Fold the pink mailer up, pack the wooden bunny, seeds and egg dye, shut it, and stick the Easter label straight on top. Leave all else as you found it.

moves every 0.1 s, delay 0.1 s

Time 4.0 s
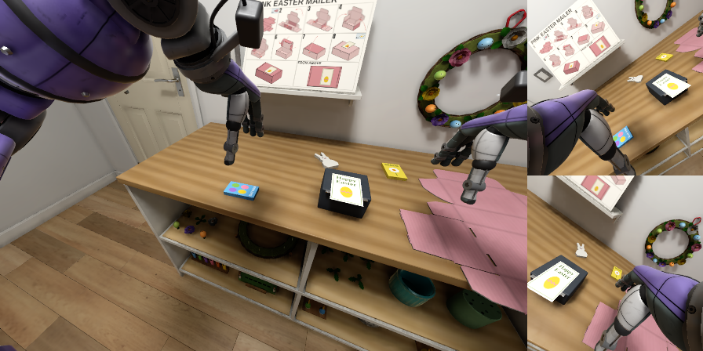C537 R590549314500600500536500593096t515488623i521606624m504606625r487607622e615542238 L495538325500600500463500407096t515512623i521394624m504394625r487393622e416518304 E521537

hold
E491502
E467509
E433518
E400526
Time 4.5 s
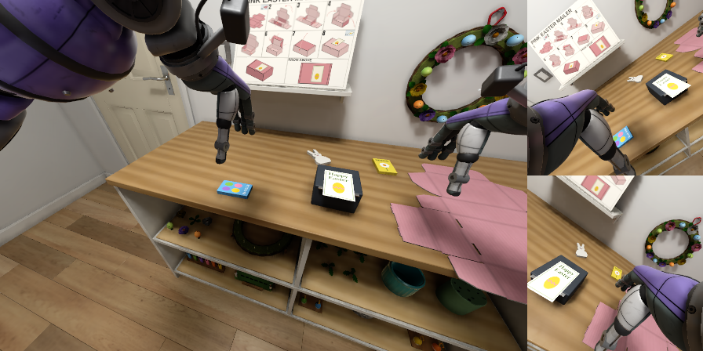C539 R579548324500600500525500597096t515488623i521606624m504606625r487607622e613541251 L484538323500600500475500403096t515512623i521394624m504394625r487393622e407517293 E515539

E377532
E369534
E376532
E398526
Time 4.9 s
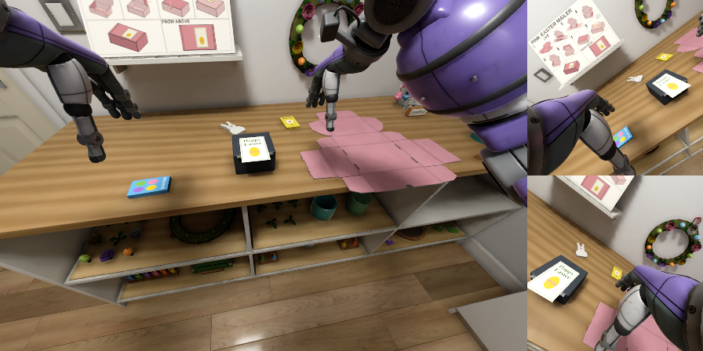C547 R520545350500600500472500596096t515488623i521606624m504606625r487607622e586538305 L438535301500600500528500404096t515512623i521394624m504394625r487393622e388514236 E484547

E433517
hold
hold
hold
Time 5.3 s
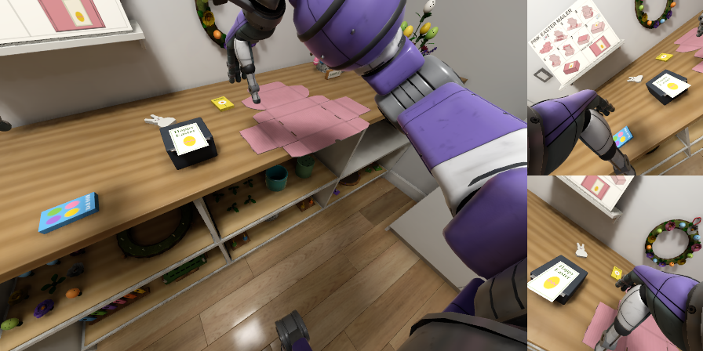C550 R492544351500600500451500587096t515488623i521606624m504606625r487607622e567537323 L424533285500600500549500413096t515512623i521394624m504394625r487393622e389513211 E471550

hold
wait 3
R500497500 L500498500
R500492500e502489499 L500492500e500502505
R500486499e504480498 L500485499e500500508
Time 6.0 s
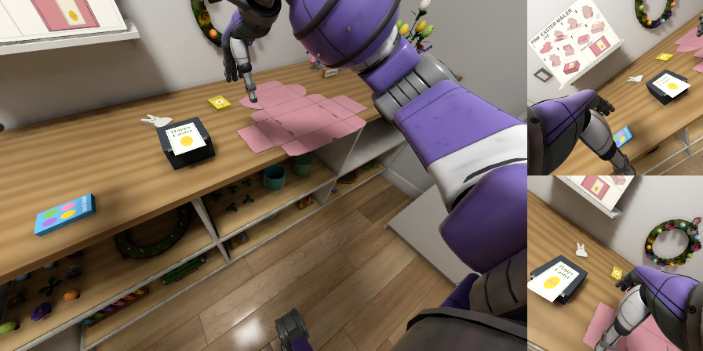C550 R492544351500600500451500587096t515488623i521606624m504606625r487607622e567535323 L424533285500600500549500413096t515512623i521394624m504394625r487393622e389514211 E470550

R500480499e504476497 L501481499e501495508
R500475500e502474497 L501476500e502490508
R500472500e501472497 L500473500e503486507
R500475500501500500500e501474497 L500475500e503485505
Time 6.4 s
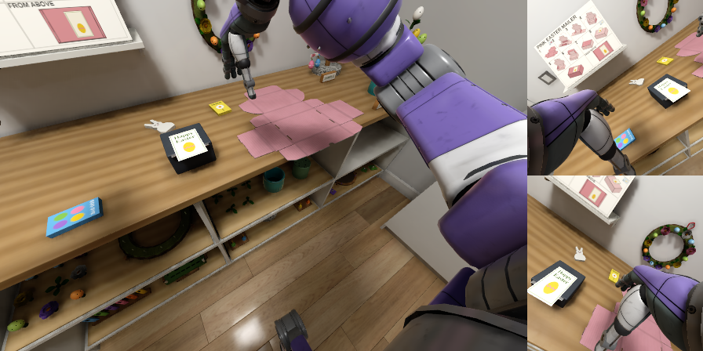C550 R491542353500600500451500587096t515488623i521606624m504606625r487607622e567532324 L423531286500600500549500413096t515512623i521394624m504394625r487393622e389518216 E470550

R500477500e502476497 L500477500501500501500e502485504
R500478500e502476497 L500477500e502484503
R500477500e501475497 L500478500500500500500e503483503
R500478500e502476497 L500478500e503483503
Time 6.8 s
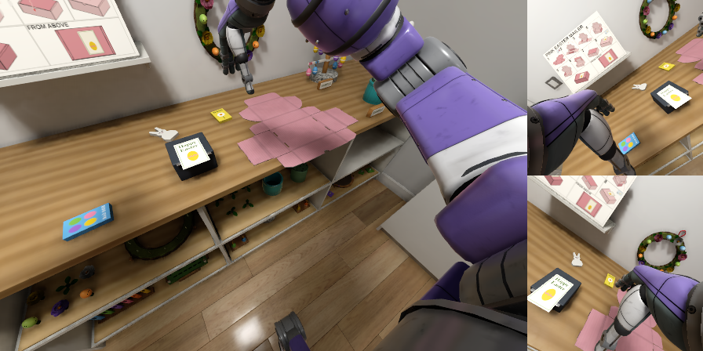C550 R490541355500600501451499587096t515488623i521606624m504606625r487607622e566531324 L422530288499600501549501413096t515512623i521394624m504394625r487393622e389520220 E470550

R500476500e502474497 L500477500e503482503
R500479500e502477497 L500479500e503483502
R500480500e501478497 L500480500e503484502
R500480500e502477496 L500480500e503484501
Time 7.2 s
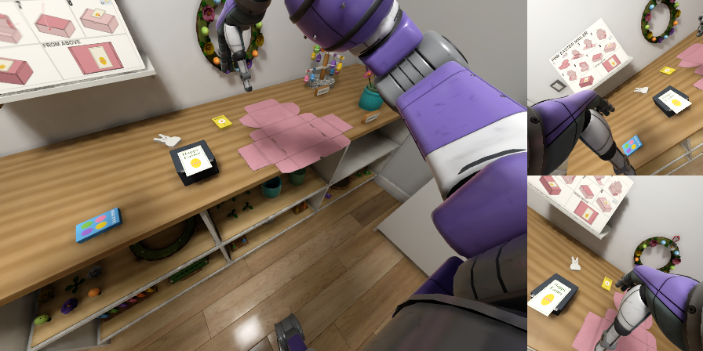C550 R489541357500600501451499587096t515488623i521606624m504606625r487607622e565529325 L421530290500600501549501413096t515512623i521394624m504394625r487393622e389522223 E470550

R500479500e502476496 L500479500e504484502
R500480500e503475495 L500480501e504484502
R500488500e504479495 L500487501e504488499
R500495501499500500500e503486496 L499494501499500500500e503495500
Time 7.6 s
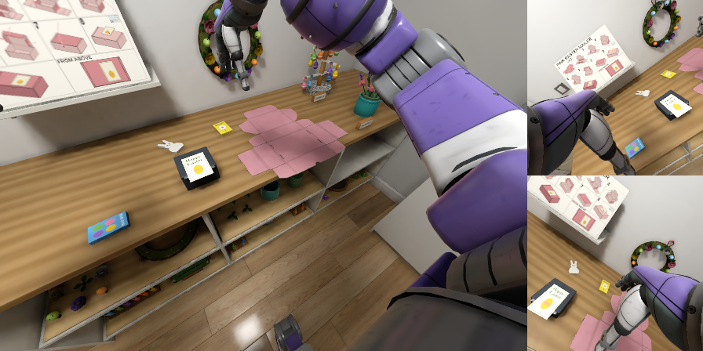C550 R487542359500600501451499587096t515488623i521606624m504606625r487607622e565529326 L419532293500600501549501413096t515512623i521394624m504394625r487393622e389526226 E470550

R499500501 L500499501e502502503
L500502500
L500500500500500500500
hold
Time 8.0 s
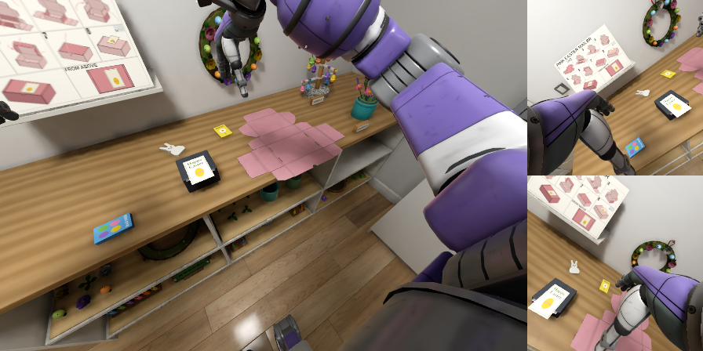C550 R486546361500600500451500587096t515488623i521606624m504606625r487607622e565531326 L418535294500600500549500413096t515512623i521394624m504394625r487393622e389530227 E470550

hold
hold
L500499500 B501498500
B501495500
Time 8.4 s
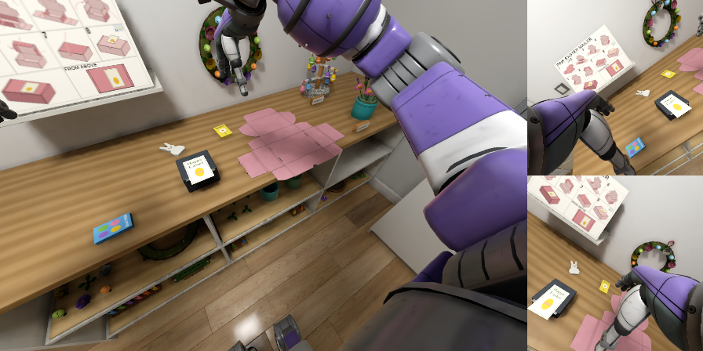C550 R486545361500600500451500587096t515488623i521606624m504606625r487607622e565531327 L418534294500600500549500413096t515512623i521394624m504394625r487393622e390530228 E470550

B502492500
B503490500
B504487501
B505484501
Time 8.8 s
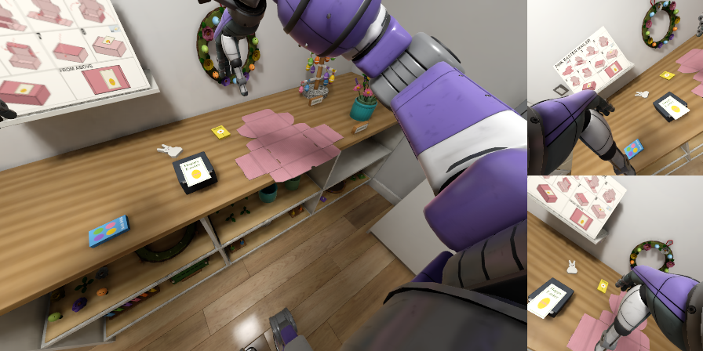C550 R486545361500600500451500587096t515488623i521606624m504606625r487607622e565531327 L418534294500600500549500413096t515512623i521394624m504394625r487393622e390530227 E470550

B506481500
B507478500
B507477501
B507474501
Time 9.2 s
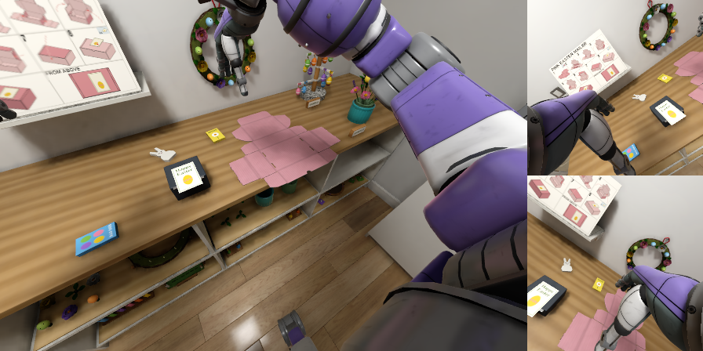C550 R486545361500600500451500587096t515488623i521606624m504606625r487607622e565531326 L418534294500600500549500413096t515512623i521394624m504394625r487393622e389530227 E470550

B508472501
B509470501
B510468501
B510467501
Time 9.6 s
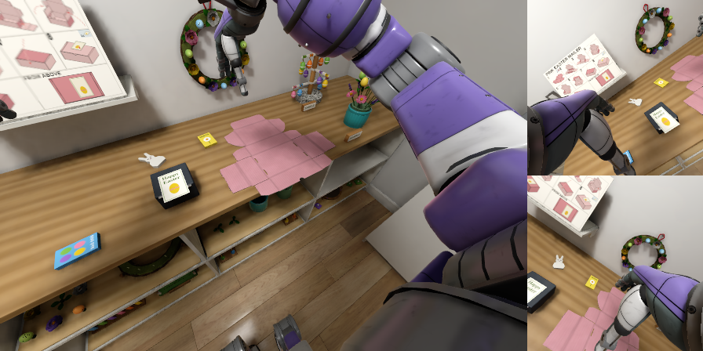C550 R486545361500600500451500587096t515488623i521606624m504606625r487607622e565531326 L418534294500600500549500413096t515512623i521394624m504394625r487393622e389530227 E470550

B511465501
B511464501
B511463501
B511461501
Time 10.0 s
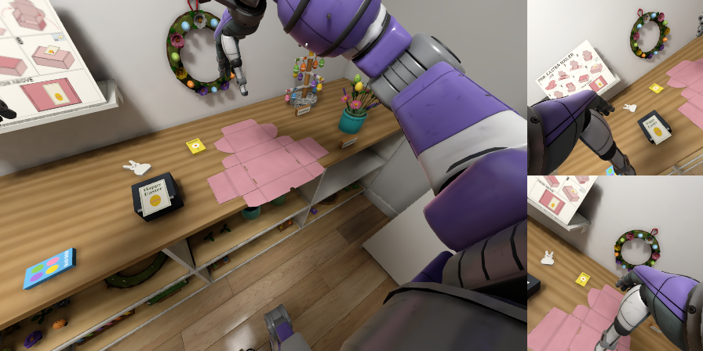C550 R486545361500600500451500587096t515488623i521606624m504606625r487607622e565531326 L418534294500600500549500413096t515512623i521394624m504394625r487393622e390530227 E470550

B511462501
B512461501
B512461501
B512460501
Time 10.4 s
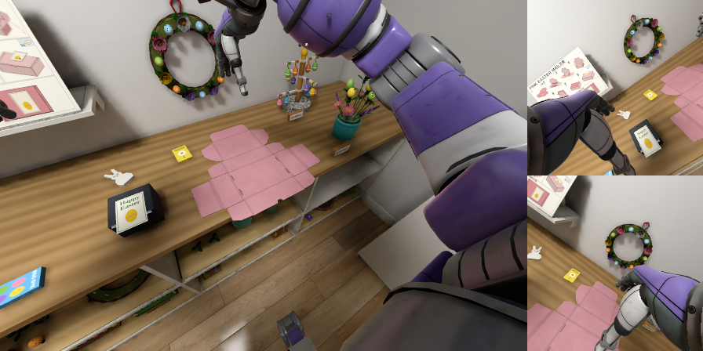C550 R486545361500600500451500587096t515488623i521606624m504606625r487607622e563531325 L418534294500600500549500413096t515512623i521394624m504394625r487393622e388530226 E470550

B512461501
B512461501
B511462501
B511463501
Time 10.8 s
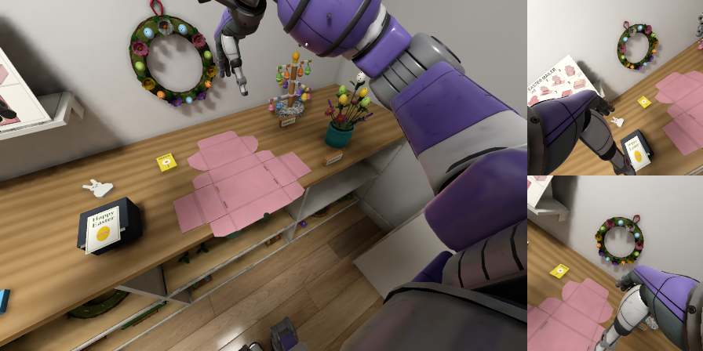C550 R486545361500600500451500587096t515488623i521606624m504606625r487607622e565531326 L418534294500600500549500413096t515512623i521394624m504394625r487393622e389530227 E470550

B511464501
B510465501
B510467501
B510467501
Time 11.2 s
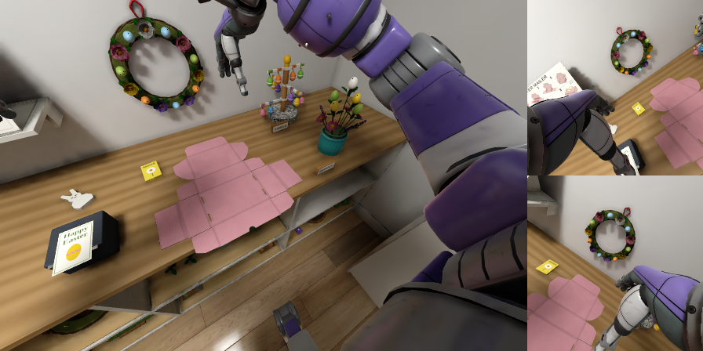C550 R486545361500600500451500587096t515488623i521606624m504606625r487607622e565531326 L418534294500600500549500413096t515512623i521394624m504394625r487393622e389530227 E470550

R500500500 B509469501
B508471501
B508473501
B508476501
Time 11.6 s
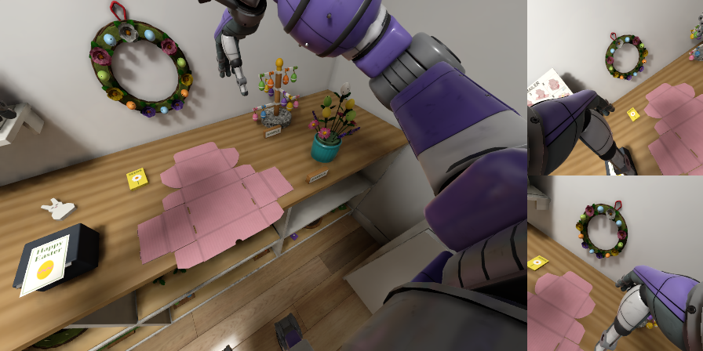C550 R486545361500600500451500587096t515488623i521606624m504606625r487607622e565531326 L418534294500600500549500413096t515512623i521394624m504394625r487393622e389530227 E470550

B507479501
B506481500
B505483500
B504486500
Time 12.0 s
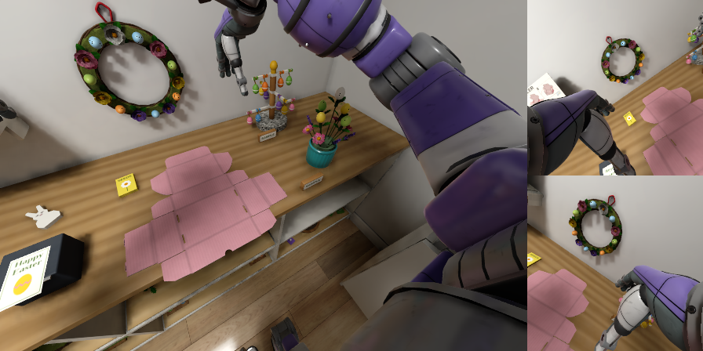C550 R486545361500600500451500587096t515488623i521606624m504606625r487607622e565531326 L418534294500600500549500413096t515512623i521394624m504394625r487393622e389530227 E470550

B503489501
B502492500
B501495500
hold
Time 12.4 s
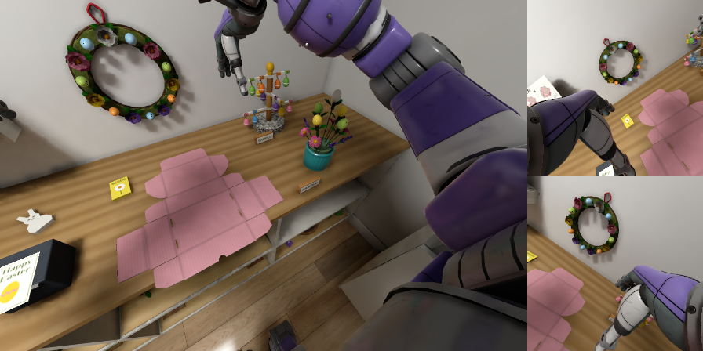C550 R486545361500600500451500587096t515488623i521606624m504606625r487607622e565531326 L418534294500600500549500413096t515512623i521394624m504394625r487393622e389530227 E470550

hold
hold
hold
hold
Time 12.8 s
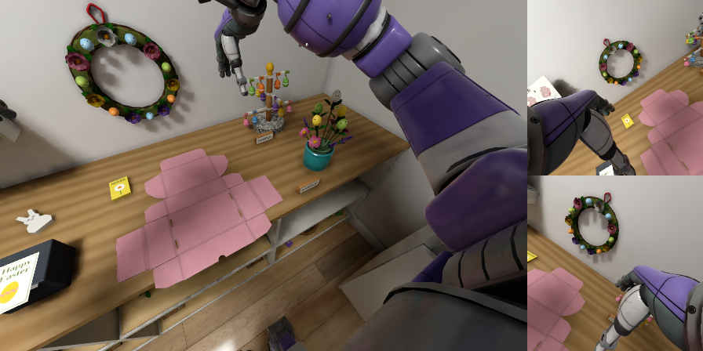C550 R486545361500600500451500587096t515488623i521606624m504606625r487607622e565531326 L418534294500600500549500413096t515512623i521394624m504394625r487393622e390530227 E470550

hold
E512502
E538507
E570512
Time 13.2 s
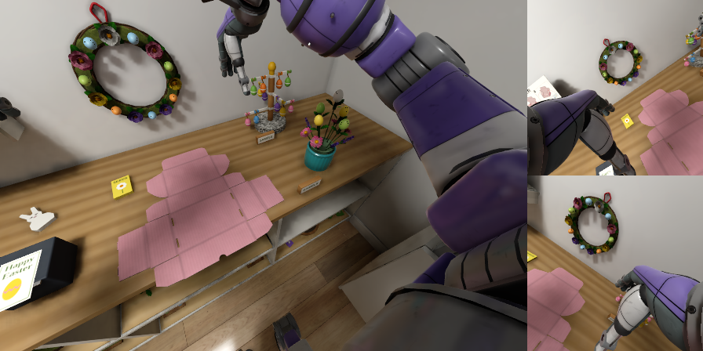C551 R493545361500600500455500589096t515488623i521606624m504606625r487607622e569531323 L422534299500600500545500411096t515512623i521394624m504394625r487393622e389530233 E473550

E593516
E598516
E581513
hold
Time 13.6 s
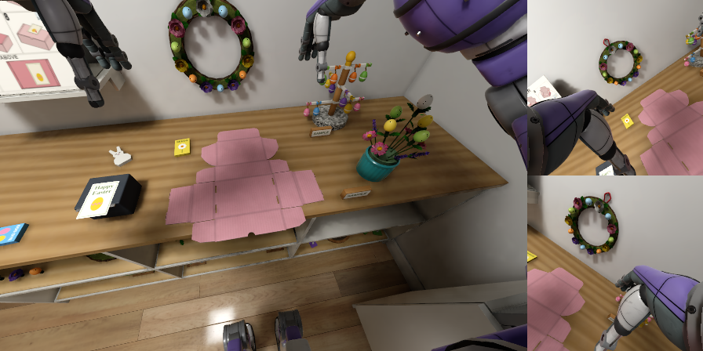C554 R543544356500600500492500600096t515488623i521606624m504606625r487607622e600530292 L454533325500600500507500400096t515512623i521394624m504394625r487393622e399528277 E495554

hold
hold
hold
hold
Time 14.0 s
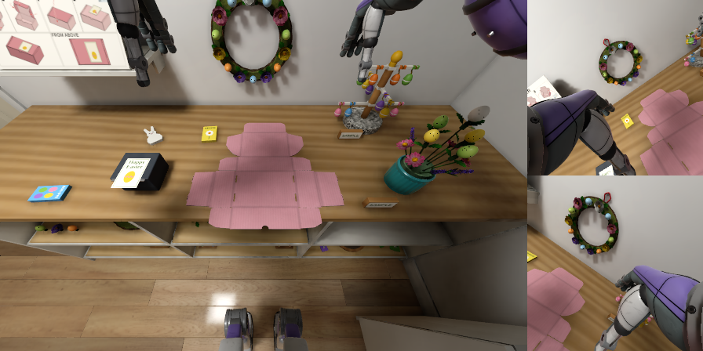C555 R553543353500600500500500600096t515488623i521606624m504606625r487607622e604529284 L461533329500600500499500400096t515512623i521394624m504394625r487393622e403528285 E500555

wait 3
R498501500499500501500
R495504499498499503500
R491508497497498506500
R487511495496498509500
R483514493494498511500
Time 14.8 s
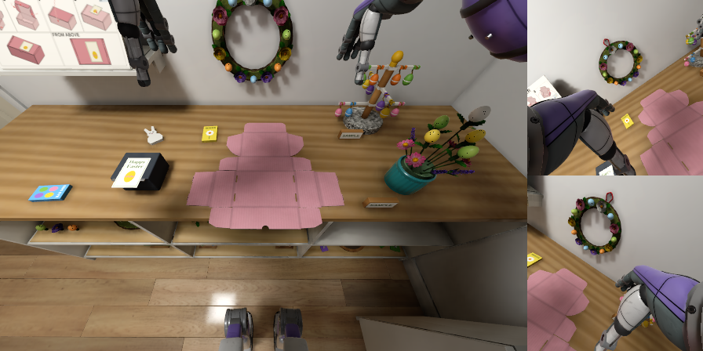C555 R550546352494600497498503600096t515488623i521606624m504606625r487607622e604532284 L461533329500600500499500400096t515512623i521394624m504394625r487393622e403528285 E500555

R478516492492497514500
R474517490490497518500
R471517487488498521500e501515497
R469515484486499523500
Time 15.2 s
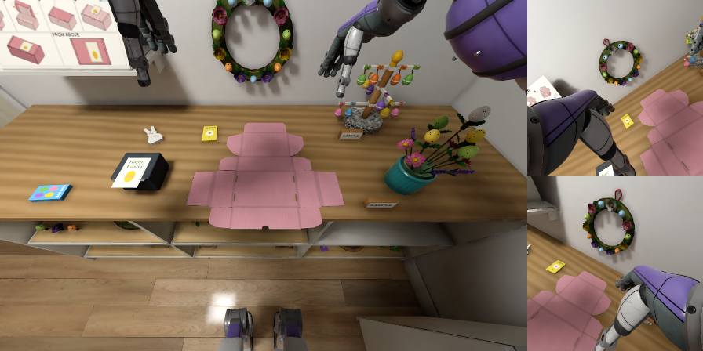C555 R539553348471594484492515599096t515488623i521606624m504606625r487607622e604538284 L461533329500600500499500400096t515512623i521394624m504394625r487393622e403528285 E500555

R467513482484500526500
R466509481482501529500
R467504481479502531500e500524493
R470498482476503533500e501524491
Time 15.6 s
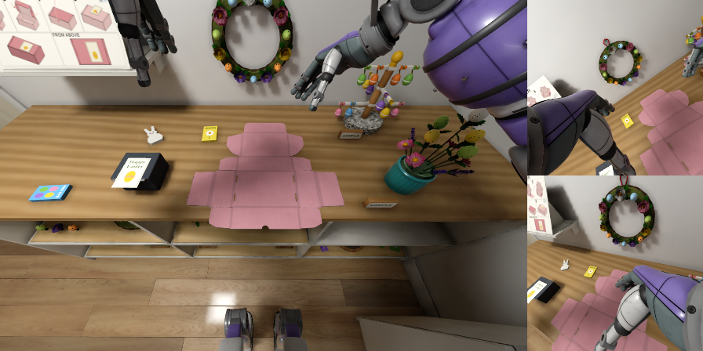C555 R523556339437569463483534592096t515488623i521606624m504606625r487607622e603548282 L461533329500600500499500400096t515512623i521394624m504394625r487393622e403528285 E500555

R475492485473506535500e501527489
R481487489470508537500e500529486
R489483496468510537500e500529484
R499482504465512538500e500529482
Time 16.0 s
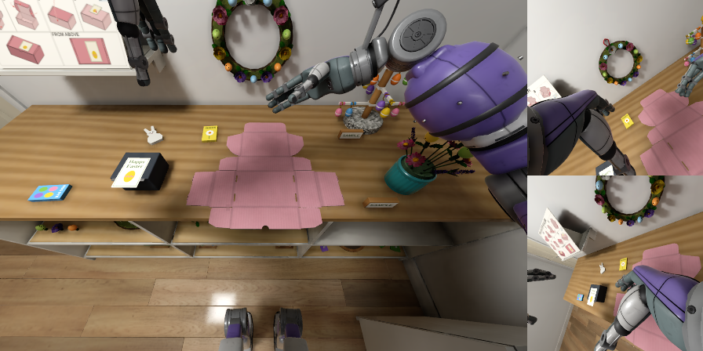C555 R512550333411508454466556576096t515488623i521606624m504606625r487607622e603560276 L461532329500600500499500400096t515512623i521394624m504394625r487393622e403528285 E500555

R509485513461513539500e499530479
R521490522458514539500e499529477
R532498529456515540500e499528474
R541506532457515539500e499526473
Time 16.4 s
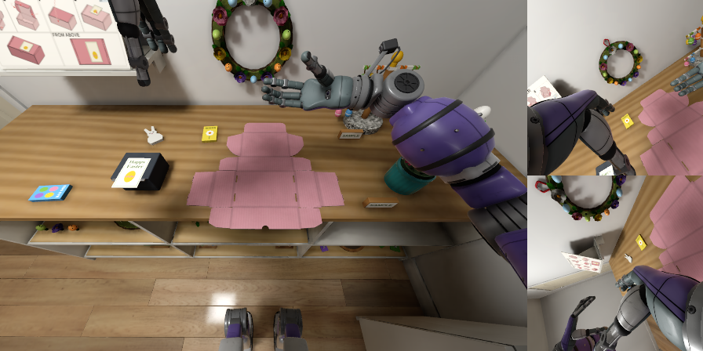C555 R518541341422439489442566547096t515488623i521606624m504606625r487607622e603572266 L461533329500600500499500400096t515512623i521394624m504394625r487393622e403528285 E500555

R549512532460515538500e499523472
R551517528466515535500e500520473
R552520524469515533500e500517474
R552525519471515531500e499515474
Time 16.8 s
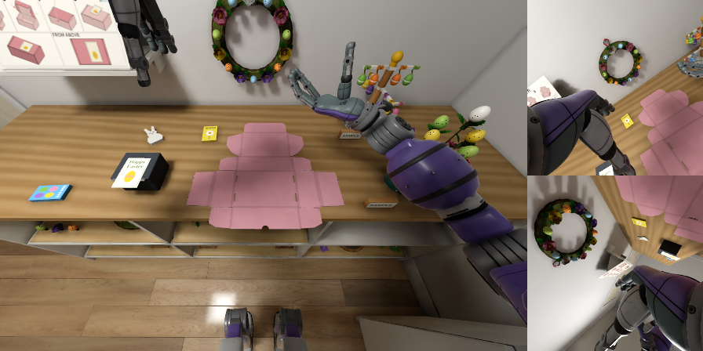C555 R541546356469417546417547530096t515488623i521606624m504606625r487607622e603580255 L461533329500600500499500400096t515512623i521394624m504394625r487393622e403528285 E500555

R550532515471514528500e499512474
R546541509471512526500e499511475
R542548504470510526500e499511474
R536553497470508525500e499509474
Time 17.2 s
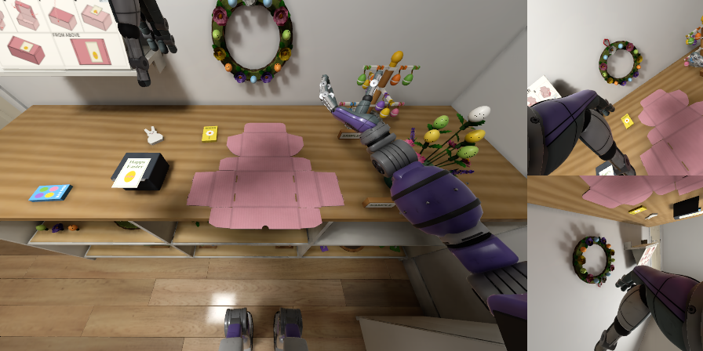C555 R564563363513442580408523532096t515488623i521606624m504606625r487607622e603585244 L461533329500600500499500400096t515512623i521394624m504394625r487393622e403528285 E500555

R529557491469506525500e499507474
R520556486468503524500e500505476
R509556482465500525500
R493547479464495526500e501501487
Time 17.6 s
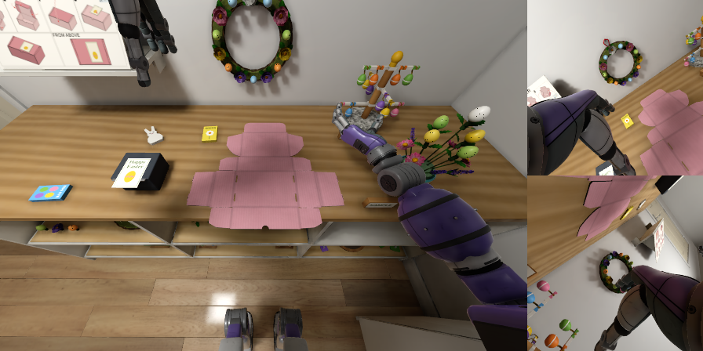C555 R576590359531494595405503532096t515488623i521606624m504606625r487607622e604587234 L461533329500600500499500400096t515512623i521394624m504394625r487393622e403528285 E500555

R480533478465491525500e503498496
R473521477467489523500e504496502
R471511475470488519500e504495506
R471505472470487517500e505494508
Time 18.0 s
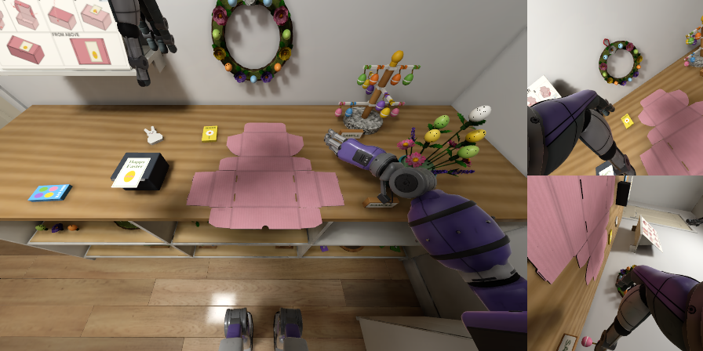C555 R567605349511550586404482522096t515488623i521606624m504606625r487607622e605586233 L461532329500600500499500400096t515512623i521394624m504394625r487393622e403528285 E500555

R472501468472487514500e505494508
R475497465473487512500e505494507
R479495464475488509500e504495507
R483493465477488507500e503496507
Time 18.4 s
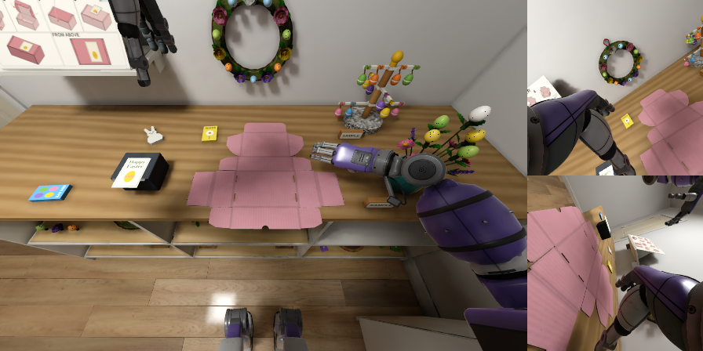C555 R554606333483580558406470514096t515488623i521606624m504606625r487607622e607584236 L461533329500600500499500400096t515512623i521394624m504394625r487393622e403528285 E500555

R487491466479489506500e503496506
R490490467480489504500e503495506
R493491469483490503500e503496505
R495490472485491502500e502497505
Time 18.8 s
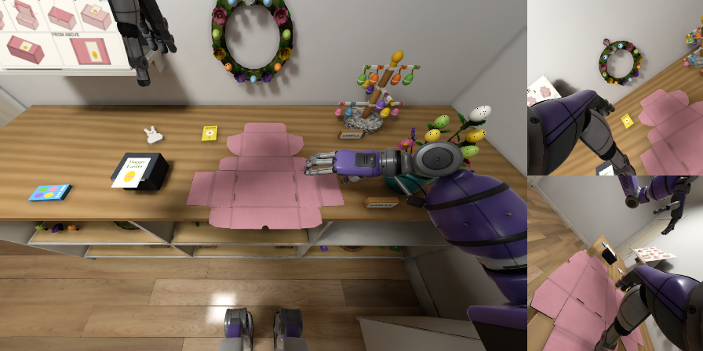C555 R548603317469591528406466508096t515488623i521606624m504606625r487607622e608582237 L461533329500600500499500400096t515512623i521394624m504394625r487393622e403528285 E500555

R497491476487492501500e501497505
R499492479489492500500e501497504
R500494483491494500500e501498503
R500495487493496500500
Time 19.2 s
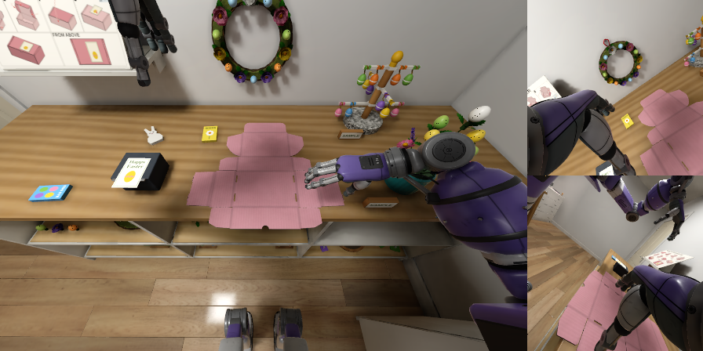C555 R546599306466594507406466503096t515488623i521606624m504606625r487607622e609581239 L461533329500600500499500400096t515512623i521394624m504394625r487393622e403528285 E500555

R500496491496497500500
R500498495498498500500
hold
hold
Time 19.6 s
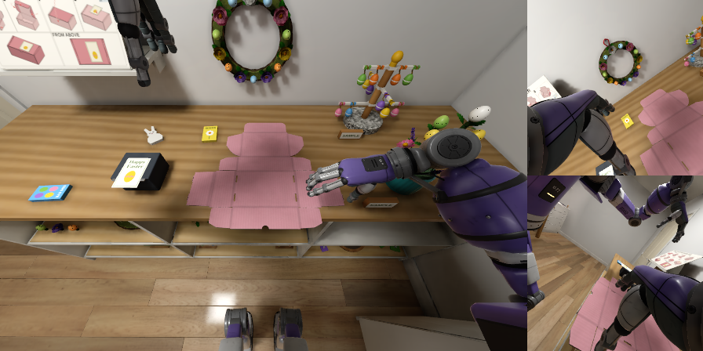C555 R546598302466594501406466501096t515488623i521606624m504606625r487607622e609580239 L461533329500600500499500400096t515512623i521394624m504394625r487393622e403528285 E500555

R500504500t500502501i500498501m500497500r500497500 L500514496501507499500t500498501i500502501m500503500r500503500e485504486
R500507500t500508501i500492501m500492500r500492500 L501527491503514498500t500492501i500508501m500508500r500508500e475513475
R499508500t500511501i500489501m500488500r500488500 L500532489503517497500t500489501i500511501m500512500r500512500e474520471
R499507500t500512500i500487500m500488500r500488500 L500533489503518496500t500488500i500513500m500512500r500512500
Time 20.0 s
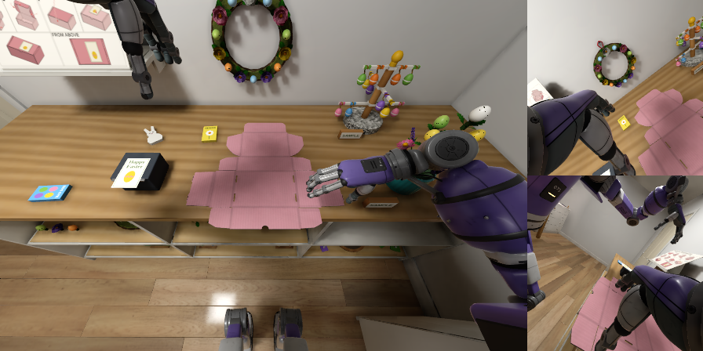C555 R546600302466594501406466501093t515493624i521600626m504601625r488601622e609581238 L461540327502600503486503401092t515507624i521400626m504399625r488399622e395533277 E500555

R500508500t500512500i500489500m500488500r500488500 L501533490503517496500t500488500i500511500m500512500r500512500
R501508500t500513500i500488500m500488500r500488500 L501533490503517497500t500487500i500512500m500512500r500512500
R500508500t500514500i500488500m500488500r500488500 L500532490503517497500t500486500i500512500m500512500r500512500
R500508500t500513500i500488500m500488500r500488500 L500533490503517497500t500487500i500512500m500512500r500512500
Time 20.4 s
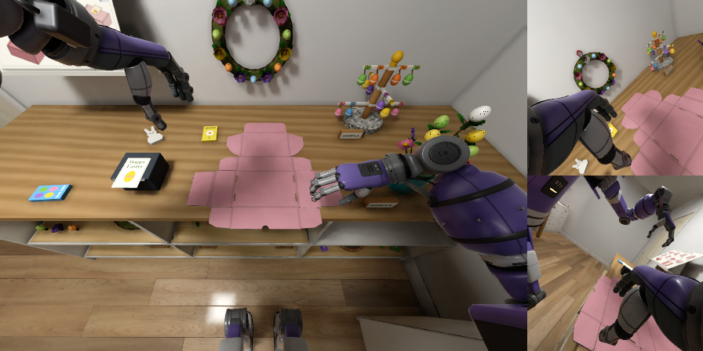C555 R546603302466594501406466501062t515508624i521585626m504586625r488586622e608582237 L462554323508600506461508408062t515492624i521415626m504414625r488414622e387540263 E500555

R500508500t500511500i500490500m500489500r500489500 L500532490503517497500t500489500i500510500m500511500r500511500
R500507500t500506500i500496500m500498500r500495500 L501532490502517496500t500494500i500504500m500502500r500506500
R500507500t500498500i500498500m500499500 L501532490502516496500t500502500i500502500m500501500r500501500
R500508500t500501500i500498500m500498500r500498500 L500532491503516497500t500499500i500502500m500502500r500502500
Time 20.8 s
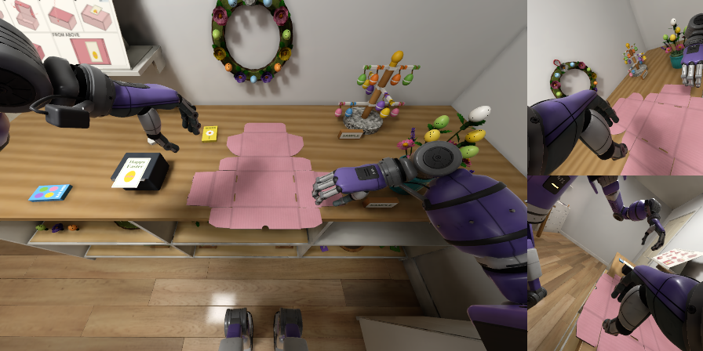C555 R546606302466594501406466501040t515520624i521574625m504576625r488575622e608583237 L463569318515599507439514422040t515480624i521426625m504424625r488426622e382541251 E500555

R500508500t500509499i500493499m500495499r500498500 L500533490503517497500t500491498i500507499m500505499
R500508500t500501500i500499500m500498500 L500532490503517497500t500499500i500501500m500502500r500502500
R500508500t500505500i500497500m500498500 L500533491503517497500t500496500i500503500m500502500
R500507500t500497500i500503500m500500501 L501532491503517497500t500503501i500497500m500500501
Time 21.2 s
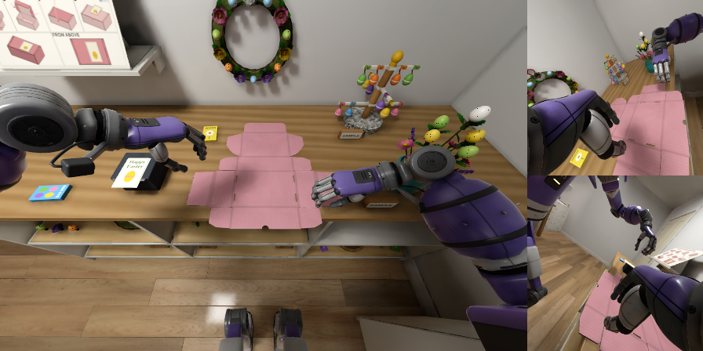C555 R546610302466594501406466501034t515523624i521571625m504573625r488573622e607584236 L463583314521598507422521441034t515477624i521429625m504427625r488427622e380542245 E500555

R500507500 L501532490503518497500
R500508500t500498500i500502500 L501532490503517497500i500498500
R500508500 L501533491504517497500
R500507500 L500533491504517497500
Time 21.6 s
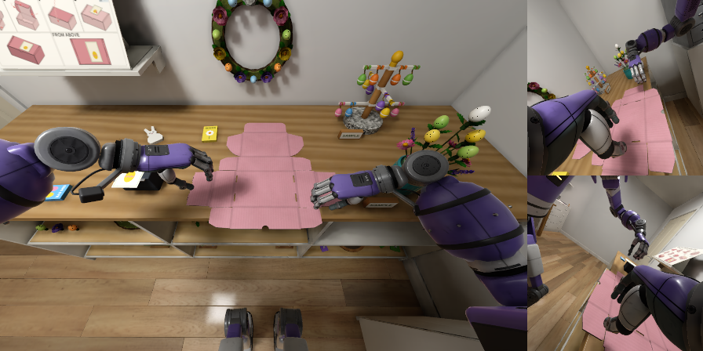C555 R546613302466594501406466501036t515521624i521573625m504573626r488573622e606584236 L463597309527596505411527463036t515478624i521427625m504427626r488427622e381548245 E500555

R500507501 L500533490503518497500
R500508501 L501532490503518498500
R500507500 L501532491503517498500
R500507500 L501528492503515498500
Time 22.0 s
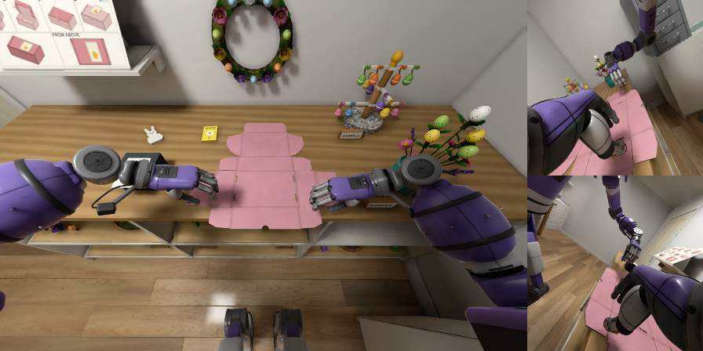C555 R546617302466594501406466501036t515521624i521573625m504573626r488573622e605585235 L464611305532595501406532489036t515479624i521427625m504427626r488427622e385558247 E500555

L500518495502510499500
R500502500 L500508498
L500502500500501500500
hold
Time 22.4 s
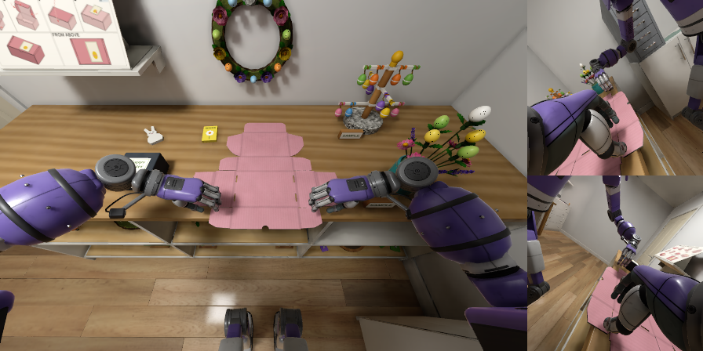C555 R546618302466594501406466501036t515521624i521573625m504573626r488573622e605586235 L464618303534594499406534501036t515479624i521427625m504427626r488427622e387562248 E500555

hold
R500508500 L500507500
R499515499 L501515500
R499516499 L501517500
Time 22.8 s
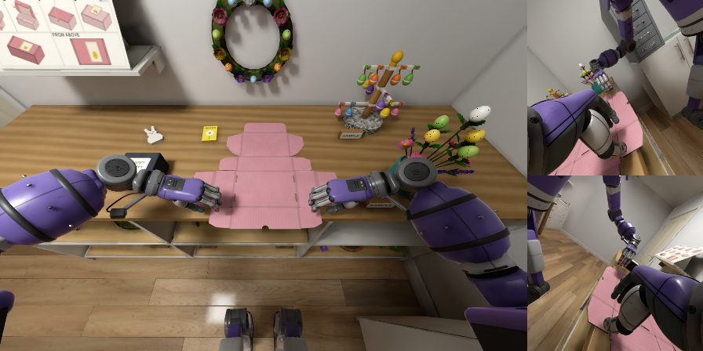C555 R546620302466594501406466501036t515521624i521573625m504573626r488573622e604587235 L464620303534594499406534501036t515479624i521427625m504427626r488427622e388564248 E500555

R499513500 L501513501
R500512500 L501511500
R500509500 L500509500
R499505500 L500505500
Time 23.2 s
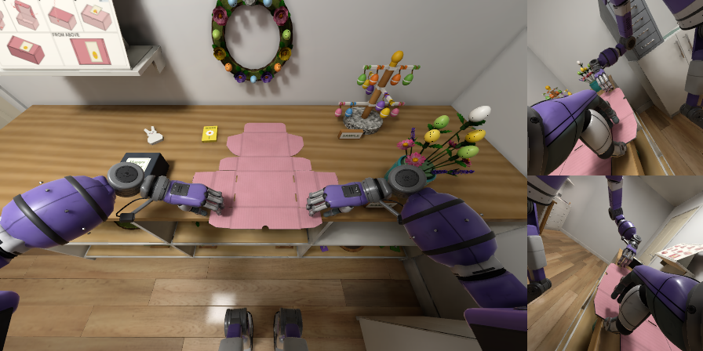C555 R546626302466594501406466501036t515522624i521573625m504573626r488573622e602588234 L465626303534594499406534501036t515479624i521427625m504427626r488427622e390566248 E500555

R499503500
hold
Rt500499500 Lt499502500
Rt499498501
R499502500 L501501500
R498501500 L502500500
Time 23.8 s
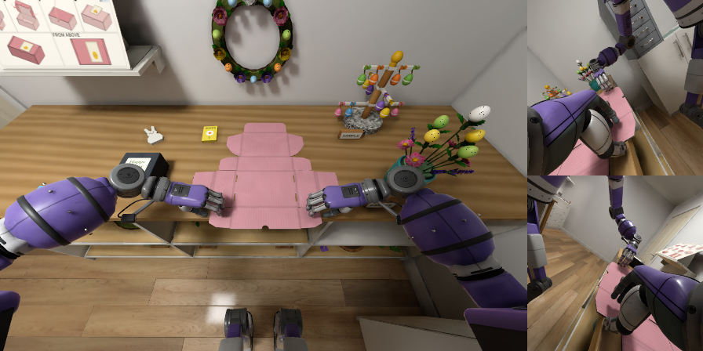C555 R546626302466594501406466501036t515522624i521573625m504573626r488573622e602588235 L465626304534594499406534501035t515478624i521427625m504427626r488427622e390566248 E500555

R494501500 L505501500
R491502500t499498500 L508501500t499502500
R489502500 L510501500t500502501
R490501500 L510500500t500501501
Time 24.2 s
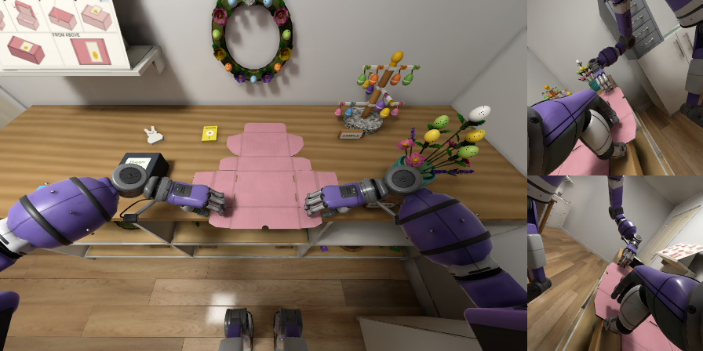C555 R544626302466594501406466501037t515521625i521573625m504573626r488573622e601589235 L467626303534594499406534501037t515480624i521427625m504427626r488427622e390567249 E500555

R493498500 L506497500
R496493500 L504493500e498495502
R496488500t501503500 L503487501t500497500
R495484500t501505500 L505483500t501495499
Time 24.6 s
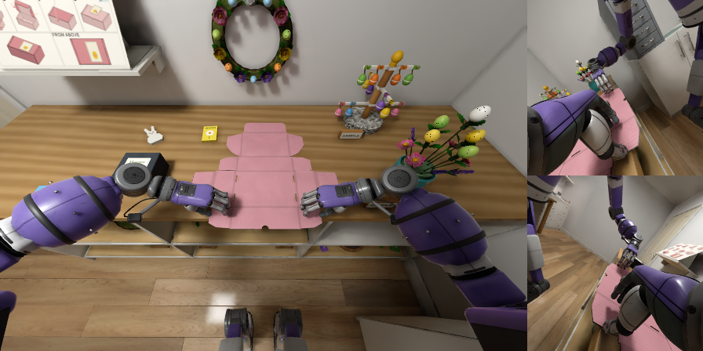C555 R541624302466594501406466501042t514516625i521573625m504573626r488573622e602588235 L469624303534594499406534501041t514484625i521427625m504427626r488427622e390565250 E500555

R491481500t501507499 L509481499t501493499
R487478500t501508499 L514479500t501492499
R481480500t501511499 L519480500t501490499
R477483500t501512499 L523483500t501488498
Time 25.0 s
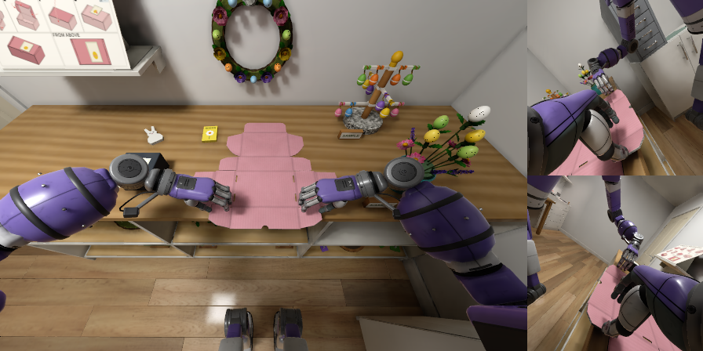C555 R538615303467594501406467501043t515514625i521573625m504573626r488573622e602588238 L473615304534594499406534501044t515486625i521427625m504427626r488427622e389563252 E500555

R474488500t501514498 L527488500t501486498
R474493500t501515498 L527493499t501485498
R488496499t501514498 L511495498t501489499
R506494498 L492493497t501496500
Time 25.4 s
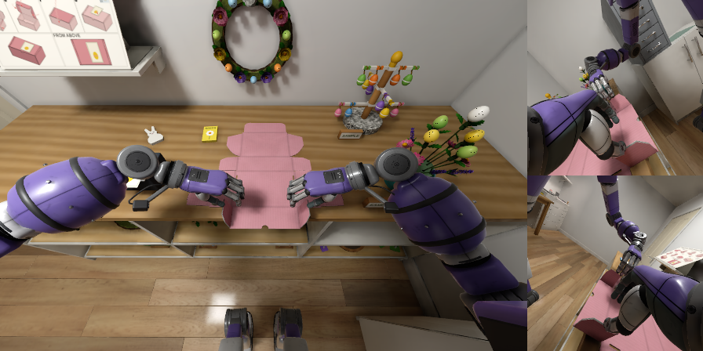C555 R528610302467594501406467501031t515527623i521573625m504573626r488573622e599589242 L483610303533594499406533501031t515473623i521427625m504427626r488427622e392565255 E500555

R527499497500500503500t500497501 L472499498501500497500t500504501
R540511498500500505500t499493501e511495481 L461511499500500495500t499507501e487489480
R538523499500500506500t499492501 L463523500500500494500t499507501
R529531500500500506500t500495501 L471531501500500494500
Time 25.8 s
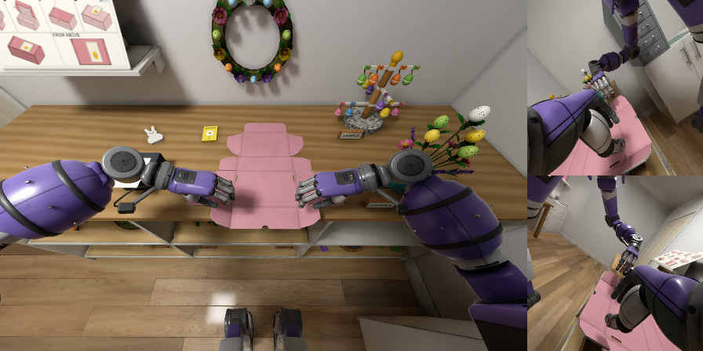C555 R540611302462592501408462501033t515525624i521573625m504573626r488573622e603587235 L470611303538592500408538501033t515476624i521427625m504427626r488427622e387561248 E500555

R512531501500500506500 L488532500500500494500t500502500
R497529501500500506500 L503529500500500494500
R482514500500500504500 L518514500500500496500
R473498500 L527498500
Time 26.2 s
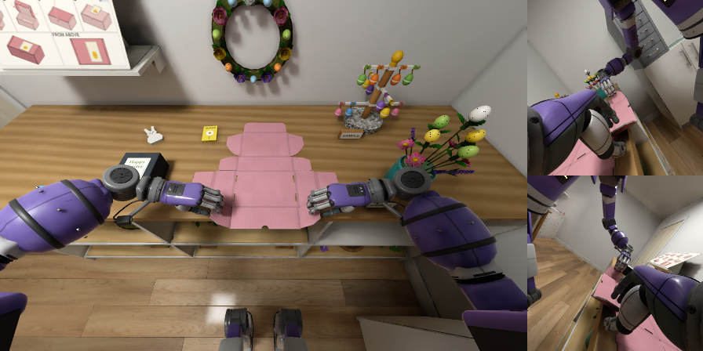C555 R543624302453588501412453501036t515521624i521573625m504573626r488573622e599591233 L467623303547588499412547501036t515478624i521427625m504427626r488427622e391569247 E500555

R472487500500500498500 L528487500500500501500
R474484500 L525484500500500502500e501496511
R474486500500500499500 L526486500
R473492500 L527492500
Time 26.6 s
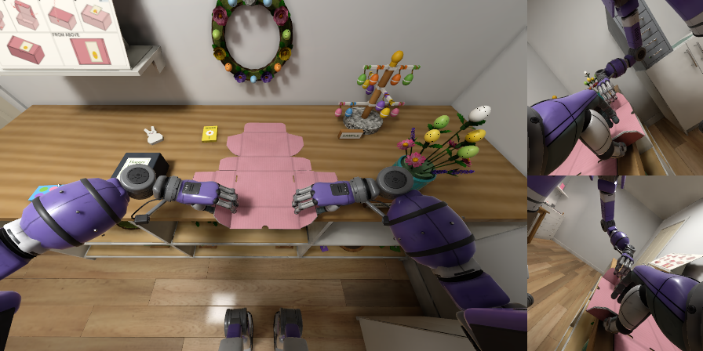C555 R531619302455589501411455501037t515520625i521573625m504573626r488573622e596592236 L479618303546589499411546501037t515479624i521427625m504427626r488427622e392569251 E500555

R472500501500500503500 L528500499500500497500
R474508500500500506500 L526508499500500494500
R479516500500500506500 L521516499500500494500t501498500
R485519499500500505500t500503499 L515519500500500495500
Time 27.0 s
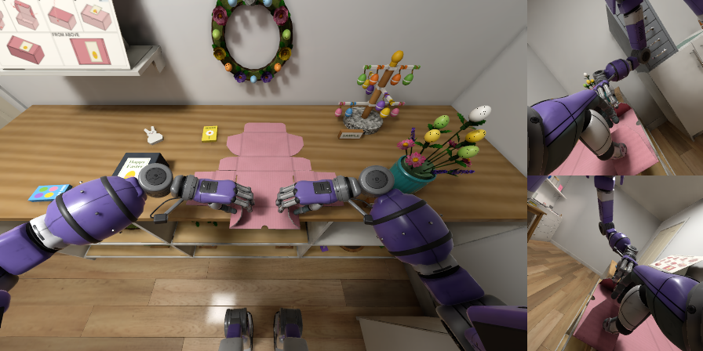C555 R520620302450587501413450501038t515520625i521573625m504573626r488573622e590596237 L491620302550586499414550501038t515480624i521427625m504427626r488427622e398576253 E500555

R493513499 L508513500t501498500
R498505500
Lt500501501
Rt499497501
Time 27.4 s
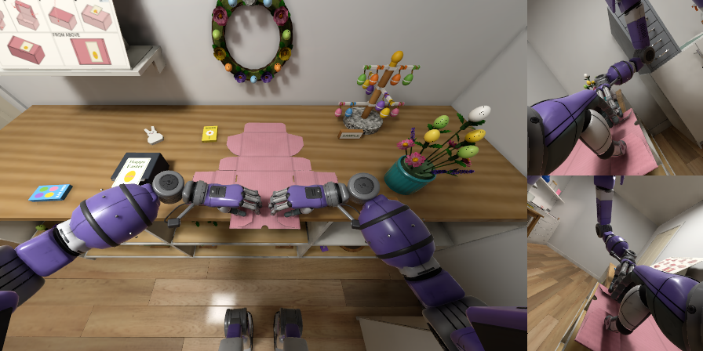C555 R517623302448585501415448501033t515524623i521573625m504573626r488573622e588598237 L493623302553585499415553501034t516476624i521427625m504427626r488427622e400578254 E500555

R501501500t499496501 L500502499t499502501
R506493500500500499500 L495494499500500501500t499503501
R512485500500500497500t499495501 L488485500500500503500
R519485501500500495500t500496501 L481485501501500505500t500503500
R522494500500500494500 L478494500501500506500t500502500e486482499
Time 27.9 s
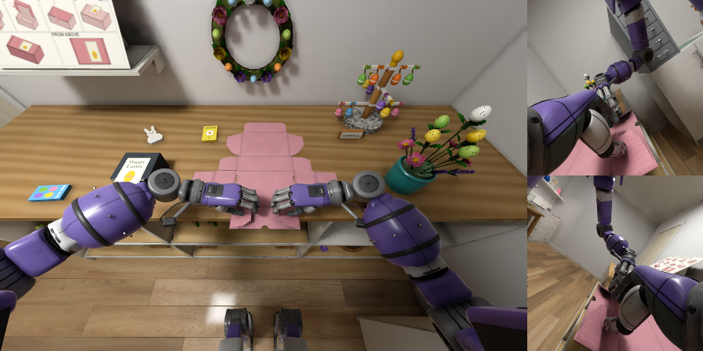C555 R522619302451587501413451501037t514520624i521573625m504573626r488573622e592595237 L489619302549587500413549501036t515479625i521427625m504427626r488427622e396573253 E500555

R519506500500500496500t500499500 L481506500500500504500t500501500
R513515500t500502500 L486515500
R507516500 L493515500t500499499
R502511500 L499511500
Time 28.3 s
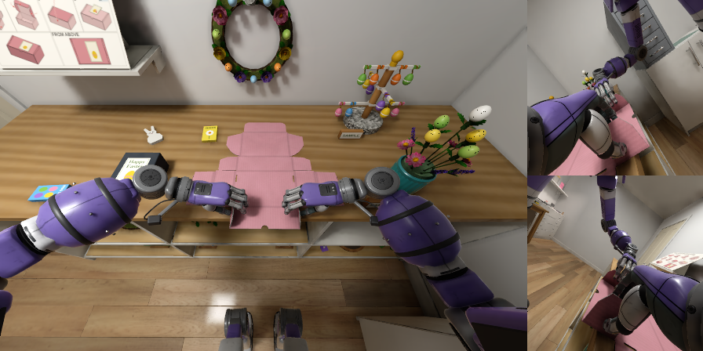C555 R528622302454589500411454501038t515520625i521573625m504573626r488573622e594594235 L482622302546589499411546501037t515480625i521427625m504427626r488427622e394572251 E500555

R499506500 L501506501t500499500
hold
hold
R500500500t501501499
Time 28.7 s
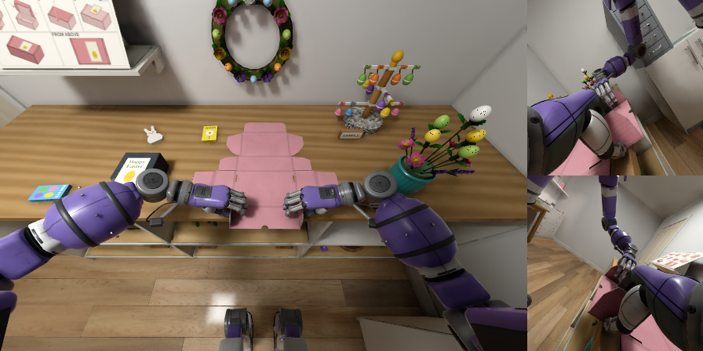C555 R528625302454589500411454501037t515521625i521573625m504573626r488573622e594594235 L482624302546589500411546501037t515480625i521427625m504427626r488427622e395573251 E500555

hold
hold
B500501499
B500502498
Rt500501500 Lt501499499 B500504496
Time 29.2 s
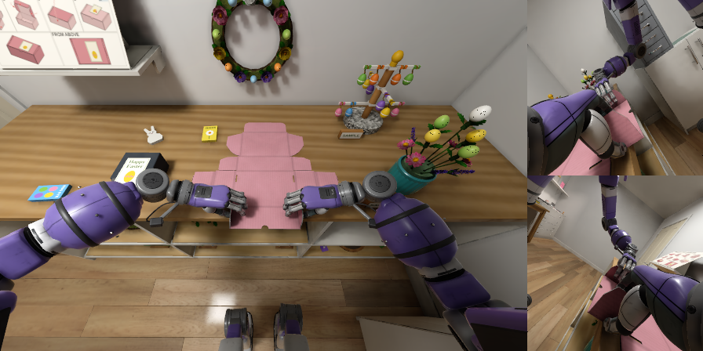C555 R528625302454589501411454501037t515521624i521573625m504573626r488573622e594594235 L482624302546589500411546501037t515479625i521427625m504427626r488427622e395573252 E500555

B500505495
B500507493
Lt500498500 B501508492
B501508491
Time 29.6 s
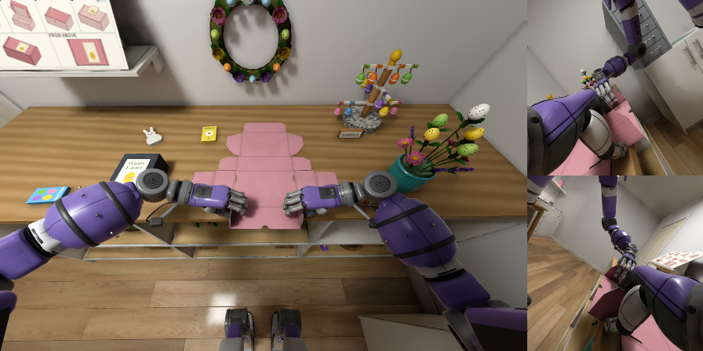C555 R528625302454589501411454501037t515521624i521573625m504573626r488573622e593594235 L482624302546589500411546501037t516479624i521427625m504427626r488427622e395573252 E500555

Rt500501500 B501509491
Rt500502501 B500510490
B500510490
Lt499499500 B501510489
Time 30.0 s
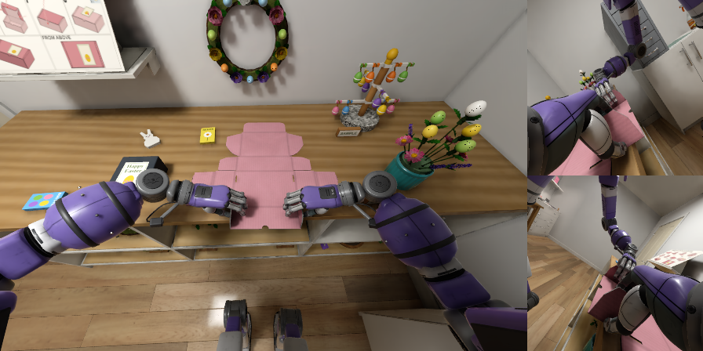C555 R528625302454589501411454501037t515521624i521573625m504573626r488573622e593594235 L482624302546589500411546501036t516479624i521427625m504427626r488427622e395573252 E500555

B501510489
Rt501501500 B501510490
B500509491
B500508491
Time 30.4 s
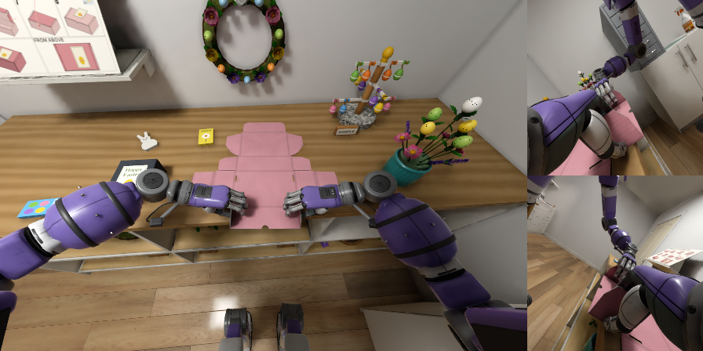C555 R528625302455589501411455501036t515521625i521573625m504573626r488573622e594594235 L482624302546589500411546501036t515479624i521427625m504427626r488427622e395573252 E500555

Rt501501499 B500507493
B501506494
B501505495
B500503497
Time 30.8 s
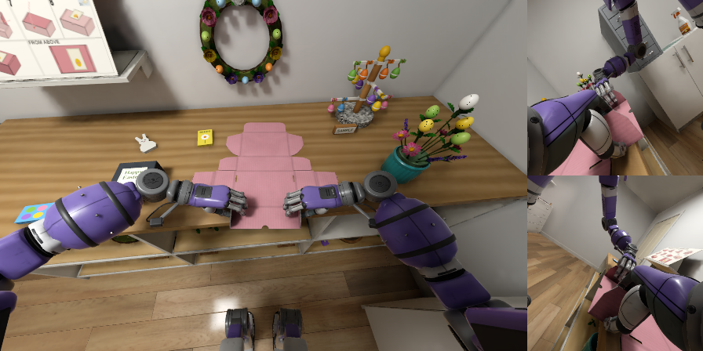C555 R528625302455589501411455501036t515521624i521573625m504573626r488573622e594594235 L482624302546589500411546501036t515479624i521427625m504427626r488427622e395573252 E500555

B500502498
hold
B500501499
B500502497
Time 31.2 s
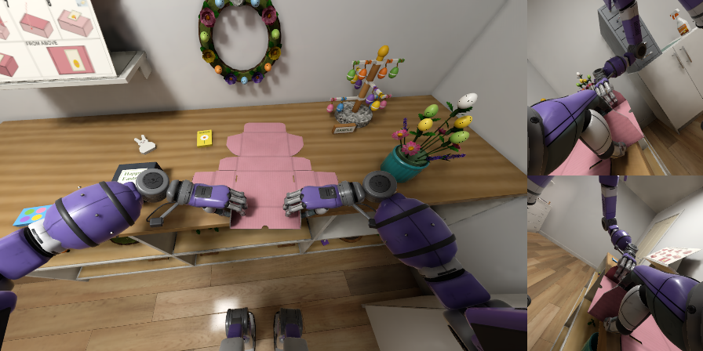C555 R528625302455589501411455501036t515521624i521573625m504573626r488573622e594594235 L482624302546589500411546501036t515479624i521427625m504427626r488427622e395573251 E500555

B500504495
B500506494
B500508493
Rt500501500 B501508492
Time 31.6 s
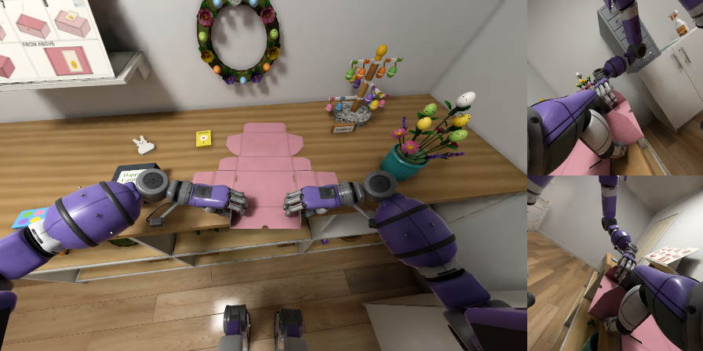C555 R528625302454589501411454501036t515521624i521573625m504573626r488573622e593594235 L482624302546589500411546501036t515479624i521427625m504427626r488427622e395573252 E500555

B501509491
B500509490
B500510490
B501510490
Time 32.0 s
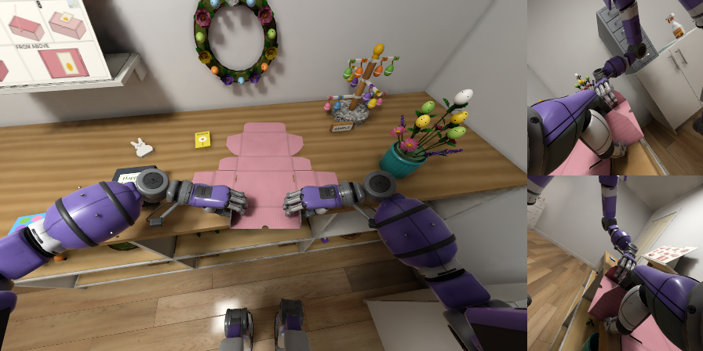C555 R528625302454589500411454501037t515521624i521573625m504573626r488573622e593594235 L482624302546589499411546501036t515479624i521427625m504427626r488427622e395573252 E500555

Rt500501500 B501510489
B501510490
B500510491
B500509491
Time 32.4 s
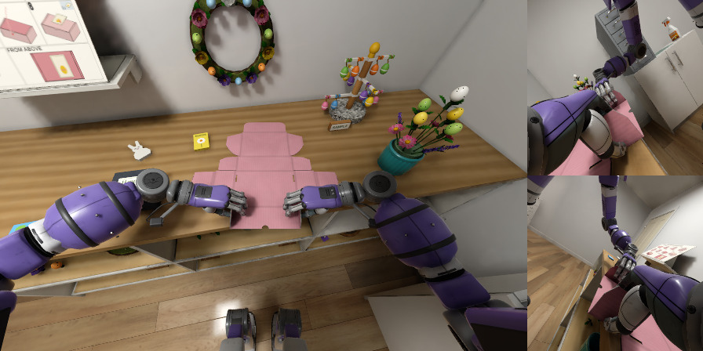C555 R528625302454589501411454501037t515521624i521573625m504573626r488573622e593594235 L482624302546589500411546501036t515479624i521427625m504427626r488427622e394573252 E500555

B500508491
B501507493
B501505494
B500504496
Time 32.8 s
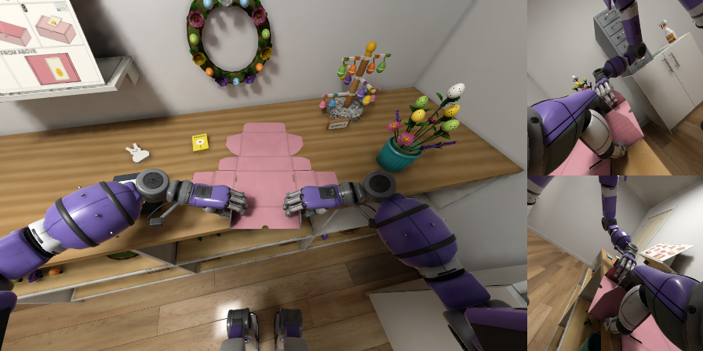C555 R528625302455589501411455501037t515521624i521573625m504573626r488573622e594594235 L483624302546589500411546501036t515479624i521427625m504427626r488427622e395573252 E500555

B500503497
L500500499t501499500
hold
B500501498
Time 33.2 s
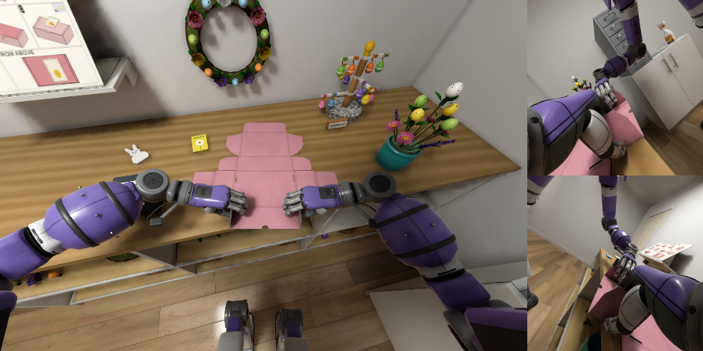C555 R528625302455589501411455501037t515521624i521573625m504573626r488573622e594594235 L482624302546589500411546501036t515479624i521427625m504427626r488427622e395573251 E500555

B500503496
B500505495
B500507494
Rt501500500 B500508493
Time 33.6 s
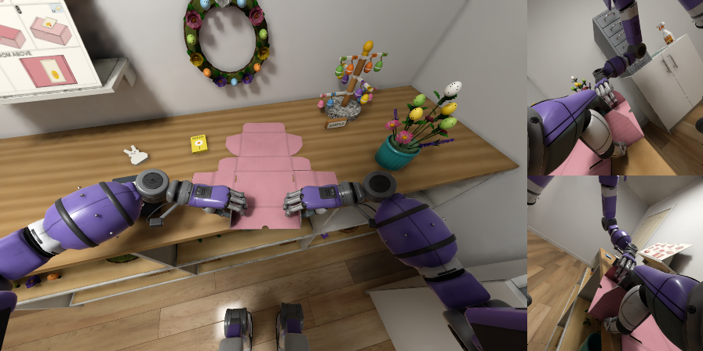C555 R528625302454589501411454501037t515521624i521573625m504573626r488573622e594594235 L482624302546589500411546501036t516479624i521427625m504427626r488427622e395573252 E500555

Lt499499500 B501508492
B501509490
B501509490
B500510490
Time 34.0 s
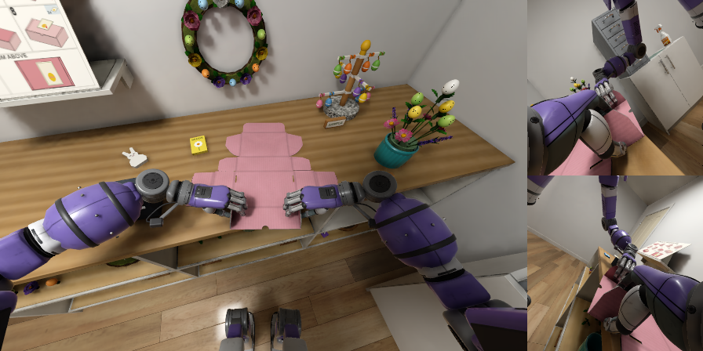C555 R528625302454589501411454501037t515521624i521573625m504573626r488573622e593594235 L482624302546589499411546501036t515479624i521427625m504427626r488427622e394573252 E500555

Lt499500500 B500510489
B501510489
Rt500501500 B501510490
B501510491
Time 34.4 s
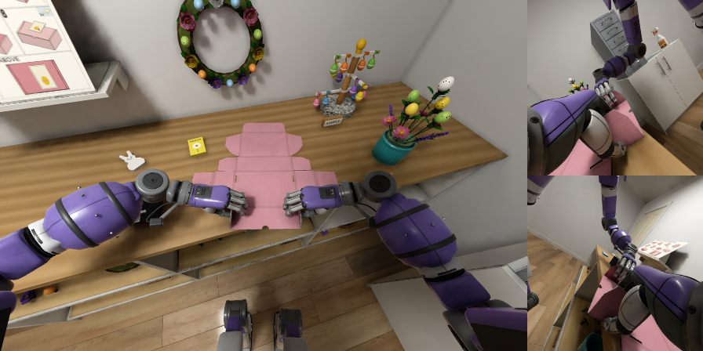C555 R528625302455589501411455501037t515521624i521573625m504573626r488573622e593594235 L482624302546589500411546501036t515479624i521427625m504427626r488427622e395573252 E500555

B500509491
B500507492
B500506493
Rt500502500 B501506494
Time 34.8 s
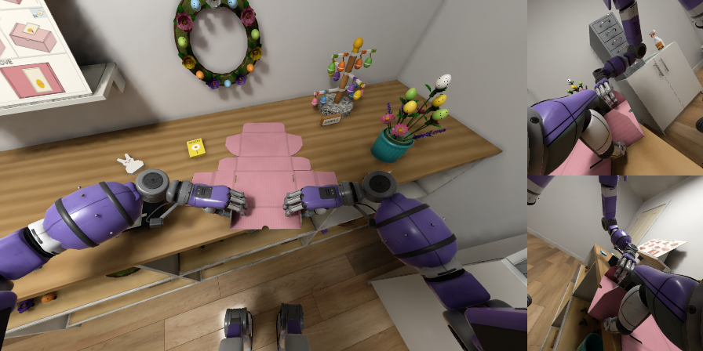C555 R528625302455589501411455501037t515521624i521573625m504573626r488573622e594594235 L482624302546589500411546501036t515479624i521427625m504427626r488427622e395573252 E500555

B501504496
B500503497
Lt501500500
B500501499
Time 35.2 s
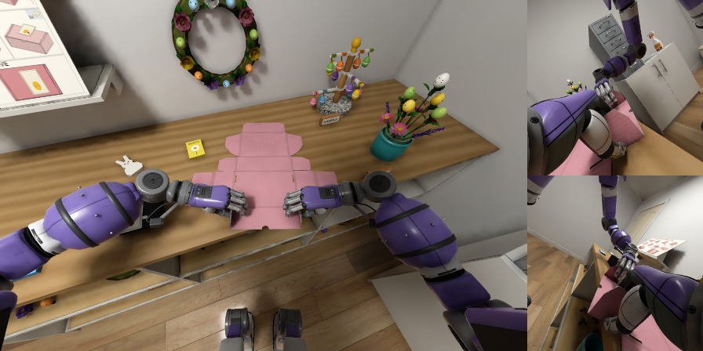C555 R528625302455589500411455501036t515521624i521573625m504573626r488573622e594594235 L482624302546589500411546501037t515479624i521427625m504427626r488427622e395573251 E500555

B500503497
B500506494
B500508492
B501509491
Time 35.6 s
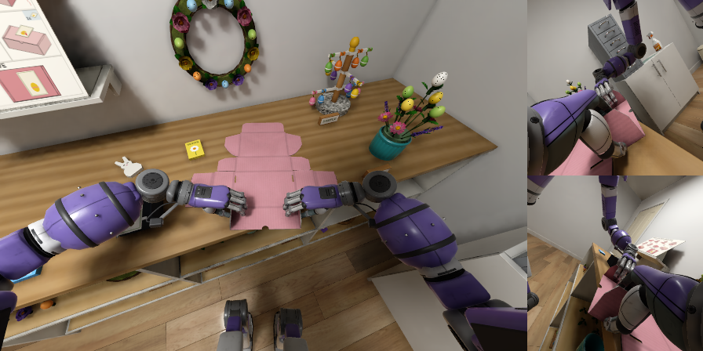C555 R528625302454589500411454501036t515522624i521573625m504573626r488573622e593594235 L482624302546589500411546501037t515479625i521427625m504427626r488427622e394573252 E500555

Rt501500500 B501509491
B501508491
Lt499499500 B500507492
B500506494
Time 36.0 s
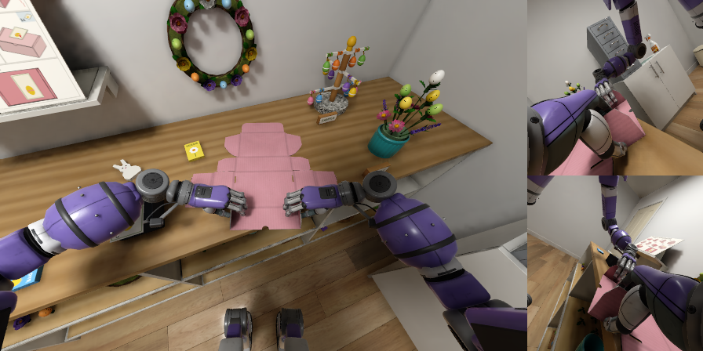C555 R528625302455589501411455501037t515521624i521573625m504573626r488573622e594594235 L482624302546589499411546501037t516479625i521427625m504427626r488427622e395573252 E500555

B500504496
hold
hold
Rt500501500 Lt499499500
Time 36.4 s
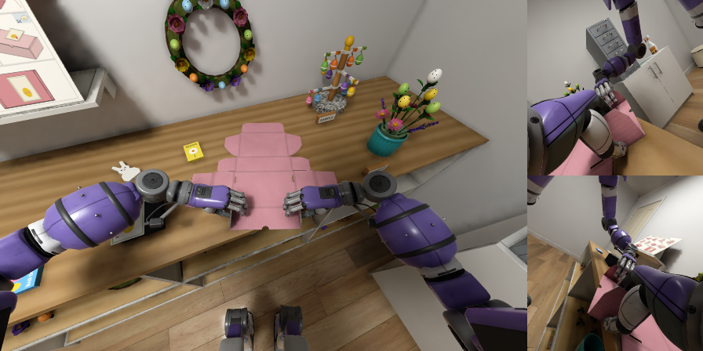C555 R528625302455589501411455501037t515521625i521573625m504573626r488573622e594594235 L482625302546589500411546501037t515479625i521427625m504427626r488427622e395573251 E500555

hold
hold
R502487500500499498500 L496487498500499502500
R506472501500498496500 L492473497500498504500
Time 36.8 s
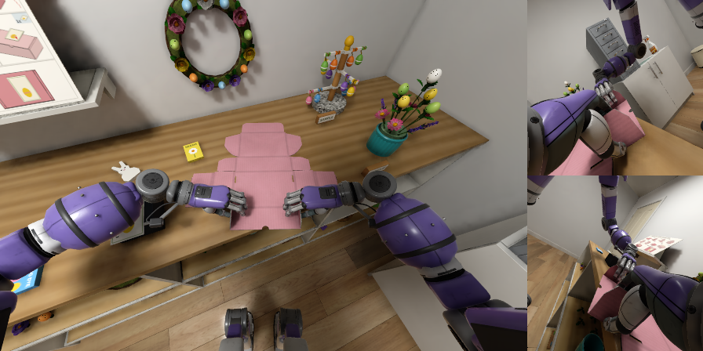C555 R528623302455589500411455501036t515521625i521573625m504573626r488573622e595593236 L482623302545589500411545501036t514479625i521427625m504427626r488427622e394571251 E500555

R511462501500498494500 L488463498500498506500
R515462504500499494500t499500500 L486462503500500506500t501500500
R516475525500500495500 L484474525500500505500
R514490548t500499500 L484490547
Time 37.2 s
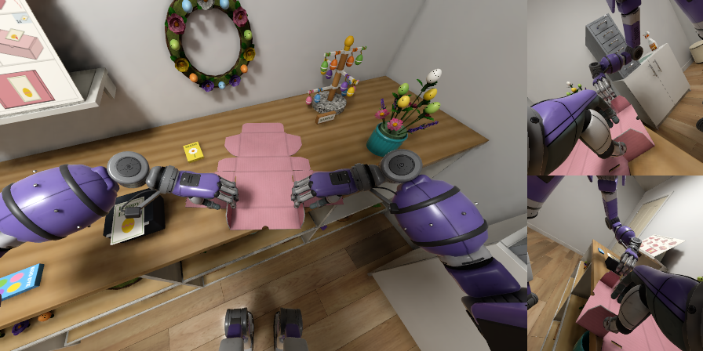C555 R535609306463593500407463499036t515522625i521573625m504573626r488573622e600588244 L475609306537593501407537499036t515479625i521427625m504427626r488427622e389562253 E500555

R513497560500500499500 L484497559499500501500e520507534
R514499561500500498500 L484499560499500502500e523505538
R514505558 L484505557e527506538
R514514554 L485514554e532507537
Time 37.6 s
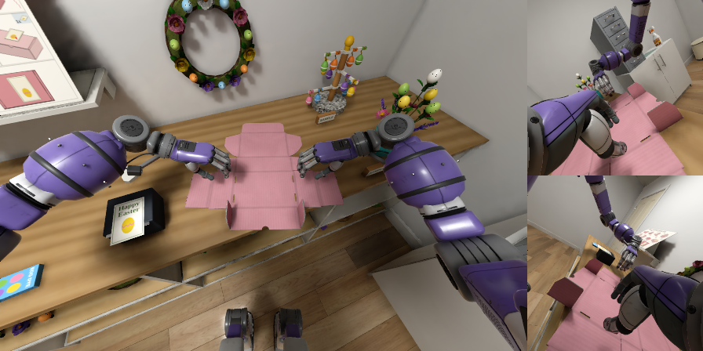C555 R541609332465594499406465499037t515521625i521573625m504573626r488573622e593583265 L468609331535594500406535499036t515479625i521427625m504427626r488427622e399565268 E500555

R512522548501501499500 L486523548501500501500e534506534
R511529542 L488530541e537505533
R508524527 L492524526
R504511512501500499500 L496511512
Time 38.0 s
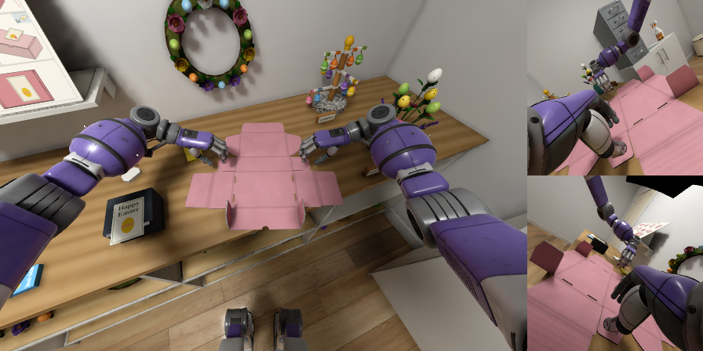C555 R545618349465594499406465500037t515521625i521573625m504573626r488573622e583575281 L464618348535594500406535499036t515479625i521427625m504427626r488427622e414567281 E500555

R501504502
L500501500
hold
L500501500
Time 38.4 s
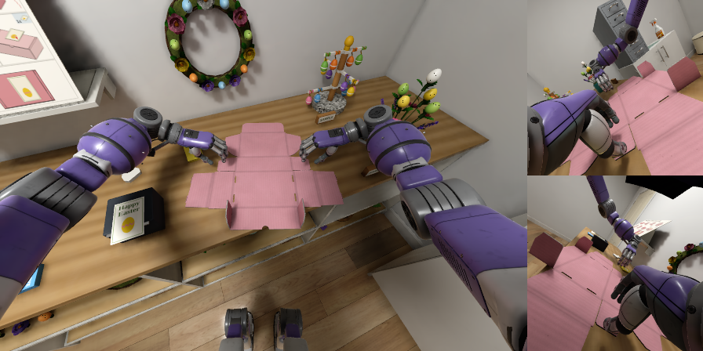C555 R546619350466594500406466499037t515521625i521573625m504573626r488573622e582575282 L463619349534594500406534499036t515479625i521427625m504427626r488427622e415567282 E500555

L500501500
R499506500 L500507500
R498515501 L500514501
R498517501 L501516501
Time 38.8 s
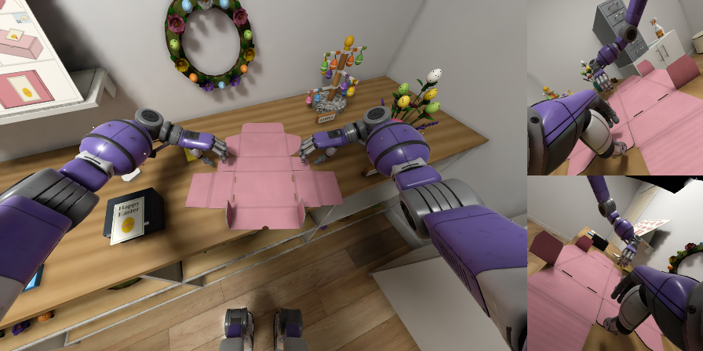C555 R545622350466594500406466499037t515521625i521573625m504573626r488573622e581575283 L463622349534594500406534499036t515479625i521427625m504427626r488427622e417568283 E500555

R498512501 L502513500
R495507500 L504508500
R492503500 L508503500
R491502500 L510502500
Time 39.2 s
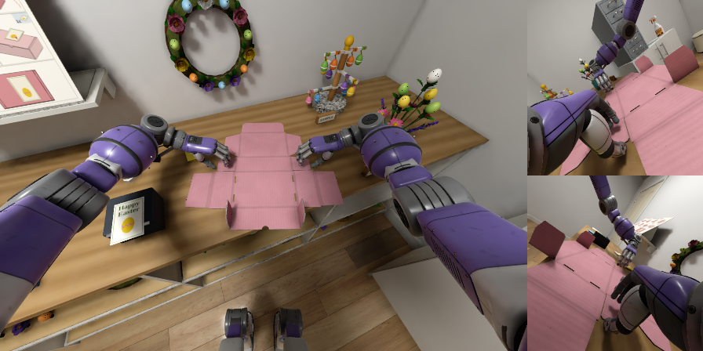C555 R543626350466594500406466499037t515521624i521573625m504573626r488573622e579575283 L465626350534594501406534499036t515478625i521427625m504427626r488427622e419570283 E500555

R491501500 L509501500t500501500
R493498499 L507498500
R495494499t500502500 L505494500
R497489500 L503488500
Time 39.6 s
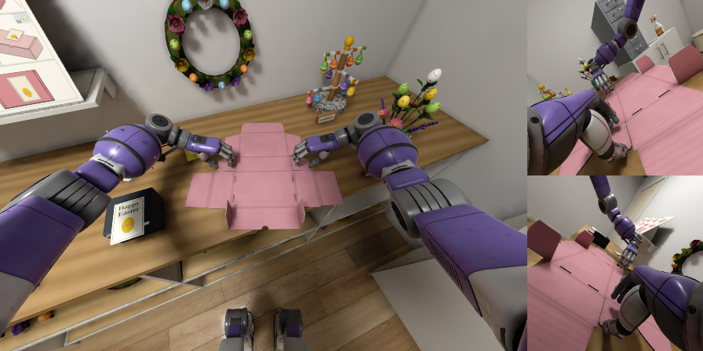C555 R541624350466594500406466499041t515517625i521573625m504573626r488573622e579576282 L468625349534594500406534499041t515483625i521427625m504427626r488427622e419570283 E500555

R496484500t500506499 L504483500t500495499
R491481499t500507499 L508481500t500494499
R487479499t500508499 L513479500t500493499
R482479499t500510499 L518479500t500491499e497493502
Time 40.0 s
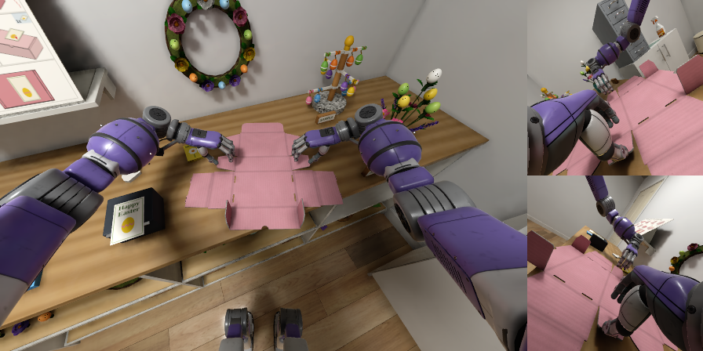C555 R538617350466594500406466500043t515515625i521573625m504573626r488573622e580576282 L471617350534594501406534499043t515485625i521427625m504427626r488427622e416568283 E500555

R477482499t500512498 L522482500t500489498e500494504
R473487500t501513498 L526487501t501487498e504498505
R472492500t501513498 L528492501t500487498e507501506
R485495501t501510499 L516495502t501490499e505500504
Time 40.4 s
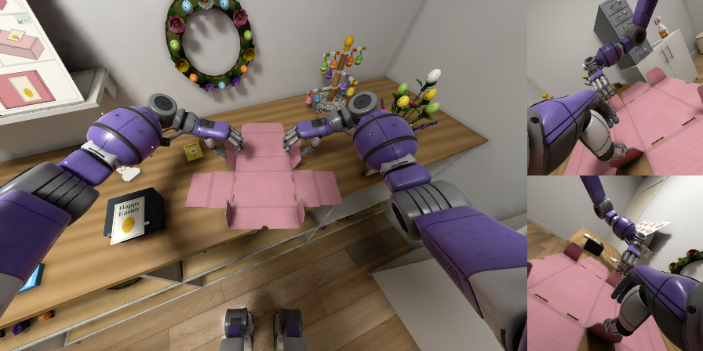C555 R528609350467594500406467499032t515526623i521573625m504573626r488573622e578577283 L480609350533594501406533499032t515475623i521427625m504427626r488427622e417566285 E500555

R504493503t501503500 L496493503
R524497503500500502500t500497501 L476496502500500498500t500502501
R538508501500500504500t500493501 L461508500500500496500t500506501
R539520501500500506500t500493501 L461521499500500494500t500507501
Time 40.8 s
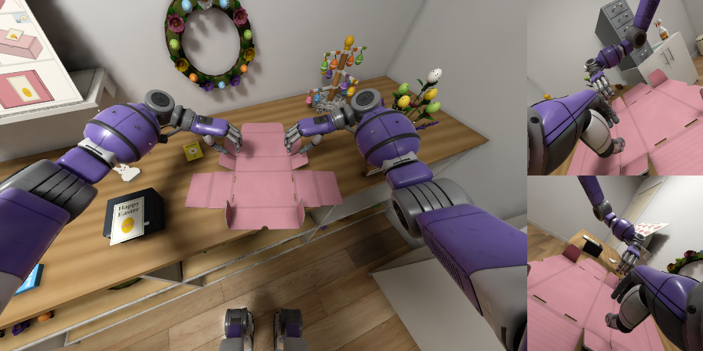C555 R536609351464593500407464499032t515526624i521573625m504573626r488573622e580575283 L472609351536593501407536499031t515474623i521427625m504427626r488427622e415565284 E500555

R532529501500500506500t500495501 L469530499500500493500t500505501
R515532501500500506500 L485532500500500493500
R500531500500500506500 L500531500500500494500
R484517500500500504500 L516517500500500496500
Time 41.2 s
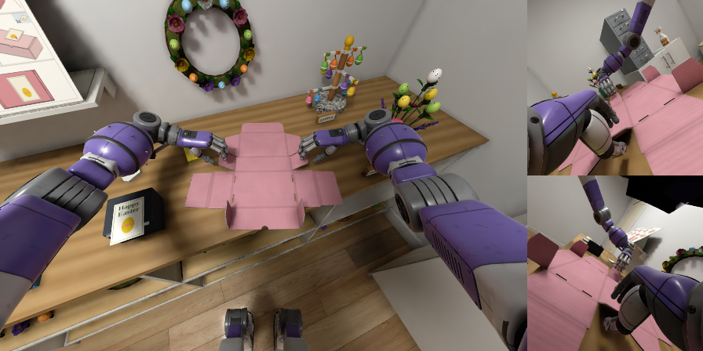C555 R544622351454589500411454499037t515521624i521573625m504573626r488573622e577573286 L465622350546589501411546499036t515479624i521427625m504427626r488427622e421570284 E500555

R474500500 L526500500
R472489499 L528489501500500501500
R475485499500500498500 L525485501500500502500e495497499
R474486499 L526485501e497496501
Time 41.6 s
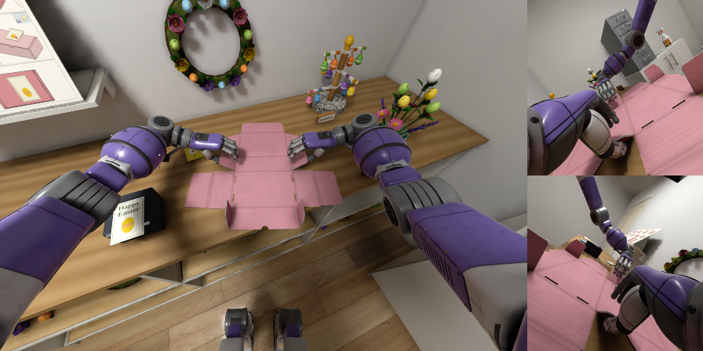C555 R532619351455589500411455499037t515521625i521573625m504573626r488573622e575577283 L476619351546589500411546499037t515479624i521427625m504427626r488427622e422571284 E500555

R473491500 L527490500
R472498499499500503500 L529498500500500498500
R474507499500500506500 L527508500500500495500
R478515500500500506500t500503499 L522515500500500494500
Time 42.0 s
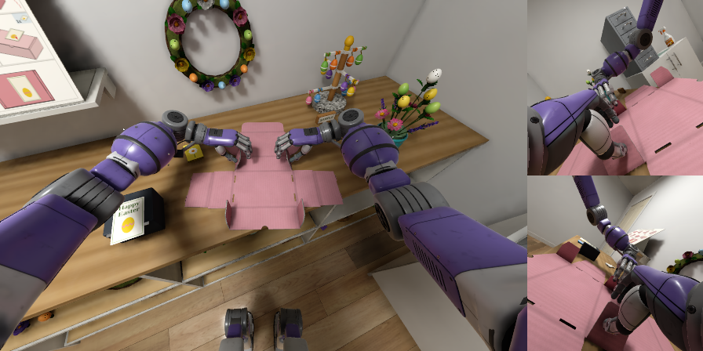C555 R521618351451587500413451499038t515519625i521573625m504573626r488573622e570580283 L488618351549587500413549499038t515481625i521427625m504427626r488427622e426573285 E500555

R484519500500500505500 L515519500500500495500t500497499
R491514500500500503500 L508514501501500497500
L503507500t500498500
Rt499499501
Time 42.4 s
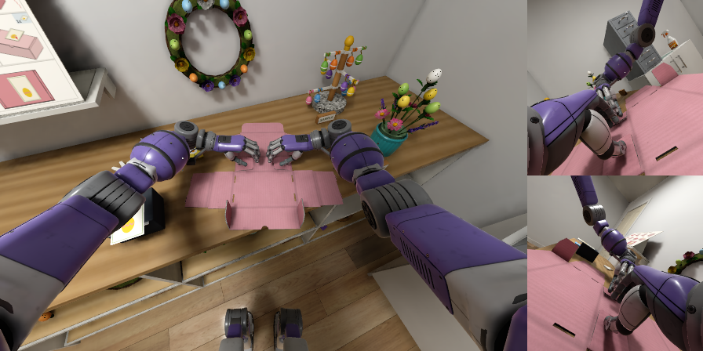C555 R516623351447585500415447499034t515523623i521573625m504573626r488573622e566579285 L492623351553585501415553500034t516477623i521427625m504427626r488427622e432575286 E500555

Lt499501501
R500502500t499498501 L501502500t499502501
R503491500500500498500 L498491500499500502500t499503501
R507477500500500495500t499497501e517501494 L494476500499500505500t499504501
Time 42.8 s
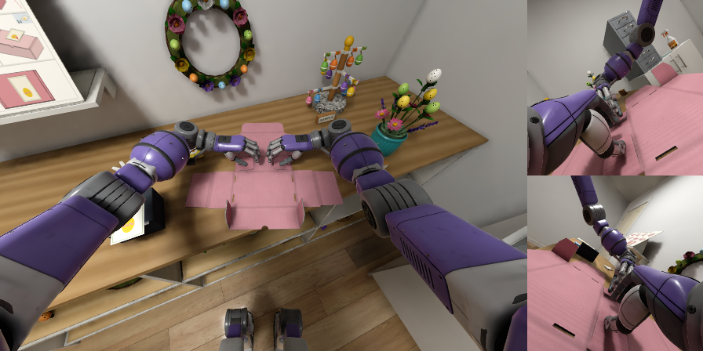C555 R517622351449586499414449499035t515523624i521573625m504573626r488573622e567580284 L492622351551586500414551499035t515477624i521427625m504427626r488427622e430574286 E500555

R513468500500500493500 L486468500500500507500
R519469499500500494500 L481469499500500506500t500501500
R523472500500500495500 L477471499500500505500e476483498
R525475500500500496500t500501499 L475474499500500504500e477483498
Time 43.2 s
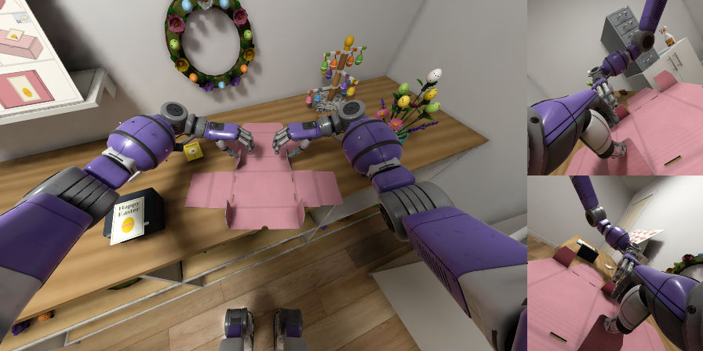C555 R524609351457590500410457500037t515520625i521573625m504573626r488573622e576578283 L484609351543590500410543499037t514479625i521427625m504427626r488427622e420568285 E500555

R534484492500500496500 L466485490500500504500e473488489
R543499481500500496500 L458499479500500504500
R546506474500500497500 L455506473500500503500
R547508472500499497500 L453508471499501503500
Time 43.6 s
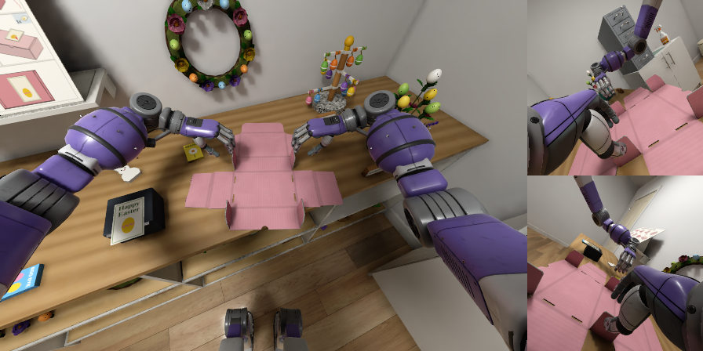C555 R542606344462593500407462500036t515522624i521573625m504573626r488573622e588578275 L467606343538593501407538499037t515479625i521427625m504427626r488427622e406565276 E500555

R545512474500499497500 L456511472499501503500
R544518474499500497500 L458518472500500503500
R540524473 L461525472e479497473
R533528474 L467528473
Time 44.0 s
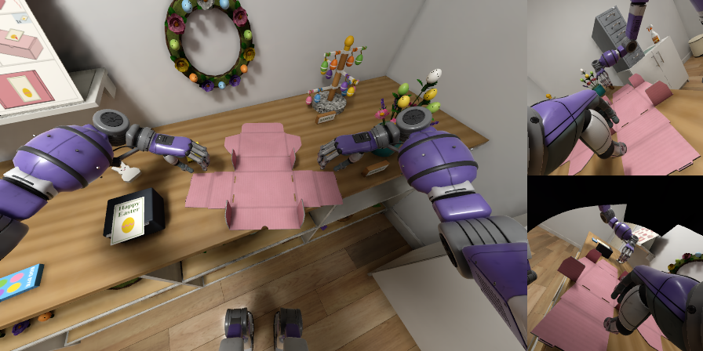C555 R561613332466594500406466500036t515521624i521573625m504573626r488573622e598580263 L448614331534594501406534499037t515479625i521427625m504427626r488427622e395564264 E500555

R521521483 L480521482
R509510493 L491510493
hold
R500501500
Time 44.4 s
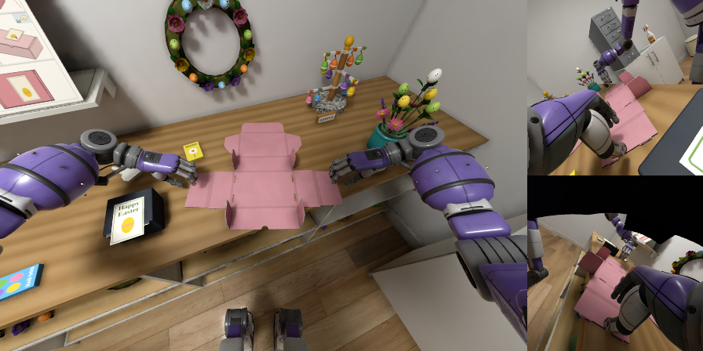C555 R567619327466594500406466500036t515521624i521573625m504573626r488573622e600581259 L442619326534594501406534499037t515479625i521427625m504427626r488427622e393564259 E500555

hold
hold
R499508500 L501509500
R498516500 L501516500
R497517499 L501516500
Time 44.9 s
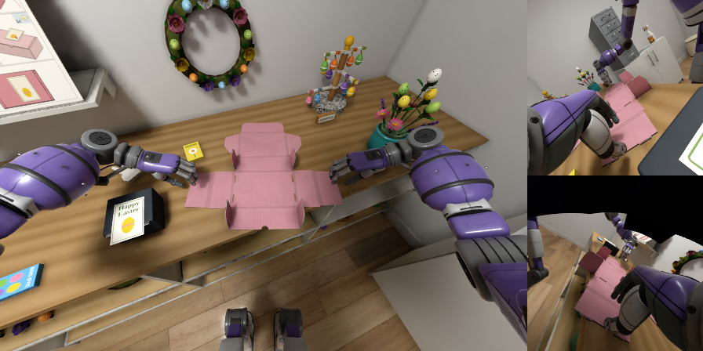C555 R566622327466594499406466500036t515521624i521573625m504573626r488573622e599581259 L442622326534594501406534499037t515479625i521427625m504427626r488427622e395566260 E500555

R497512499 L502512500
R495506500 L506507499
R492502500 L509503500
R490501500 L510502500
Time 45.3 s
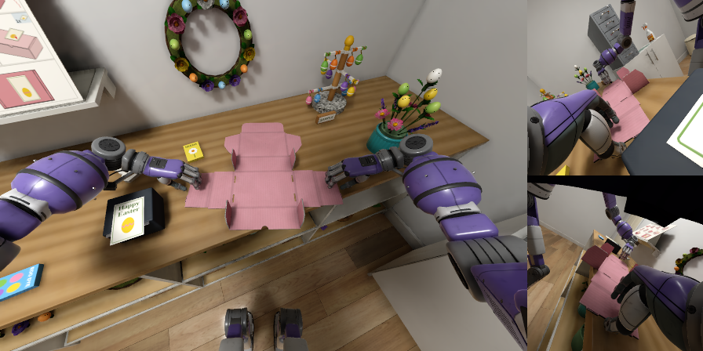C555 R565626327466594500406466500036t515522624i521573625m504573626r488573622e598583259 L444626326534594501406534499036t515479625i521427625m504427626r488427622e396567261 E500555

R490500500 L510501500
R494496500 L506497500
R496492500 L504492500t501498499
R497487500t501503500 L503487500
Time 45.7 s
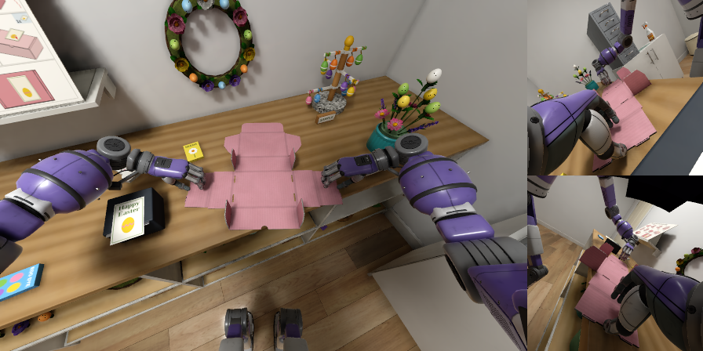C555 R562624327466594500406466500040t514518624i521573625m504573626r488573622e598583259 L447625326534594500406534499040t514483625i521427625m504427626r488427622e396567260 E500555

R495484500t501505500 L505483500t501494499
R491481499t501506500 L509480500t501493499
R487478499t501508500 L514479500t501491499
R482480500t501511499 L518480501t501489499e498493503
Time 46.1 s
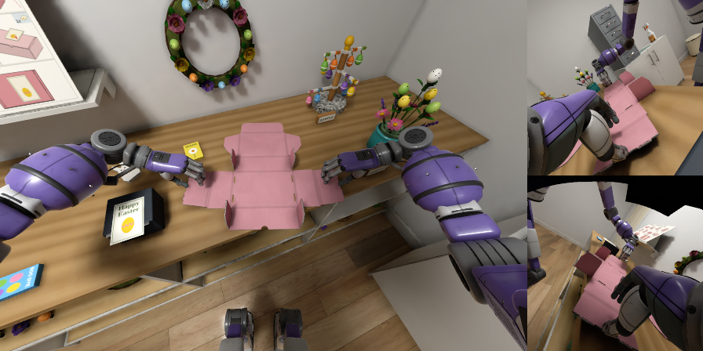C555 R559617327467594500406467500044t514513625i521573625m504573626r488573622e599582258 L449617326533594501406533499043t515486624i521427625m504427626r488427622e394564260 E500555

R478483500t502514499 L522482501t501486499e500494505
R476487500t501516498 L525487500t501485499
R476491499t501517498 L525491500t501483498
R487493500t501518497 L513493500t501483498
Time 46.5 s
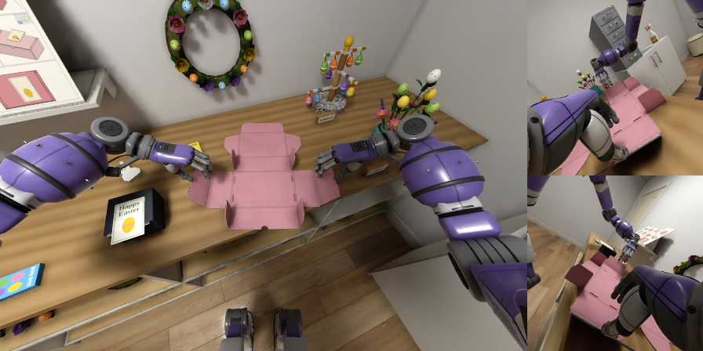C555 R551609327467595500405467500042t515515625i521573625m504573626r488573622e598583260 L458609327533594501406533499040t515483625i521427625m504427626r488427622e394563262 E500555

R503494500t502513498 L496494500
R525499501501500504500t500499500 L475499500500500497500t500503501
R539510500500500505500t499493501 L461510499500500495500t499508501
R538522500500500506500t499491501 L462523499500500494500t499509501
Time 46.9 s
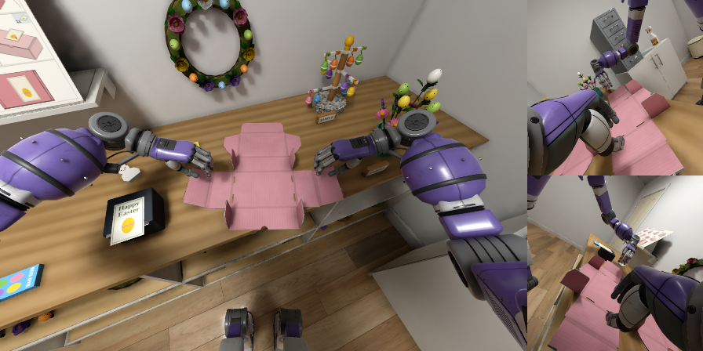C555 R556609327464593500407464499029t516529623i521573625m504573626r488573622e600581259 L453609326536593500407536499029t516471623i521427625m504427626r488427622e392562260 E500555

R528530501500500506500t500494501 L472530500500500494500
R511533501 L489533500
R496531500500500498500 L505532500500500501500e509511506
R481521500500500486500 L520522500499500514500
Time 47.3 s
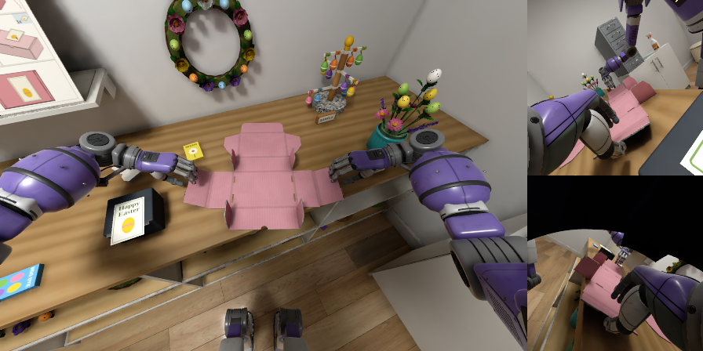C555 R565621327458591500409458500036t515521624i521573625m504573626r488573622e598583259 L444621326542591500409542499036t515478624i521427625m504427626r488427622e396568260 E500555

R471512499500500473500e502500497 L529512500499501527500
R467506499501500465500 L533505500500501535500
R469503499501500464500 L531502500500500536500
R472499500501500468500 L527498501500499532500
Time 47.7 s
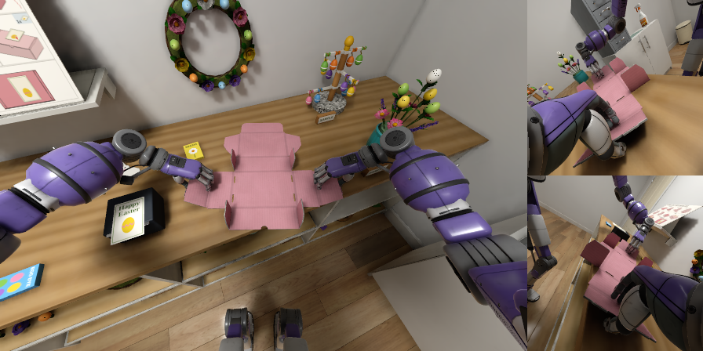C555 R554627327498600500400498499037t515520624i521573625m504573626r488573622e597582262 L455627326503600499400503500037t515479624i521427625m504427626r488427622e398563268 E500555

R476496500501500473500t500501500 L523496502500499528500
R480496500500500479500 L520495501500500521500t500499501
R481495500500500486500 L519495501500500514500
R479492500500500500500 L520492501500500501500m500499500
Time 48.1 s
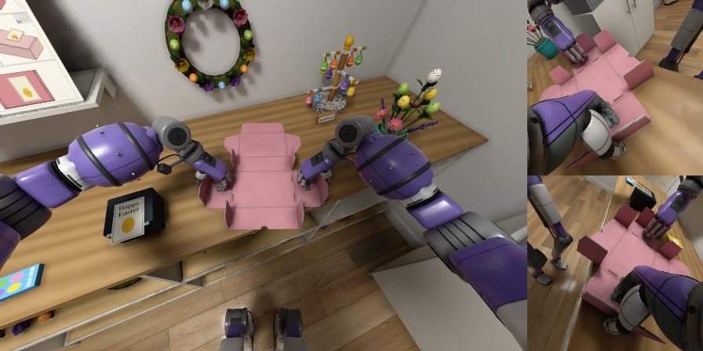C555 R546625327535594500406535499036t515520624i521571625m504572626r488573622e590581270 L463625326466594500406466500037t515480624i521428625m504428626r488427622e406562279 E500555

R479490500500500511500 L521490500500500489500
R485493499500500511500t500506499 L515493500500500490500t500493499
Rt500510499 Lt500490499
Rt500512499 L503500500t501488498
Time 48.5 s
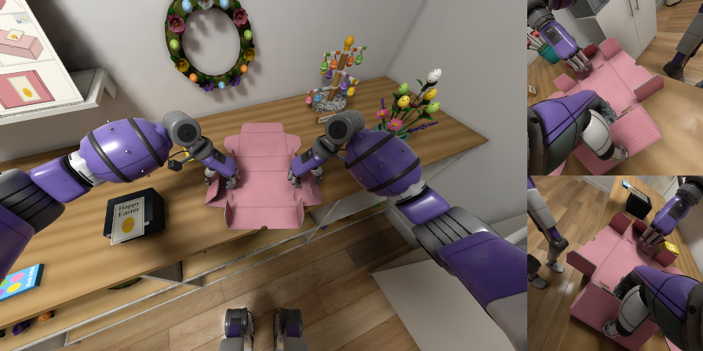C555 R539622327527596501404527500044t515514625i521572625m504572626r488573622e589582270 L470622327473596500404473499044t515486625i521428625m504427626r488427622e407563279 E500555

Rt500512499 Lt501488498
Rt500512499 Lt501488498
Rt500511498
Lt500492499
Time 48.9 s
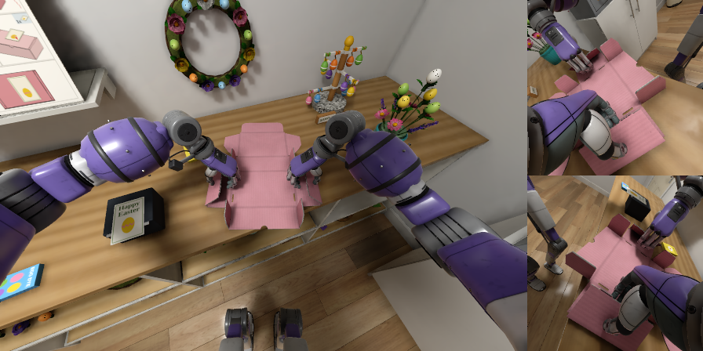C555 R539622327526596501404526500037t515520625i521572625m504572626r488573622e589582270 L470622326473596500404473499036t515479624i521428625m504427626r488427622e407563279 E500555

hold
R504497500499500505500t501502499i500504500m500504499r500504500 L497498499499500494500t500499500i500504500m500505500r500505500
R513489500499500517500t501494500i500510500m500510499r500510500 L487489499499500482500t500501500i500505500m500506499
R524483500499500526500t501485501i500515500m500515500r500513500 L476483499500500474500t500502500r500505500
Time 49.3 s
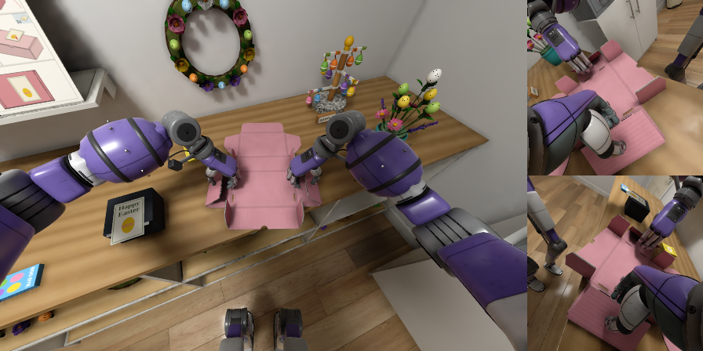C555 R539621327520598500402520499036t515524624i521574625m504574625r488575622e592582267 L469621326480598500402480500033t515477624i521429625m504429626r488429622e403563275 E500555

R531485500499500528500t500477501i500517500m500517500r500515500 L468485499500500472500i500505500m500505500r500504500
R536489501500500527500t501476500i500515500m500514500r500515500 L464489500500500473500t500494499i500502499m500501499r500505500
R536494502500500522500t500485500i500509500m500509500 L464493500501500478500t501483497i500507498m500503499r500502500
R527489501500500516500t500495500 L472489500501500484500t502472492i500512496m500506497
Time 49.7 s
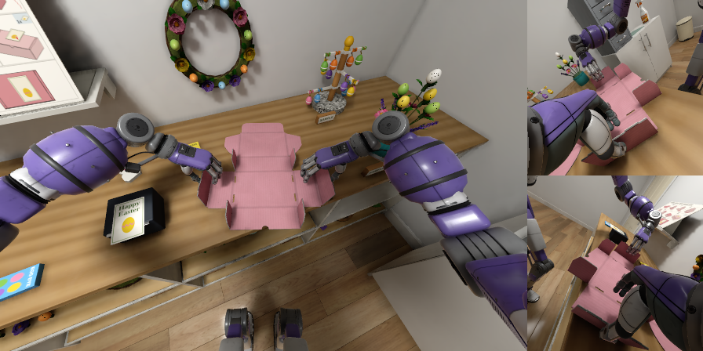C555 R552615327480598500402480499080t515499625i521594626m504593625r488593622e599582259 L457615326519598500402519500027t515476624i521435625m504434625r488435622e394562262 E500555

R508473500499500508500 L491473500500500491500t503472491i499514496m500508498e492490495
R488465499499500501500 L509465495501500498500t502482493m500507498r500505500
R465477499500500494500 L526477479504499507500t498516506i500491503m500496502r500499500
R449493497500500490500 L535493464507499513500m500494503r500499500
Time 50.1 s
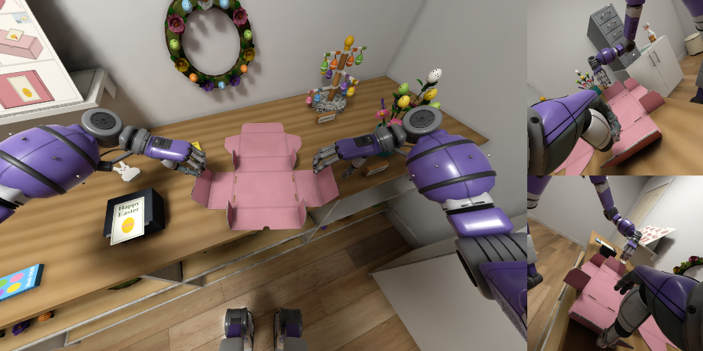C555 R551604327472596500404472499084t515497625i521596626m504596626r488596622e599580261 L456604324528596502404528500000t516453618i520443623m504442622r488437622e390557259 E500555

R443497497500500489500 L538499459509499514500t499517506
R443498497500500488500 L538504460510499514500
R445498497501500489500 L535513465510499512500
R447502497501500490500 L529516472508498509500
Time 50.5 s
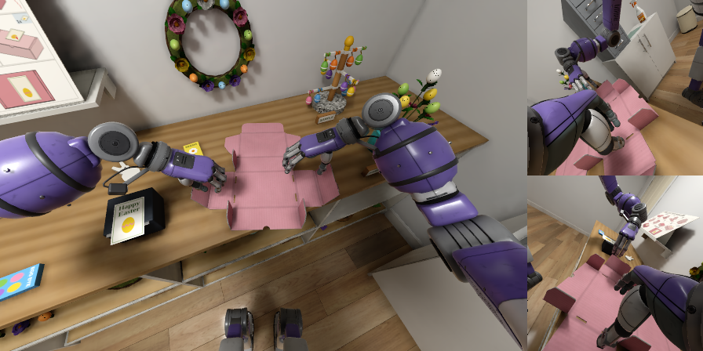C555 R527603326490599499401490499084t515497625i521596626m504596626r488596622e589582271 L472605307506598516400506501020t515471625i521435625m504436625r488435622e388556257 E500555

R453513497500500490500 L516510485505499504500
R462527497500500492500 L506504495502500501500
R480540497 L501501499
R495541497
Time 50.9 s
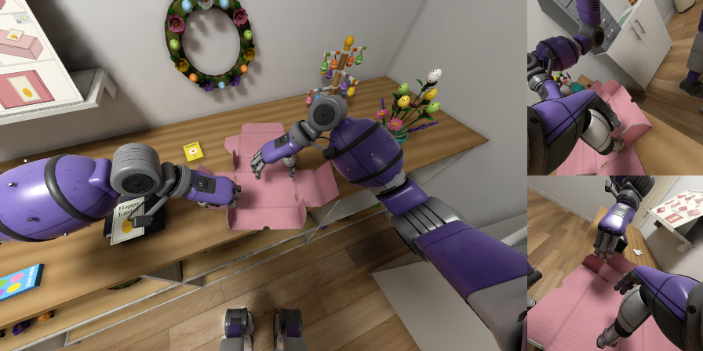C555 R510611324503600500400503499084t515497625i521596625m504596626r488596622e578584275 L478609302500597522400500499021t515471625i521435625m504436625r488435622e390559257 E500555

R501526499
R501508500501500500500
hold
R500500500
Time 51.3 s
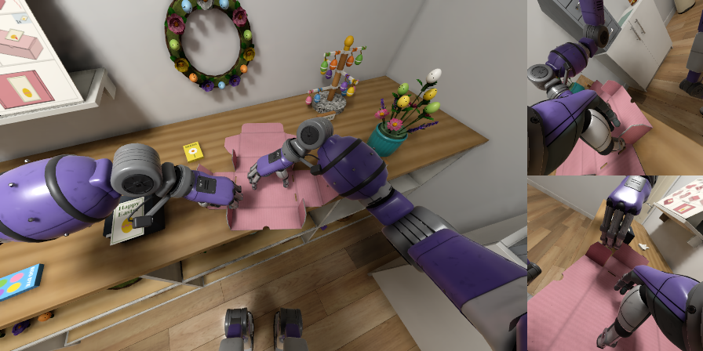C555 R509620324503600500400503499084t515497625i521596625m504596626r488596622e578586272 L478608302500597522400500500021t515471625i521435625m504436625r488435622e389559257 E500555

hold
hold
R502513500 L502512499502499501500t500494500i500503501m500504500r500505500
R503525499500499500500 L503523497505499501500t500493500m500505500
R502525499 L503525497505499500500t500493500i500504500m500505500r500505500
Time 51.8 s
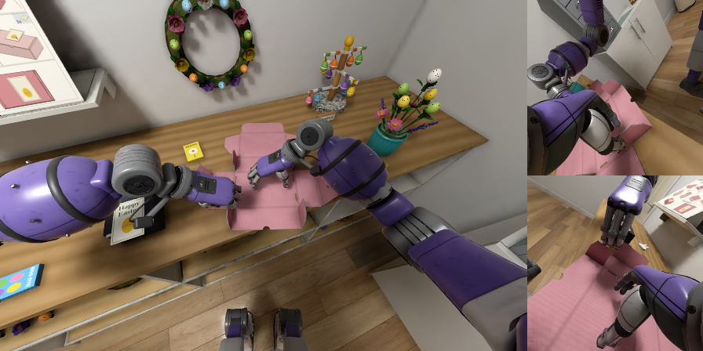C555 R510624324503600500400503499084t515497625i521596625m504596626r488596622e578588271 L478612301499597524400499499017t515469625i521436626m504437625r488437622e390561256 E500555

R500518499 L502521498504500500500t500494500i500507500m500505500r500506500
R501512500 L500516499503500500500t500495500i500507500m500505500r500505500
R502511499 L499511501503500500500t500495500i500506500m500505500r500506500
Rm499503502 L499506502t500494500i500507500m500505500r500506500
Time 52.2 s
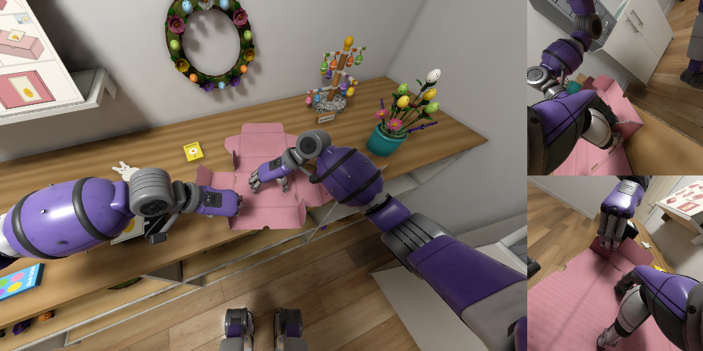C555 R509628325500600501400500498083t515497625i521596625m505594624r488596622e577589270 L479620301499595530400500498003t515462625i521443626m504444625r488444622e390564254 E500555

Lt500498500m500503500r500505500
Rm499504502 Lt501493497i500505498m500501499r500505500
Rt500501499 Lt501486494i500506496m500501498r500502499
Rm498505502 Lt502481493i500506497m500502498r500502499
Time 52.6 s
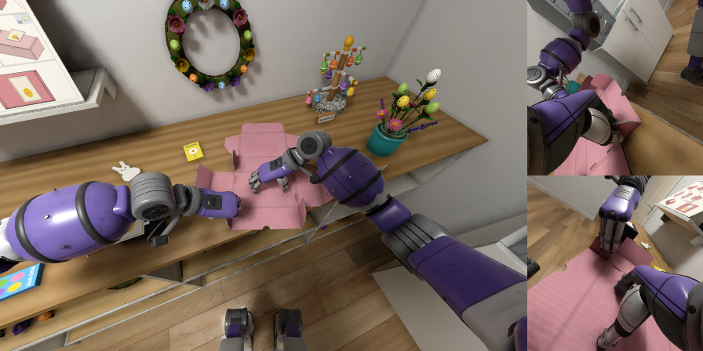C555 R509628324500600501400500498083t515497625i521596625m505594624r488596622e578589270 L479621301499595531400500499000t515462625i521448626m504447625r487449622e390565254 E500555

Lt502482493i499506496r500502499
Lt502484494i499508496
Rm498506502
L500499503497500499500r501504498
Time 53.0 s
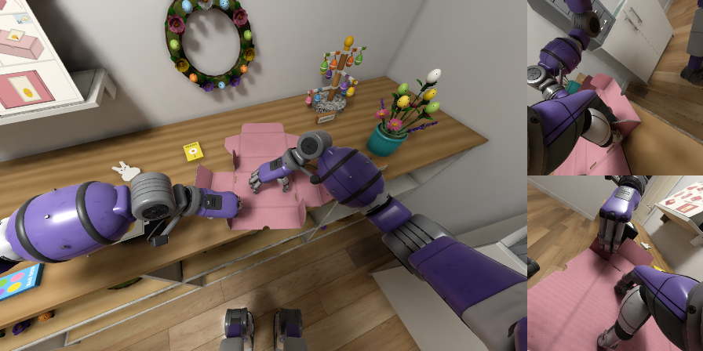C555 R510628324499600501400499498082t515498624i521596625m504594624r488596622e578589270 L479621301499595531400500499000t515460624i521446625m504446625r487448622e391565254 E500555

Rt500501501 L500497506494500499500
Rm498507503 L500495509492499500500
L500495513491499500500
Rm498508503 L500495516489500500500
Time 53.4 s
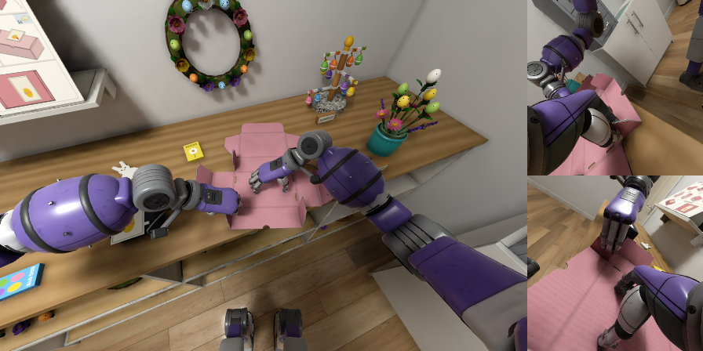C555 R510628324499600501400499498082t515498625i521596625m504594625r488596622e578589270 L479620303499598522400500498000t515460624i521446625m504446625r487448622e392564258 E500555

L500495519487500500500
Rt500499500 L501497522486499499500t500485495i499507498e513500523
L501500524485499499500
Rm502505501 L500504524485499499500t496484494i500505498
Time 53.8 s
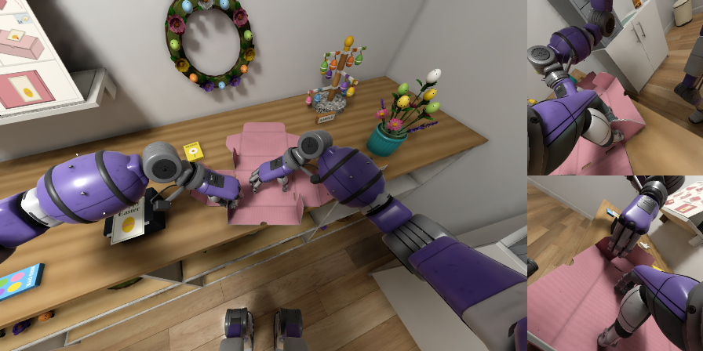C555 R510627325499600502400499499084t515498625i521596625m501597626r488596622e578589270 L479619309500600502400500499000t519460625i521447625m504446625r487448622e398565267 E500555

Rt500505501i500497501m503501500 L500508524484500500500i500507497m500505498
Rt500510501i500495501m503498500 L500512523484500500500
Rt500512501i500493501m503497500 L499515520485499500500
L499517517486499500500
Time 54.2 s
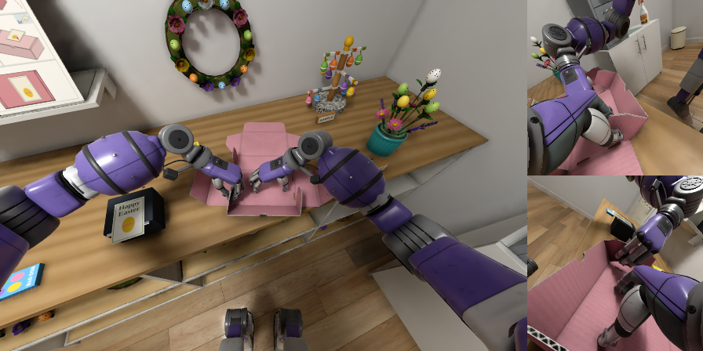C555 R510628325500600502400500499082t515499625i521595626m502598625r487596622e578589270 L479621317500597478400500499000t516459624i521447625m504444626r488451621e408568277 E500555

Ri500495500 L500517514488499500500
Rt501506500i500496500 L500513509493500500500
R502511498t501503500i500498500 Lt498487495i499506498m501507497
Rt500501500i500499500
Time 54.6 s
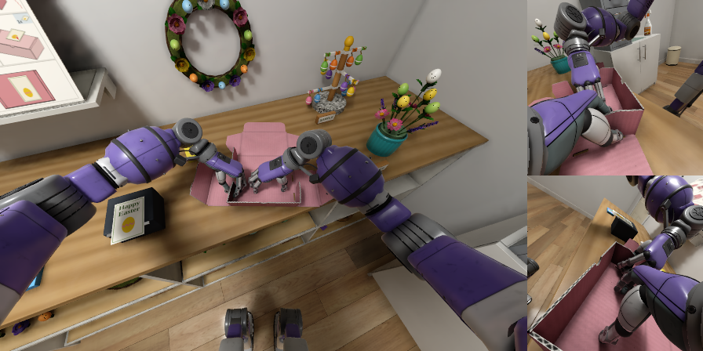C555 R509627325500600501400500499077t515503625i520594626m503597625r488596622e578589270 L479626320501593463400501499000t516459624i522447625m503444626r487451621e415569281 E500555

Rt500499500
Rt500498500i501500500 L500503501t498490496i499505498m500505497
Rt500497500i501501500 L500500500502499501500t499497499i500502499m500502499
Rm501499501 L500497498504499501500t500501500i500499500m500499500r500499500
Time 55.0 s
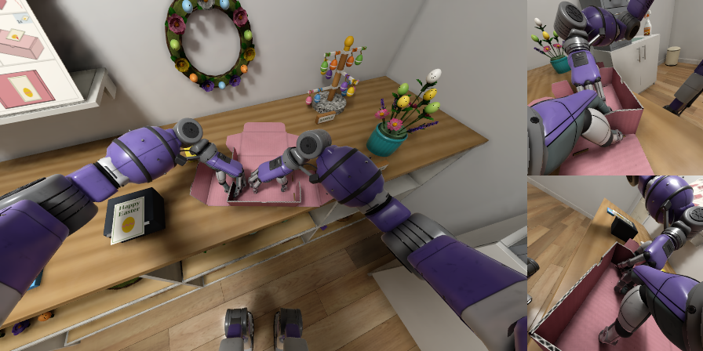C555 R509627325500600501400500499078t515503625i521594625m503596624r488596622e578589270 L479625320501593464400500499000t516460624i521446625m504444625r488451621e414569281 E500555

L499498499t500501500i500498500m500498500r500498500
Rt500496499 L499500500501500500500t500502500i500498500m500497501r500497500
Lt500507500i500494500m500494500r500490500
L500501504501500500500t500511500i500491500m500491500
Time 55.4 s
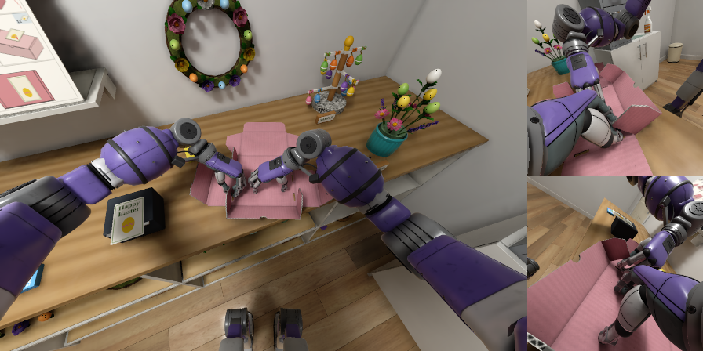C555 R509627325500600501400500499080t515500625i521594625m503597624r488596622e578589270 L479624319501594467400500498004t515462624i521443625m504442626r488447621e413569279 E500555

Ri500501500 L499499521504500500500i500492500m500493499r500491500
L498496538508500500500r500492501
L498494546510500500500e518490519
L498494546510500501500e519488520
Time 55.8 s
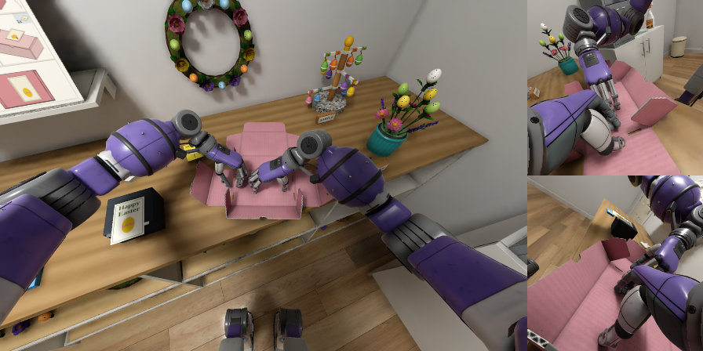C555 R509628325500600501400500499081t515499624i521594625m503597624r488596622e578589270 L479623333501597477400501498021t515471624i521436625m504435625r488436621e418567285 E500555

L498494546510500501500
L498496542509500501500
L499497527506500500500
L499499511503500500500
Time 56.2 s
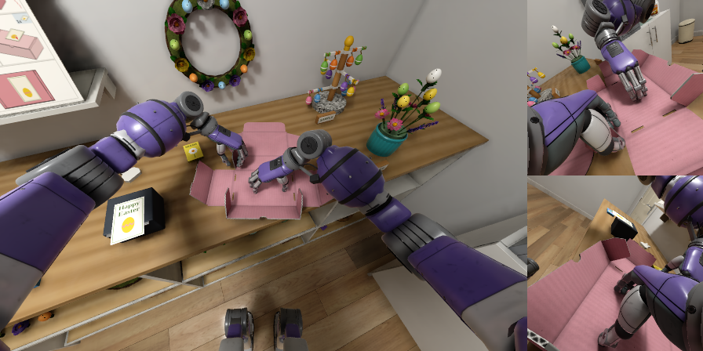C555 R509628325500600501400500499081t515499624i521594625m503597624r488596622e578589270 L478621350501599488400500498021t516471624i521435625m504435625r488435622e427563292 E500555

L499500503
hold
hold
hold
hold
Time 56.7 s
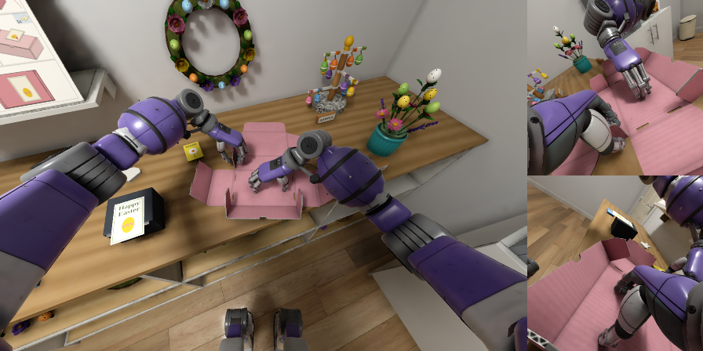C555 R510628325500600501400500499081t515499624i521594625m503597624r488596622e578589270 L478621351500599489400500498021t516471624i521435625m504435625r488435622e427563292 E500555

hold
L500502501
hold
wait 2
L500500510500502500500t499495500i500505500m500504500r500505500
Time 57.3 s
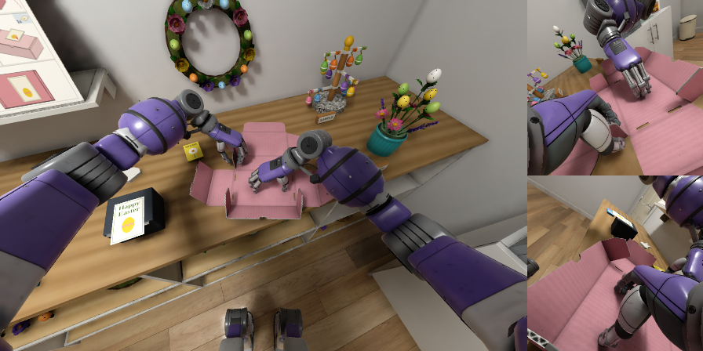C555 R510628325500600501400500499081t515499624i521594625m503597624r488596622e578589270 L478621351500599489400500498021t516471624i521435625m504435625r488435622e428563292 E500555

L500500517500504500500
L501500512t500495500i500505500m500504500r500505500
L500501504t500496500i500505500m500504500r500505500
L499501501t500496500i500505500m500504500r500505500
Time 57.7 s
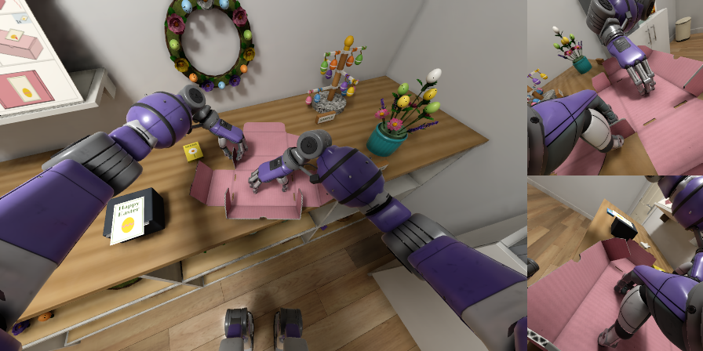C555 R509628325500600501400500499082t515499624i521594625m503597624r488596622e578589270 L478621355500599489400500502010t515466624i521441626m504439625r488441622e434560296 E500555

Lt500496500i500505500m500504500r500505500
Lt500496500i500506500m500504500r500505500
Lt500496500i500505500m500504500r500505500
Lm500504500
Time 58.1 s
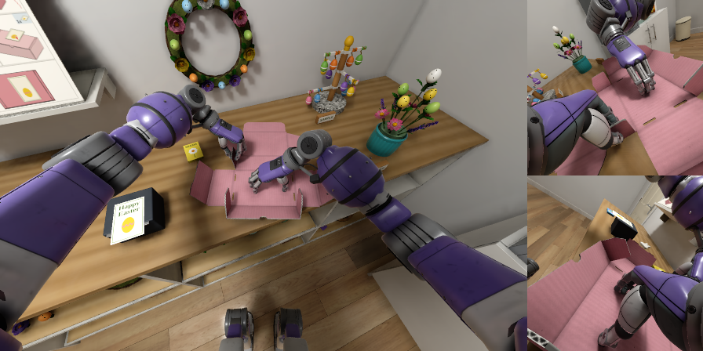C555 R510628325500600501400500499082t515499624i521594625m503597624r488596622e578589270 L478621355500599489400500502002t515462625i521447626m504444625r487447622e435560296 E500555

Lt500500499i500501499m500505500r500501500
Lt501493498i499505498m500501500r500502499
Lt502480493i499511496m500503498r501504498
Lt503470487i498517493m501505496
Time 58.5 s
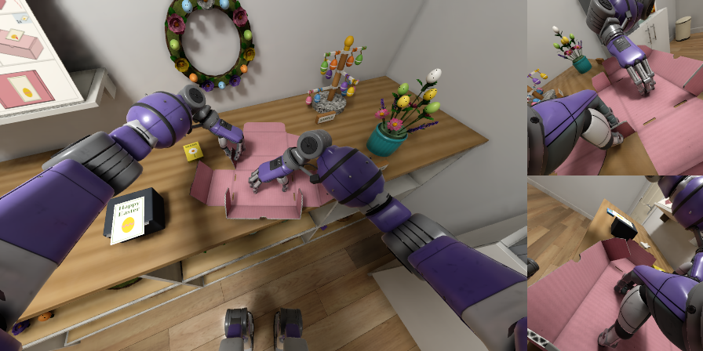C555 R510628325500600501400500499082t515499624i521594625m503597624r488596622e578589270 L478621355500599489400500502000t515462625i521448626m504447625r487448622e435560296 E500555

L500501500501500500500t504468485i498519492m501507496r501505498
L500499498504500500500i497519491
L499498495508500500500
L499497492512500500500
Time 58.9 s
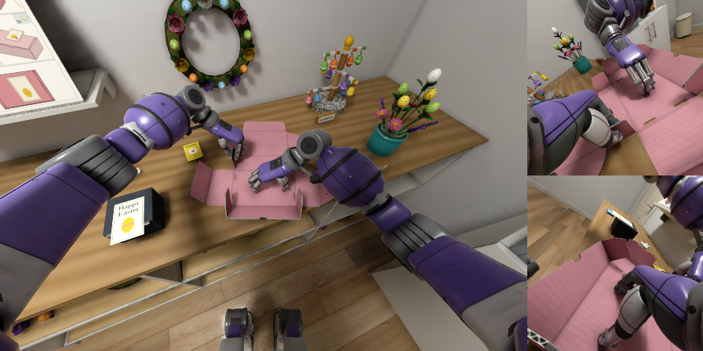C555 R509628325500600501400500499082t515499624i521594625m503597624r488596622e578589270 L478620354500600498400500502000t515461624i521449626m505448624r487448622e429562293 E500555

L500496489515500500500
L500497487517500500500
L500497485519500499500e464504473
L500499482520500499500
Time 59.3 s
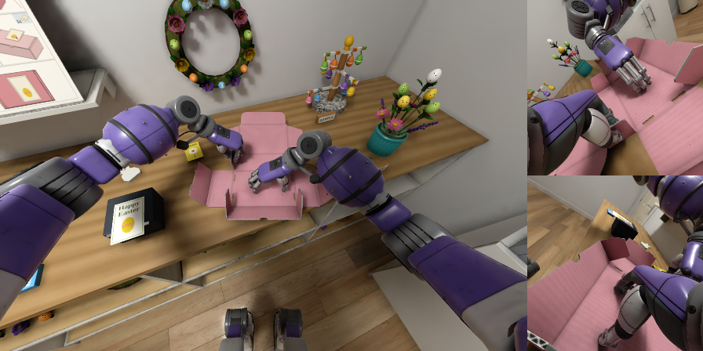C555 R509628324500600501400500498082t515499624i522594625m504597624r488596622e578589270 L478619351500598521400499502000t515461624i521449626m505448624r488448622e414565283 E500555

L501501481521500499500
L501504480522501500500
L501508480521501500500
L501511480518501499500
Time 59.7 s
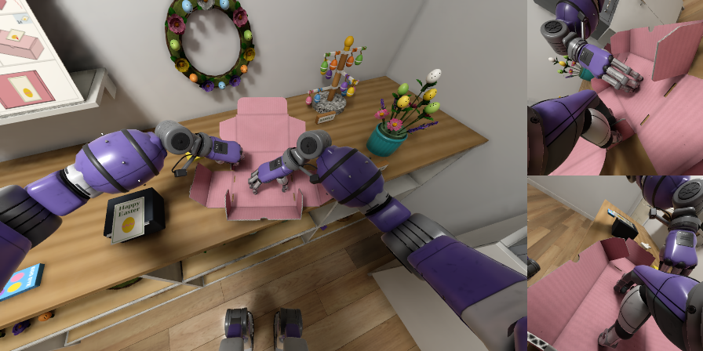C555 R509628324500600501400500498082t515499624i522595625m504597624r488596622e577589270 L478619345500585552400500502000t514461624i521449626m505448624r488449622e403567271 E500555

L501514480515501499500
L501517483508500500500t507469485i498519491m500505498
L500518486
L500518489t507469485m500506497
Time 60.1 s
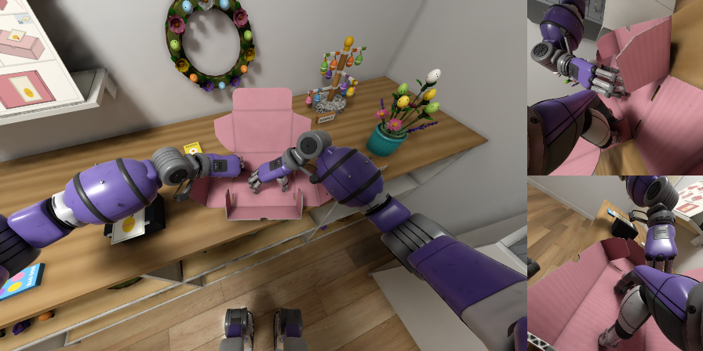C555 R509628325500600501400500498082t514499624i521595625m504598624r488596622e577589270 L478621340502575566400501502000t511460624i521449626m504448624r488449622e399571263 E500555

L499518492
L499515496
hold
L499511501
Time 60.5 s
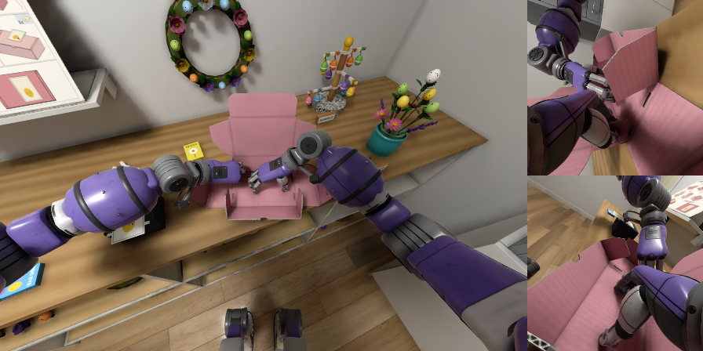C555 R509628325500600501400500498082t514499624i521595625m504598624r488596622e577589270 L479623338502575566400501502000t510460624i521448626m504448624r488449622e399572261 E500555

hold
R502507499
R500488497499502497500
R498469491499503497500
R495465477t500499500i500501500
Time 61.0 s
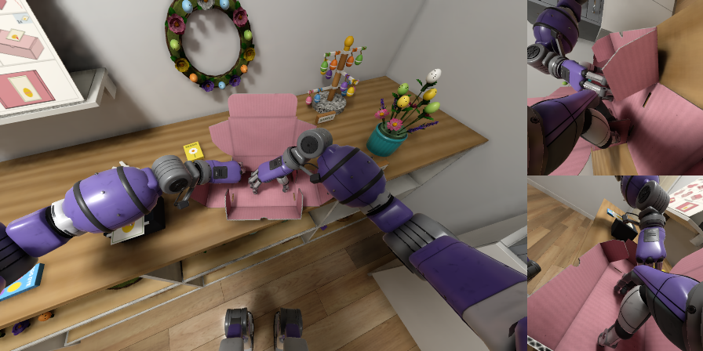C555 R509621322502600501400502501082t515499624i521595625m504596625r488596622e579588271 L479623337502575566400501502000t511460624i521448626m504448624r488449622e399572261 E500555

R493477461499502500500
R492488452e509511478
R492493450e507512475
R492496448500499501500
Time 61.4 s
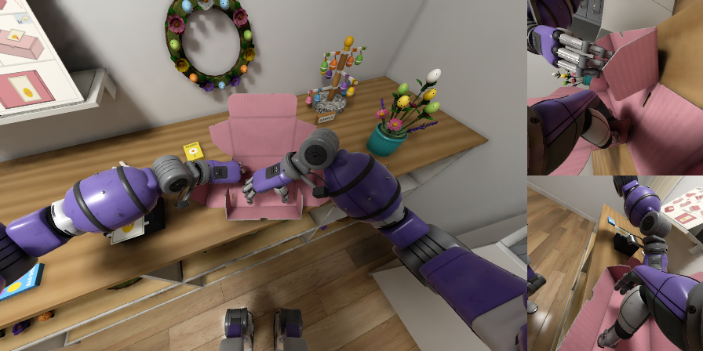C555 R506614302502600500400502503083t515498624i521596625m504596625r488596622e583591262 L479623337502575566400501502000t511460624i521448626m504448624r488449622e399572261 E500555

R491500452
R490515464499500501500
R489528480
R493525500
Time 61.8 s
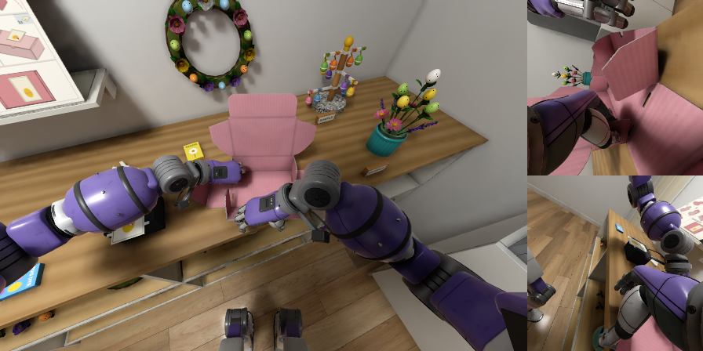C555 R501619287500600501400500502083t515498624i521596625m504596625r488596622e584596252 L479623338502575566400501502000t511460624i521448626m504448624r488449622e399572261 E500555

R498513516
R500500524
R501492525
R501489525
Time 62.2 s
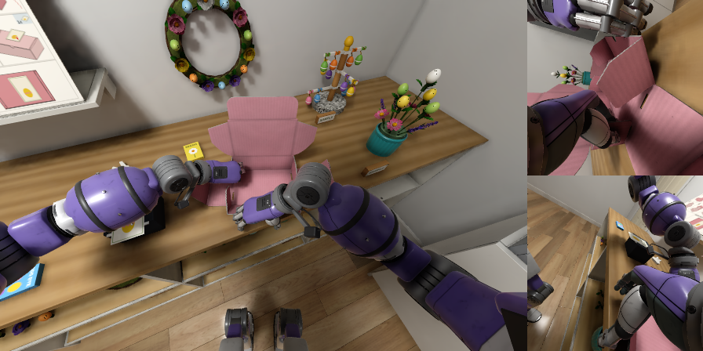C555 R501620293499600500400499501083t515498624i521596625m504596625r491597622e582595256 L478624338502575566400500502000t510460624i521448626m504448624r488449622e399572261 E500555

R501490525 L500507498499500501500
R501493523 L500509497503499501500
R501495519r496499500 L500510496507499501500
R501498512r496499500 L500511495509499502500
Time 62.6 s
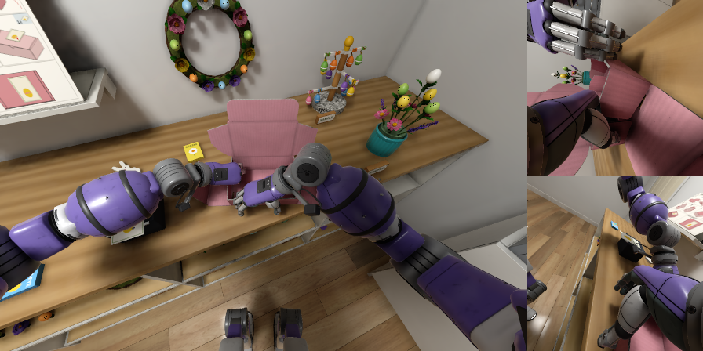C555 R501616302499600501400499501083t515498624i521596625m504596625r490597621e580592262 L478624337501571571400500501000t510460624i521448626m504448624r488449622e399574258 E500555

Rr495499500 L501511495510498502500
Rr496499500 L501511495510498502500
L501512495509498502500
L501511495505499501500
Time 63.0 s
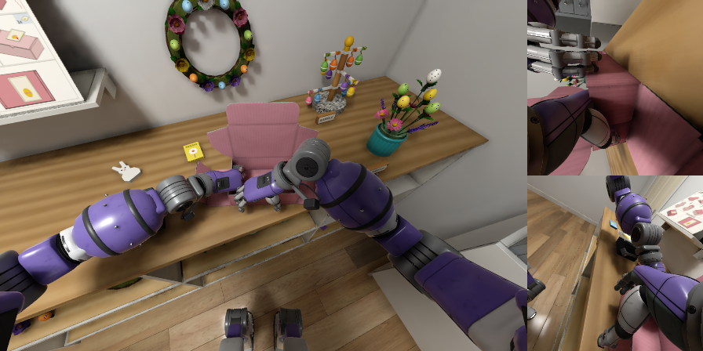C555 R501616303500600500400500502083t515498624i521596625m504596625r486597621e580592263 L479625337497557582400498498000t510460624i521448626m504448624r488448622e402581250 E500555

hold
L500511496
Rr499499501
R504498501t500504500i500497500m500497500r500496501
R520488495500499500500t500509500i500491500m500492500r501490500 L500511496501500501500
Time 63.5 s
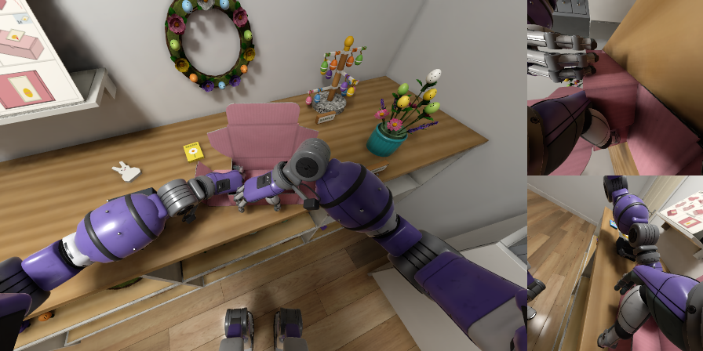C555 R501616303500600500400500501083t515498624i521596625m504596625r487597621e580592263 L479625337497557582400498498000t510460624i521448626m504448624r488448622e402582250 E500555

R538476489500497500500t500513500i500488500m500488500r501488500
R550472494t500512500i500488500m500488500r501489500
R554475505t500512500i500488500m500488500r500488500e536481491
R556478515500500502500t500501500i500499500m500499500r500494500e534480489
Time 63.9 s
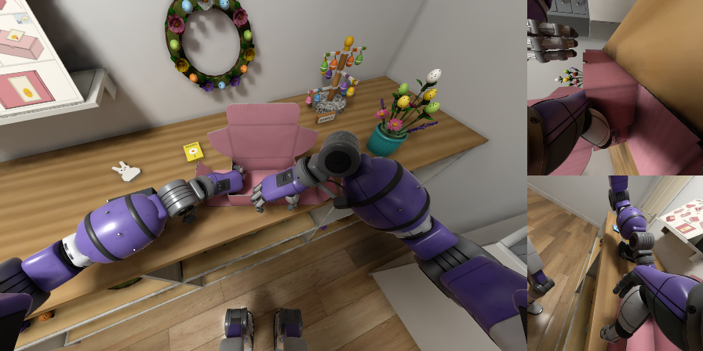C555 R518607300500600501400500499057t515511624i521583625m504583625r488583622e595585259 L479625337497557582400498498000t510460624i521448626m504448624r488448622e402582250 E500555

R556482521501501505500t500505500i500497500m500499500r500495500e532480486
R552491531503503510500t500501500i500496500m500496500r500497500e525486484
R547499539505505514500t500504500i500495500m500495500e514493485
R546502544506506515500t500503500i500496500m500495500e506498491
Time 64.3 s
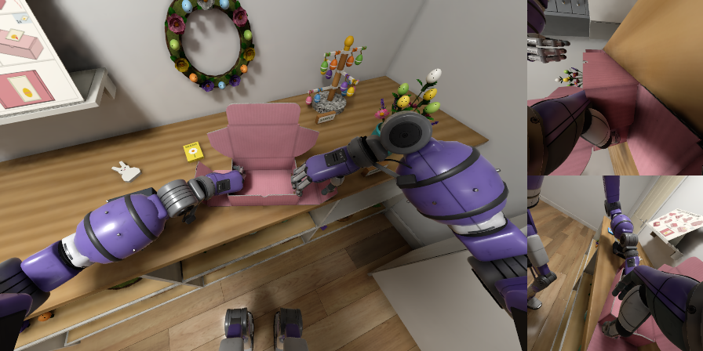C555 R541600311488599505401488502047t515516624i521577625m504578626r487576622e606579252 L479624336497557582400498498000t510460624i521448626m504448624r488448622e402582250 E500555

R547504545507506516500t500506500i500498500m500499500
R545510541506505516500t500501500m500499500 L498511498501500498500
R544517537506504517500t500503500i500497500m500498500 L497510498501500496500
R536532523505502516500t500499500i501500500m500499500 L497510498501499495500
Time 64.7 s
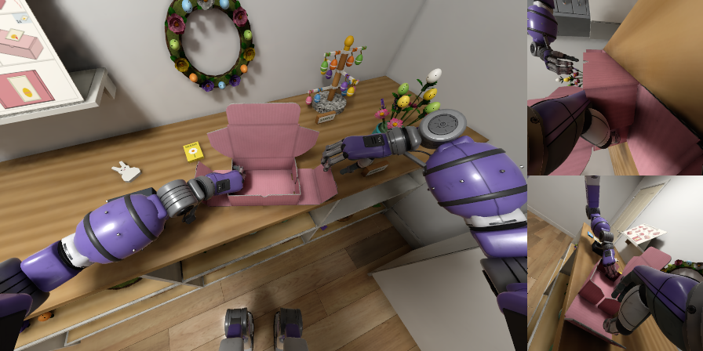C555 R560603330464592516407463507040t515520624i521575625m504575625r487575622e604580253 L479624336499557582400501498000t510460624i521448626m504448624r487448622e401581249 E500555

R525546510503500514500 L496510498501499494500
R507546501502498511500i500501500 L496510498502500494500
R491538499502498510500 L496510498502501495500
R479521499502498513500
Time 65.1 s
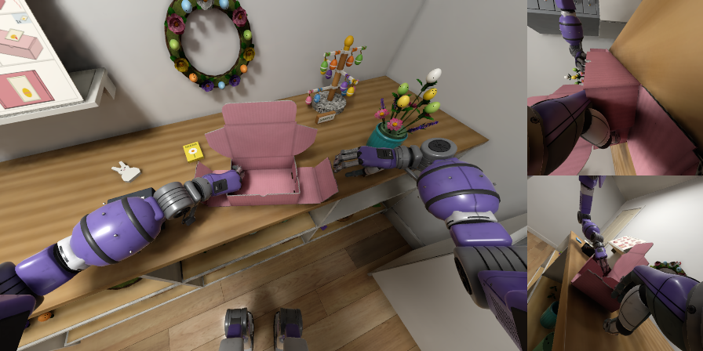C555 R568620334445581520418443504040t515519624i521574625m504574625r487575622e596585258 L478624336503557582400509497000t510460624i521449626m504448624r487447622e400581248 E500555

R472508499502497517500 L498510498501500499500
R470501499502497518500
R469500498502498516500
R468500498502498511500 L499510498502500503500
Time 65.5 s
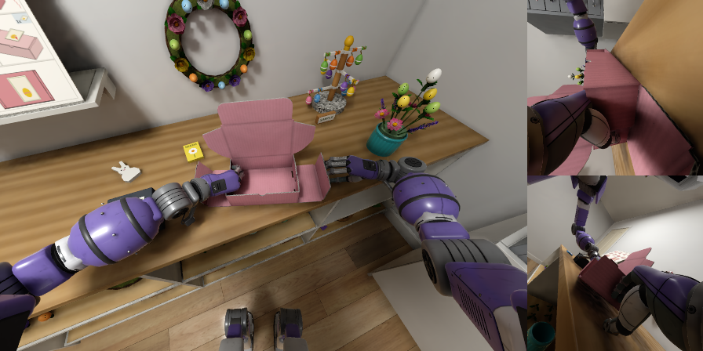C555 R556622333426564521435424499038t515519624i521570625m504574625r487575622e587589261 L478624336504557582401511497000t510460624i521449626m504448624r487447622e400581248 E500555

R469501499501499506500i501506501 L499511498501500505500
R480500500500499503500i501505501 L499511498501501507500
R492500500i500504501 L500511499501501508500
R498500501500500500500 L500511499501500508500
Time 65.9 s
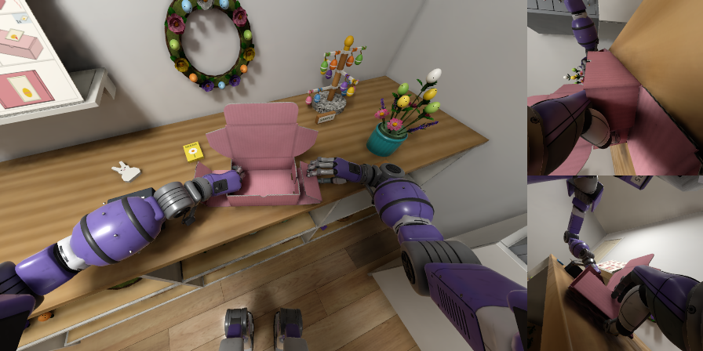C555 R546622333420557520442419497043t515517624i521575626m504574625r487575622e583592261 L479624336500558582400504498000t510460624i521449626m504448624r487448622e401581249 E500555

R499501501t500503500i500501500 L500511498501500507500
L499511499501500504500
Rt501504500 L499510499501500502500
Ri500499500
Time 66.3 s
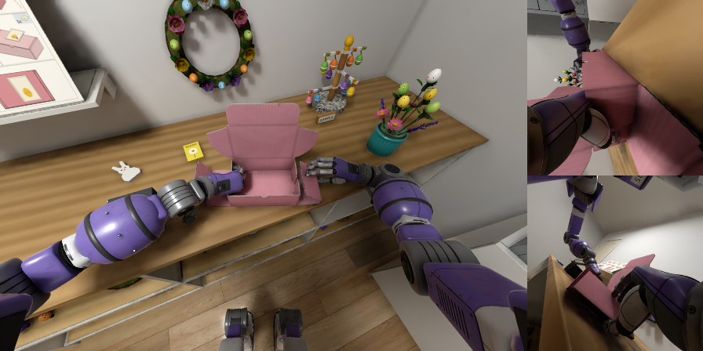C555 R546622333420557520442419497044t515517625i521577626m504574625r487575622e583592261 L479624336496557582400497498000t510460624i521448626m504448624r488449622e402582250 E500555

Ri500498500
R499499500500500501500t500504499i500497499
R498491498501500505500t500505499 L500511499
R495483495501500510500i500497499 L501511498501500500500
R488481496501499509500 L502511498
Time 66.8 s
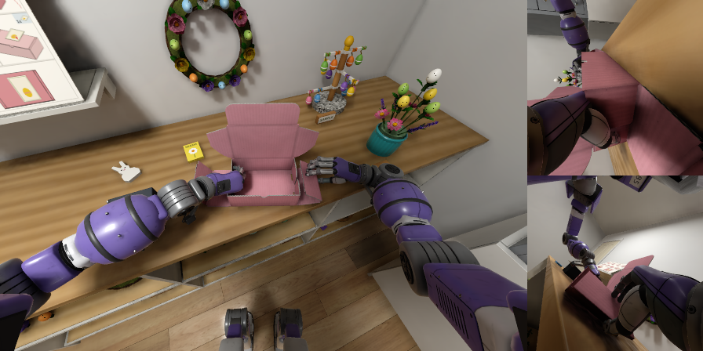C555 R545619332417552521446416497042t514518624i521575625m504574625r487575622e582593259 L479624336496557582400497498000t510461624i521448626m504448624r488449622e402582249 E500555

R481483499501499505500 L502511499500500500500
R477486500500500499500t502505500
R475489501499501493500e501505488
R474491501498501488500t502503500
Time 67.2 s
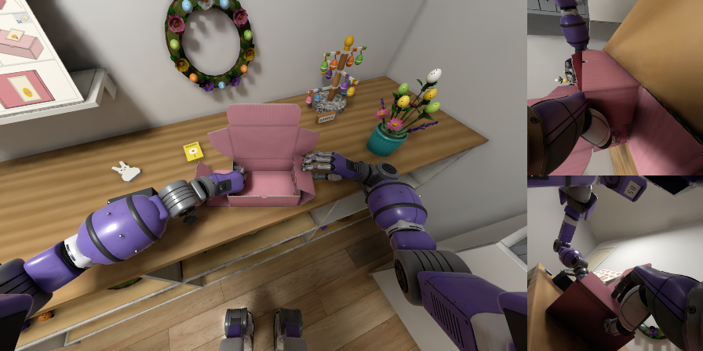C555 R537612331416549521449414496039t514520624i521574625m504574625r487575622e581596255 L480625336497557582400498498000t510461624i521449626m504448624r488449622e403582249 E500555

R477495501497501483500i500500501
R482499501497499479500t502502500
R487503501498497478500
R489506501498497478500
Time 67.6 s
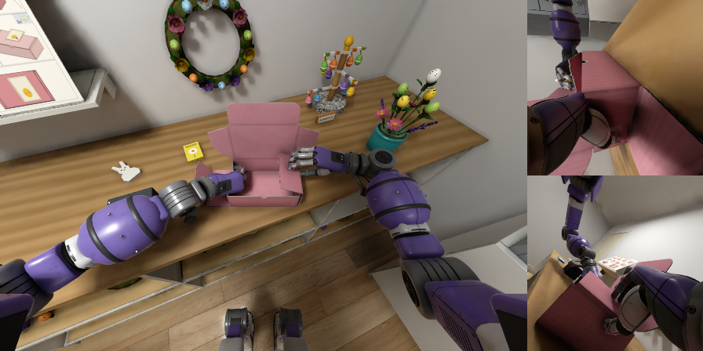C555 R529610332432571518427431499041t514518624i521574626m504574625r487575622e585594255 L480625336497557582400498498000t510461624i521448626m504448624r488449622e402583249 E500555

R490508501498499478500
R492508501499501478500
R492510502500501477500
R493511502501502477500i500500499
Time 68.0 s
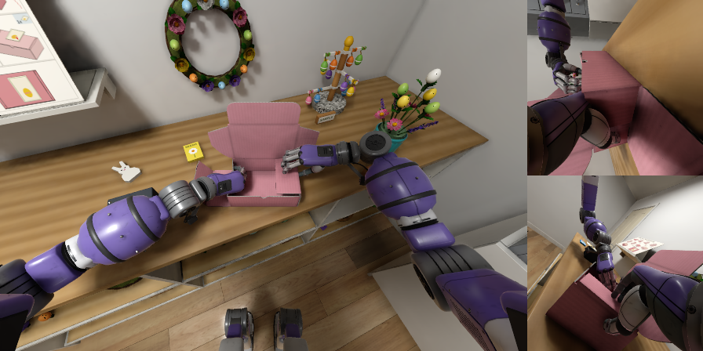C555 R527613332460590516409459499041t515518624i521574626m504574625r487575622e588590259 L480625336497557582400498498000t510461624i521448626m504448624r488449622e403583249 E500555

R493511503501503477500
R493512503501503477500
R495512504501502479500
R497508503501501487500t501506499
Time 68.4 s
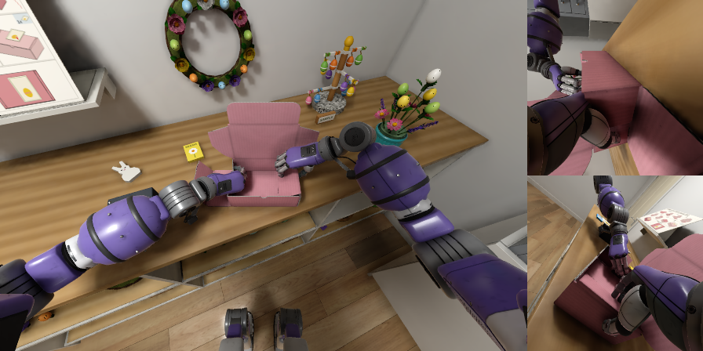C555 R526618332493598519400492502043t516517625i521575625m504574625r487575622e588587265 L480625336497557582400498498000t510461624i521448626m504448624r488449622e403583249 E500555

Rt500507500
R500503502t499508499i500500501
Rt499506499m500499499r500495500
R500503501t499511498i500496500m500497499
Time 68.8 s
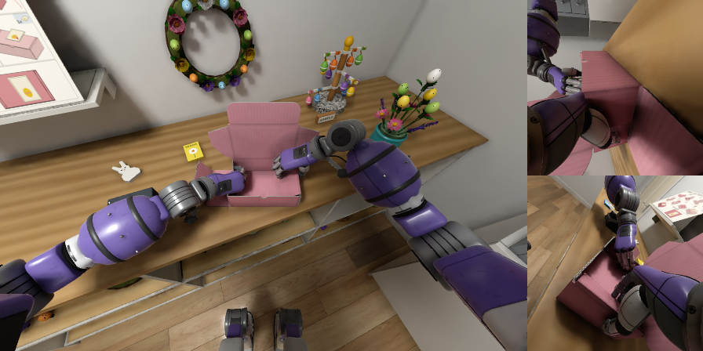C555 R525619333500598520400500503043t516517625i521575625m504575625r487575622e587587266 L480625336497557582400498498000t510461624i521448626m504448624r488449622e403583249 E500555

R501504499503501500500t500520496i500490498m500494499r500495500 L499509499
R502505497507502499500t502531492i499485496m500492498 L499508499
R502505497511501499500t503532491i499485496m500493498 L500506499
R501506498513500500500t504532490i500487497m500493498r500498500 L500505499
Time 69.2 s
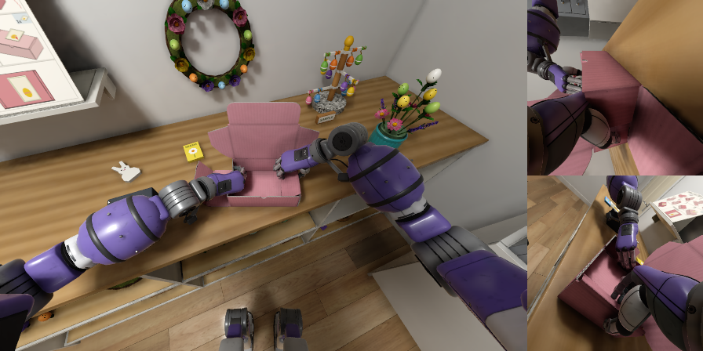C555 R526619332502596527400501505028t515524623i521567624m504568624r487570622e590588261 L479624336497557582400497498000t510461624i521448626m504448624r488450622e402583249 E500555

R501506499513500501500i500490498m500494499r500496500 L500503499
R501506500513499501500i500490498m500495500r500495500 L501502499
R502506500514499501500t503523493i499488497m500496500r500495500 L501502499
R502507500514499500500m500496499
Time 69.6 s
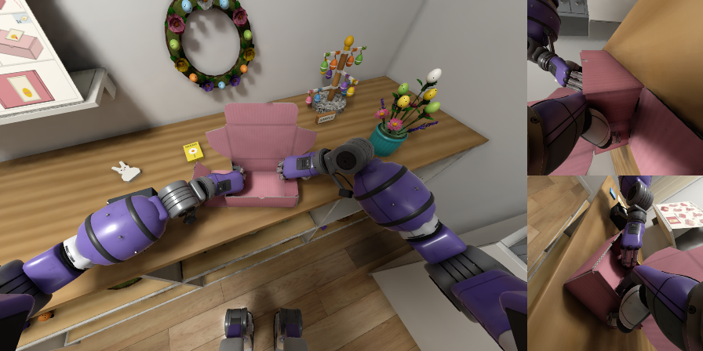C555 R527620332501589546400499504015t515532622i521563624m504562623r487565622e594590252 L479624336496556583400497497000t511461624i521448626m504449624r488450621e402583249 E500555

R503507500514499500500t504523492i500486495m500494498r500496500
R504508501513499500500
R505508502512500500500i500485495
R506508502512500499500
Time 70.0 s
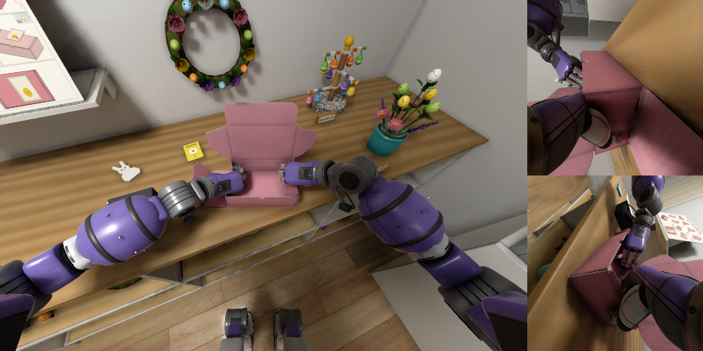C555 R528620332499578563400497502013t515534622i521563624m504561623r487561622e596591244 L479624336496556583400497497000t511461624i521448626m504449624r488450621e402583249 E500555

R506508502511500499500t504522492i499484495m501493498r500499500
R506507502509499500500
R505507502507499500500m501492497r500499500
R504507503505500499500t505521492i498482494m500490496r500498500 Lt505469485i498521490r500502499
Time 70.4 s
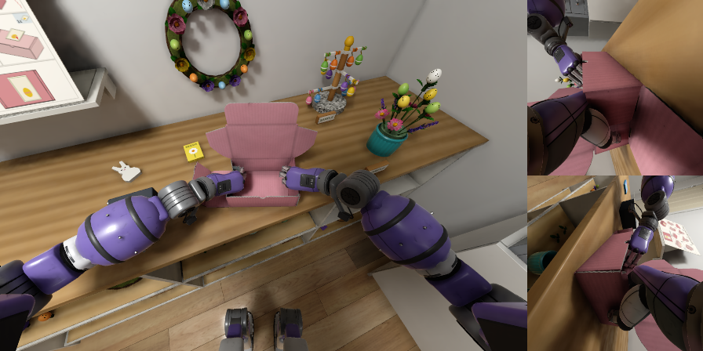C555 R529620332497567574400495501011t515536622i522562624m504561624r487560622e598591239 L479624336496556583400497498000t511461624i521448626m504449624r488450621e403583249 E500555

hold
hold
hold
R503506502500501499500t507522491i500484494
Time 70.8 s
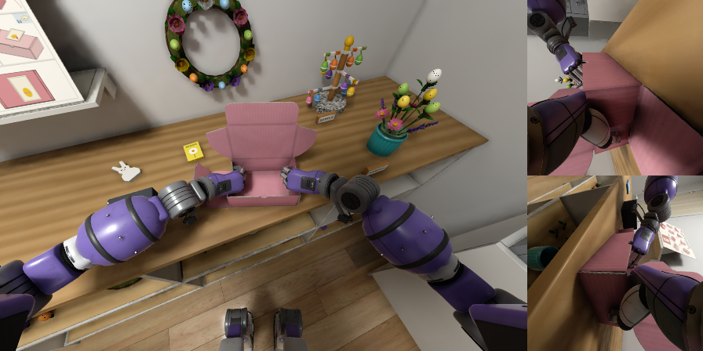C555 R529621332498564577400496500010t514535622i520561624m504560624r487559622e598591238 L479624336496556582400497498000t511461624i521448626m504448624r487450621e403583249 E500555

hold
L501502500
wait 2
Ri500485494m501491495
hold
R503507502t508522492m501490495
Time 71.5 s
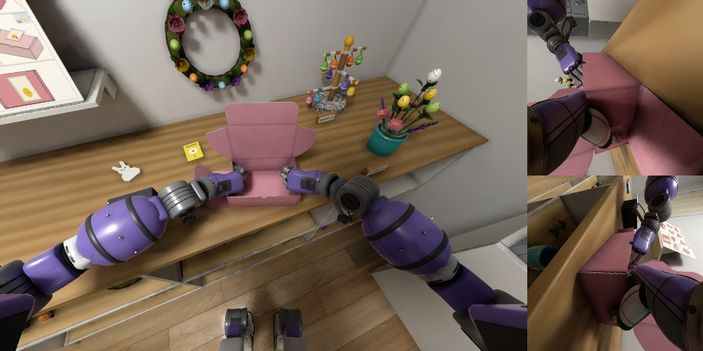C555 R529621333498564577400496501010t514535622i521561624m504559624r487559622e598591238 L479624336496557582400497498000t511461624i521448626m504448624r487450621e403583249 E500555

R503508502
R503511502
R503515502
R503518502
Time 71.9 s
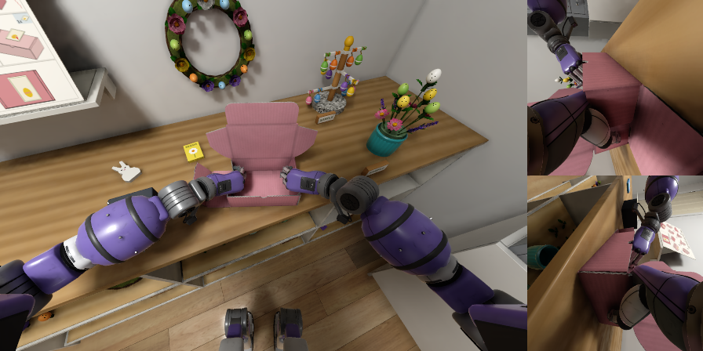C555 R529621333498563578400495501009t514535623i521559623m504558623r487559622e597591238 L479624336496556582400497498000t511461624i521448626m504448624r487450621e403583249 E500555

R503520501t504525489i500488496m500495498
R503520501
R503518501
R502517501t506523490m500496499r501495498 Lt504469485
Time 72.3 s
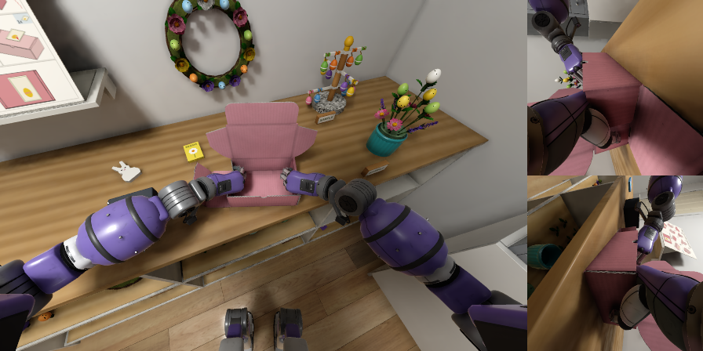C555 R530624333499564577400495502004t511537622i521556623m504557623r487559622e597592238 L479624336496556582400497498000t511461624i521448626m504448624r487450621e403583249 E500555

hold
Ri499492497
hold
R502516501t507521491i499493497m501497499r500496499
R502519501t507518493i500494498m501498499r500497499
R502521501t507516494i500495498
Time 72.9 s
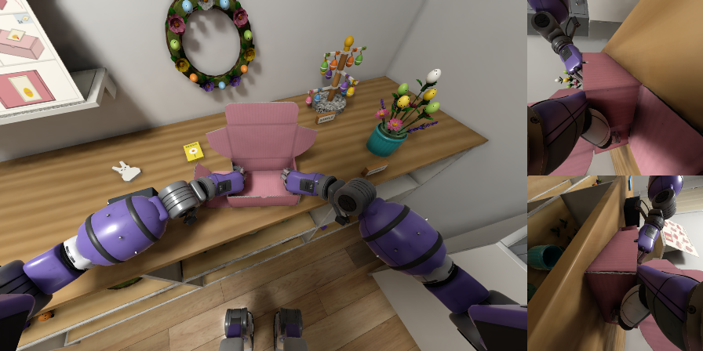C555 R530624333499565576400496503004t510538621i520556623m504557623r488558622e597592238 L479624336496557582400497497000t511461624i521448626m504448624r487450621e403583249 E500555

R502521501t507515495i500496499m500498500
R502521501501498499500t507515495i500497499m500499500
Rt507514495
hold
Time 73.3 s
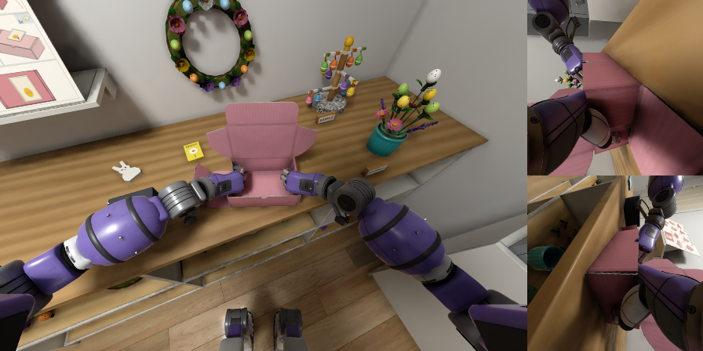C555 R530625333499566575400496503005t509536622i520555623m505557623r488558621e596592238 L479624336496557582400497497000t511461624i521448626m504448624r487450621e403583249 E500555

Rt507514496
Ri500498499
R502518501t505510497r500498499
R502512502t502504499i500499500m500499500r500499500
R502506502t500500499i500501500m500501500r500501500
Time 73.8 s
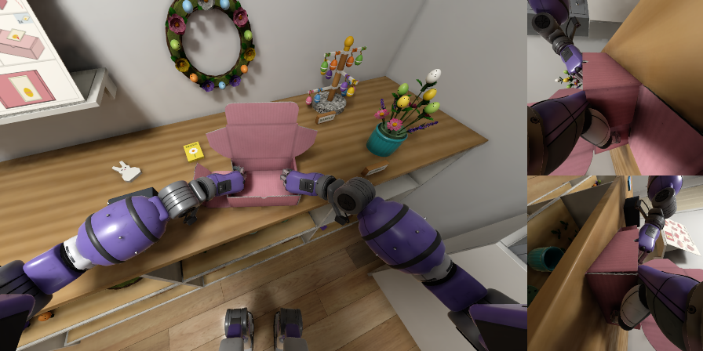C555 R530625333499567575400496503006t509536622i520556623m505557623r487558621e596592239 L480624336496557582400497498000t511461624i521448626m504448624r487450621e403583249 E500555

R503499502t500499500 L501501501
R503494502r500501500e502499497
R502494502
Lt503469485
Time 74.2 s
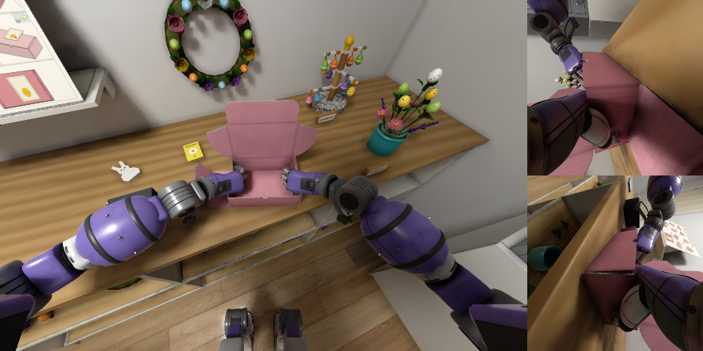C555 R530622333499565576400496501011t510533623i520558623m505559623r488559621e597592238 L480624336496557582400497498000t511461624i521448626m504448624r487450621e402582249 E500555

Rt500503499
hold
Rt500504499
Ri500498500
R500500500t499504498i500498499
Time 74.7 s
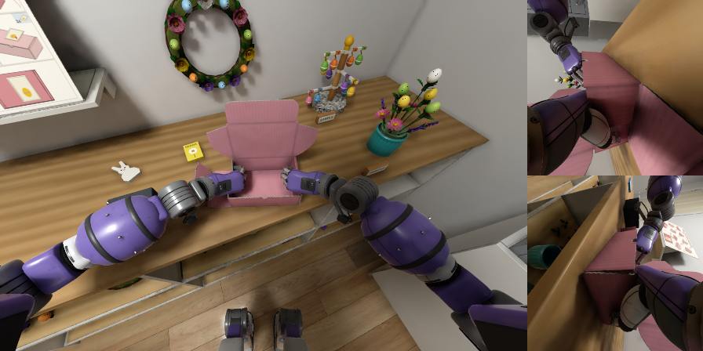C555 R530622333499564577400497501010t510533623i520558623m505559623r488559621e597592237 L480624336496557582400497498000t510461624i521448626m504448624r487450621e402582249 E500555

Rt499504498i500497499
Rt505497502i501506502m499499502r500495500
Rt505496502
Rm500498501r500495500 L500501500
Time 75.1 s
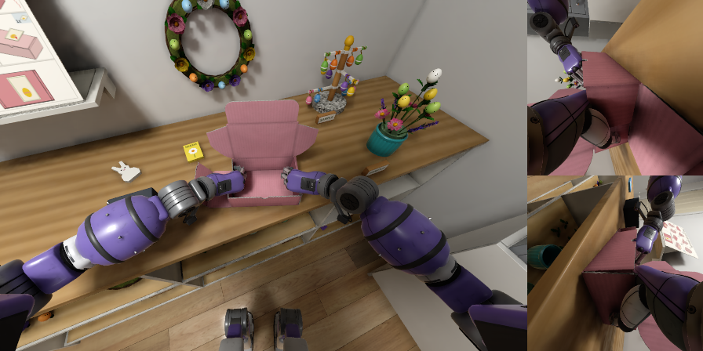C555 R530622333499564577400497501015t513530624i521562625m504559625r487556622e597592238 L480624336497557582400497498000t510460624i521448626m504448624r487449622e402582249 E500555

Rt501511497i500497499m500499498r500502500
Rt501523492i499489496m501496497
Rt502532487i499484494m500494496
Rt502526489i499488496m500493497r501496498
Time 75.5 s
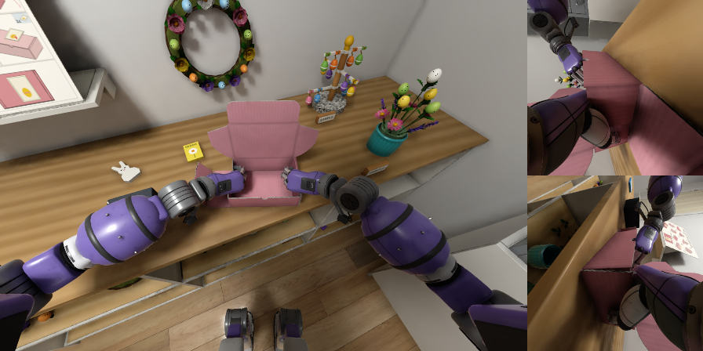C555 R530622333499564577400497501005t513538622i521557623m504558624r487559622e597592237 L479624336496557582400497497000t510461624i521448626m504448624r487449621e402582249 E500555

Rt502522491m500492497r501492497
Ri500490497
Rm501492497
Rt502523490
hold
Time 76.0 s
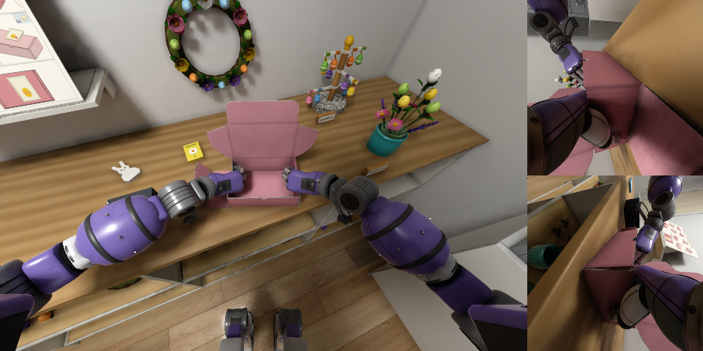C555 R530622333499564577400497501004t513537622i521555624m504556624r488557622e597592238 L479624336496557582400497498000t510461624i521448626m504448624r487449621e402582249 E500555

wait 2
R499504500
R500508500t501523490i499492497
R500510500
R500513500
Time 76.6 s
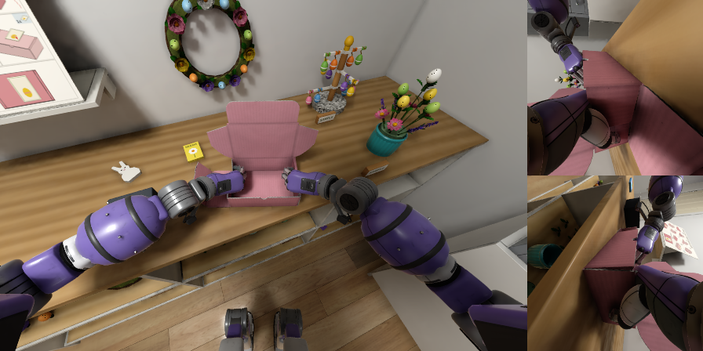C555 R530623333499563577400496501004t512537622i521555623m504556624r487557622e597592238 L479624336496557582400497497000t510461624i521448626m504448624r487449622e402582249 E500555

R500516500
R500517500t507524489i500490495m500494497r501496498
hold
hold
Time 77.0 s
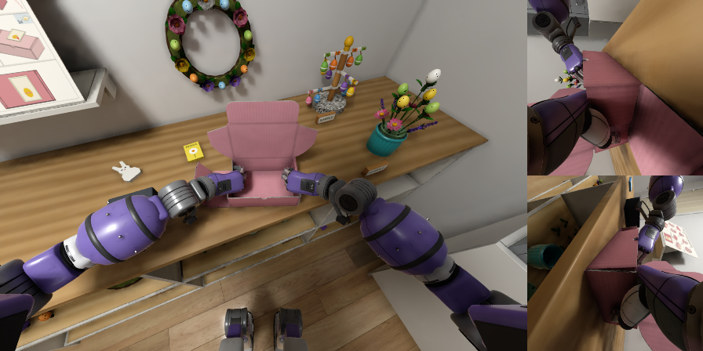C555 R530624333499564577400496502004t510537622i521555623m504556624r488557621e597592238 L479624336496557582400497497000t510461624i521448626m504448624r487449622e403583250 E500555

hold
R500518500t508523491i499492497m500495498r500497499
R500520500t507520492i499493497
R500521500t507519494i499494498m501496499
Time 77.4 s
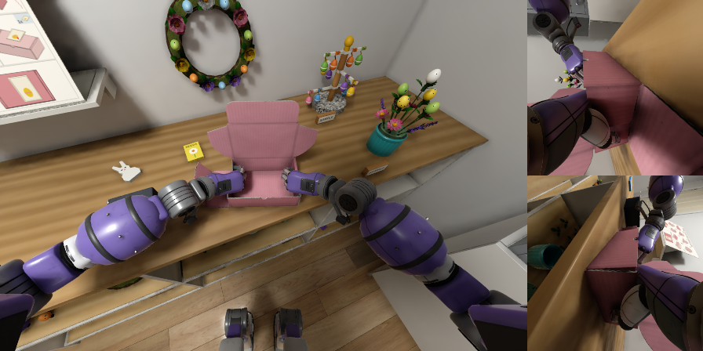C555 R530624334499564577400496502004t510537622i521555623m504556624r488557621e597592238 L479624336496557582400497497000t510461624i521448626m504448624r487449622e403583250 E500555

Rt507517494i500495498
hold
Rt508517494m500497498
Rt508516495i500496499
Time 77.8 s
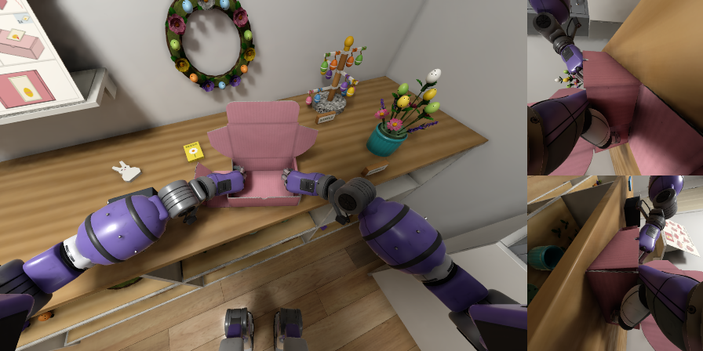C555 R530625333499565576400496502004t509536622i521555623m505556624r487557621e596592238 L479624336496557582400497497000t510461624i521448626m504448624r487449622e403582250 E500555

Rm500497499
Rr500498499
Rt508516495
hold
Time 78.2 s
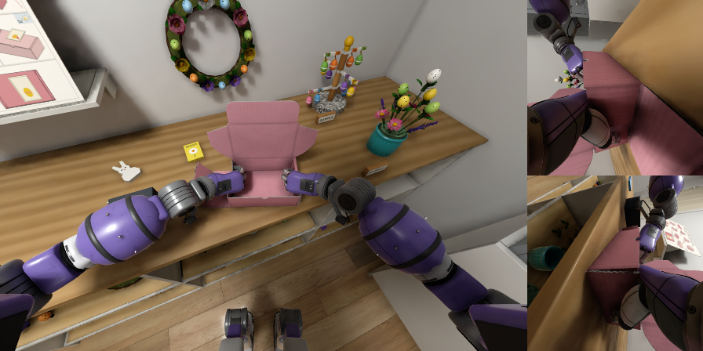C555 R530625333499566575400496502005t509536622i521555623m504556624r487557621e596592238 L479624336496557582400497497000t510461624i521448626m504448624r487449621e403582250 E500555

Rt507515495
R501514500t507516494 L502501501499501500500t501482493i499512495m500504498r500502500
R501511500 L503501501496501499500t500498500i500501500m500501500r500501500
R500508500 L504500501494501499500t500501500i500499500m500499500r500499500
R500505500 L503500501493501500500t500501500i500499500m500498500r500498500
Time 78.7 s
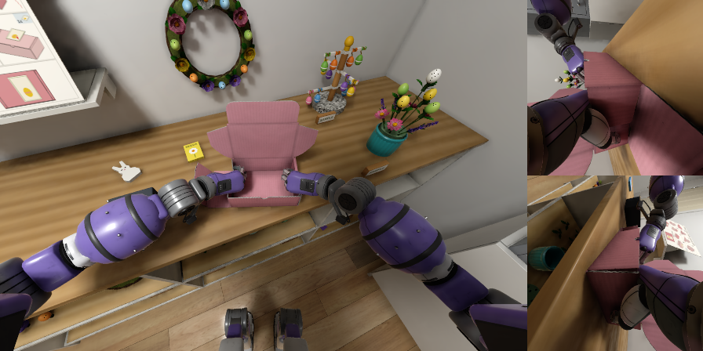C555 R530625333499566575400496502005t509536622i521555623m504556624r487557621e597592238 L480624336497560580400498498000t510462625i521447626m504448624r487450622e402581252 E500555

R500503500 L501500501494500501500t500501500i500496501m500497500r500496500
R500502500m500497498 L500498501495500500500t501500499i500496500m500496500r500496500
L500495501495500500500t503505499i500487499m500492500r500490500
Rt506518494i500493498m500495498 L500490502494500500500t505512499i500486498m500487501r500485500
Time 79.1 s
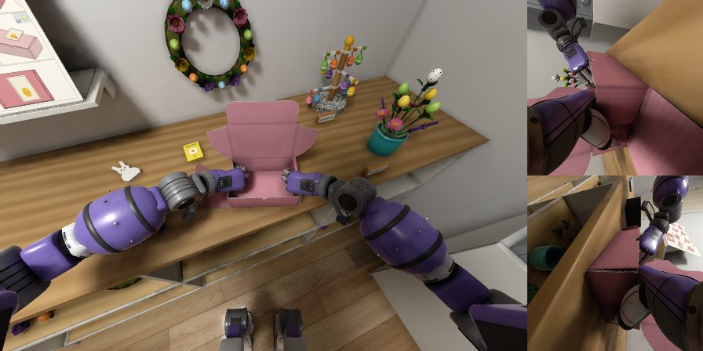C555 R530624333499565576400497502005t511536622i521556624m505557624r487557621e597592238 L480624335497567575400498499005t510465624i521445627m504445624r487446622e401578255 E500555

L499483501491501499500t504517500i500485500m500487501r500482500
Rm500494498 L496474499485502498500t503512500i500487500m500486501
R501503501501499500500t505518494i499493497 L491469496480502496500r500492500
R501503502501498500500 L487470494478502494500
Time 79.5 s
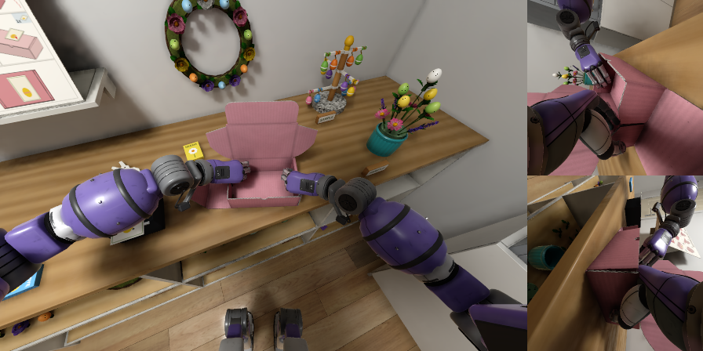C555 R530624333499565576400497501005t511536623i522555624m504557625r487558621e597592238 L479615335500578562400499501037t515480624i521428626m504429625r487427622e397568262 E500555

R500503504501495500500 L484473492479500492500i500499500
R499503507501492500500 L482475490480497491500
R500503509501491500500 L484480488483494491500
R500503510501490500500 L493491487491492495500
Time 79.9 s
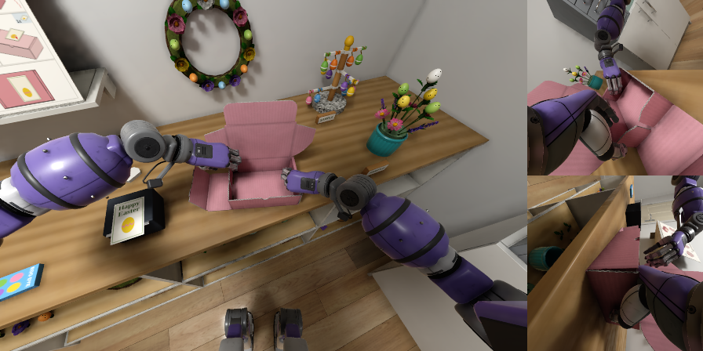C555 R529624335493565576400497493005t511536623i521555624m504557625r487558621e600588244 L473604330509593536401511497041t515481624i521425625m504425625r487425622e392559262 E500555

R499503510501489500500 L499498487497490499500
R499503510501489500500 L502501489500490500500
R499503508501491501500 L502501491500491500500
R499503506501494501500 L501501494500494500500
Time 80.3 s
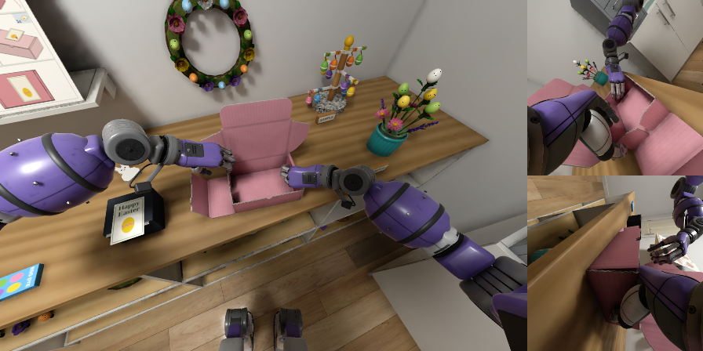C555 R528624339481565574402497478005t511537623i521556624m504557625r487558621e602584251 L472602324507594533402513482041t515481624i521425625m504425625r487425622e389558258 E500555

R499502504501496500500 L500500497500497500500
hold
hold
Rt504518493
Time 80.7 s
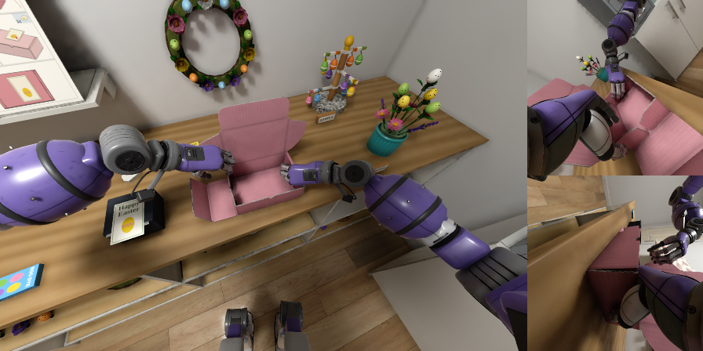C555 R528624340478565573404497474005t511537623i521556624m504557625r487558621e601584253 L472602323505594533403513478041t515481624i521425625m504425625r487425622e389558257 E500555

hold
B500499501
B500495505
L501500500 B499490511
B499484518
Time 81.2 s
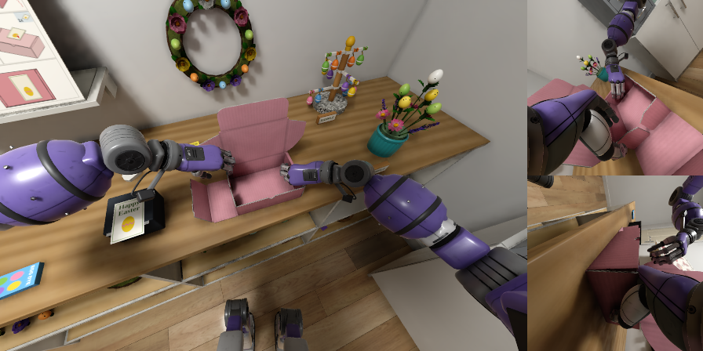C555 R528624340478565573404497474005t510537623i521556624m504557625r487558621e602584252 L472602323506594533403513478041t515481624i521425625m504425625r487425622e389558257 E500555

B499479524
B500475529
Rt503517494 B500471533
B499468537
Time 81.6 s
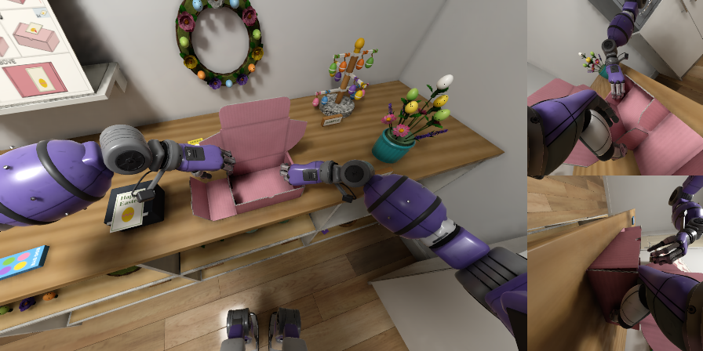C555 R528624340478565573404497474005t510537623i521556624m504557625r487558621e601584253 L472602323506594533403513478041t515481624i521425625m504425625r487425622e389558257 E500555

B499466538
B499465540
B499464541
B499465540
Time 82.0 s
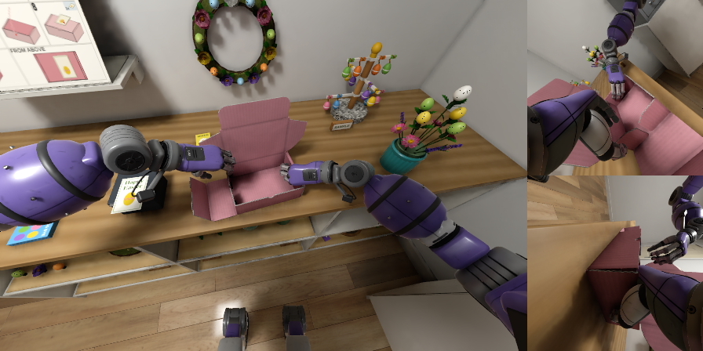C555 R528624340478565573404497474005t510537623i521556624m504557625r487557621e601584253 L472602323506594533403513478041t515481624i521425625m504425625r487425622e389558257 E500555

B500467538
B500469536
B499471533
B499475528
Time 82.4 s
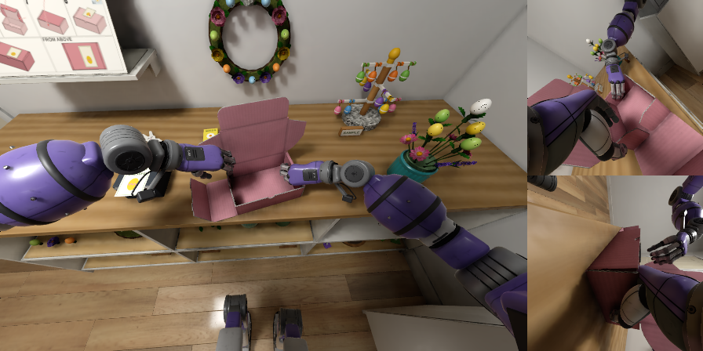C555 R528624340478565573404497474005t510537623i521556624m504557625r487557621e601584252 L472602323505594533403513478041t515481624i521425625m504425625r487425622e389558257 E500555

B499480523
Rt502518493 B499485518
B500490512
hold
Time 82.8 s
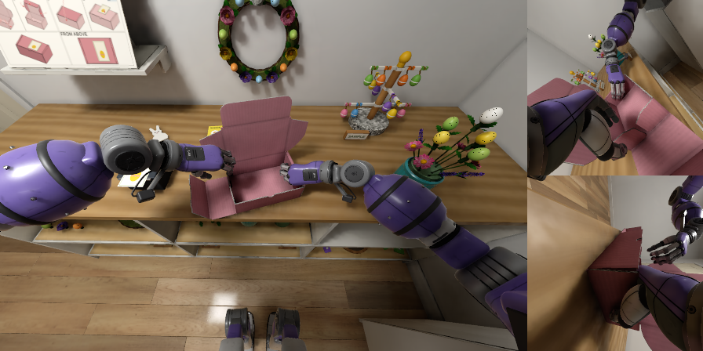C555 R528624340478565573404497474005t510537623i521556624m504557625r487557621e601584253 L472602323505594533403513478041t515481624i521425625m504425625r487425622e389558257 E500555

hold
hold
hold
hold
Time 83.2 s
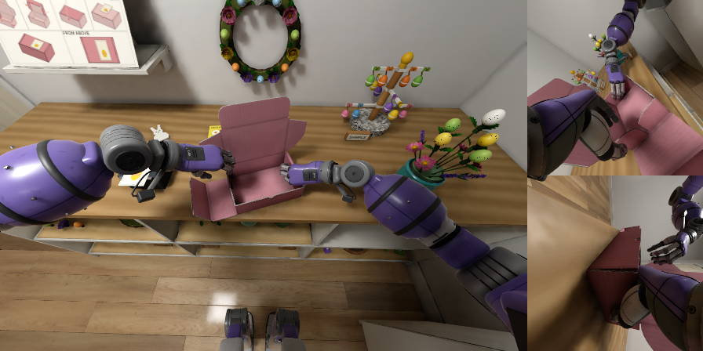C555 R528624340478565573404497474005t510537623i521556624m504557625r487557621e601584253 L472602323506594533403513478041t515481624i521425625m504425625r487425622e389558257 E500555

R501500500500500500500
R500500500 Le502507498
Le506517495
Le508522493
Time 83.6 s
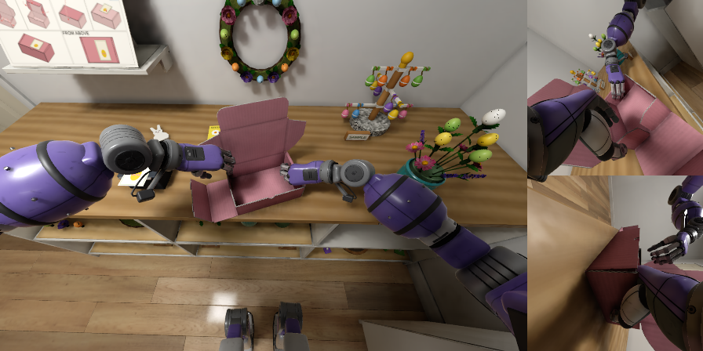C555 R528624340479566572404497474004t510537623i521556624m504557625r487558621e601583253 L472602323506594533403513478041t515481624i521425625m504425625r487425622e390561256 E500555

Le510524492
Le512526492
Le515527492
Le518528492
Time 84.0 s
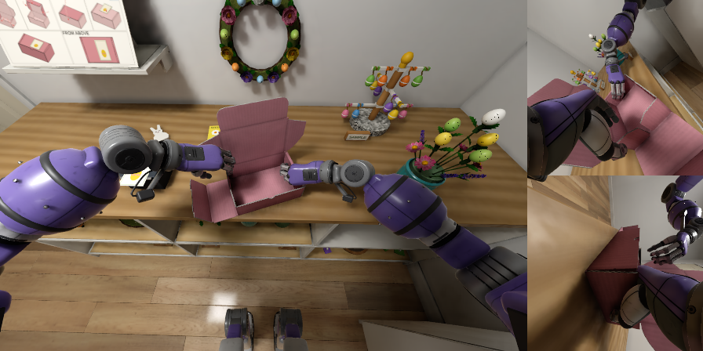C555 R528624340478566572404497474004t510537623i521556624m504557625r487558621e601583253 L472602323506594533403513479041t515481624i521425625m504425625r487425622e395572252 E500555

Le517524493
hold
hold
hold
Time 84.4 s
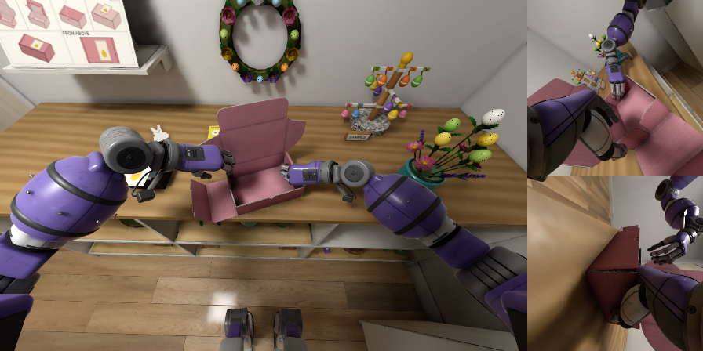C555 R528624340478566572404497474004t510537623i521556624m504557625r487558621e601584253 L472602323506594533403513478041t515481624i521425625m504425625r487425622e399579250 E500555

R500504500 L476499493498499492500e484490477
R500506500 L452498486496497484500e470478454
R500506499 L441499483496496481500e471475448
L443503485497497481500e484486453
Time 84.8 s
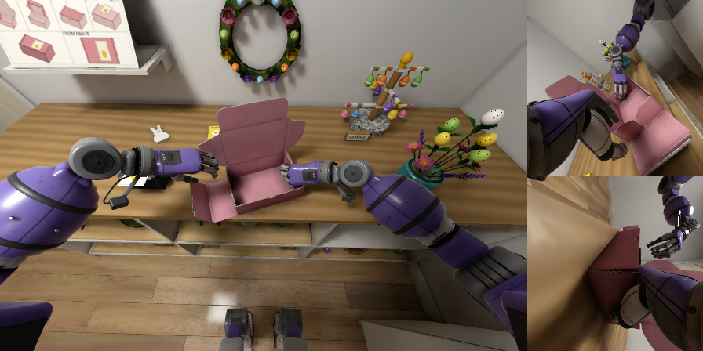C555 R528625340479565572403497474004t509537623i521556624m504557625r487558621e601584253 L456602318522593529408530474041t515481624i521425626m504425625r487425622e390572235 E500555

R500506500500500501500 L452518488500499481500e505510462
R501505500500500502500 L462534490503500481500
R501505500500499503500 L477543493504501484500
R501505500500499504500 L492545496504502488500
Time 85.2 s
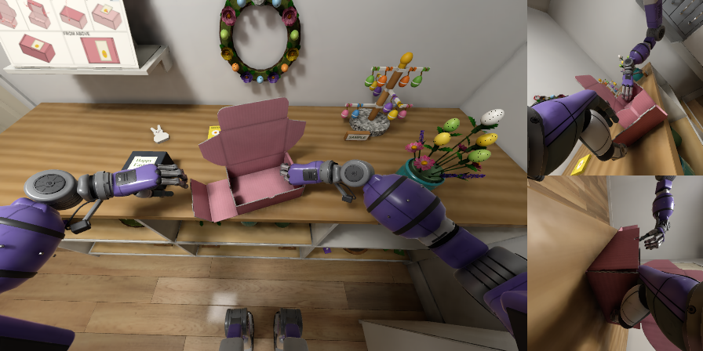C555 R528625340477566572404494474004t509537623i521555624m504557625r487558621e601584253 L440614313547582532420555475041t515481624i521425626m504425625r487425622e397580223 E500555

R501505500500500503500 L510532503504502491500
R501505500500500502500t503518493r501498500 L523519507504501491500
L527508508504501490500
R501505500501499501500 L527503507505502488500
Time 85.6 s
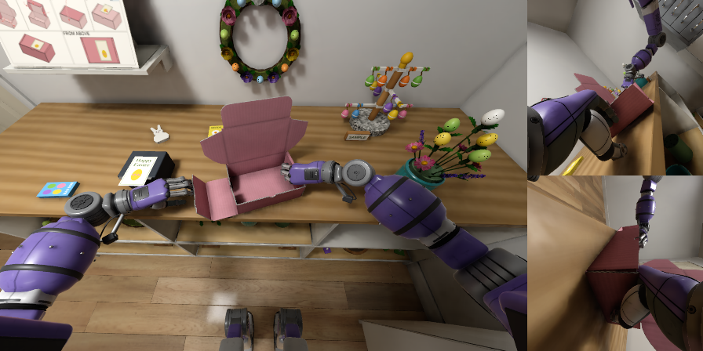C555 R528625340475566571404491475004t509537623i521555624m504557625r488558622e601584252 L448623315560572536429568481041t515481624i521425626m504425625r487425622e407590226 E500555

L526500507505502488500
L526500508504502489500
R500505500 L528500509503501491500e516510510
R500505500501499499500 L526500508502501495500i501497500
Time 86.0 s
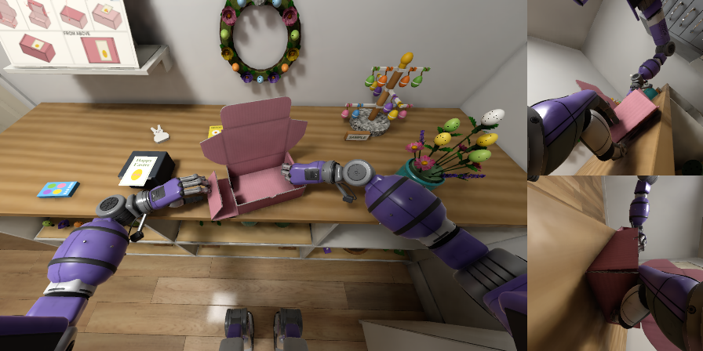C555 R528625340475566571404491474004t509537623i521555624m504557625r488559622e601584252 L460622319572558538441580488040t515481624i521427625m504425625r487425622e416596230 E500555

R499505500502499497500 L517500505i501497500
R498505499502499497500
R498505499502500498500 Lt500497500
R498505499502500498500 Lt500496500i500501500m500501500r500504500
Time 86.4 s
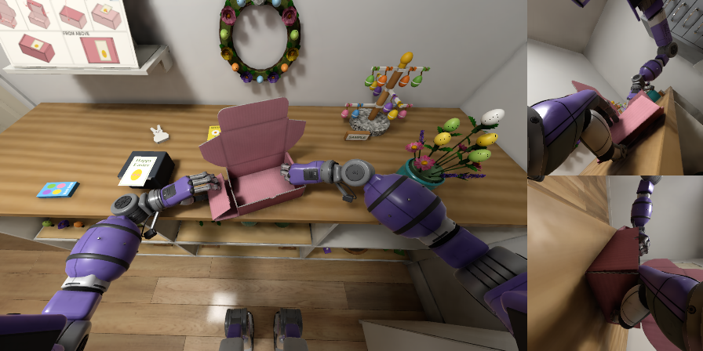C555 R528625340478566572403496474004t509536623i521555624m504557625r488558622e601584253 L464622320573557538442581489043t515483624i521425625m504425625r487425622e417597232 E500555

Lt501491499i499504499m500502499r500505500
Lt501490499i499505500
Rt505518493r500497499 Lm500502500
Lt500493499r500502500
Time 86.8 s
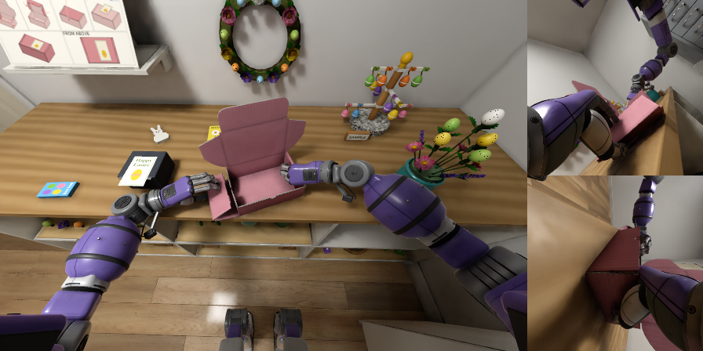C555 R528625340479565572403497474004t509536623i521555624m504556625r488558622e601584253 L464622320573557538442581489037t515479624i521427625m504427625r487430622e417597231 E500555

Lt500496500
Lt500498500i500502500
L501499500500500499500t500499500i500501500
R498506499501500499500 L503492496502498495500t500499500i501500500
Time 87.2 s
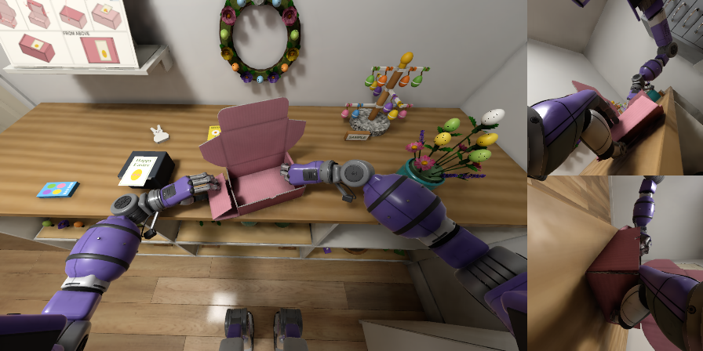C555 R528625340479565573403497474004t509536623i521555624m504556625r488558622e601584253 L464622319573557538443581489036t515479624i520428625m504428625r487431622e417597231 E500555

R498506499501500498500 L506484493504497491500t500500499m500499500
L511482497504499492500i500499500
R499505499 L517482504503500495500t500499500i500499500
L522484508500500499500
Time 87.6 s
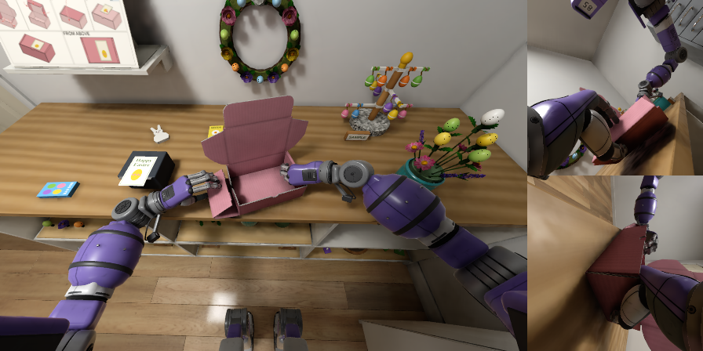C555 R528625340480565573403499474005t509536623i521555623m504556624r488556621e601584253 L469614319577547542452587492040t515482624i521427625m504427625r487431622e421599228 E500555

L524487508498499505500
L524491509495499511500
L523494509492498516500t501497500
R499505499 L518498508491498519500
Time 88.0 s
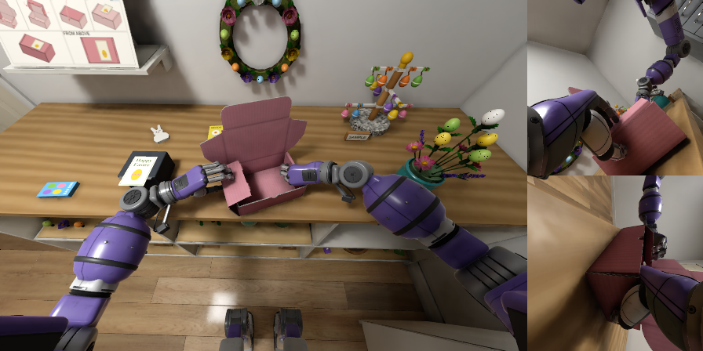C555 R528625340480565573403499474004t509536623i521555623m504556624r488557622e601584253 L478610322569561540439578485041t514483625i521426625m504427625r487431622e418598231 E500555

L512501505491499521500
L508504503492499521500
Rt505520493i500495498m500496499 L507505503492499521500
L506506503492499520500
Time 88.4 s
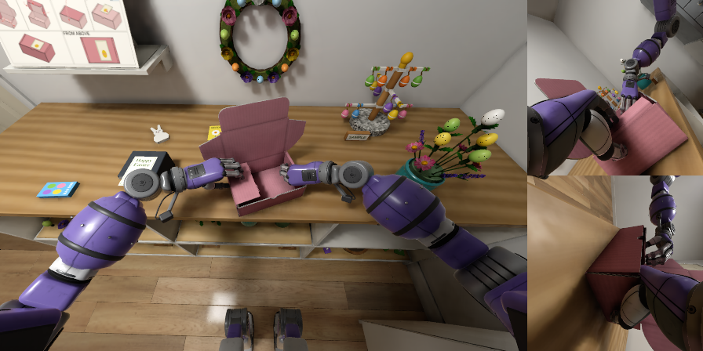C555 R528625340480565574403499475004t509536623i521555623m504556624r488557622e601584253 L482613323544584531418552475042t515483625i521426625m504427625r487431622e407589240 E500555

L506507503492498521500
L506509504493497522500
L505510505493497522500
L505510505493497522500
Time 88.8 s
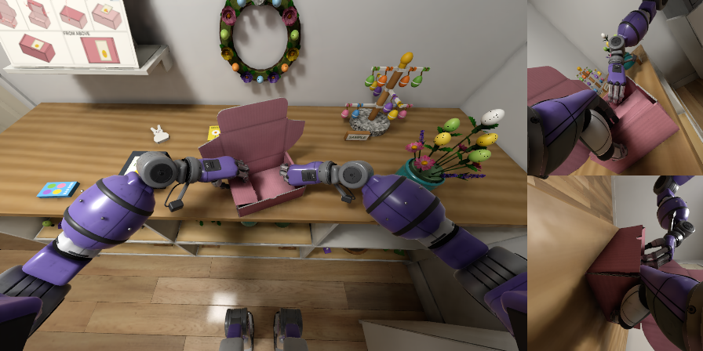C555 R528625340480565574403500475004t509536623i521555623m504556625r488557622e601584253 L483616324513596523407520468041t515483625i521426625m504427625r487431622e408587251 E500555

L504511505494497521500
L502507504497498513500
hold
hold
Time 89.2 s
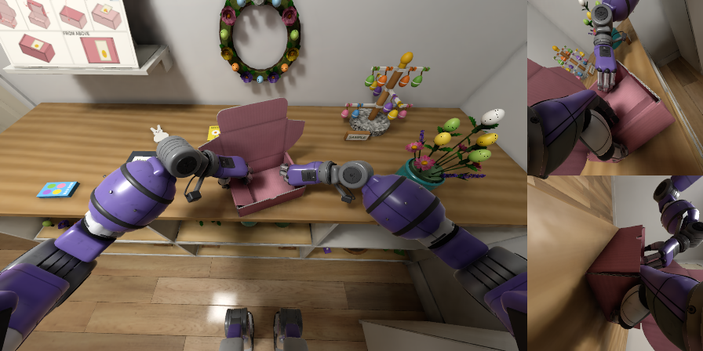C555 R528625340480565574403499475004t509536623i521555623m504556625r488557622e601584253 L483619325493598518406500465042t515484625i521426625m504427625r487431622e413587259 E500555

L500503498503499501500t499494499i500501500m500501500
L500504496507497503500t499485497i500507499m500503499
Rt507520493 L499505496510498504500t500483497i500508499m500504499
L499505497512499505500t502484497i500508498m500504499r500501500
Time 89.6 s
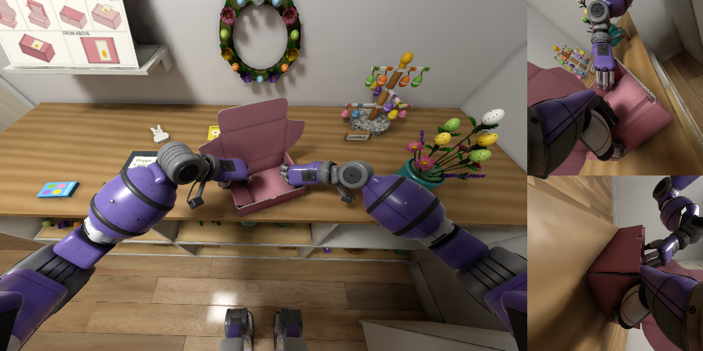C555 R528625340480565574403499475004t509536623i521555623m504556625r488557622e601584253 L482620324489596527407500462035t513479624i521429625m504430624r487431622e412588255 E500555

L499505497513500504500t503485497i500508498
L499505498513501504500t503485497i500508498m500503499r500502500
L499505498513501504500t503485497m500503500r500502500
L499505498513501505500t503485497i499506499m500503500r500502500
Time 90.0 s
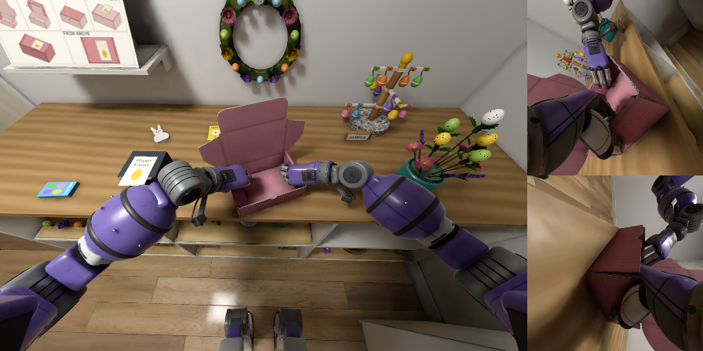C555 R528625340480565574403500475004t509536623i521555623m504556625r488557622e601584253 L481621324483587545407501463024t514473623i521435624m504433624r487433622e411590248 E500555

L499505498513501504500t503484497i499506499m500503500r500502500
L499504499513501504500t503484496i499508498m500503499r500502500
L498504499512501504500t503483495i500510497m500504499r500503500
L498504500511501504500t503483495i500512497m500504499r500503500
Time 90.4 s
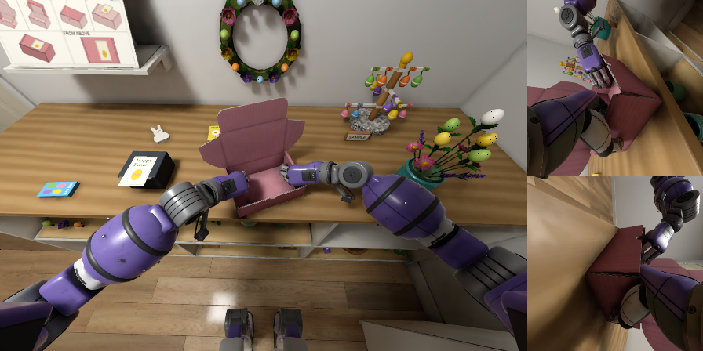C555 R528625340480565574403500475004t509536623i521555623m504556625r488557622e601584253 L480621323479576561407503464018t514469623i521435624m504437623r487436622e410592241 E500555

L497504500510501504500t503483495i500513497
L497504500509501503500t504482494i499514496m500504499
L498504501507501502500t504481494i499516496m500505499r500502500
L498503502505500502500t504480493i499517494m500506498
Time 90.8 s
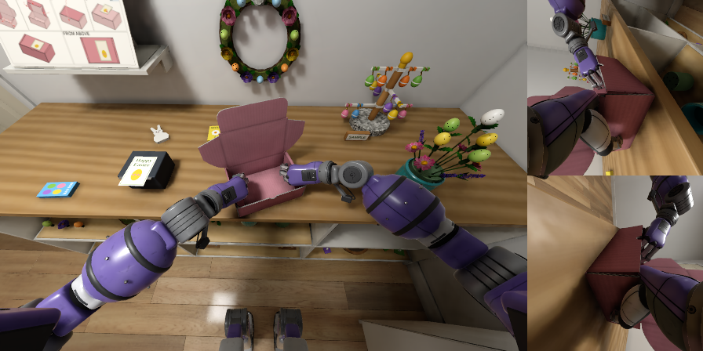C555 R528625340480565574403499475004t509536623i521555623m504556625r488557622e601584253 L479621323477566571406504466015t514467622i521435625m504438624r487438622e410593235 E500555

L498503503503500502500t504479492i499518494m500507498r500502500
Lt505477491i499519493m501507497r500502500
hold
hold
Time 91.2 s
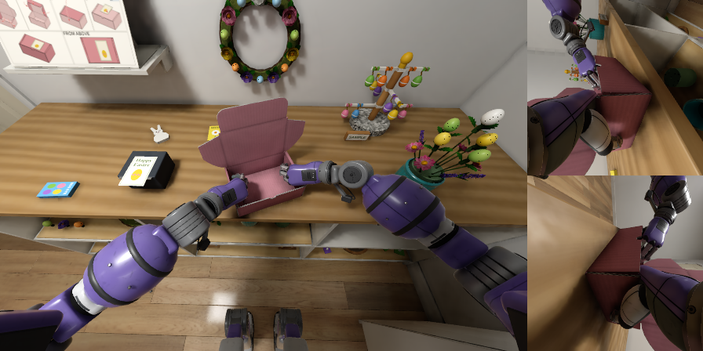C555 R528625340480565574403499475005t509536623i521555623m504556625r488557622e601584253 L479621324477564573406504467013t514466623i522437624m504439624r487441622e411593234 E500555

L499503502
hold
hold
hold
Lm500507497
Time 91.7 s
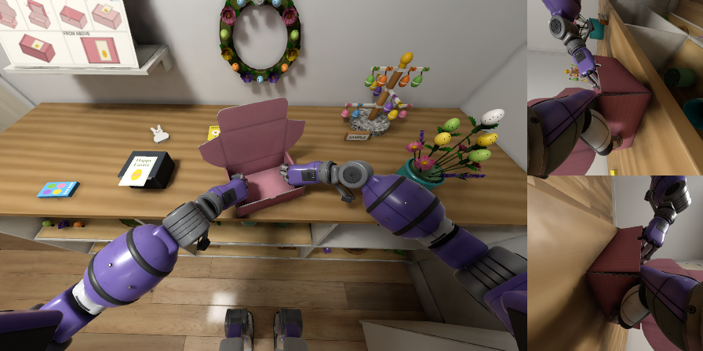C555 R528625340480565574403499475005t509536623i521555623m504556625r488557622e601584253 L479621324476564573406504466012t514466622i522437624m505440623r487441622e411593234 E500555

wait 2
L499504502
L499508502
L499511501
L499514501t507477491i498516494m500507497
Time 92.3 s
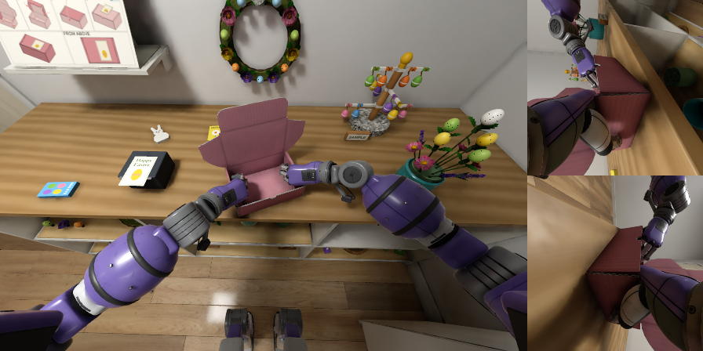C555 R528625340480565574403500475005t509536623i521555623m504556625r488557622e601584253 L479622324476563574406504466010t512465622i522440624m504441623r487441622e411593234 E500555

L499516502
L499516501t506476490i499510496m500503499
L499517501
L499517501i499508497m500501500
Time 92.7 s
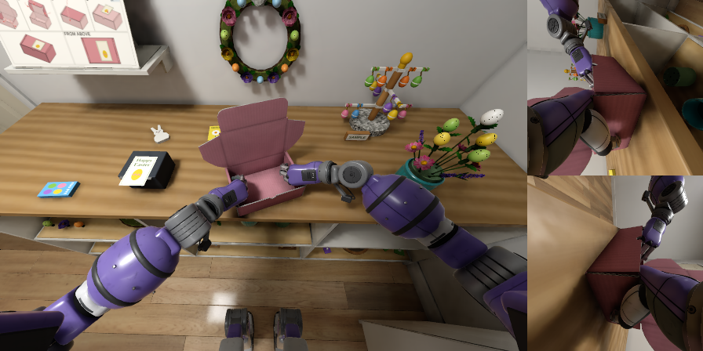C555 R528625341480565574403500475005t509536623i521555623m504556625r488557622e601584254 L479624324476564573406504466005t509465622i521445622m504444622r487441622e412594234 E500555

hold
hold
hold
L500517502t509478492i500506498
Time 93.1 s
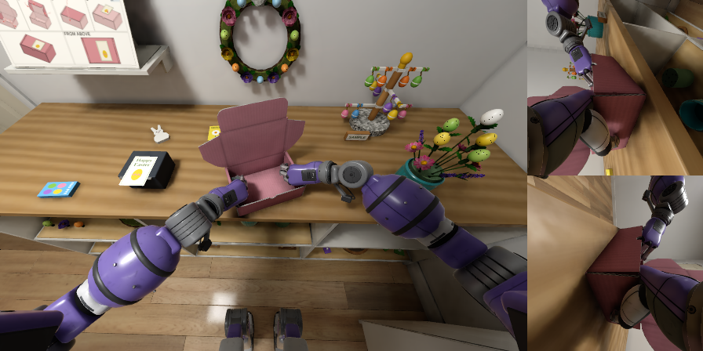C555 R528625341480565574403500475005t509536623i521555623m504556625r488557622e601584254 L479624324476565572406504465004t508464621i520446622m504444622r487441622e412594234 E500555

L500520502t509481493i500504498
Rt507520492i499496498m501495497 L499520502t509482494i500503499m500499500
Lt509483495m500499501
Lt509483495i500501500
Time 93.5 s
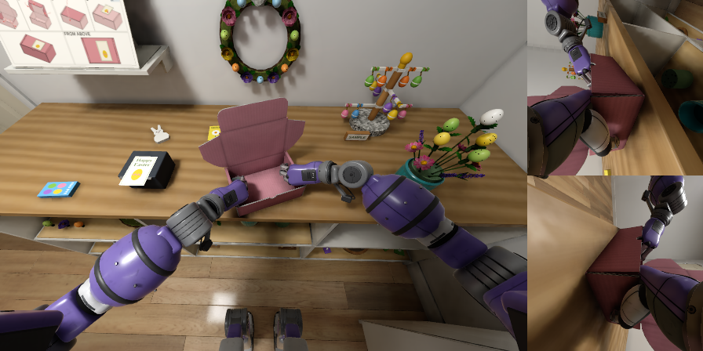C555 R528625341481565574403500475005t509536623i520555623m505556624r488557622e601584254 L479625324476566571406504465006t508466622i520446622m504443622r487441622e412594234 E500555

Lt509484495m500499501
hold
Lt509484495
hold
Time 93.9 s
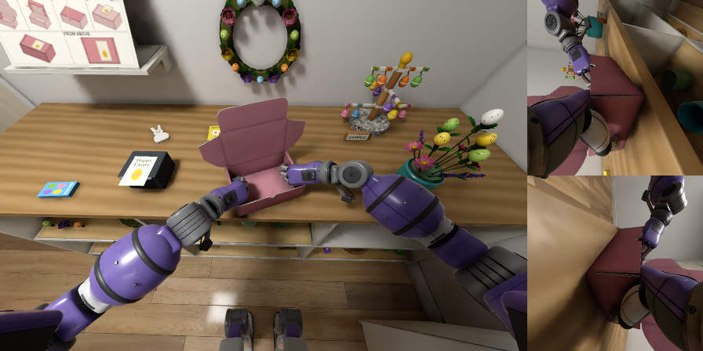C555 R528625341481565574403500475005t509536623i520555623m505556624r488557622e601584253 L479625324476567570406504465007t508466622i520446622m504443623r487441622e412594234 E500555

hold
L498510502t506488497i500501500
L498505502t502496499i500501500
L498503502t499501500i500499500r500499500
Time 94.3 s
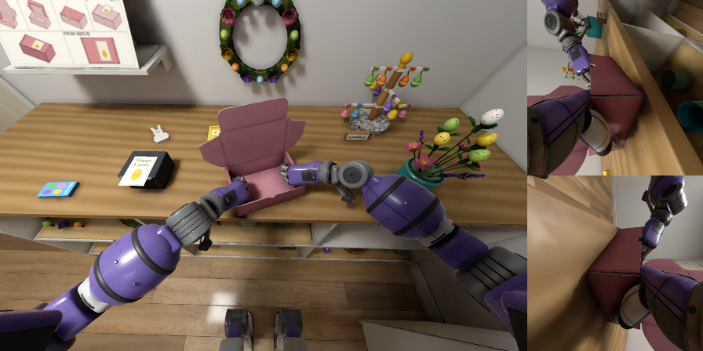C555 R528625340481565574403500475005t510536623i520555623m505556624r488557622e601584253 L479625323476567570406503465007t509466623i520446623m504443623r487441622e412594234 E500555

L499501502t499502500m500498500r500498500
L498500502t499502500i500498500m500497500r500497500
L498499501t499502500i500497500m500496500r500497500
Ri500496500m500496499r500497499 L499497501t500506500i500493501m500493501r500493500
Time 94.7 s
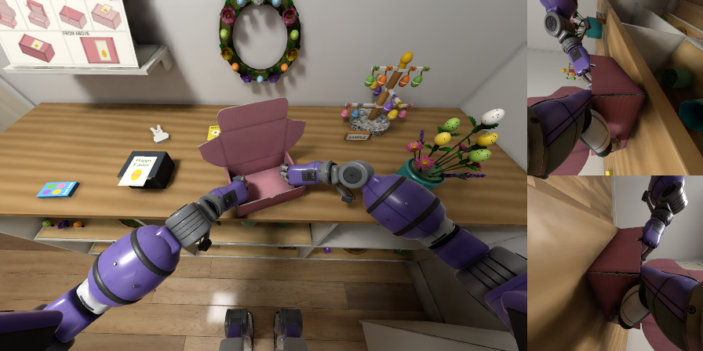C555 R528625340481565574403500475005t510536623i520556623m505556624r488557622e601584253 L479624324476565572406503466012t508469623i520444623m504440623r487438622e412594234 E500555

L499494501500500500500t503511501i500485502m500487502r500487500
L499486501496500499500t505516501i501479502m500485501r500482500
R499505499500499500500i500495498m500495498 L500478501491499497500t505515501i501481502m500484501
R499503500 L499472500486499496500i501487501m500489501r500490500
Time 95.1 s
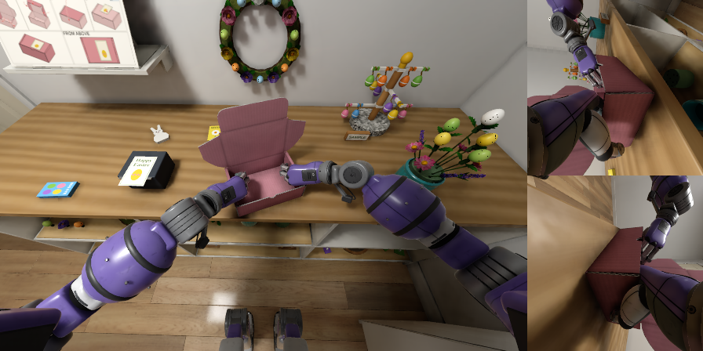C555 R528625340481565574403500475005t510536623i520556624m505557625r487557622e601584253 L479618324477569568406503465045t513484624i521423625m504424625r487421622e410592238 E500555

R499502500 L498465500483500495500t502505501
R500502501500501501500 L498462502481503495500m500497500
R501502503500502501500 L499466506481504495500t501501500
R502502506500504500500 L500479511488505497500
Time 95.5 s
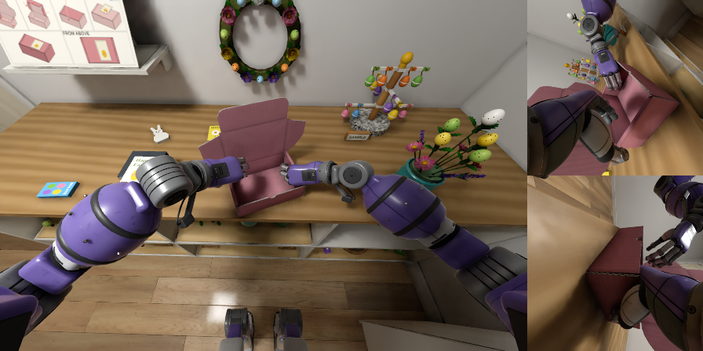C555 R528625341482565574403500477005t510537623i520556624m505557625r487558622e601584253 L479602324485587546405500469056t515489624i521418625m504417625r487417622e406584254 E500555

R503502508500505500500 L500493515496505499500
R503502506500504500500 L500499514499504499500
R503502504500503500500 L501500510500503499500
R501502503500502501500 L500501506500502500500
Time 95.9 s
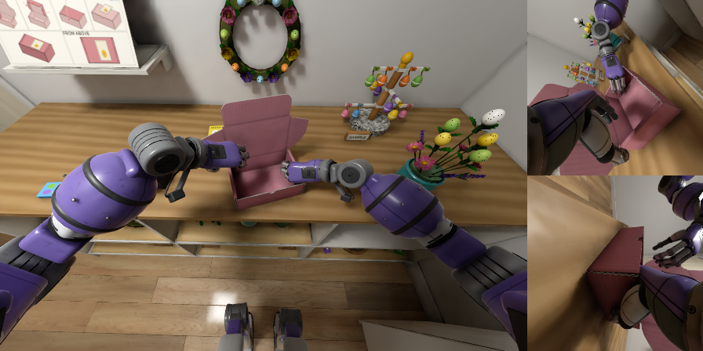C555 R529625343486565575402500482005t510537623i520556624m505557625r487558622e600584253 L479601329488588545403500474057t515489624i521418625m504417625r487417622e407581259 E500555

L500501502
hold
hold
B500502499
B500506495
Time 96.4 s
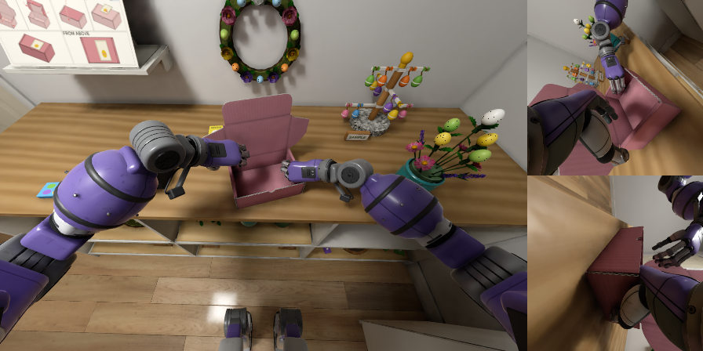C555 R529625343486565575402500482005t510537623i520556624m505557625r487558622e600584253 L479602329488588545403500475057t515489624i521418625m504417625r487417622e407581260 E500555

B500511490
B500516485
B500521481
B501527477
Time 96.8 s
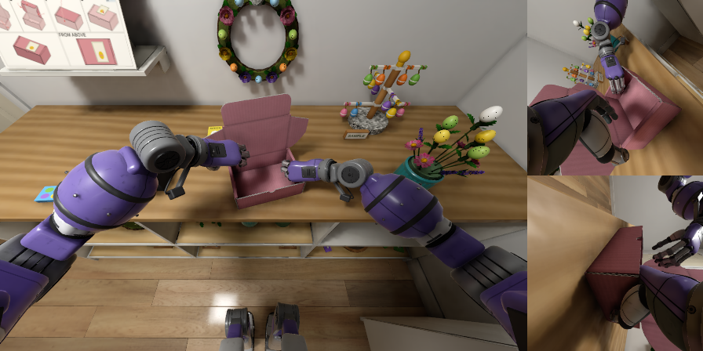C555 R529625343486565575402499482005t510537623i520556624m505557625r487558622e599584252 L479602329488588545403500475057t515489624i521418625m504417625r487417622e406581260 E500555

R499502499 B501530474
B501533470
B501534469
B501536468
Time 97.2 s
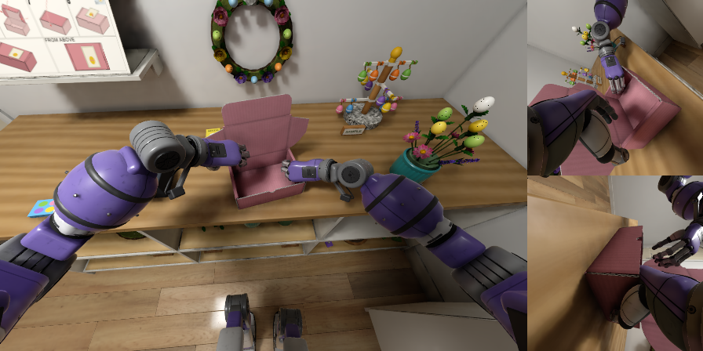C555 R530625343486565575402499482005t510537623i520556624m505557625r487558622e598584252 L479602329488588545403500475057t515489624i521418625m504417625r487417622e405581261 E500555

B501535469
B501534469
B501532471
B501530473
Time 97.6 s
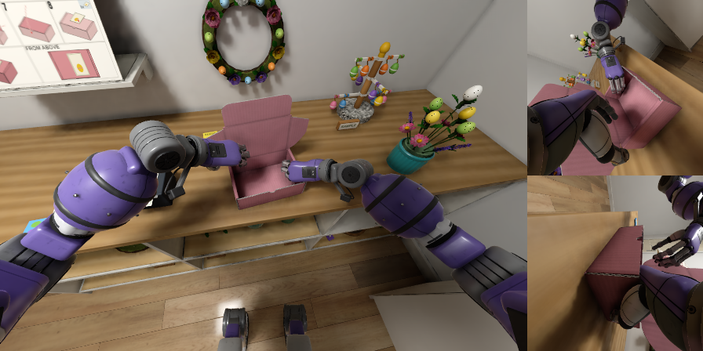C555 R530625343486565575402500482005t510537623i520556624m505557625r487558622e599584252 L479602329488588545403500475057t515489624i521418625m504417625r487417622e406581261 E500555

B501526477
B500522481
B500516485
B500510490
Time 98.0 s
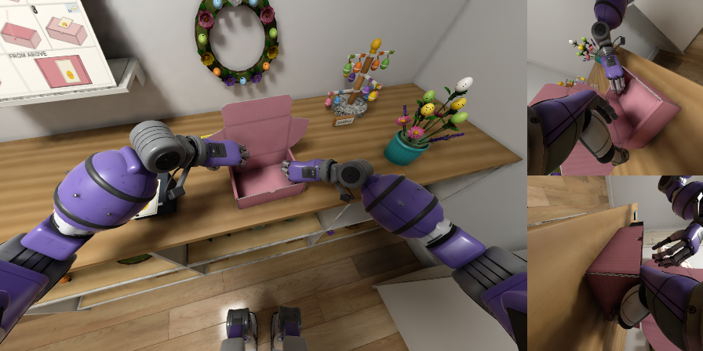C555 R530625343486565575402500482005t510537623i520556624m505557625r487558622e600584252 L479602329488588545403500475057t515489624i521418625m504417625r487417622e407581260 E500555

B500505495
Rt505519493r500496498
hold
hold
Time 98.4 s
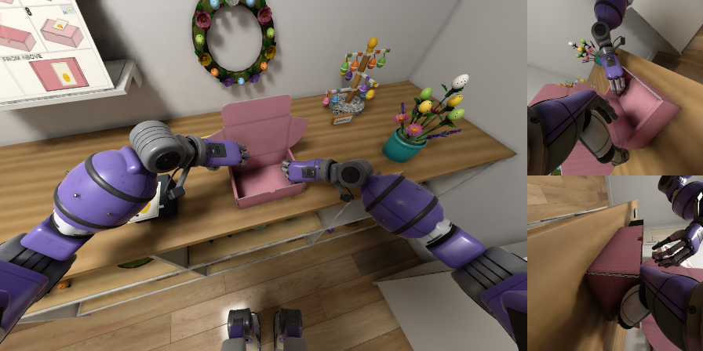C555 R529625343486565575402500482005t510537623i520556624m505557625r487558622e600584253 L479602329488588545403500475057t515489624i521418625m504417625r487417622e407581259 E500555

hold
R500500500
hold
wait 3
R500501500t503510497i500497499m500498499r500498499 L479493484t500505500i500494500m500495500r500495500
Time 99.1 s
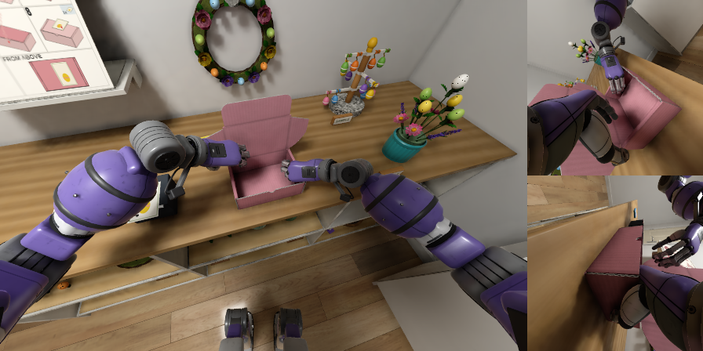C555 R529625343486565575402500482005t510537623i520556624m505557625r487558622e600584253 L479602329488588545403500475057t515489624i521418625m504417625r487417622e407581259 E500555

Rt499500500i500499500m500499500r500499500 L458486470t500511500i500489500m500489500r500489500
Rt500499500i500501500m500501500r500501500 L446486468499500499500t500511500i500489500m500489500r500489500
Rt500499500i500502500m500502500r500502500 L446492480497499499500m500493500
Rt501499500i500503500m500503500r500503500 L451504506495498498500
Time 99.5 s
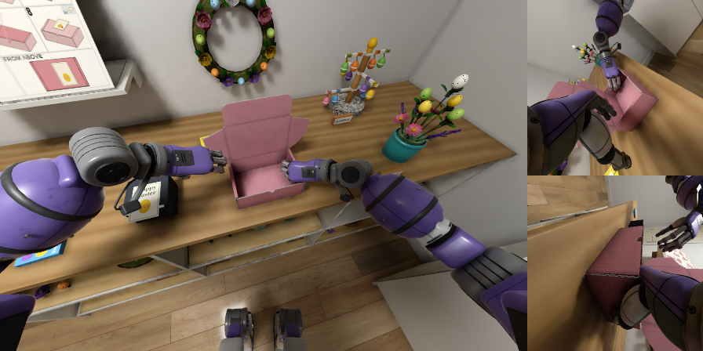C555 R530625343486565575402499482008t509534623i521557624m505558625r487559622e600584253 L458597318489589544403500474079t515500624i521406626m504406625r487406622e388565243 E500555

R500499500t501498500i500503500m500503500r500504500 L455514532493496498500
R500497501t503491500i500509500m500509500r500509500 L461517547493496498500
R500492501499499500500t504486501i500515501m500513500r501512500 L467515552494497498500
R500481502495495499500t504482501i500520501m500514500r501516500 L471513554495498498500
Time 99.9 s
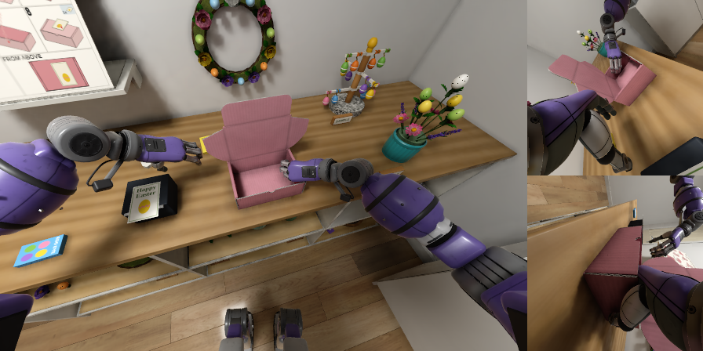C555 R529623343486566574402499482025t512527624i521566625m505567625r487568622e600584253 L441603336490593534405501469080t515501624i521406626m504406625r487405622e390565249 E500555

R500470503489492499500i500514501m499514500r501513500 L472512557496498498500
R503460500483496497500 L475512559496498499500
R508457494480502495500t501497500 L482513558496498499500
R519468487485513496500 L504515553498498500500
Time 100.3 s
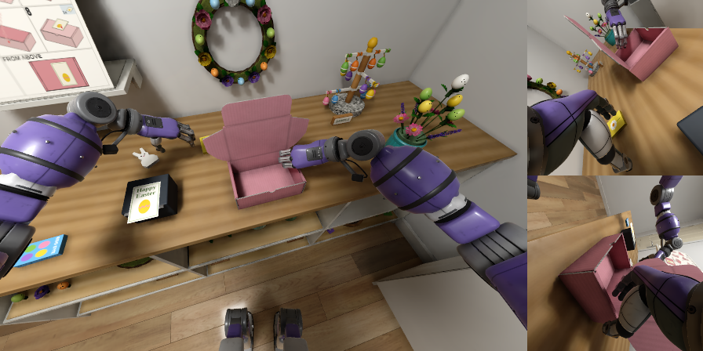C555 R531608342486581557403499478051t514514624i521580625m504580625r488580622e603575263 L431608360493596527406503467080t515501624i521406626m504406625r487405622e403568270 E500555

R529481482491523498500 L526517549499499501500
R533491480495528500500 L541517543
R533495480497529501500 L542515535
R533497480498529501500 L528510522
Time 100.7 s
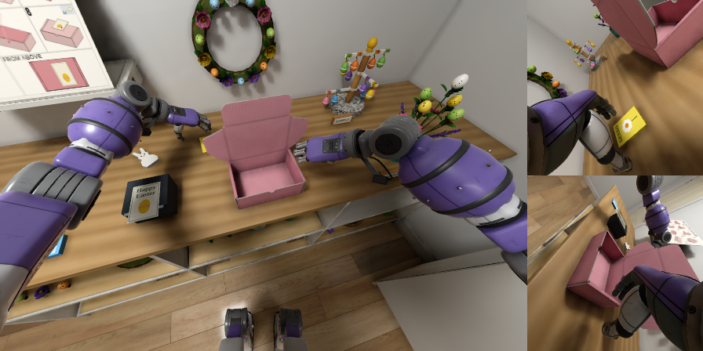C555 R545603333508586550401500516052t515513624i521580625m504581625r488580622e613569253 L445616379493596526406502466080t515501624i521406626m504406625r487405622e423565289 E500555

R532497481498528501500 L512504509
R533497481498529501500
R534497481498529501500
R534497482498529501500
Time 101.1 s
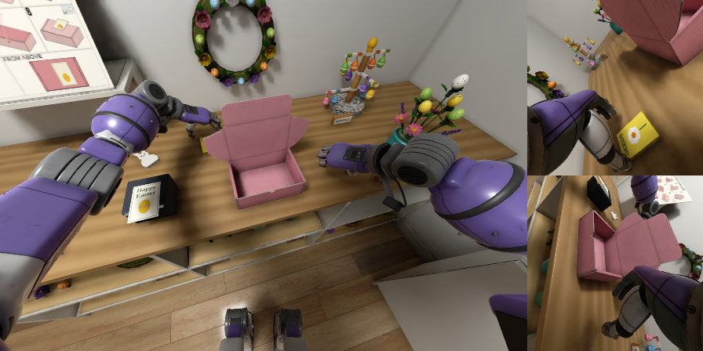C555 R560602325526587541417499555052t515513624i521580625m504581625r488580622e620564240 L448616381492596526406502466080t515501624i521406626m504406625r487405622e427564291 E500555

R531497483498527500500
R519498489499517500500
hold
R501501500
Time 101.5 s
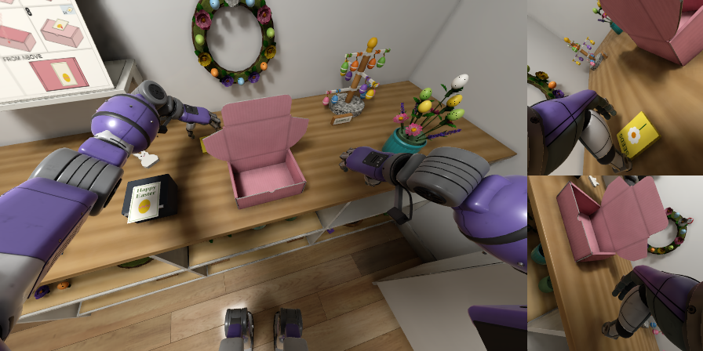C555 R569601320535588532434499575052t515513624i521580625m504581625r488580622e622561235 L448616381492596527406502466080t515501624i521406626m504406625r487405622e426564291 E500555

hold
hold
hold
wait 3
L501510499500501500500t500494500i500504500m500505500r500504500
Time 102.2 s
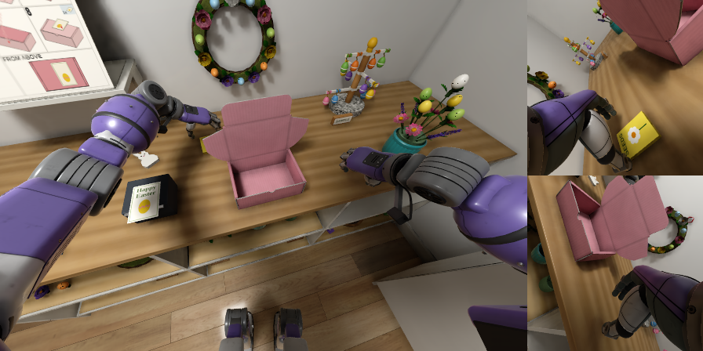C555 R569601320535588531434500575052t515513624i521580625m504581625r488580622e622561235 L448617381492596527406502466080t515501624i521406626m504406625r487405622e426564291 E500555

L501520499500502500500
L501523499t500494500i500504500m500505500r500504500
L500519500t500494500i500504500m500505500r500505500
L500515500t500494500i500505500m500505500
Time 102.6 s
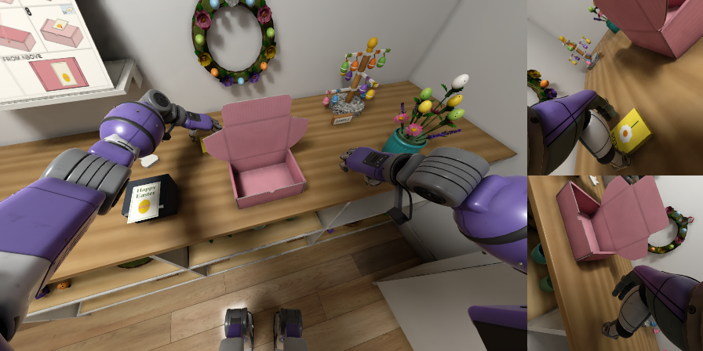C555 R569601320535588531434500575052t515513624i521580626m504581625r488580622e622561235 L449625381493596527405502468068t515494624i521410625m504411625r487410622e430565292 E500555

L500509500t500495500m500505500r500505500
L500505500t500495500i500505500m500505500r500505500
Lt500495500i500505500m500505500r500505500
Li500505500m500505500r500505500
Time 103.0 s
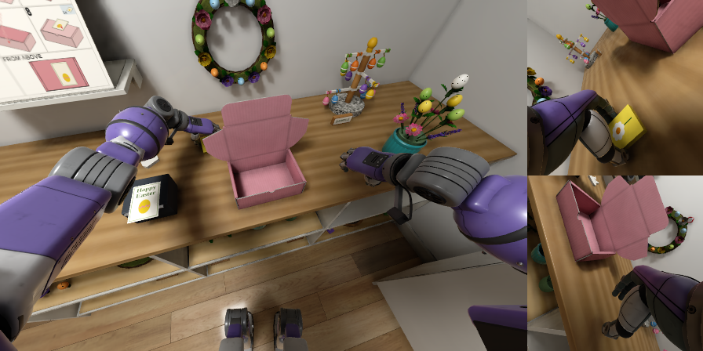C555 R569601320535588532434500575052t515513624i521580625m504581625r488580622e622561235 L449628381493596527405502468058t515489624i521415625m504417625r487416622e432565292 E500555

Lt500501500i500505500m500499500r500505500
Lt500499500i500501500m500501500r500505500
Lt500494500i500502500m500502500
Lt501488499i500505499m500504499
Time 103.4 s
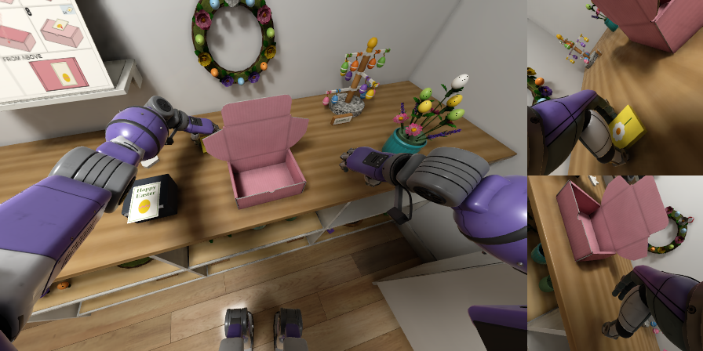C555 R569601320535588532434500575052t515513624i521580626m504581625r488580622e622561235 L449628381493596527405502468058t515489624i521417625m504417626r487422622e432565292 E500555

Lt501485499i500507500m500504499
Lt501487499
L500500500t500487499i500508500m500506499r500501500
hold
Li500509499
L500500500
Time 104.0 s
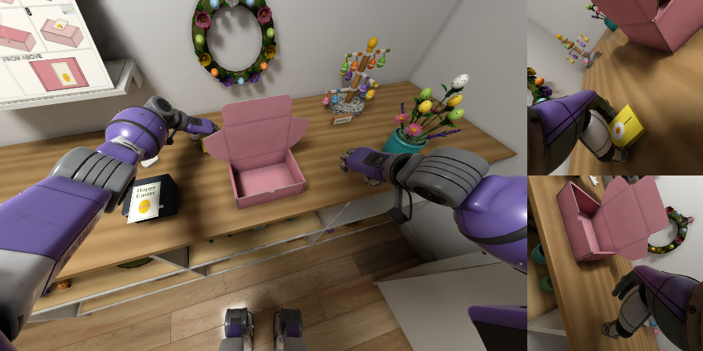C555 R569601320535588531434500575052t515513624i521580625m504581625r488580622e622561235 L449628381493596527405502468055t515487624i521417625m504417625r487423622e432565292 E500555

L500495500
L496488498
L479484485
L461484469
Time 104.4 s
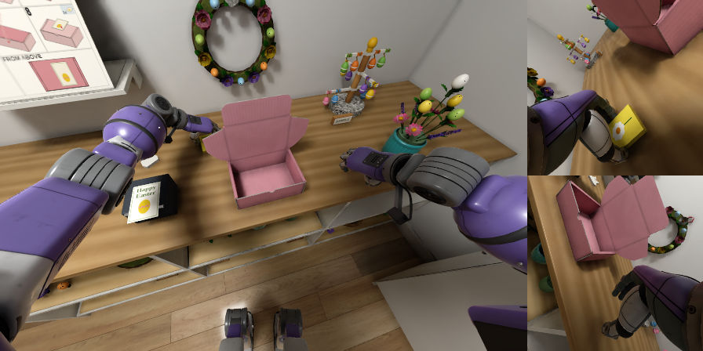C555 R569601320535588531434500575052t515513624i521580625m504581625r488580622e622561235 L447624380493596527405502468054t515487624i521418625m504418625r487423622e425567288 E500555

L458483457
L468483451
L491486447e456505449
L516489445500501499500
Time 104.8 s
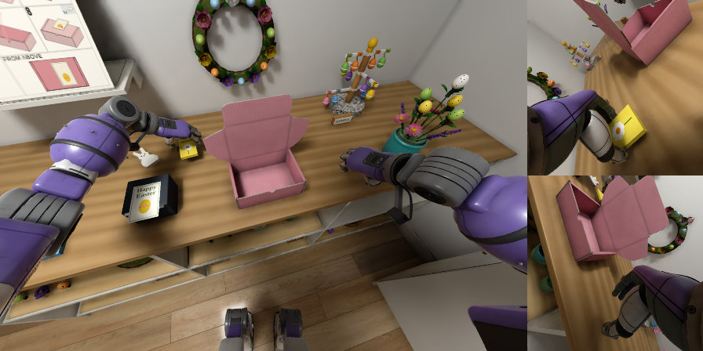C555 R569601320535588532434500575052t515513624i521580625m504581625r488580622e622561235 L432617361492596527405501467054t515487624i521418625m504418625r487423622e404572267 E500555

L529492443
L533492443499501499500
L533492444
L533493445499501499500
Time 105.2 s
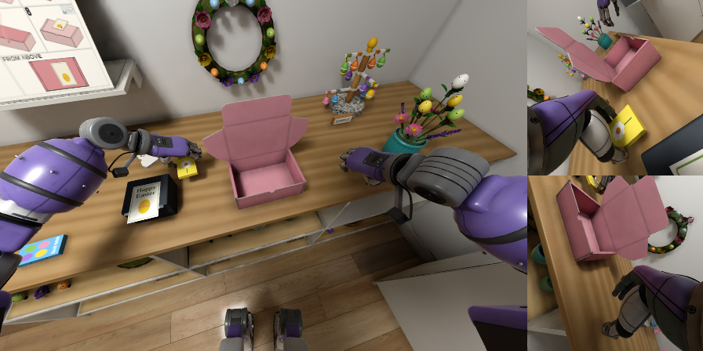C555 R569601320535588532434500575052t515513624i521580625m504581625r488580622e622561235 L444613336492596527405501469054t515487624i521418625m504418625r487423622e393571249 E500555

L533493445
L534493444500501500500
L535491445
L538489452499502499500
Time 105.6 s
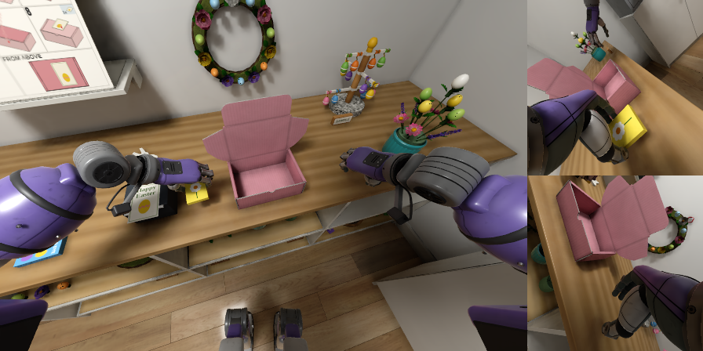C555 R569601320535588531434500575052t515513624i521580625m504581625r488580622e622561235 L458610312492596527405501470054t515487624i521418625m504418625r487423622e388567238 E500555

L542485479499502499500
L545481511500502499500
L543481535500502500500
L539485547499502500500
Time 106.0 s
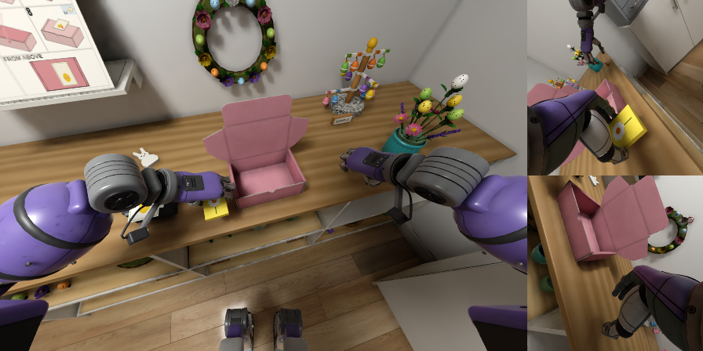C555 R569601320535588531434500575052t515513624i521580625m504581625r488580622e622561235 L476603307494596527404502472054t515487624i521418625m504418625r487423622e400579251 E500555

L542494549
L545504544
L547512540
L544515535
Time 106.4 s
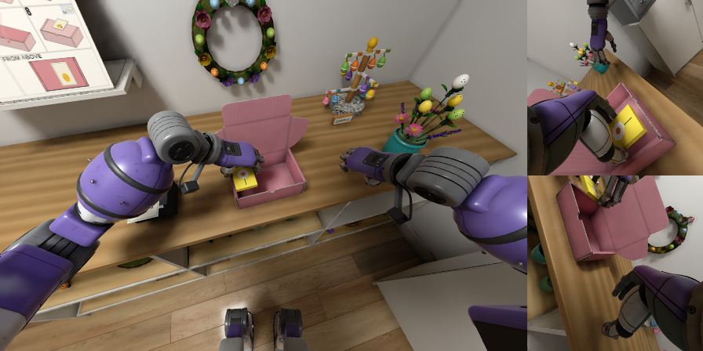C555 R569601320535588531434500575052t515513624i521580625m504581625r488580622e622561235 L495602327494596526404501473054t515487624i521418625m504418625r487423622e422584272 E500555

L528511521
L511504508
L502502502
hold
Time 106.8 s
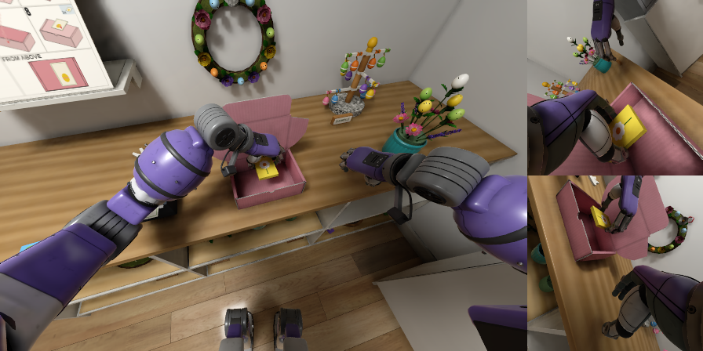C555 R569601320535588532434500575052t515513624i521580625m504581625r488580622e622561235 L505605335494596527404501473054t515487624i521418625m504418625r487423622e429584276 E500555

hold
hold
L499516500500501500500
L498532500
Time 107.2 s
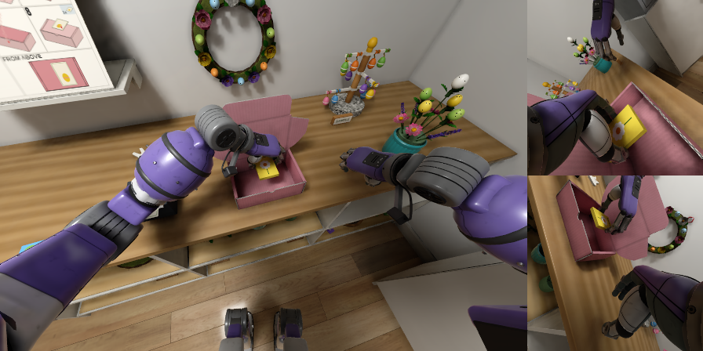C555 R569601320535588532434500575052t515513624i521580626m504581625r488580622e622561235 L505606335494596527404502473054t515487624i521418625m504418625r487423622e429585275 E500555

L498541500t502486499i499507500
L499540500
L500531500
L501520500
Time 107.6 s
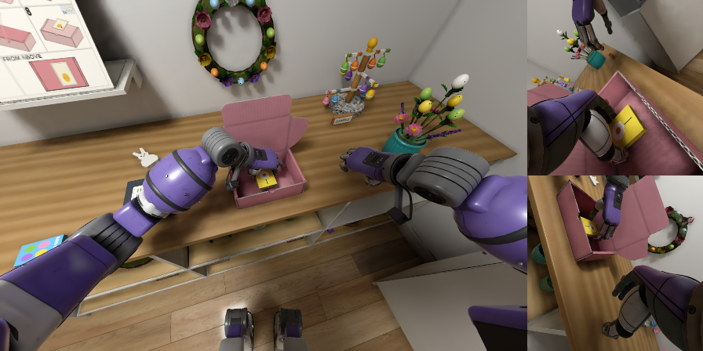C555 R569601320535588531434500575052t515513624i521580625m504581625r488580622e622561235 L504623335494596526403501474054t516487625i520417626m504418625r487423622e429589269 E500555

L500510500t500487498i500508499
hold
hold
hold
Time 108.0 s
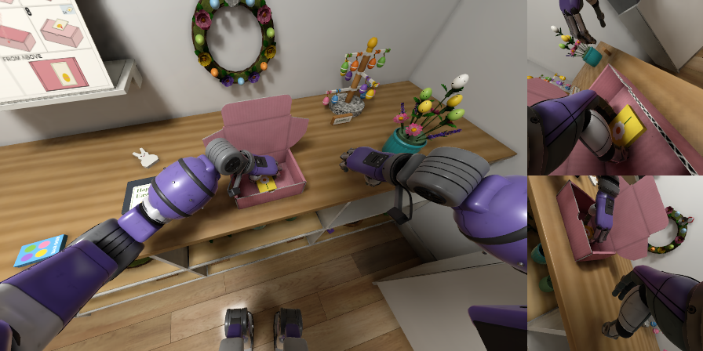C555 R569601320535588532434500575052t515513624i521580625m504581625r488580622e622561235 L505627335494596527403502474054t516487624i521417625m504418625r487423622e429590269 E500555

Lt500490499i500506500m500504500
Lt500497500i500502500m500501500
Lt500501500i500499500m500499500r500499500
Lt500501500i500499500m500499500r500498500
Lt500502500i500498500m500498500r500497500
Lt500502500i500498500m500498500r500497500
Lt500507500i500494500m500494500r500493500
Lt500511500i500490500m500490500r500485500
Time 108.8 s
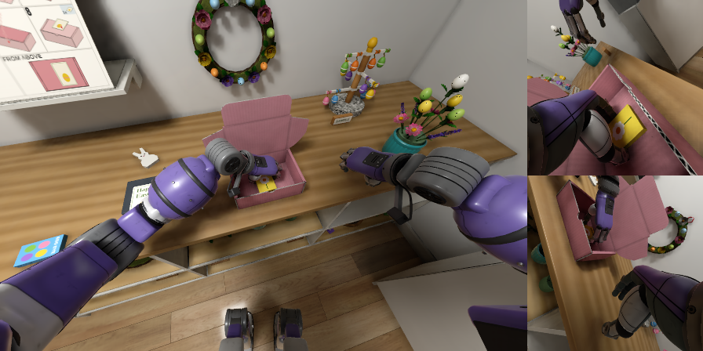C555 R569601320535588531434500575052t515513624i521580626m504581625r488580622e622561235 L504627335494596527403502474061t516490624i521414625m504415625r487420622e429590269 E500555

Lt500511500i500490500m500491500r500485500
Li500495500
hold
hold
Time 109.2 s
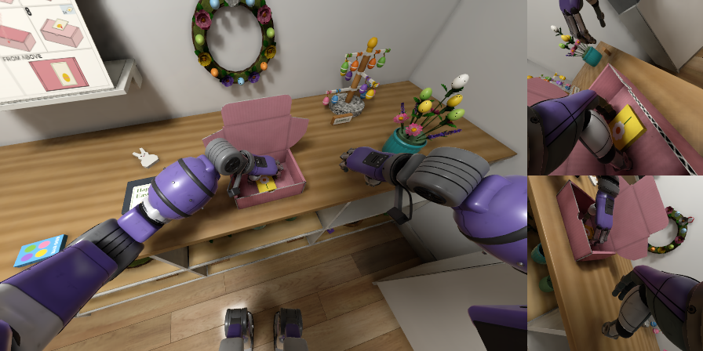C555 R569601320535588531434500575052t515513624i521580625m504581625r488580622e622561235 L504627335494596527403502474082t515502624i521404625m504405625r487404622e429590269 E500555

hold
L500498500
L500495500
L500485500
L500473500
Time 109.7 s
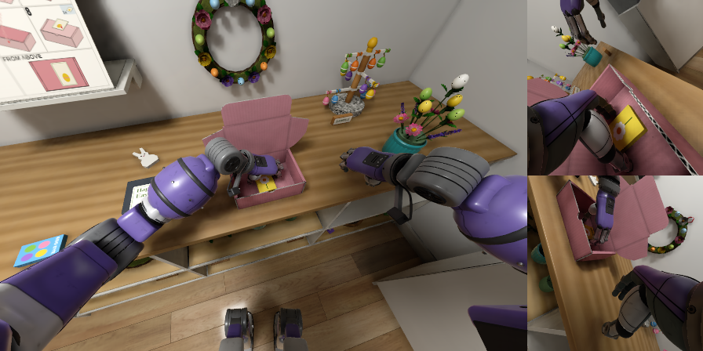C555 R569601320535588531434500575052t515513624i521580626m504581625r488580622e622561235 L504625334494596527403501474082t515502624i521404625m504405625r487404622e429589269 E500555

L497456499
L490447495499498499500
L471457486498494498500
L453472477496490498500
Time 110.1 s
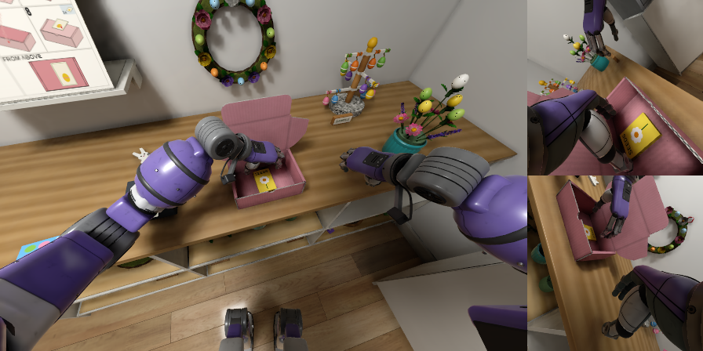C555 R569601320535588532434500575052t515513624i521580626m504581625r488580622e622561235 L501606333495596526404503472082t515502624i521404625m504405625r487404622e423584272 E500555

L444484472495488498500
L441488472495488497500e454490462
L438491476494488497500e454484457
L437494482494487498500
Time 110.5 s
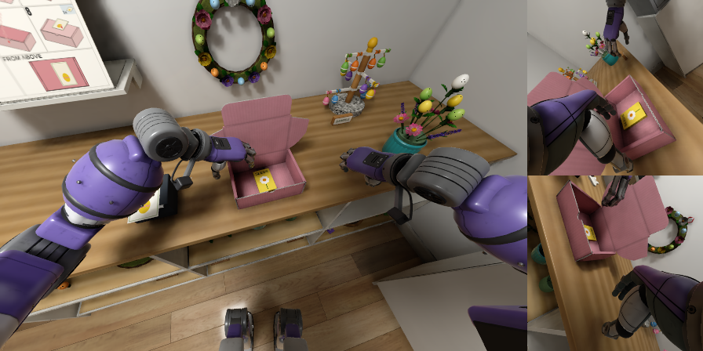C555 R569601319535588531434500575052t515513624i521580625m504581625r488580622e622561235 L477599321495598519410504456082t516502624i521404625m504405625r487404622e403579256 E500555

L436498493495487498500
L435503503495488498500
L437507514495489498500
L439510522496490498500
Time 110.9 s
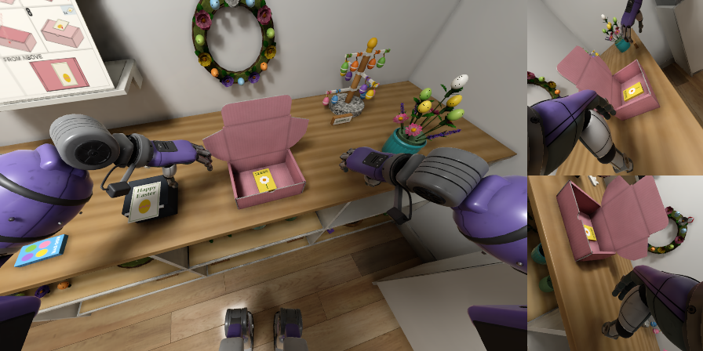C555 R569601320535588532434500575052t515513624i521580625m504581625r488580622e622561235 L449599320496599511420503440082t516502624i521404625m504405625r487404622e389568242 E500555

L440512528497491498500
L443513529497491499500
L443513530497491499500
L443513530496491499500
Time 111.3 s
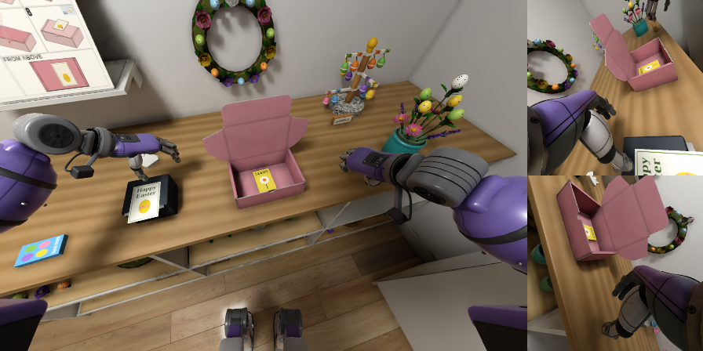C555 R569601320535588532434500575052t515513624i521580625m504581625r488580622e622561235 L424604332498600505430502429082t516502624i521404625m504405625r487404622e388566244 E500555

L444515533497491499500
L452518536498492499500
L466521541
L478522544499498501500
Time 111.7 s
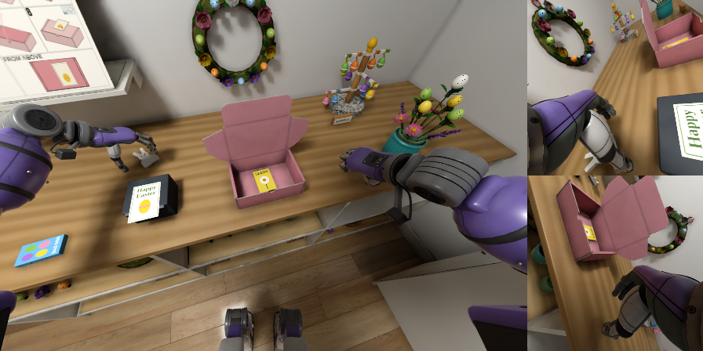C555 R569601320535588532434500575052t515513624i521580626m504581625r488580622e622561235 L401611347501600500439501421082t516502624i521404625m504405625r487404622e395567260 E500555

L490517533
L497508517
L499502505
hold
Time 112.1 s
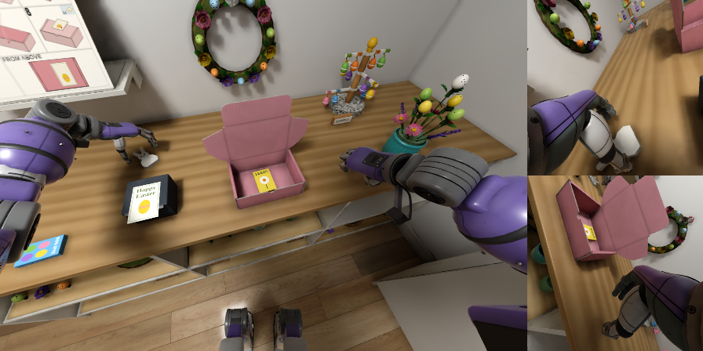C555 R569601320535588531434500575052t515513624i521580625m504581625r488580622e622561235 L397617358501600500440500420082t516502624i521404625m504405625r487404622e402565271 E500555

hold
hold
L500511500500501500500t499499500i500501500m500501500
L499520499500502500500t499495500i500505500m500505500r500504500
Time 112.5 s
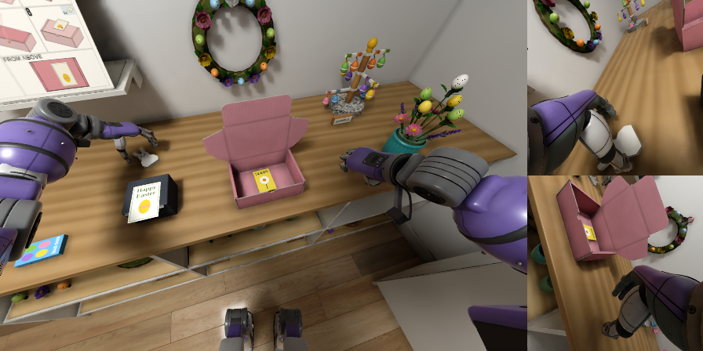C555 R569601320535588532434500575052t515513624i521580626m504581625r488580622e622561235 L397617358500600500439500420082t515502624i521404625m504405625r487404622e403566272 E500555

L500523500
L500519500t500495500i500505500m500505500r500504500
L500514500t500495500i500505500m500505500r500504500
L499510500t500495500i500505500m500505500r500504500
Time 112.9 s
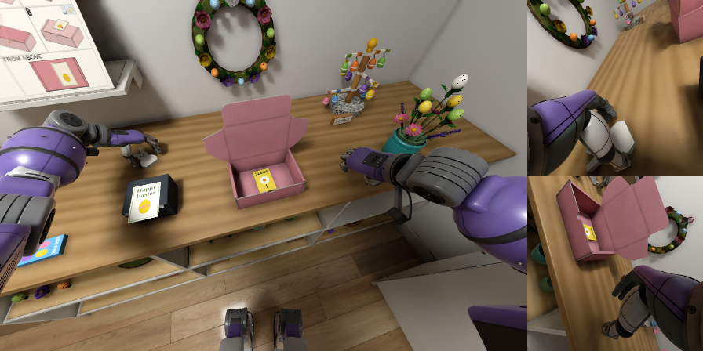C555 R569601320535588531434500575052t515513624i521580626m504581625r488580622e622561235 L396626358500600500438500421072t515497624i521410625m504410625r487408622e406567274 E500555

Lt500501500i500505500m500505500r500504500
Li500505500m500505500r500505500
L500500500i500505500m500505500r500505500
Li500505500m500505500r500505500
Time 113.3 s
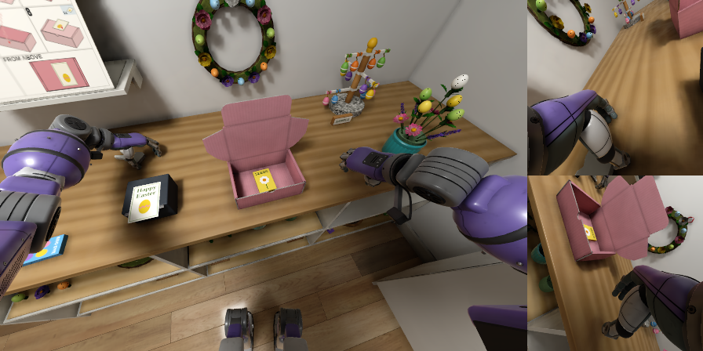C555 R569601320535588531434500575052t515513624i521580625m504581625r488580622e622561235 L396628358500600500438500421065t515496624i521416625m504417625r487414622e406567275 E500555

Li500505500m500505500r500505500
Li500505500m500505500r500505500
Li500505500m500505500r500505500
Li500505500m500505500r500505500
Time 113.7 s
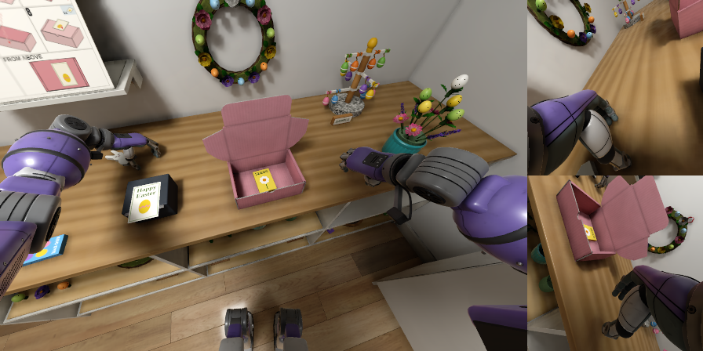C555 R569601320535588531434500575052t515513624i521580625m504581625r488580622e622561235 L396628358500600500438500421059t515497624i521422625m504423625r487420622e406567275 E500555

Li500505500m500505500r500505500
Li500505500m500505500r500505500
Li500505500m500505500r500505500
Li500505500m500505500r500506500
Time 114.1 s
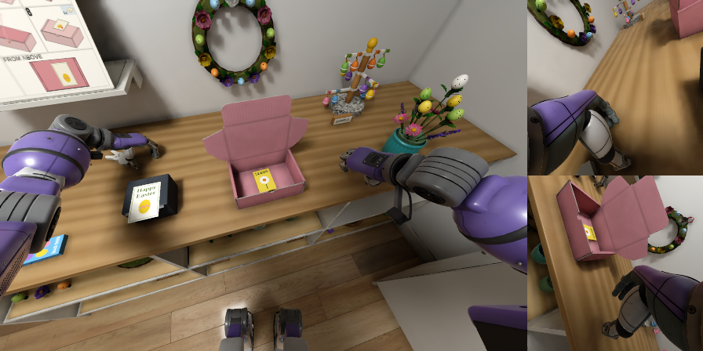C555 R569601320535588531434500575052t515513624i521580626m504581625r488580622e622561235 L396628358500600500438500421053t515497624i521429625m504429625r487426622e406567275 E500555

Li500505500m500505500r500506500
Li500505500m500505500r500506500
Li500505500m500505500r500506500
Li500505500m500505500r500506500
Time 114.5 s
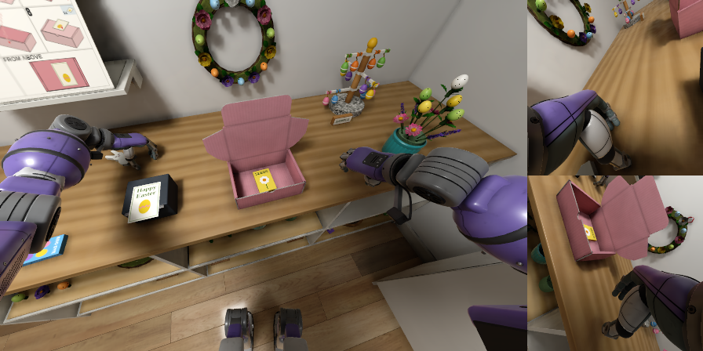C555 R569601320535588531434500575052t515513624i521580626m504581625r488580622e622561235 L396628358500600500438500421047t515497624i521435625m504435626r487433622e406567275 E500555

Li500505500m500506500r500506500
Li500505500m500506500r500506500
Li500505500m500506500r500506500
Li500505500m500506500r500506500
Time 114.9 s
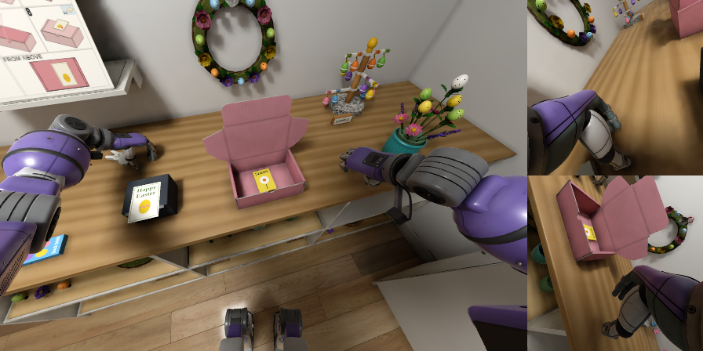C555 R569601320535588531434500575052t515513624i521580626m504581625r488580622e622561235 L396628358500600500438500421041t515497624i521441626m504442626r487440622e406567275 E500555

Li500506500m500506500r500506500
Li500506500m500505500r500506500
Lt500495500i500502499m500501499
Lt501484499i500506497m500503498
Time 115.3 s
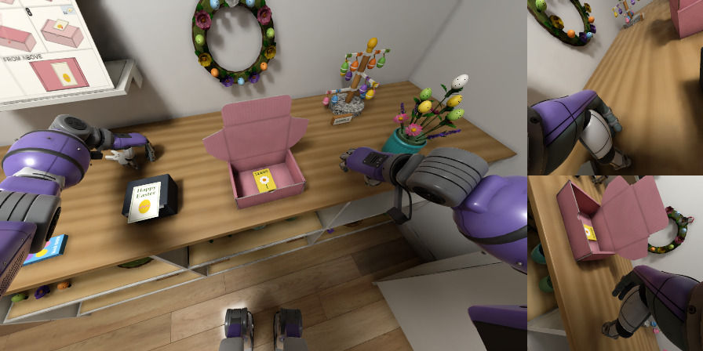C555 R569601320535588531434500575052t515513624i521580625m504581625r488580622e622561235 L396628358500600500438500421034t515497624i521447626m504449626r487448622e406567275 E500555

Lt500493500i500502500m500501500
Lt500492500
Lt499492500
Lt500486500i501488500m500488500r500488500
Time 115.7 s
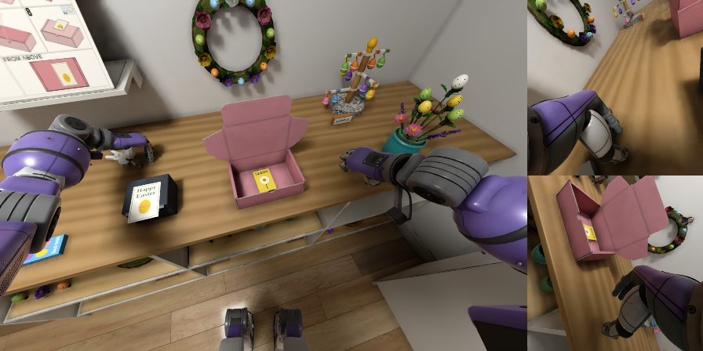C555 R569601320535588531434500575052t515513624i521580626m504581625r488580622e622561235 L396628358500600500438500421022t515486624i521449626m504450625r487449622e406567275 E500555

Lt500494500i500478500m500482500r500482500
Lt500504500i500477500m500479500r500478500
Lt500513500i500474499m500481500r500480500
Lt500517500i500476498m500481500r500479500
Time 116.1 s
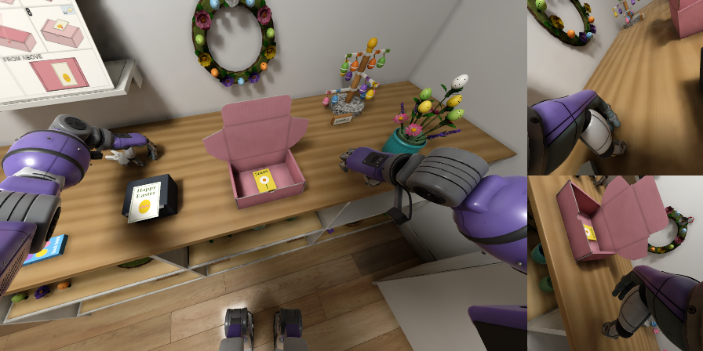C555 R569601320535588531434500575052t515513624i521580626m504581625r488580622e622561235 L396628358500600500438500421036t515480624i521429626m504431625r487430622e406567275 E500555

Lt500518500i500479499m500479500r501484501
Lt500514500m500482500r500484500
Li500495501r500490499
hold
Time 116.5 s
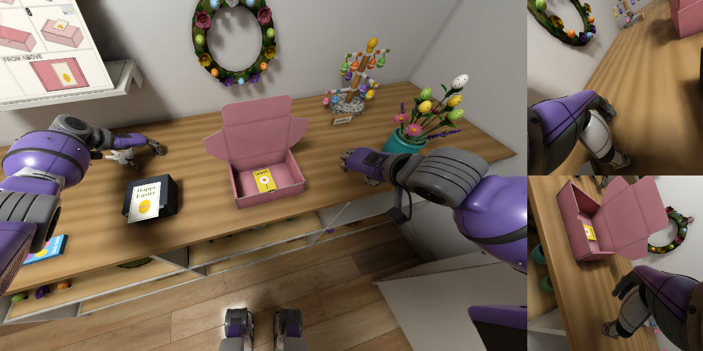C555 R569601320535588531434500575052t515513624i521580625m504581625r488580622e622561235 L396628358500600500438500421079t515500625i521405625m504407626r488408623e406567275 E500555

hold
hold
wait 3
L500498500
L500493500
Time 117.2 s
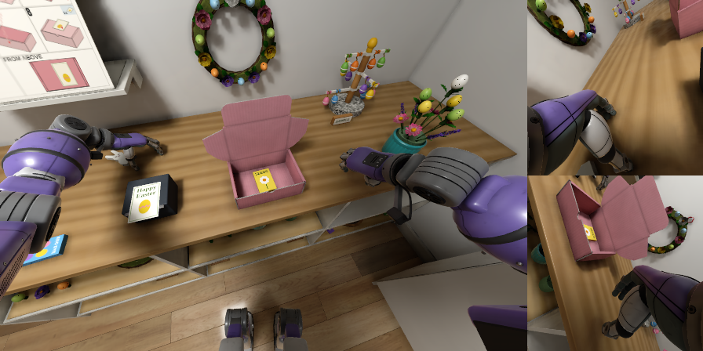C555 R569601320535588531434500575052t515513624i521580626m504581625r488580622e622561235 L396628358500600500438500421082t515502624i521405626m504404625r487404622e406567274 E500555

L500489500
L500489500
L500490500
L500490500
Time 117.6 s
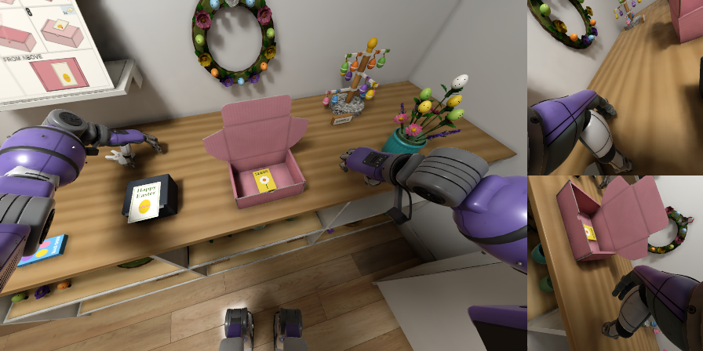C555 R569601320535588531434500575052t515513624i521580626m504581625r488580622e622561235 L396623358500600500438500421082t515502624i521405626m504404625r487404622e404567273 E500555

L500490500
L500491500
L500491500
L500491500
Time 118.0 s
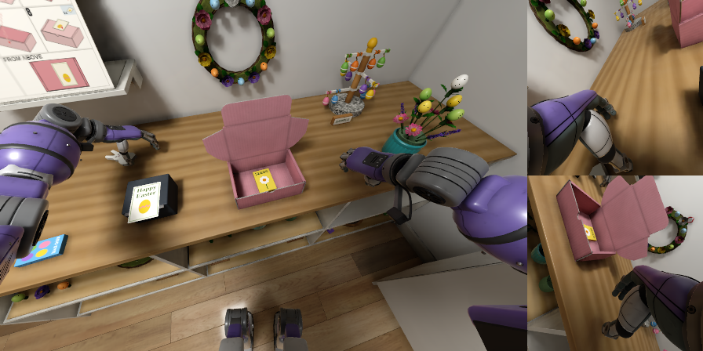C555 R569601320535588531434500575052t515513624i521580626m504581625r488580622e622561235 L396619358500600500438500421082t515502624i521405626m504404625r487404622e403566272 E500555

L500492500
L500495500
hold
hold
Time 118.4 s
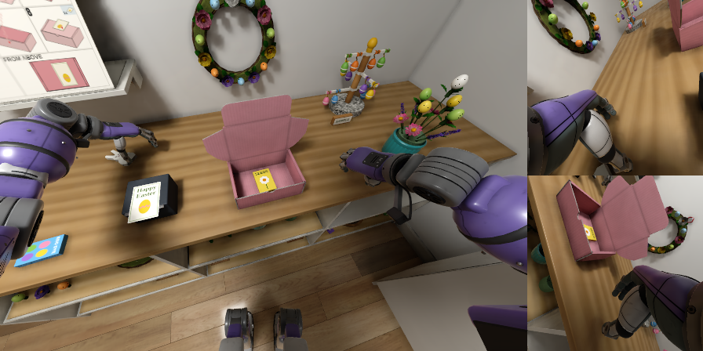C555 R569601320535588531434500575052t515513624i521580626m504581625r488580622e622561235 L396617358500600500438500421082t515502624i521405626m504404625r487404622e402565272 E500555

L478500503500490500500
L456500507500479500500
L450500508500476500500
L455500507500478500500
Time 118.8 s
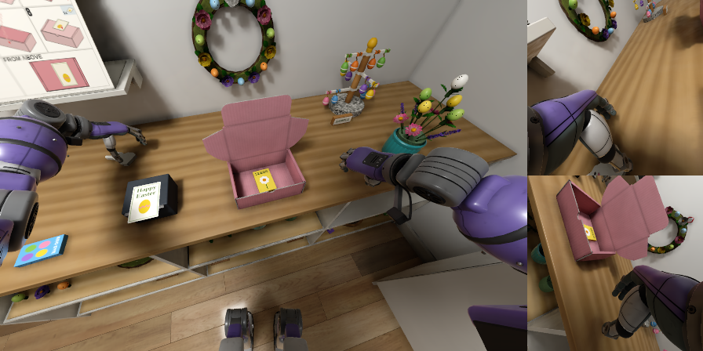C555 R569601320535588532434500575052t515513624i521580625m504581625r488580622e622561235 L382617360500600500459500409082t515502624i521405626m504404625r487404622e402561275 E500555

L470500504500485501500
L487501502500494501500
hold
hold
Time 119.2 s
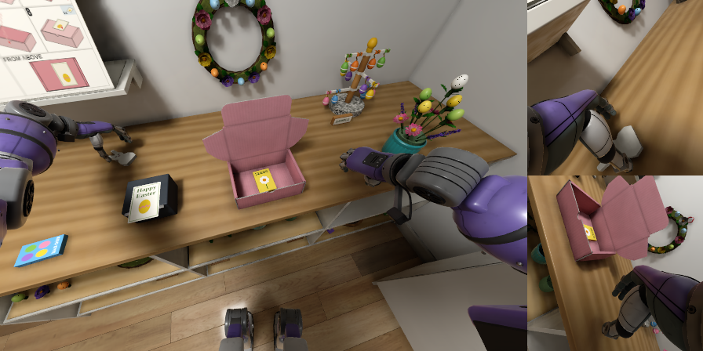C555 R569601320535588531434500575052t515513624i521580625m504581625r488580622e622561235 L374617362500600500471500404082t515502624i521405626m504404625r487404622e404556279 E500555

hold
L498509499t500495500i500504500m500505500r500505500
L497516498e512481520
L499512499500501500500i500504500r500505500e511481517
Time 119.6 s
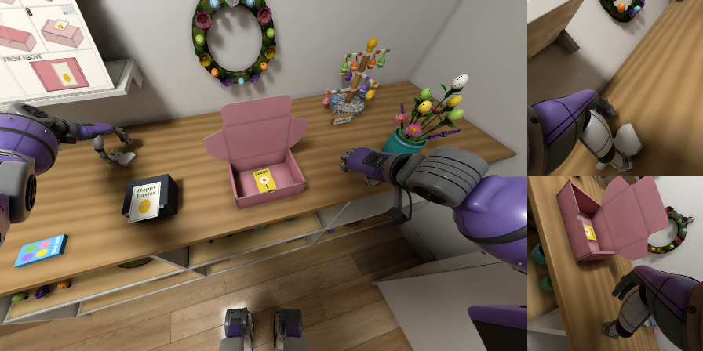C555 R569601320535588531434500575052t515513624i521580626m504581625r488580622e622561235 L373620361500600500471500404076t515498625i521408626m504408625r487408622e406552283 E500555

L501504499t500496500i500504500m500505500r500505500e505491508
Lt500496500i500504500m500505500r500505500e502498502
Lt500496500i500504500m500505500r500505500
Lt500496500i500504500m500505500r500505500
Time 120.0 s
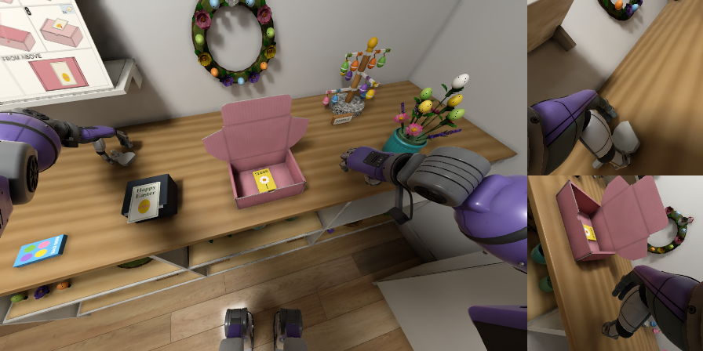C555 R569600320535588532434500575052t515513624i521580626m504581625r488580622e622561235 L373621361500600500470500404066t515494625i521412626m504413626r487414622e407550286 E500555

Lt500496500i500504500m500505500r500505500
Lt500496500i500504500m500505500r500505500
Lt500496500i500505500m500505500r500505500
Lt500496500i500505500m500505500r500505500
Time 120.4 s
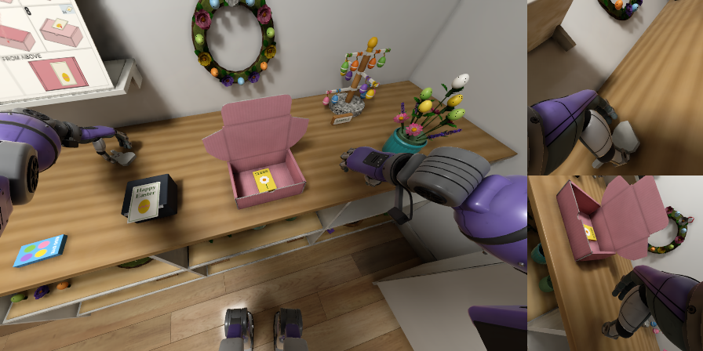C555 R569601320535588532434500575052t515513624i521580626m504581625r488580622e622561235 L373621361500600500470500404056t515490625i521417626m504419626r487420622e407550285 E500555

Lt500496500i500505500m500505500r500505500
L500501500t500496500i500505500m500505500r500505500
L501502500t500496500i500505500m500505500r500505500
Lt500496500i500505500m500506500r500505500
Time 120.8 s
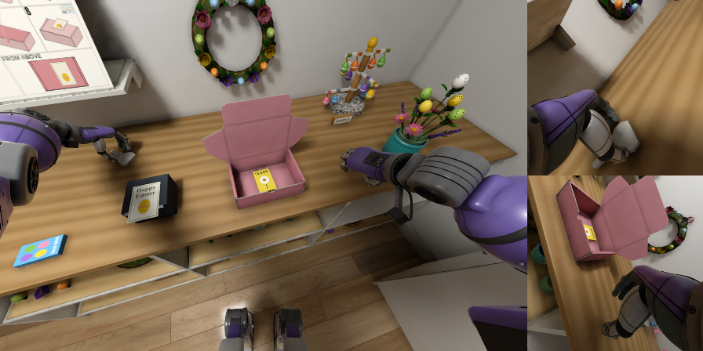C555 R569601320535588531434500575052t515513624i521580626m504581625r488580622e622561235 L373621361500600500470500404046t515485625i521423626m504426626r488426622e407550285 E500555

Lt500496500i500506500m500506500r500505500
Lt500495500i500505500m500506500r500505500
Lt500495500i500506500m500506500r500505500
Lt500495500i500506500m500506500r500505500
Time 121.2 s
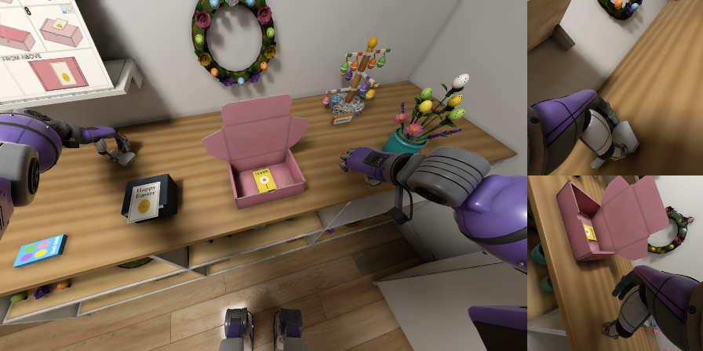C555 R569601320535588531434500575052t515513624i521580626m504581625r488580622e622561235 L373621361500600500470500404033t515480625i521430626m504433626r488432622e407550285 E500555

Lt500495500i500506500m500506500r500505500
Lt500495500i500506500m500506500r500505500
Lt500495500i500506500m500506500r500505500
Lt500495500i500506500m500506500r500505500
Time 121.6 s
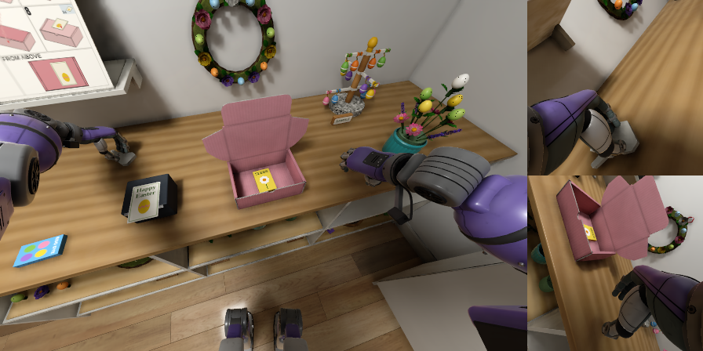C555 R569601320535588531434500575052t515513624i521580625m504581625r488580622e622561235 L373621361500600500470500404020t515474625i521437626m504440626r488438622e407550285 E500555

Lt500494500i500506500m500506500r500505500
L501502500t500494500i500506500m500506500r500505500
L501503499t500494500i500506500m500506500r500505500e500503498
Lt500494500i500506500r500505500
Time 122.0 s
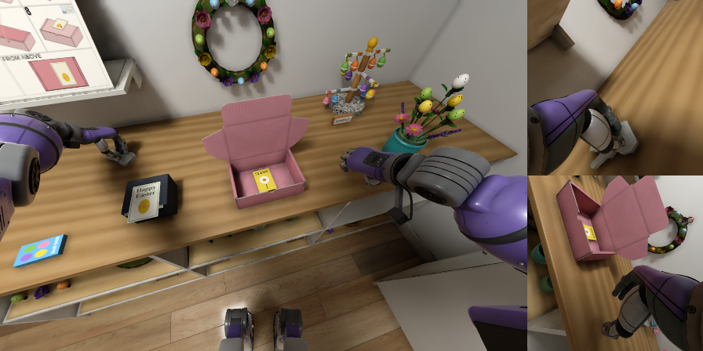C555 R569601320535588532434500575052t515513624i521580625m504581625r488580622e622561235 L374622361500600500470500404007t515468625i521444626m504447626r487444622e407551285 E500555

R500500500 Lt500494500i500505500r500505500
Lt500494499m500501499
Lt499494499
Lt499498500i500499500m500497500r500498500
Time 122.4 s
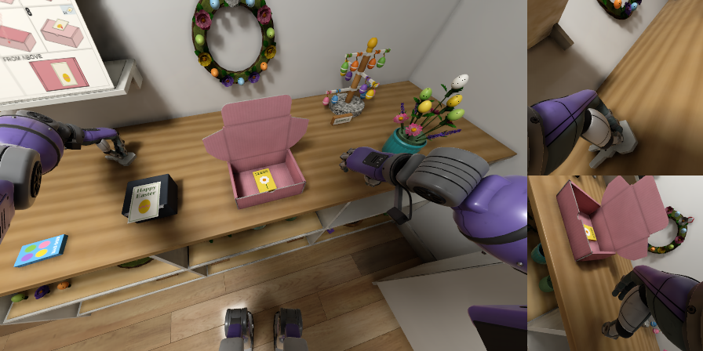C555 R569601320535588531434500575052t515513624i521580626m504581625r488580622e622561235 L374623361500600500470500404000t515461624i521449626m504450625r487449622e407551285 E500555

L498499501501500501500t500504500i500497498m500491500r500492500e496510492
L499499501501500502500t500511500i500487500m500486500r500487500e490521482
L500499499501500503500t500515500i500482500m500482501r500483500e489522481
L502499499501501502500t500518500i500479500m500482500r500483500e494515486
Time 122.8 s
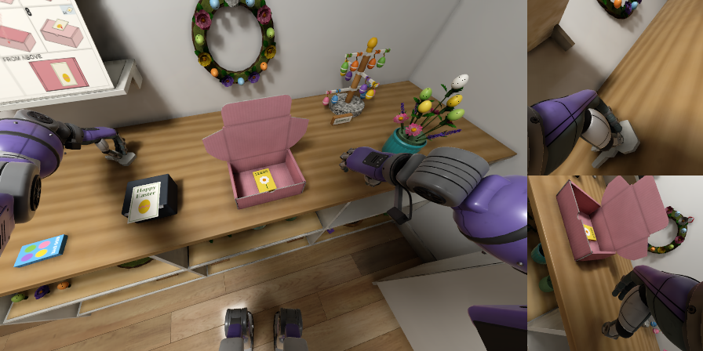C555 R569601320535588532434500575052t515513624i521580626m504581625r488580622e622561235 L374622361497600501470500405017t515469624i521438626m504437625r487437622e404558279 E500555

L500497500501501502500t500519500i500482500m500486500r500482500
L500498500501501502500t500519500i500481500m500485500r500487501
L500498500501500503500t500519500i500481500m500483500r500482500
L500498500501500503500t500516500i500484500m500482500r500484500
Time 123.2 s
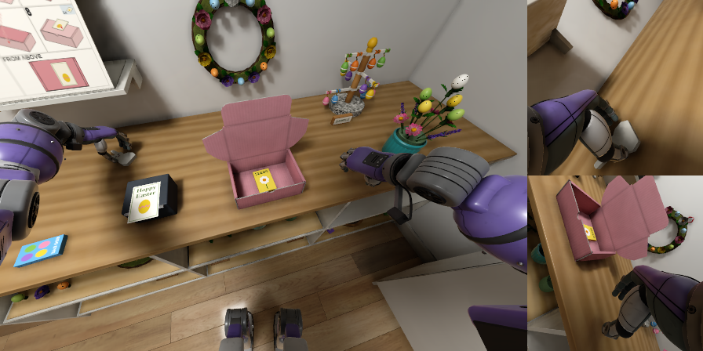C555 R569601320535588531434500575052t515513624i521580626m504581625r488580622e622561235 L373621361494600502469500405061t515492625i521415626m504417626r487417622e403561275 E500555

L500498500501500502500r500487499
L500498500501501502500
L500498500501501502500
L501499500501500502500
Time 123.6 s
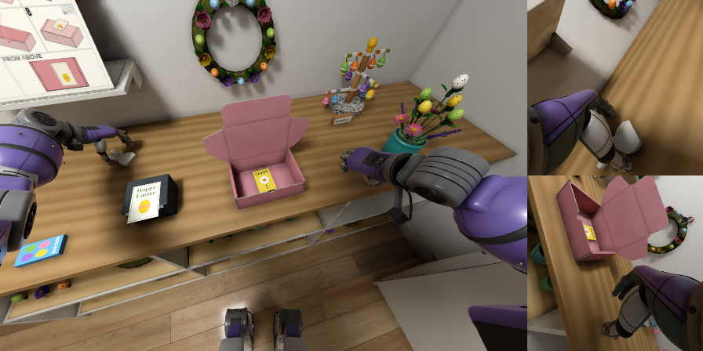C555 R569601320535588531434500575052t515513624i521580625m504581625r488580622e622561235 L373620361490599504468501405082t515502625i521405626m504405625r487404622e401563273 E500555

L500499500501500503500
L500498500501500503500
L500498500501501502500
L500498500501501502500
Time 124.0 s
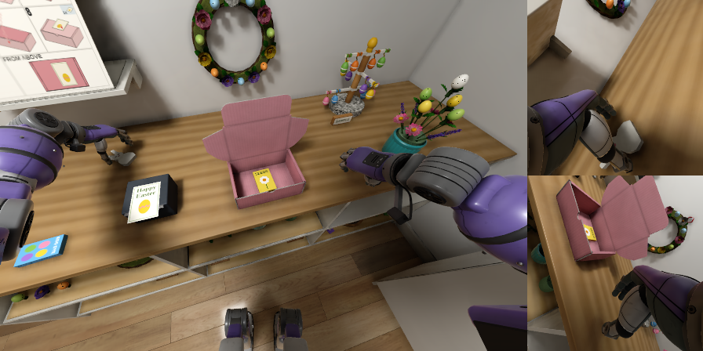C555 R569601320535588531434500575052t515513624i521580625m504581625r488580622e622561235 L373620361487599505468501405082t515502625i521405626m504405625r487404622e400564270 E500555

L500498500501500502500
L500498500501500502500
L500498500501501503500
L500498501501501503500
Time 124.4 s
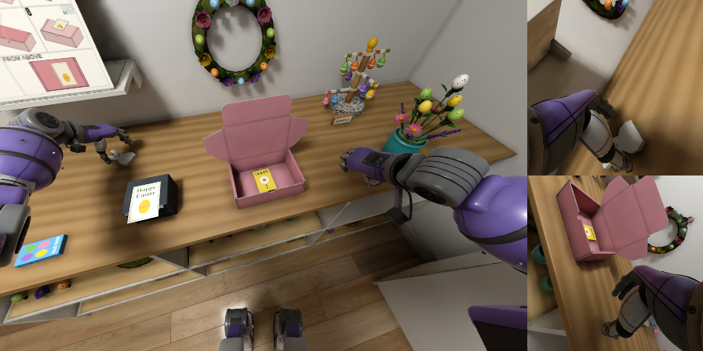C555 R569601320535588531434500575052t515513624i521580625m504581625r488580622e622561235 L373619361483598507467501406082t515502625i521405626m504405625r487404622e400565268 E500555

L500499500501500502500
L500498500501500502500
L500498500501500503500
L500498500501501503500
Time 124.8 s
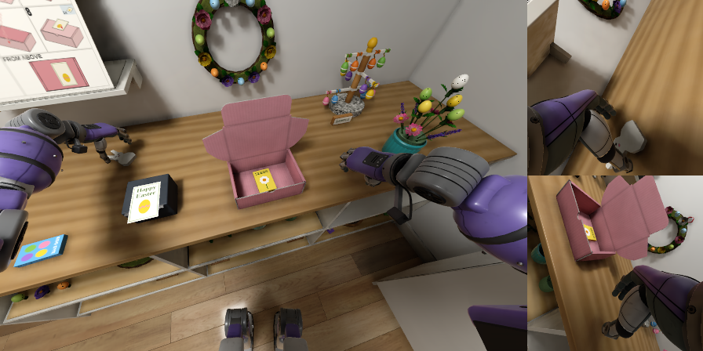C555 R569601320535588531434500575052t515513624i521580625m504581625r488580622e622561235 L373618361479597509467501406082t515502625i521405626m504405625r487404622e399566267 E500555

L500499500501501502500
L500498500501500502500
L500498500501500502500
L500498500501501502500
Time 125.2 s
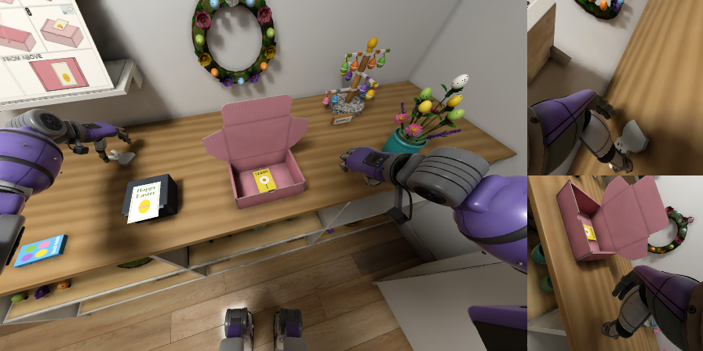C555 R569601320535588531434500575052t515513624i521580626m504581625r488580622e622561235 L373617361476597510466502406082t515502625i521405626m504405625r487404622e398566265 E500555

L500499500501500502500
hold
hold
L499510501500497500500m500501500r500501500
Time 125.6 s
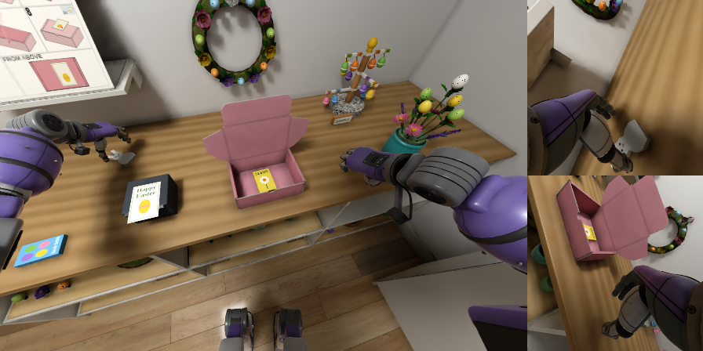C555 R569601320535588531434500575052t515513624i521580625m504581625r488580622e622561235 L373617361474596511466502406082t515502625i521405626m504405625r487404622e398567264 E500555

L499521501500495500500t500496500i500503500m500505500r500505500
L501524501500496500500
L500520500t500496500i500503500m500505500r500505500
L500515500t500496500i500503500m500505500r500505500
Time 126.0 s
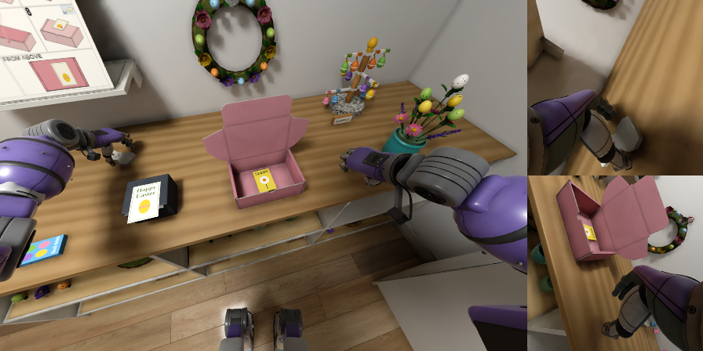C555 R569601320535588531434500575052t515513624i521580625m504581625r488580622e622561235 L373626361474596510471502404074t515498625i521408626m504410625r487409621e401569266 E500555

L500510500t500496500i500503500m500505500r500505500
Li500503500m500505500r500505500
Lt500496500i500503500m500505500r500505500
Li500504500m500505500r500505500
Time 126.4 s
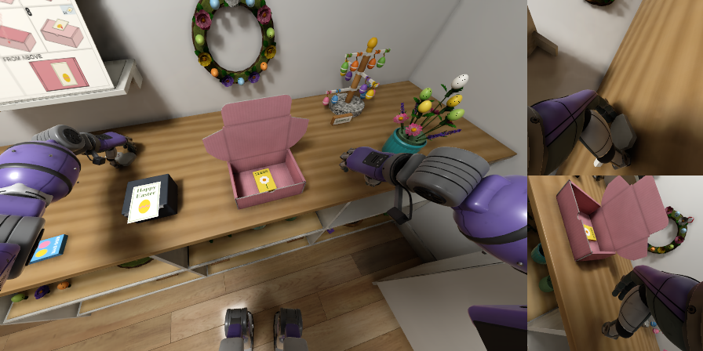C555 R569601320535588532434500575052t515513624i521580626m504581625r488580622e622561235 L373628362474596510471502404067t515495625i521411626m504415625r487415621e401570267 E500555

L500501500t500496500m500505500r500505500
Lt500496500i500504500m500505500r500505500
Lt500496500i500504500m500505500r500505500
Lt500496500m500505500r500505500
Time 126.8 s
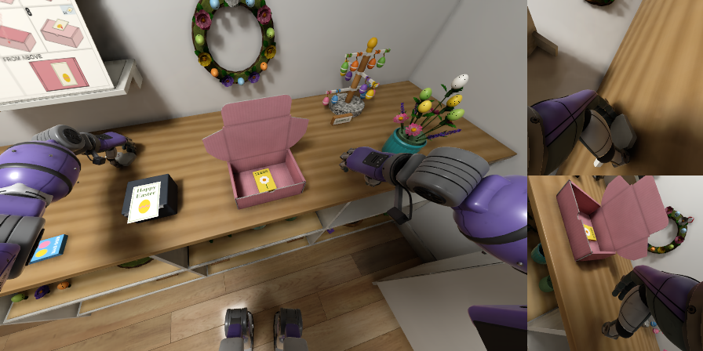C555 R569601320535588532434500575052t515513624i521580626m504581625r488580622e622561235 L373628362474596510471502404058t514491625i520414626m504422625r487421622e401570267 E500555

Lt501496500i501504500m500505500r500505500
Lt501496500i501504500m500505500r500505500
Lt501500500i500505500m500500499r500505500
Li500505500m500498500r500505500
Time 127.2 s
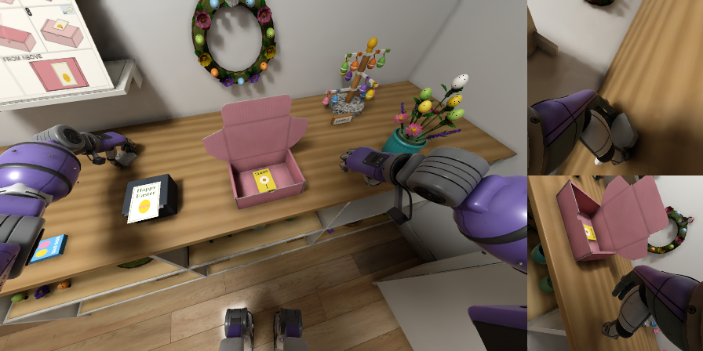C555 R569601320535588531434500575052t515513624i521580625m504581625r488580622e622561235 L373628362474596510471502404052t515488625i521416625m504426625r488427622e401570267 E500555

Lt500502500i500505500r500505500
Li500505500m500499500r500505500
Li500505500r500505500
Li500505500r500505500
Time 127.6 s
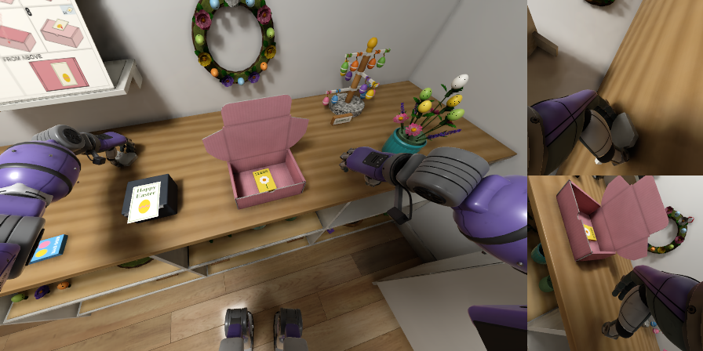C555 R569601320535588531434500575052t515513624i521580625m504581625r488580622e622561235 L373628362474596510471502404053t515490625i521419626m504424625r488433622e401570267 E500555

Li500505500r500505500
Li500505500r500505500
Li501505500r500505500
Li501506500r500505500
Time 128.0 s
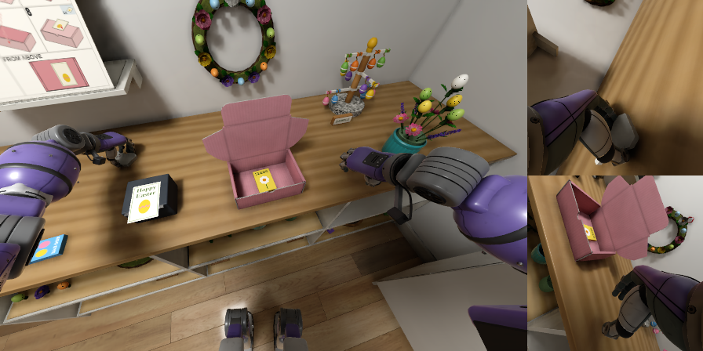C555 R569601320535588532434500575052t515513624i521580625m504581625r488580622e622561235 L373628362474596510471502404053t515491625i520422626m504424625r488439622e401570267 E500555

Lt500494500i500503500m500501500r500489500
Lt501485499i500507499m500503500
L500502499t502477497i500511498m500506499
Lt502477497i500513498
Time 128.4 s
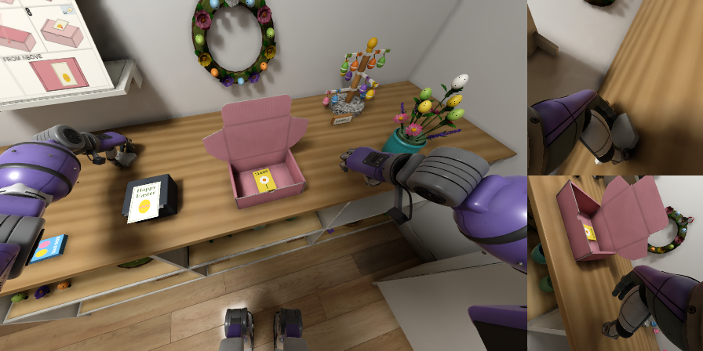C555 R569601320535588532434500575052t515513624i521580626m504581625r488580622e622561235 L373628362474596510471502404047t515487624i521422626m504427625r487429622e401570266 E500555

Lt502477496i500517497m500507499r500501500
Li500519497r500503500
Li500518497
L500501500r500502500
L500496500
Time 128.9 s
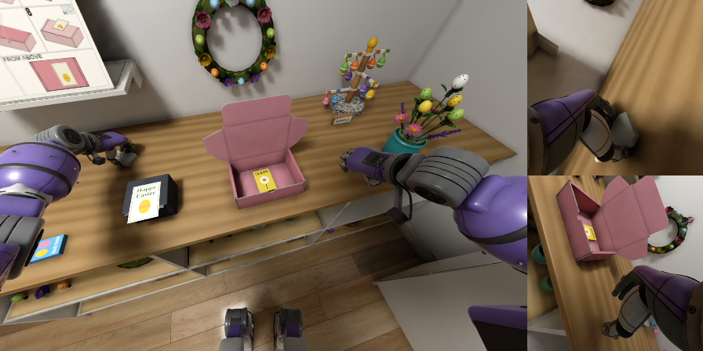C555 R569601320535588532434500575052t515513624i521580626m504581625r488580622e622561235 L372628362474596510471502404044t515485624i521422626m504430625r488431622e401570266 E500555

L501488497i499519496
L504472485
L509460470
L521458463500503500500
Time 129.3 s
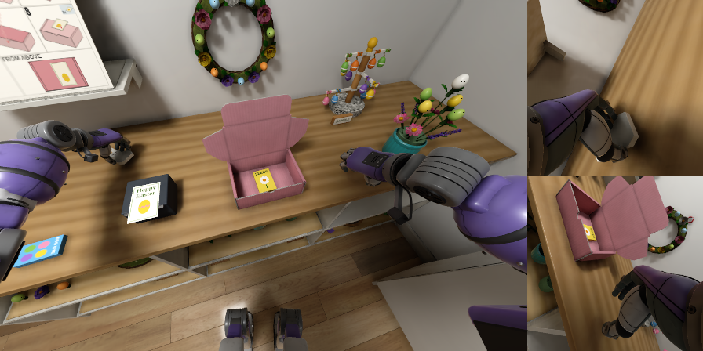C555 R569601320535588531434500575052t515513624i521580626m504581625r488580622e622561235 L374617355473596510471502404044t515485624i522422626m504431625r488432622e394568256 E500555

L534463464500507499500
L545471468499511499500
L551477470499513499500
L554480470500514499500e486478476
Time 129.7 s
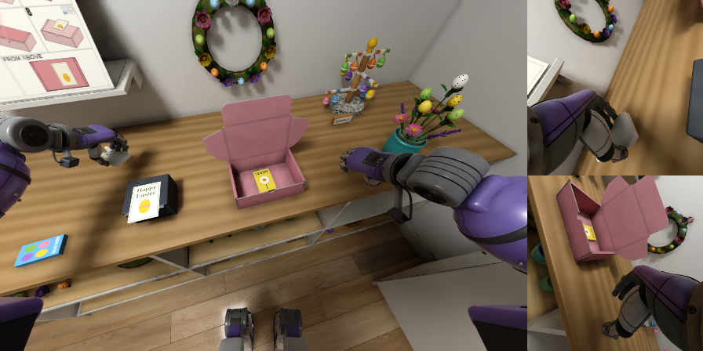C555 R569601320535588531434500575052t515513624i521580626m504581625r488580622e622561235 L392604341475596513458502409044t515485624i522422626m504431625r488432622e385561240 E500555

L554480471500514499500
L553481472499514499500
L553481472499514499500
L555482473500514499500t503477496m501502499
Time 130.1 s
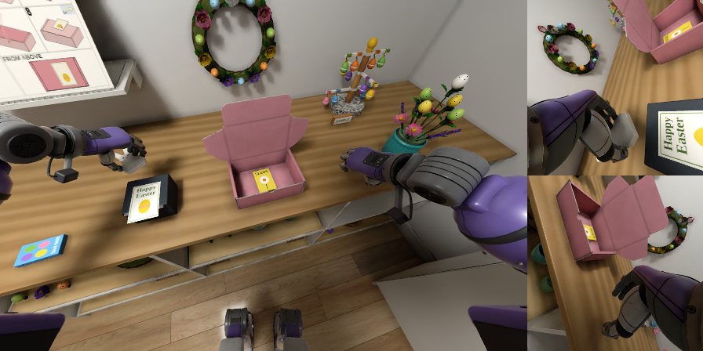C555 R569601320535588531434500575052t515513624i521580625m504581625r488580622e622561235 L415595328478596518440502420044t515485624i522422626m504431625r488432622e381552233 E500555

L556484475500515499500
L557488479499516500500
L560491481499516500500
L560494485500517499500
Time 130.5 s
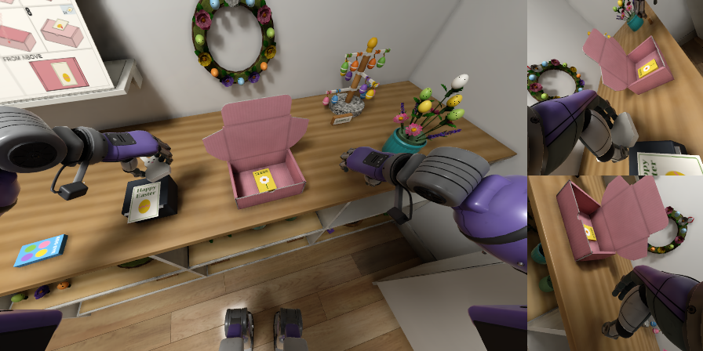C555 R569601320535588531434500575052t515513624i521580625m504581625r488580622e622561235 L440590318482596522424501435044t515485624i522422626m504431624r488432622e382555238 E500555

L561497488500518499500
L561499490500517499500
L562500492500517499500
L562502495500517500500
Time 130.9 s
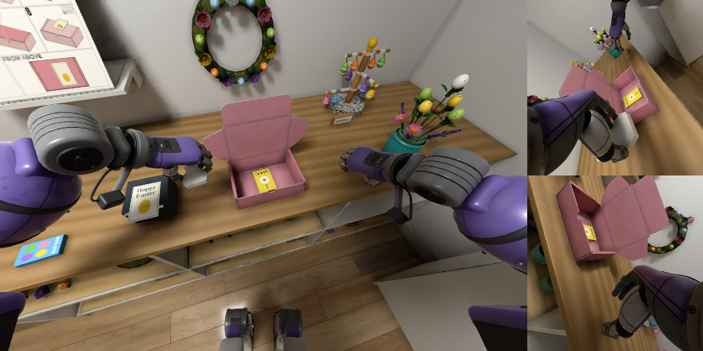C555 R569601320535588531434500575052t515513624i521580625m504581625r488580622e622561235 L467589313490596526410502457044t515485624i522422626m504431624r488432622e393569253 E500555

L562504500500516500500
L557508511500511499500
L555512523500506499500
L550515530
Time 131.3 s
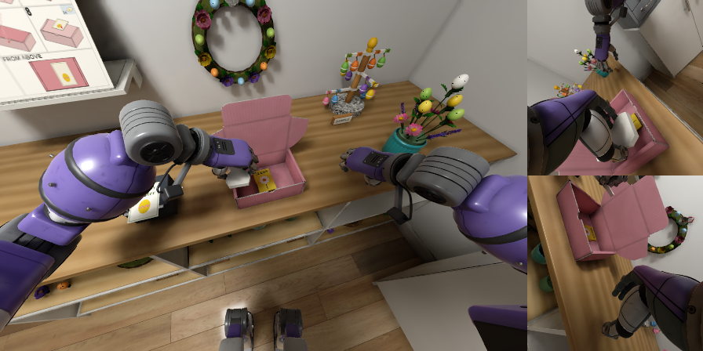C555 R569601320535588531434500575052t515513624i521580626m504581625r488580622e622561235 L493593318494596528403502474044t515485624i522422626m504431624r488432622e414579271 E500555

L544515531
L528510522500500500500
L511504510
L501502503
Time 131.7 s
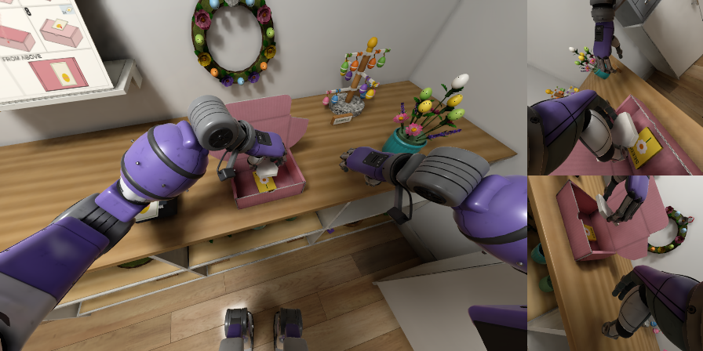C555 R569601320535588531434500575052t515513624i521580625m504581625r488580622e622561235 L506597327494596527403501475044t515485624i522422626m504431624r488432622e427581278 E500555

hold
L499500501500500499500t504477496
hold
hold
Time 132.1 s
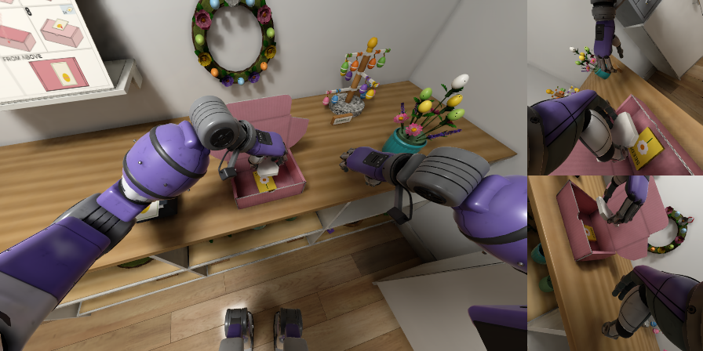C555 R569601320535588531434500575052t515513624i521580626m504581625r488580622e622561235 L507597327495596527403502475044t516485625i522422626m504431624r488432622e427581278 E500555

L499514499
L499529499
L500536500
L500538500
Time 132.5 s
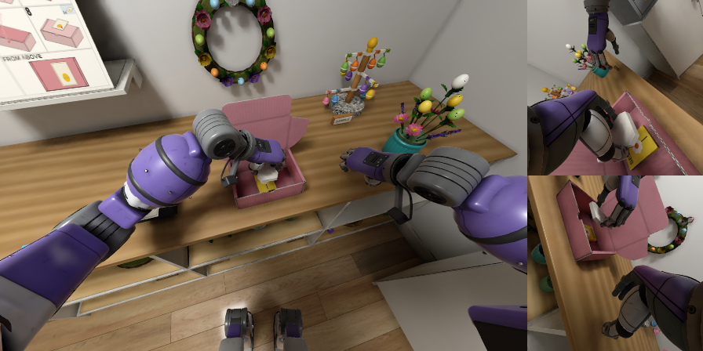C555 R569601320535588531434500575052t515513624i521580626m504581625r488580622e622561235 L507607327495596527403502475044t516485625i521422626m504431624r488432622e426585274 E500555

L500539500
L499536500
L500526500
L500517500t501477496
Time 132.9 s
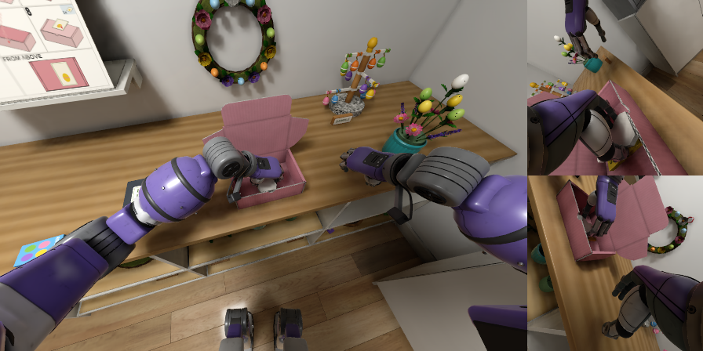C555 R569601320535588531434500575052t515513624i521580626m504581625r488580622e622561235 L506622327495596527403502475044t517485625i521422626m504431624r488432622e426589268 E500555

L500507500
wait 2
Lt501483497i499514498m500501500
Lt500494500i499505500
L500501500t500501500i500499500m500499500r500499500
Lt500501500i500499500m500499500r500498500
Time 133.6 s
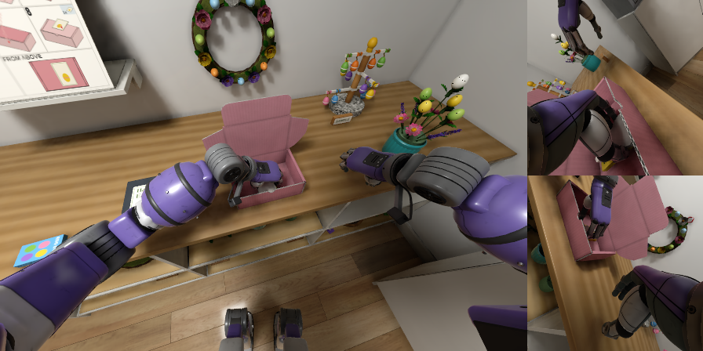C555 R569601320535588531434500575052t515513624i521580626m504581625r488580622e622561235 L506624327495596527403502475046t516487625i521421626m504430624r488432622e426589268 E500555

Lt500502500i500498500m500498500r500497500
Lt500502500i500498500m500497500r500497500
Lt500505500i500495500m500492500r500493500
L500500500t500509500i500490500m500484501r500484500
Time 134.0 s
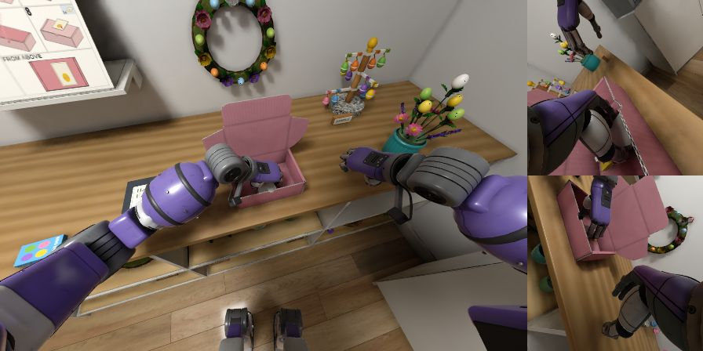C555 R569601320535588531434500575052t515513624i521580625m504581625r488580622e622561235 L506624327495596527403502475052t516489625i521418626m504426624r487428622e426589268 E500555

Lt500513500i500486500m500481501r500483501
Li500489500m500483501r500483500
Lm500490500r500488499
Li500499500r500493499
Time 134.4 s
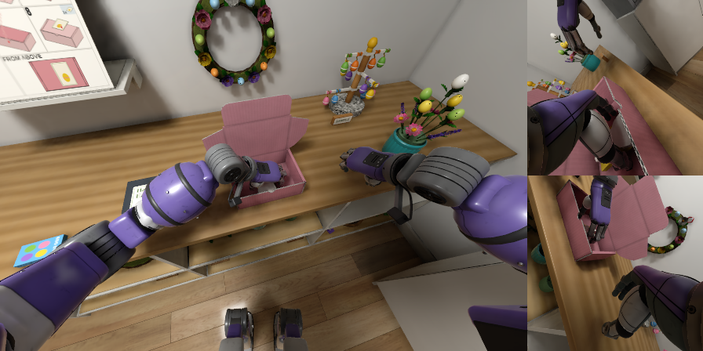C555 R569601320535588532434500575052t515513624i521580626m504581625r488580622e622561235 L506624327495596527403502475082t516502625i521404626m504406626r487407622e426589267 E500555

hold
L500498500
L500494500
L500484500
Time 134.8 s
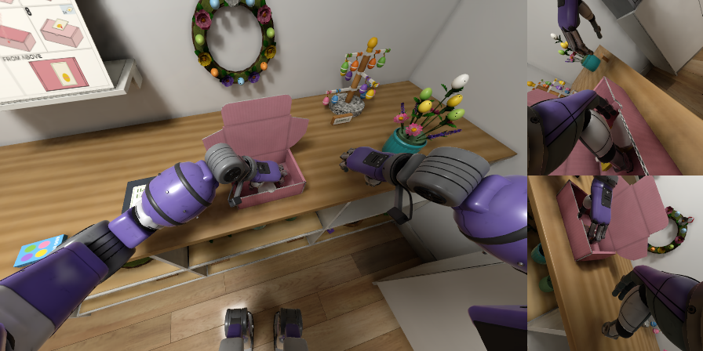C555 R569601320535588531434500575052t515513624i521580625m504581625r488580622e622561235 L506623327495596527403502475083t515502625i521404626m504404625r487404621e426589268 E500555

L498474500
L489462498500499500500
L476456493500497500500
L461460489500496500500e470486493
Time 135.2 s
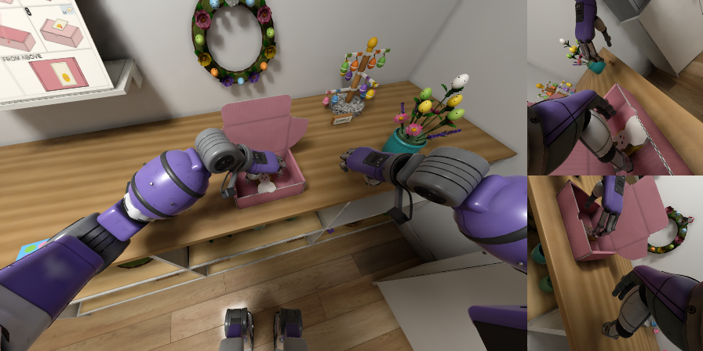C555 R569601320535588532434500575052t515513624i521580626m504581625r488580622e622561235 L501608326494596527404502473083t516502625i521404626m504404625r487404621e421585270 E500555

L450467486500495500500
L446474485499494500500
L444477485499494500500
L443483485500494500500
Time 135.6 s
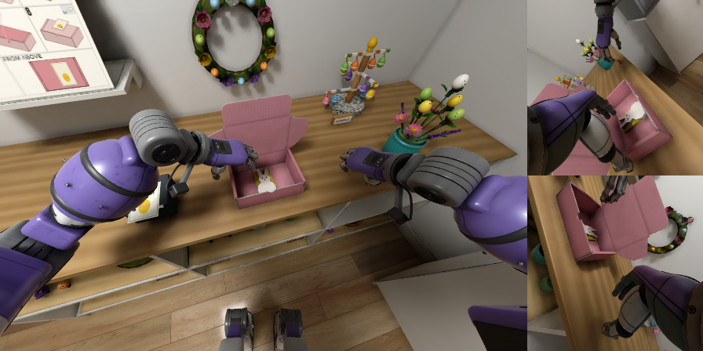C555 R569601320535588532434500575052t515513624i521580625m504581625r488580622e622561235 L478595320492596527406502465083t516502625i521404626m504404625r487404621e403576261 E500555

L440489484500494501500
L438497483499493501500
L442502484499494500500
L454503488500495500500
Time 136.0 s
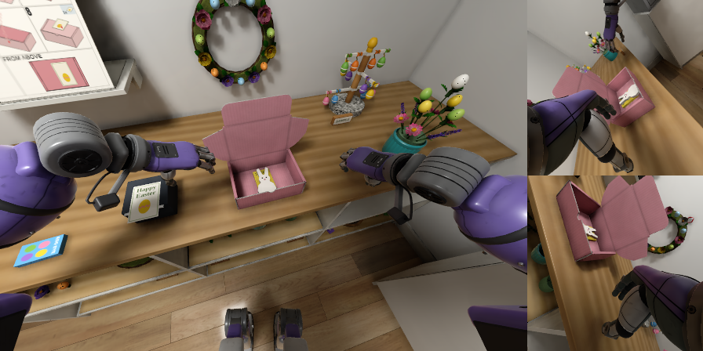C555 R569601320535588532434500575052t515513624i521580625m504581625r488580622e622561235 L453593313490596526410502456083t516502625i521404626m504404625r487404621e383556240 E500555

L467503492500496501500
L475504494
L477503494500498500500e498407505
L479502494500498500500e506420509
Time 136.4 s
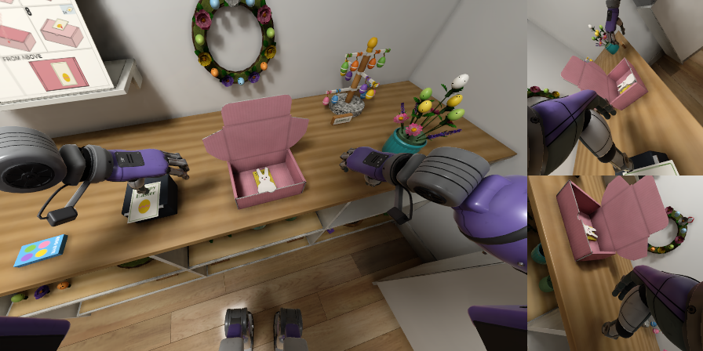C555 R569601320535588532434500575052t515513624i521580626m504581625r488580622e622561235 L439595309488596525412502452083t516502625i521404626m504404625r487404621e378524235 E500555

L485500496
hold
L499500500
hold
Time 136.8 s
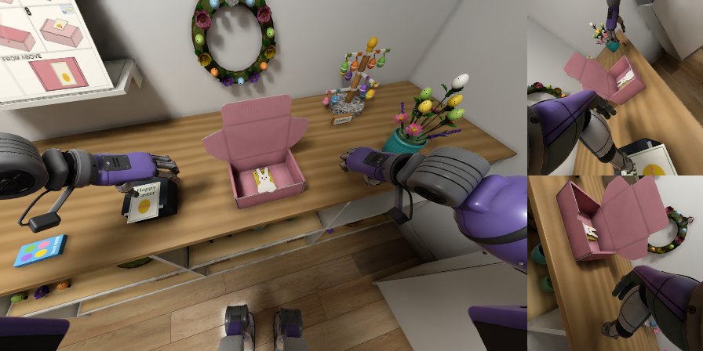C555 R569601320535588531434500575052t515513624i521580626m504581625r488580622e622561235 L436595308488596525413502451083t516502625i521404626m504404625r487404621e379513236 E500555

B500499501
B499495506
B498489515
B498481526
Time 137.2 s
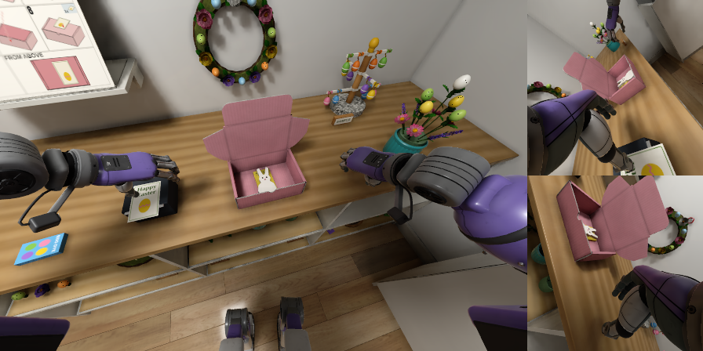C555 R570600319535588531434500575052t515513624i521580625m504581625r488580622e623561235 L437595308488596525413502451083t516502625i521404626m504404625r487404621e380513236 E500555

B497475535
B496470540
B496468543
B496467544
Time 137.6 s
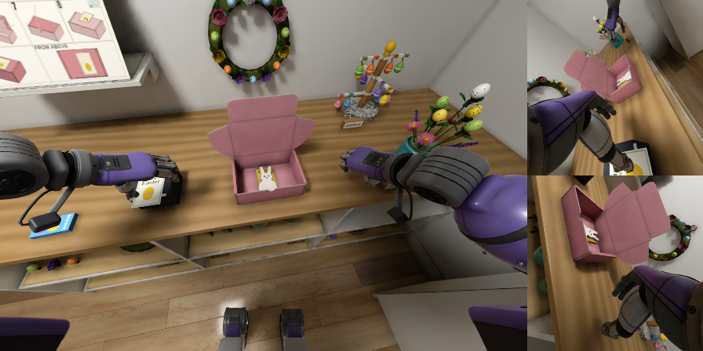C555 R569600320535588531434500575052t515513624i521580625m504581625r488580622e622561235 L436595308488596525413502451083t516502625i521404626m504404625r487404621e379513236 E500555

B497470542
B497473537
B497478530
B498484521
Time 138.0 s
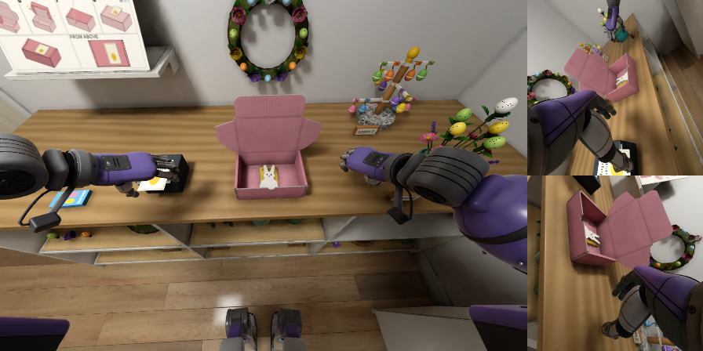C555 R569601320535588531434500575052t515513624i521580626m504581625r488580622e622561235 L436595308488596525413502451083t516502625i521404626m504404625r487404621e379513236 E500555

B499492512
hold
hold
hold
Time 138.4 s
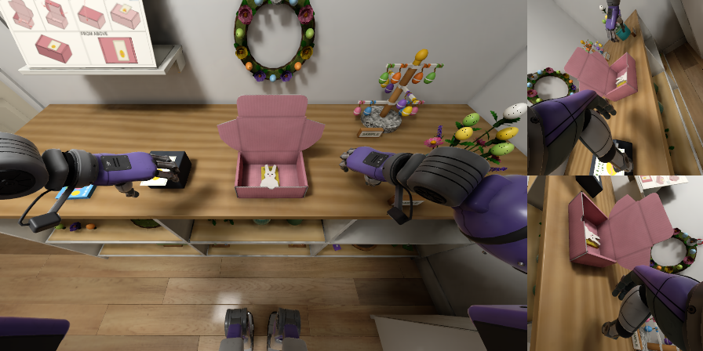C555 R569601320535588531434500575052t515513624i521580625m504581625r488580622e622561235 L436595308488596525413502451083t516502625i521404626m504404625r487404621e379513236 E500555

hold
hold
hold
hold
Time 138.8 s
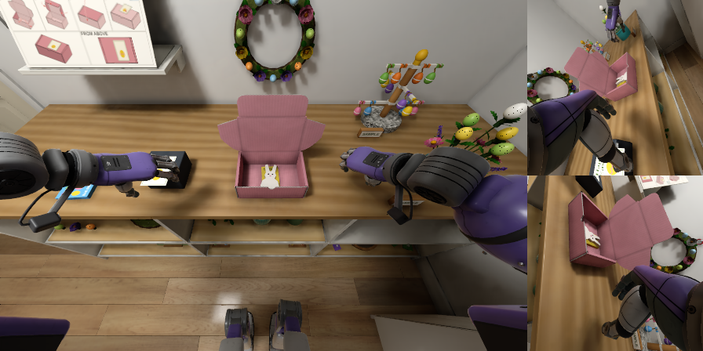C555 R569601320535588532434500575052t515513624i521580625m504581625r488580622e622561235 L436595308488596525413502451083t516502625i521404626m504404625r487404621e379513236 E500555

L475506505500491500500t499498500i500501500m500503500r500503500
L451512510500483500500t499496500i500503500m500504500
L441514512500480500500
L441514512500479500500t500499500i500499500m500501500
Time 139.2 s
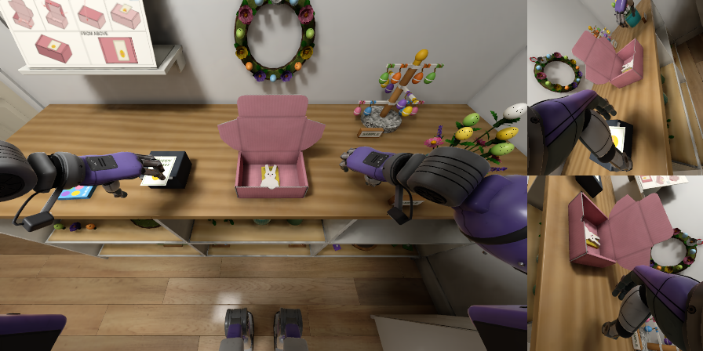C555 R569601320535588532434500575052t515513624i521580625m504581625r488580622e622561235 L419599312483596522424502435077t515499625i521407626m504408625r487407621e380509234 E500555

L441514512500479500500t500493501i500503500m500502500
L442514512500479500500t501500500i500499500m500501500
L441514512500479501500t500494500i500503500m500502500
L440514513500479501500t500489500i500506501m500504500
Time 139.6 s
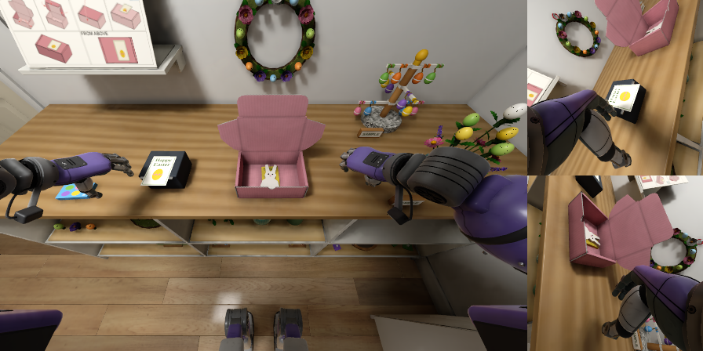C555 R569601320535588532434500575052t515513624i521580625m504581625r488580622e622561235 L394605317478596516449502414073t515496625i521407626m504409625r487407621e379513233 E500555

L441514513500480501500t500486500i500508501
L441514512500480501500t500506499i500499499m500498500
L440514513500479500500t500511499
L440514513500479500500
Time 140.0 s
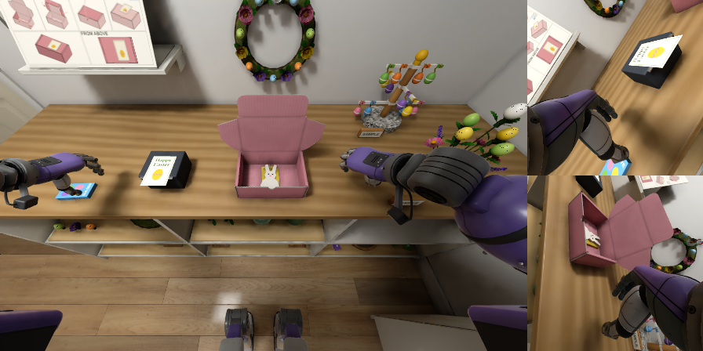C555 R569601320535588532434500575052t515513624i521580626m504581625r488580622e622561235 L368611322474596508477502403068t515493625i521410626m504410626r487407621e377525233 E500555

L442513513501480501500
L446513511501481501500
L466509507500488501500
L486504503500495501500
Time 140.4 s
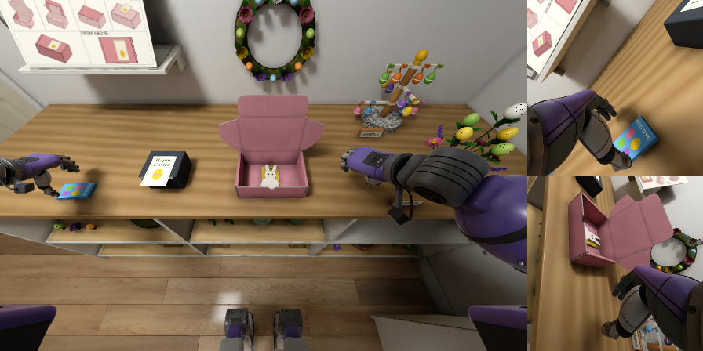C555 R569601320535588531434500575052t515513624i521580626m504581625r488580622e622561235 L347617326473596501502502400074t515498624i521408625m504408625r487407621e379542236 E500555

L497500501500498501500
hold
L500500501
hold
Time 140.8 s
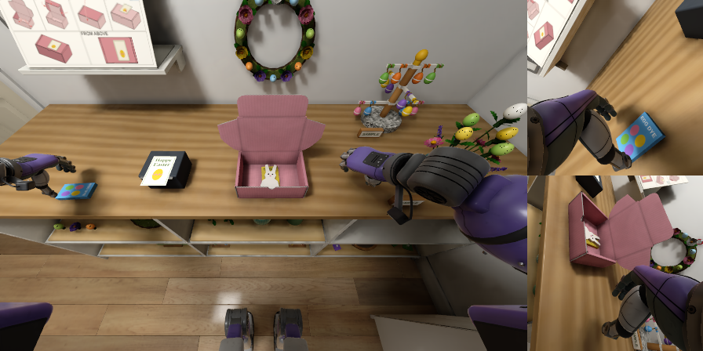C555 R569601320535588532434500575052t515513624i521580625m504581625r488580622e622561235 L346617327472596501504502400075t515498624i521408625m504408625r487407621e379543236 E500555

hold
L501510497t500496500i500504500m500503500r500503500
L501520494t500494500i500506500m500505500r500505500
L501524496t500494500i500506500r500505500
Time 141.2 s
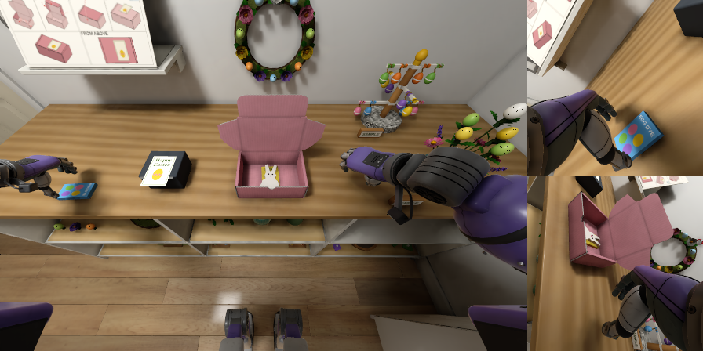C555 R569601320535588532434500575052t515513624i521580626m504581625r488580622e622561235 L346621325472596501504502400069t515495624i521412625m504411625r487410621e379545236 E500555

L500520499t500495500i500506500m500505500r500505500
L500514500t500495500i500506500m500505500r500505500
L500509500t500495500i500506500m500505500r500505500
Lt500495500i500505500m500505500r500505500
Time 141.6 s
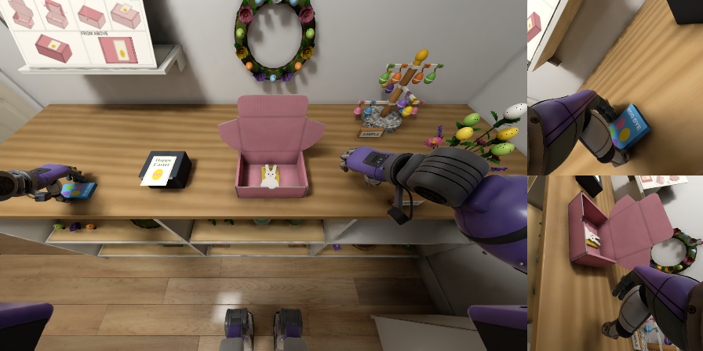C555 R569601320535588531434500575052t515513624i521580625m504581625r488580622e622561235 L346627325472596501504502400056t515489624i521419625m504417625r487416621e380550237 E500555

Lt500496500i500505500m500505500r500505500
Lt500501500i500500501m500505500r500505500
Lm500505500r500505500
Lt500496500i500501500m500500499r500506500
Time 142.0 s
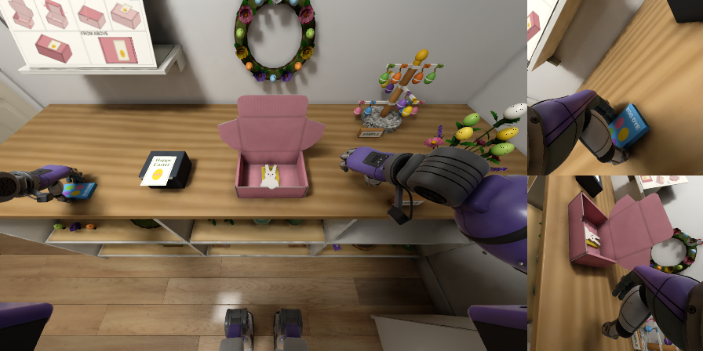C555 R569601320535588532434500575052t515513624i521580625m504581625r488580622e622561235 L346628325472596501504502400053t515489624i521421626m504422626r488422621e380550237 E500555

Lt500490499i500504499m500500499r500504500
Lt501484499i500507499m500501499
Li500508499m500504500
Li500509499m500506499r500502500
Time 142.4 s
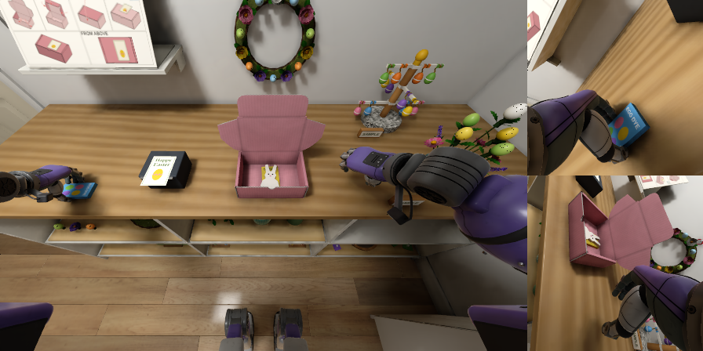C555 R569601320535588531434500575052t515513624i521580626m504581625r488580622e622561235 L346628325472596501504502400049t515485624i521421625m504420625r488425622e381550237 E500555

Li500510499
hold
Lt500488498
L500500500
L500495500
L503488501500503500500
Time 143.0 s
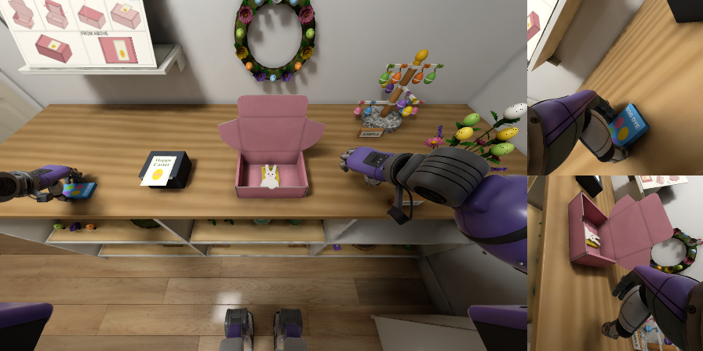C555 R569601320535588531434500575052t515513624i521580625m504581625r488580622e622561235 L347627325472596501504502400049t515486624i521422625m504422625r488426622e380550237 E500555

L517476509500516500500
L533468517500529500500
L540465521500535500500
L542465522500537500500
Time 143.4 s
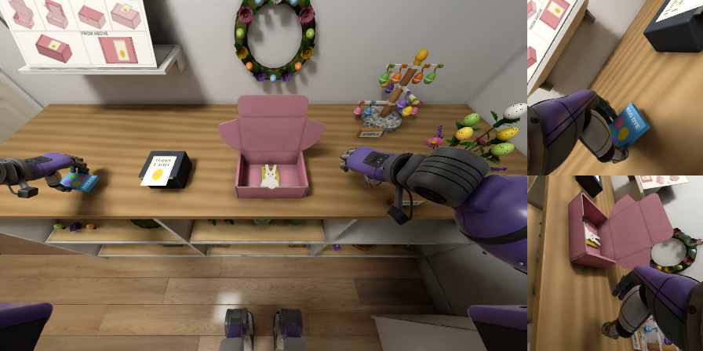C555 R569601320535588531434500575052t515513624i521580626m504581625r488580622e622561235 L358615331474596510469502405049t515486624i521422625m504422625r488427622e379545237 E500555

L547467520500537499500
L552471515500537499500
L556478508500534499500
L558484503500529500500e503504510
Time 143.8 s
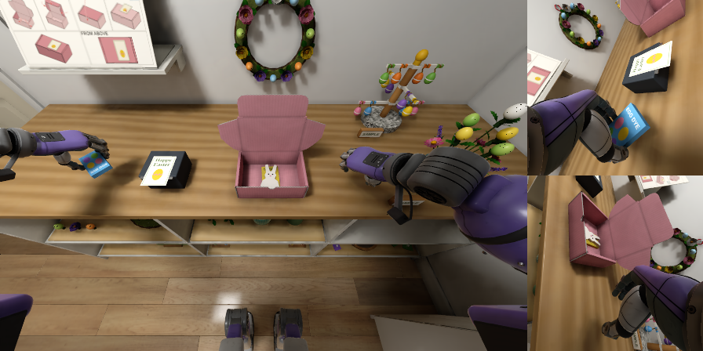C555 R569601320535588531434500575052t515513624i521580625m504581625r488580622e622561235 L380603338483596522425502434049t515486624i521422625m504422625r488427622e381549242 E500555

L561489499500527500500e503504509
L561493496500525499500e504507509
L562495494499524499500
L561495495499521499500
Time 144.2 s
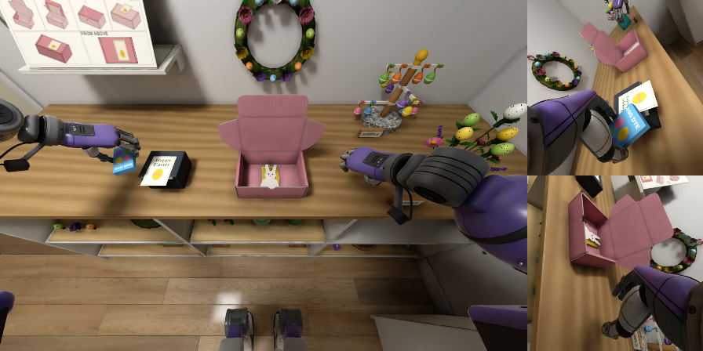C555 R569601320535588531434500575052t515513624i521580626m504581625r488580622e622561235 L407599336492596527406502467049t515486624i521422625m504422625r488427622e383552246 E500555

L562496495500518499500
L562499494500515500500
L561501494500510500500
L561502494500507499500
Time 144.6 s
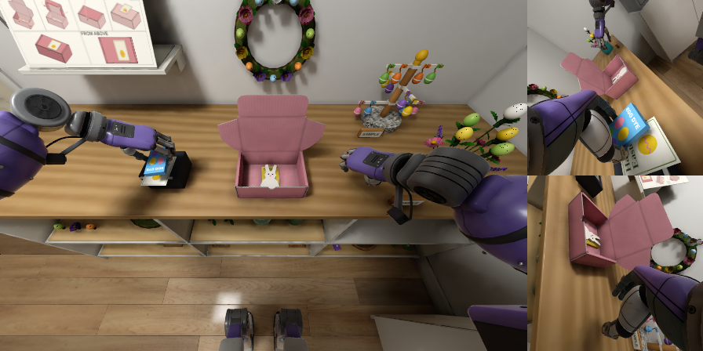C555 R569601320535588531434500575052t515513624i521580625m504581625r488580622e622561235 L434598334498596528401501489049t515486624i521422625m504422625r488427622e387558252 E500555

L561503494500506499500
L561503495500506499500
L562503496500505500500
L563504499500504500500e527516528
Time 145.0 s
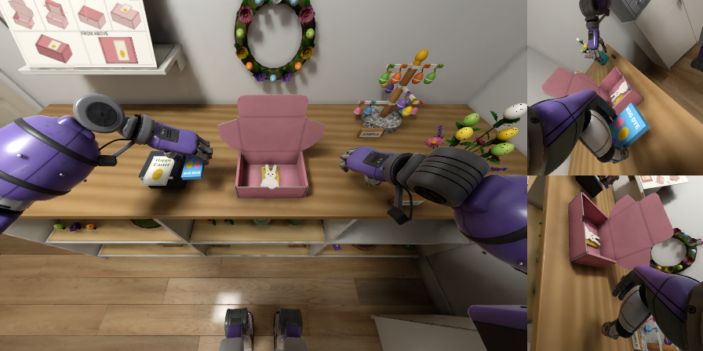C555 R569601320535588531434500575052t515513624i521580626m504581625r488580622e622561235 L461600331501596528400501498049t515486624i521422625m504422625r488427622e396566262 E500555

L561506503500503499500
L561507507500502499500
L561508510
L560508512
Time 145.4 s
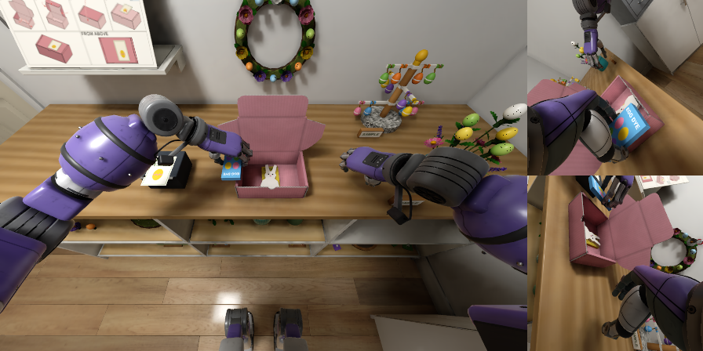C555 R569601320535588531434500575052t515513624i521580625m504581625r488580622e622561235 L488603334502596527400502501049t515486624i521422625m504422625r488427622e412573275 E500555

L559509512
L553509511
L534505507t500487499i499508499m500503500r500502500
L514502503
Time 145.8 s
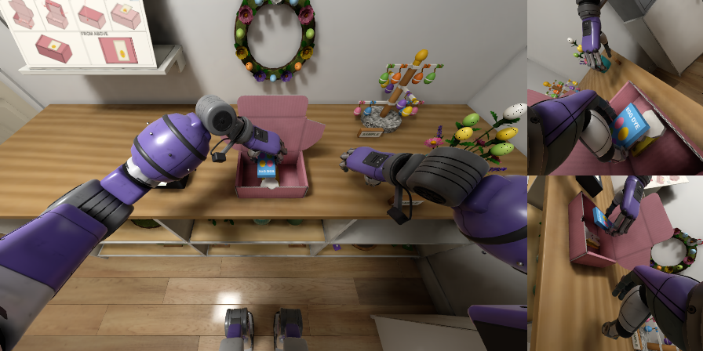C555 R569601320535588531434500575052t515513624i521580626m504581625r488580622e622561235 L509606338502596527400502501049t515486624i521422625m504422625r488427622e429576283 E500555

hold
hold
hold
hold
L499512500500501500500
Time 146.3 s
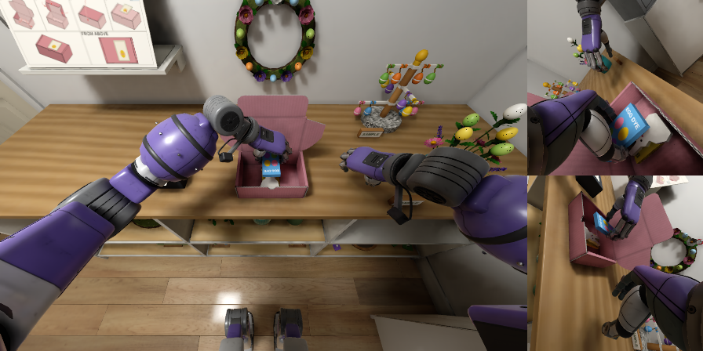C555 R569601320535588531434500575052t515513624i521580626m504581625r488580622e622561235 L510606338502596528400502501049t515486625i520422625m504422625r487427622e429577283 E500555

L499524500
L499529500
L500528500
L500522500
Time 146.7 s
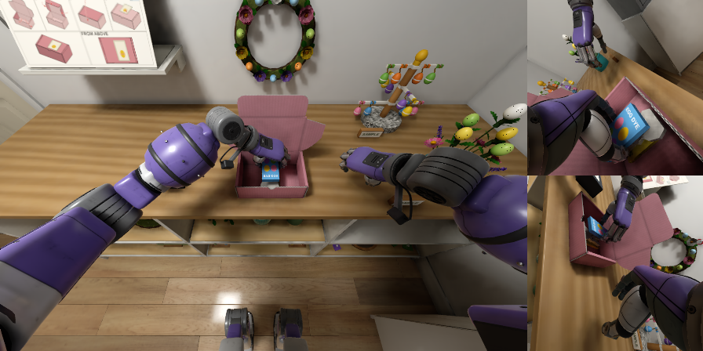C555 R569601320535588531434500575052t515513624i521580626m504581625r488580622e622561235 L510616338502596527400502502049t515486625i520422625m504422625r487427622e430580280 E500555

L500514500
L500506500
Lt499487498i500508499
hold
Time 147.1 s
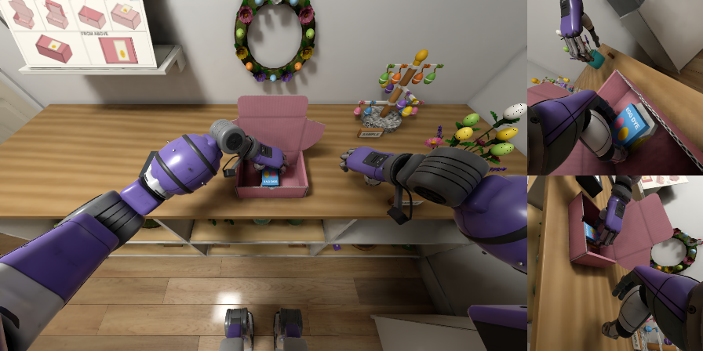C555 R569601320535588532434500575052t515513624i521580625m504581625r488580622e622561235 L510621338502596528400502502049t515486624i520422625m504422625r487427622e431582279 E500555

L499501500
R499500501500498501500t500498500i500503500m500502500r500503500 Lt500490499i500506499
R496498507500485504500t500492500i500508500m500508500r500508500 Lt500497500i500502500m500501500r500501500
R494496514499472507500t500487500i500513500m500513500r500513500 Lt500501500i500499500m500499500r500499500
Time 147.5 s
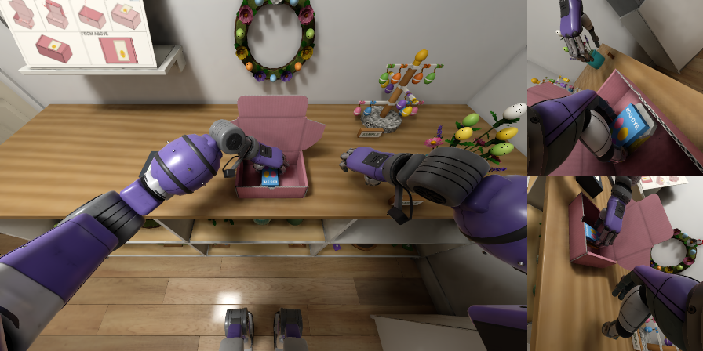C555 R569601320532589533431499572054t515513624i521581626m504582625r488582622e624558235 L510621338502596528400502502049t514486624i521422625m504421625r487426622e430582279 E500555

R494494518499468509500t500488500i500511500r500511500 L500499500t500501500i500499500
R495494520500469510500 L500497500t500502500i500498500m500498500r500497500
R495494521501469510500 L500487500t500502500i500498500m500497500r500497500
R494493520502468510500 L499475500501500499500t500505500i500494500m500494500r500492500
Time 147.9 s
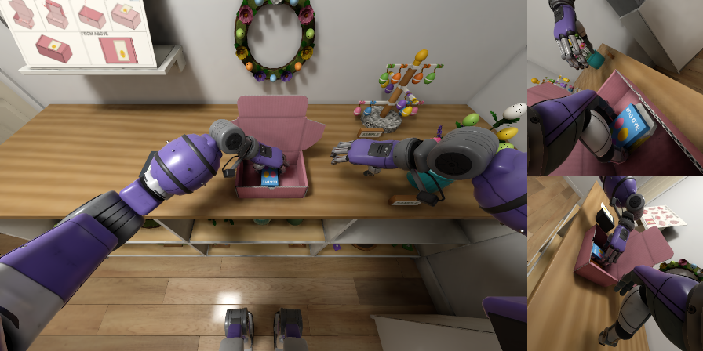C555 R565599328504591540406489534079t515500624i521593626m504594625r488594622e624554241 L510620338502596527400502502054t514489624i521420625m504419626r487425622e430581280 E500555

R490493518507467510500 L484464501510505495500t501509500i500490500m500490500r500486500
R488493516514469511500 L464458500521511489500t501511500i500488500m500489500r500484500
R488495511522477510500 L452459498528514485500r500488499
R488496506529483510500 L448461498530515484500t500504500
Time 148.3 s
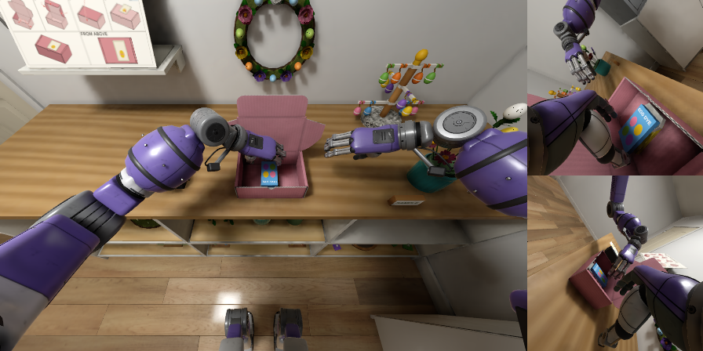C555 R560595336470582548405473486079t515499624i521594626m504594625r488594622e616567249 L500604339517587546402512514074t515498624i521409626m504409626r487409622e413578271 E500555

R490498503529488509500 L452473500529515485500
R492499504528490509500 L454485502528514486500r500499500e482512457
R492499505527491508500 L455495504527513486500e506530462
R491499505528491509500 L453502503528513485500e517531472
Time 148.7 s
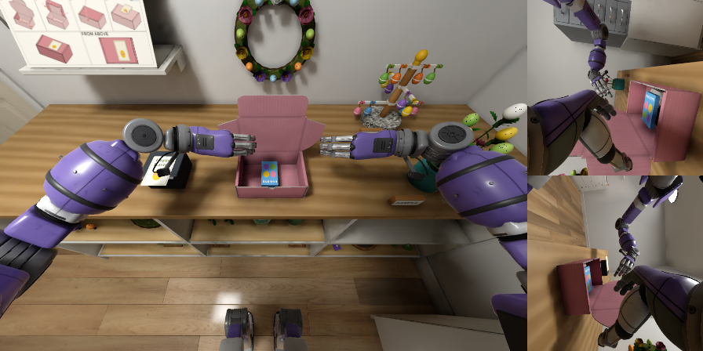C555 R555593339449551569414473457079t515499624i521594626m504594625r488594622e609578246 L481592340546555570412521542079t515501624i521406626m504406626r487406621e404582254 E500555

R492499504524492508500 L459504502525511487500e516521485
R495500503514495504500 L477503502515506492500e509509495
R498500502506498501500 L492502502506502497500
hold
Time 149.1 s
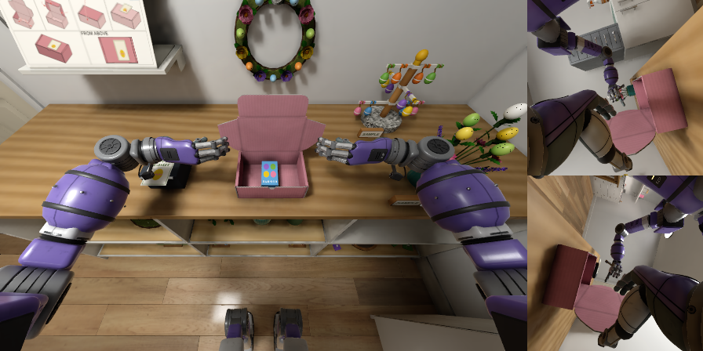C555 R552592340439525575421480442079t515499624i521594626m504594625r488594622e603584248 L468592341562526574422520559079t515501624i521406626m504406626r487405621e408587250 E500555

L500500500
hold
hold
R491500510t500505500i500496500m500495500r500496500 L509500509t500495500i500504500m500505500r500506500
R482499520 L519499518
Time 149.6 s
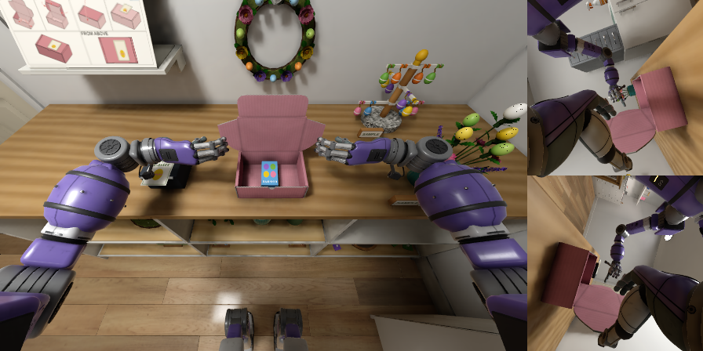C555 R551592341439525575421481442079t515499624i521593626m504594625r488594622e602584249 L468592341562525574422520559079t515500624i521406626m504407626r487405621e409587251 E500555

R479498523t500505500i500496500m500495500r500496500 L521498522i500504500
R481498519t500505500i500496500m500495500r500495500 L519498519t500496500i500504500m500505500r500505500
R483498515t500505500i500496500m500495500 L516498514t500496500i500504500m500505500r500505500
R485498511t500505500i500496500m500495500r500495500 L514498511500499500500t500496500i500504500m500505500r500505500
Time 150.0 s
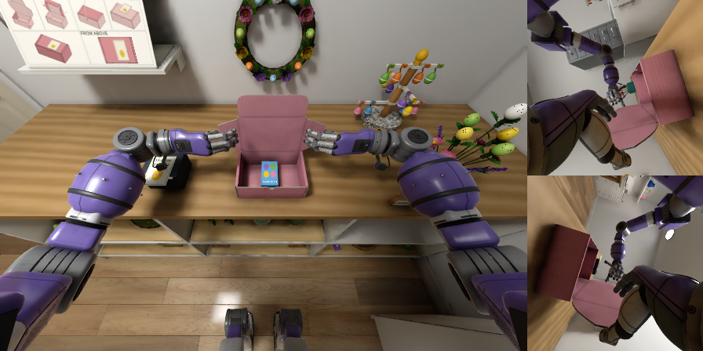C555 R543591350439525575421480442067t515506624i521588626m504587625r488588622e596585258 L477591350562525574422520559067t515495624i521412625m504413626r487413621e415588260 E500555

R491499505499504498500t500505500i500496500m500495500r500495500 L509499506500495501500t500496500i500505500m500505500r500505500
R496498499500509497500t501500500i500496500m500495500r500495500 L504499500500491503500t500496500i500505500m500505500r500505500
R498498494500512496500t500499500i500496500m500495500r500495500 L503498494500488504500t500501500i500505500m500505500r500505500
R497497493500513495500i500495500m500495500r500495500 L503498493500486505500i500505500m500506500r500505500
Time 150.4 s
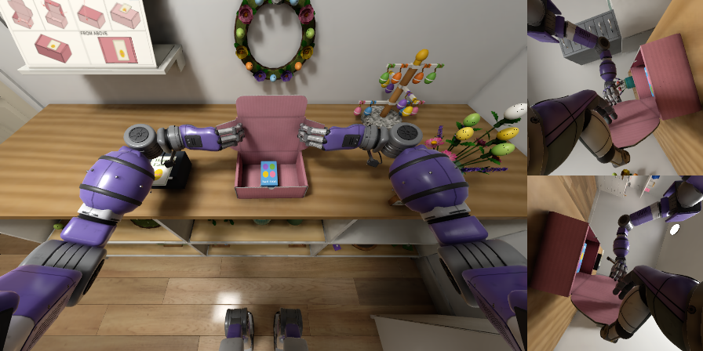C555 R540591351446527580416483449059t515508624i521583626m504581625r488582622e597586254 L480591352554527579416517551058t515491624i521418625m504419626r487419621e415589257 E500555

R496497493500515495500i500495500m500495500r500495500 L504498493500484505500i500505500m500506500r501500500e484497483
R495498493500517494500i500495500m500495500r500495500 L505498493500483506500i500505500m500506500r500499500e483494486
R494498493500518494500i501495500m500495500r500495500 L506498492500483506500i500505500m500506500e489496488
R493498492500518494500i501495500m500495500r500495500 L508497492500482506500i500505500m500506500e501504489
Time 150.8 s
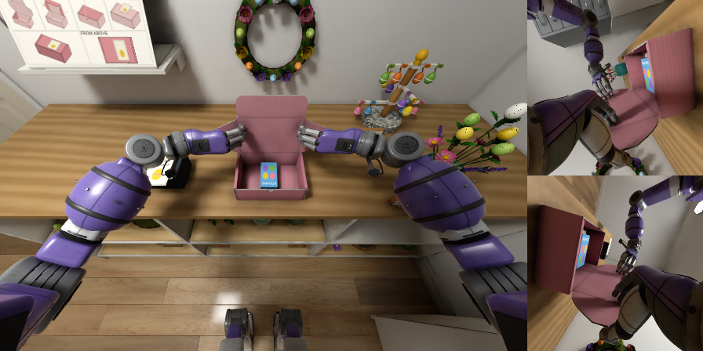C555 R539590349470531590405491471056t515505624i521577626m504575625r488577622e604584246 L481590349531531590405509530056t515496624i520424626m504425626r488420621e409587250 E500555

R493498492500516495500i500494500m500495500r500495500 L508497493500483505500i501505500m500506500
R493498493501514495500i500494500m500495500r500495500 L507497494500485505500t499498500i501505500m500506500
R493499494501513496500t500503500i500494499m500495500r500495500 L505499494500487505500i500505500m500506500
R494499495500512496500i500494499m500495500r500495500 L505500495500488504500i500505500m500506500
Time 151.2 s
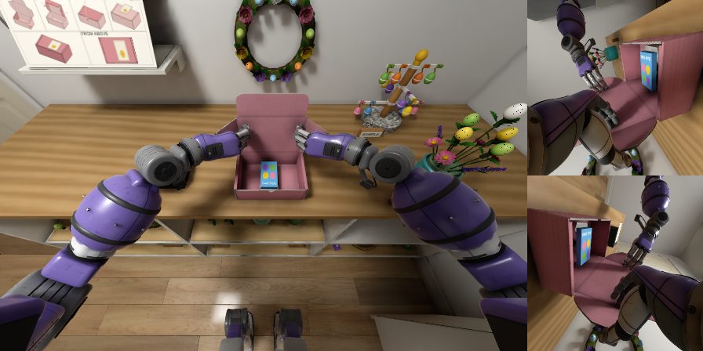C555 R537589346493532595400498493052t515503624i521570626m504569625r488571622e602587242 L483589346507532595400502507052t515498624i521430626m504433626r487420621e417595246 E500555

R496500495499509497500i500495500m500495500r500495500 L504501495499491503500i500505500m500506500
R497501496499505499500m500495500r500495500 L504501495499495501500i500506500m500506500
R497502496i500497500m500495500r500495500 L503502496i500506500m500506500
R497502496500501499500i500495500m500495500r500495500 L503502496499499501500i500506500m500506500
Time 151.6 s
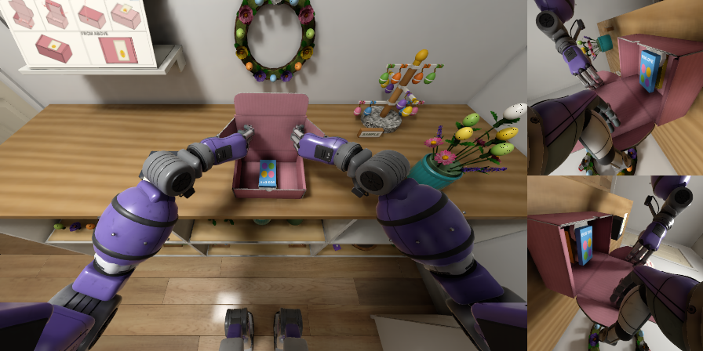C555 R535588344504532595400501504045t516504624i521565625m504562625r488565622e595593239 L484588344496531595400499496044t515497624i521436626m504440626r487420621e424599242 E500555

R497501496i500495500m500495500r500495500 L503502496499500501500i500506500m500506500
R498502496499499500500i500496500m500495500r500495500 L503502496499501500500i500506500m500506500
R498502497499498500500i500495500m500495500r500495500 L502502496500502500500i500506499m500505499
R498502497499498501500i500495500m501500500r500495500 L502501497500502500500i500506499
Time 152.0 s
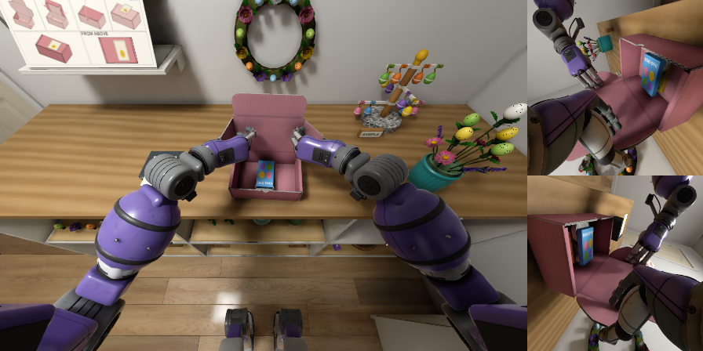C555 R534589342503532595400501503039t516504624i521559625m504557625r488559622e595593238 L486589342497532595400499497036t515497624i521443626m504447626r487420621e424599241 E500555

R497501497500498501500i500495500m500501500r500495500 L503500497500502499500t500494500i500502499
R497501498i500495500r500499500 L503500498t500485500i499504498m500503498r500501500
R498500498500499500500i500495500 L503501498499501500500t501476499i499508497m500505498r500502500
R498500498t499514500i500497499m500497499r500498499 Lt501475497i499510496m501506497r500503500
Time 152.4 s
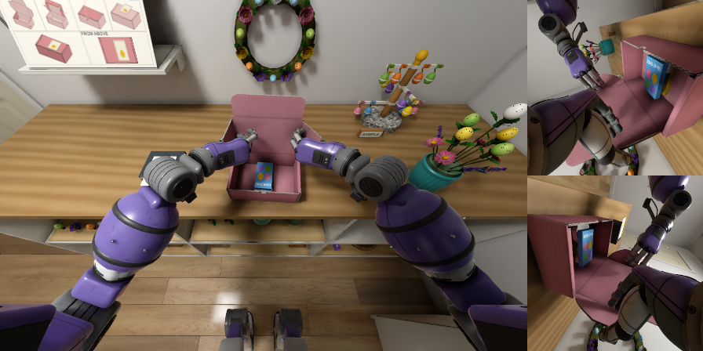C555 R533589341501532595400500501036t516505624i521554626m504557626r488555622e596592238 L487589341500532595400500499025t516490624i521449624m504451624r487420621e424599241 E500555

Rt500522499i499494497m500495498r500497499 L501500499500501500500r500503500
Rt501530497i499491495m501493497r500496498 L501500499t500482496i499510498m501506499r500503500
Lr500503500
Rt501520495i499490497m500492498 Lt500487497i500509497r500503500
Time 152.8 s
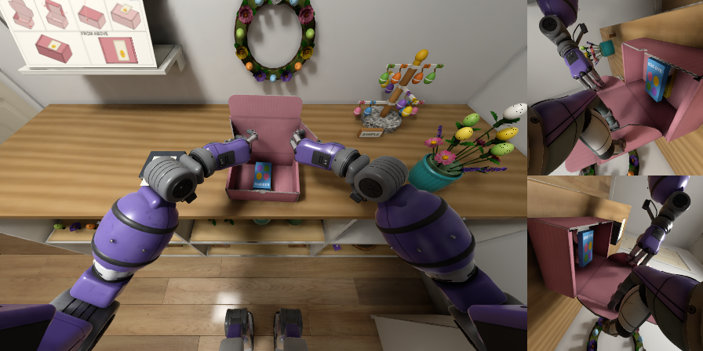C555 R533589341500532595400500500009t517525623i520545622m504552623r488553621e596592238 L487589341501532595400500501000t517472623i519457622m505457622r487423621e423599241 E500555

Ri499490498m500492499 Lt500486496i501509495r500503500
Rt500512497i499488496m500492499 Lt501484495i501507496r500503500
Rt500515496m501492498 Lt501483495r500503500
Rt500519495m500495499 Lr500503500
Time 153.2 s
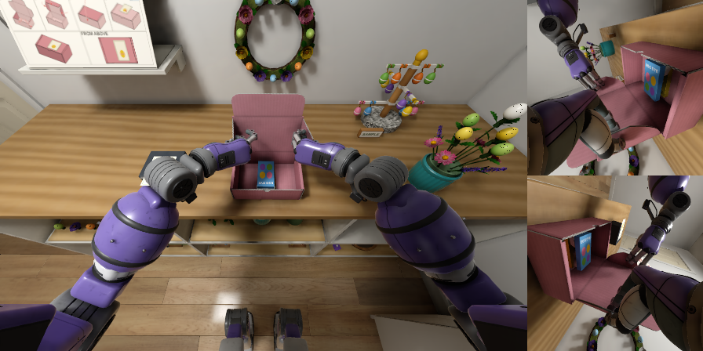C555 R533589341500532595400500500000t517528623i520542622m504545623r488551620e596592238 L487589341501532595400500501000t516472623i520459622m505458623r487427621e423599241 E500555

Rt501520494 Lr500503500
Li500508496r500503500
R498500499 L502500499
R493502497500499500500 L507501497500501500500t501485496i500509496m499503498r500503499
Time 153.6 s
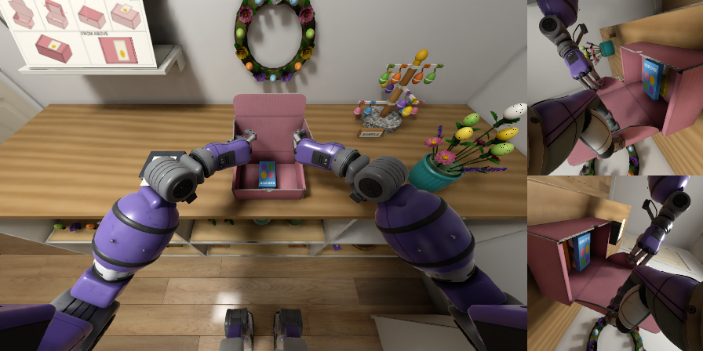C555 R533589341500532595400500500000t516529623i520542623m503545624r488551620e596592238 L487589341501532595400500501000t516471623i519458622m505458623r487431621e424599241 E500555

R490505493500498501500 L510504494501502499500
R493510487503497501500 L508509488503503499500r500502500
R497515482505496501500 L505514482504504499500t500484495m501502499
R499519480504496501500t500517495i499489495m501496498 L502518479504504499500m501501499r500501500
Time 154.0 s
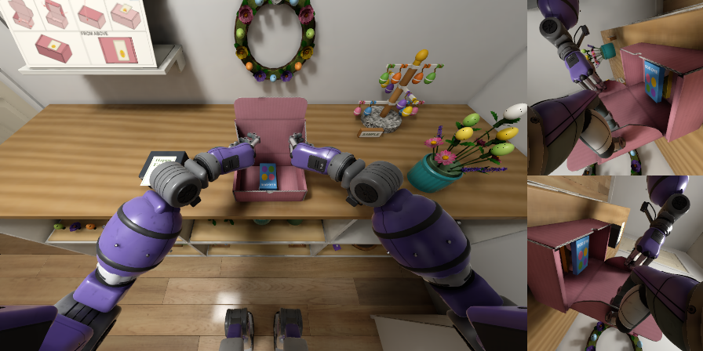C555 R530592337497529596400499497000t517530623i520543623m504544624r488551620e598592233 L490592337504530595400501504000t517472623i519458622m504458623r487433621e422599236 E500555

R500522481502496501500 L501521481503503499500r500502500
R500525485501497501500 L501524484501503499500t502483495
R500527488 L501527487
R500527490499499500500 L500528489t504483495r500502500
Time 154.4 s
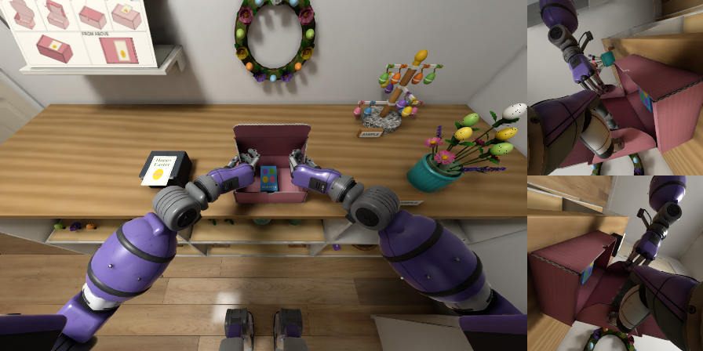C555 R529600330492525597400498492000t514530623i519543623m504543623r488551620e602589227 L491600330508525596400502508000t514472623i519458622m505459622r487435621e417597229 E500555

R500525491 L500526491
R500515495t504518495i499488494m500498499 L501516495i500510494r500502500e499500494
Le501501498
Li499511494m500500501r500502500
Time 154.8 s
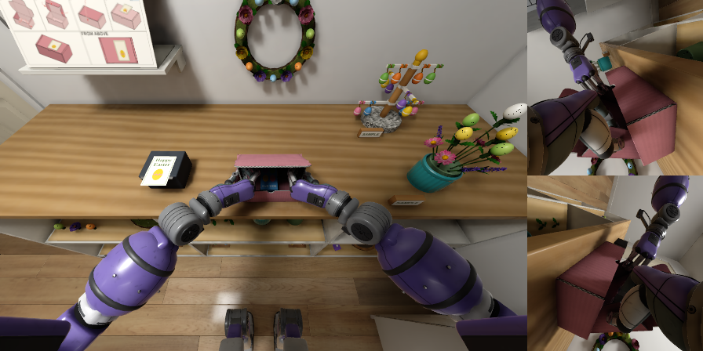C555 R530608326492525596400498492000t515530623i520544623m504542623r488551620e603588225 L491608326509525596400502508000t515472623i520457623m505459622r487437621e417597225 E500555

hold
Rt502512497i498492496m501499499
R501501501t500503499i499498499m501500500 Lt504485496i498512494m500502499r500502500
Rt500499500i500501500m500501500r500501500
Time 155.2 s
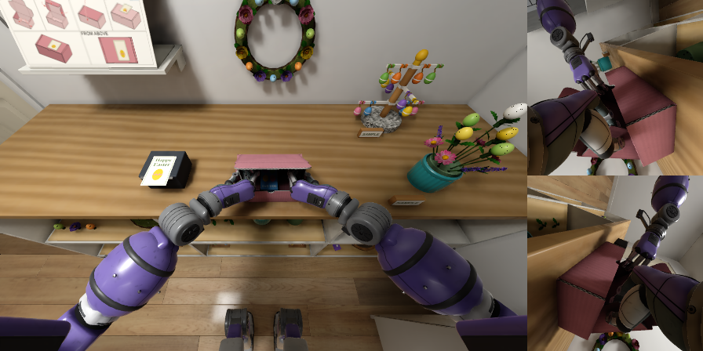C555 R530608326492525596400498492000t515529623i522544623m504543623r488551620e604587225 L491608327509526596400503508000t516472623i521457623m505459623r487439621e417597225 E500555

R502501501t500499500m499502500r500502500
Rt500499500i500502501m499502500r500503500 Lt504483496m500501499r500502500
R502500500t500499499i500503501m499503500r500503500
Rt500495500i500512502m499510501r500508501
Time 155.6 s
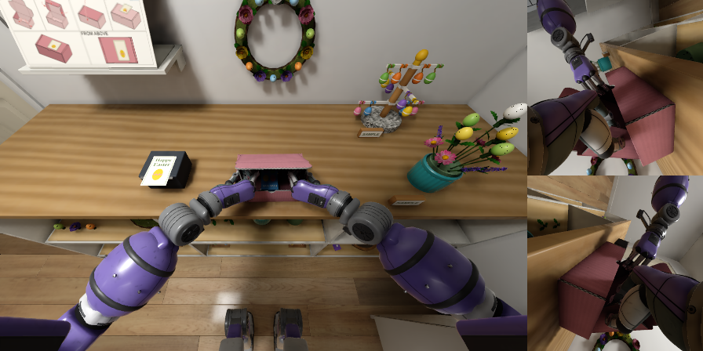C555 R530608326492526596400498492005t515526624i522547624m503545623r488554620e604587225 L491608326509526596400502508000t516472623i520458623m504459623r487441621e417597225 E500555

R501500500t500489500i501520501m498524503r500509501 Li498512493m500501499r500502500
R501500501t501484500i500523501m498526503r499514501
Rt501479500i499523501m500524502r500516501
Rt501479499i499522500m502521499r500519501 Lt505484495r500502499
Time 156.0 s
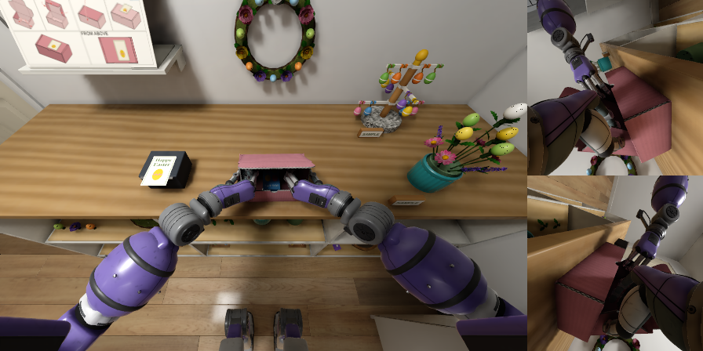C555 R531608326491526596400498492046t515509624i522569626m501571626r487569621e605586225 L491608326509526596400502508000t515471623i521458622m504457623r487443621e417597225 E500555

Rt500484500i499521499m502515499r500522500
Rt500488500i500520499m502518499r500517501
Rt500492500i500519500m501519500r500517499
Rt500495499i500516499m500519500r500519500
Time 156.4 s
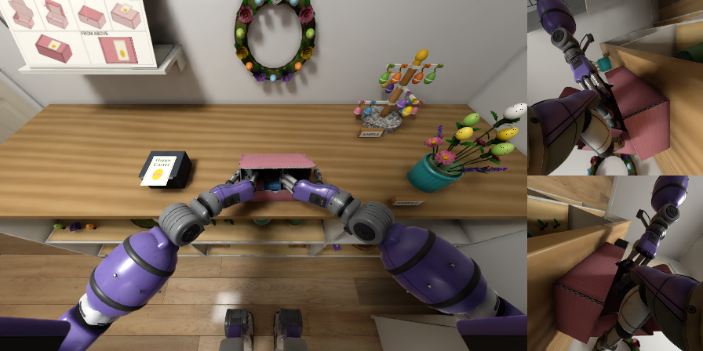C555 R531608326491526596400498492090t515490624i521596626m504594626r487592622e605586225 L491608326509526596400502508000t515471623i521458622m504457623r487444620e417597225 E500555

hold
Ri500504499m500506500
R500498494497500500500 Lt506484495i498513493
R500493476490498501500
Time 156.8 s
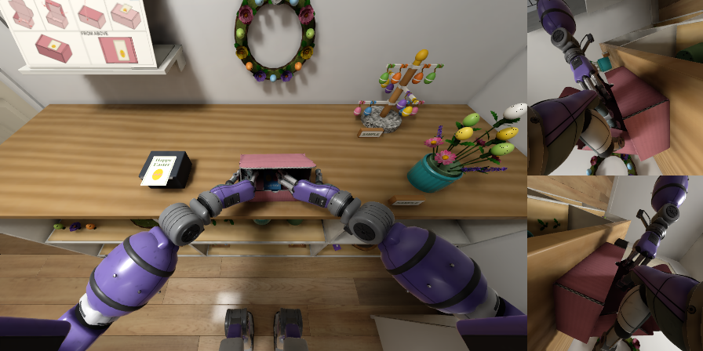C555 R531608326491527596400498492096t515488623i521605624m504606626r487607622e605586225 L491608326509526596400502508000t515471623i521458623m504457623r487444620e417597225 E500555

R501490462482497502500e510489479
R505493465478497501500e513485486
R513496474478497501500e522474499
R529496483478497502500e539450511
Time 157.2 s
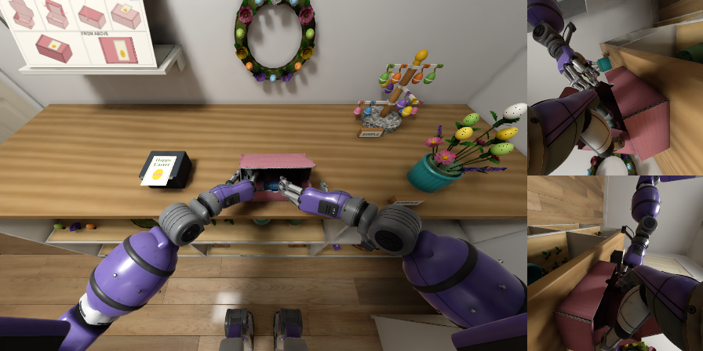C555 R533606311487553583401493489096t515488623i521606624m504606626r487607622e612579219 L491608327509526596400502508000t515471623i520458623m504457623r487444620e417597225 E500555

R542494491478497502500e546428519
R550491504481499501500e537426521
R550487517484502500500
R536480525484506499500
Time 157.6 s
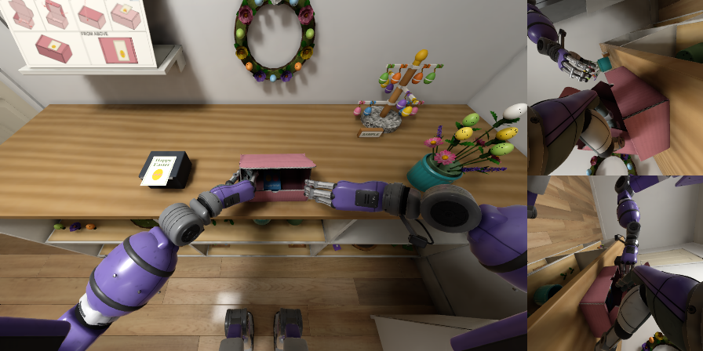C555 R553603310484575565401488490096t515488623i521606624m504606626r487607622e627551227 L491608326509526596400502508000t515471623i520458623m504457623r487445620e417597225 E500555

R522473531483510498500 Lt507484495i498514492
R510473532483513497500
R500472532483514497500e484531539
R494471532485514497500e476536547
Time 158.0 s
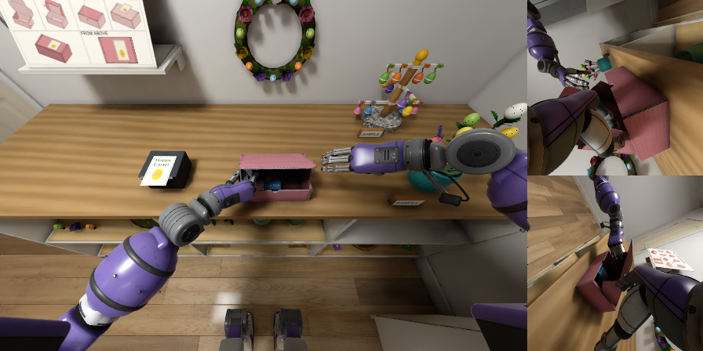C555 R559592323496589545401491510096t515488623i521606624m504606626r487607622e624556240 L491608326509526596400502508000t516471623i520458622m504457623r487444620e417597225 E500555

R484469533484518498500e469529558
R472469532483522499500
R458474524486523501500
R448483511491522503500
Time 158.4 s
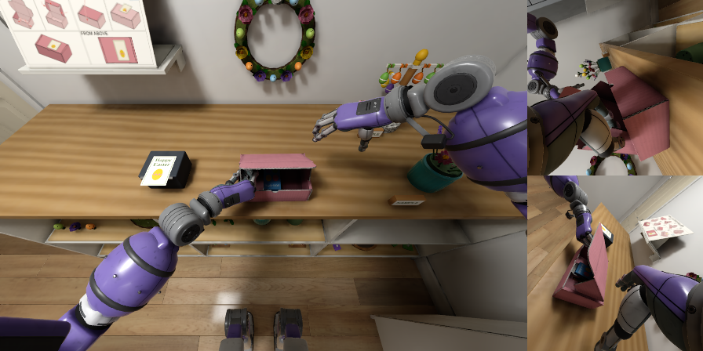C555 R548580335507597522408498540096t515488623i521606624m504606626r487607622e610564265 L491608326509526596400502508000t516471623i520458622m504457623r487445620e417597225 E500555

R444491502495521504500
R444494500496520505500
R443494500495520506500 Lt508484495i498514492m501502499
R444494500495520506500e457502529
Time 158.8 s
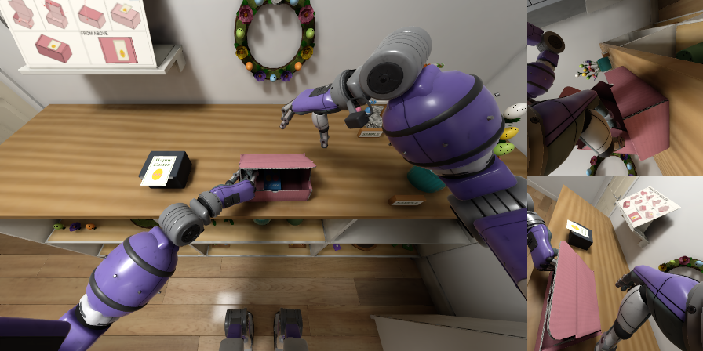C555 R524576335506599512425497566096t515488623i521606624m504606626r487607622e593568280 L491608326509526596400502508000t516471623i520458622m504457623r487445620e417597225 E500555

R448497496496518505500
R457503491497515504500
R471505491498510503500
R487502495499504502500
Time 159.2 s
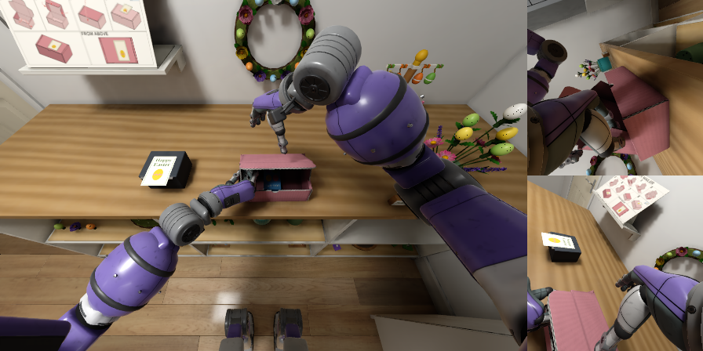C555 R505577333502600506442497581096t515488623i521606624m504606626r487607622e578570288 L491608326509526596400502508000t516471623i520458622m504457624r487445620e417597225 E500555

hold
R500501500500500500500
Lm500501500
hold
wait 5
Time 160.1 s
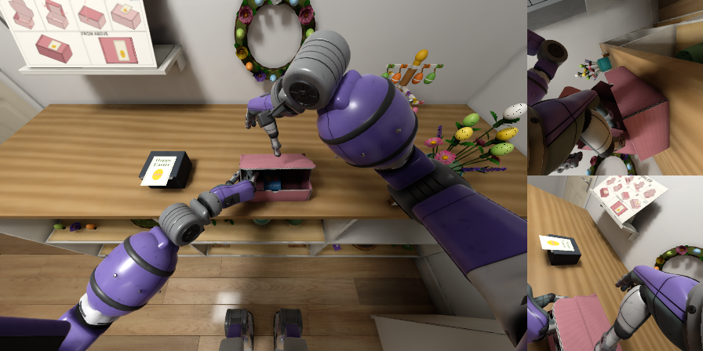C555 R504577332502600506443496582096t515488623i521606624m504606626r487607622e577570288 L491608326509526596400502508000t517471624i520458622m504456624r487445620e417597225 E500555

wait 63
Lt507485496
hold
hold
hold
hold
hold
hold
hold
hold
hold
hold
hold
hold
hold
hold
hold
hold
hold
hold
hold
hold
R501502498 L499500500t504489497i499511494
R503504496 L498500500t502496499i500504498m500501500
R504504496 L497500501t500501500i500499500m500499500r500499500
R503504496 Lt500502500i500499500m500499500r500498500
R503505496500499500500 L498500500t500502500m500498500r500497500
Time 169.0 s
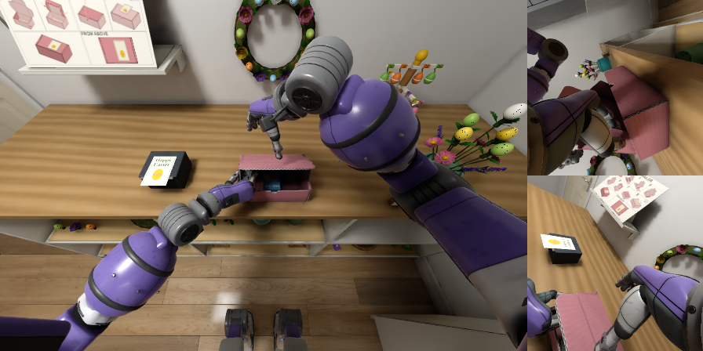C555 R505578331502600506443496582096t515488623i521606624m504606626r487607622e578571287 L490608327509526596400502508001t516472624i521457623m504456625r487444620e416597226 E500555

R503505495 L498500500t500502500i500499501m500497500r500497500
R503504495 Lt500505500i500493501m500492500r500494500
R503504496 L499500500t499509500i501479501m500482500r500490501
Rt500499500 Lt499513501i500473501m500478502r500487501
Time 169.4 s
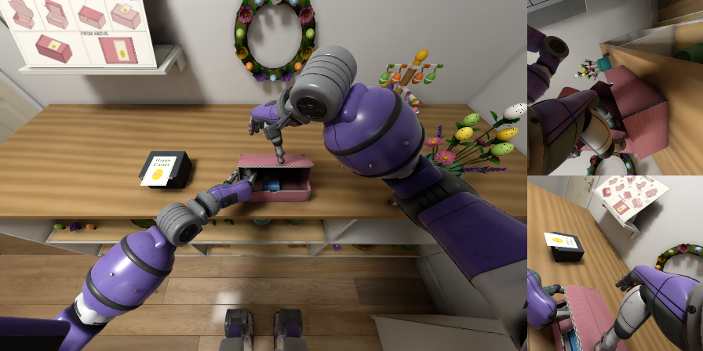C555 R506580329502600506442496581096t515489623i521606624m504606626r487607622e580573285 L489608326509526596400502508009t516476624i521453624m504450624r487439620e415596225 E500555

R501501499 Lt499516501i500473501m500479501r500485501
Lt500518501i500478501m500481501r500481501
Lt500518500i500481501m500481500r500484501
Lt500515500i500481500m500479500r500481500
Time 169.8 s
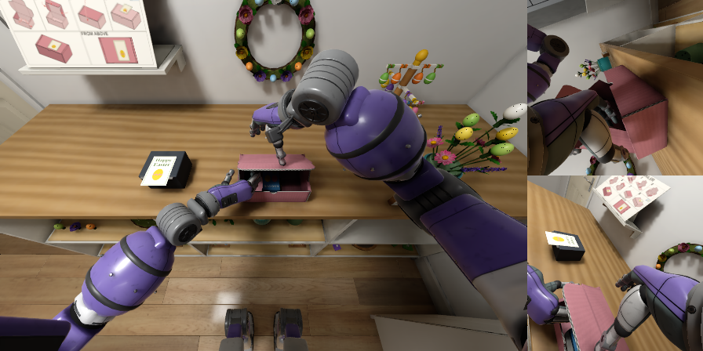C555 R507581328502600506442496581096t515488623i521606624m504606626r487607622e581573284 L489608326509526596400502508057t515494625i521421625m504424626r487419622e415596225 E500555

Rt500499499 Lt500514499i500484500m500480500r500479500
Lt500510498i500483498m500479499r500484500
hold
Lr500495499
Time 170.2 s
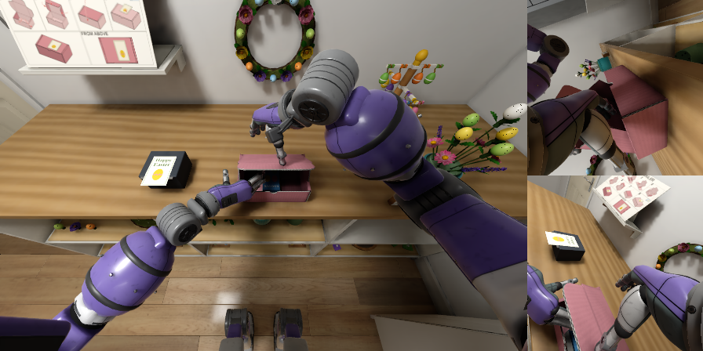C555 R507581328502600506442496581096t515488623i521606624m504606626r487607622e581573284 L489608326509526596400502508096t515511623i521398625m504398626r487397622e415596225 E500555

Lm500498500
Rt500501500 Li500499500
hold
Rt501502501
Rt501503501
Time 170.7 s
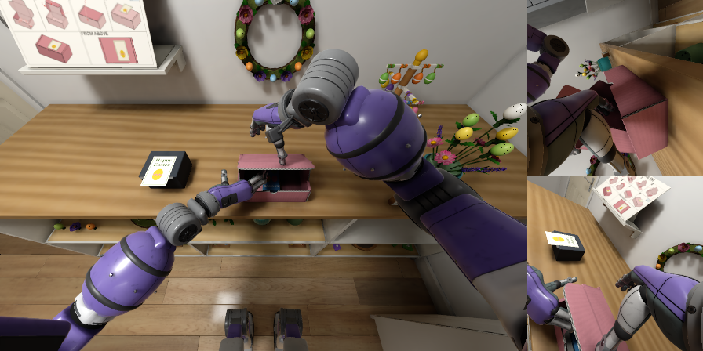C555 R507581328502600506442497581096t514489622i521606624m504606626r487607622e580573284 L489608326509526596400502508096t515512623i521394624m504394625r487393621e415596225 E500555

Rt502503501
hold
Rt502502500
Rt502501500
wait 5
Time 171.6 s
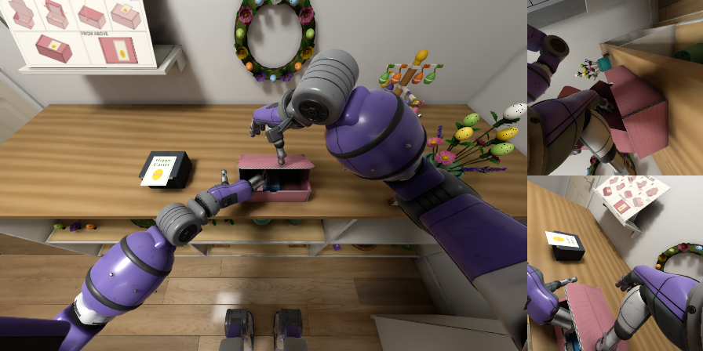C555 R507581328502600506442497581096t516492624i521606624m504606626r487607622e580573284 L489608326509526596400502508096t515512623i521394624m504394625r487393621e415596225 E500555

Rt502501501
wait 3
Rt501500500
Rt501499499
hold
L500499496498501500500
R499501499t501500500 L500493478491503499500
L499489462483504499500e489492483
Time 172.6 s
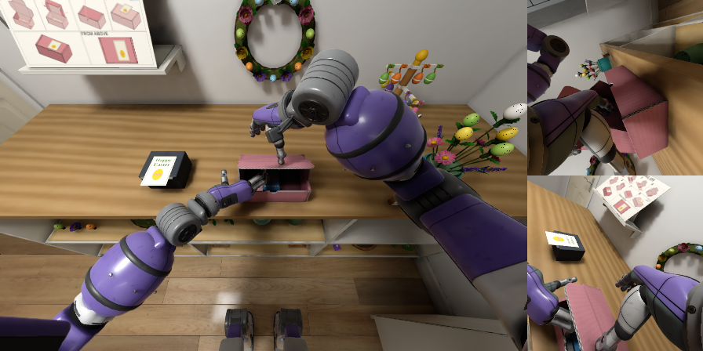C555 R507581328502600506442496581096t516492623i521606624m504606626r487607622e580573284 L489608324510529595400503510096t515512623i521394624m504394625r487393621e413595224 E500555

R499501498 L495492463479504499500e488491488
R499501499500501500500 L487496473477503498500
R499502500 L471497483477503498500
R499501500500501500500 L455495492477503498500e448452514
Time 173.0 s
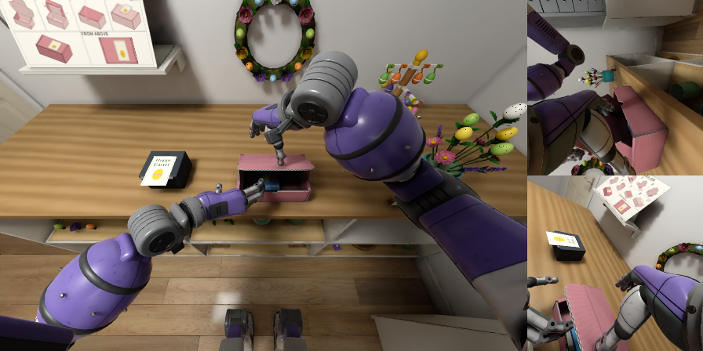C555 R506581328502600505443497582096t516492623i521606624m504606626r487607622e580573285 L485606310516557581401509513096t515512623i521394624m504394625r487393621e403587222 E500555

R498501498 L446494506480503498500e451446518
R498503497 L444494522482502498500e468458522
R500510493 L458496541481500499500e498496536
R501516489 L475496554479498501500e520518556
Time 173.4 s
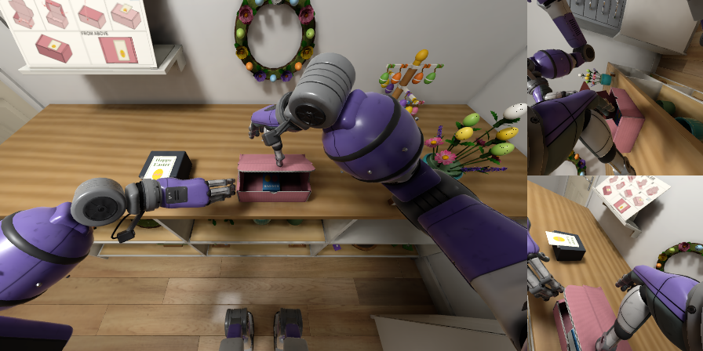C555 R506582327502600506443497582096t516492623i521606624m504606626r487607622e580574284 L463604314520577560402515513096t515512623i521394624m504394625r487393621e391573233 E500555

R501520487 L492497561477498503500e538526575
R500519487 L506496563476498505500e546513585
R500521487 L525496557476498506500e549496586
R500520488 L539493549477498506500
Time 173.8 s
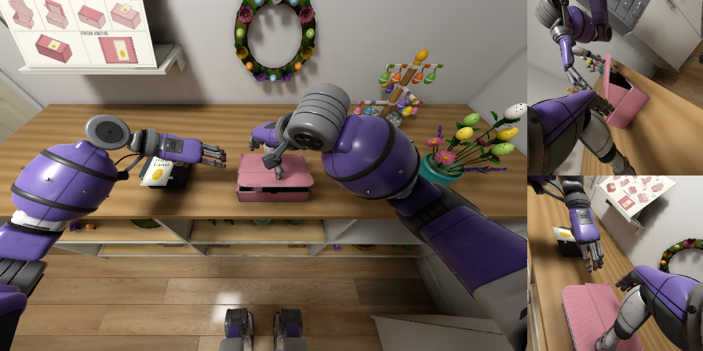C555 R506590321502600505443497582096t516492623i521606624m504606626r487607622e583579278 L462604339515594530401514506096t515512623i521394624m504394625r487393621e409578267 E500555

R500522488 L550494538479498507500
R500522490 L556496527483498507500
R500523491 L561501510490497506500
R500523493501501499500t500501500 L561505495496497504500
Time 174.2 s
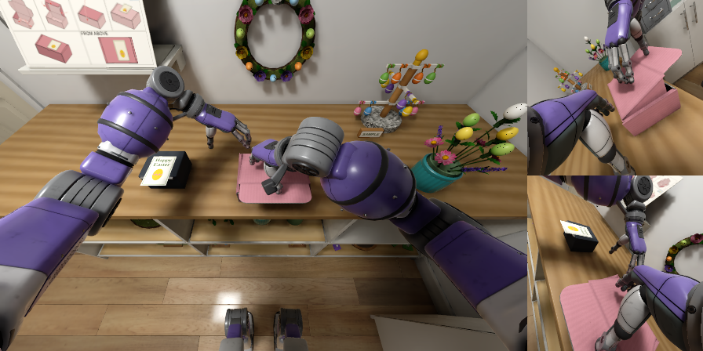C555 R506600316502600505443497582096t516492623i521606624m504606626r487607622e584583272 L484602352505600502400505501096t515512623i521394624m504394625r487393621e432570289 E500555

R499522494502501497500 L558507486499497503500
R499520495502500495500 L552507485500497502500
R499514498 L534505490
R500506500 L514503496501500500500
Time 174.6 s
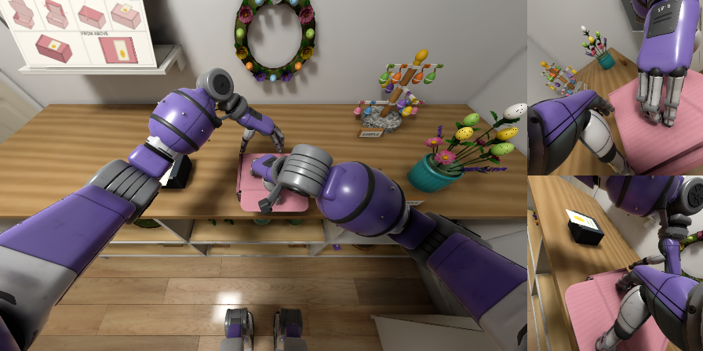C555 R506608314507599507443498582096t516493623i521606624m504606626r487607622e584586269 L507605346500600499400500497096t515512623i521394624m504394625r487393621e443573290 E500555

L503501499
L500500500500500500500
hold
hold
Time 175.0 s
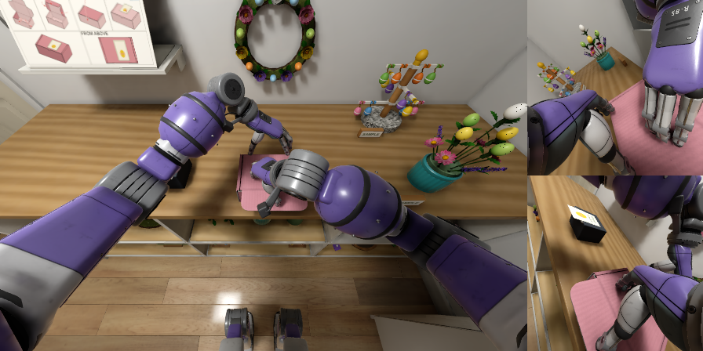C555 R506609314507599507443498582096t516494623i521606624m504606626r487607622e584586269 L509605346500600500400500497096t515512623i521394624m504394625r487393621e443573290 E500555

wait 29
L500501500
R500501499501500500500 L502505499
R500502498502500501500 L503510497
R500503498503500501500 L504512497
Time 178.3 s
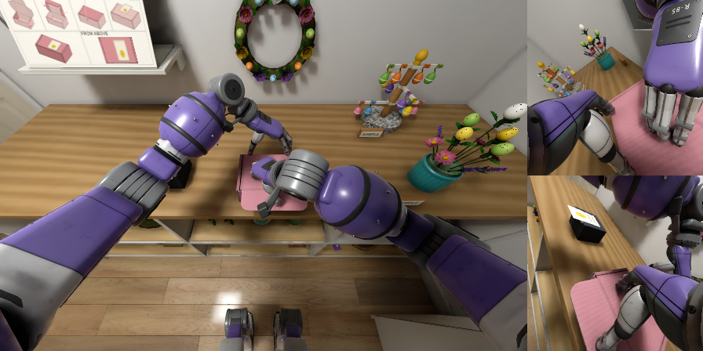C555 R506609314507599508443497582096t516493623i521606624m504606626r487607622e584586268 L509606346500600500400500497096t515512623i521394624m504394625r487393621e443574290 E500555

R500503498504500502500 L504512497
R502506498509499505500e515502485 L502507498
R505510496513499508500e524503473
R506512495514498513500
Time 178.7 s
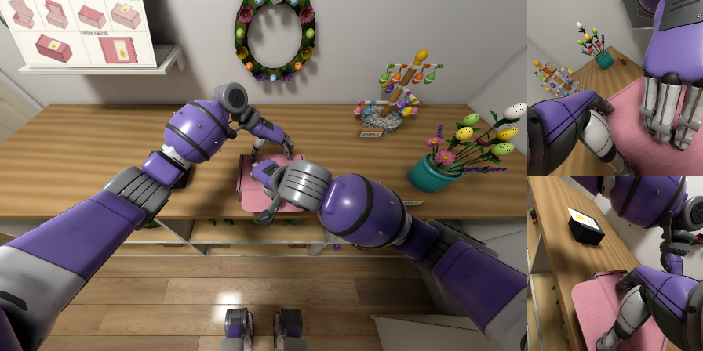C555 R506611313502598518443486581096t516493623i521606624m504606626r487607622e590587262 L511610345501600500400501497096t515512623i521394624m504394625r487393621e444576289 E500555

R506512495513498516500t501499500
R506512493512499516500 L500503500
R506511491511500514500 Lm501499500
R504508490509503508500
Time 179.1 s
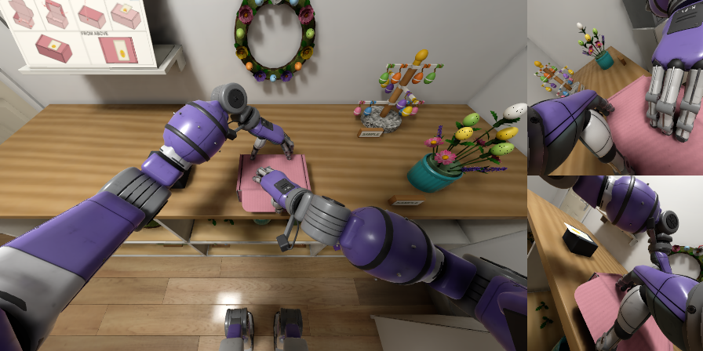C555 R507615311481592535448460575096t516493623i521606624m504606626r487607622e599588245 L510610345501600500400501497096t515512623i521394624m504394625r487393621e444576289 E500555

R503506489507507501500
R501501491505509495500t499499501
R499499493502509492500t499497500 L500501500m500498501
R499499496500506494500t499496500 L500496505
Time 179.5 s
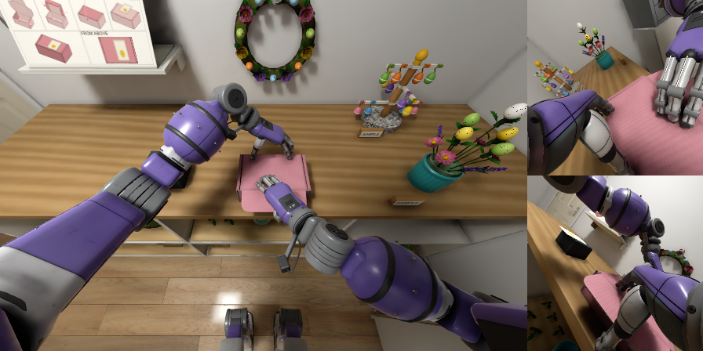C555 R508616307486588545455454576096t516491624i521606624m504606626r487607622e594594236 L510610345501600500400501497096t515512623i521394624m504394625r487393621e444576289 E500555

L500490513
L500492525
L500502533500500500500m500501499
L500515525500500497500
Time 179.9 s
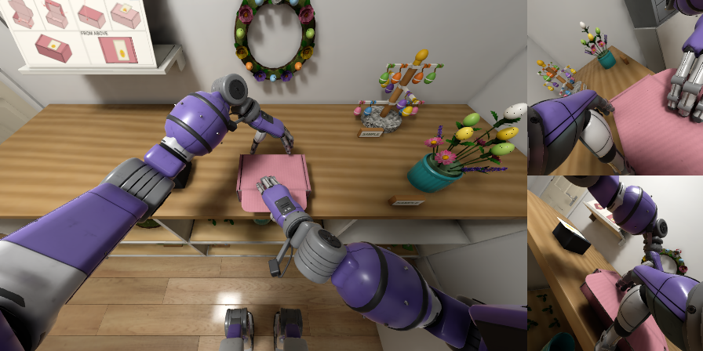C555 R508616306491589545456456578096t516488623i521606624m504606626r487607622e593595236 L510607352500600500400500497096t515512623i521394624m504392626r487393621e450569294 E500555

L499524511501501495500
L499523498
L499515491
L500507493
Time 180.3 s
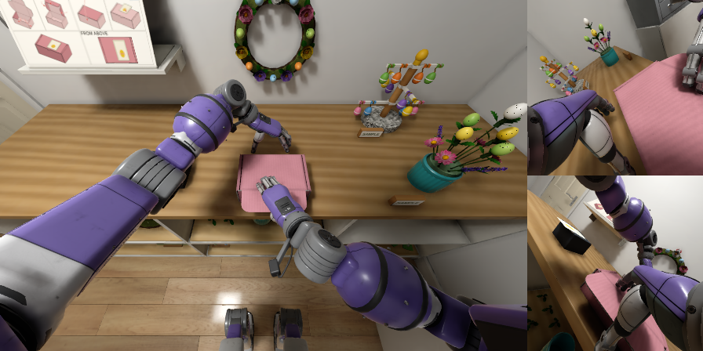C555 R508616306490589545456456578096t516488623i521606624m504606626r487607622e593595236 L511616356505600500400505498096t515513623i521394624m504393625r487393621e451571293 E500555

hold
Ri500499501
hold
hold
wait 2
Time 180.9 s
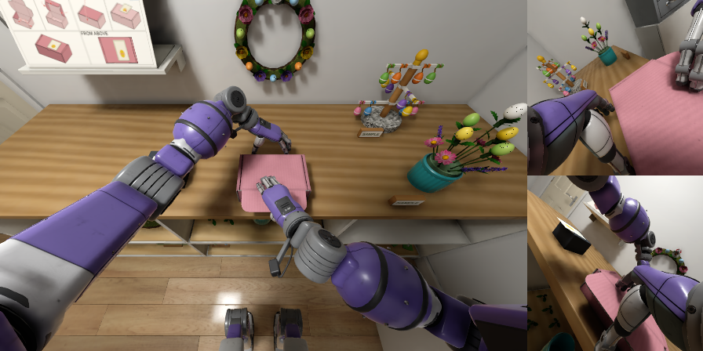C555 R508616306490589545456456578096t516488623i521606624m504606626r487607622e593595236 L510617355505600500400505498096t515513623i521394624m504393625r487393621e451572292 E500555

hold
hold
hold
hold
hold
Ri500501500
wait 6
Ri500499500
hold
hold
hold
hold
hold
Ri500498501
R500499501501497502500i500497501
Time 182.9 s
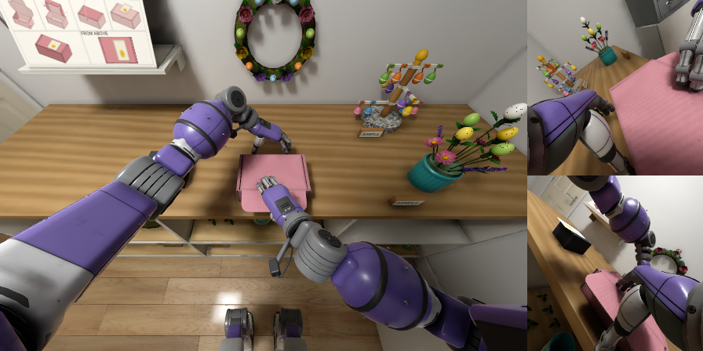C555 R508616306490589545456456578096t516488623i521606624m504606626r487607622e593595236 L510617355505600500400505498096t515513623i521394624m504393625r487393621e451572292 E500555

R501496505502492507500i500496501 L500500498
R502493508502487510500i500499501
R501492509502485511500i500501500
R501492509501485512500i500502500 L500500499
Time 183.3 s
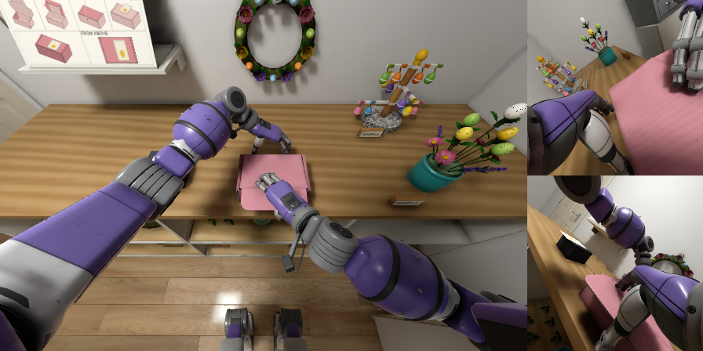C555 R508613309472585545450447568096t516488623i521604625m504606626r487607622e602588238 L510617354505600500400505498096t515513623i521394624m504393625r487393621e450572292 E500555

R501493508500485511500i500502500
R500490508499484510500
R499486508497483507500t499500500
R497483510495484503500t497501500 Li503500500
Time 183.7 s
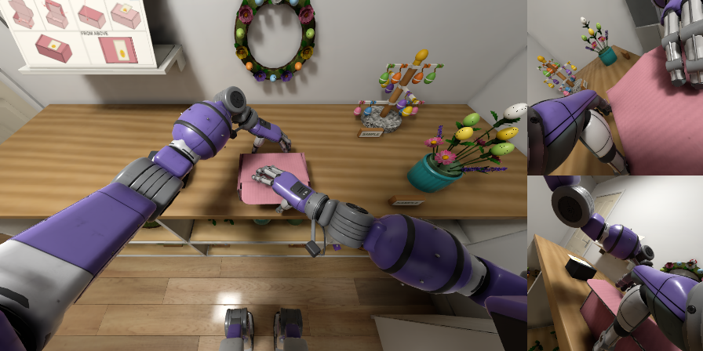C555 R507608312451580534443441557096t518486623i521606624m504606626r487607622e610577247 L510617354505600501400505497096t515512623i518394624m504393625r487393621e450572292 E500555

R496483513493487497500
R496485516493489494500t495503501
R498489520494491496500t494504501 Lt502500500
R501495525496493499500t492506502
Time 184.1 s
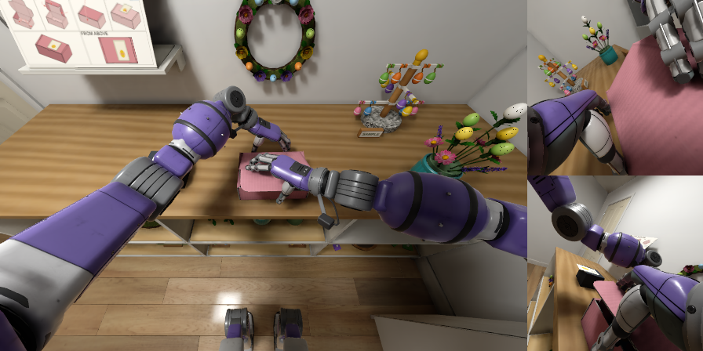C555 R505601316449584519433447552096t521482621i520611622m503608625r487607622e613559265 L510617355505600501400505496096t511512623i516395624m504393625r487393621e450572292 E500555

R501503527497496498500t491508502i501494502m501498500 Lt506500500
R500509524497497496500t490509502i500490504 Li508499500
R499512515t489509502i499482507m501493501 Lt508501500i509499500
Rt489510502i500482507m501494501 Lt505501500i508499500
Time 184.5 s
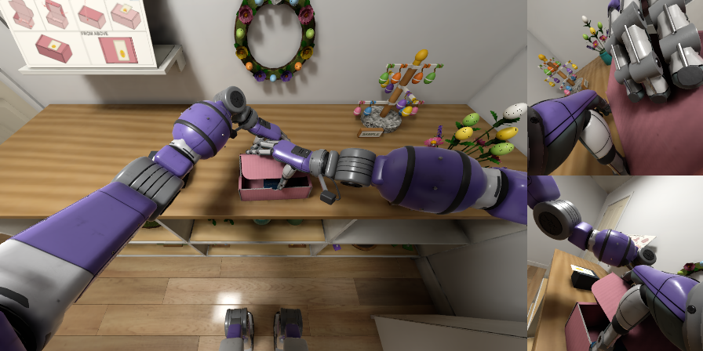C555 R506600325448584517433447552096t517487623i521614621m504608625r487607622e611553271 L510617354505600500400505496096t516512623i519395624m504393625r487393621e450572292 E500555

R497504499t490507501i500483506m500496501 Lt502500500i508501500
Rt492506501i500484505m500500501 Lt499500500i506503501
Rt495505501i500485504m499502500 Lt497500501i504505502
Li502507502
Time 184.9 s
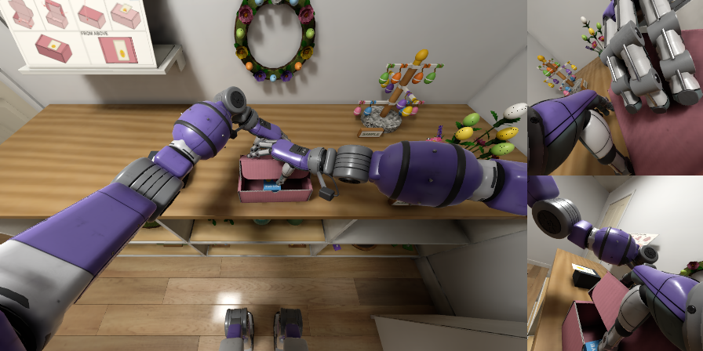C555 R506601325448584515432448552096t511491623i521604625m504605626r487607622e610551273 L510617354505600500400505497096t517512623i525395624m504393625r487393621e450572292 E500555

Rt498504501 Li501508502
Rt499504501
Rt500504501 Li500506502
Rt500504501i499490502 Li500506502
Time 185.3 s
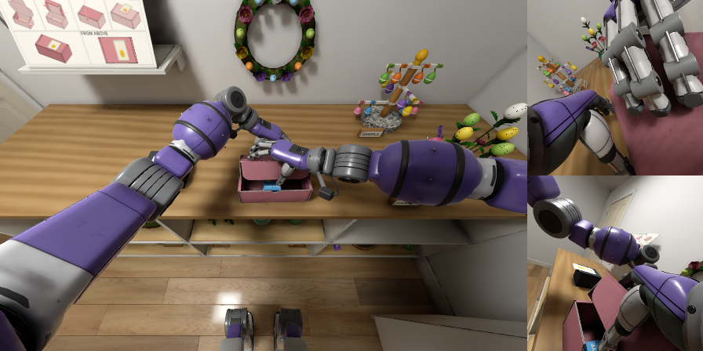C555 R505601325449585515431449551096t512490624i522602625m504606625r487607622e610551273 L510617354505600500400505497096t515512623i524401626m504393625r487393621e450572292 E500555

Rt501503501 Li499506501
Ri499489503 Li499502500
Rt500502500i499491502 Li499500500
Li498500500
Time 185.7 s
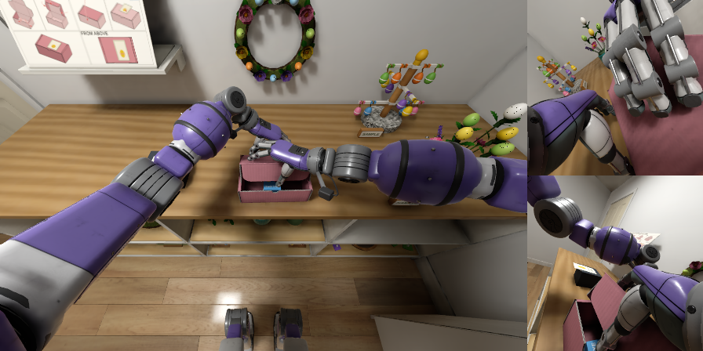C555 R505601325449585515431449551096t515490624i521598626m504606625r487607622e610551274 L510617354505600500400505498096t516512623i523405627m504393625r487393621e450573292 E500555

Rt499502500
Ri500495501 Li499500500
Ri500495501 Li499500500
hold
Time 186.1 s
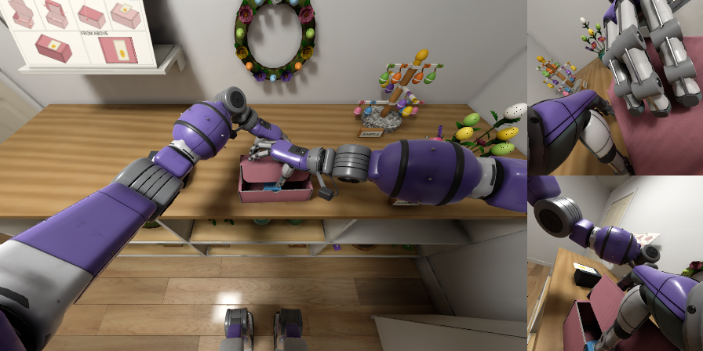C555 R505601325449585515431450551096t516489623i521598626m504606625r487607622e610551274 L510617354505600500400505498096t516512623i520405627m504393625r487393621e450573292 E500555

Ri500495501 Li500499500
Ri500496501
Rt498504500 Li501498499
Li501497499
Rt497503500
Rt497503501i500497501 Li501496499
Ri500497500
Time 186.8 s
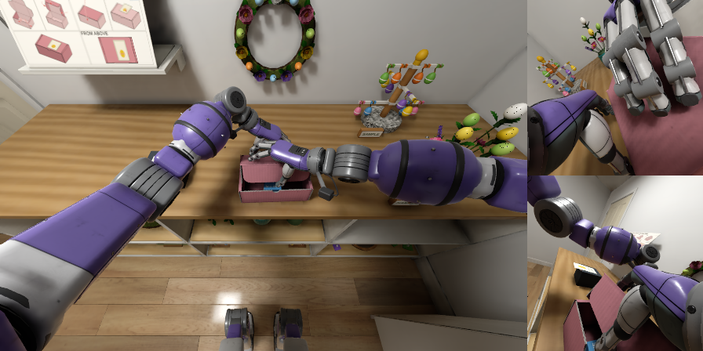C555 R505601325449585515431449551096t516490623i521598626m504606625r487607622e610551274 L510617354505600500400505498096t516512623i521402626m504393625r487393621e450573292 E500555

Ri500498500 Li501499500
Rt497503500i500499500
Ri500498501 Li500501500
Rt497502500
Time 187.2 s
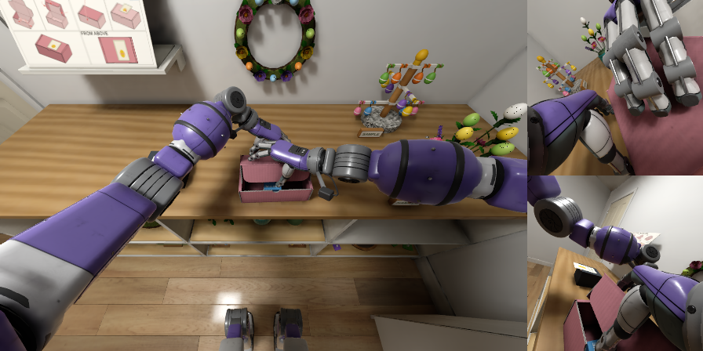C555 R505601325449585515431450551096t515491623i520599626m504606625r487607622e610551274 L510617354505600500400505498096t516512623i521402626m504393625r487393621e450572292 E500555

Rt498502500i501498500 Li500501500
Ri501499500 Li501501500
Ri501501499
R500500500500500499500 Li501502501
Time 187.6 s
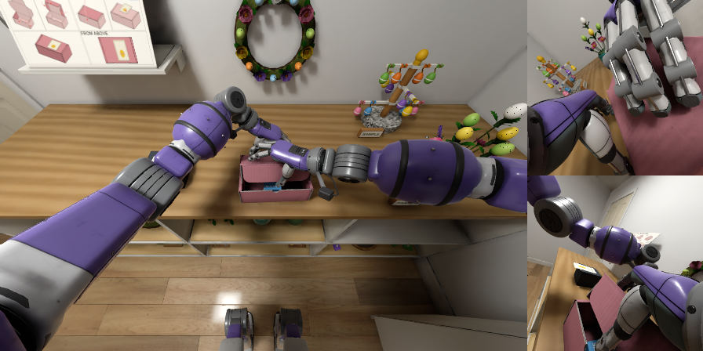C555 R505601325449585515431450552096t516491623i521599626m504606625r487607622e610551274 L510617354505600500400505498096t516512623i520403626m504393625r487393621e450572292 E500555

R499502500500501495500
R498505500500503489500i500497501 Li501502501
R497506500501504485500t497501500i500495502
R497507500501504484500i500493502
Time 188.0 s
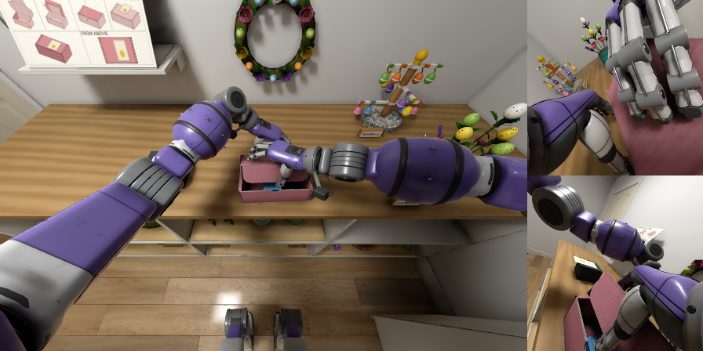C555 R505603325462591517427459554096t516491623i521603625m504606625r487607622e608552275 L510617354505600500400505498096t516512623i520404627m504393625r487393621e450572292 E500555

R497506500502505484500i500493501
R497505500503505485500i500495501
R498506500503506485500
R498506499503507485500i500494502 Li501501500
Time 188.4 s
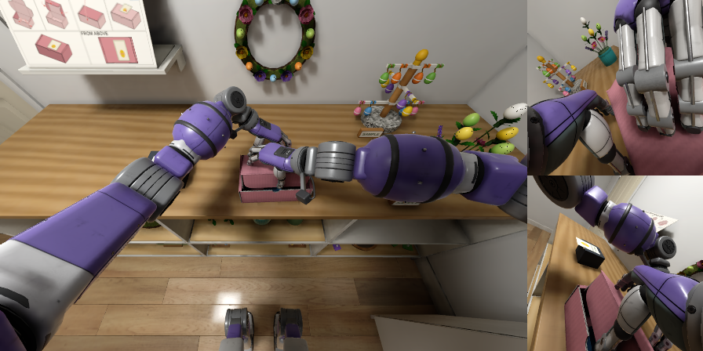C555 R505605325484596523424473560096t516490623i521600626m504606625r487607622e603554280 L510617354505600500400505497096t516512623i520404627m504393625r487393621e450572292 E500555

R498505497503507486500t496502500i500494501
R498504495504507486500i500495501 Li501500500
R499504494504507486500i499496501
R499505494504506486500i499495501
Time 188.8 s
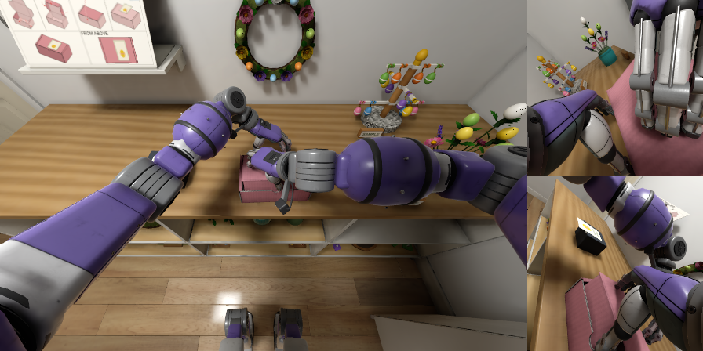C555 R505606323506596529427484567096t514491623i521600626m504606625r487607622e595557285 L510617354505600500400505497096t516512623i521404626m504393625r487393621e450572292 E500555

R499506494503505485500i499494501 L500499503
R499506494503504484500t502498501 L500498507
R498507495502503484500t503496501 L500496509i500495499
R498509496501501484500 L500496509i500491498
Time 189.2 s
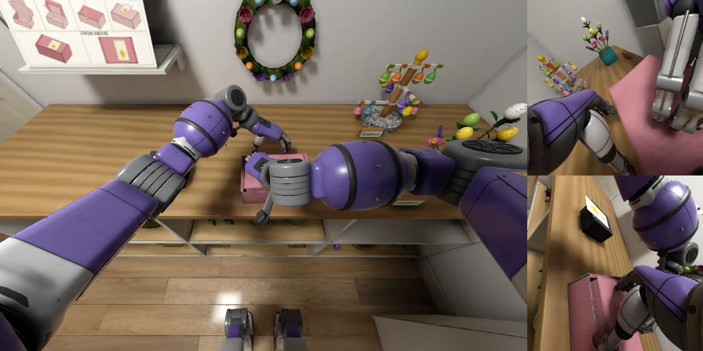C555 R505608321528590533429497571096t514489623i520598626m504606625r487607622e584558291 L510616356505600500400505498096t516512623i521403626m504393625r487393621e452570293 E500555

R499508498500500489500i501496501 L500498506i500491498
Ri501495501 L500498503
R501503499499500498500i502495501
hold
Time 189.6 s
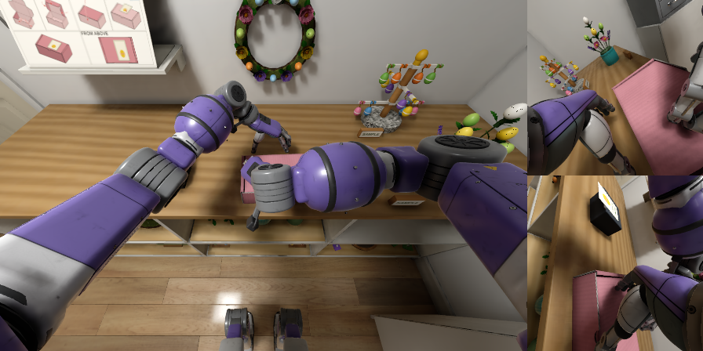C555 R505610321537587534429503571096t515488623i519598626m504606625r487607622e580559293 L510615358505600500400505498096t516512623i522394624m504393625r487393621e453569294 E500555

Ri503494501
Ri503494502
hold
Ri504494502
R501503500i504494501
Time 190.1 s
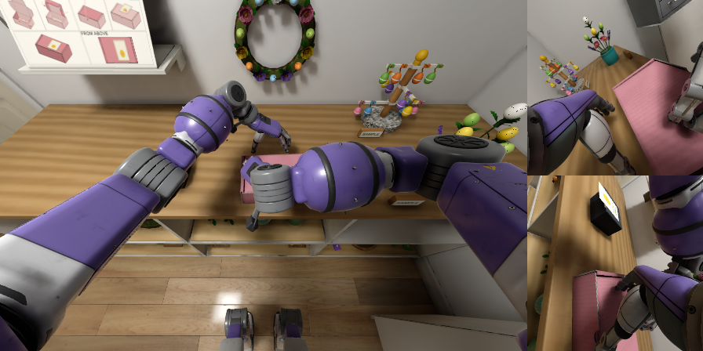C555 R505609321537587534429503571096t515488623i519598626m504606625r487607622e580559293 L510615358505600500400505498096t515512623i522394624m504393625r487393621e453569294 E500555

hold
Ri504496501
hold
Ri504495501
Ri504496501
Ri504497500
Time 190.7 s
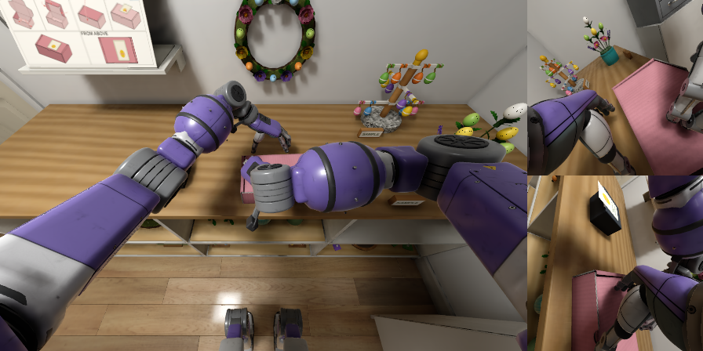C555 R505609321537587534430502571096t515488623i520597626m504606625r487607622e580559293 L510615358505600500400505498096t515512623i522394624m504393625r487393621e453569294 E500555

hold
hold
Ri504497501
hold
Ri504496501
Ri504495501
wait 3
Ri504494501
hold
Ri504494502
hold
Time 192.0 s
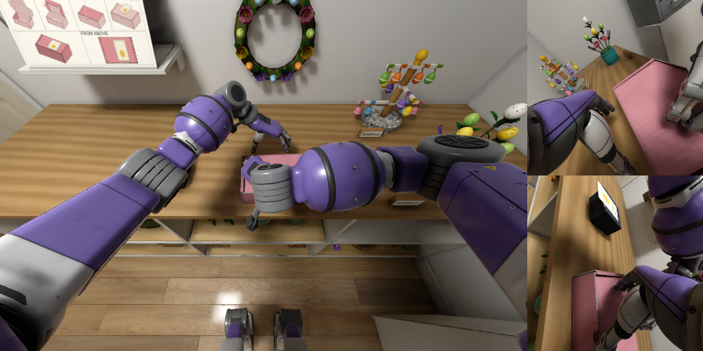C555 R505609321537587534430502571096t515488623i521598626m504606625r487607622e580559293 L510615358505600500400505498096t515512623i522394624m504393625r487393621e453569294 E500555

hold
Ri503494501
Ri503495501
Ri503497500
Ri503498500
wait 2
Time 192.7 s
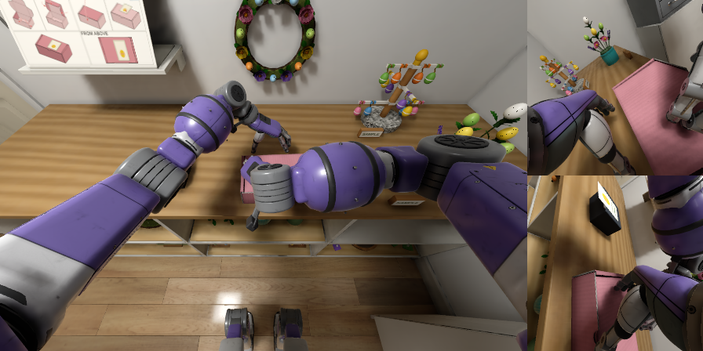C555 R505609321537587534430502571096t515488623i521597626m504606625r487607622e580559293 L510615358505600500400505498096t515512623i522394624m504393625r487393621e453569294 E500555

hold
hold
hold
Ri503497501
hold
Ri503496501
hold
hold
Ri503497501
hold
hold
hold
Ri503498500
hold
Ri503499500
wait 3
Ri502498501
hold
hold
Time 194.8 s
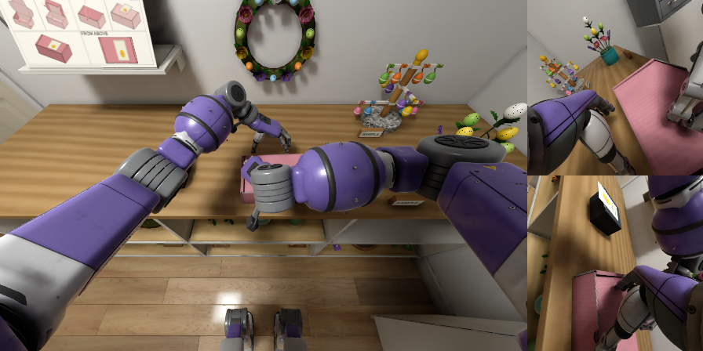C555 R505609321537587534430502571096t515488623i521597626m504606625r487607622e580559293 L510615358505600500400505498096t515512623i522394624m504393625r487393621e453569294 E500555

hold
Ri503499500
hold
Ri503500500
Ri503499500
Ri503500500 Li499500500m500505501r500501500
Ri503499500 Li497500500m500528497r500518501
Ri503497501 Li495500499m501554477r501551489
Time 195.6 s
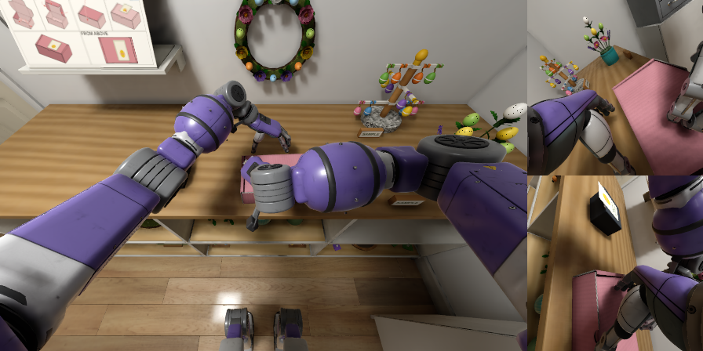C555 R505609321537587534429502571096t515488623i520598626m504606625r487607622e580559293 L510615358505600500400505498096t515512623i520394624m504402625r487397622e453569294 E500555

Li495500499m502554460r502564460
Lm502534454r502545449
Ri503498501 Lm501512470r502518459
Ri504499500 Lr501502480
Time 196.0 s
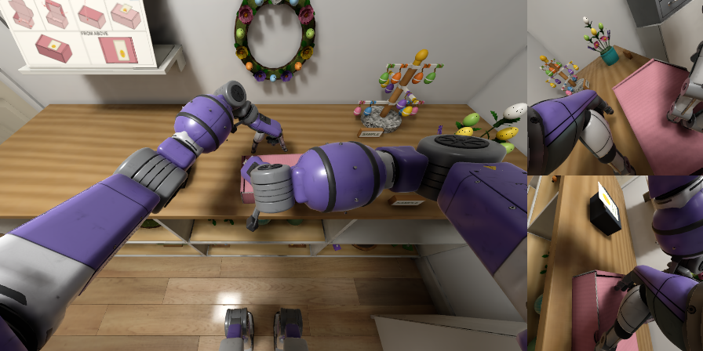C555 R505609321537587534429502571096t515488623i520597627m504606625r487607622e580559293 L510615358505600500400505498070t515512623i516398625m506456576r490460571e453569294 E500555

Ri504500500 Lr501500492
Lm500500499
Ri504500500
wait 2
R500492500t500506501i502497501m500498500r500498500 L487480502500494499500t499494501i499501500
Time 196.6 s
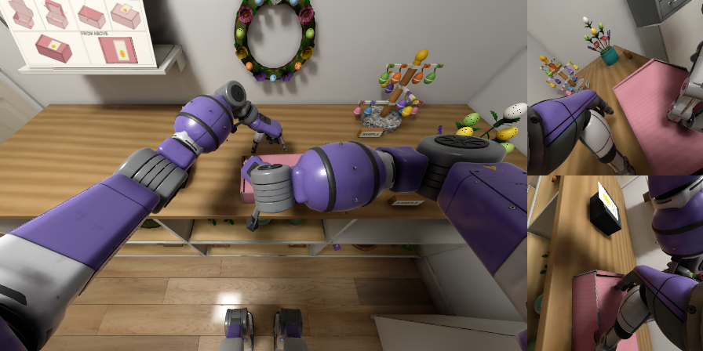C555 R505609321537587534430502571096t515488623i521598626m504606625r487607622e580559293 L510615358505600500400505498069t516512623i516398625m506457575r490460566e453569294 E500555

R503481501497498500500t500513501i501494500m500493500r500492500 L471462502500488498500t499487501i499507500
R516480510492489503500t500517501i498490499m500488500r500488500e533474494 L455465499501483497500t500483501i500511500
R531488517486479505500t500514501m500488500r500489499 L446478494501479496500t500486500
R540489520484475507500t500514500i499492499m500488500r500490499 L443484491501477495500t500487500i500509499
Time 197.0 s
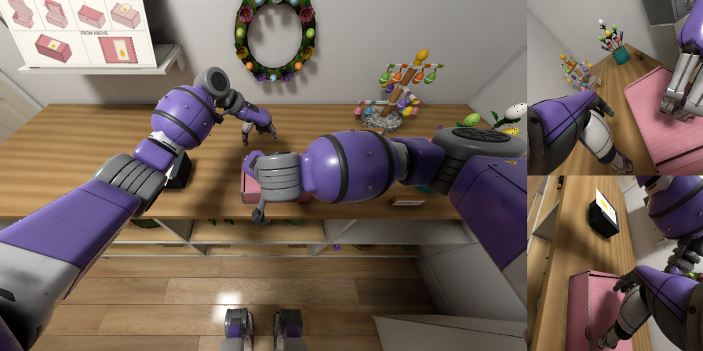C555 R510603323532590530422507562076t515502624i522589626m504597625r487598622e593549290 L496602358508600503403508478050t515498624i515408626m506456575r490460566e435573288 E500555

R539489520485475508500t500513500i500490500m500488500r500489500 L445487488502476495500t500486500i500511500e449513464
R537489521485476508500t500512500i500488500m500488500r500487500 L446490484504474495500t500486500i500513500
R534490521486478508500t500510500i500488500m500488500r500487500 L451494479505474495500t500488500i500513500
R534491522487479508500t500509500i500488500m500488500r500488500 L452496475505472495500t500491500i500512500
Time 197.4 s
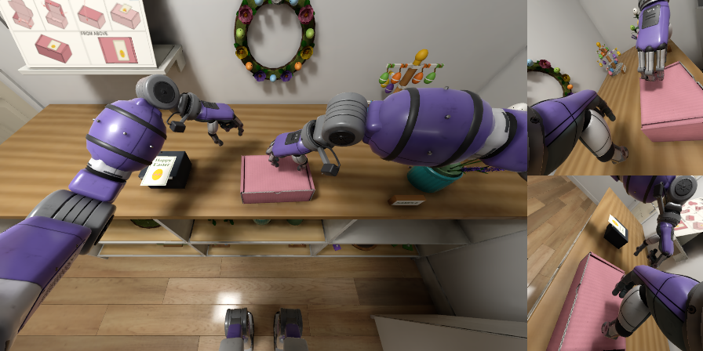C555 R526599331513598516404508527048t515517624i521577625m504583625r487583622e607539281 L472597352513598512419517444028t515482624i515421625m506457575r490460566e413579270 E500555

R535491521486478507500t500508500i500488500m500488500r500488500 L451496471506469495500t500492500i500512500
R528493516488480506500t500509500i500495500m500488500r500488500 L448496468508466495500t500495500i500507500e472510432
R512495507494489504500t500504500i500495500m500493500r500490500 L450496468508466495500t501494499i501508499m500500499r500500499e486512433
R504499502498496501500t500506498i500495499m500498499 L450497468508466495500t500501500i500502500m500499500r499500500e499514436
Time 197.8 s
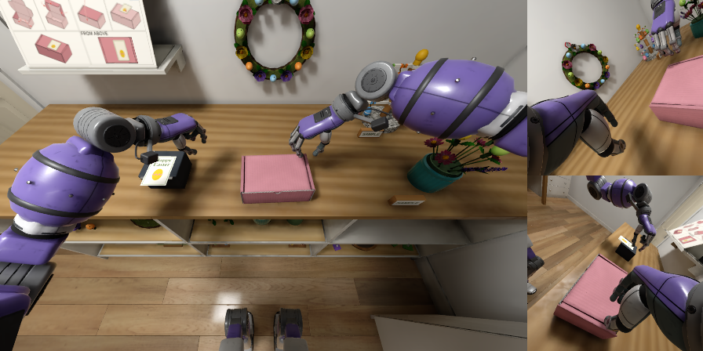C555 R538596338500600501400500498025t515527625i521566625m504568625r487568622e605540282 L450595340511595528455530416013t515473624i515433625m506457574r490460566e401583241 E500555

Rt500501500i500497500m500498500r500499500 L451497469507467496500t500499500m500499500e512518441
Rt500504499i500498499r500499500 L461499476505474497500t501491498i501510497m500500499r500500499e517516457
R500500500500500500500t501512497i500494498m500495499 L479501488503486499500t500500501i500501500m500501500r501500500e512509479
Rt500501500i500501500m500497500 L492502497501494500500t500497499i500503499
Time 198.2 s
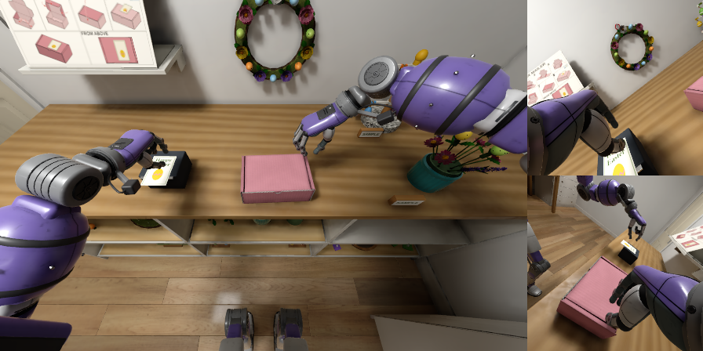C555 R538596338500600500400500496018t515531624i521562625m504565625r487565622e605540283 L432593329503591541494541409005t516468623i516440624m506456574r490460565e405589223 E500555

Rt500504499i500497499m500498499 Lt500491498i501508498m500500498r500500498
Rt499494502i500504501m500500501 L500501500t500498500i499500500m500499500r499500500
L501501499499500500500t500494499i500505499m500500498r499500498
Ri500503501 Lt500507502i499492502m500500502r500500502
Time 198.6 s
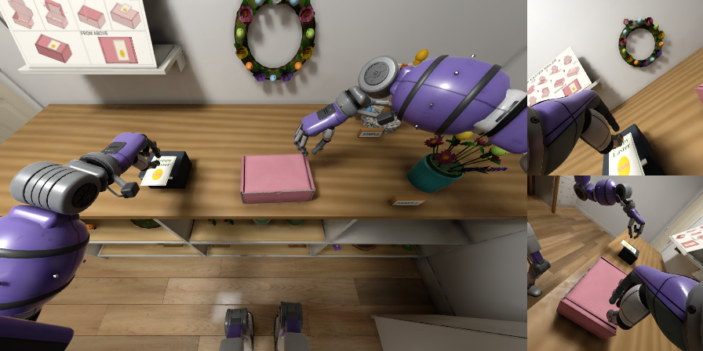C555 R538596338500600500400500496013t515534623i521561624m504563625r487564622e605540283 L431593329501591541497541409000t515464623i516443624m506456573r490460565e406590222 E500555

Lt500506501
B496500501
B484498505
B469495509
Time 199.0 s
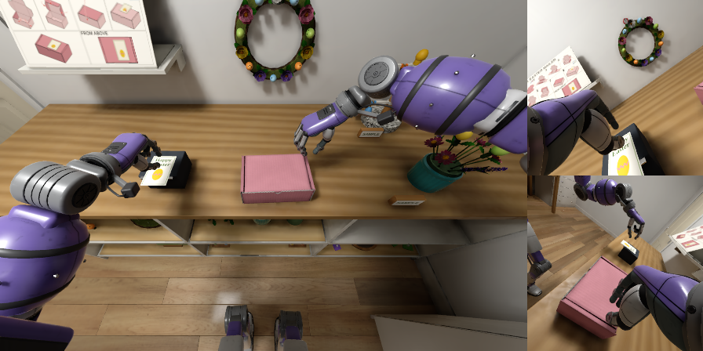C555 R538596338500600500400500496017t515531624i521563625m504563626r487564622e605540281 L431594329501591540497540409008t515470624i516437625m506456574r490460566e406589220 E500555

L500498496 B459494512
B460494512
B471496509
hold
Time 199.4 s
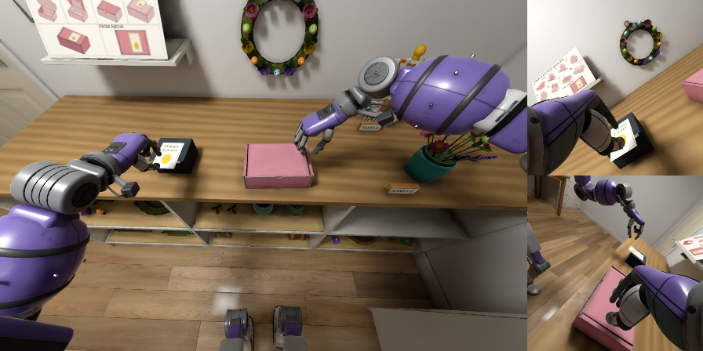C555 R538595338500600501400500496017t515531624i521563625m504563626r487564622e605540283 L431593329501591541497541409008t515470624i516437625m506456574r490460566e406590223 E500555

hold
hold
hold
hold
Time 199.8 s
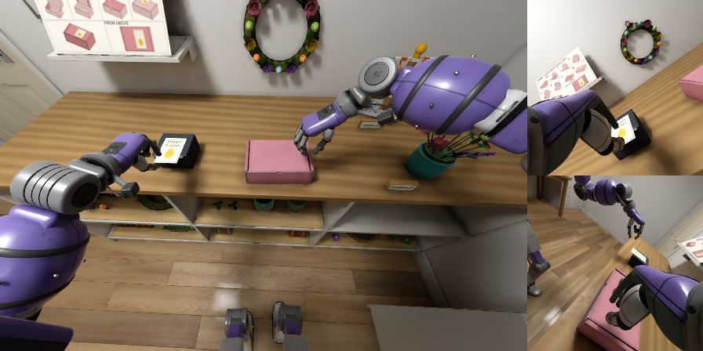C555 R538596338500600500400500496017t515531624i521563625m504563626r487564622e605540282 L431594329501591540497540409008t515470624i516437625m506456575r490460566e406589222 E500555

hold
hold
hold
hold
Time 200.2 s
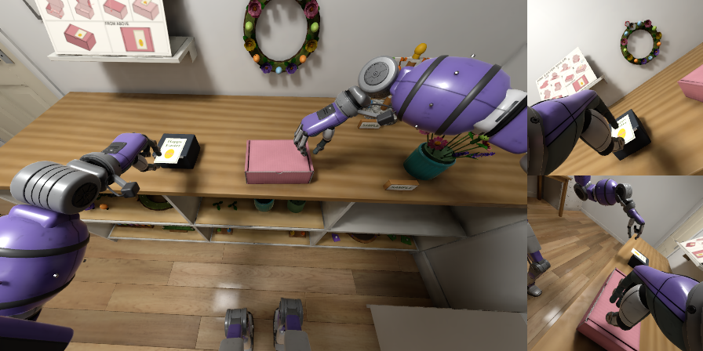C555 R538596338500600500400500496017t515531624i521563625m504563626r487564622e605540283 L431594329501591541497541409008t515470624i516437625m506456575r490460566e406590222 E500555

R500500503 L499502500502500500500
R501502520500502500500 L494516505513500499500
R501504537500504500500 L488532509524501499500e532516460
R500504530 L484539509529501500500
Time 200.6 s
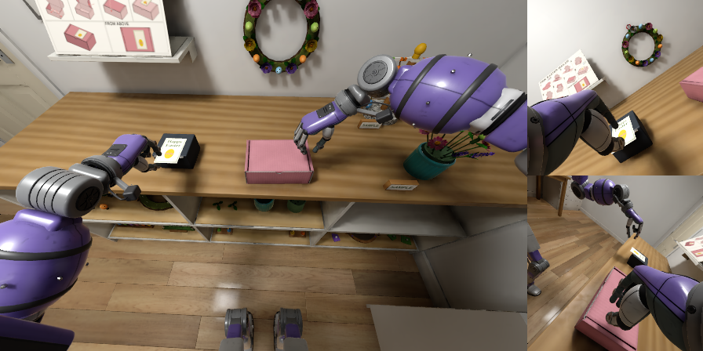C555 R539596344500600500400500498017t515531624i521563625m504563626r487564622e599541287 L430598331503585552497552415008t515470624i516437625m506456575r490460566e412593214 E500555

R500502514 L484537508529500500500
L490526504520500499500
L496512502510500500500
L499502501
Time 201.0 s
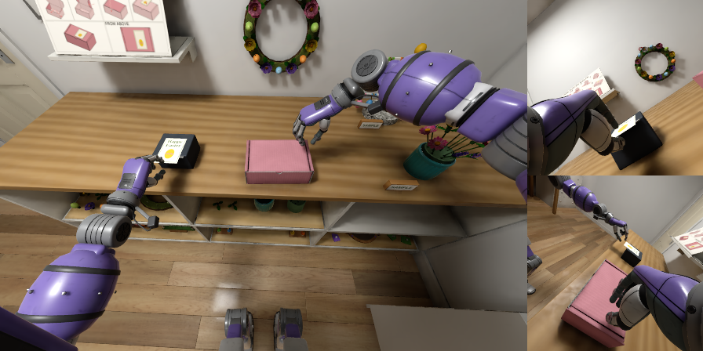C555 R539597350500600500400500500017t515531624i521563625m504563626r487564622e597541289 L424610335504563577497578437008t515470624i516437625m506456575r490460566e418595209 E500555

hold
hold
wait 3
L500499501
hold
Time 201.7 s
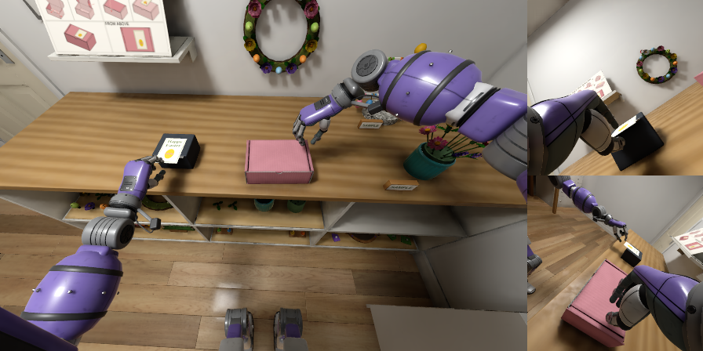C555 R539597350500600500400500500017t515531624i521563625m504563626r487564622e597541289 L424610335503562578497578438008t515470624i516437625m506456575r490460566e418595209 E500555

hold
hold
L501501510t500496500i500503500
L502502519501499500500
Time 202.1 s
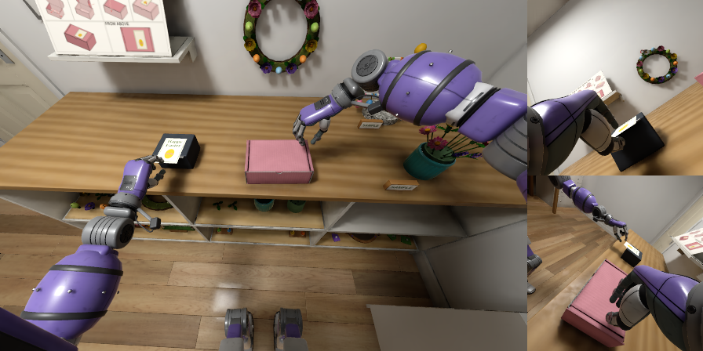C555 R539597350500600500400500500017t515531624i521563625m504563626r487564622e597541289 L424610337503562578497578438008t515470624i516437625m506456575r490460566e418596211 E500555

L501502519i500503500
L501502515t499496500i500504500
L500501510
L500500506t499497500i500504500
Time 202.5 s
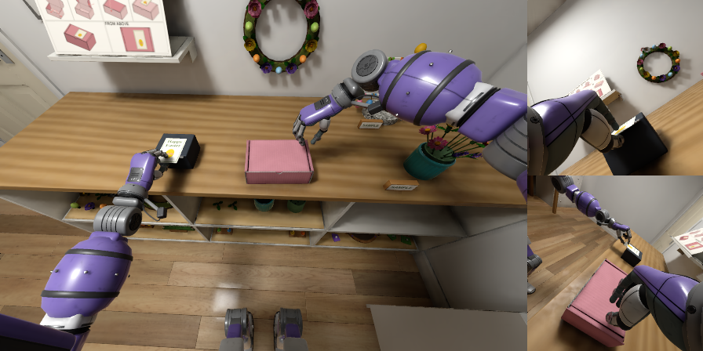C555 R539597350500600500400500500017t515531624i521563625m504563626r487564622e597541289 L425611344503561579497579439001t515465624i516442625m506456574r490460566e419598217 E500555

L500500502t500496500i500504500
Li500504500
Lt500496500i500504500
Lt500496500i500499500
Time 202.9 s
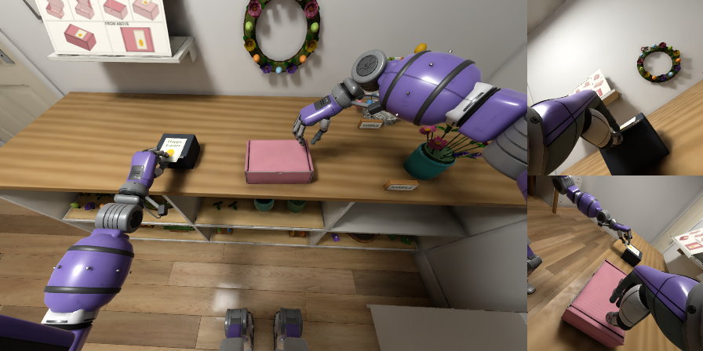C555 R539597350500600500400500500017t515531624i521563625m504563626r487564622e597541289 L425611344503562579497579439000t515462624i516445626m506456574r490460566e419598218 E500555

Lt501498499i501504499r500500499
Lt501494498i501508497m500500498r500500498
Lt501491496i502513495m500500497r500500497
Lm500500497r500500497
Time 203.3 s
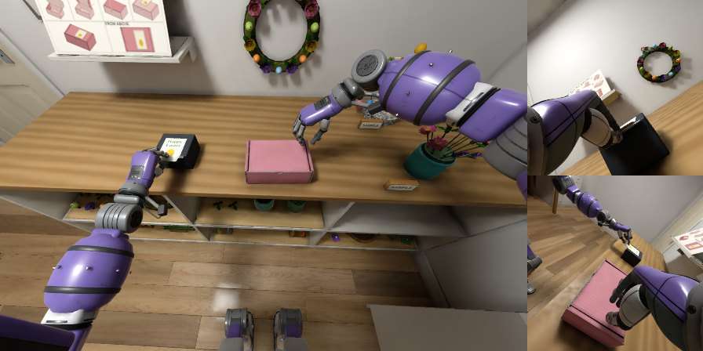C555 R539597350500600500400500500017t515531624i521563625m504563626r487564622e597541289 L425611344503561579498579439000t515459624i516446625m506456573r490460564e419598218 E500555

Li502512496m500500497r500500497
Lm500500497r500500497
L500501499m500500497r500500497
L500499495m500500497r500500497
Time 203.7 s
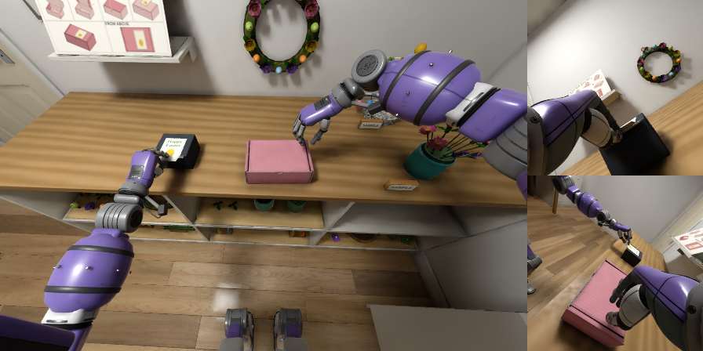C555 R539597350500600500400500500017t515531624i521563625m504563626r487564622e597541289 L425611344503561579498579439000t515459623i516446626m506456569r490459561e419598218 E500555

L500495489499500500500m500500497r500499497
L500487480497500500500m500500497
L499479476496500500500
L499470479495500500500m500500497r500499498
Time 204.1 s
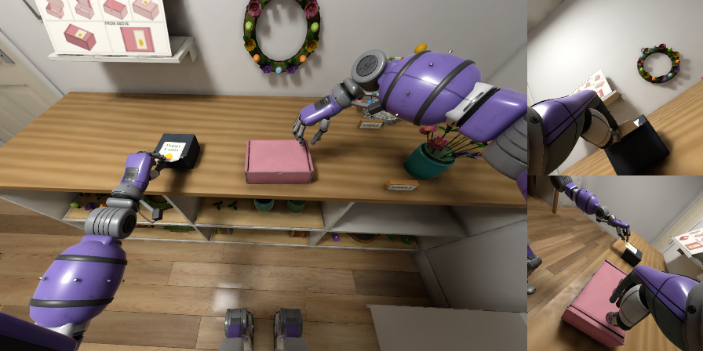C555 R539597350500600500400500500017t515531624i521563625m504563626r487564622e597541289 L424606337503564577498577436000t515458623i516447625m506456566r490459558e418596211 E500555

R500500501 L499464483495500500500
L500461488494500500500
L504464495494500500500m500499498r500499499
L524470502
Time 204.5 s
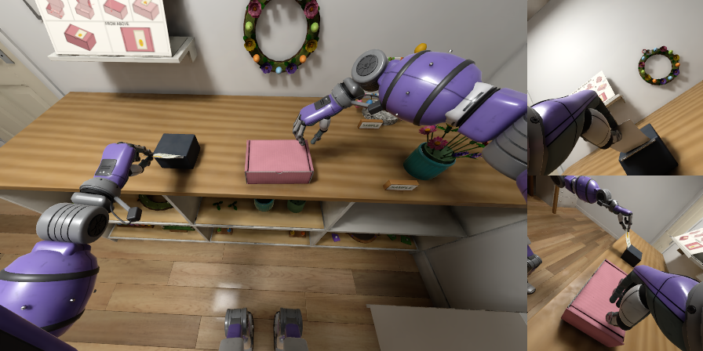C555 R539597350500600500400500500017t515531624i521563625m504563626r487564622e597541289 L425590331502571571497571429000t515458623i517448625m506456563r490458556e414593209 E500555

L547481506
L559488508
L561493509
L561499510e551519522
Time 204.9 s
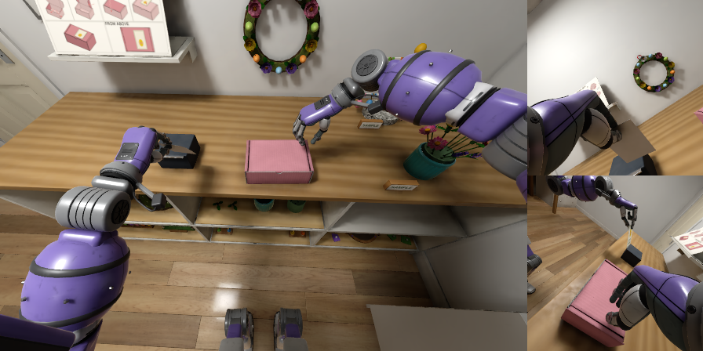C555 R539597350500600500400500500017t515531624i521563625m504563626r487564622e597541289 L448584334502571570498570429000t515458623i517448625m506455562r490457556e432603219 E500555

L560502510500500500500e538511520
L561504510e525506520
R500500501 L561505509500499500500e517503523
R500500506 L559505509e514501526
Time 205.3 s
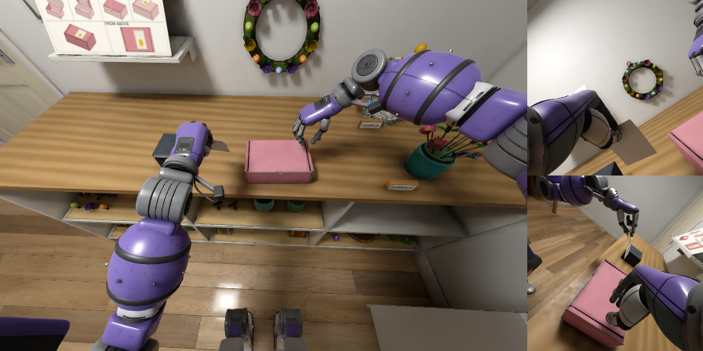C555 R539597350500600500400500500017t515531624i521563625m504563626r487564622e597541289 L474586338501571570498570429000t515458623i517448625m506455562r490457556e445607228 E500555

R499500511 L560504509e513499531
R497500516 L560505509500500500500e512497536
R496501519 L559505509e513495540
R494500521 L560504510500500499500e515491544
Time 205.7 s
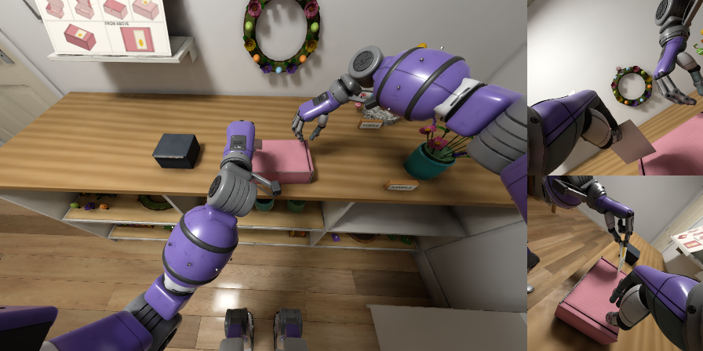C555 R538597357500600500400500500017t515531624i521563625m504563626r487564622e590542293 L501587342500571570499570429000t515458623i517448625m506455562r490457556e452605244 E500555

R493501520 L557506509e520489539
R490502515 L544514507500500500500e521492521
R487503508 L529523503e516498504
R484505502 L513523497t501493498i502511495e506502494
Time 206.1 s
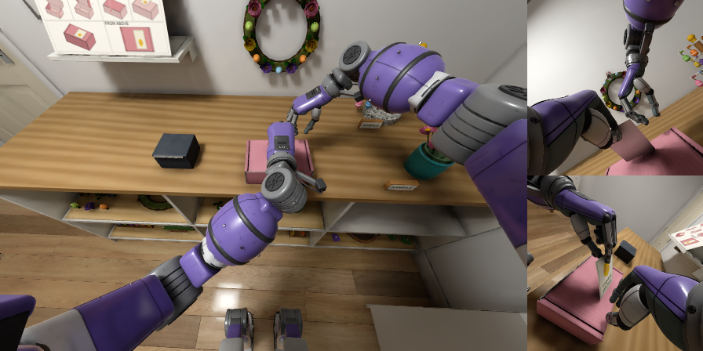C555 R534598363499600500400499500017t515531624i521563625m504563626r487564622e581542298 L520593345500571571500571429000t516459623i517448625m506455562r490457556e460602253 E500555

R481508499 L504522493e498504490
R479509497 L500519492i502510496e495503490
R478510495500500499500 L499517493500500500500t500491497
R481509494 L500515494
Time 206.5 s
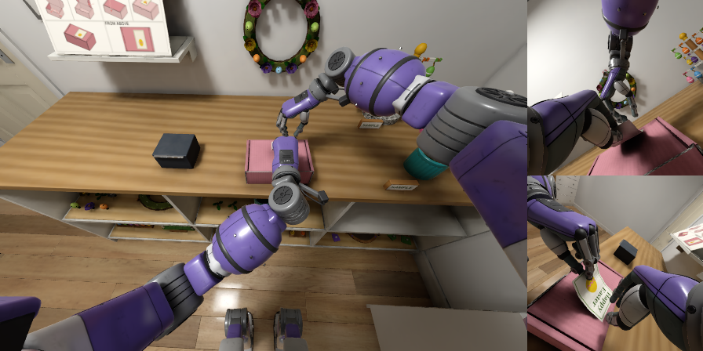C555 R525602362500600500400500500017t515531624i521563625m504563626r487564622e577544299 L521602342500571571500571429000t516459624i517448625m506455562r490457556e459604250 E500555

R486508495 L500514495
R492504497 L500508497
hold
hold
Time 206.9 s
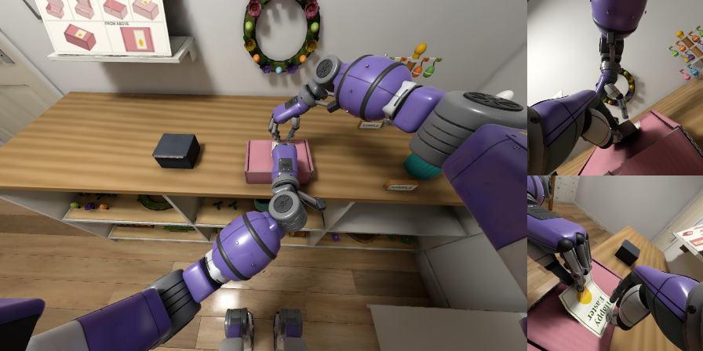C555 R521604361501600500400501500017t515531624i521563625m504563626r487564622e576545299 L521606341500571571500571429000t516459624i517448625m506455562r490457556e459604248 E500555

hold
L501500501500497500500
L503500502500495500500
L504500502500494500500e512498504
L504500501500494500500e509497507
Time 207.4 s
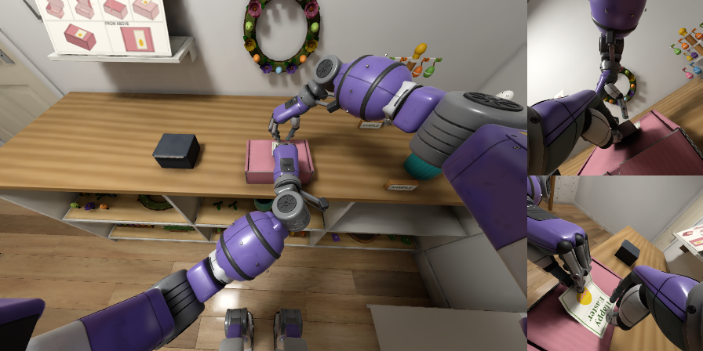C555 R521604361501600500400501500017t515531624i521563625m504563626r487564622e576545299 L522606341497571571503571429000t516459624i517448625m506455562r490457556e462604248 E500555

hold
hold
hold
R500507500 L502500500500498500500t500496499i501505498e504499503
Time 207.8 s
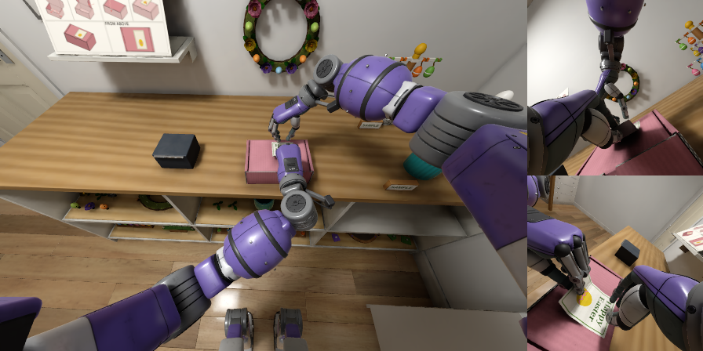C555 R521604361501600500400501500017t515531624i521563625m504563626r487564622e576545299 L522606341494571570506571430000t516459624i517448625m506455562r490457556e464603250 E500555

R500513500 L503500501500496500500t499500500i500501500e506498506
R500513499 L502500501500497500500t500501500i500499500e505498505
R500510499 Lt500502500i500498500e502499502
R500508499 Lt500502500i500498500
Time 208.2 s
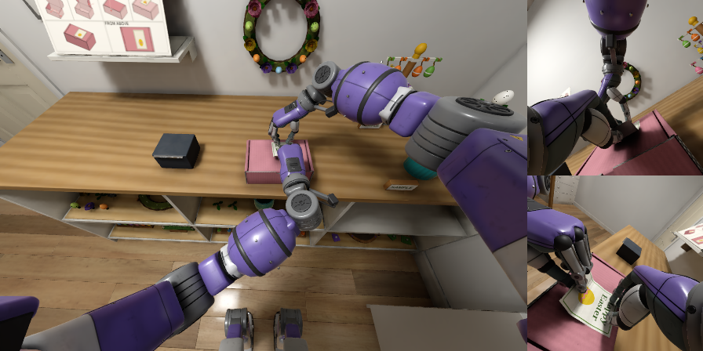C555 R521608360501600500400501500017t515531624i521563625m504563626r487564622e575547299 L523606341491571570509571430000t516460624i517447625m506455562r490457556e465603251 E500555

R500506500 Lt500503500i499497500
L500500500t500511500i499490500m500501504r500502504
R501504500 Lt499518500i498485500r500501505
Rm500501500 Lt500519500m500501508r500501506
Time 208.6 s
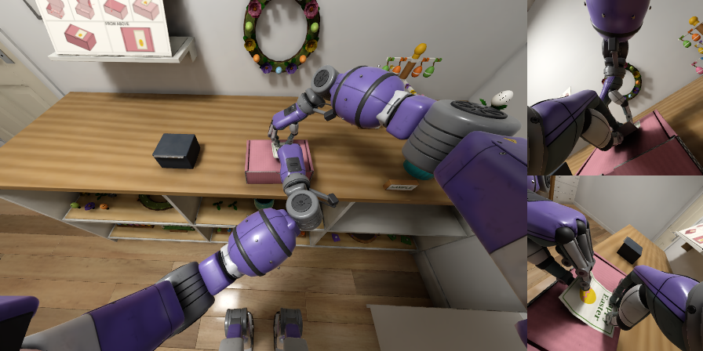C555 R521609361500600500400500500017t515531624i521563625m504562625r487564622e575548299 L523605341491571570509571430003t516467624i516441625m506456564r490458558e465603251 E500555

Lt499516499m500500504r500501506
Rm500502500 L501499497t499511499r500501505e498500502
Rm500502501 L500500495t500498500i500499500m500500502r500501504e496500503
L499500493t500493501m500499503e496500500
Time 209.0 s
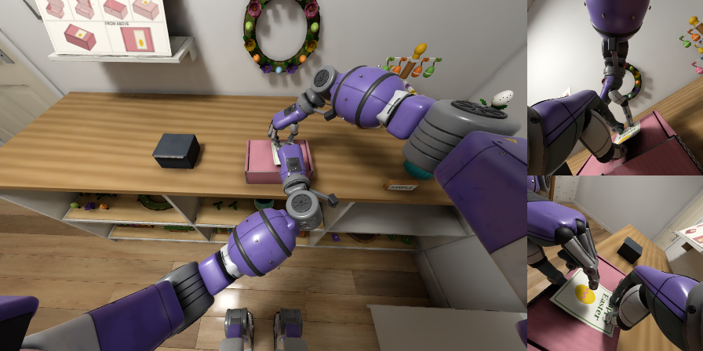C555 R521609361501600500400501500017t515531624i521563625m504563625r487564622e575548299 L523605341491571570509571430026t515484623i515431625m506456569r490459565e464603252 E500555

Rt499499500 L498500491m500500502
Rt499499501 L495500488m500500502
R501503500i500500501 L490499488m500500502
R501498500 L480496490t500499500
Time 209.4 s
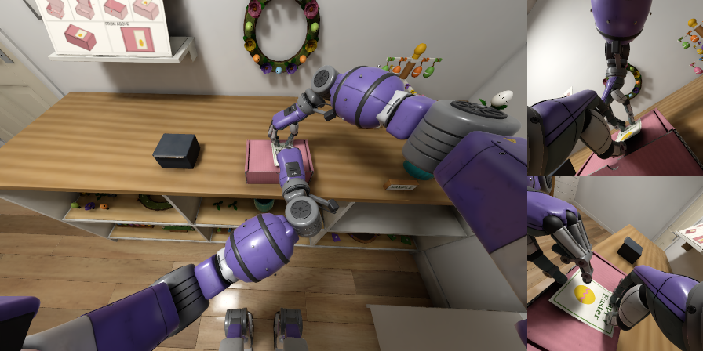C555 R521610361500600500400500500017t515531624i521563625m504563625r487564622e575548299 L521605336491571570509571430019t515477624i515430625m507456572r490460566e461604249 E500555

R500494498 L471495493499500500500m500500502
R497493488 L468496497496506501500e462500497
R494497478m500499500 L470497500492513503500e454496502
R496505483t500500499i500500499 L472496502491516503500e454494502
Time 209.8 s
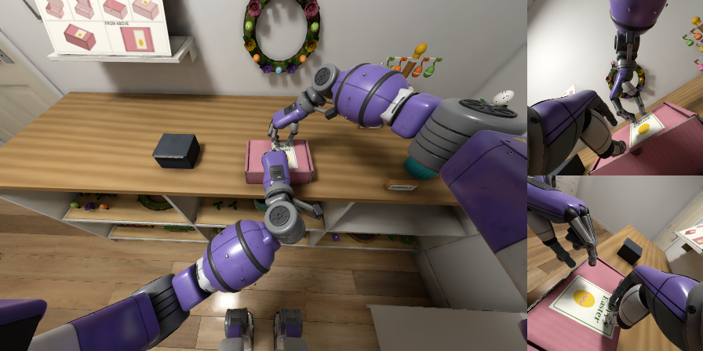C555 R520608357501600500400501500019t515530625i521563626m504564626r487564622e580547297 L509604333495574568503568427018t515477624i515430625m507456574r490460566e446604247 E500555

R499511494 L471496502490517503500e452489505
R500509500 L472496502490517503500
R500503501 L472496503490517503500
R500498500t500501500 L473497503490517503500
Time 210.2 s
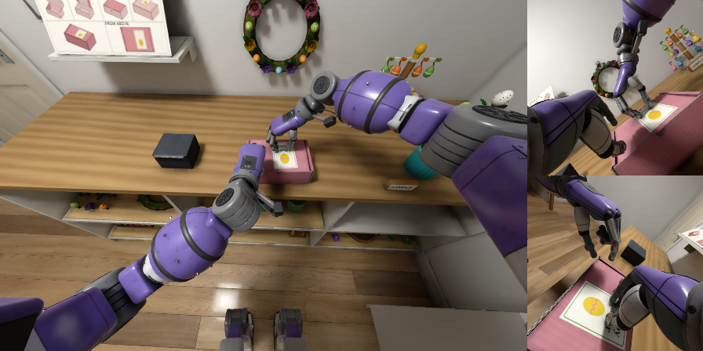C555 R519610354500600501400500500018t515530624i521563625m504562625r487564622e581548296 L497602334507583556480556420018t515477624i515430625m507456574r490460566e424597251 E500555

R502493498e505493500 L473497503490517503500
R507492487m500501500e518492494 L472497502490518503500
R512498477e527496488 L473497501490517503500
R510505482 L472497502489517503500
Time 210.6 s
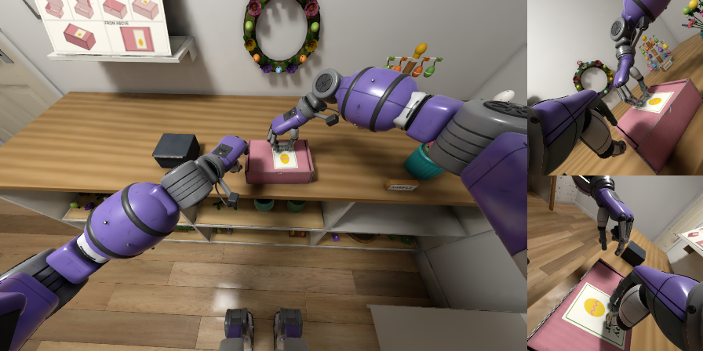C555 R521607350501600500400501500018t515531624i521563625m504563625r487564622e588546293 L486601334515590541456543421018t515476624i515430625m507456574r490460566e403580256 E500555

R504511493 L473498502489517503500
R499509500 L473498503490516503500
R499503501 L475497503491515502500
R500498500 L485498502494509501500
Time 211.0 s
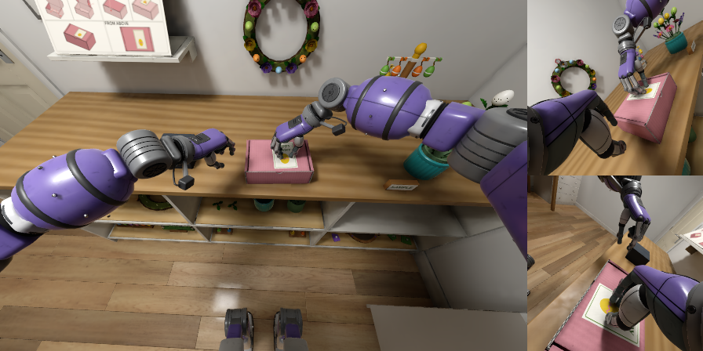C555 R523610347501600501400501500018t516530624i521563625m504563625r487564622e590547293 L474600335517596523436529429018t515476624i515430625m507456574r490460566e392562259 E500555

R499493498 L495499501497503500500
R497492487
R494497477
R496505483
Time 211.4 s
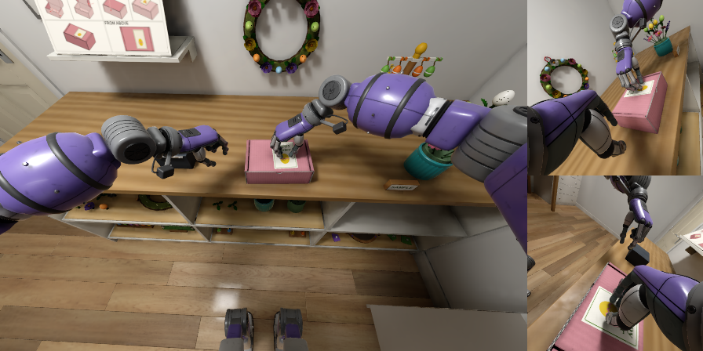C555 R522608343501600500400501500018t515531624i521563625m504563625r487564622e593546291 L471599335518597518432526432018t515476624i515430625m507456574r490460566e391560259 E500555

R498511494
R500509499
R500503500
hold
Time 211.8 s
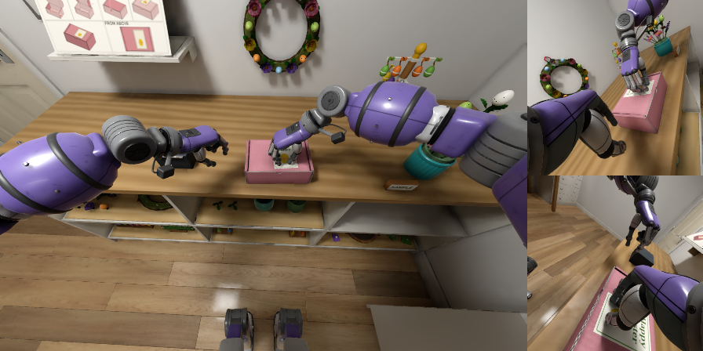C555 R521610340501600501400501500018t515530624i521563625m504563625r487564622e593547290 L471599335518597518432526432018t515476624i515430625m507456574r490460566e391560259 E500555

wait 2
R501495500t499493500i500507500m500508500r500506500
R505486501t499485500i500512500m500512500r500510500e505490499
R518478506500501501500t500482500i500516500m500516500r501512500e510486496
R531476510500502501500t500488500r500511500
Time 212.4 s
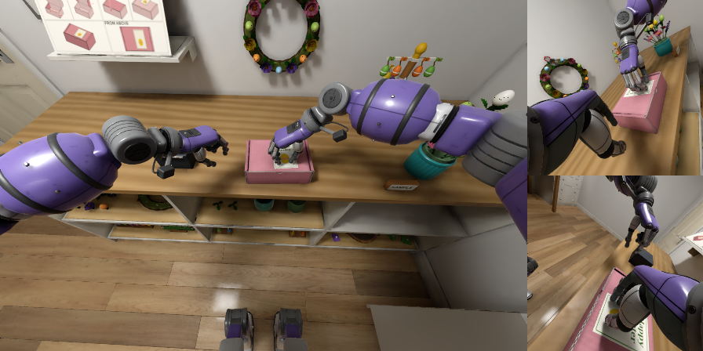C555 R523606340501600500400501500035t514521624i521571625m504572625r487571622e596544289 L471599335518597518432526432018t515476624i515430625m507456574r490460566e391560259 E500555

R539481511500507500500r500508500
R543487511499513500500t500499500 L500501500
R544490511500517500500
R544493511500519500500e522491481
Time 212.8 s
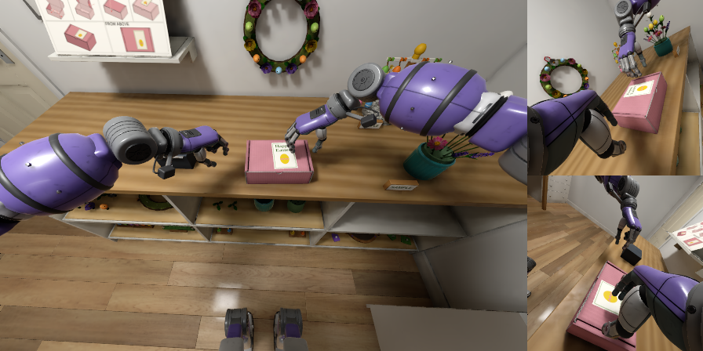C555 R540599345500600500401500514052t515513624i521580625m504580625r487581622e605541283 L471600335518597518432526432018t515476624i515430625m507456574r490460566e391560259 E500555

R543494510500520500500
R539495509500518500500
R525497506500511500500
R511499503500505500500
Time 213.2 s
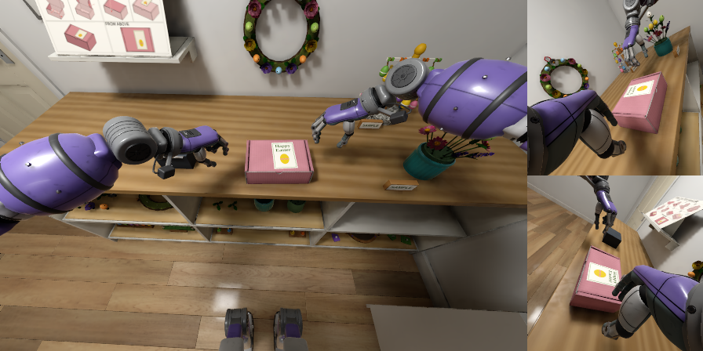C555 R558596349499600500409499541052t515513624i521580625m504580625r487581622e611538276 L471600335518597518432526432018t515476624i515430625m507456574r490460566e391560259 E500555

hold
R500500500
R500500500500500499500
hold
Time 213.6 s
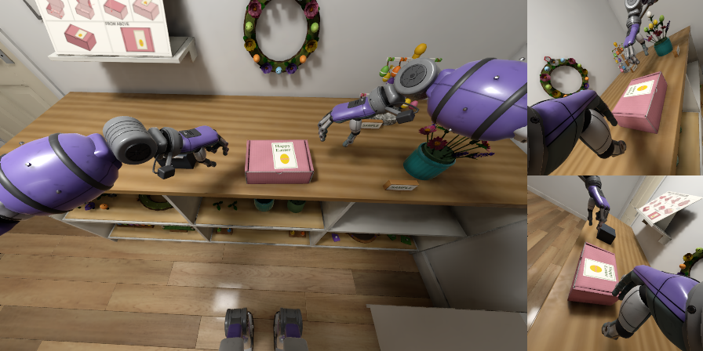C555 R559596350500600500409500542052t515513624i521580625m504580625r487581622e612538276 L471600335518597518432526432018t515476624i515430625m507456574r490460566e391560259 E500555

hold
hold
hold
hold
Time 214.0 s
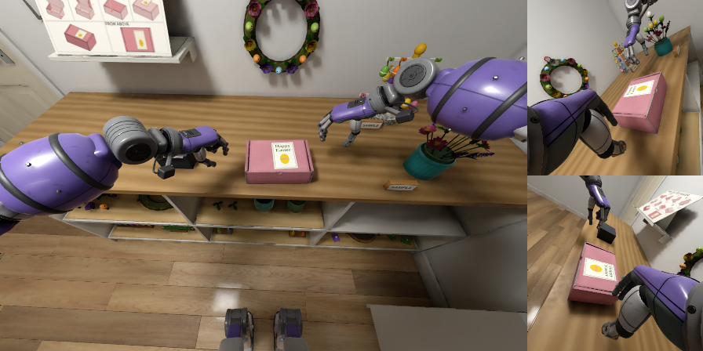C555 R559596350500600500409500543052t515513624i521580625m504580625r487581622e612538276 L471600335518597518432526432018t515476624i515430625m507456574r490460566e391560259 E500555

hold
hold
hold
hold
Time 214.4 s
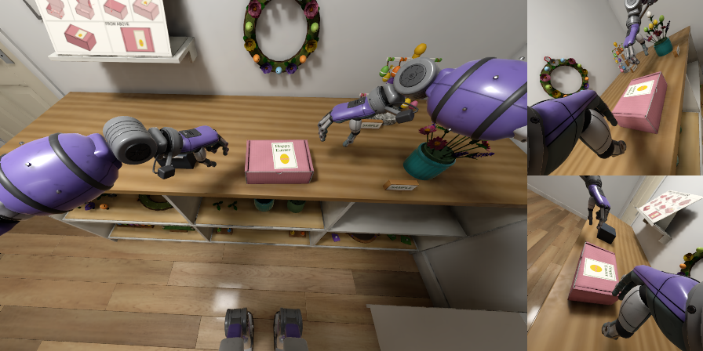C555 R559596350500600500409500542052t515513624i521580625m504580625r487581622e612538276 L471600335518597518432526432018t515476624i515430625m507456574r490460566e391560259 E500555

hold
hold
hold
hold
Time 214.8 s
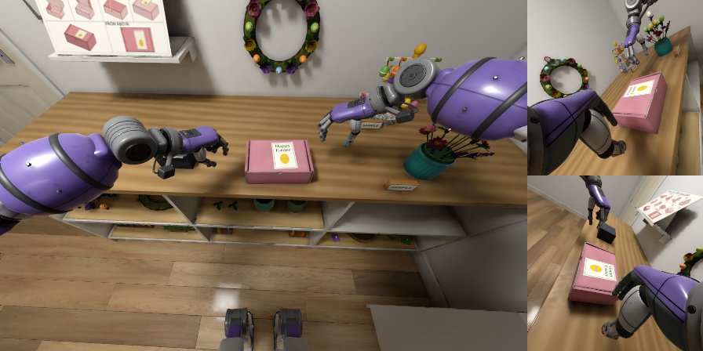C555 R559596350500600500409500542052t515513624i521580625m504580625r487581622e612538276 L471600335518597518432526432018t515476624i515430625m507456574r490460566e391560259 E500555

done
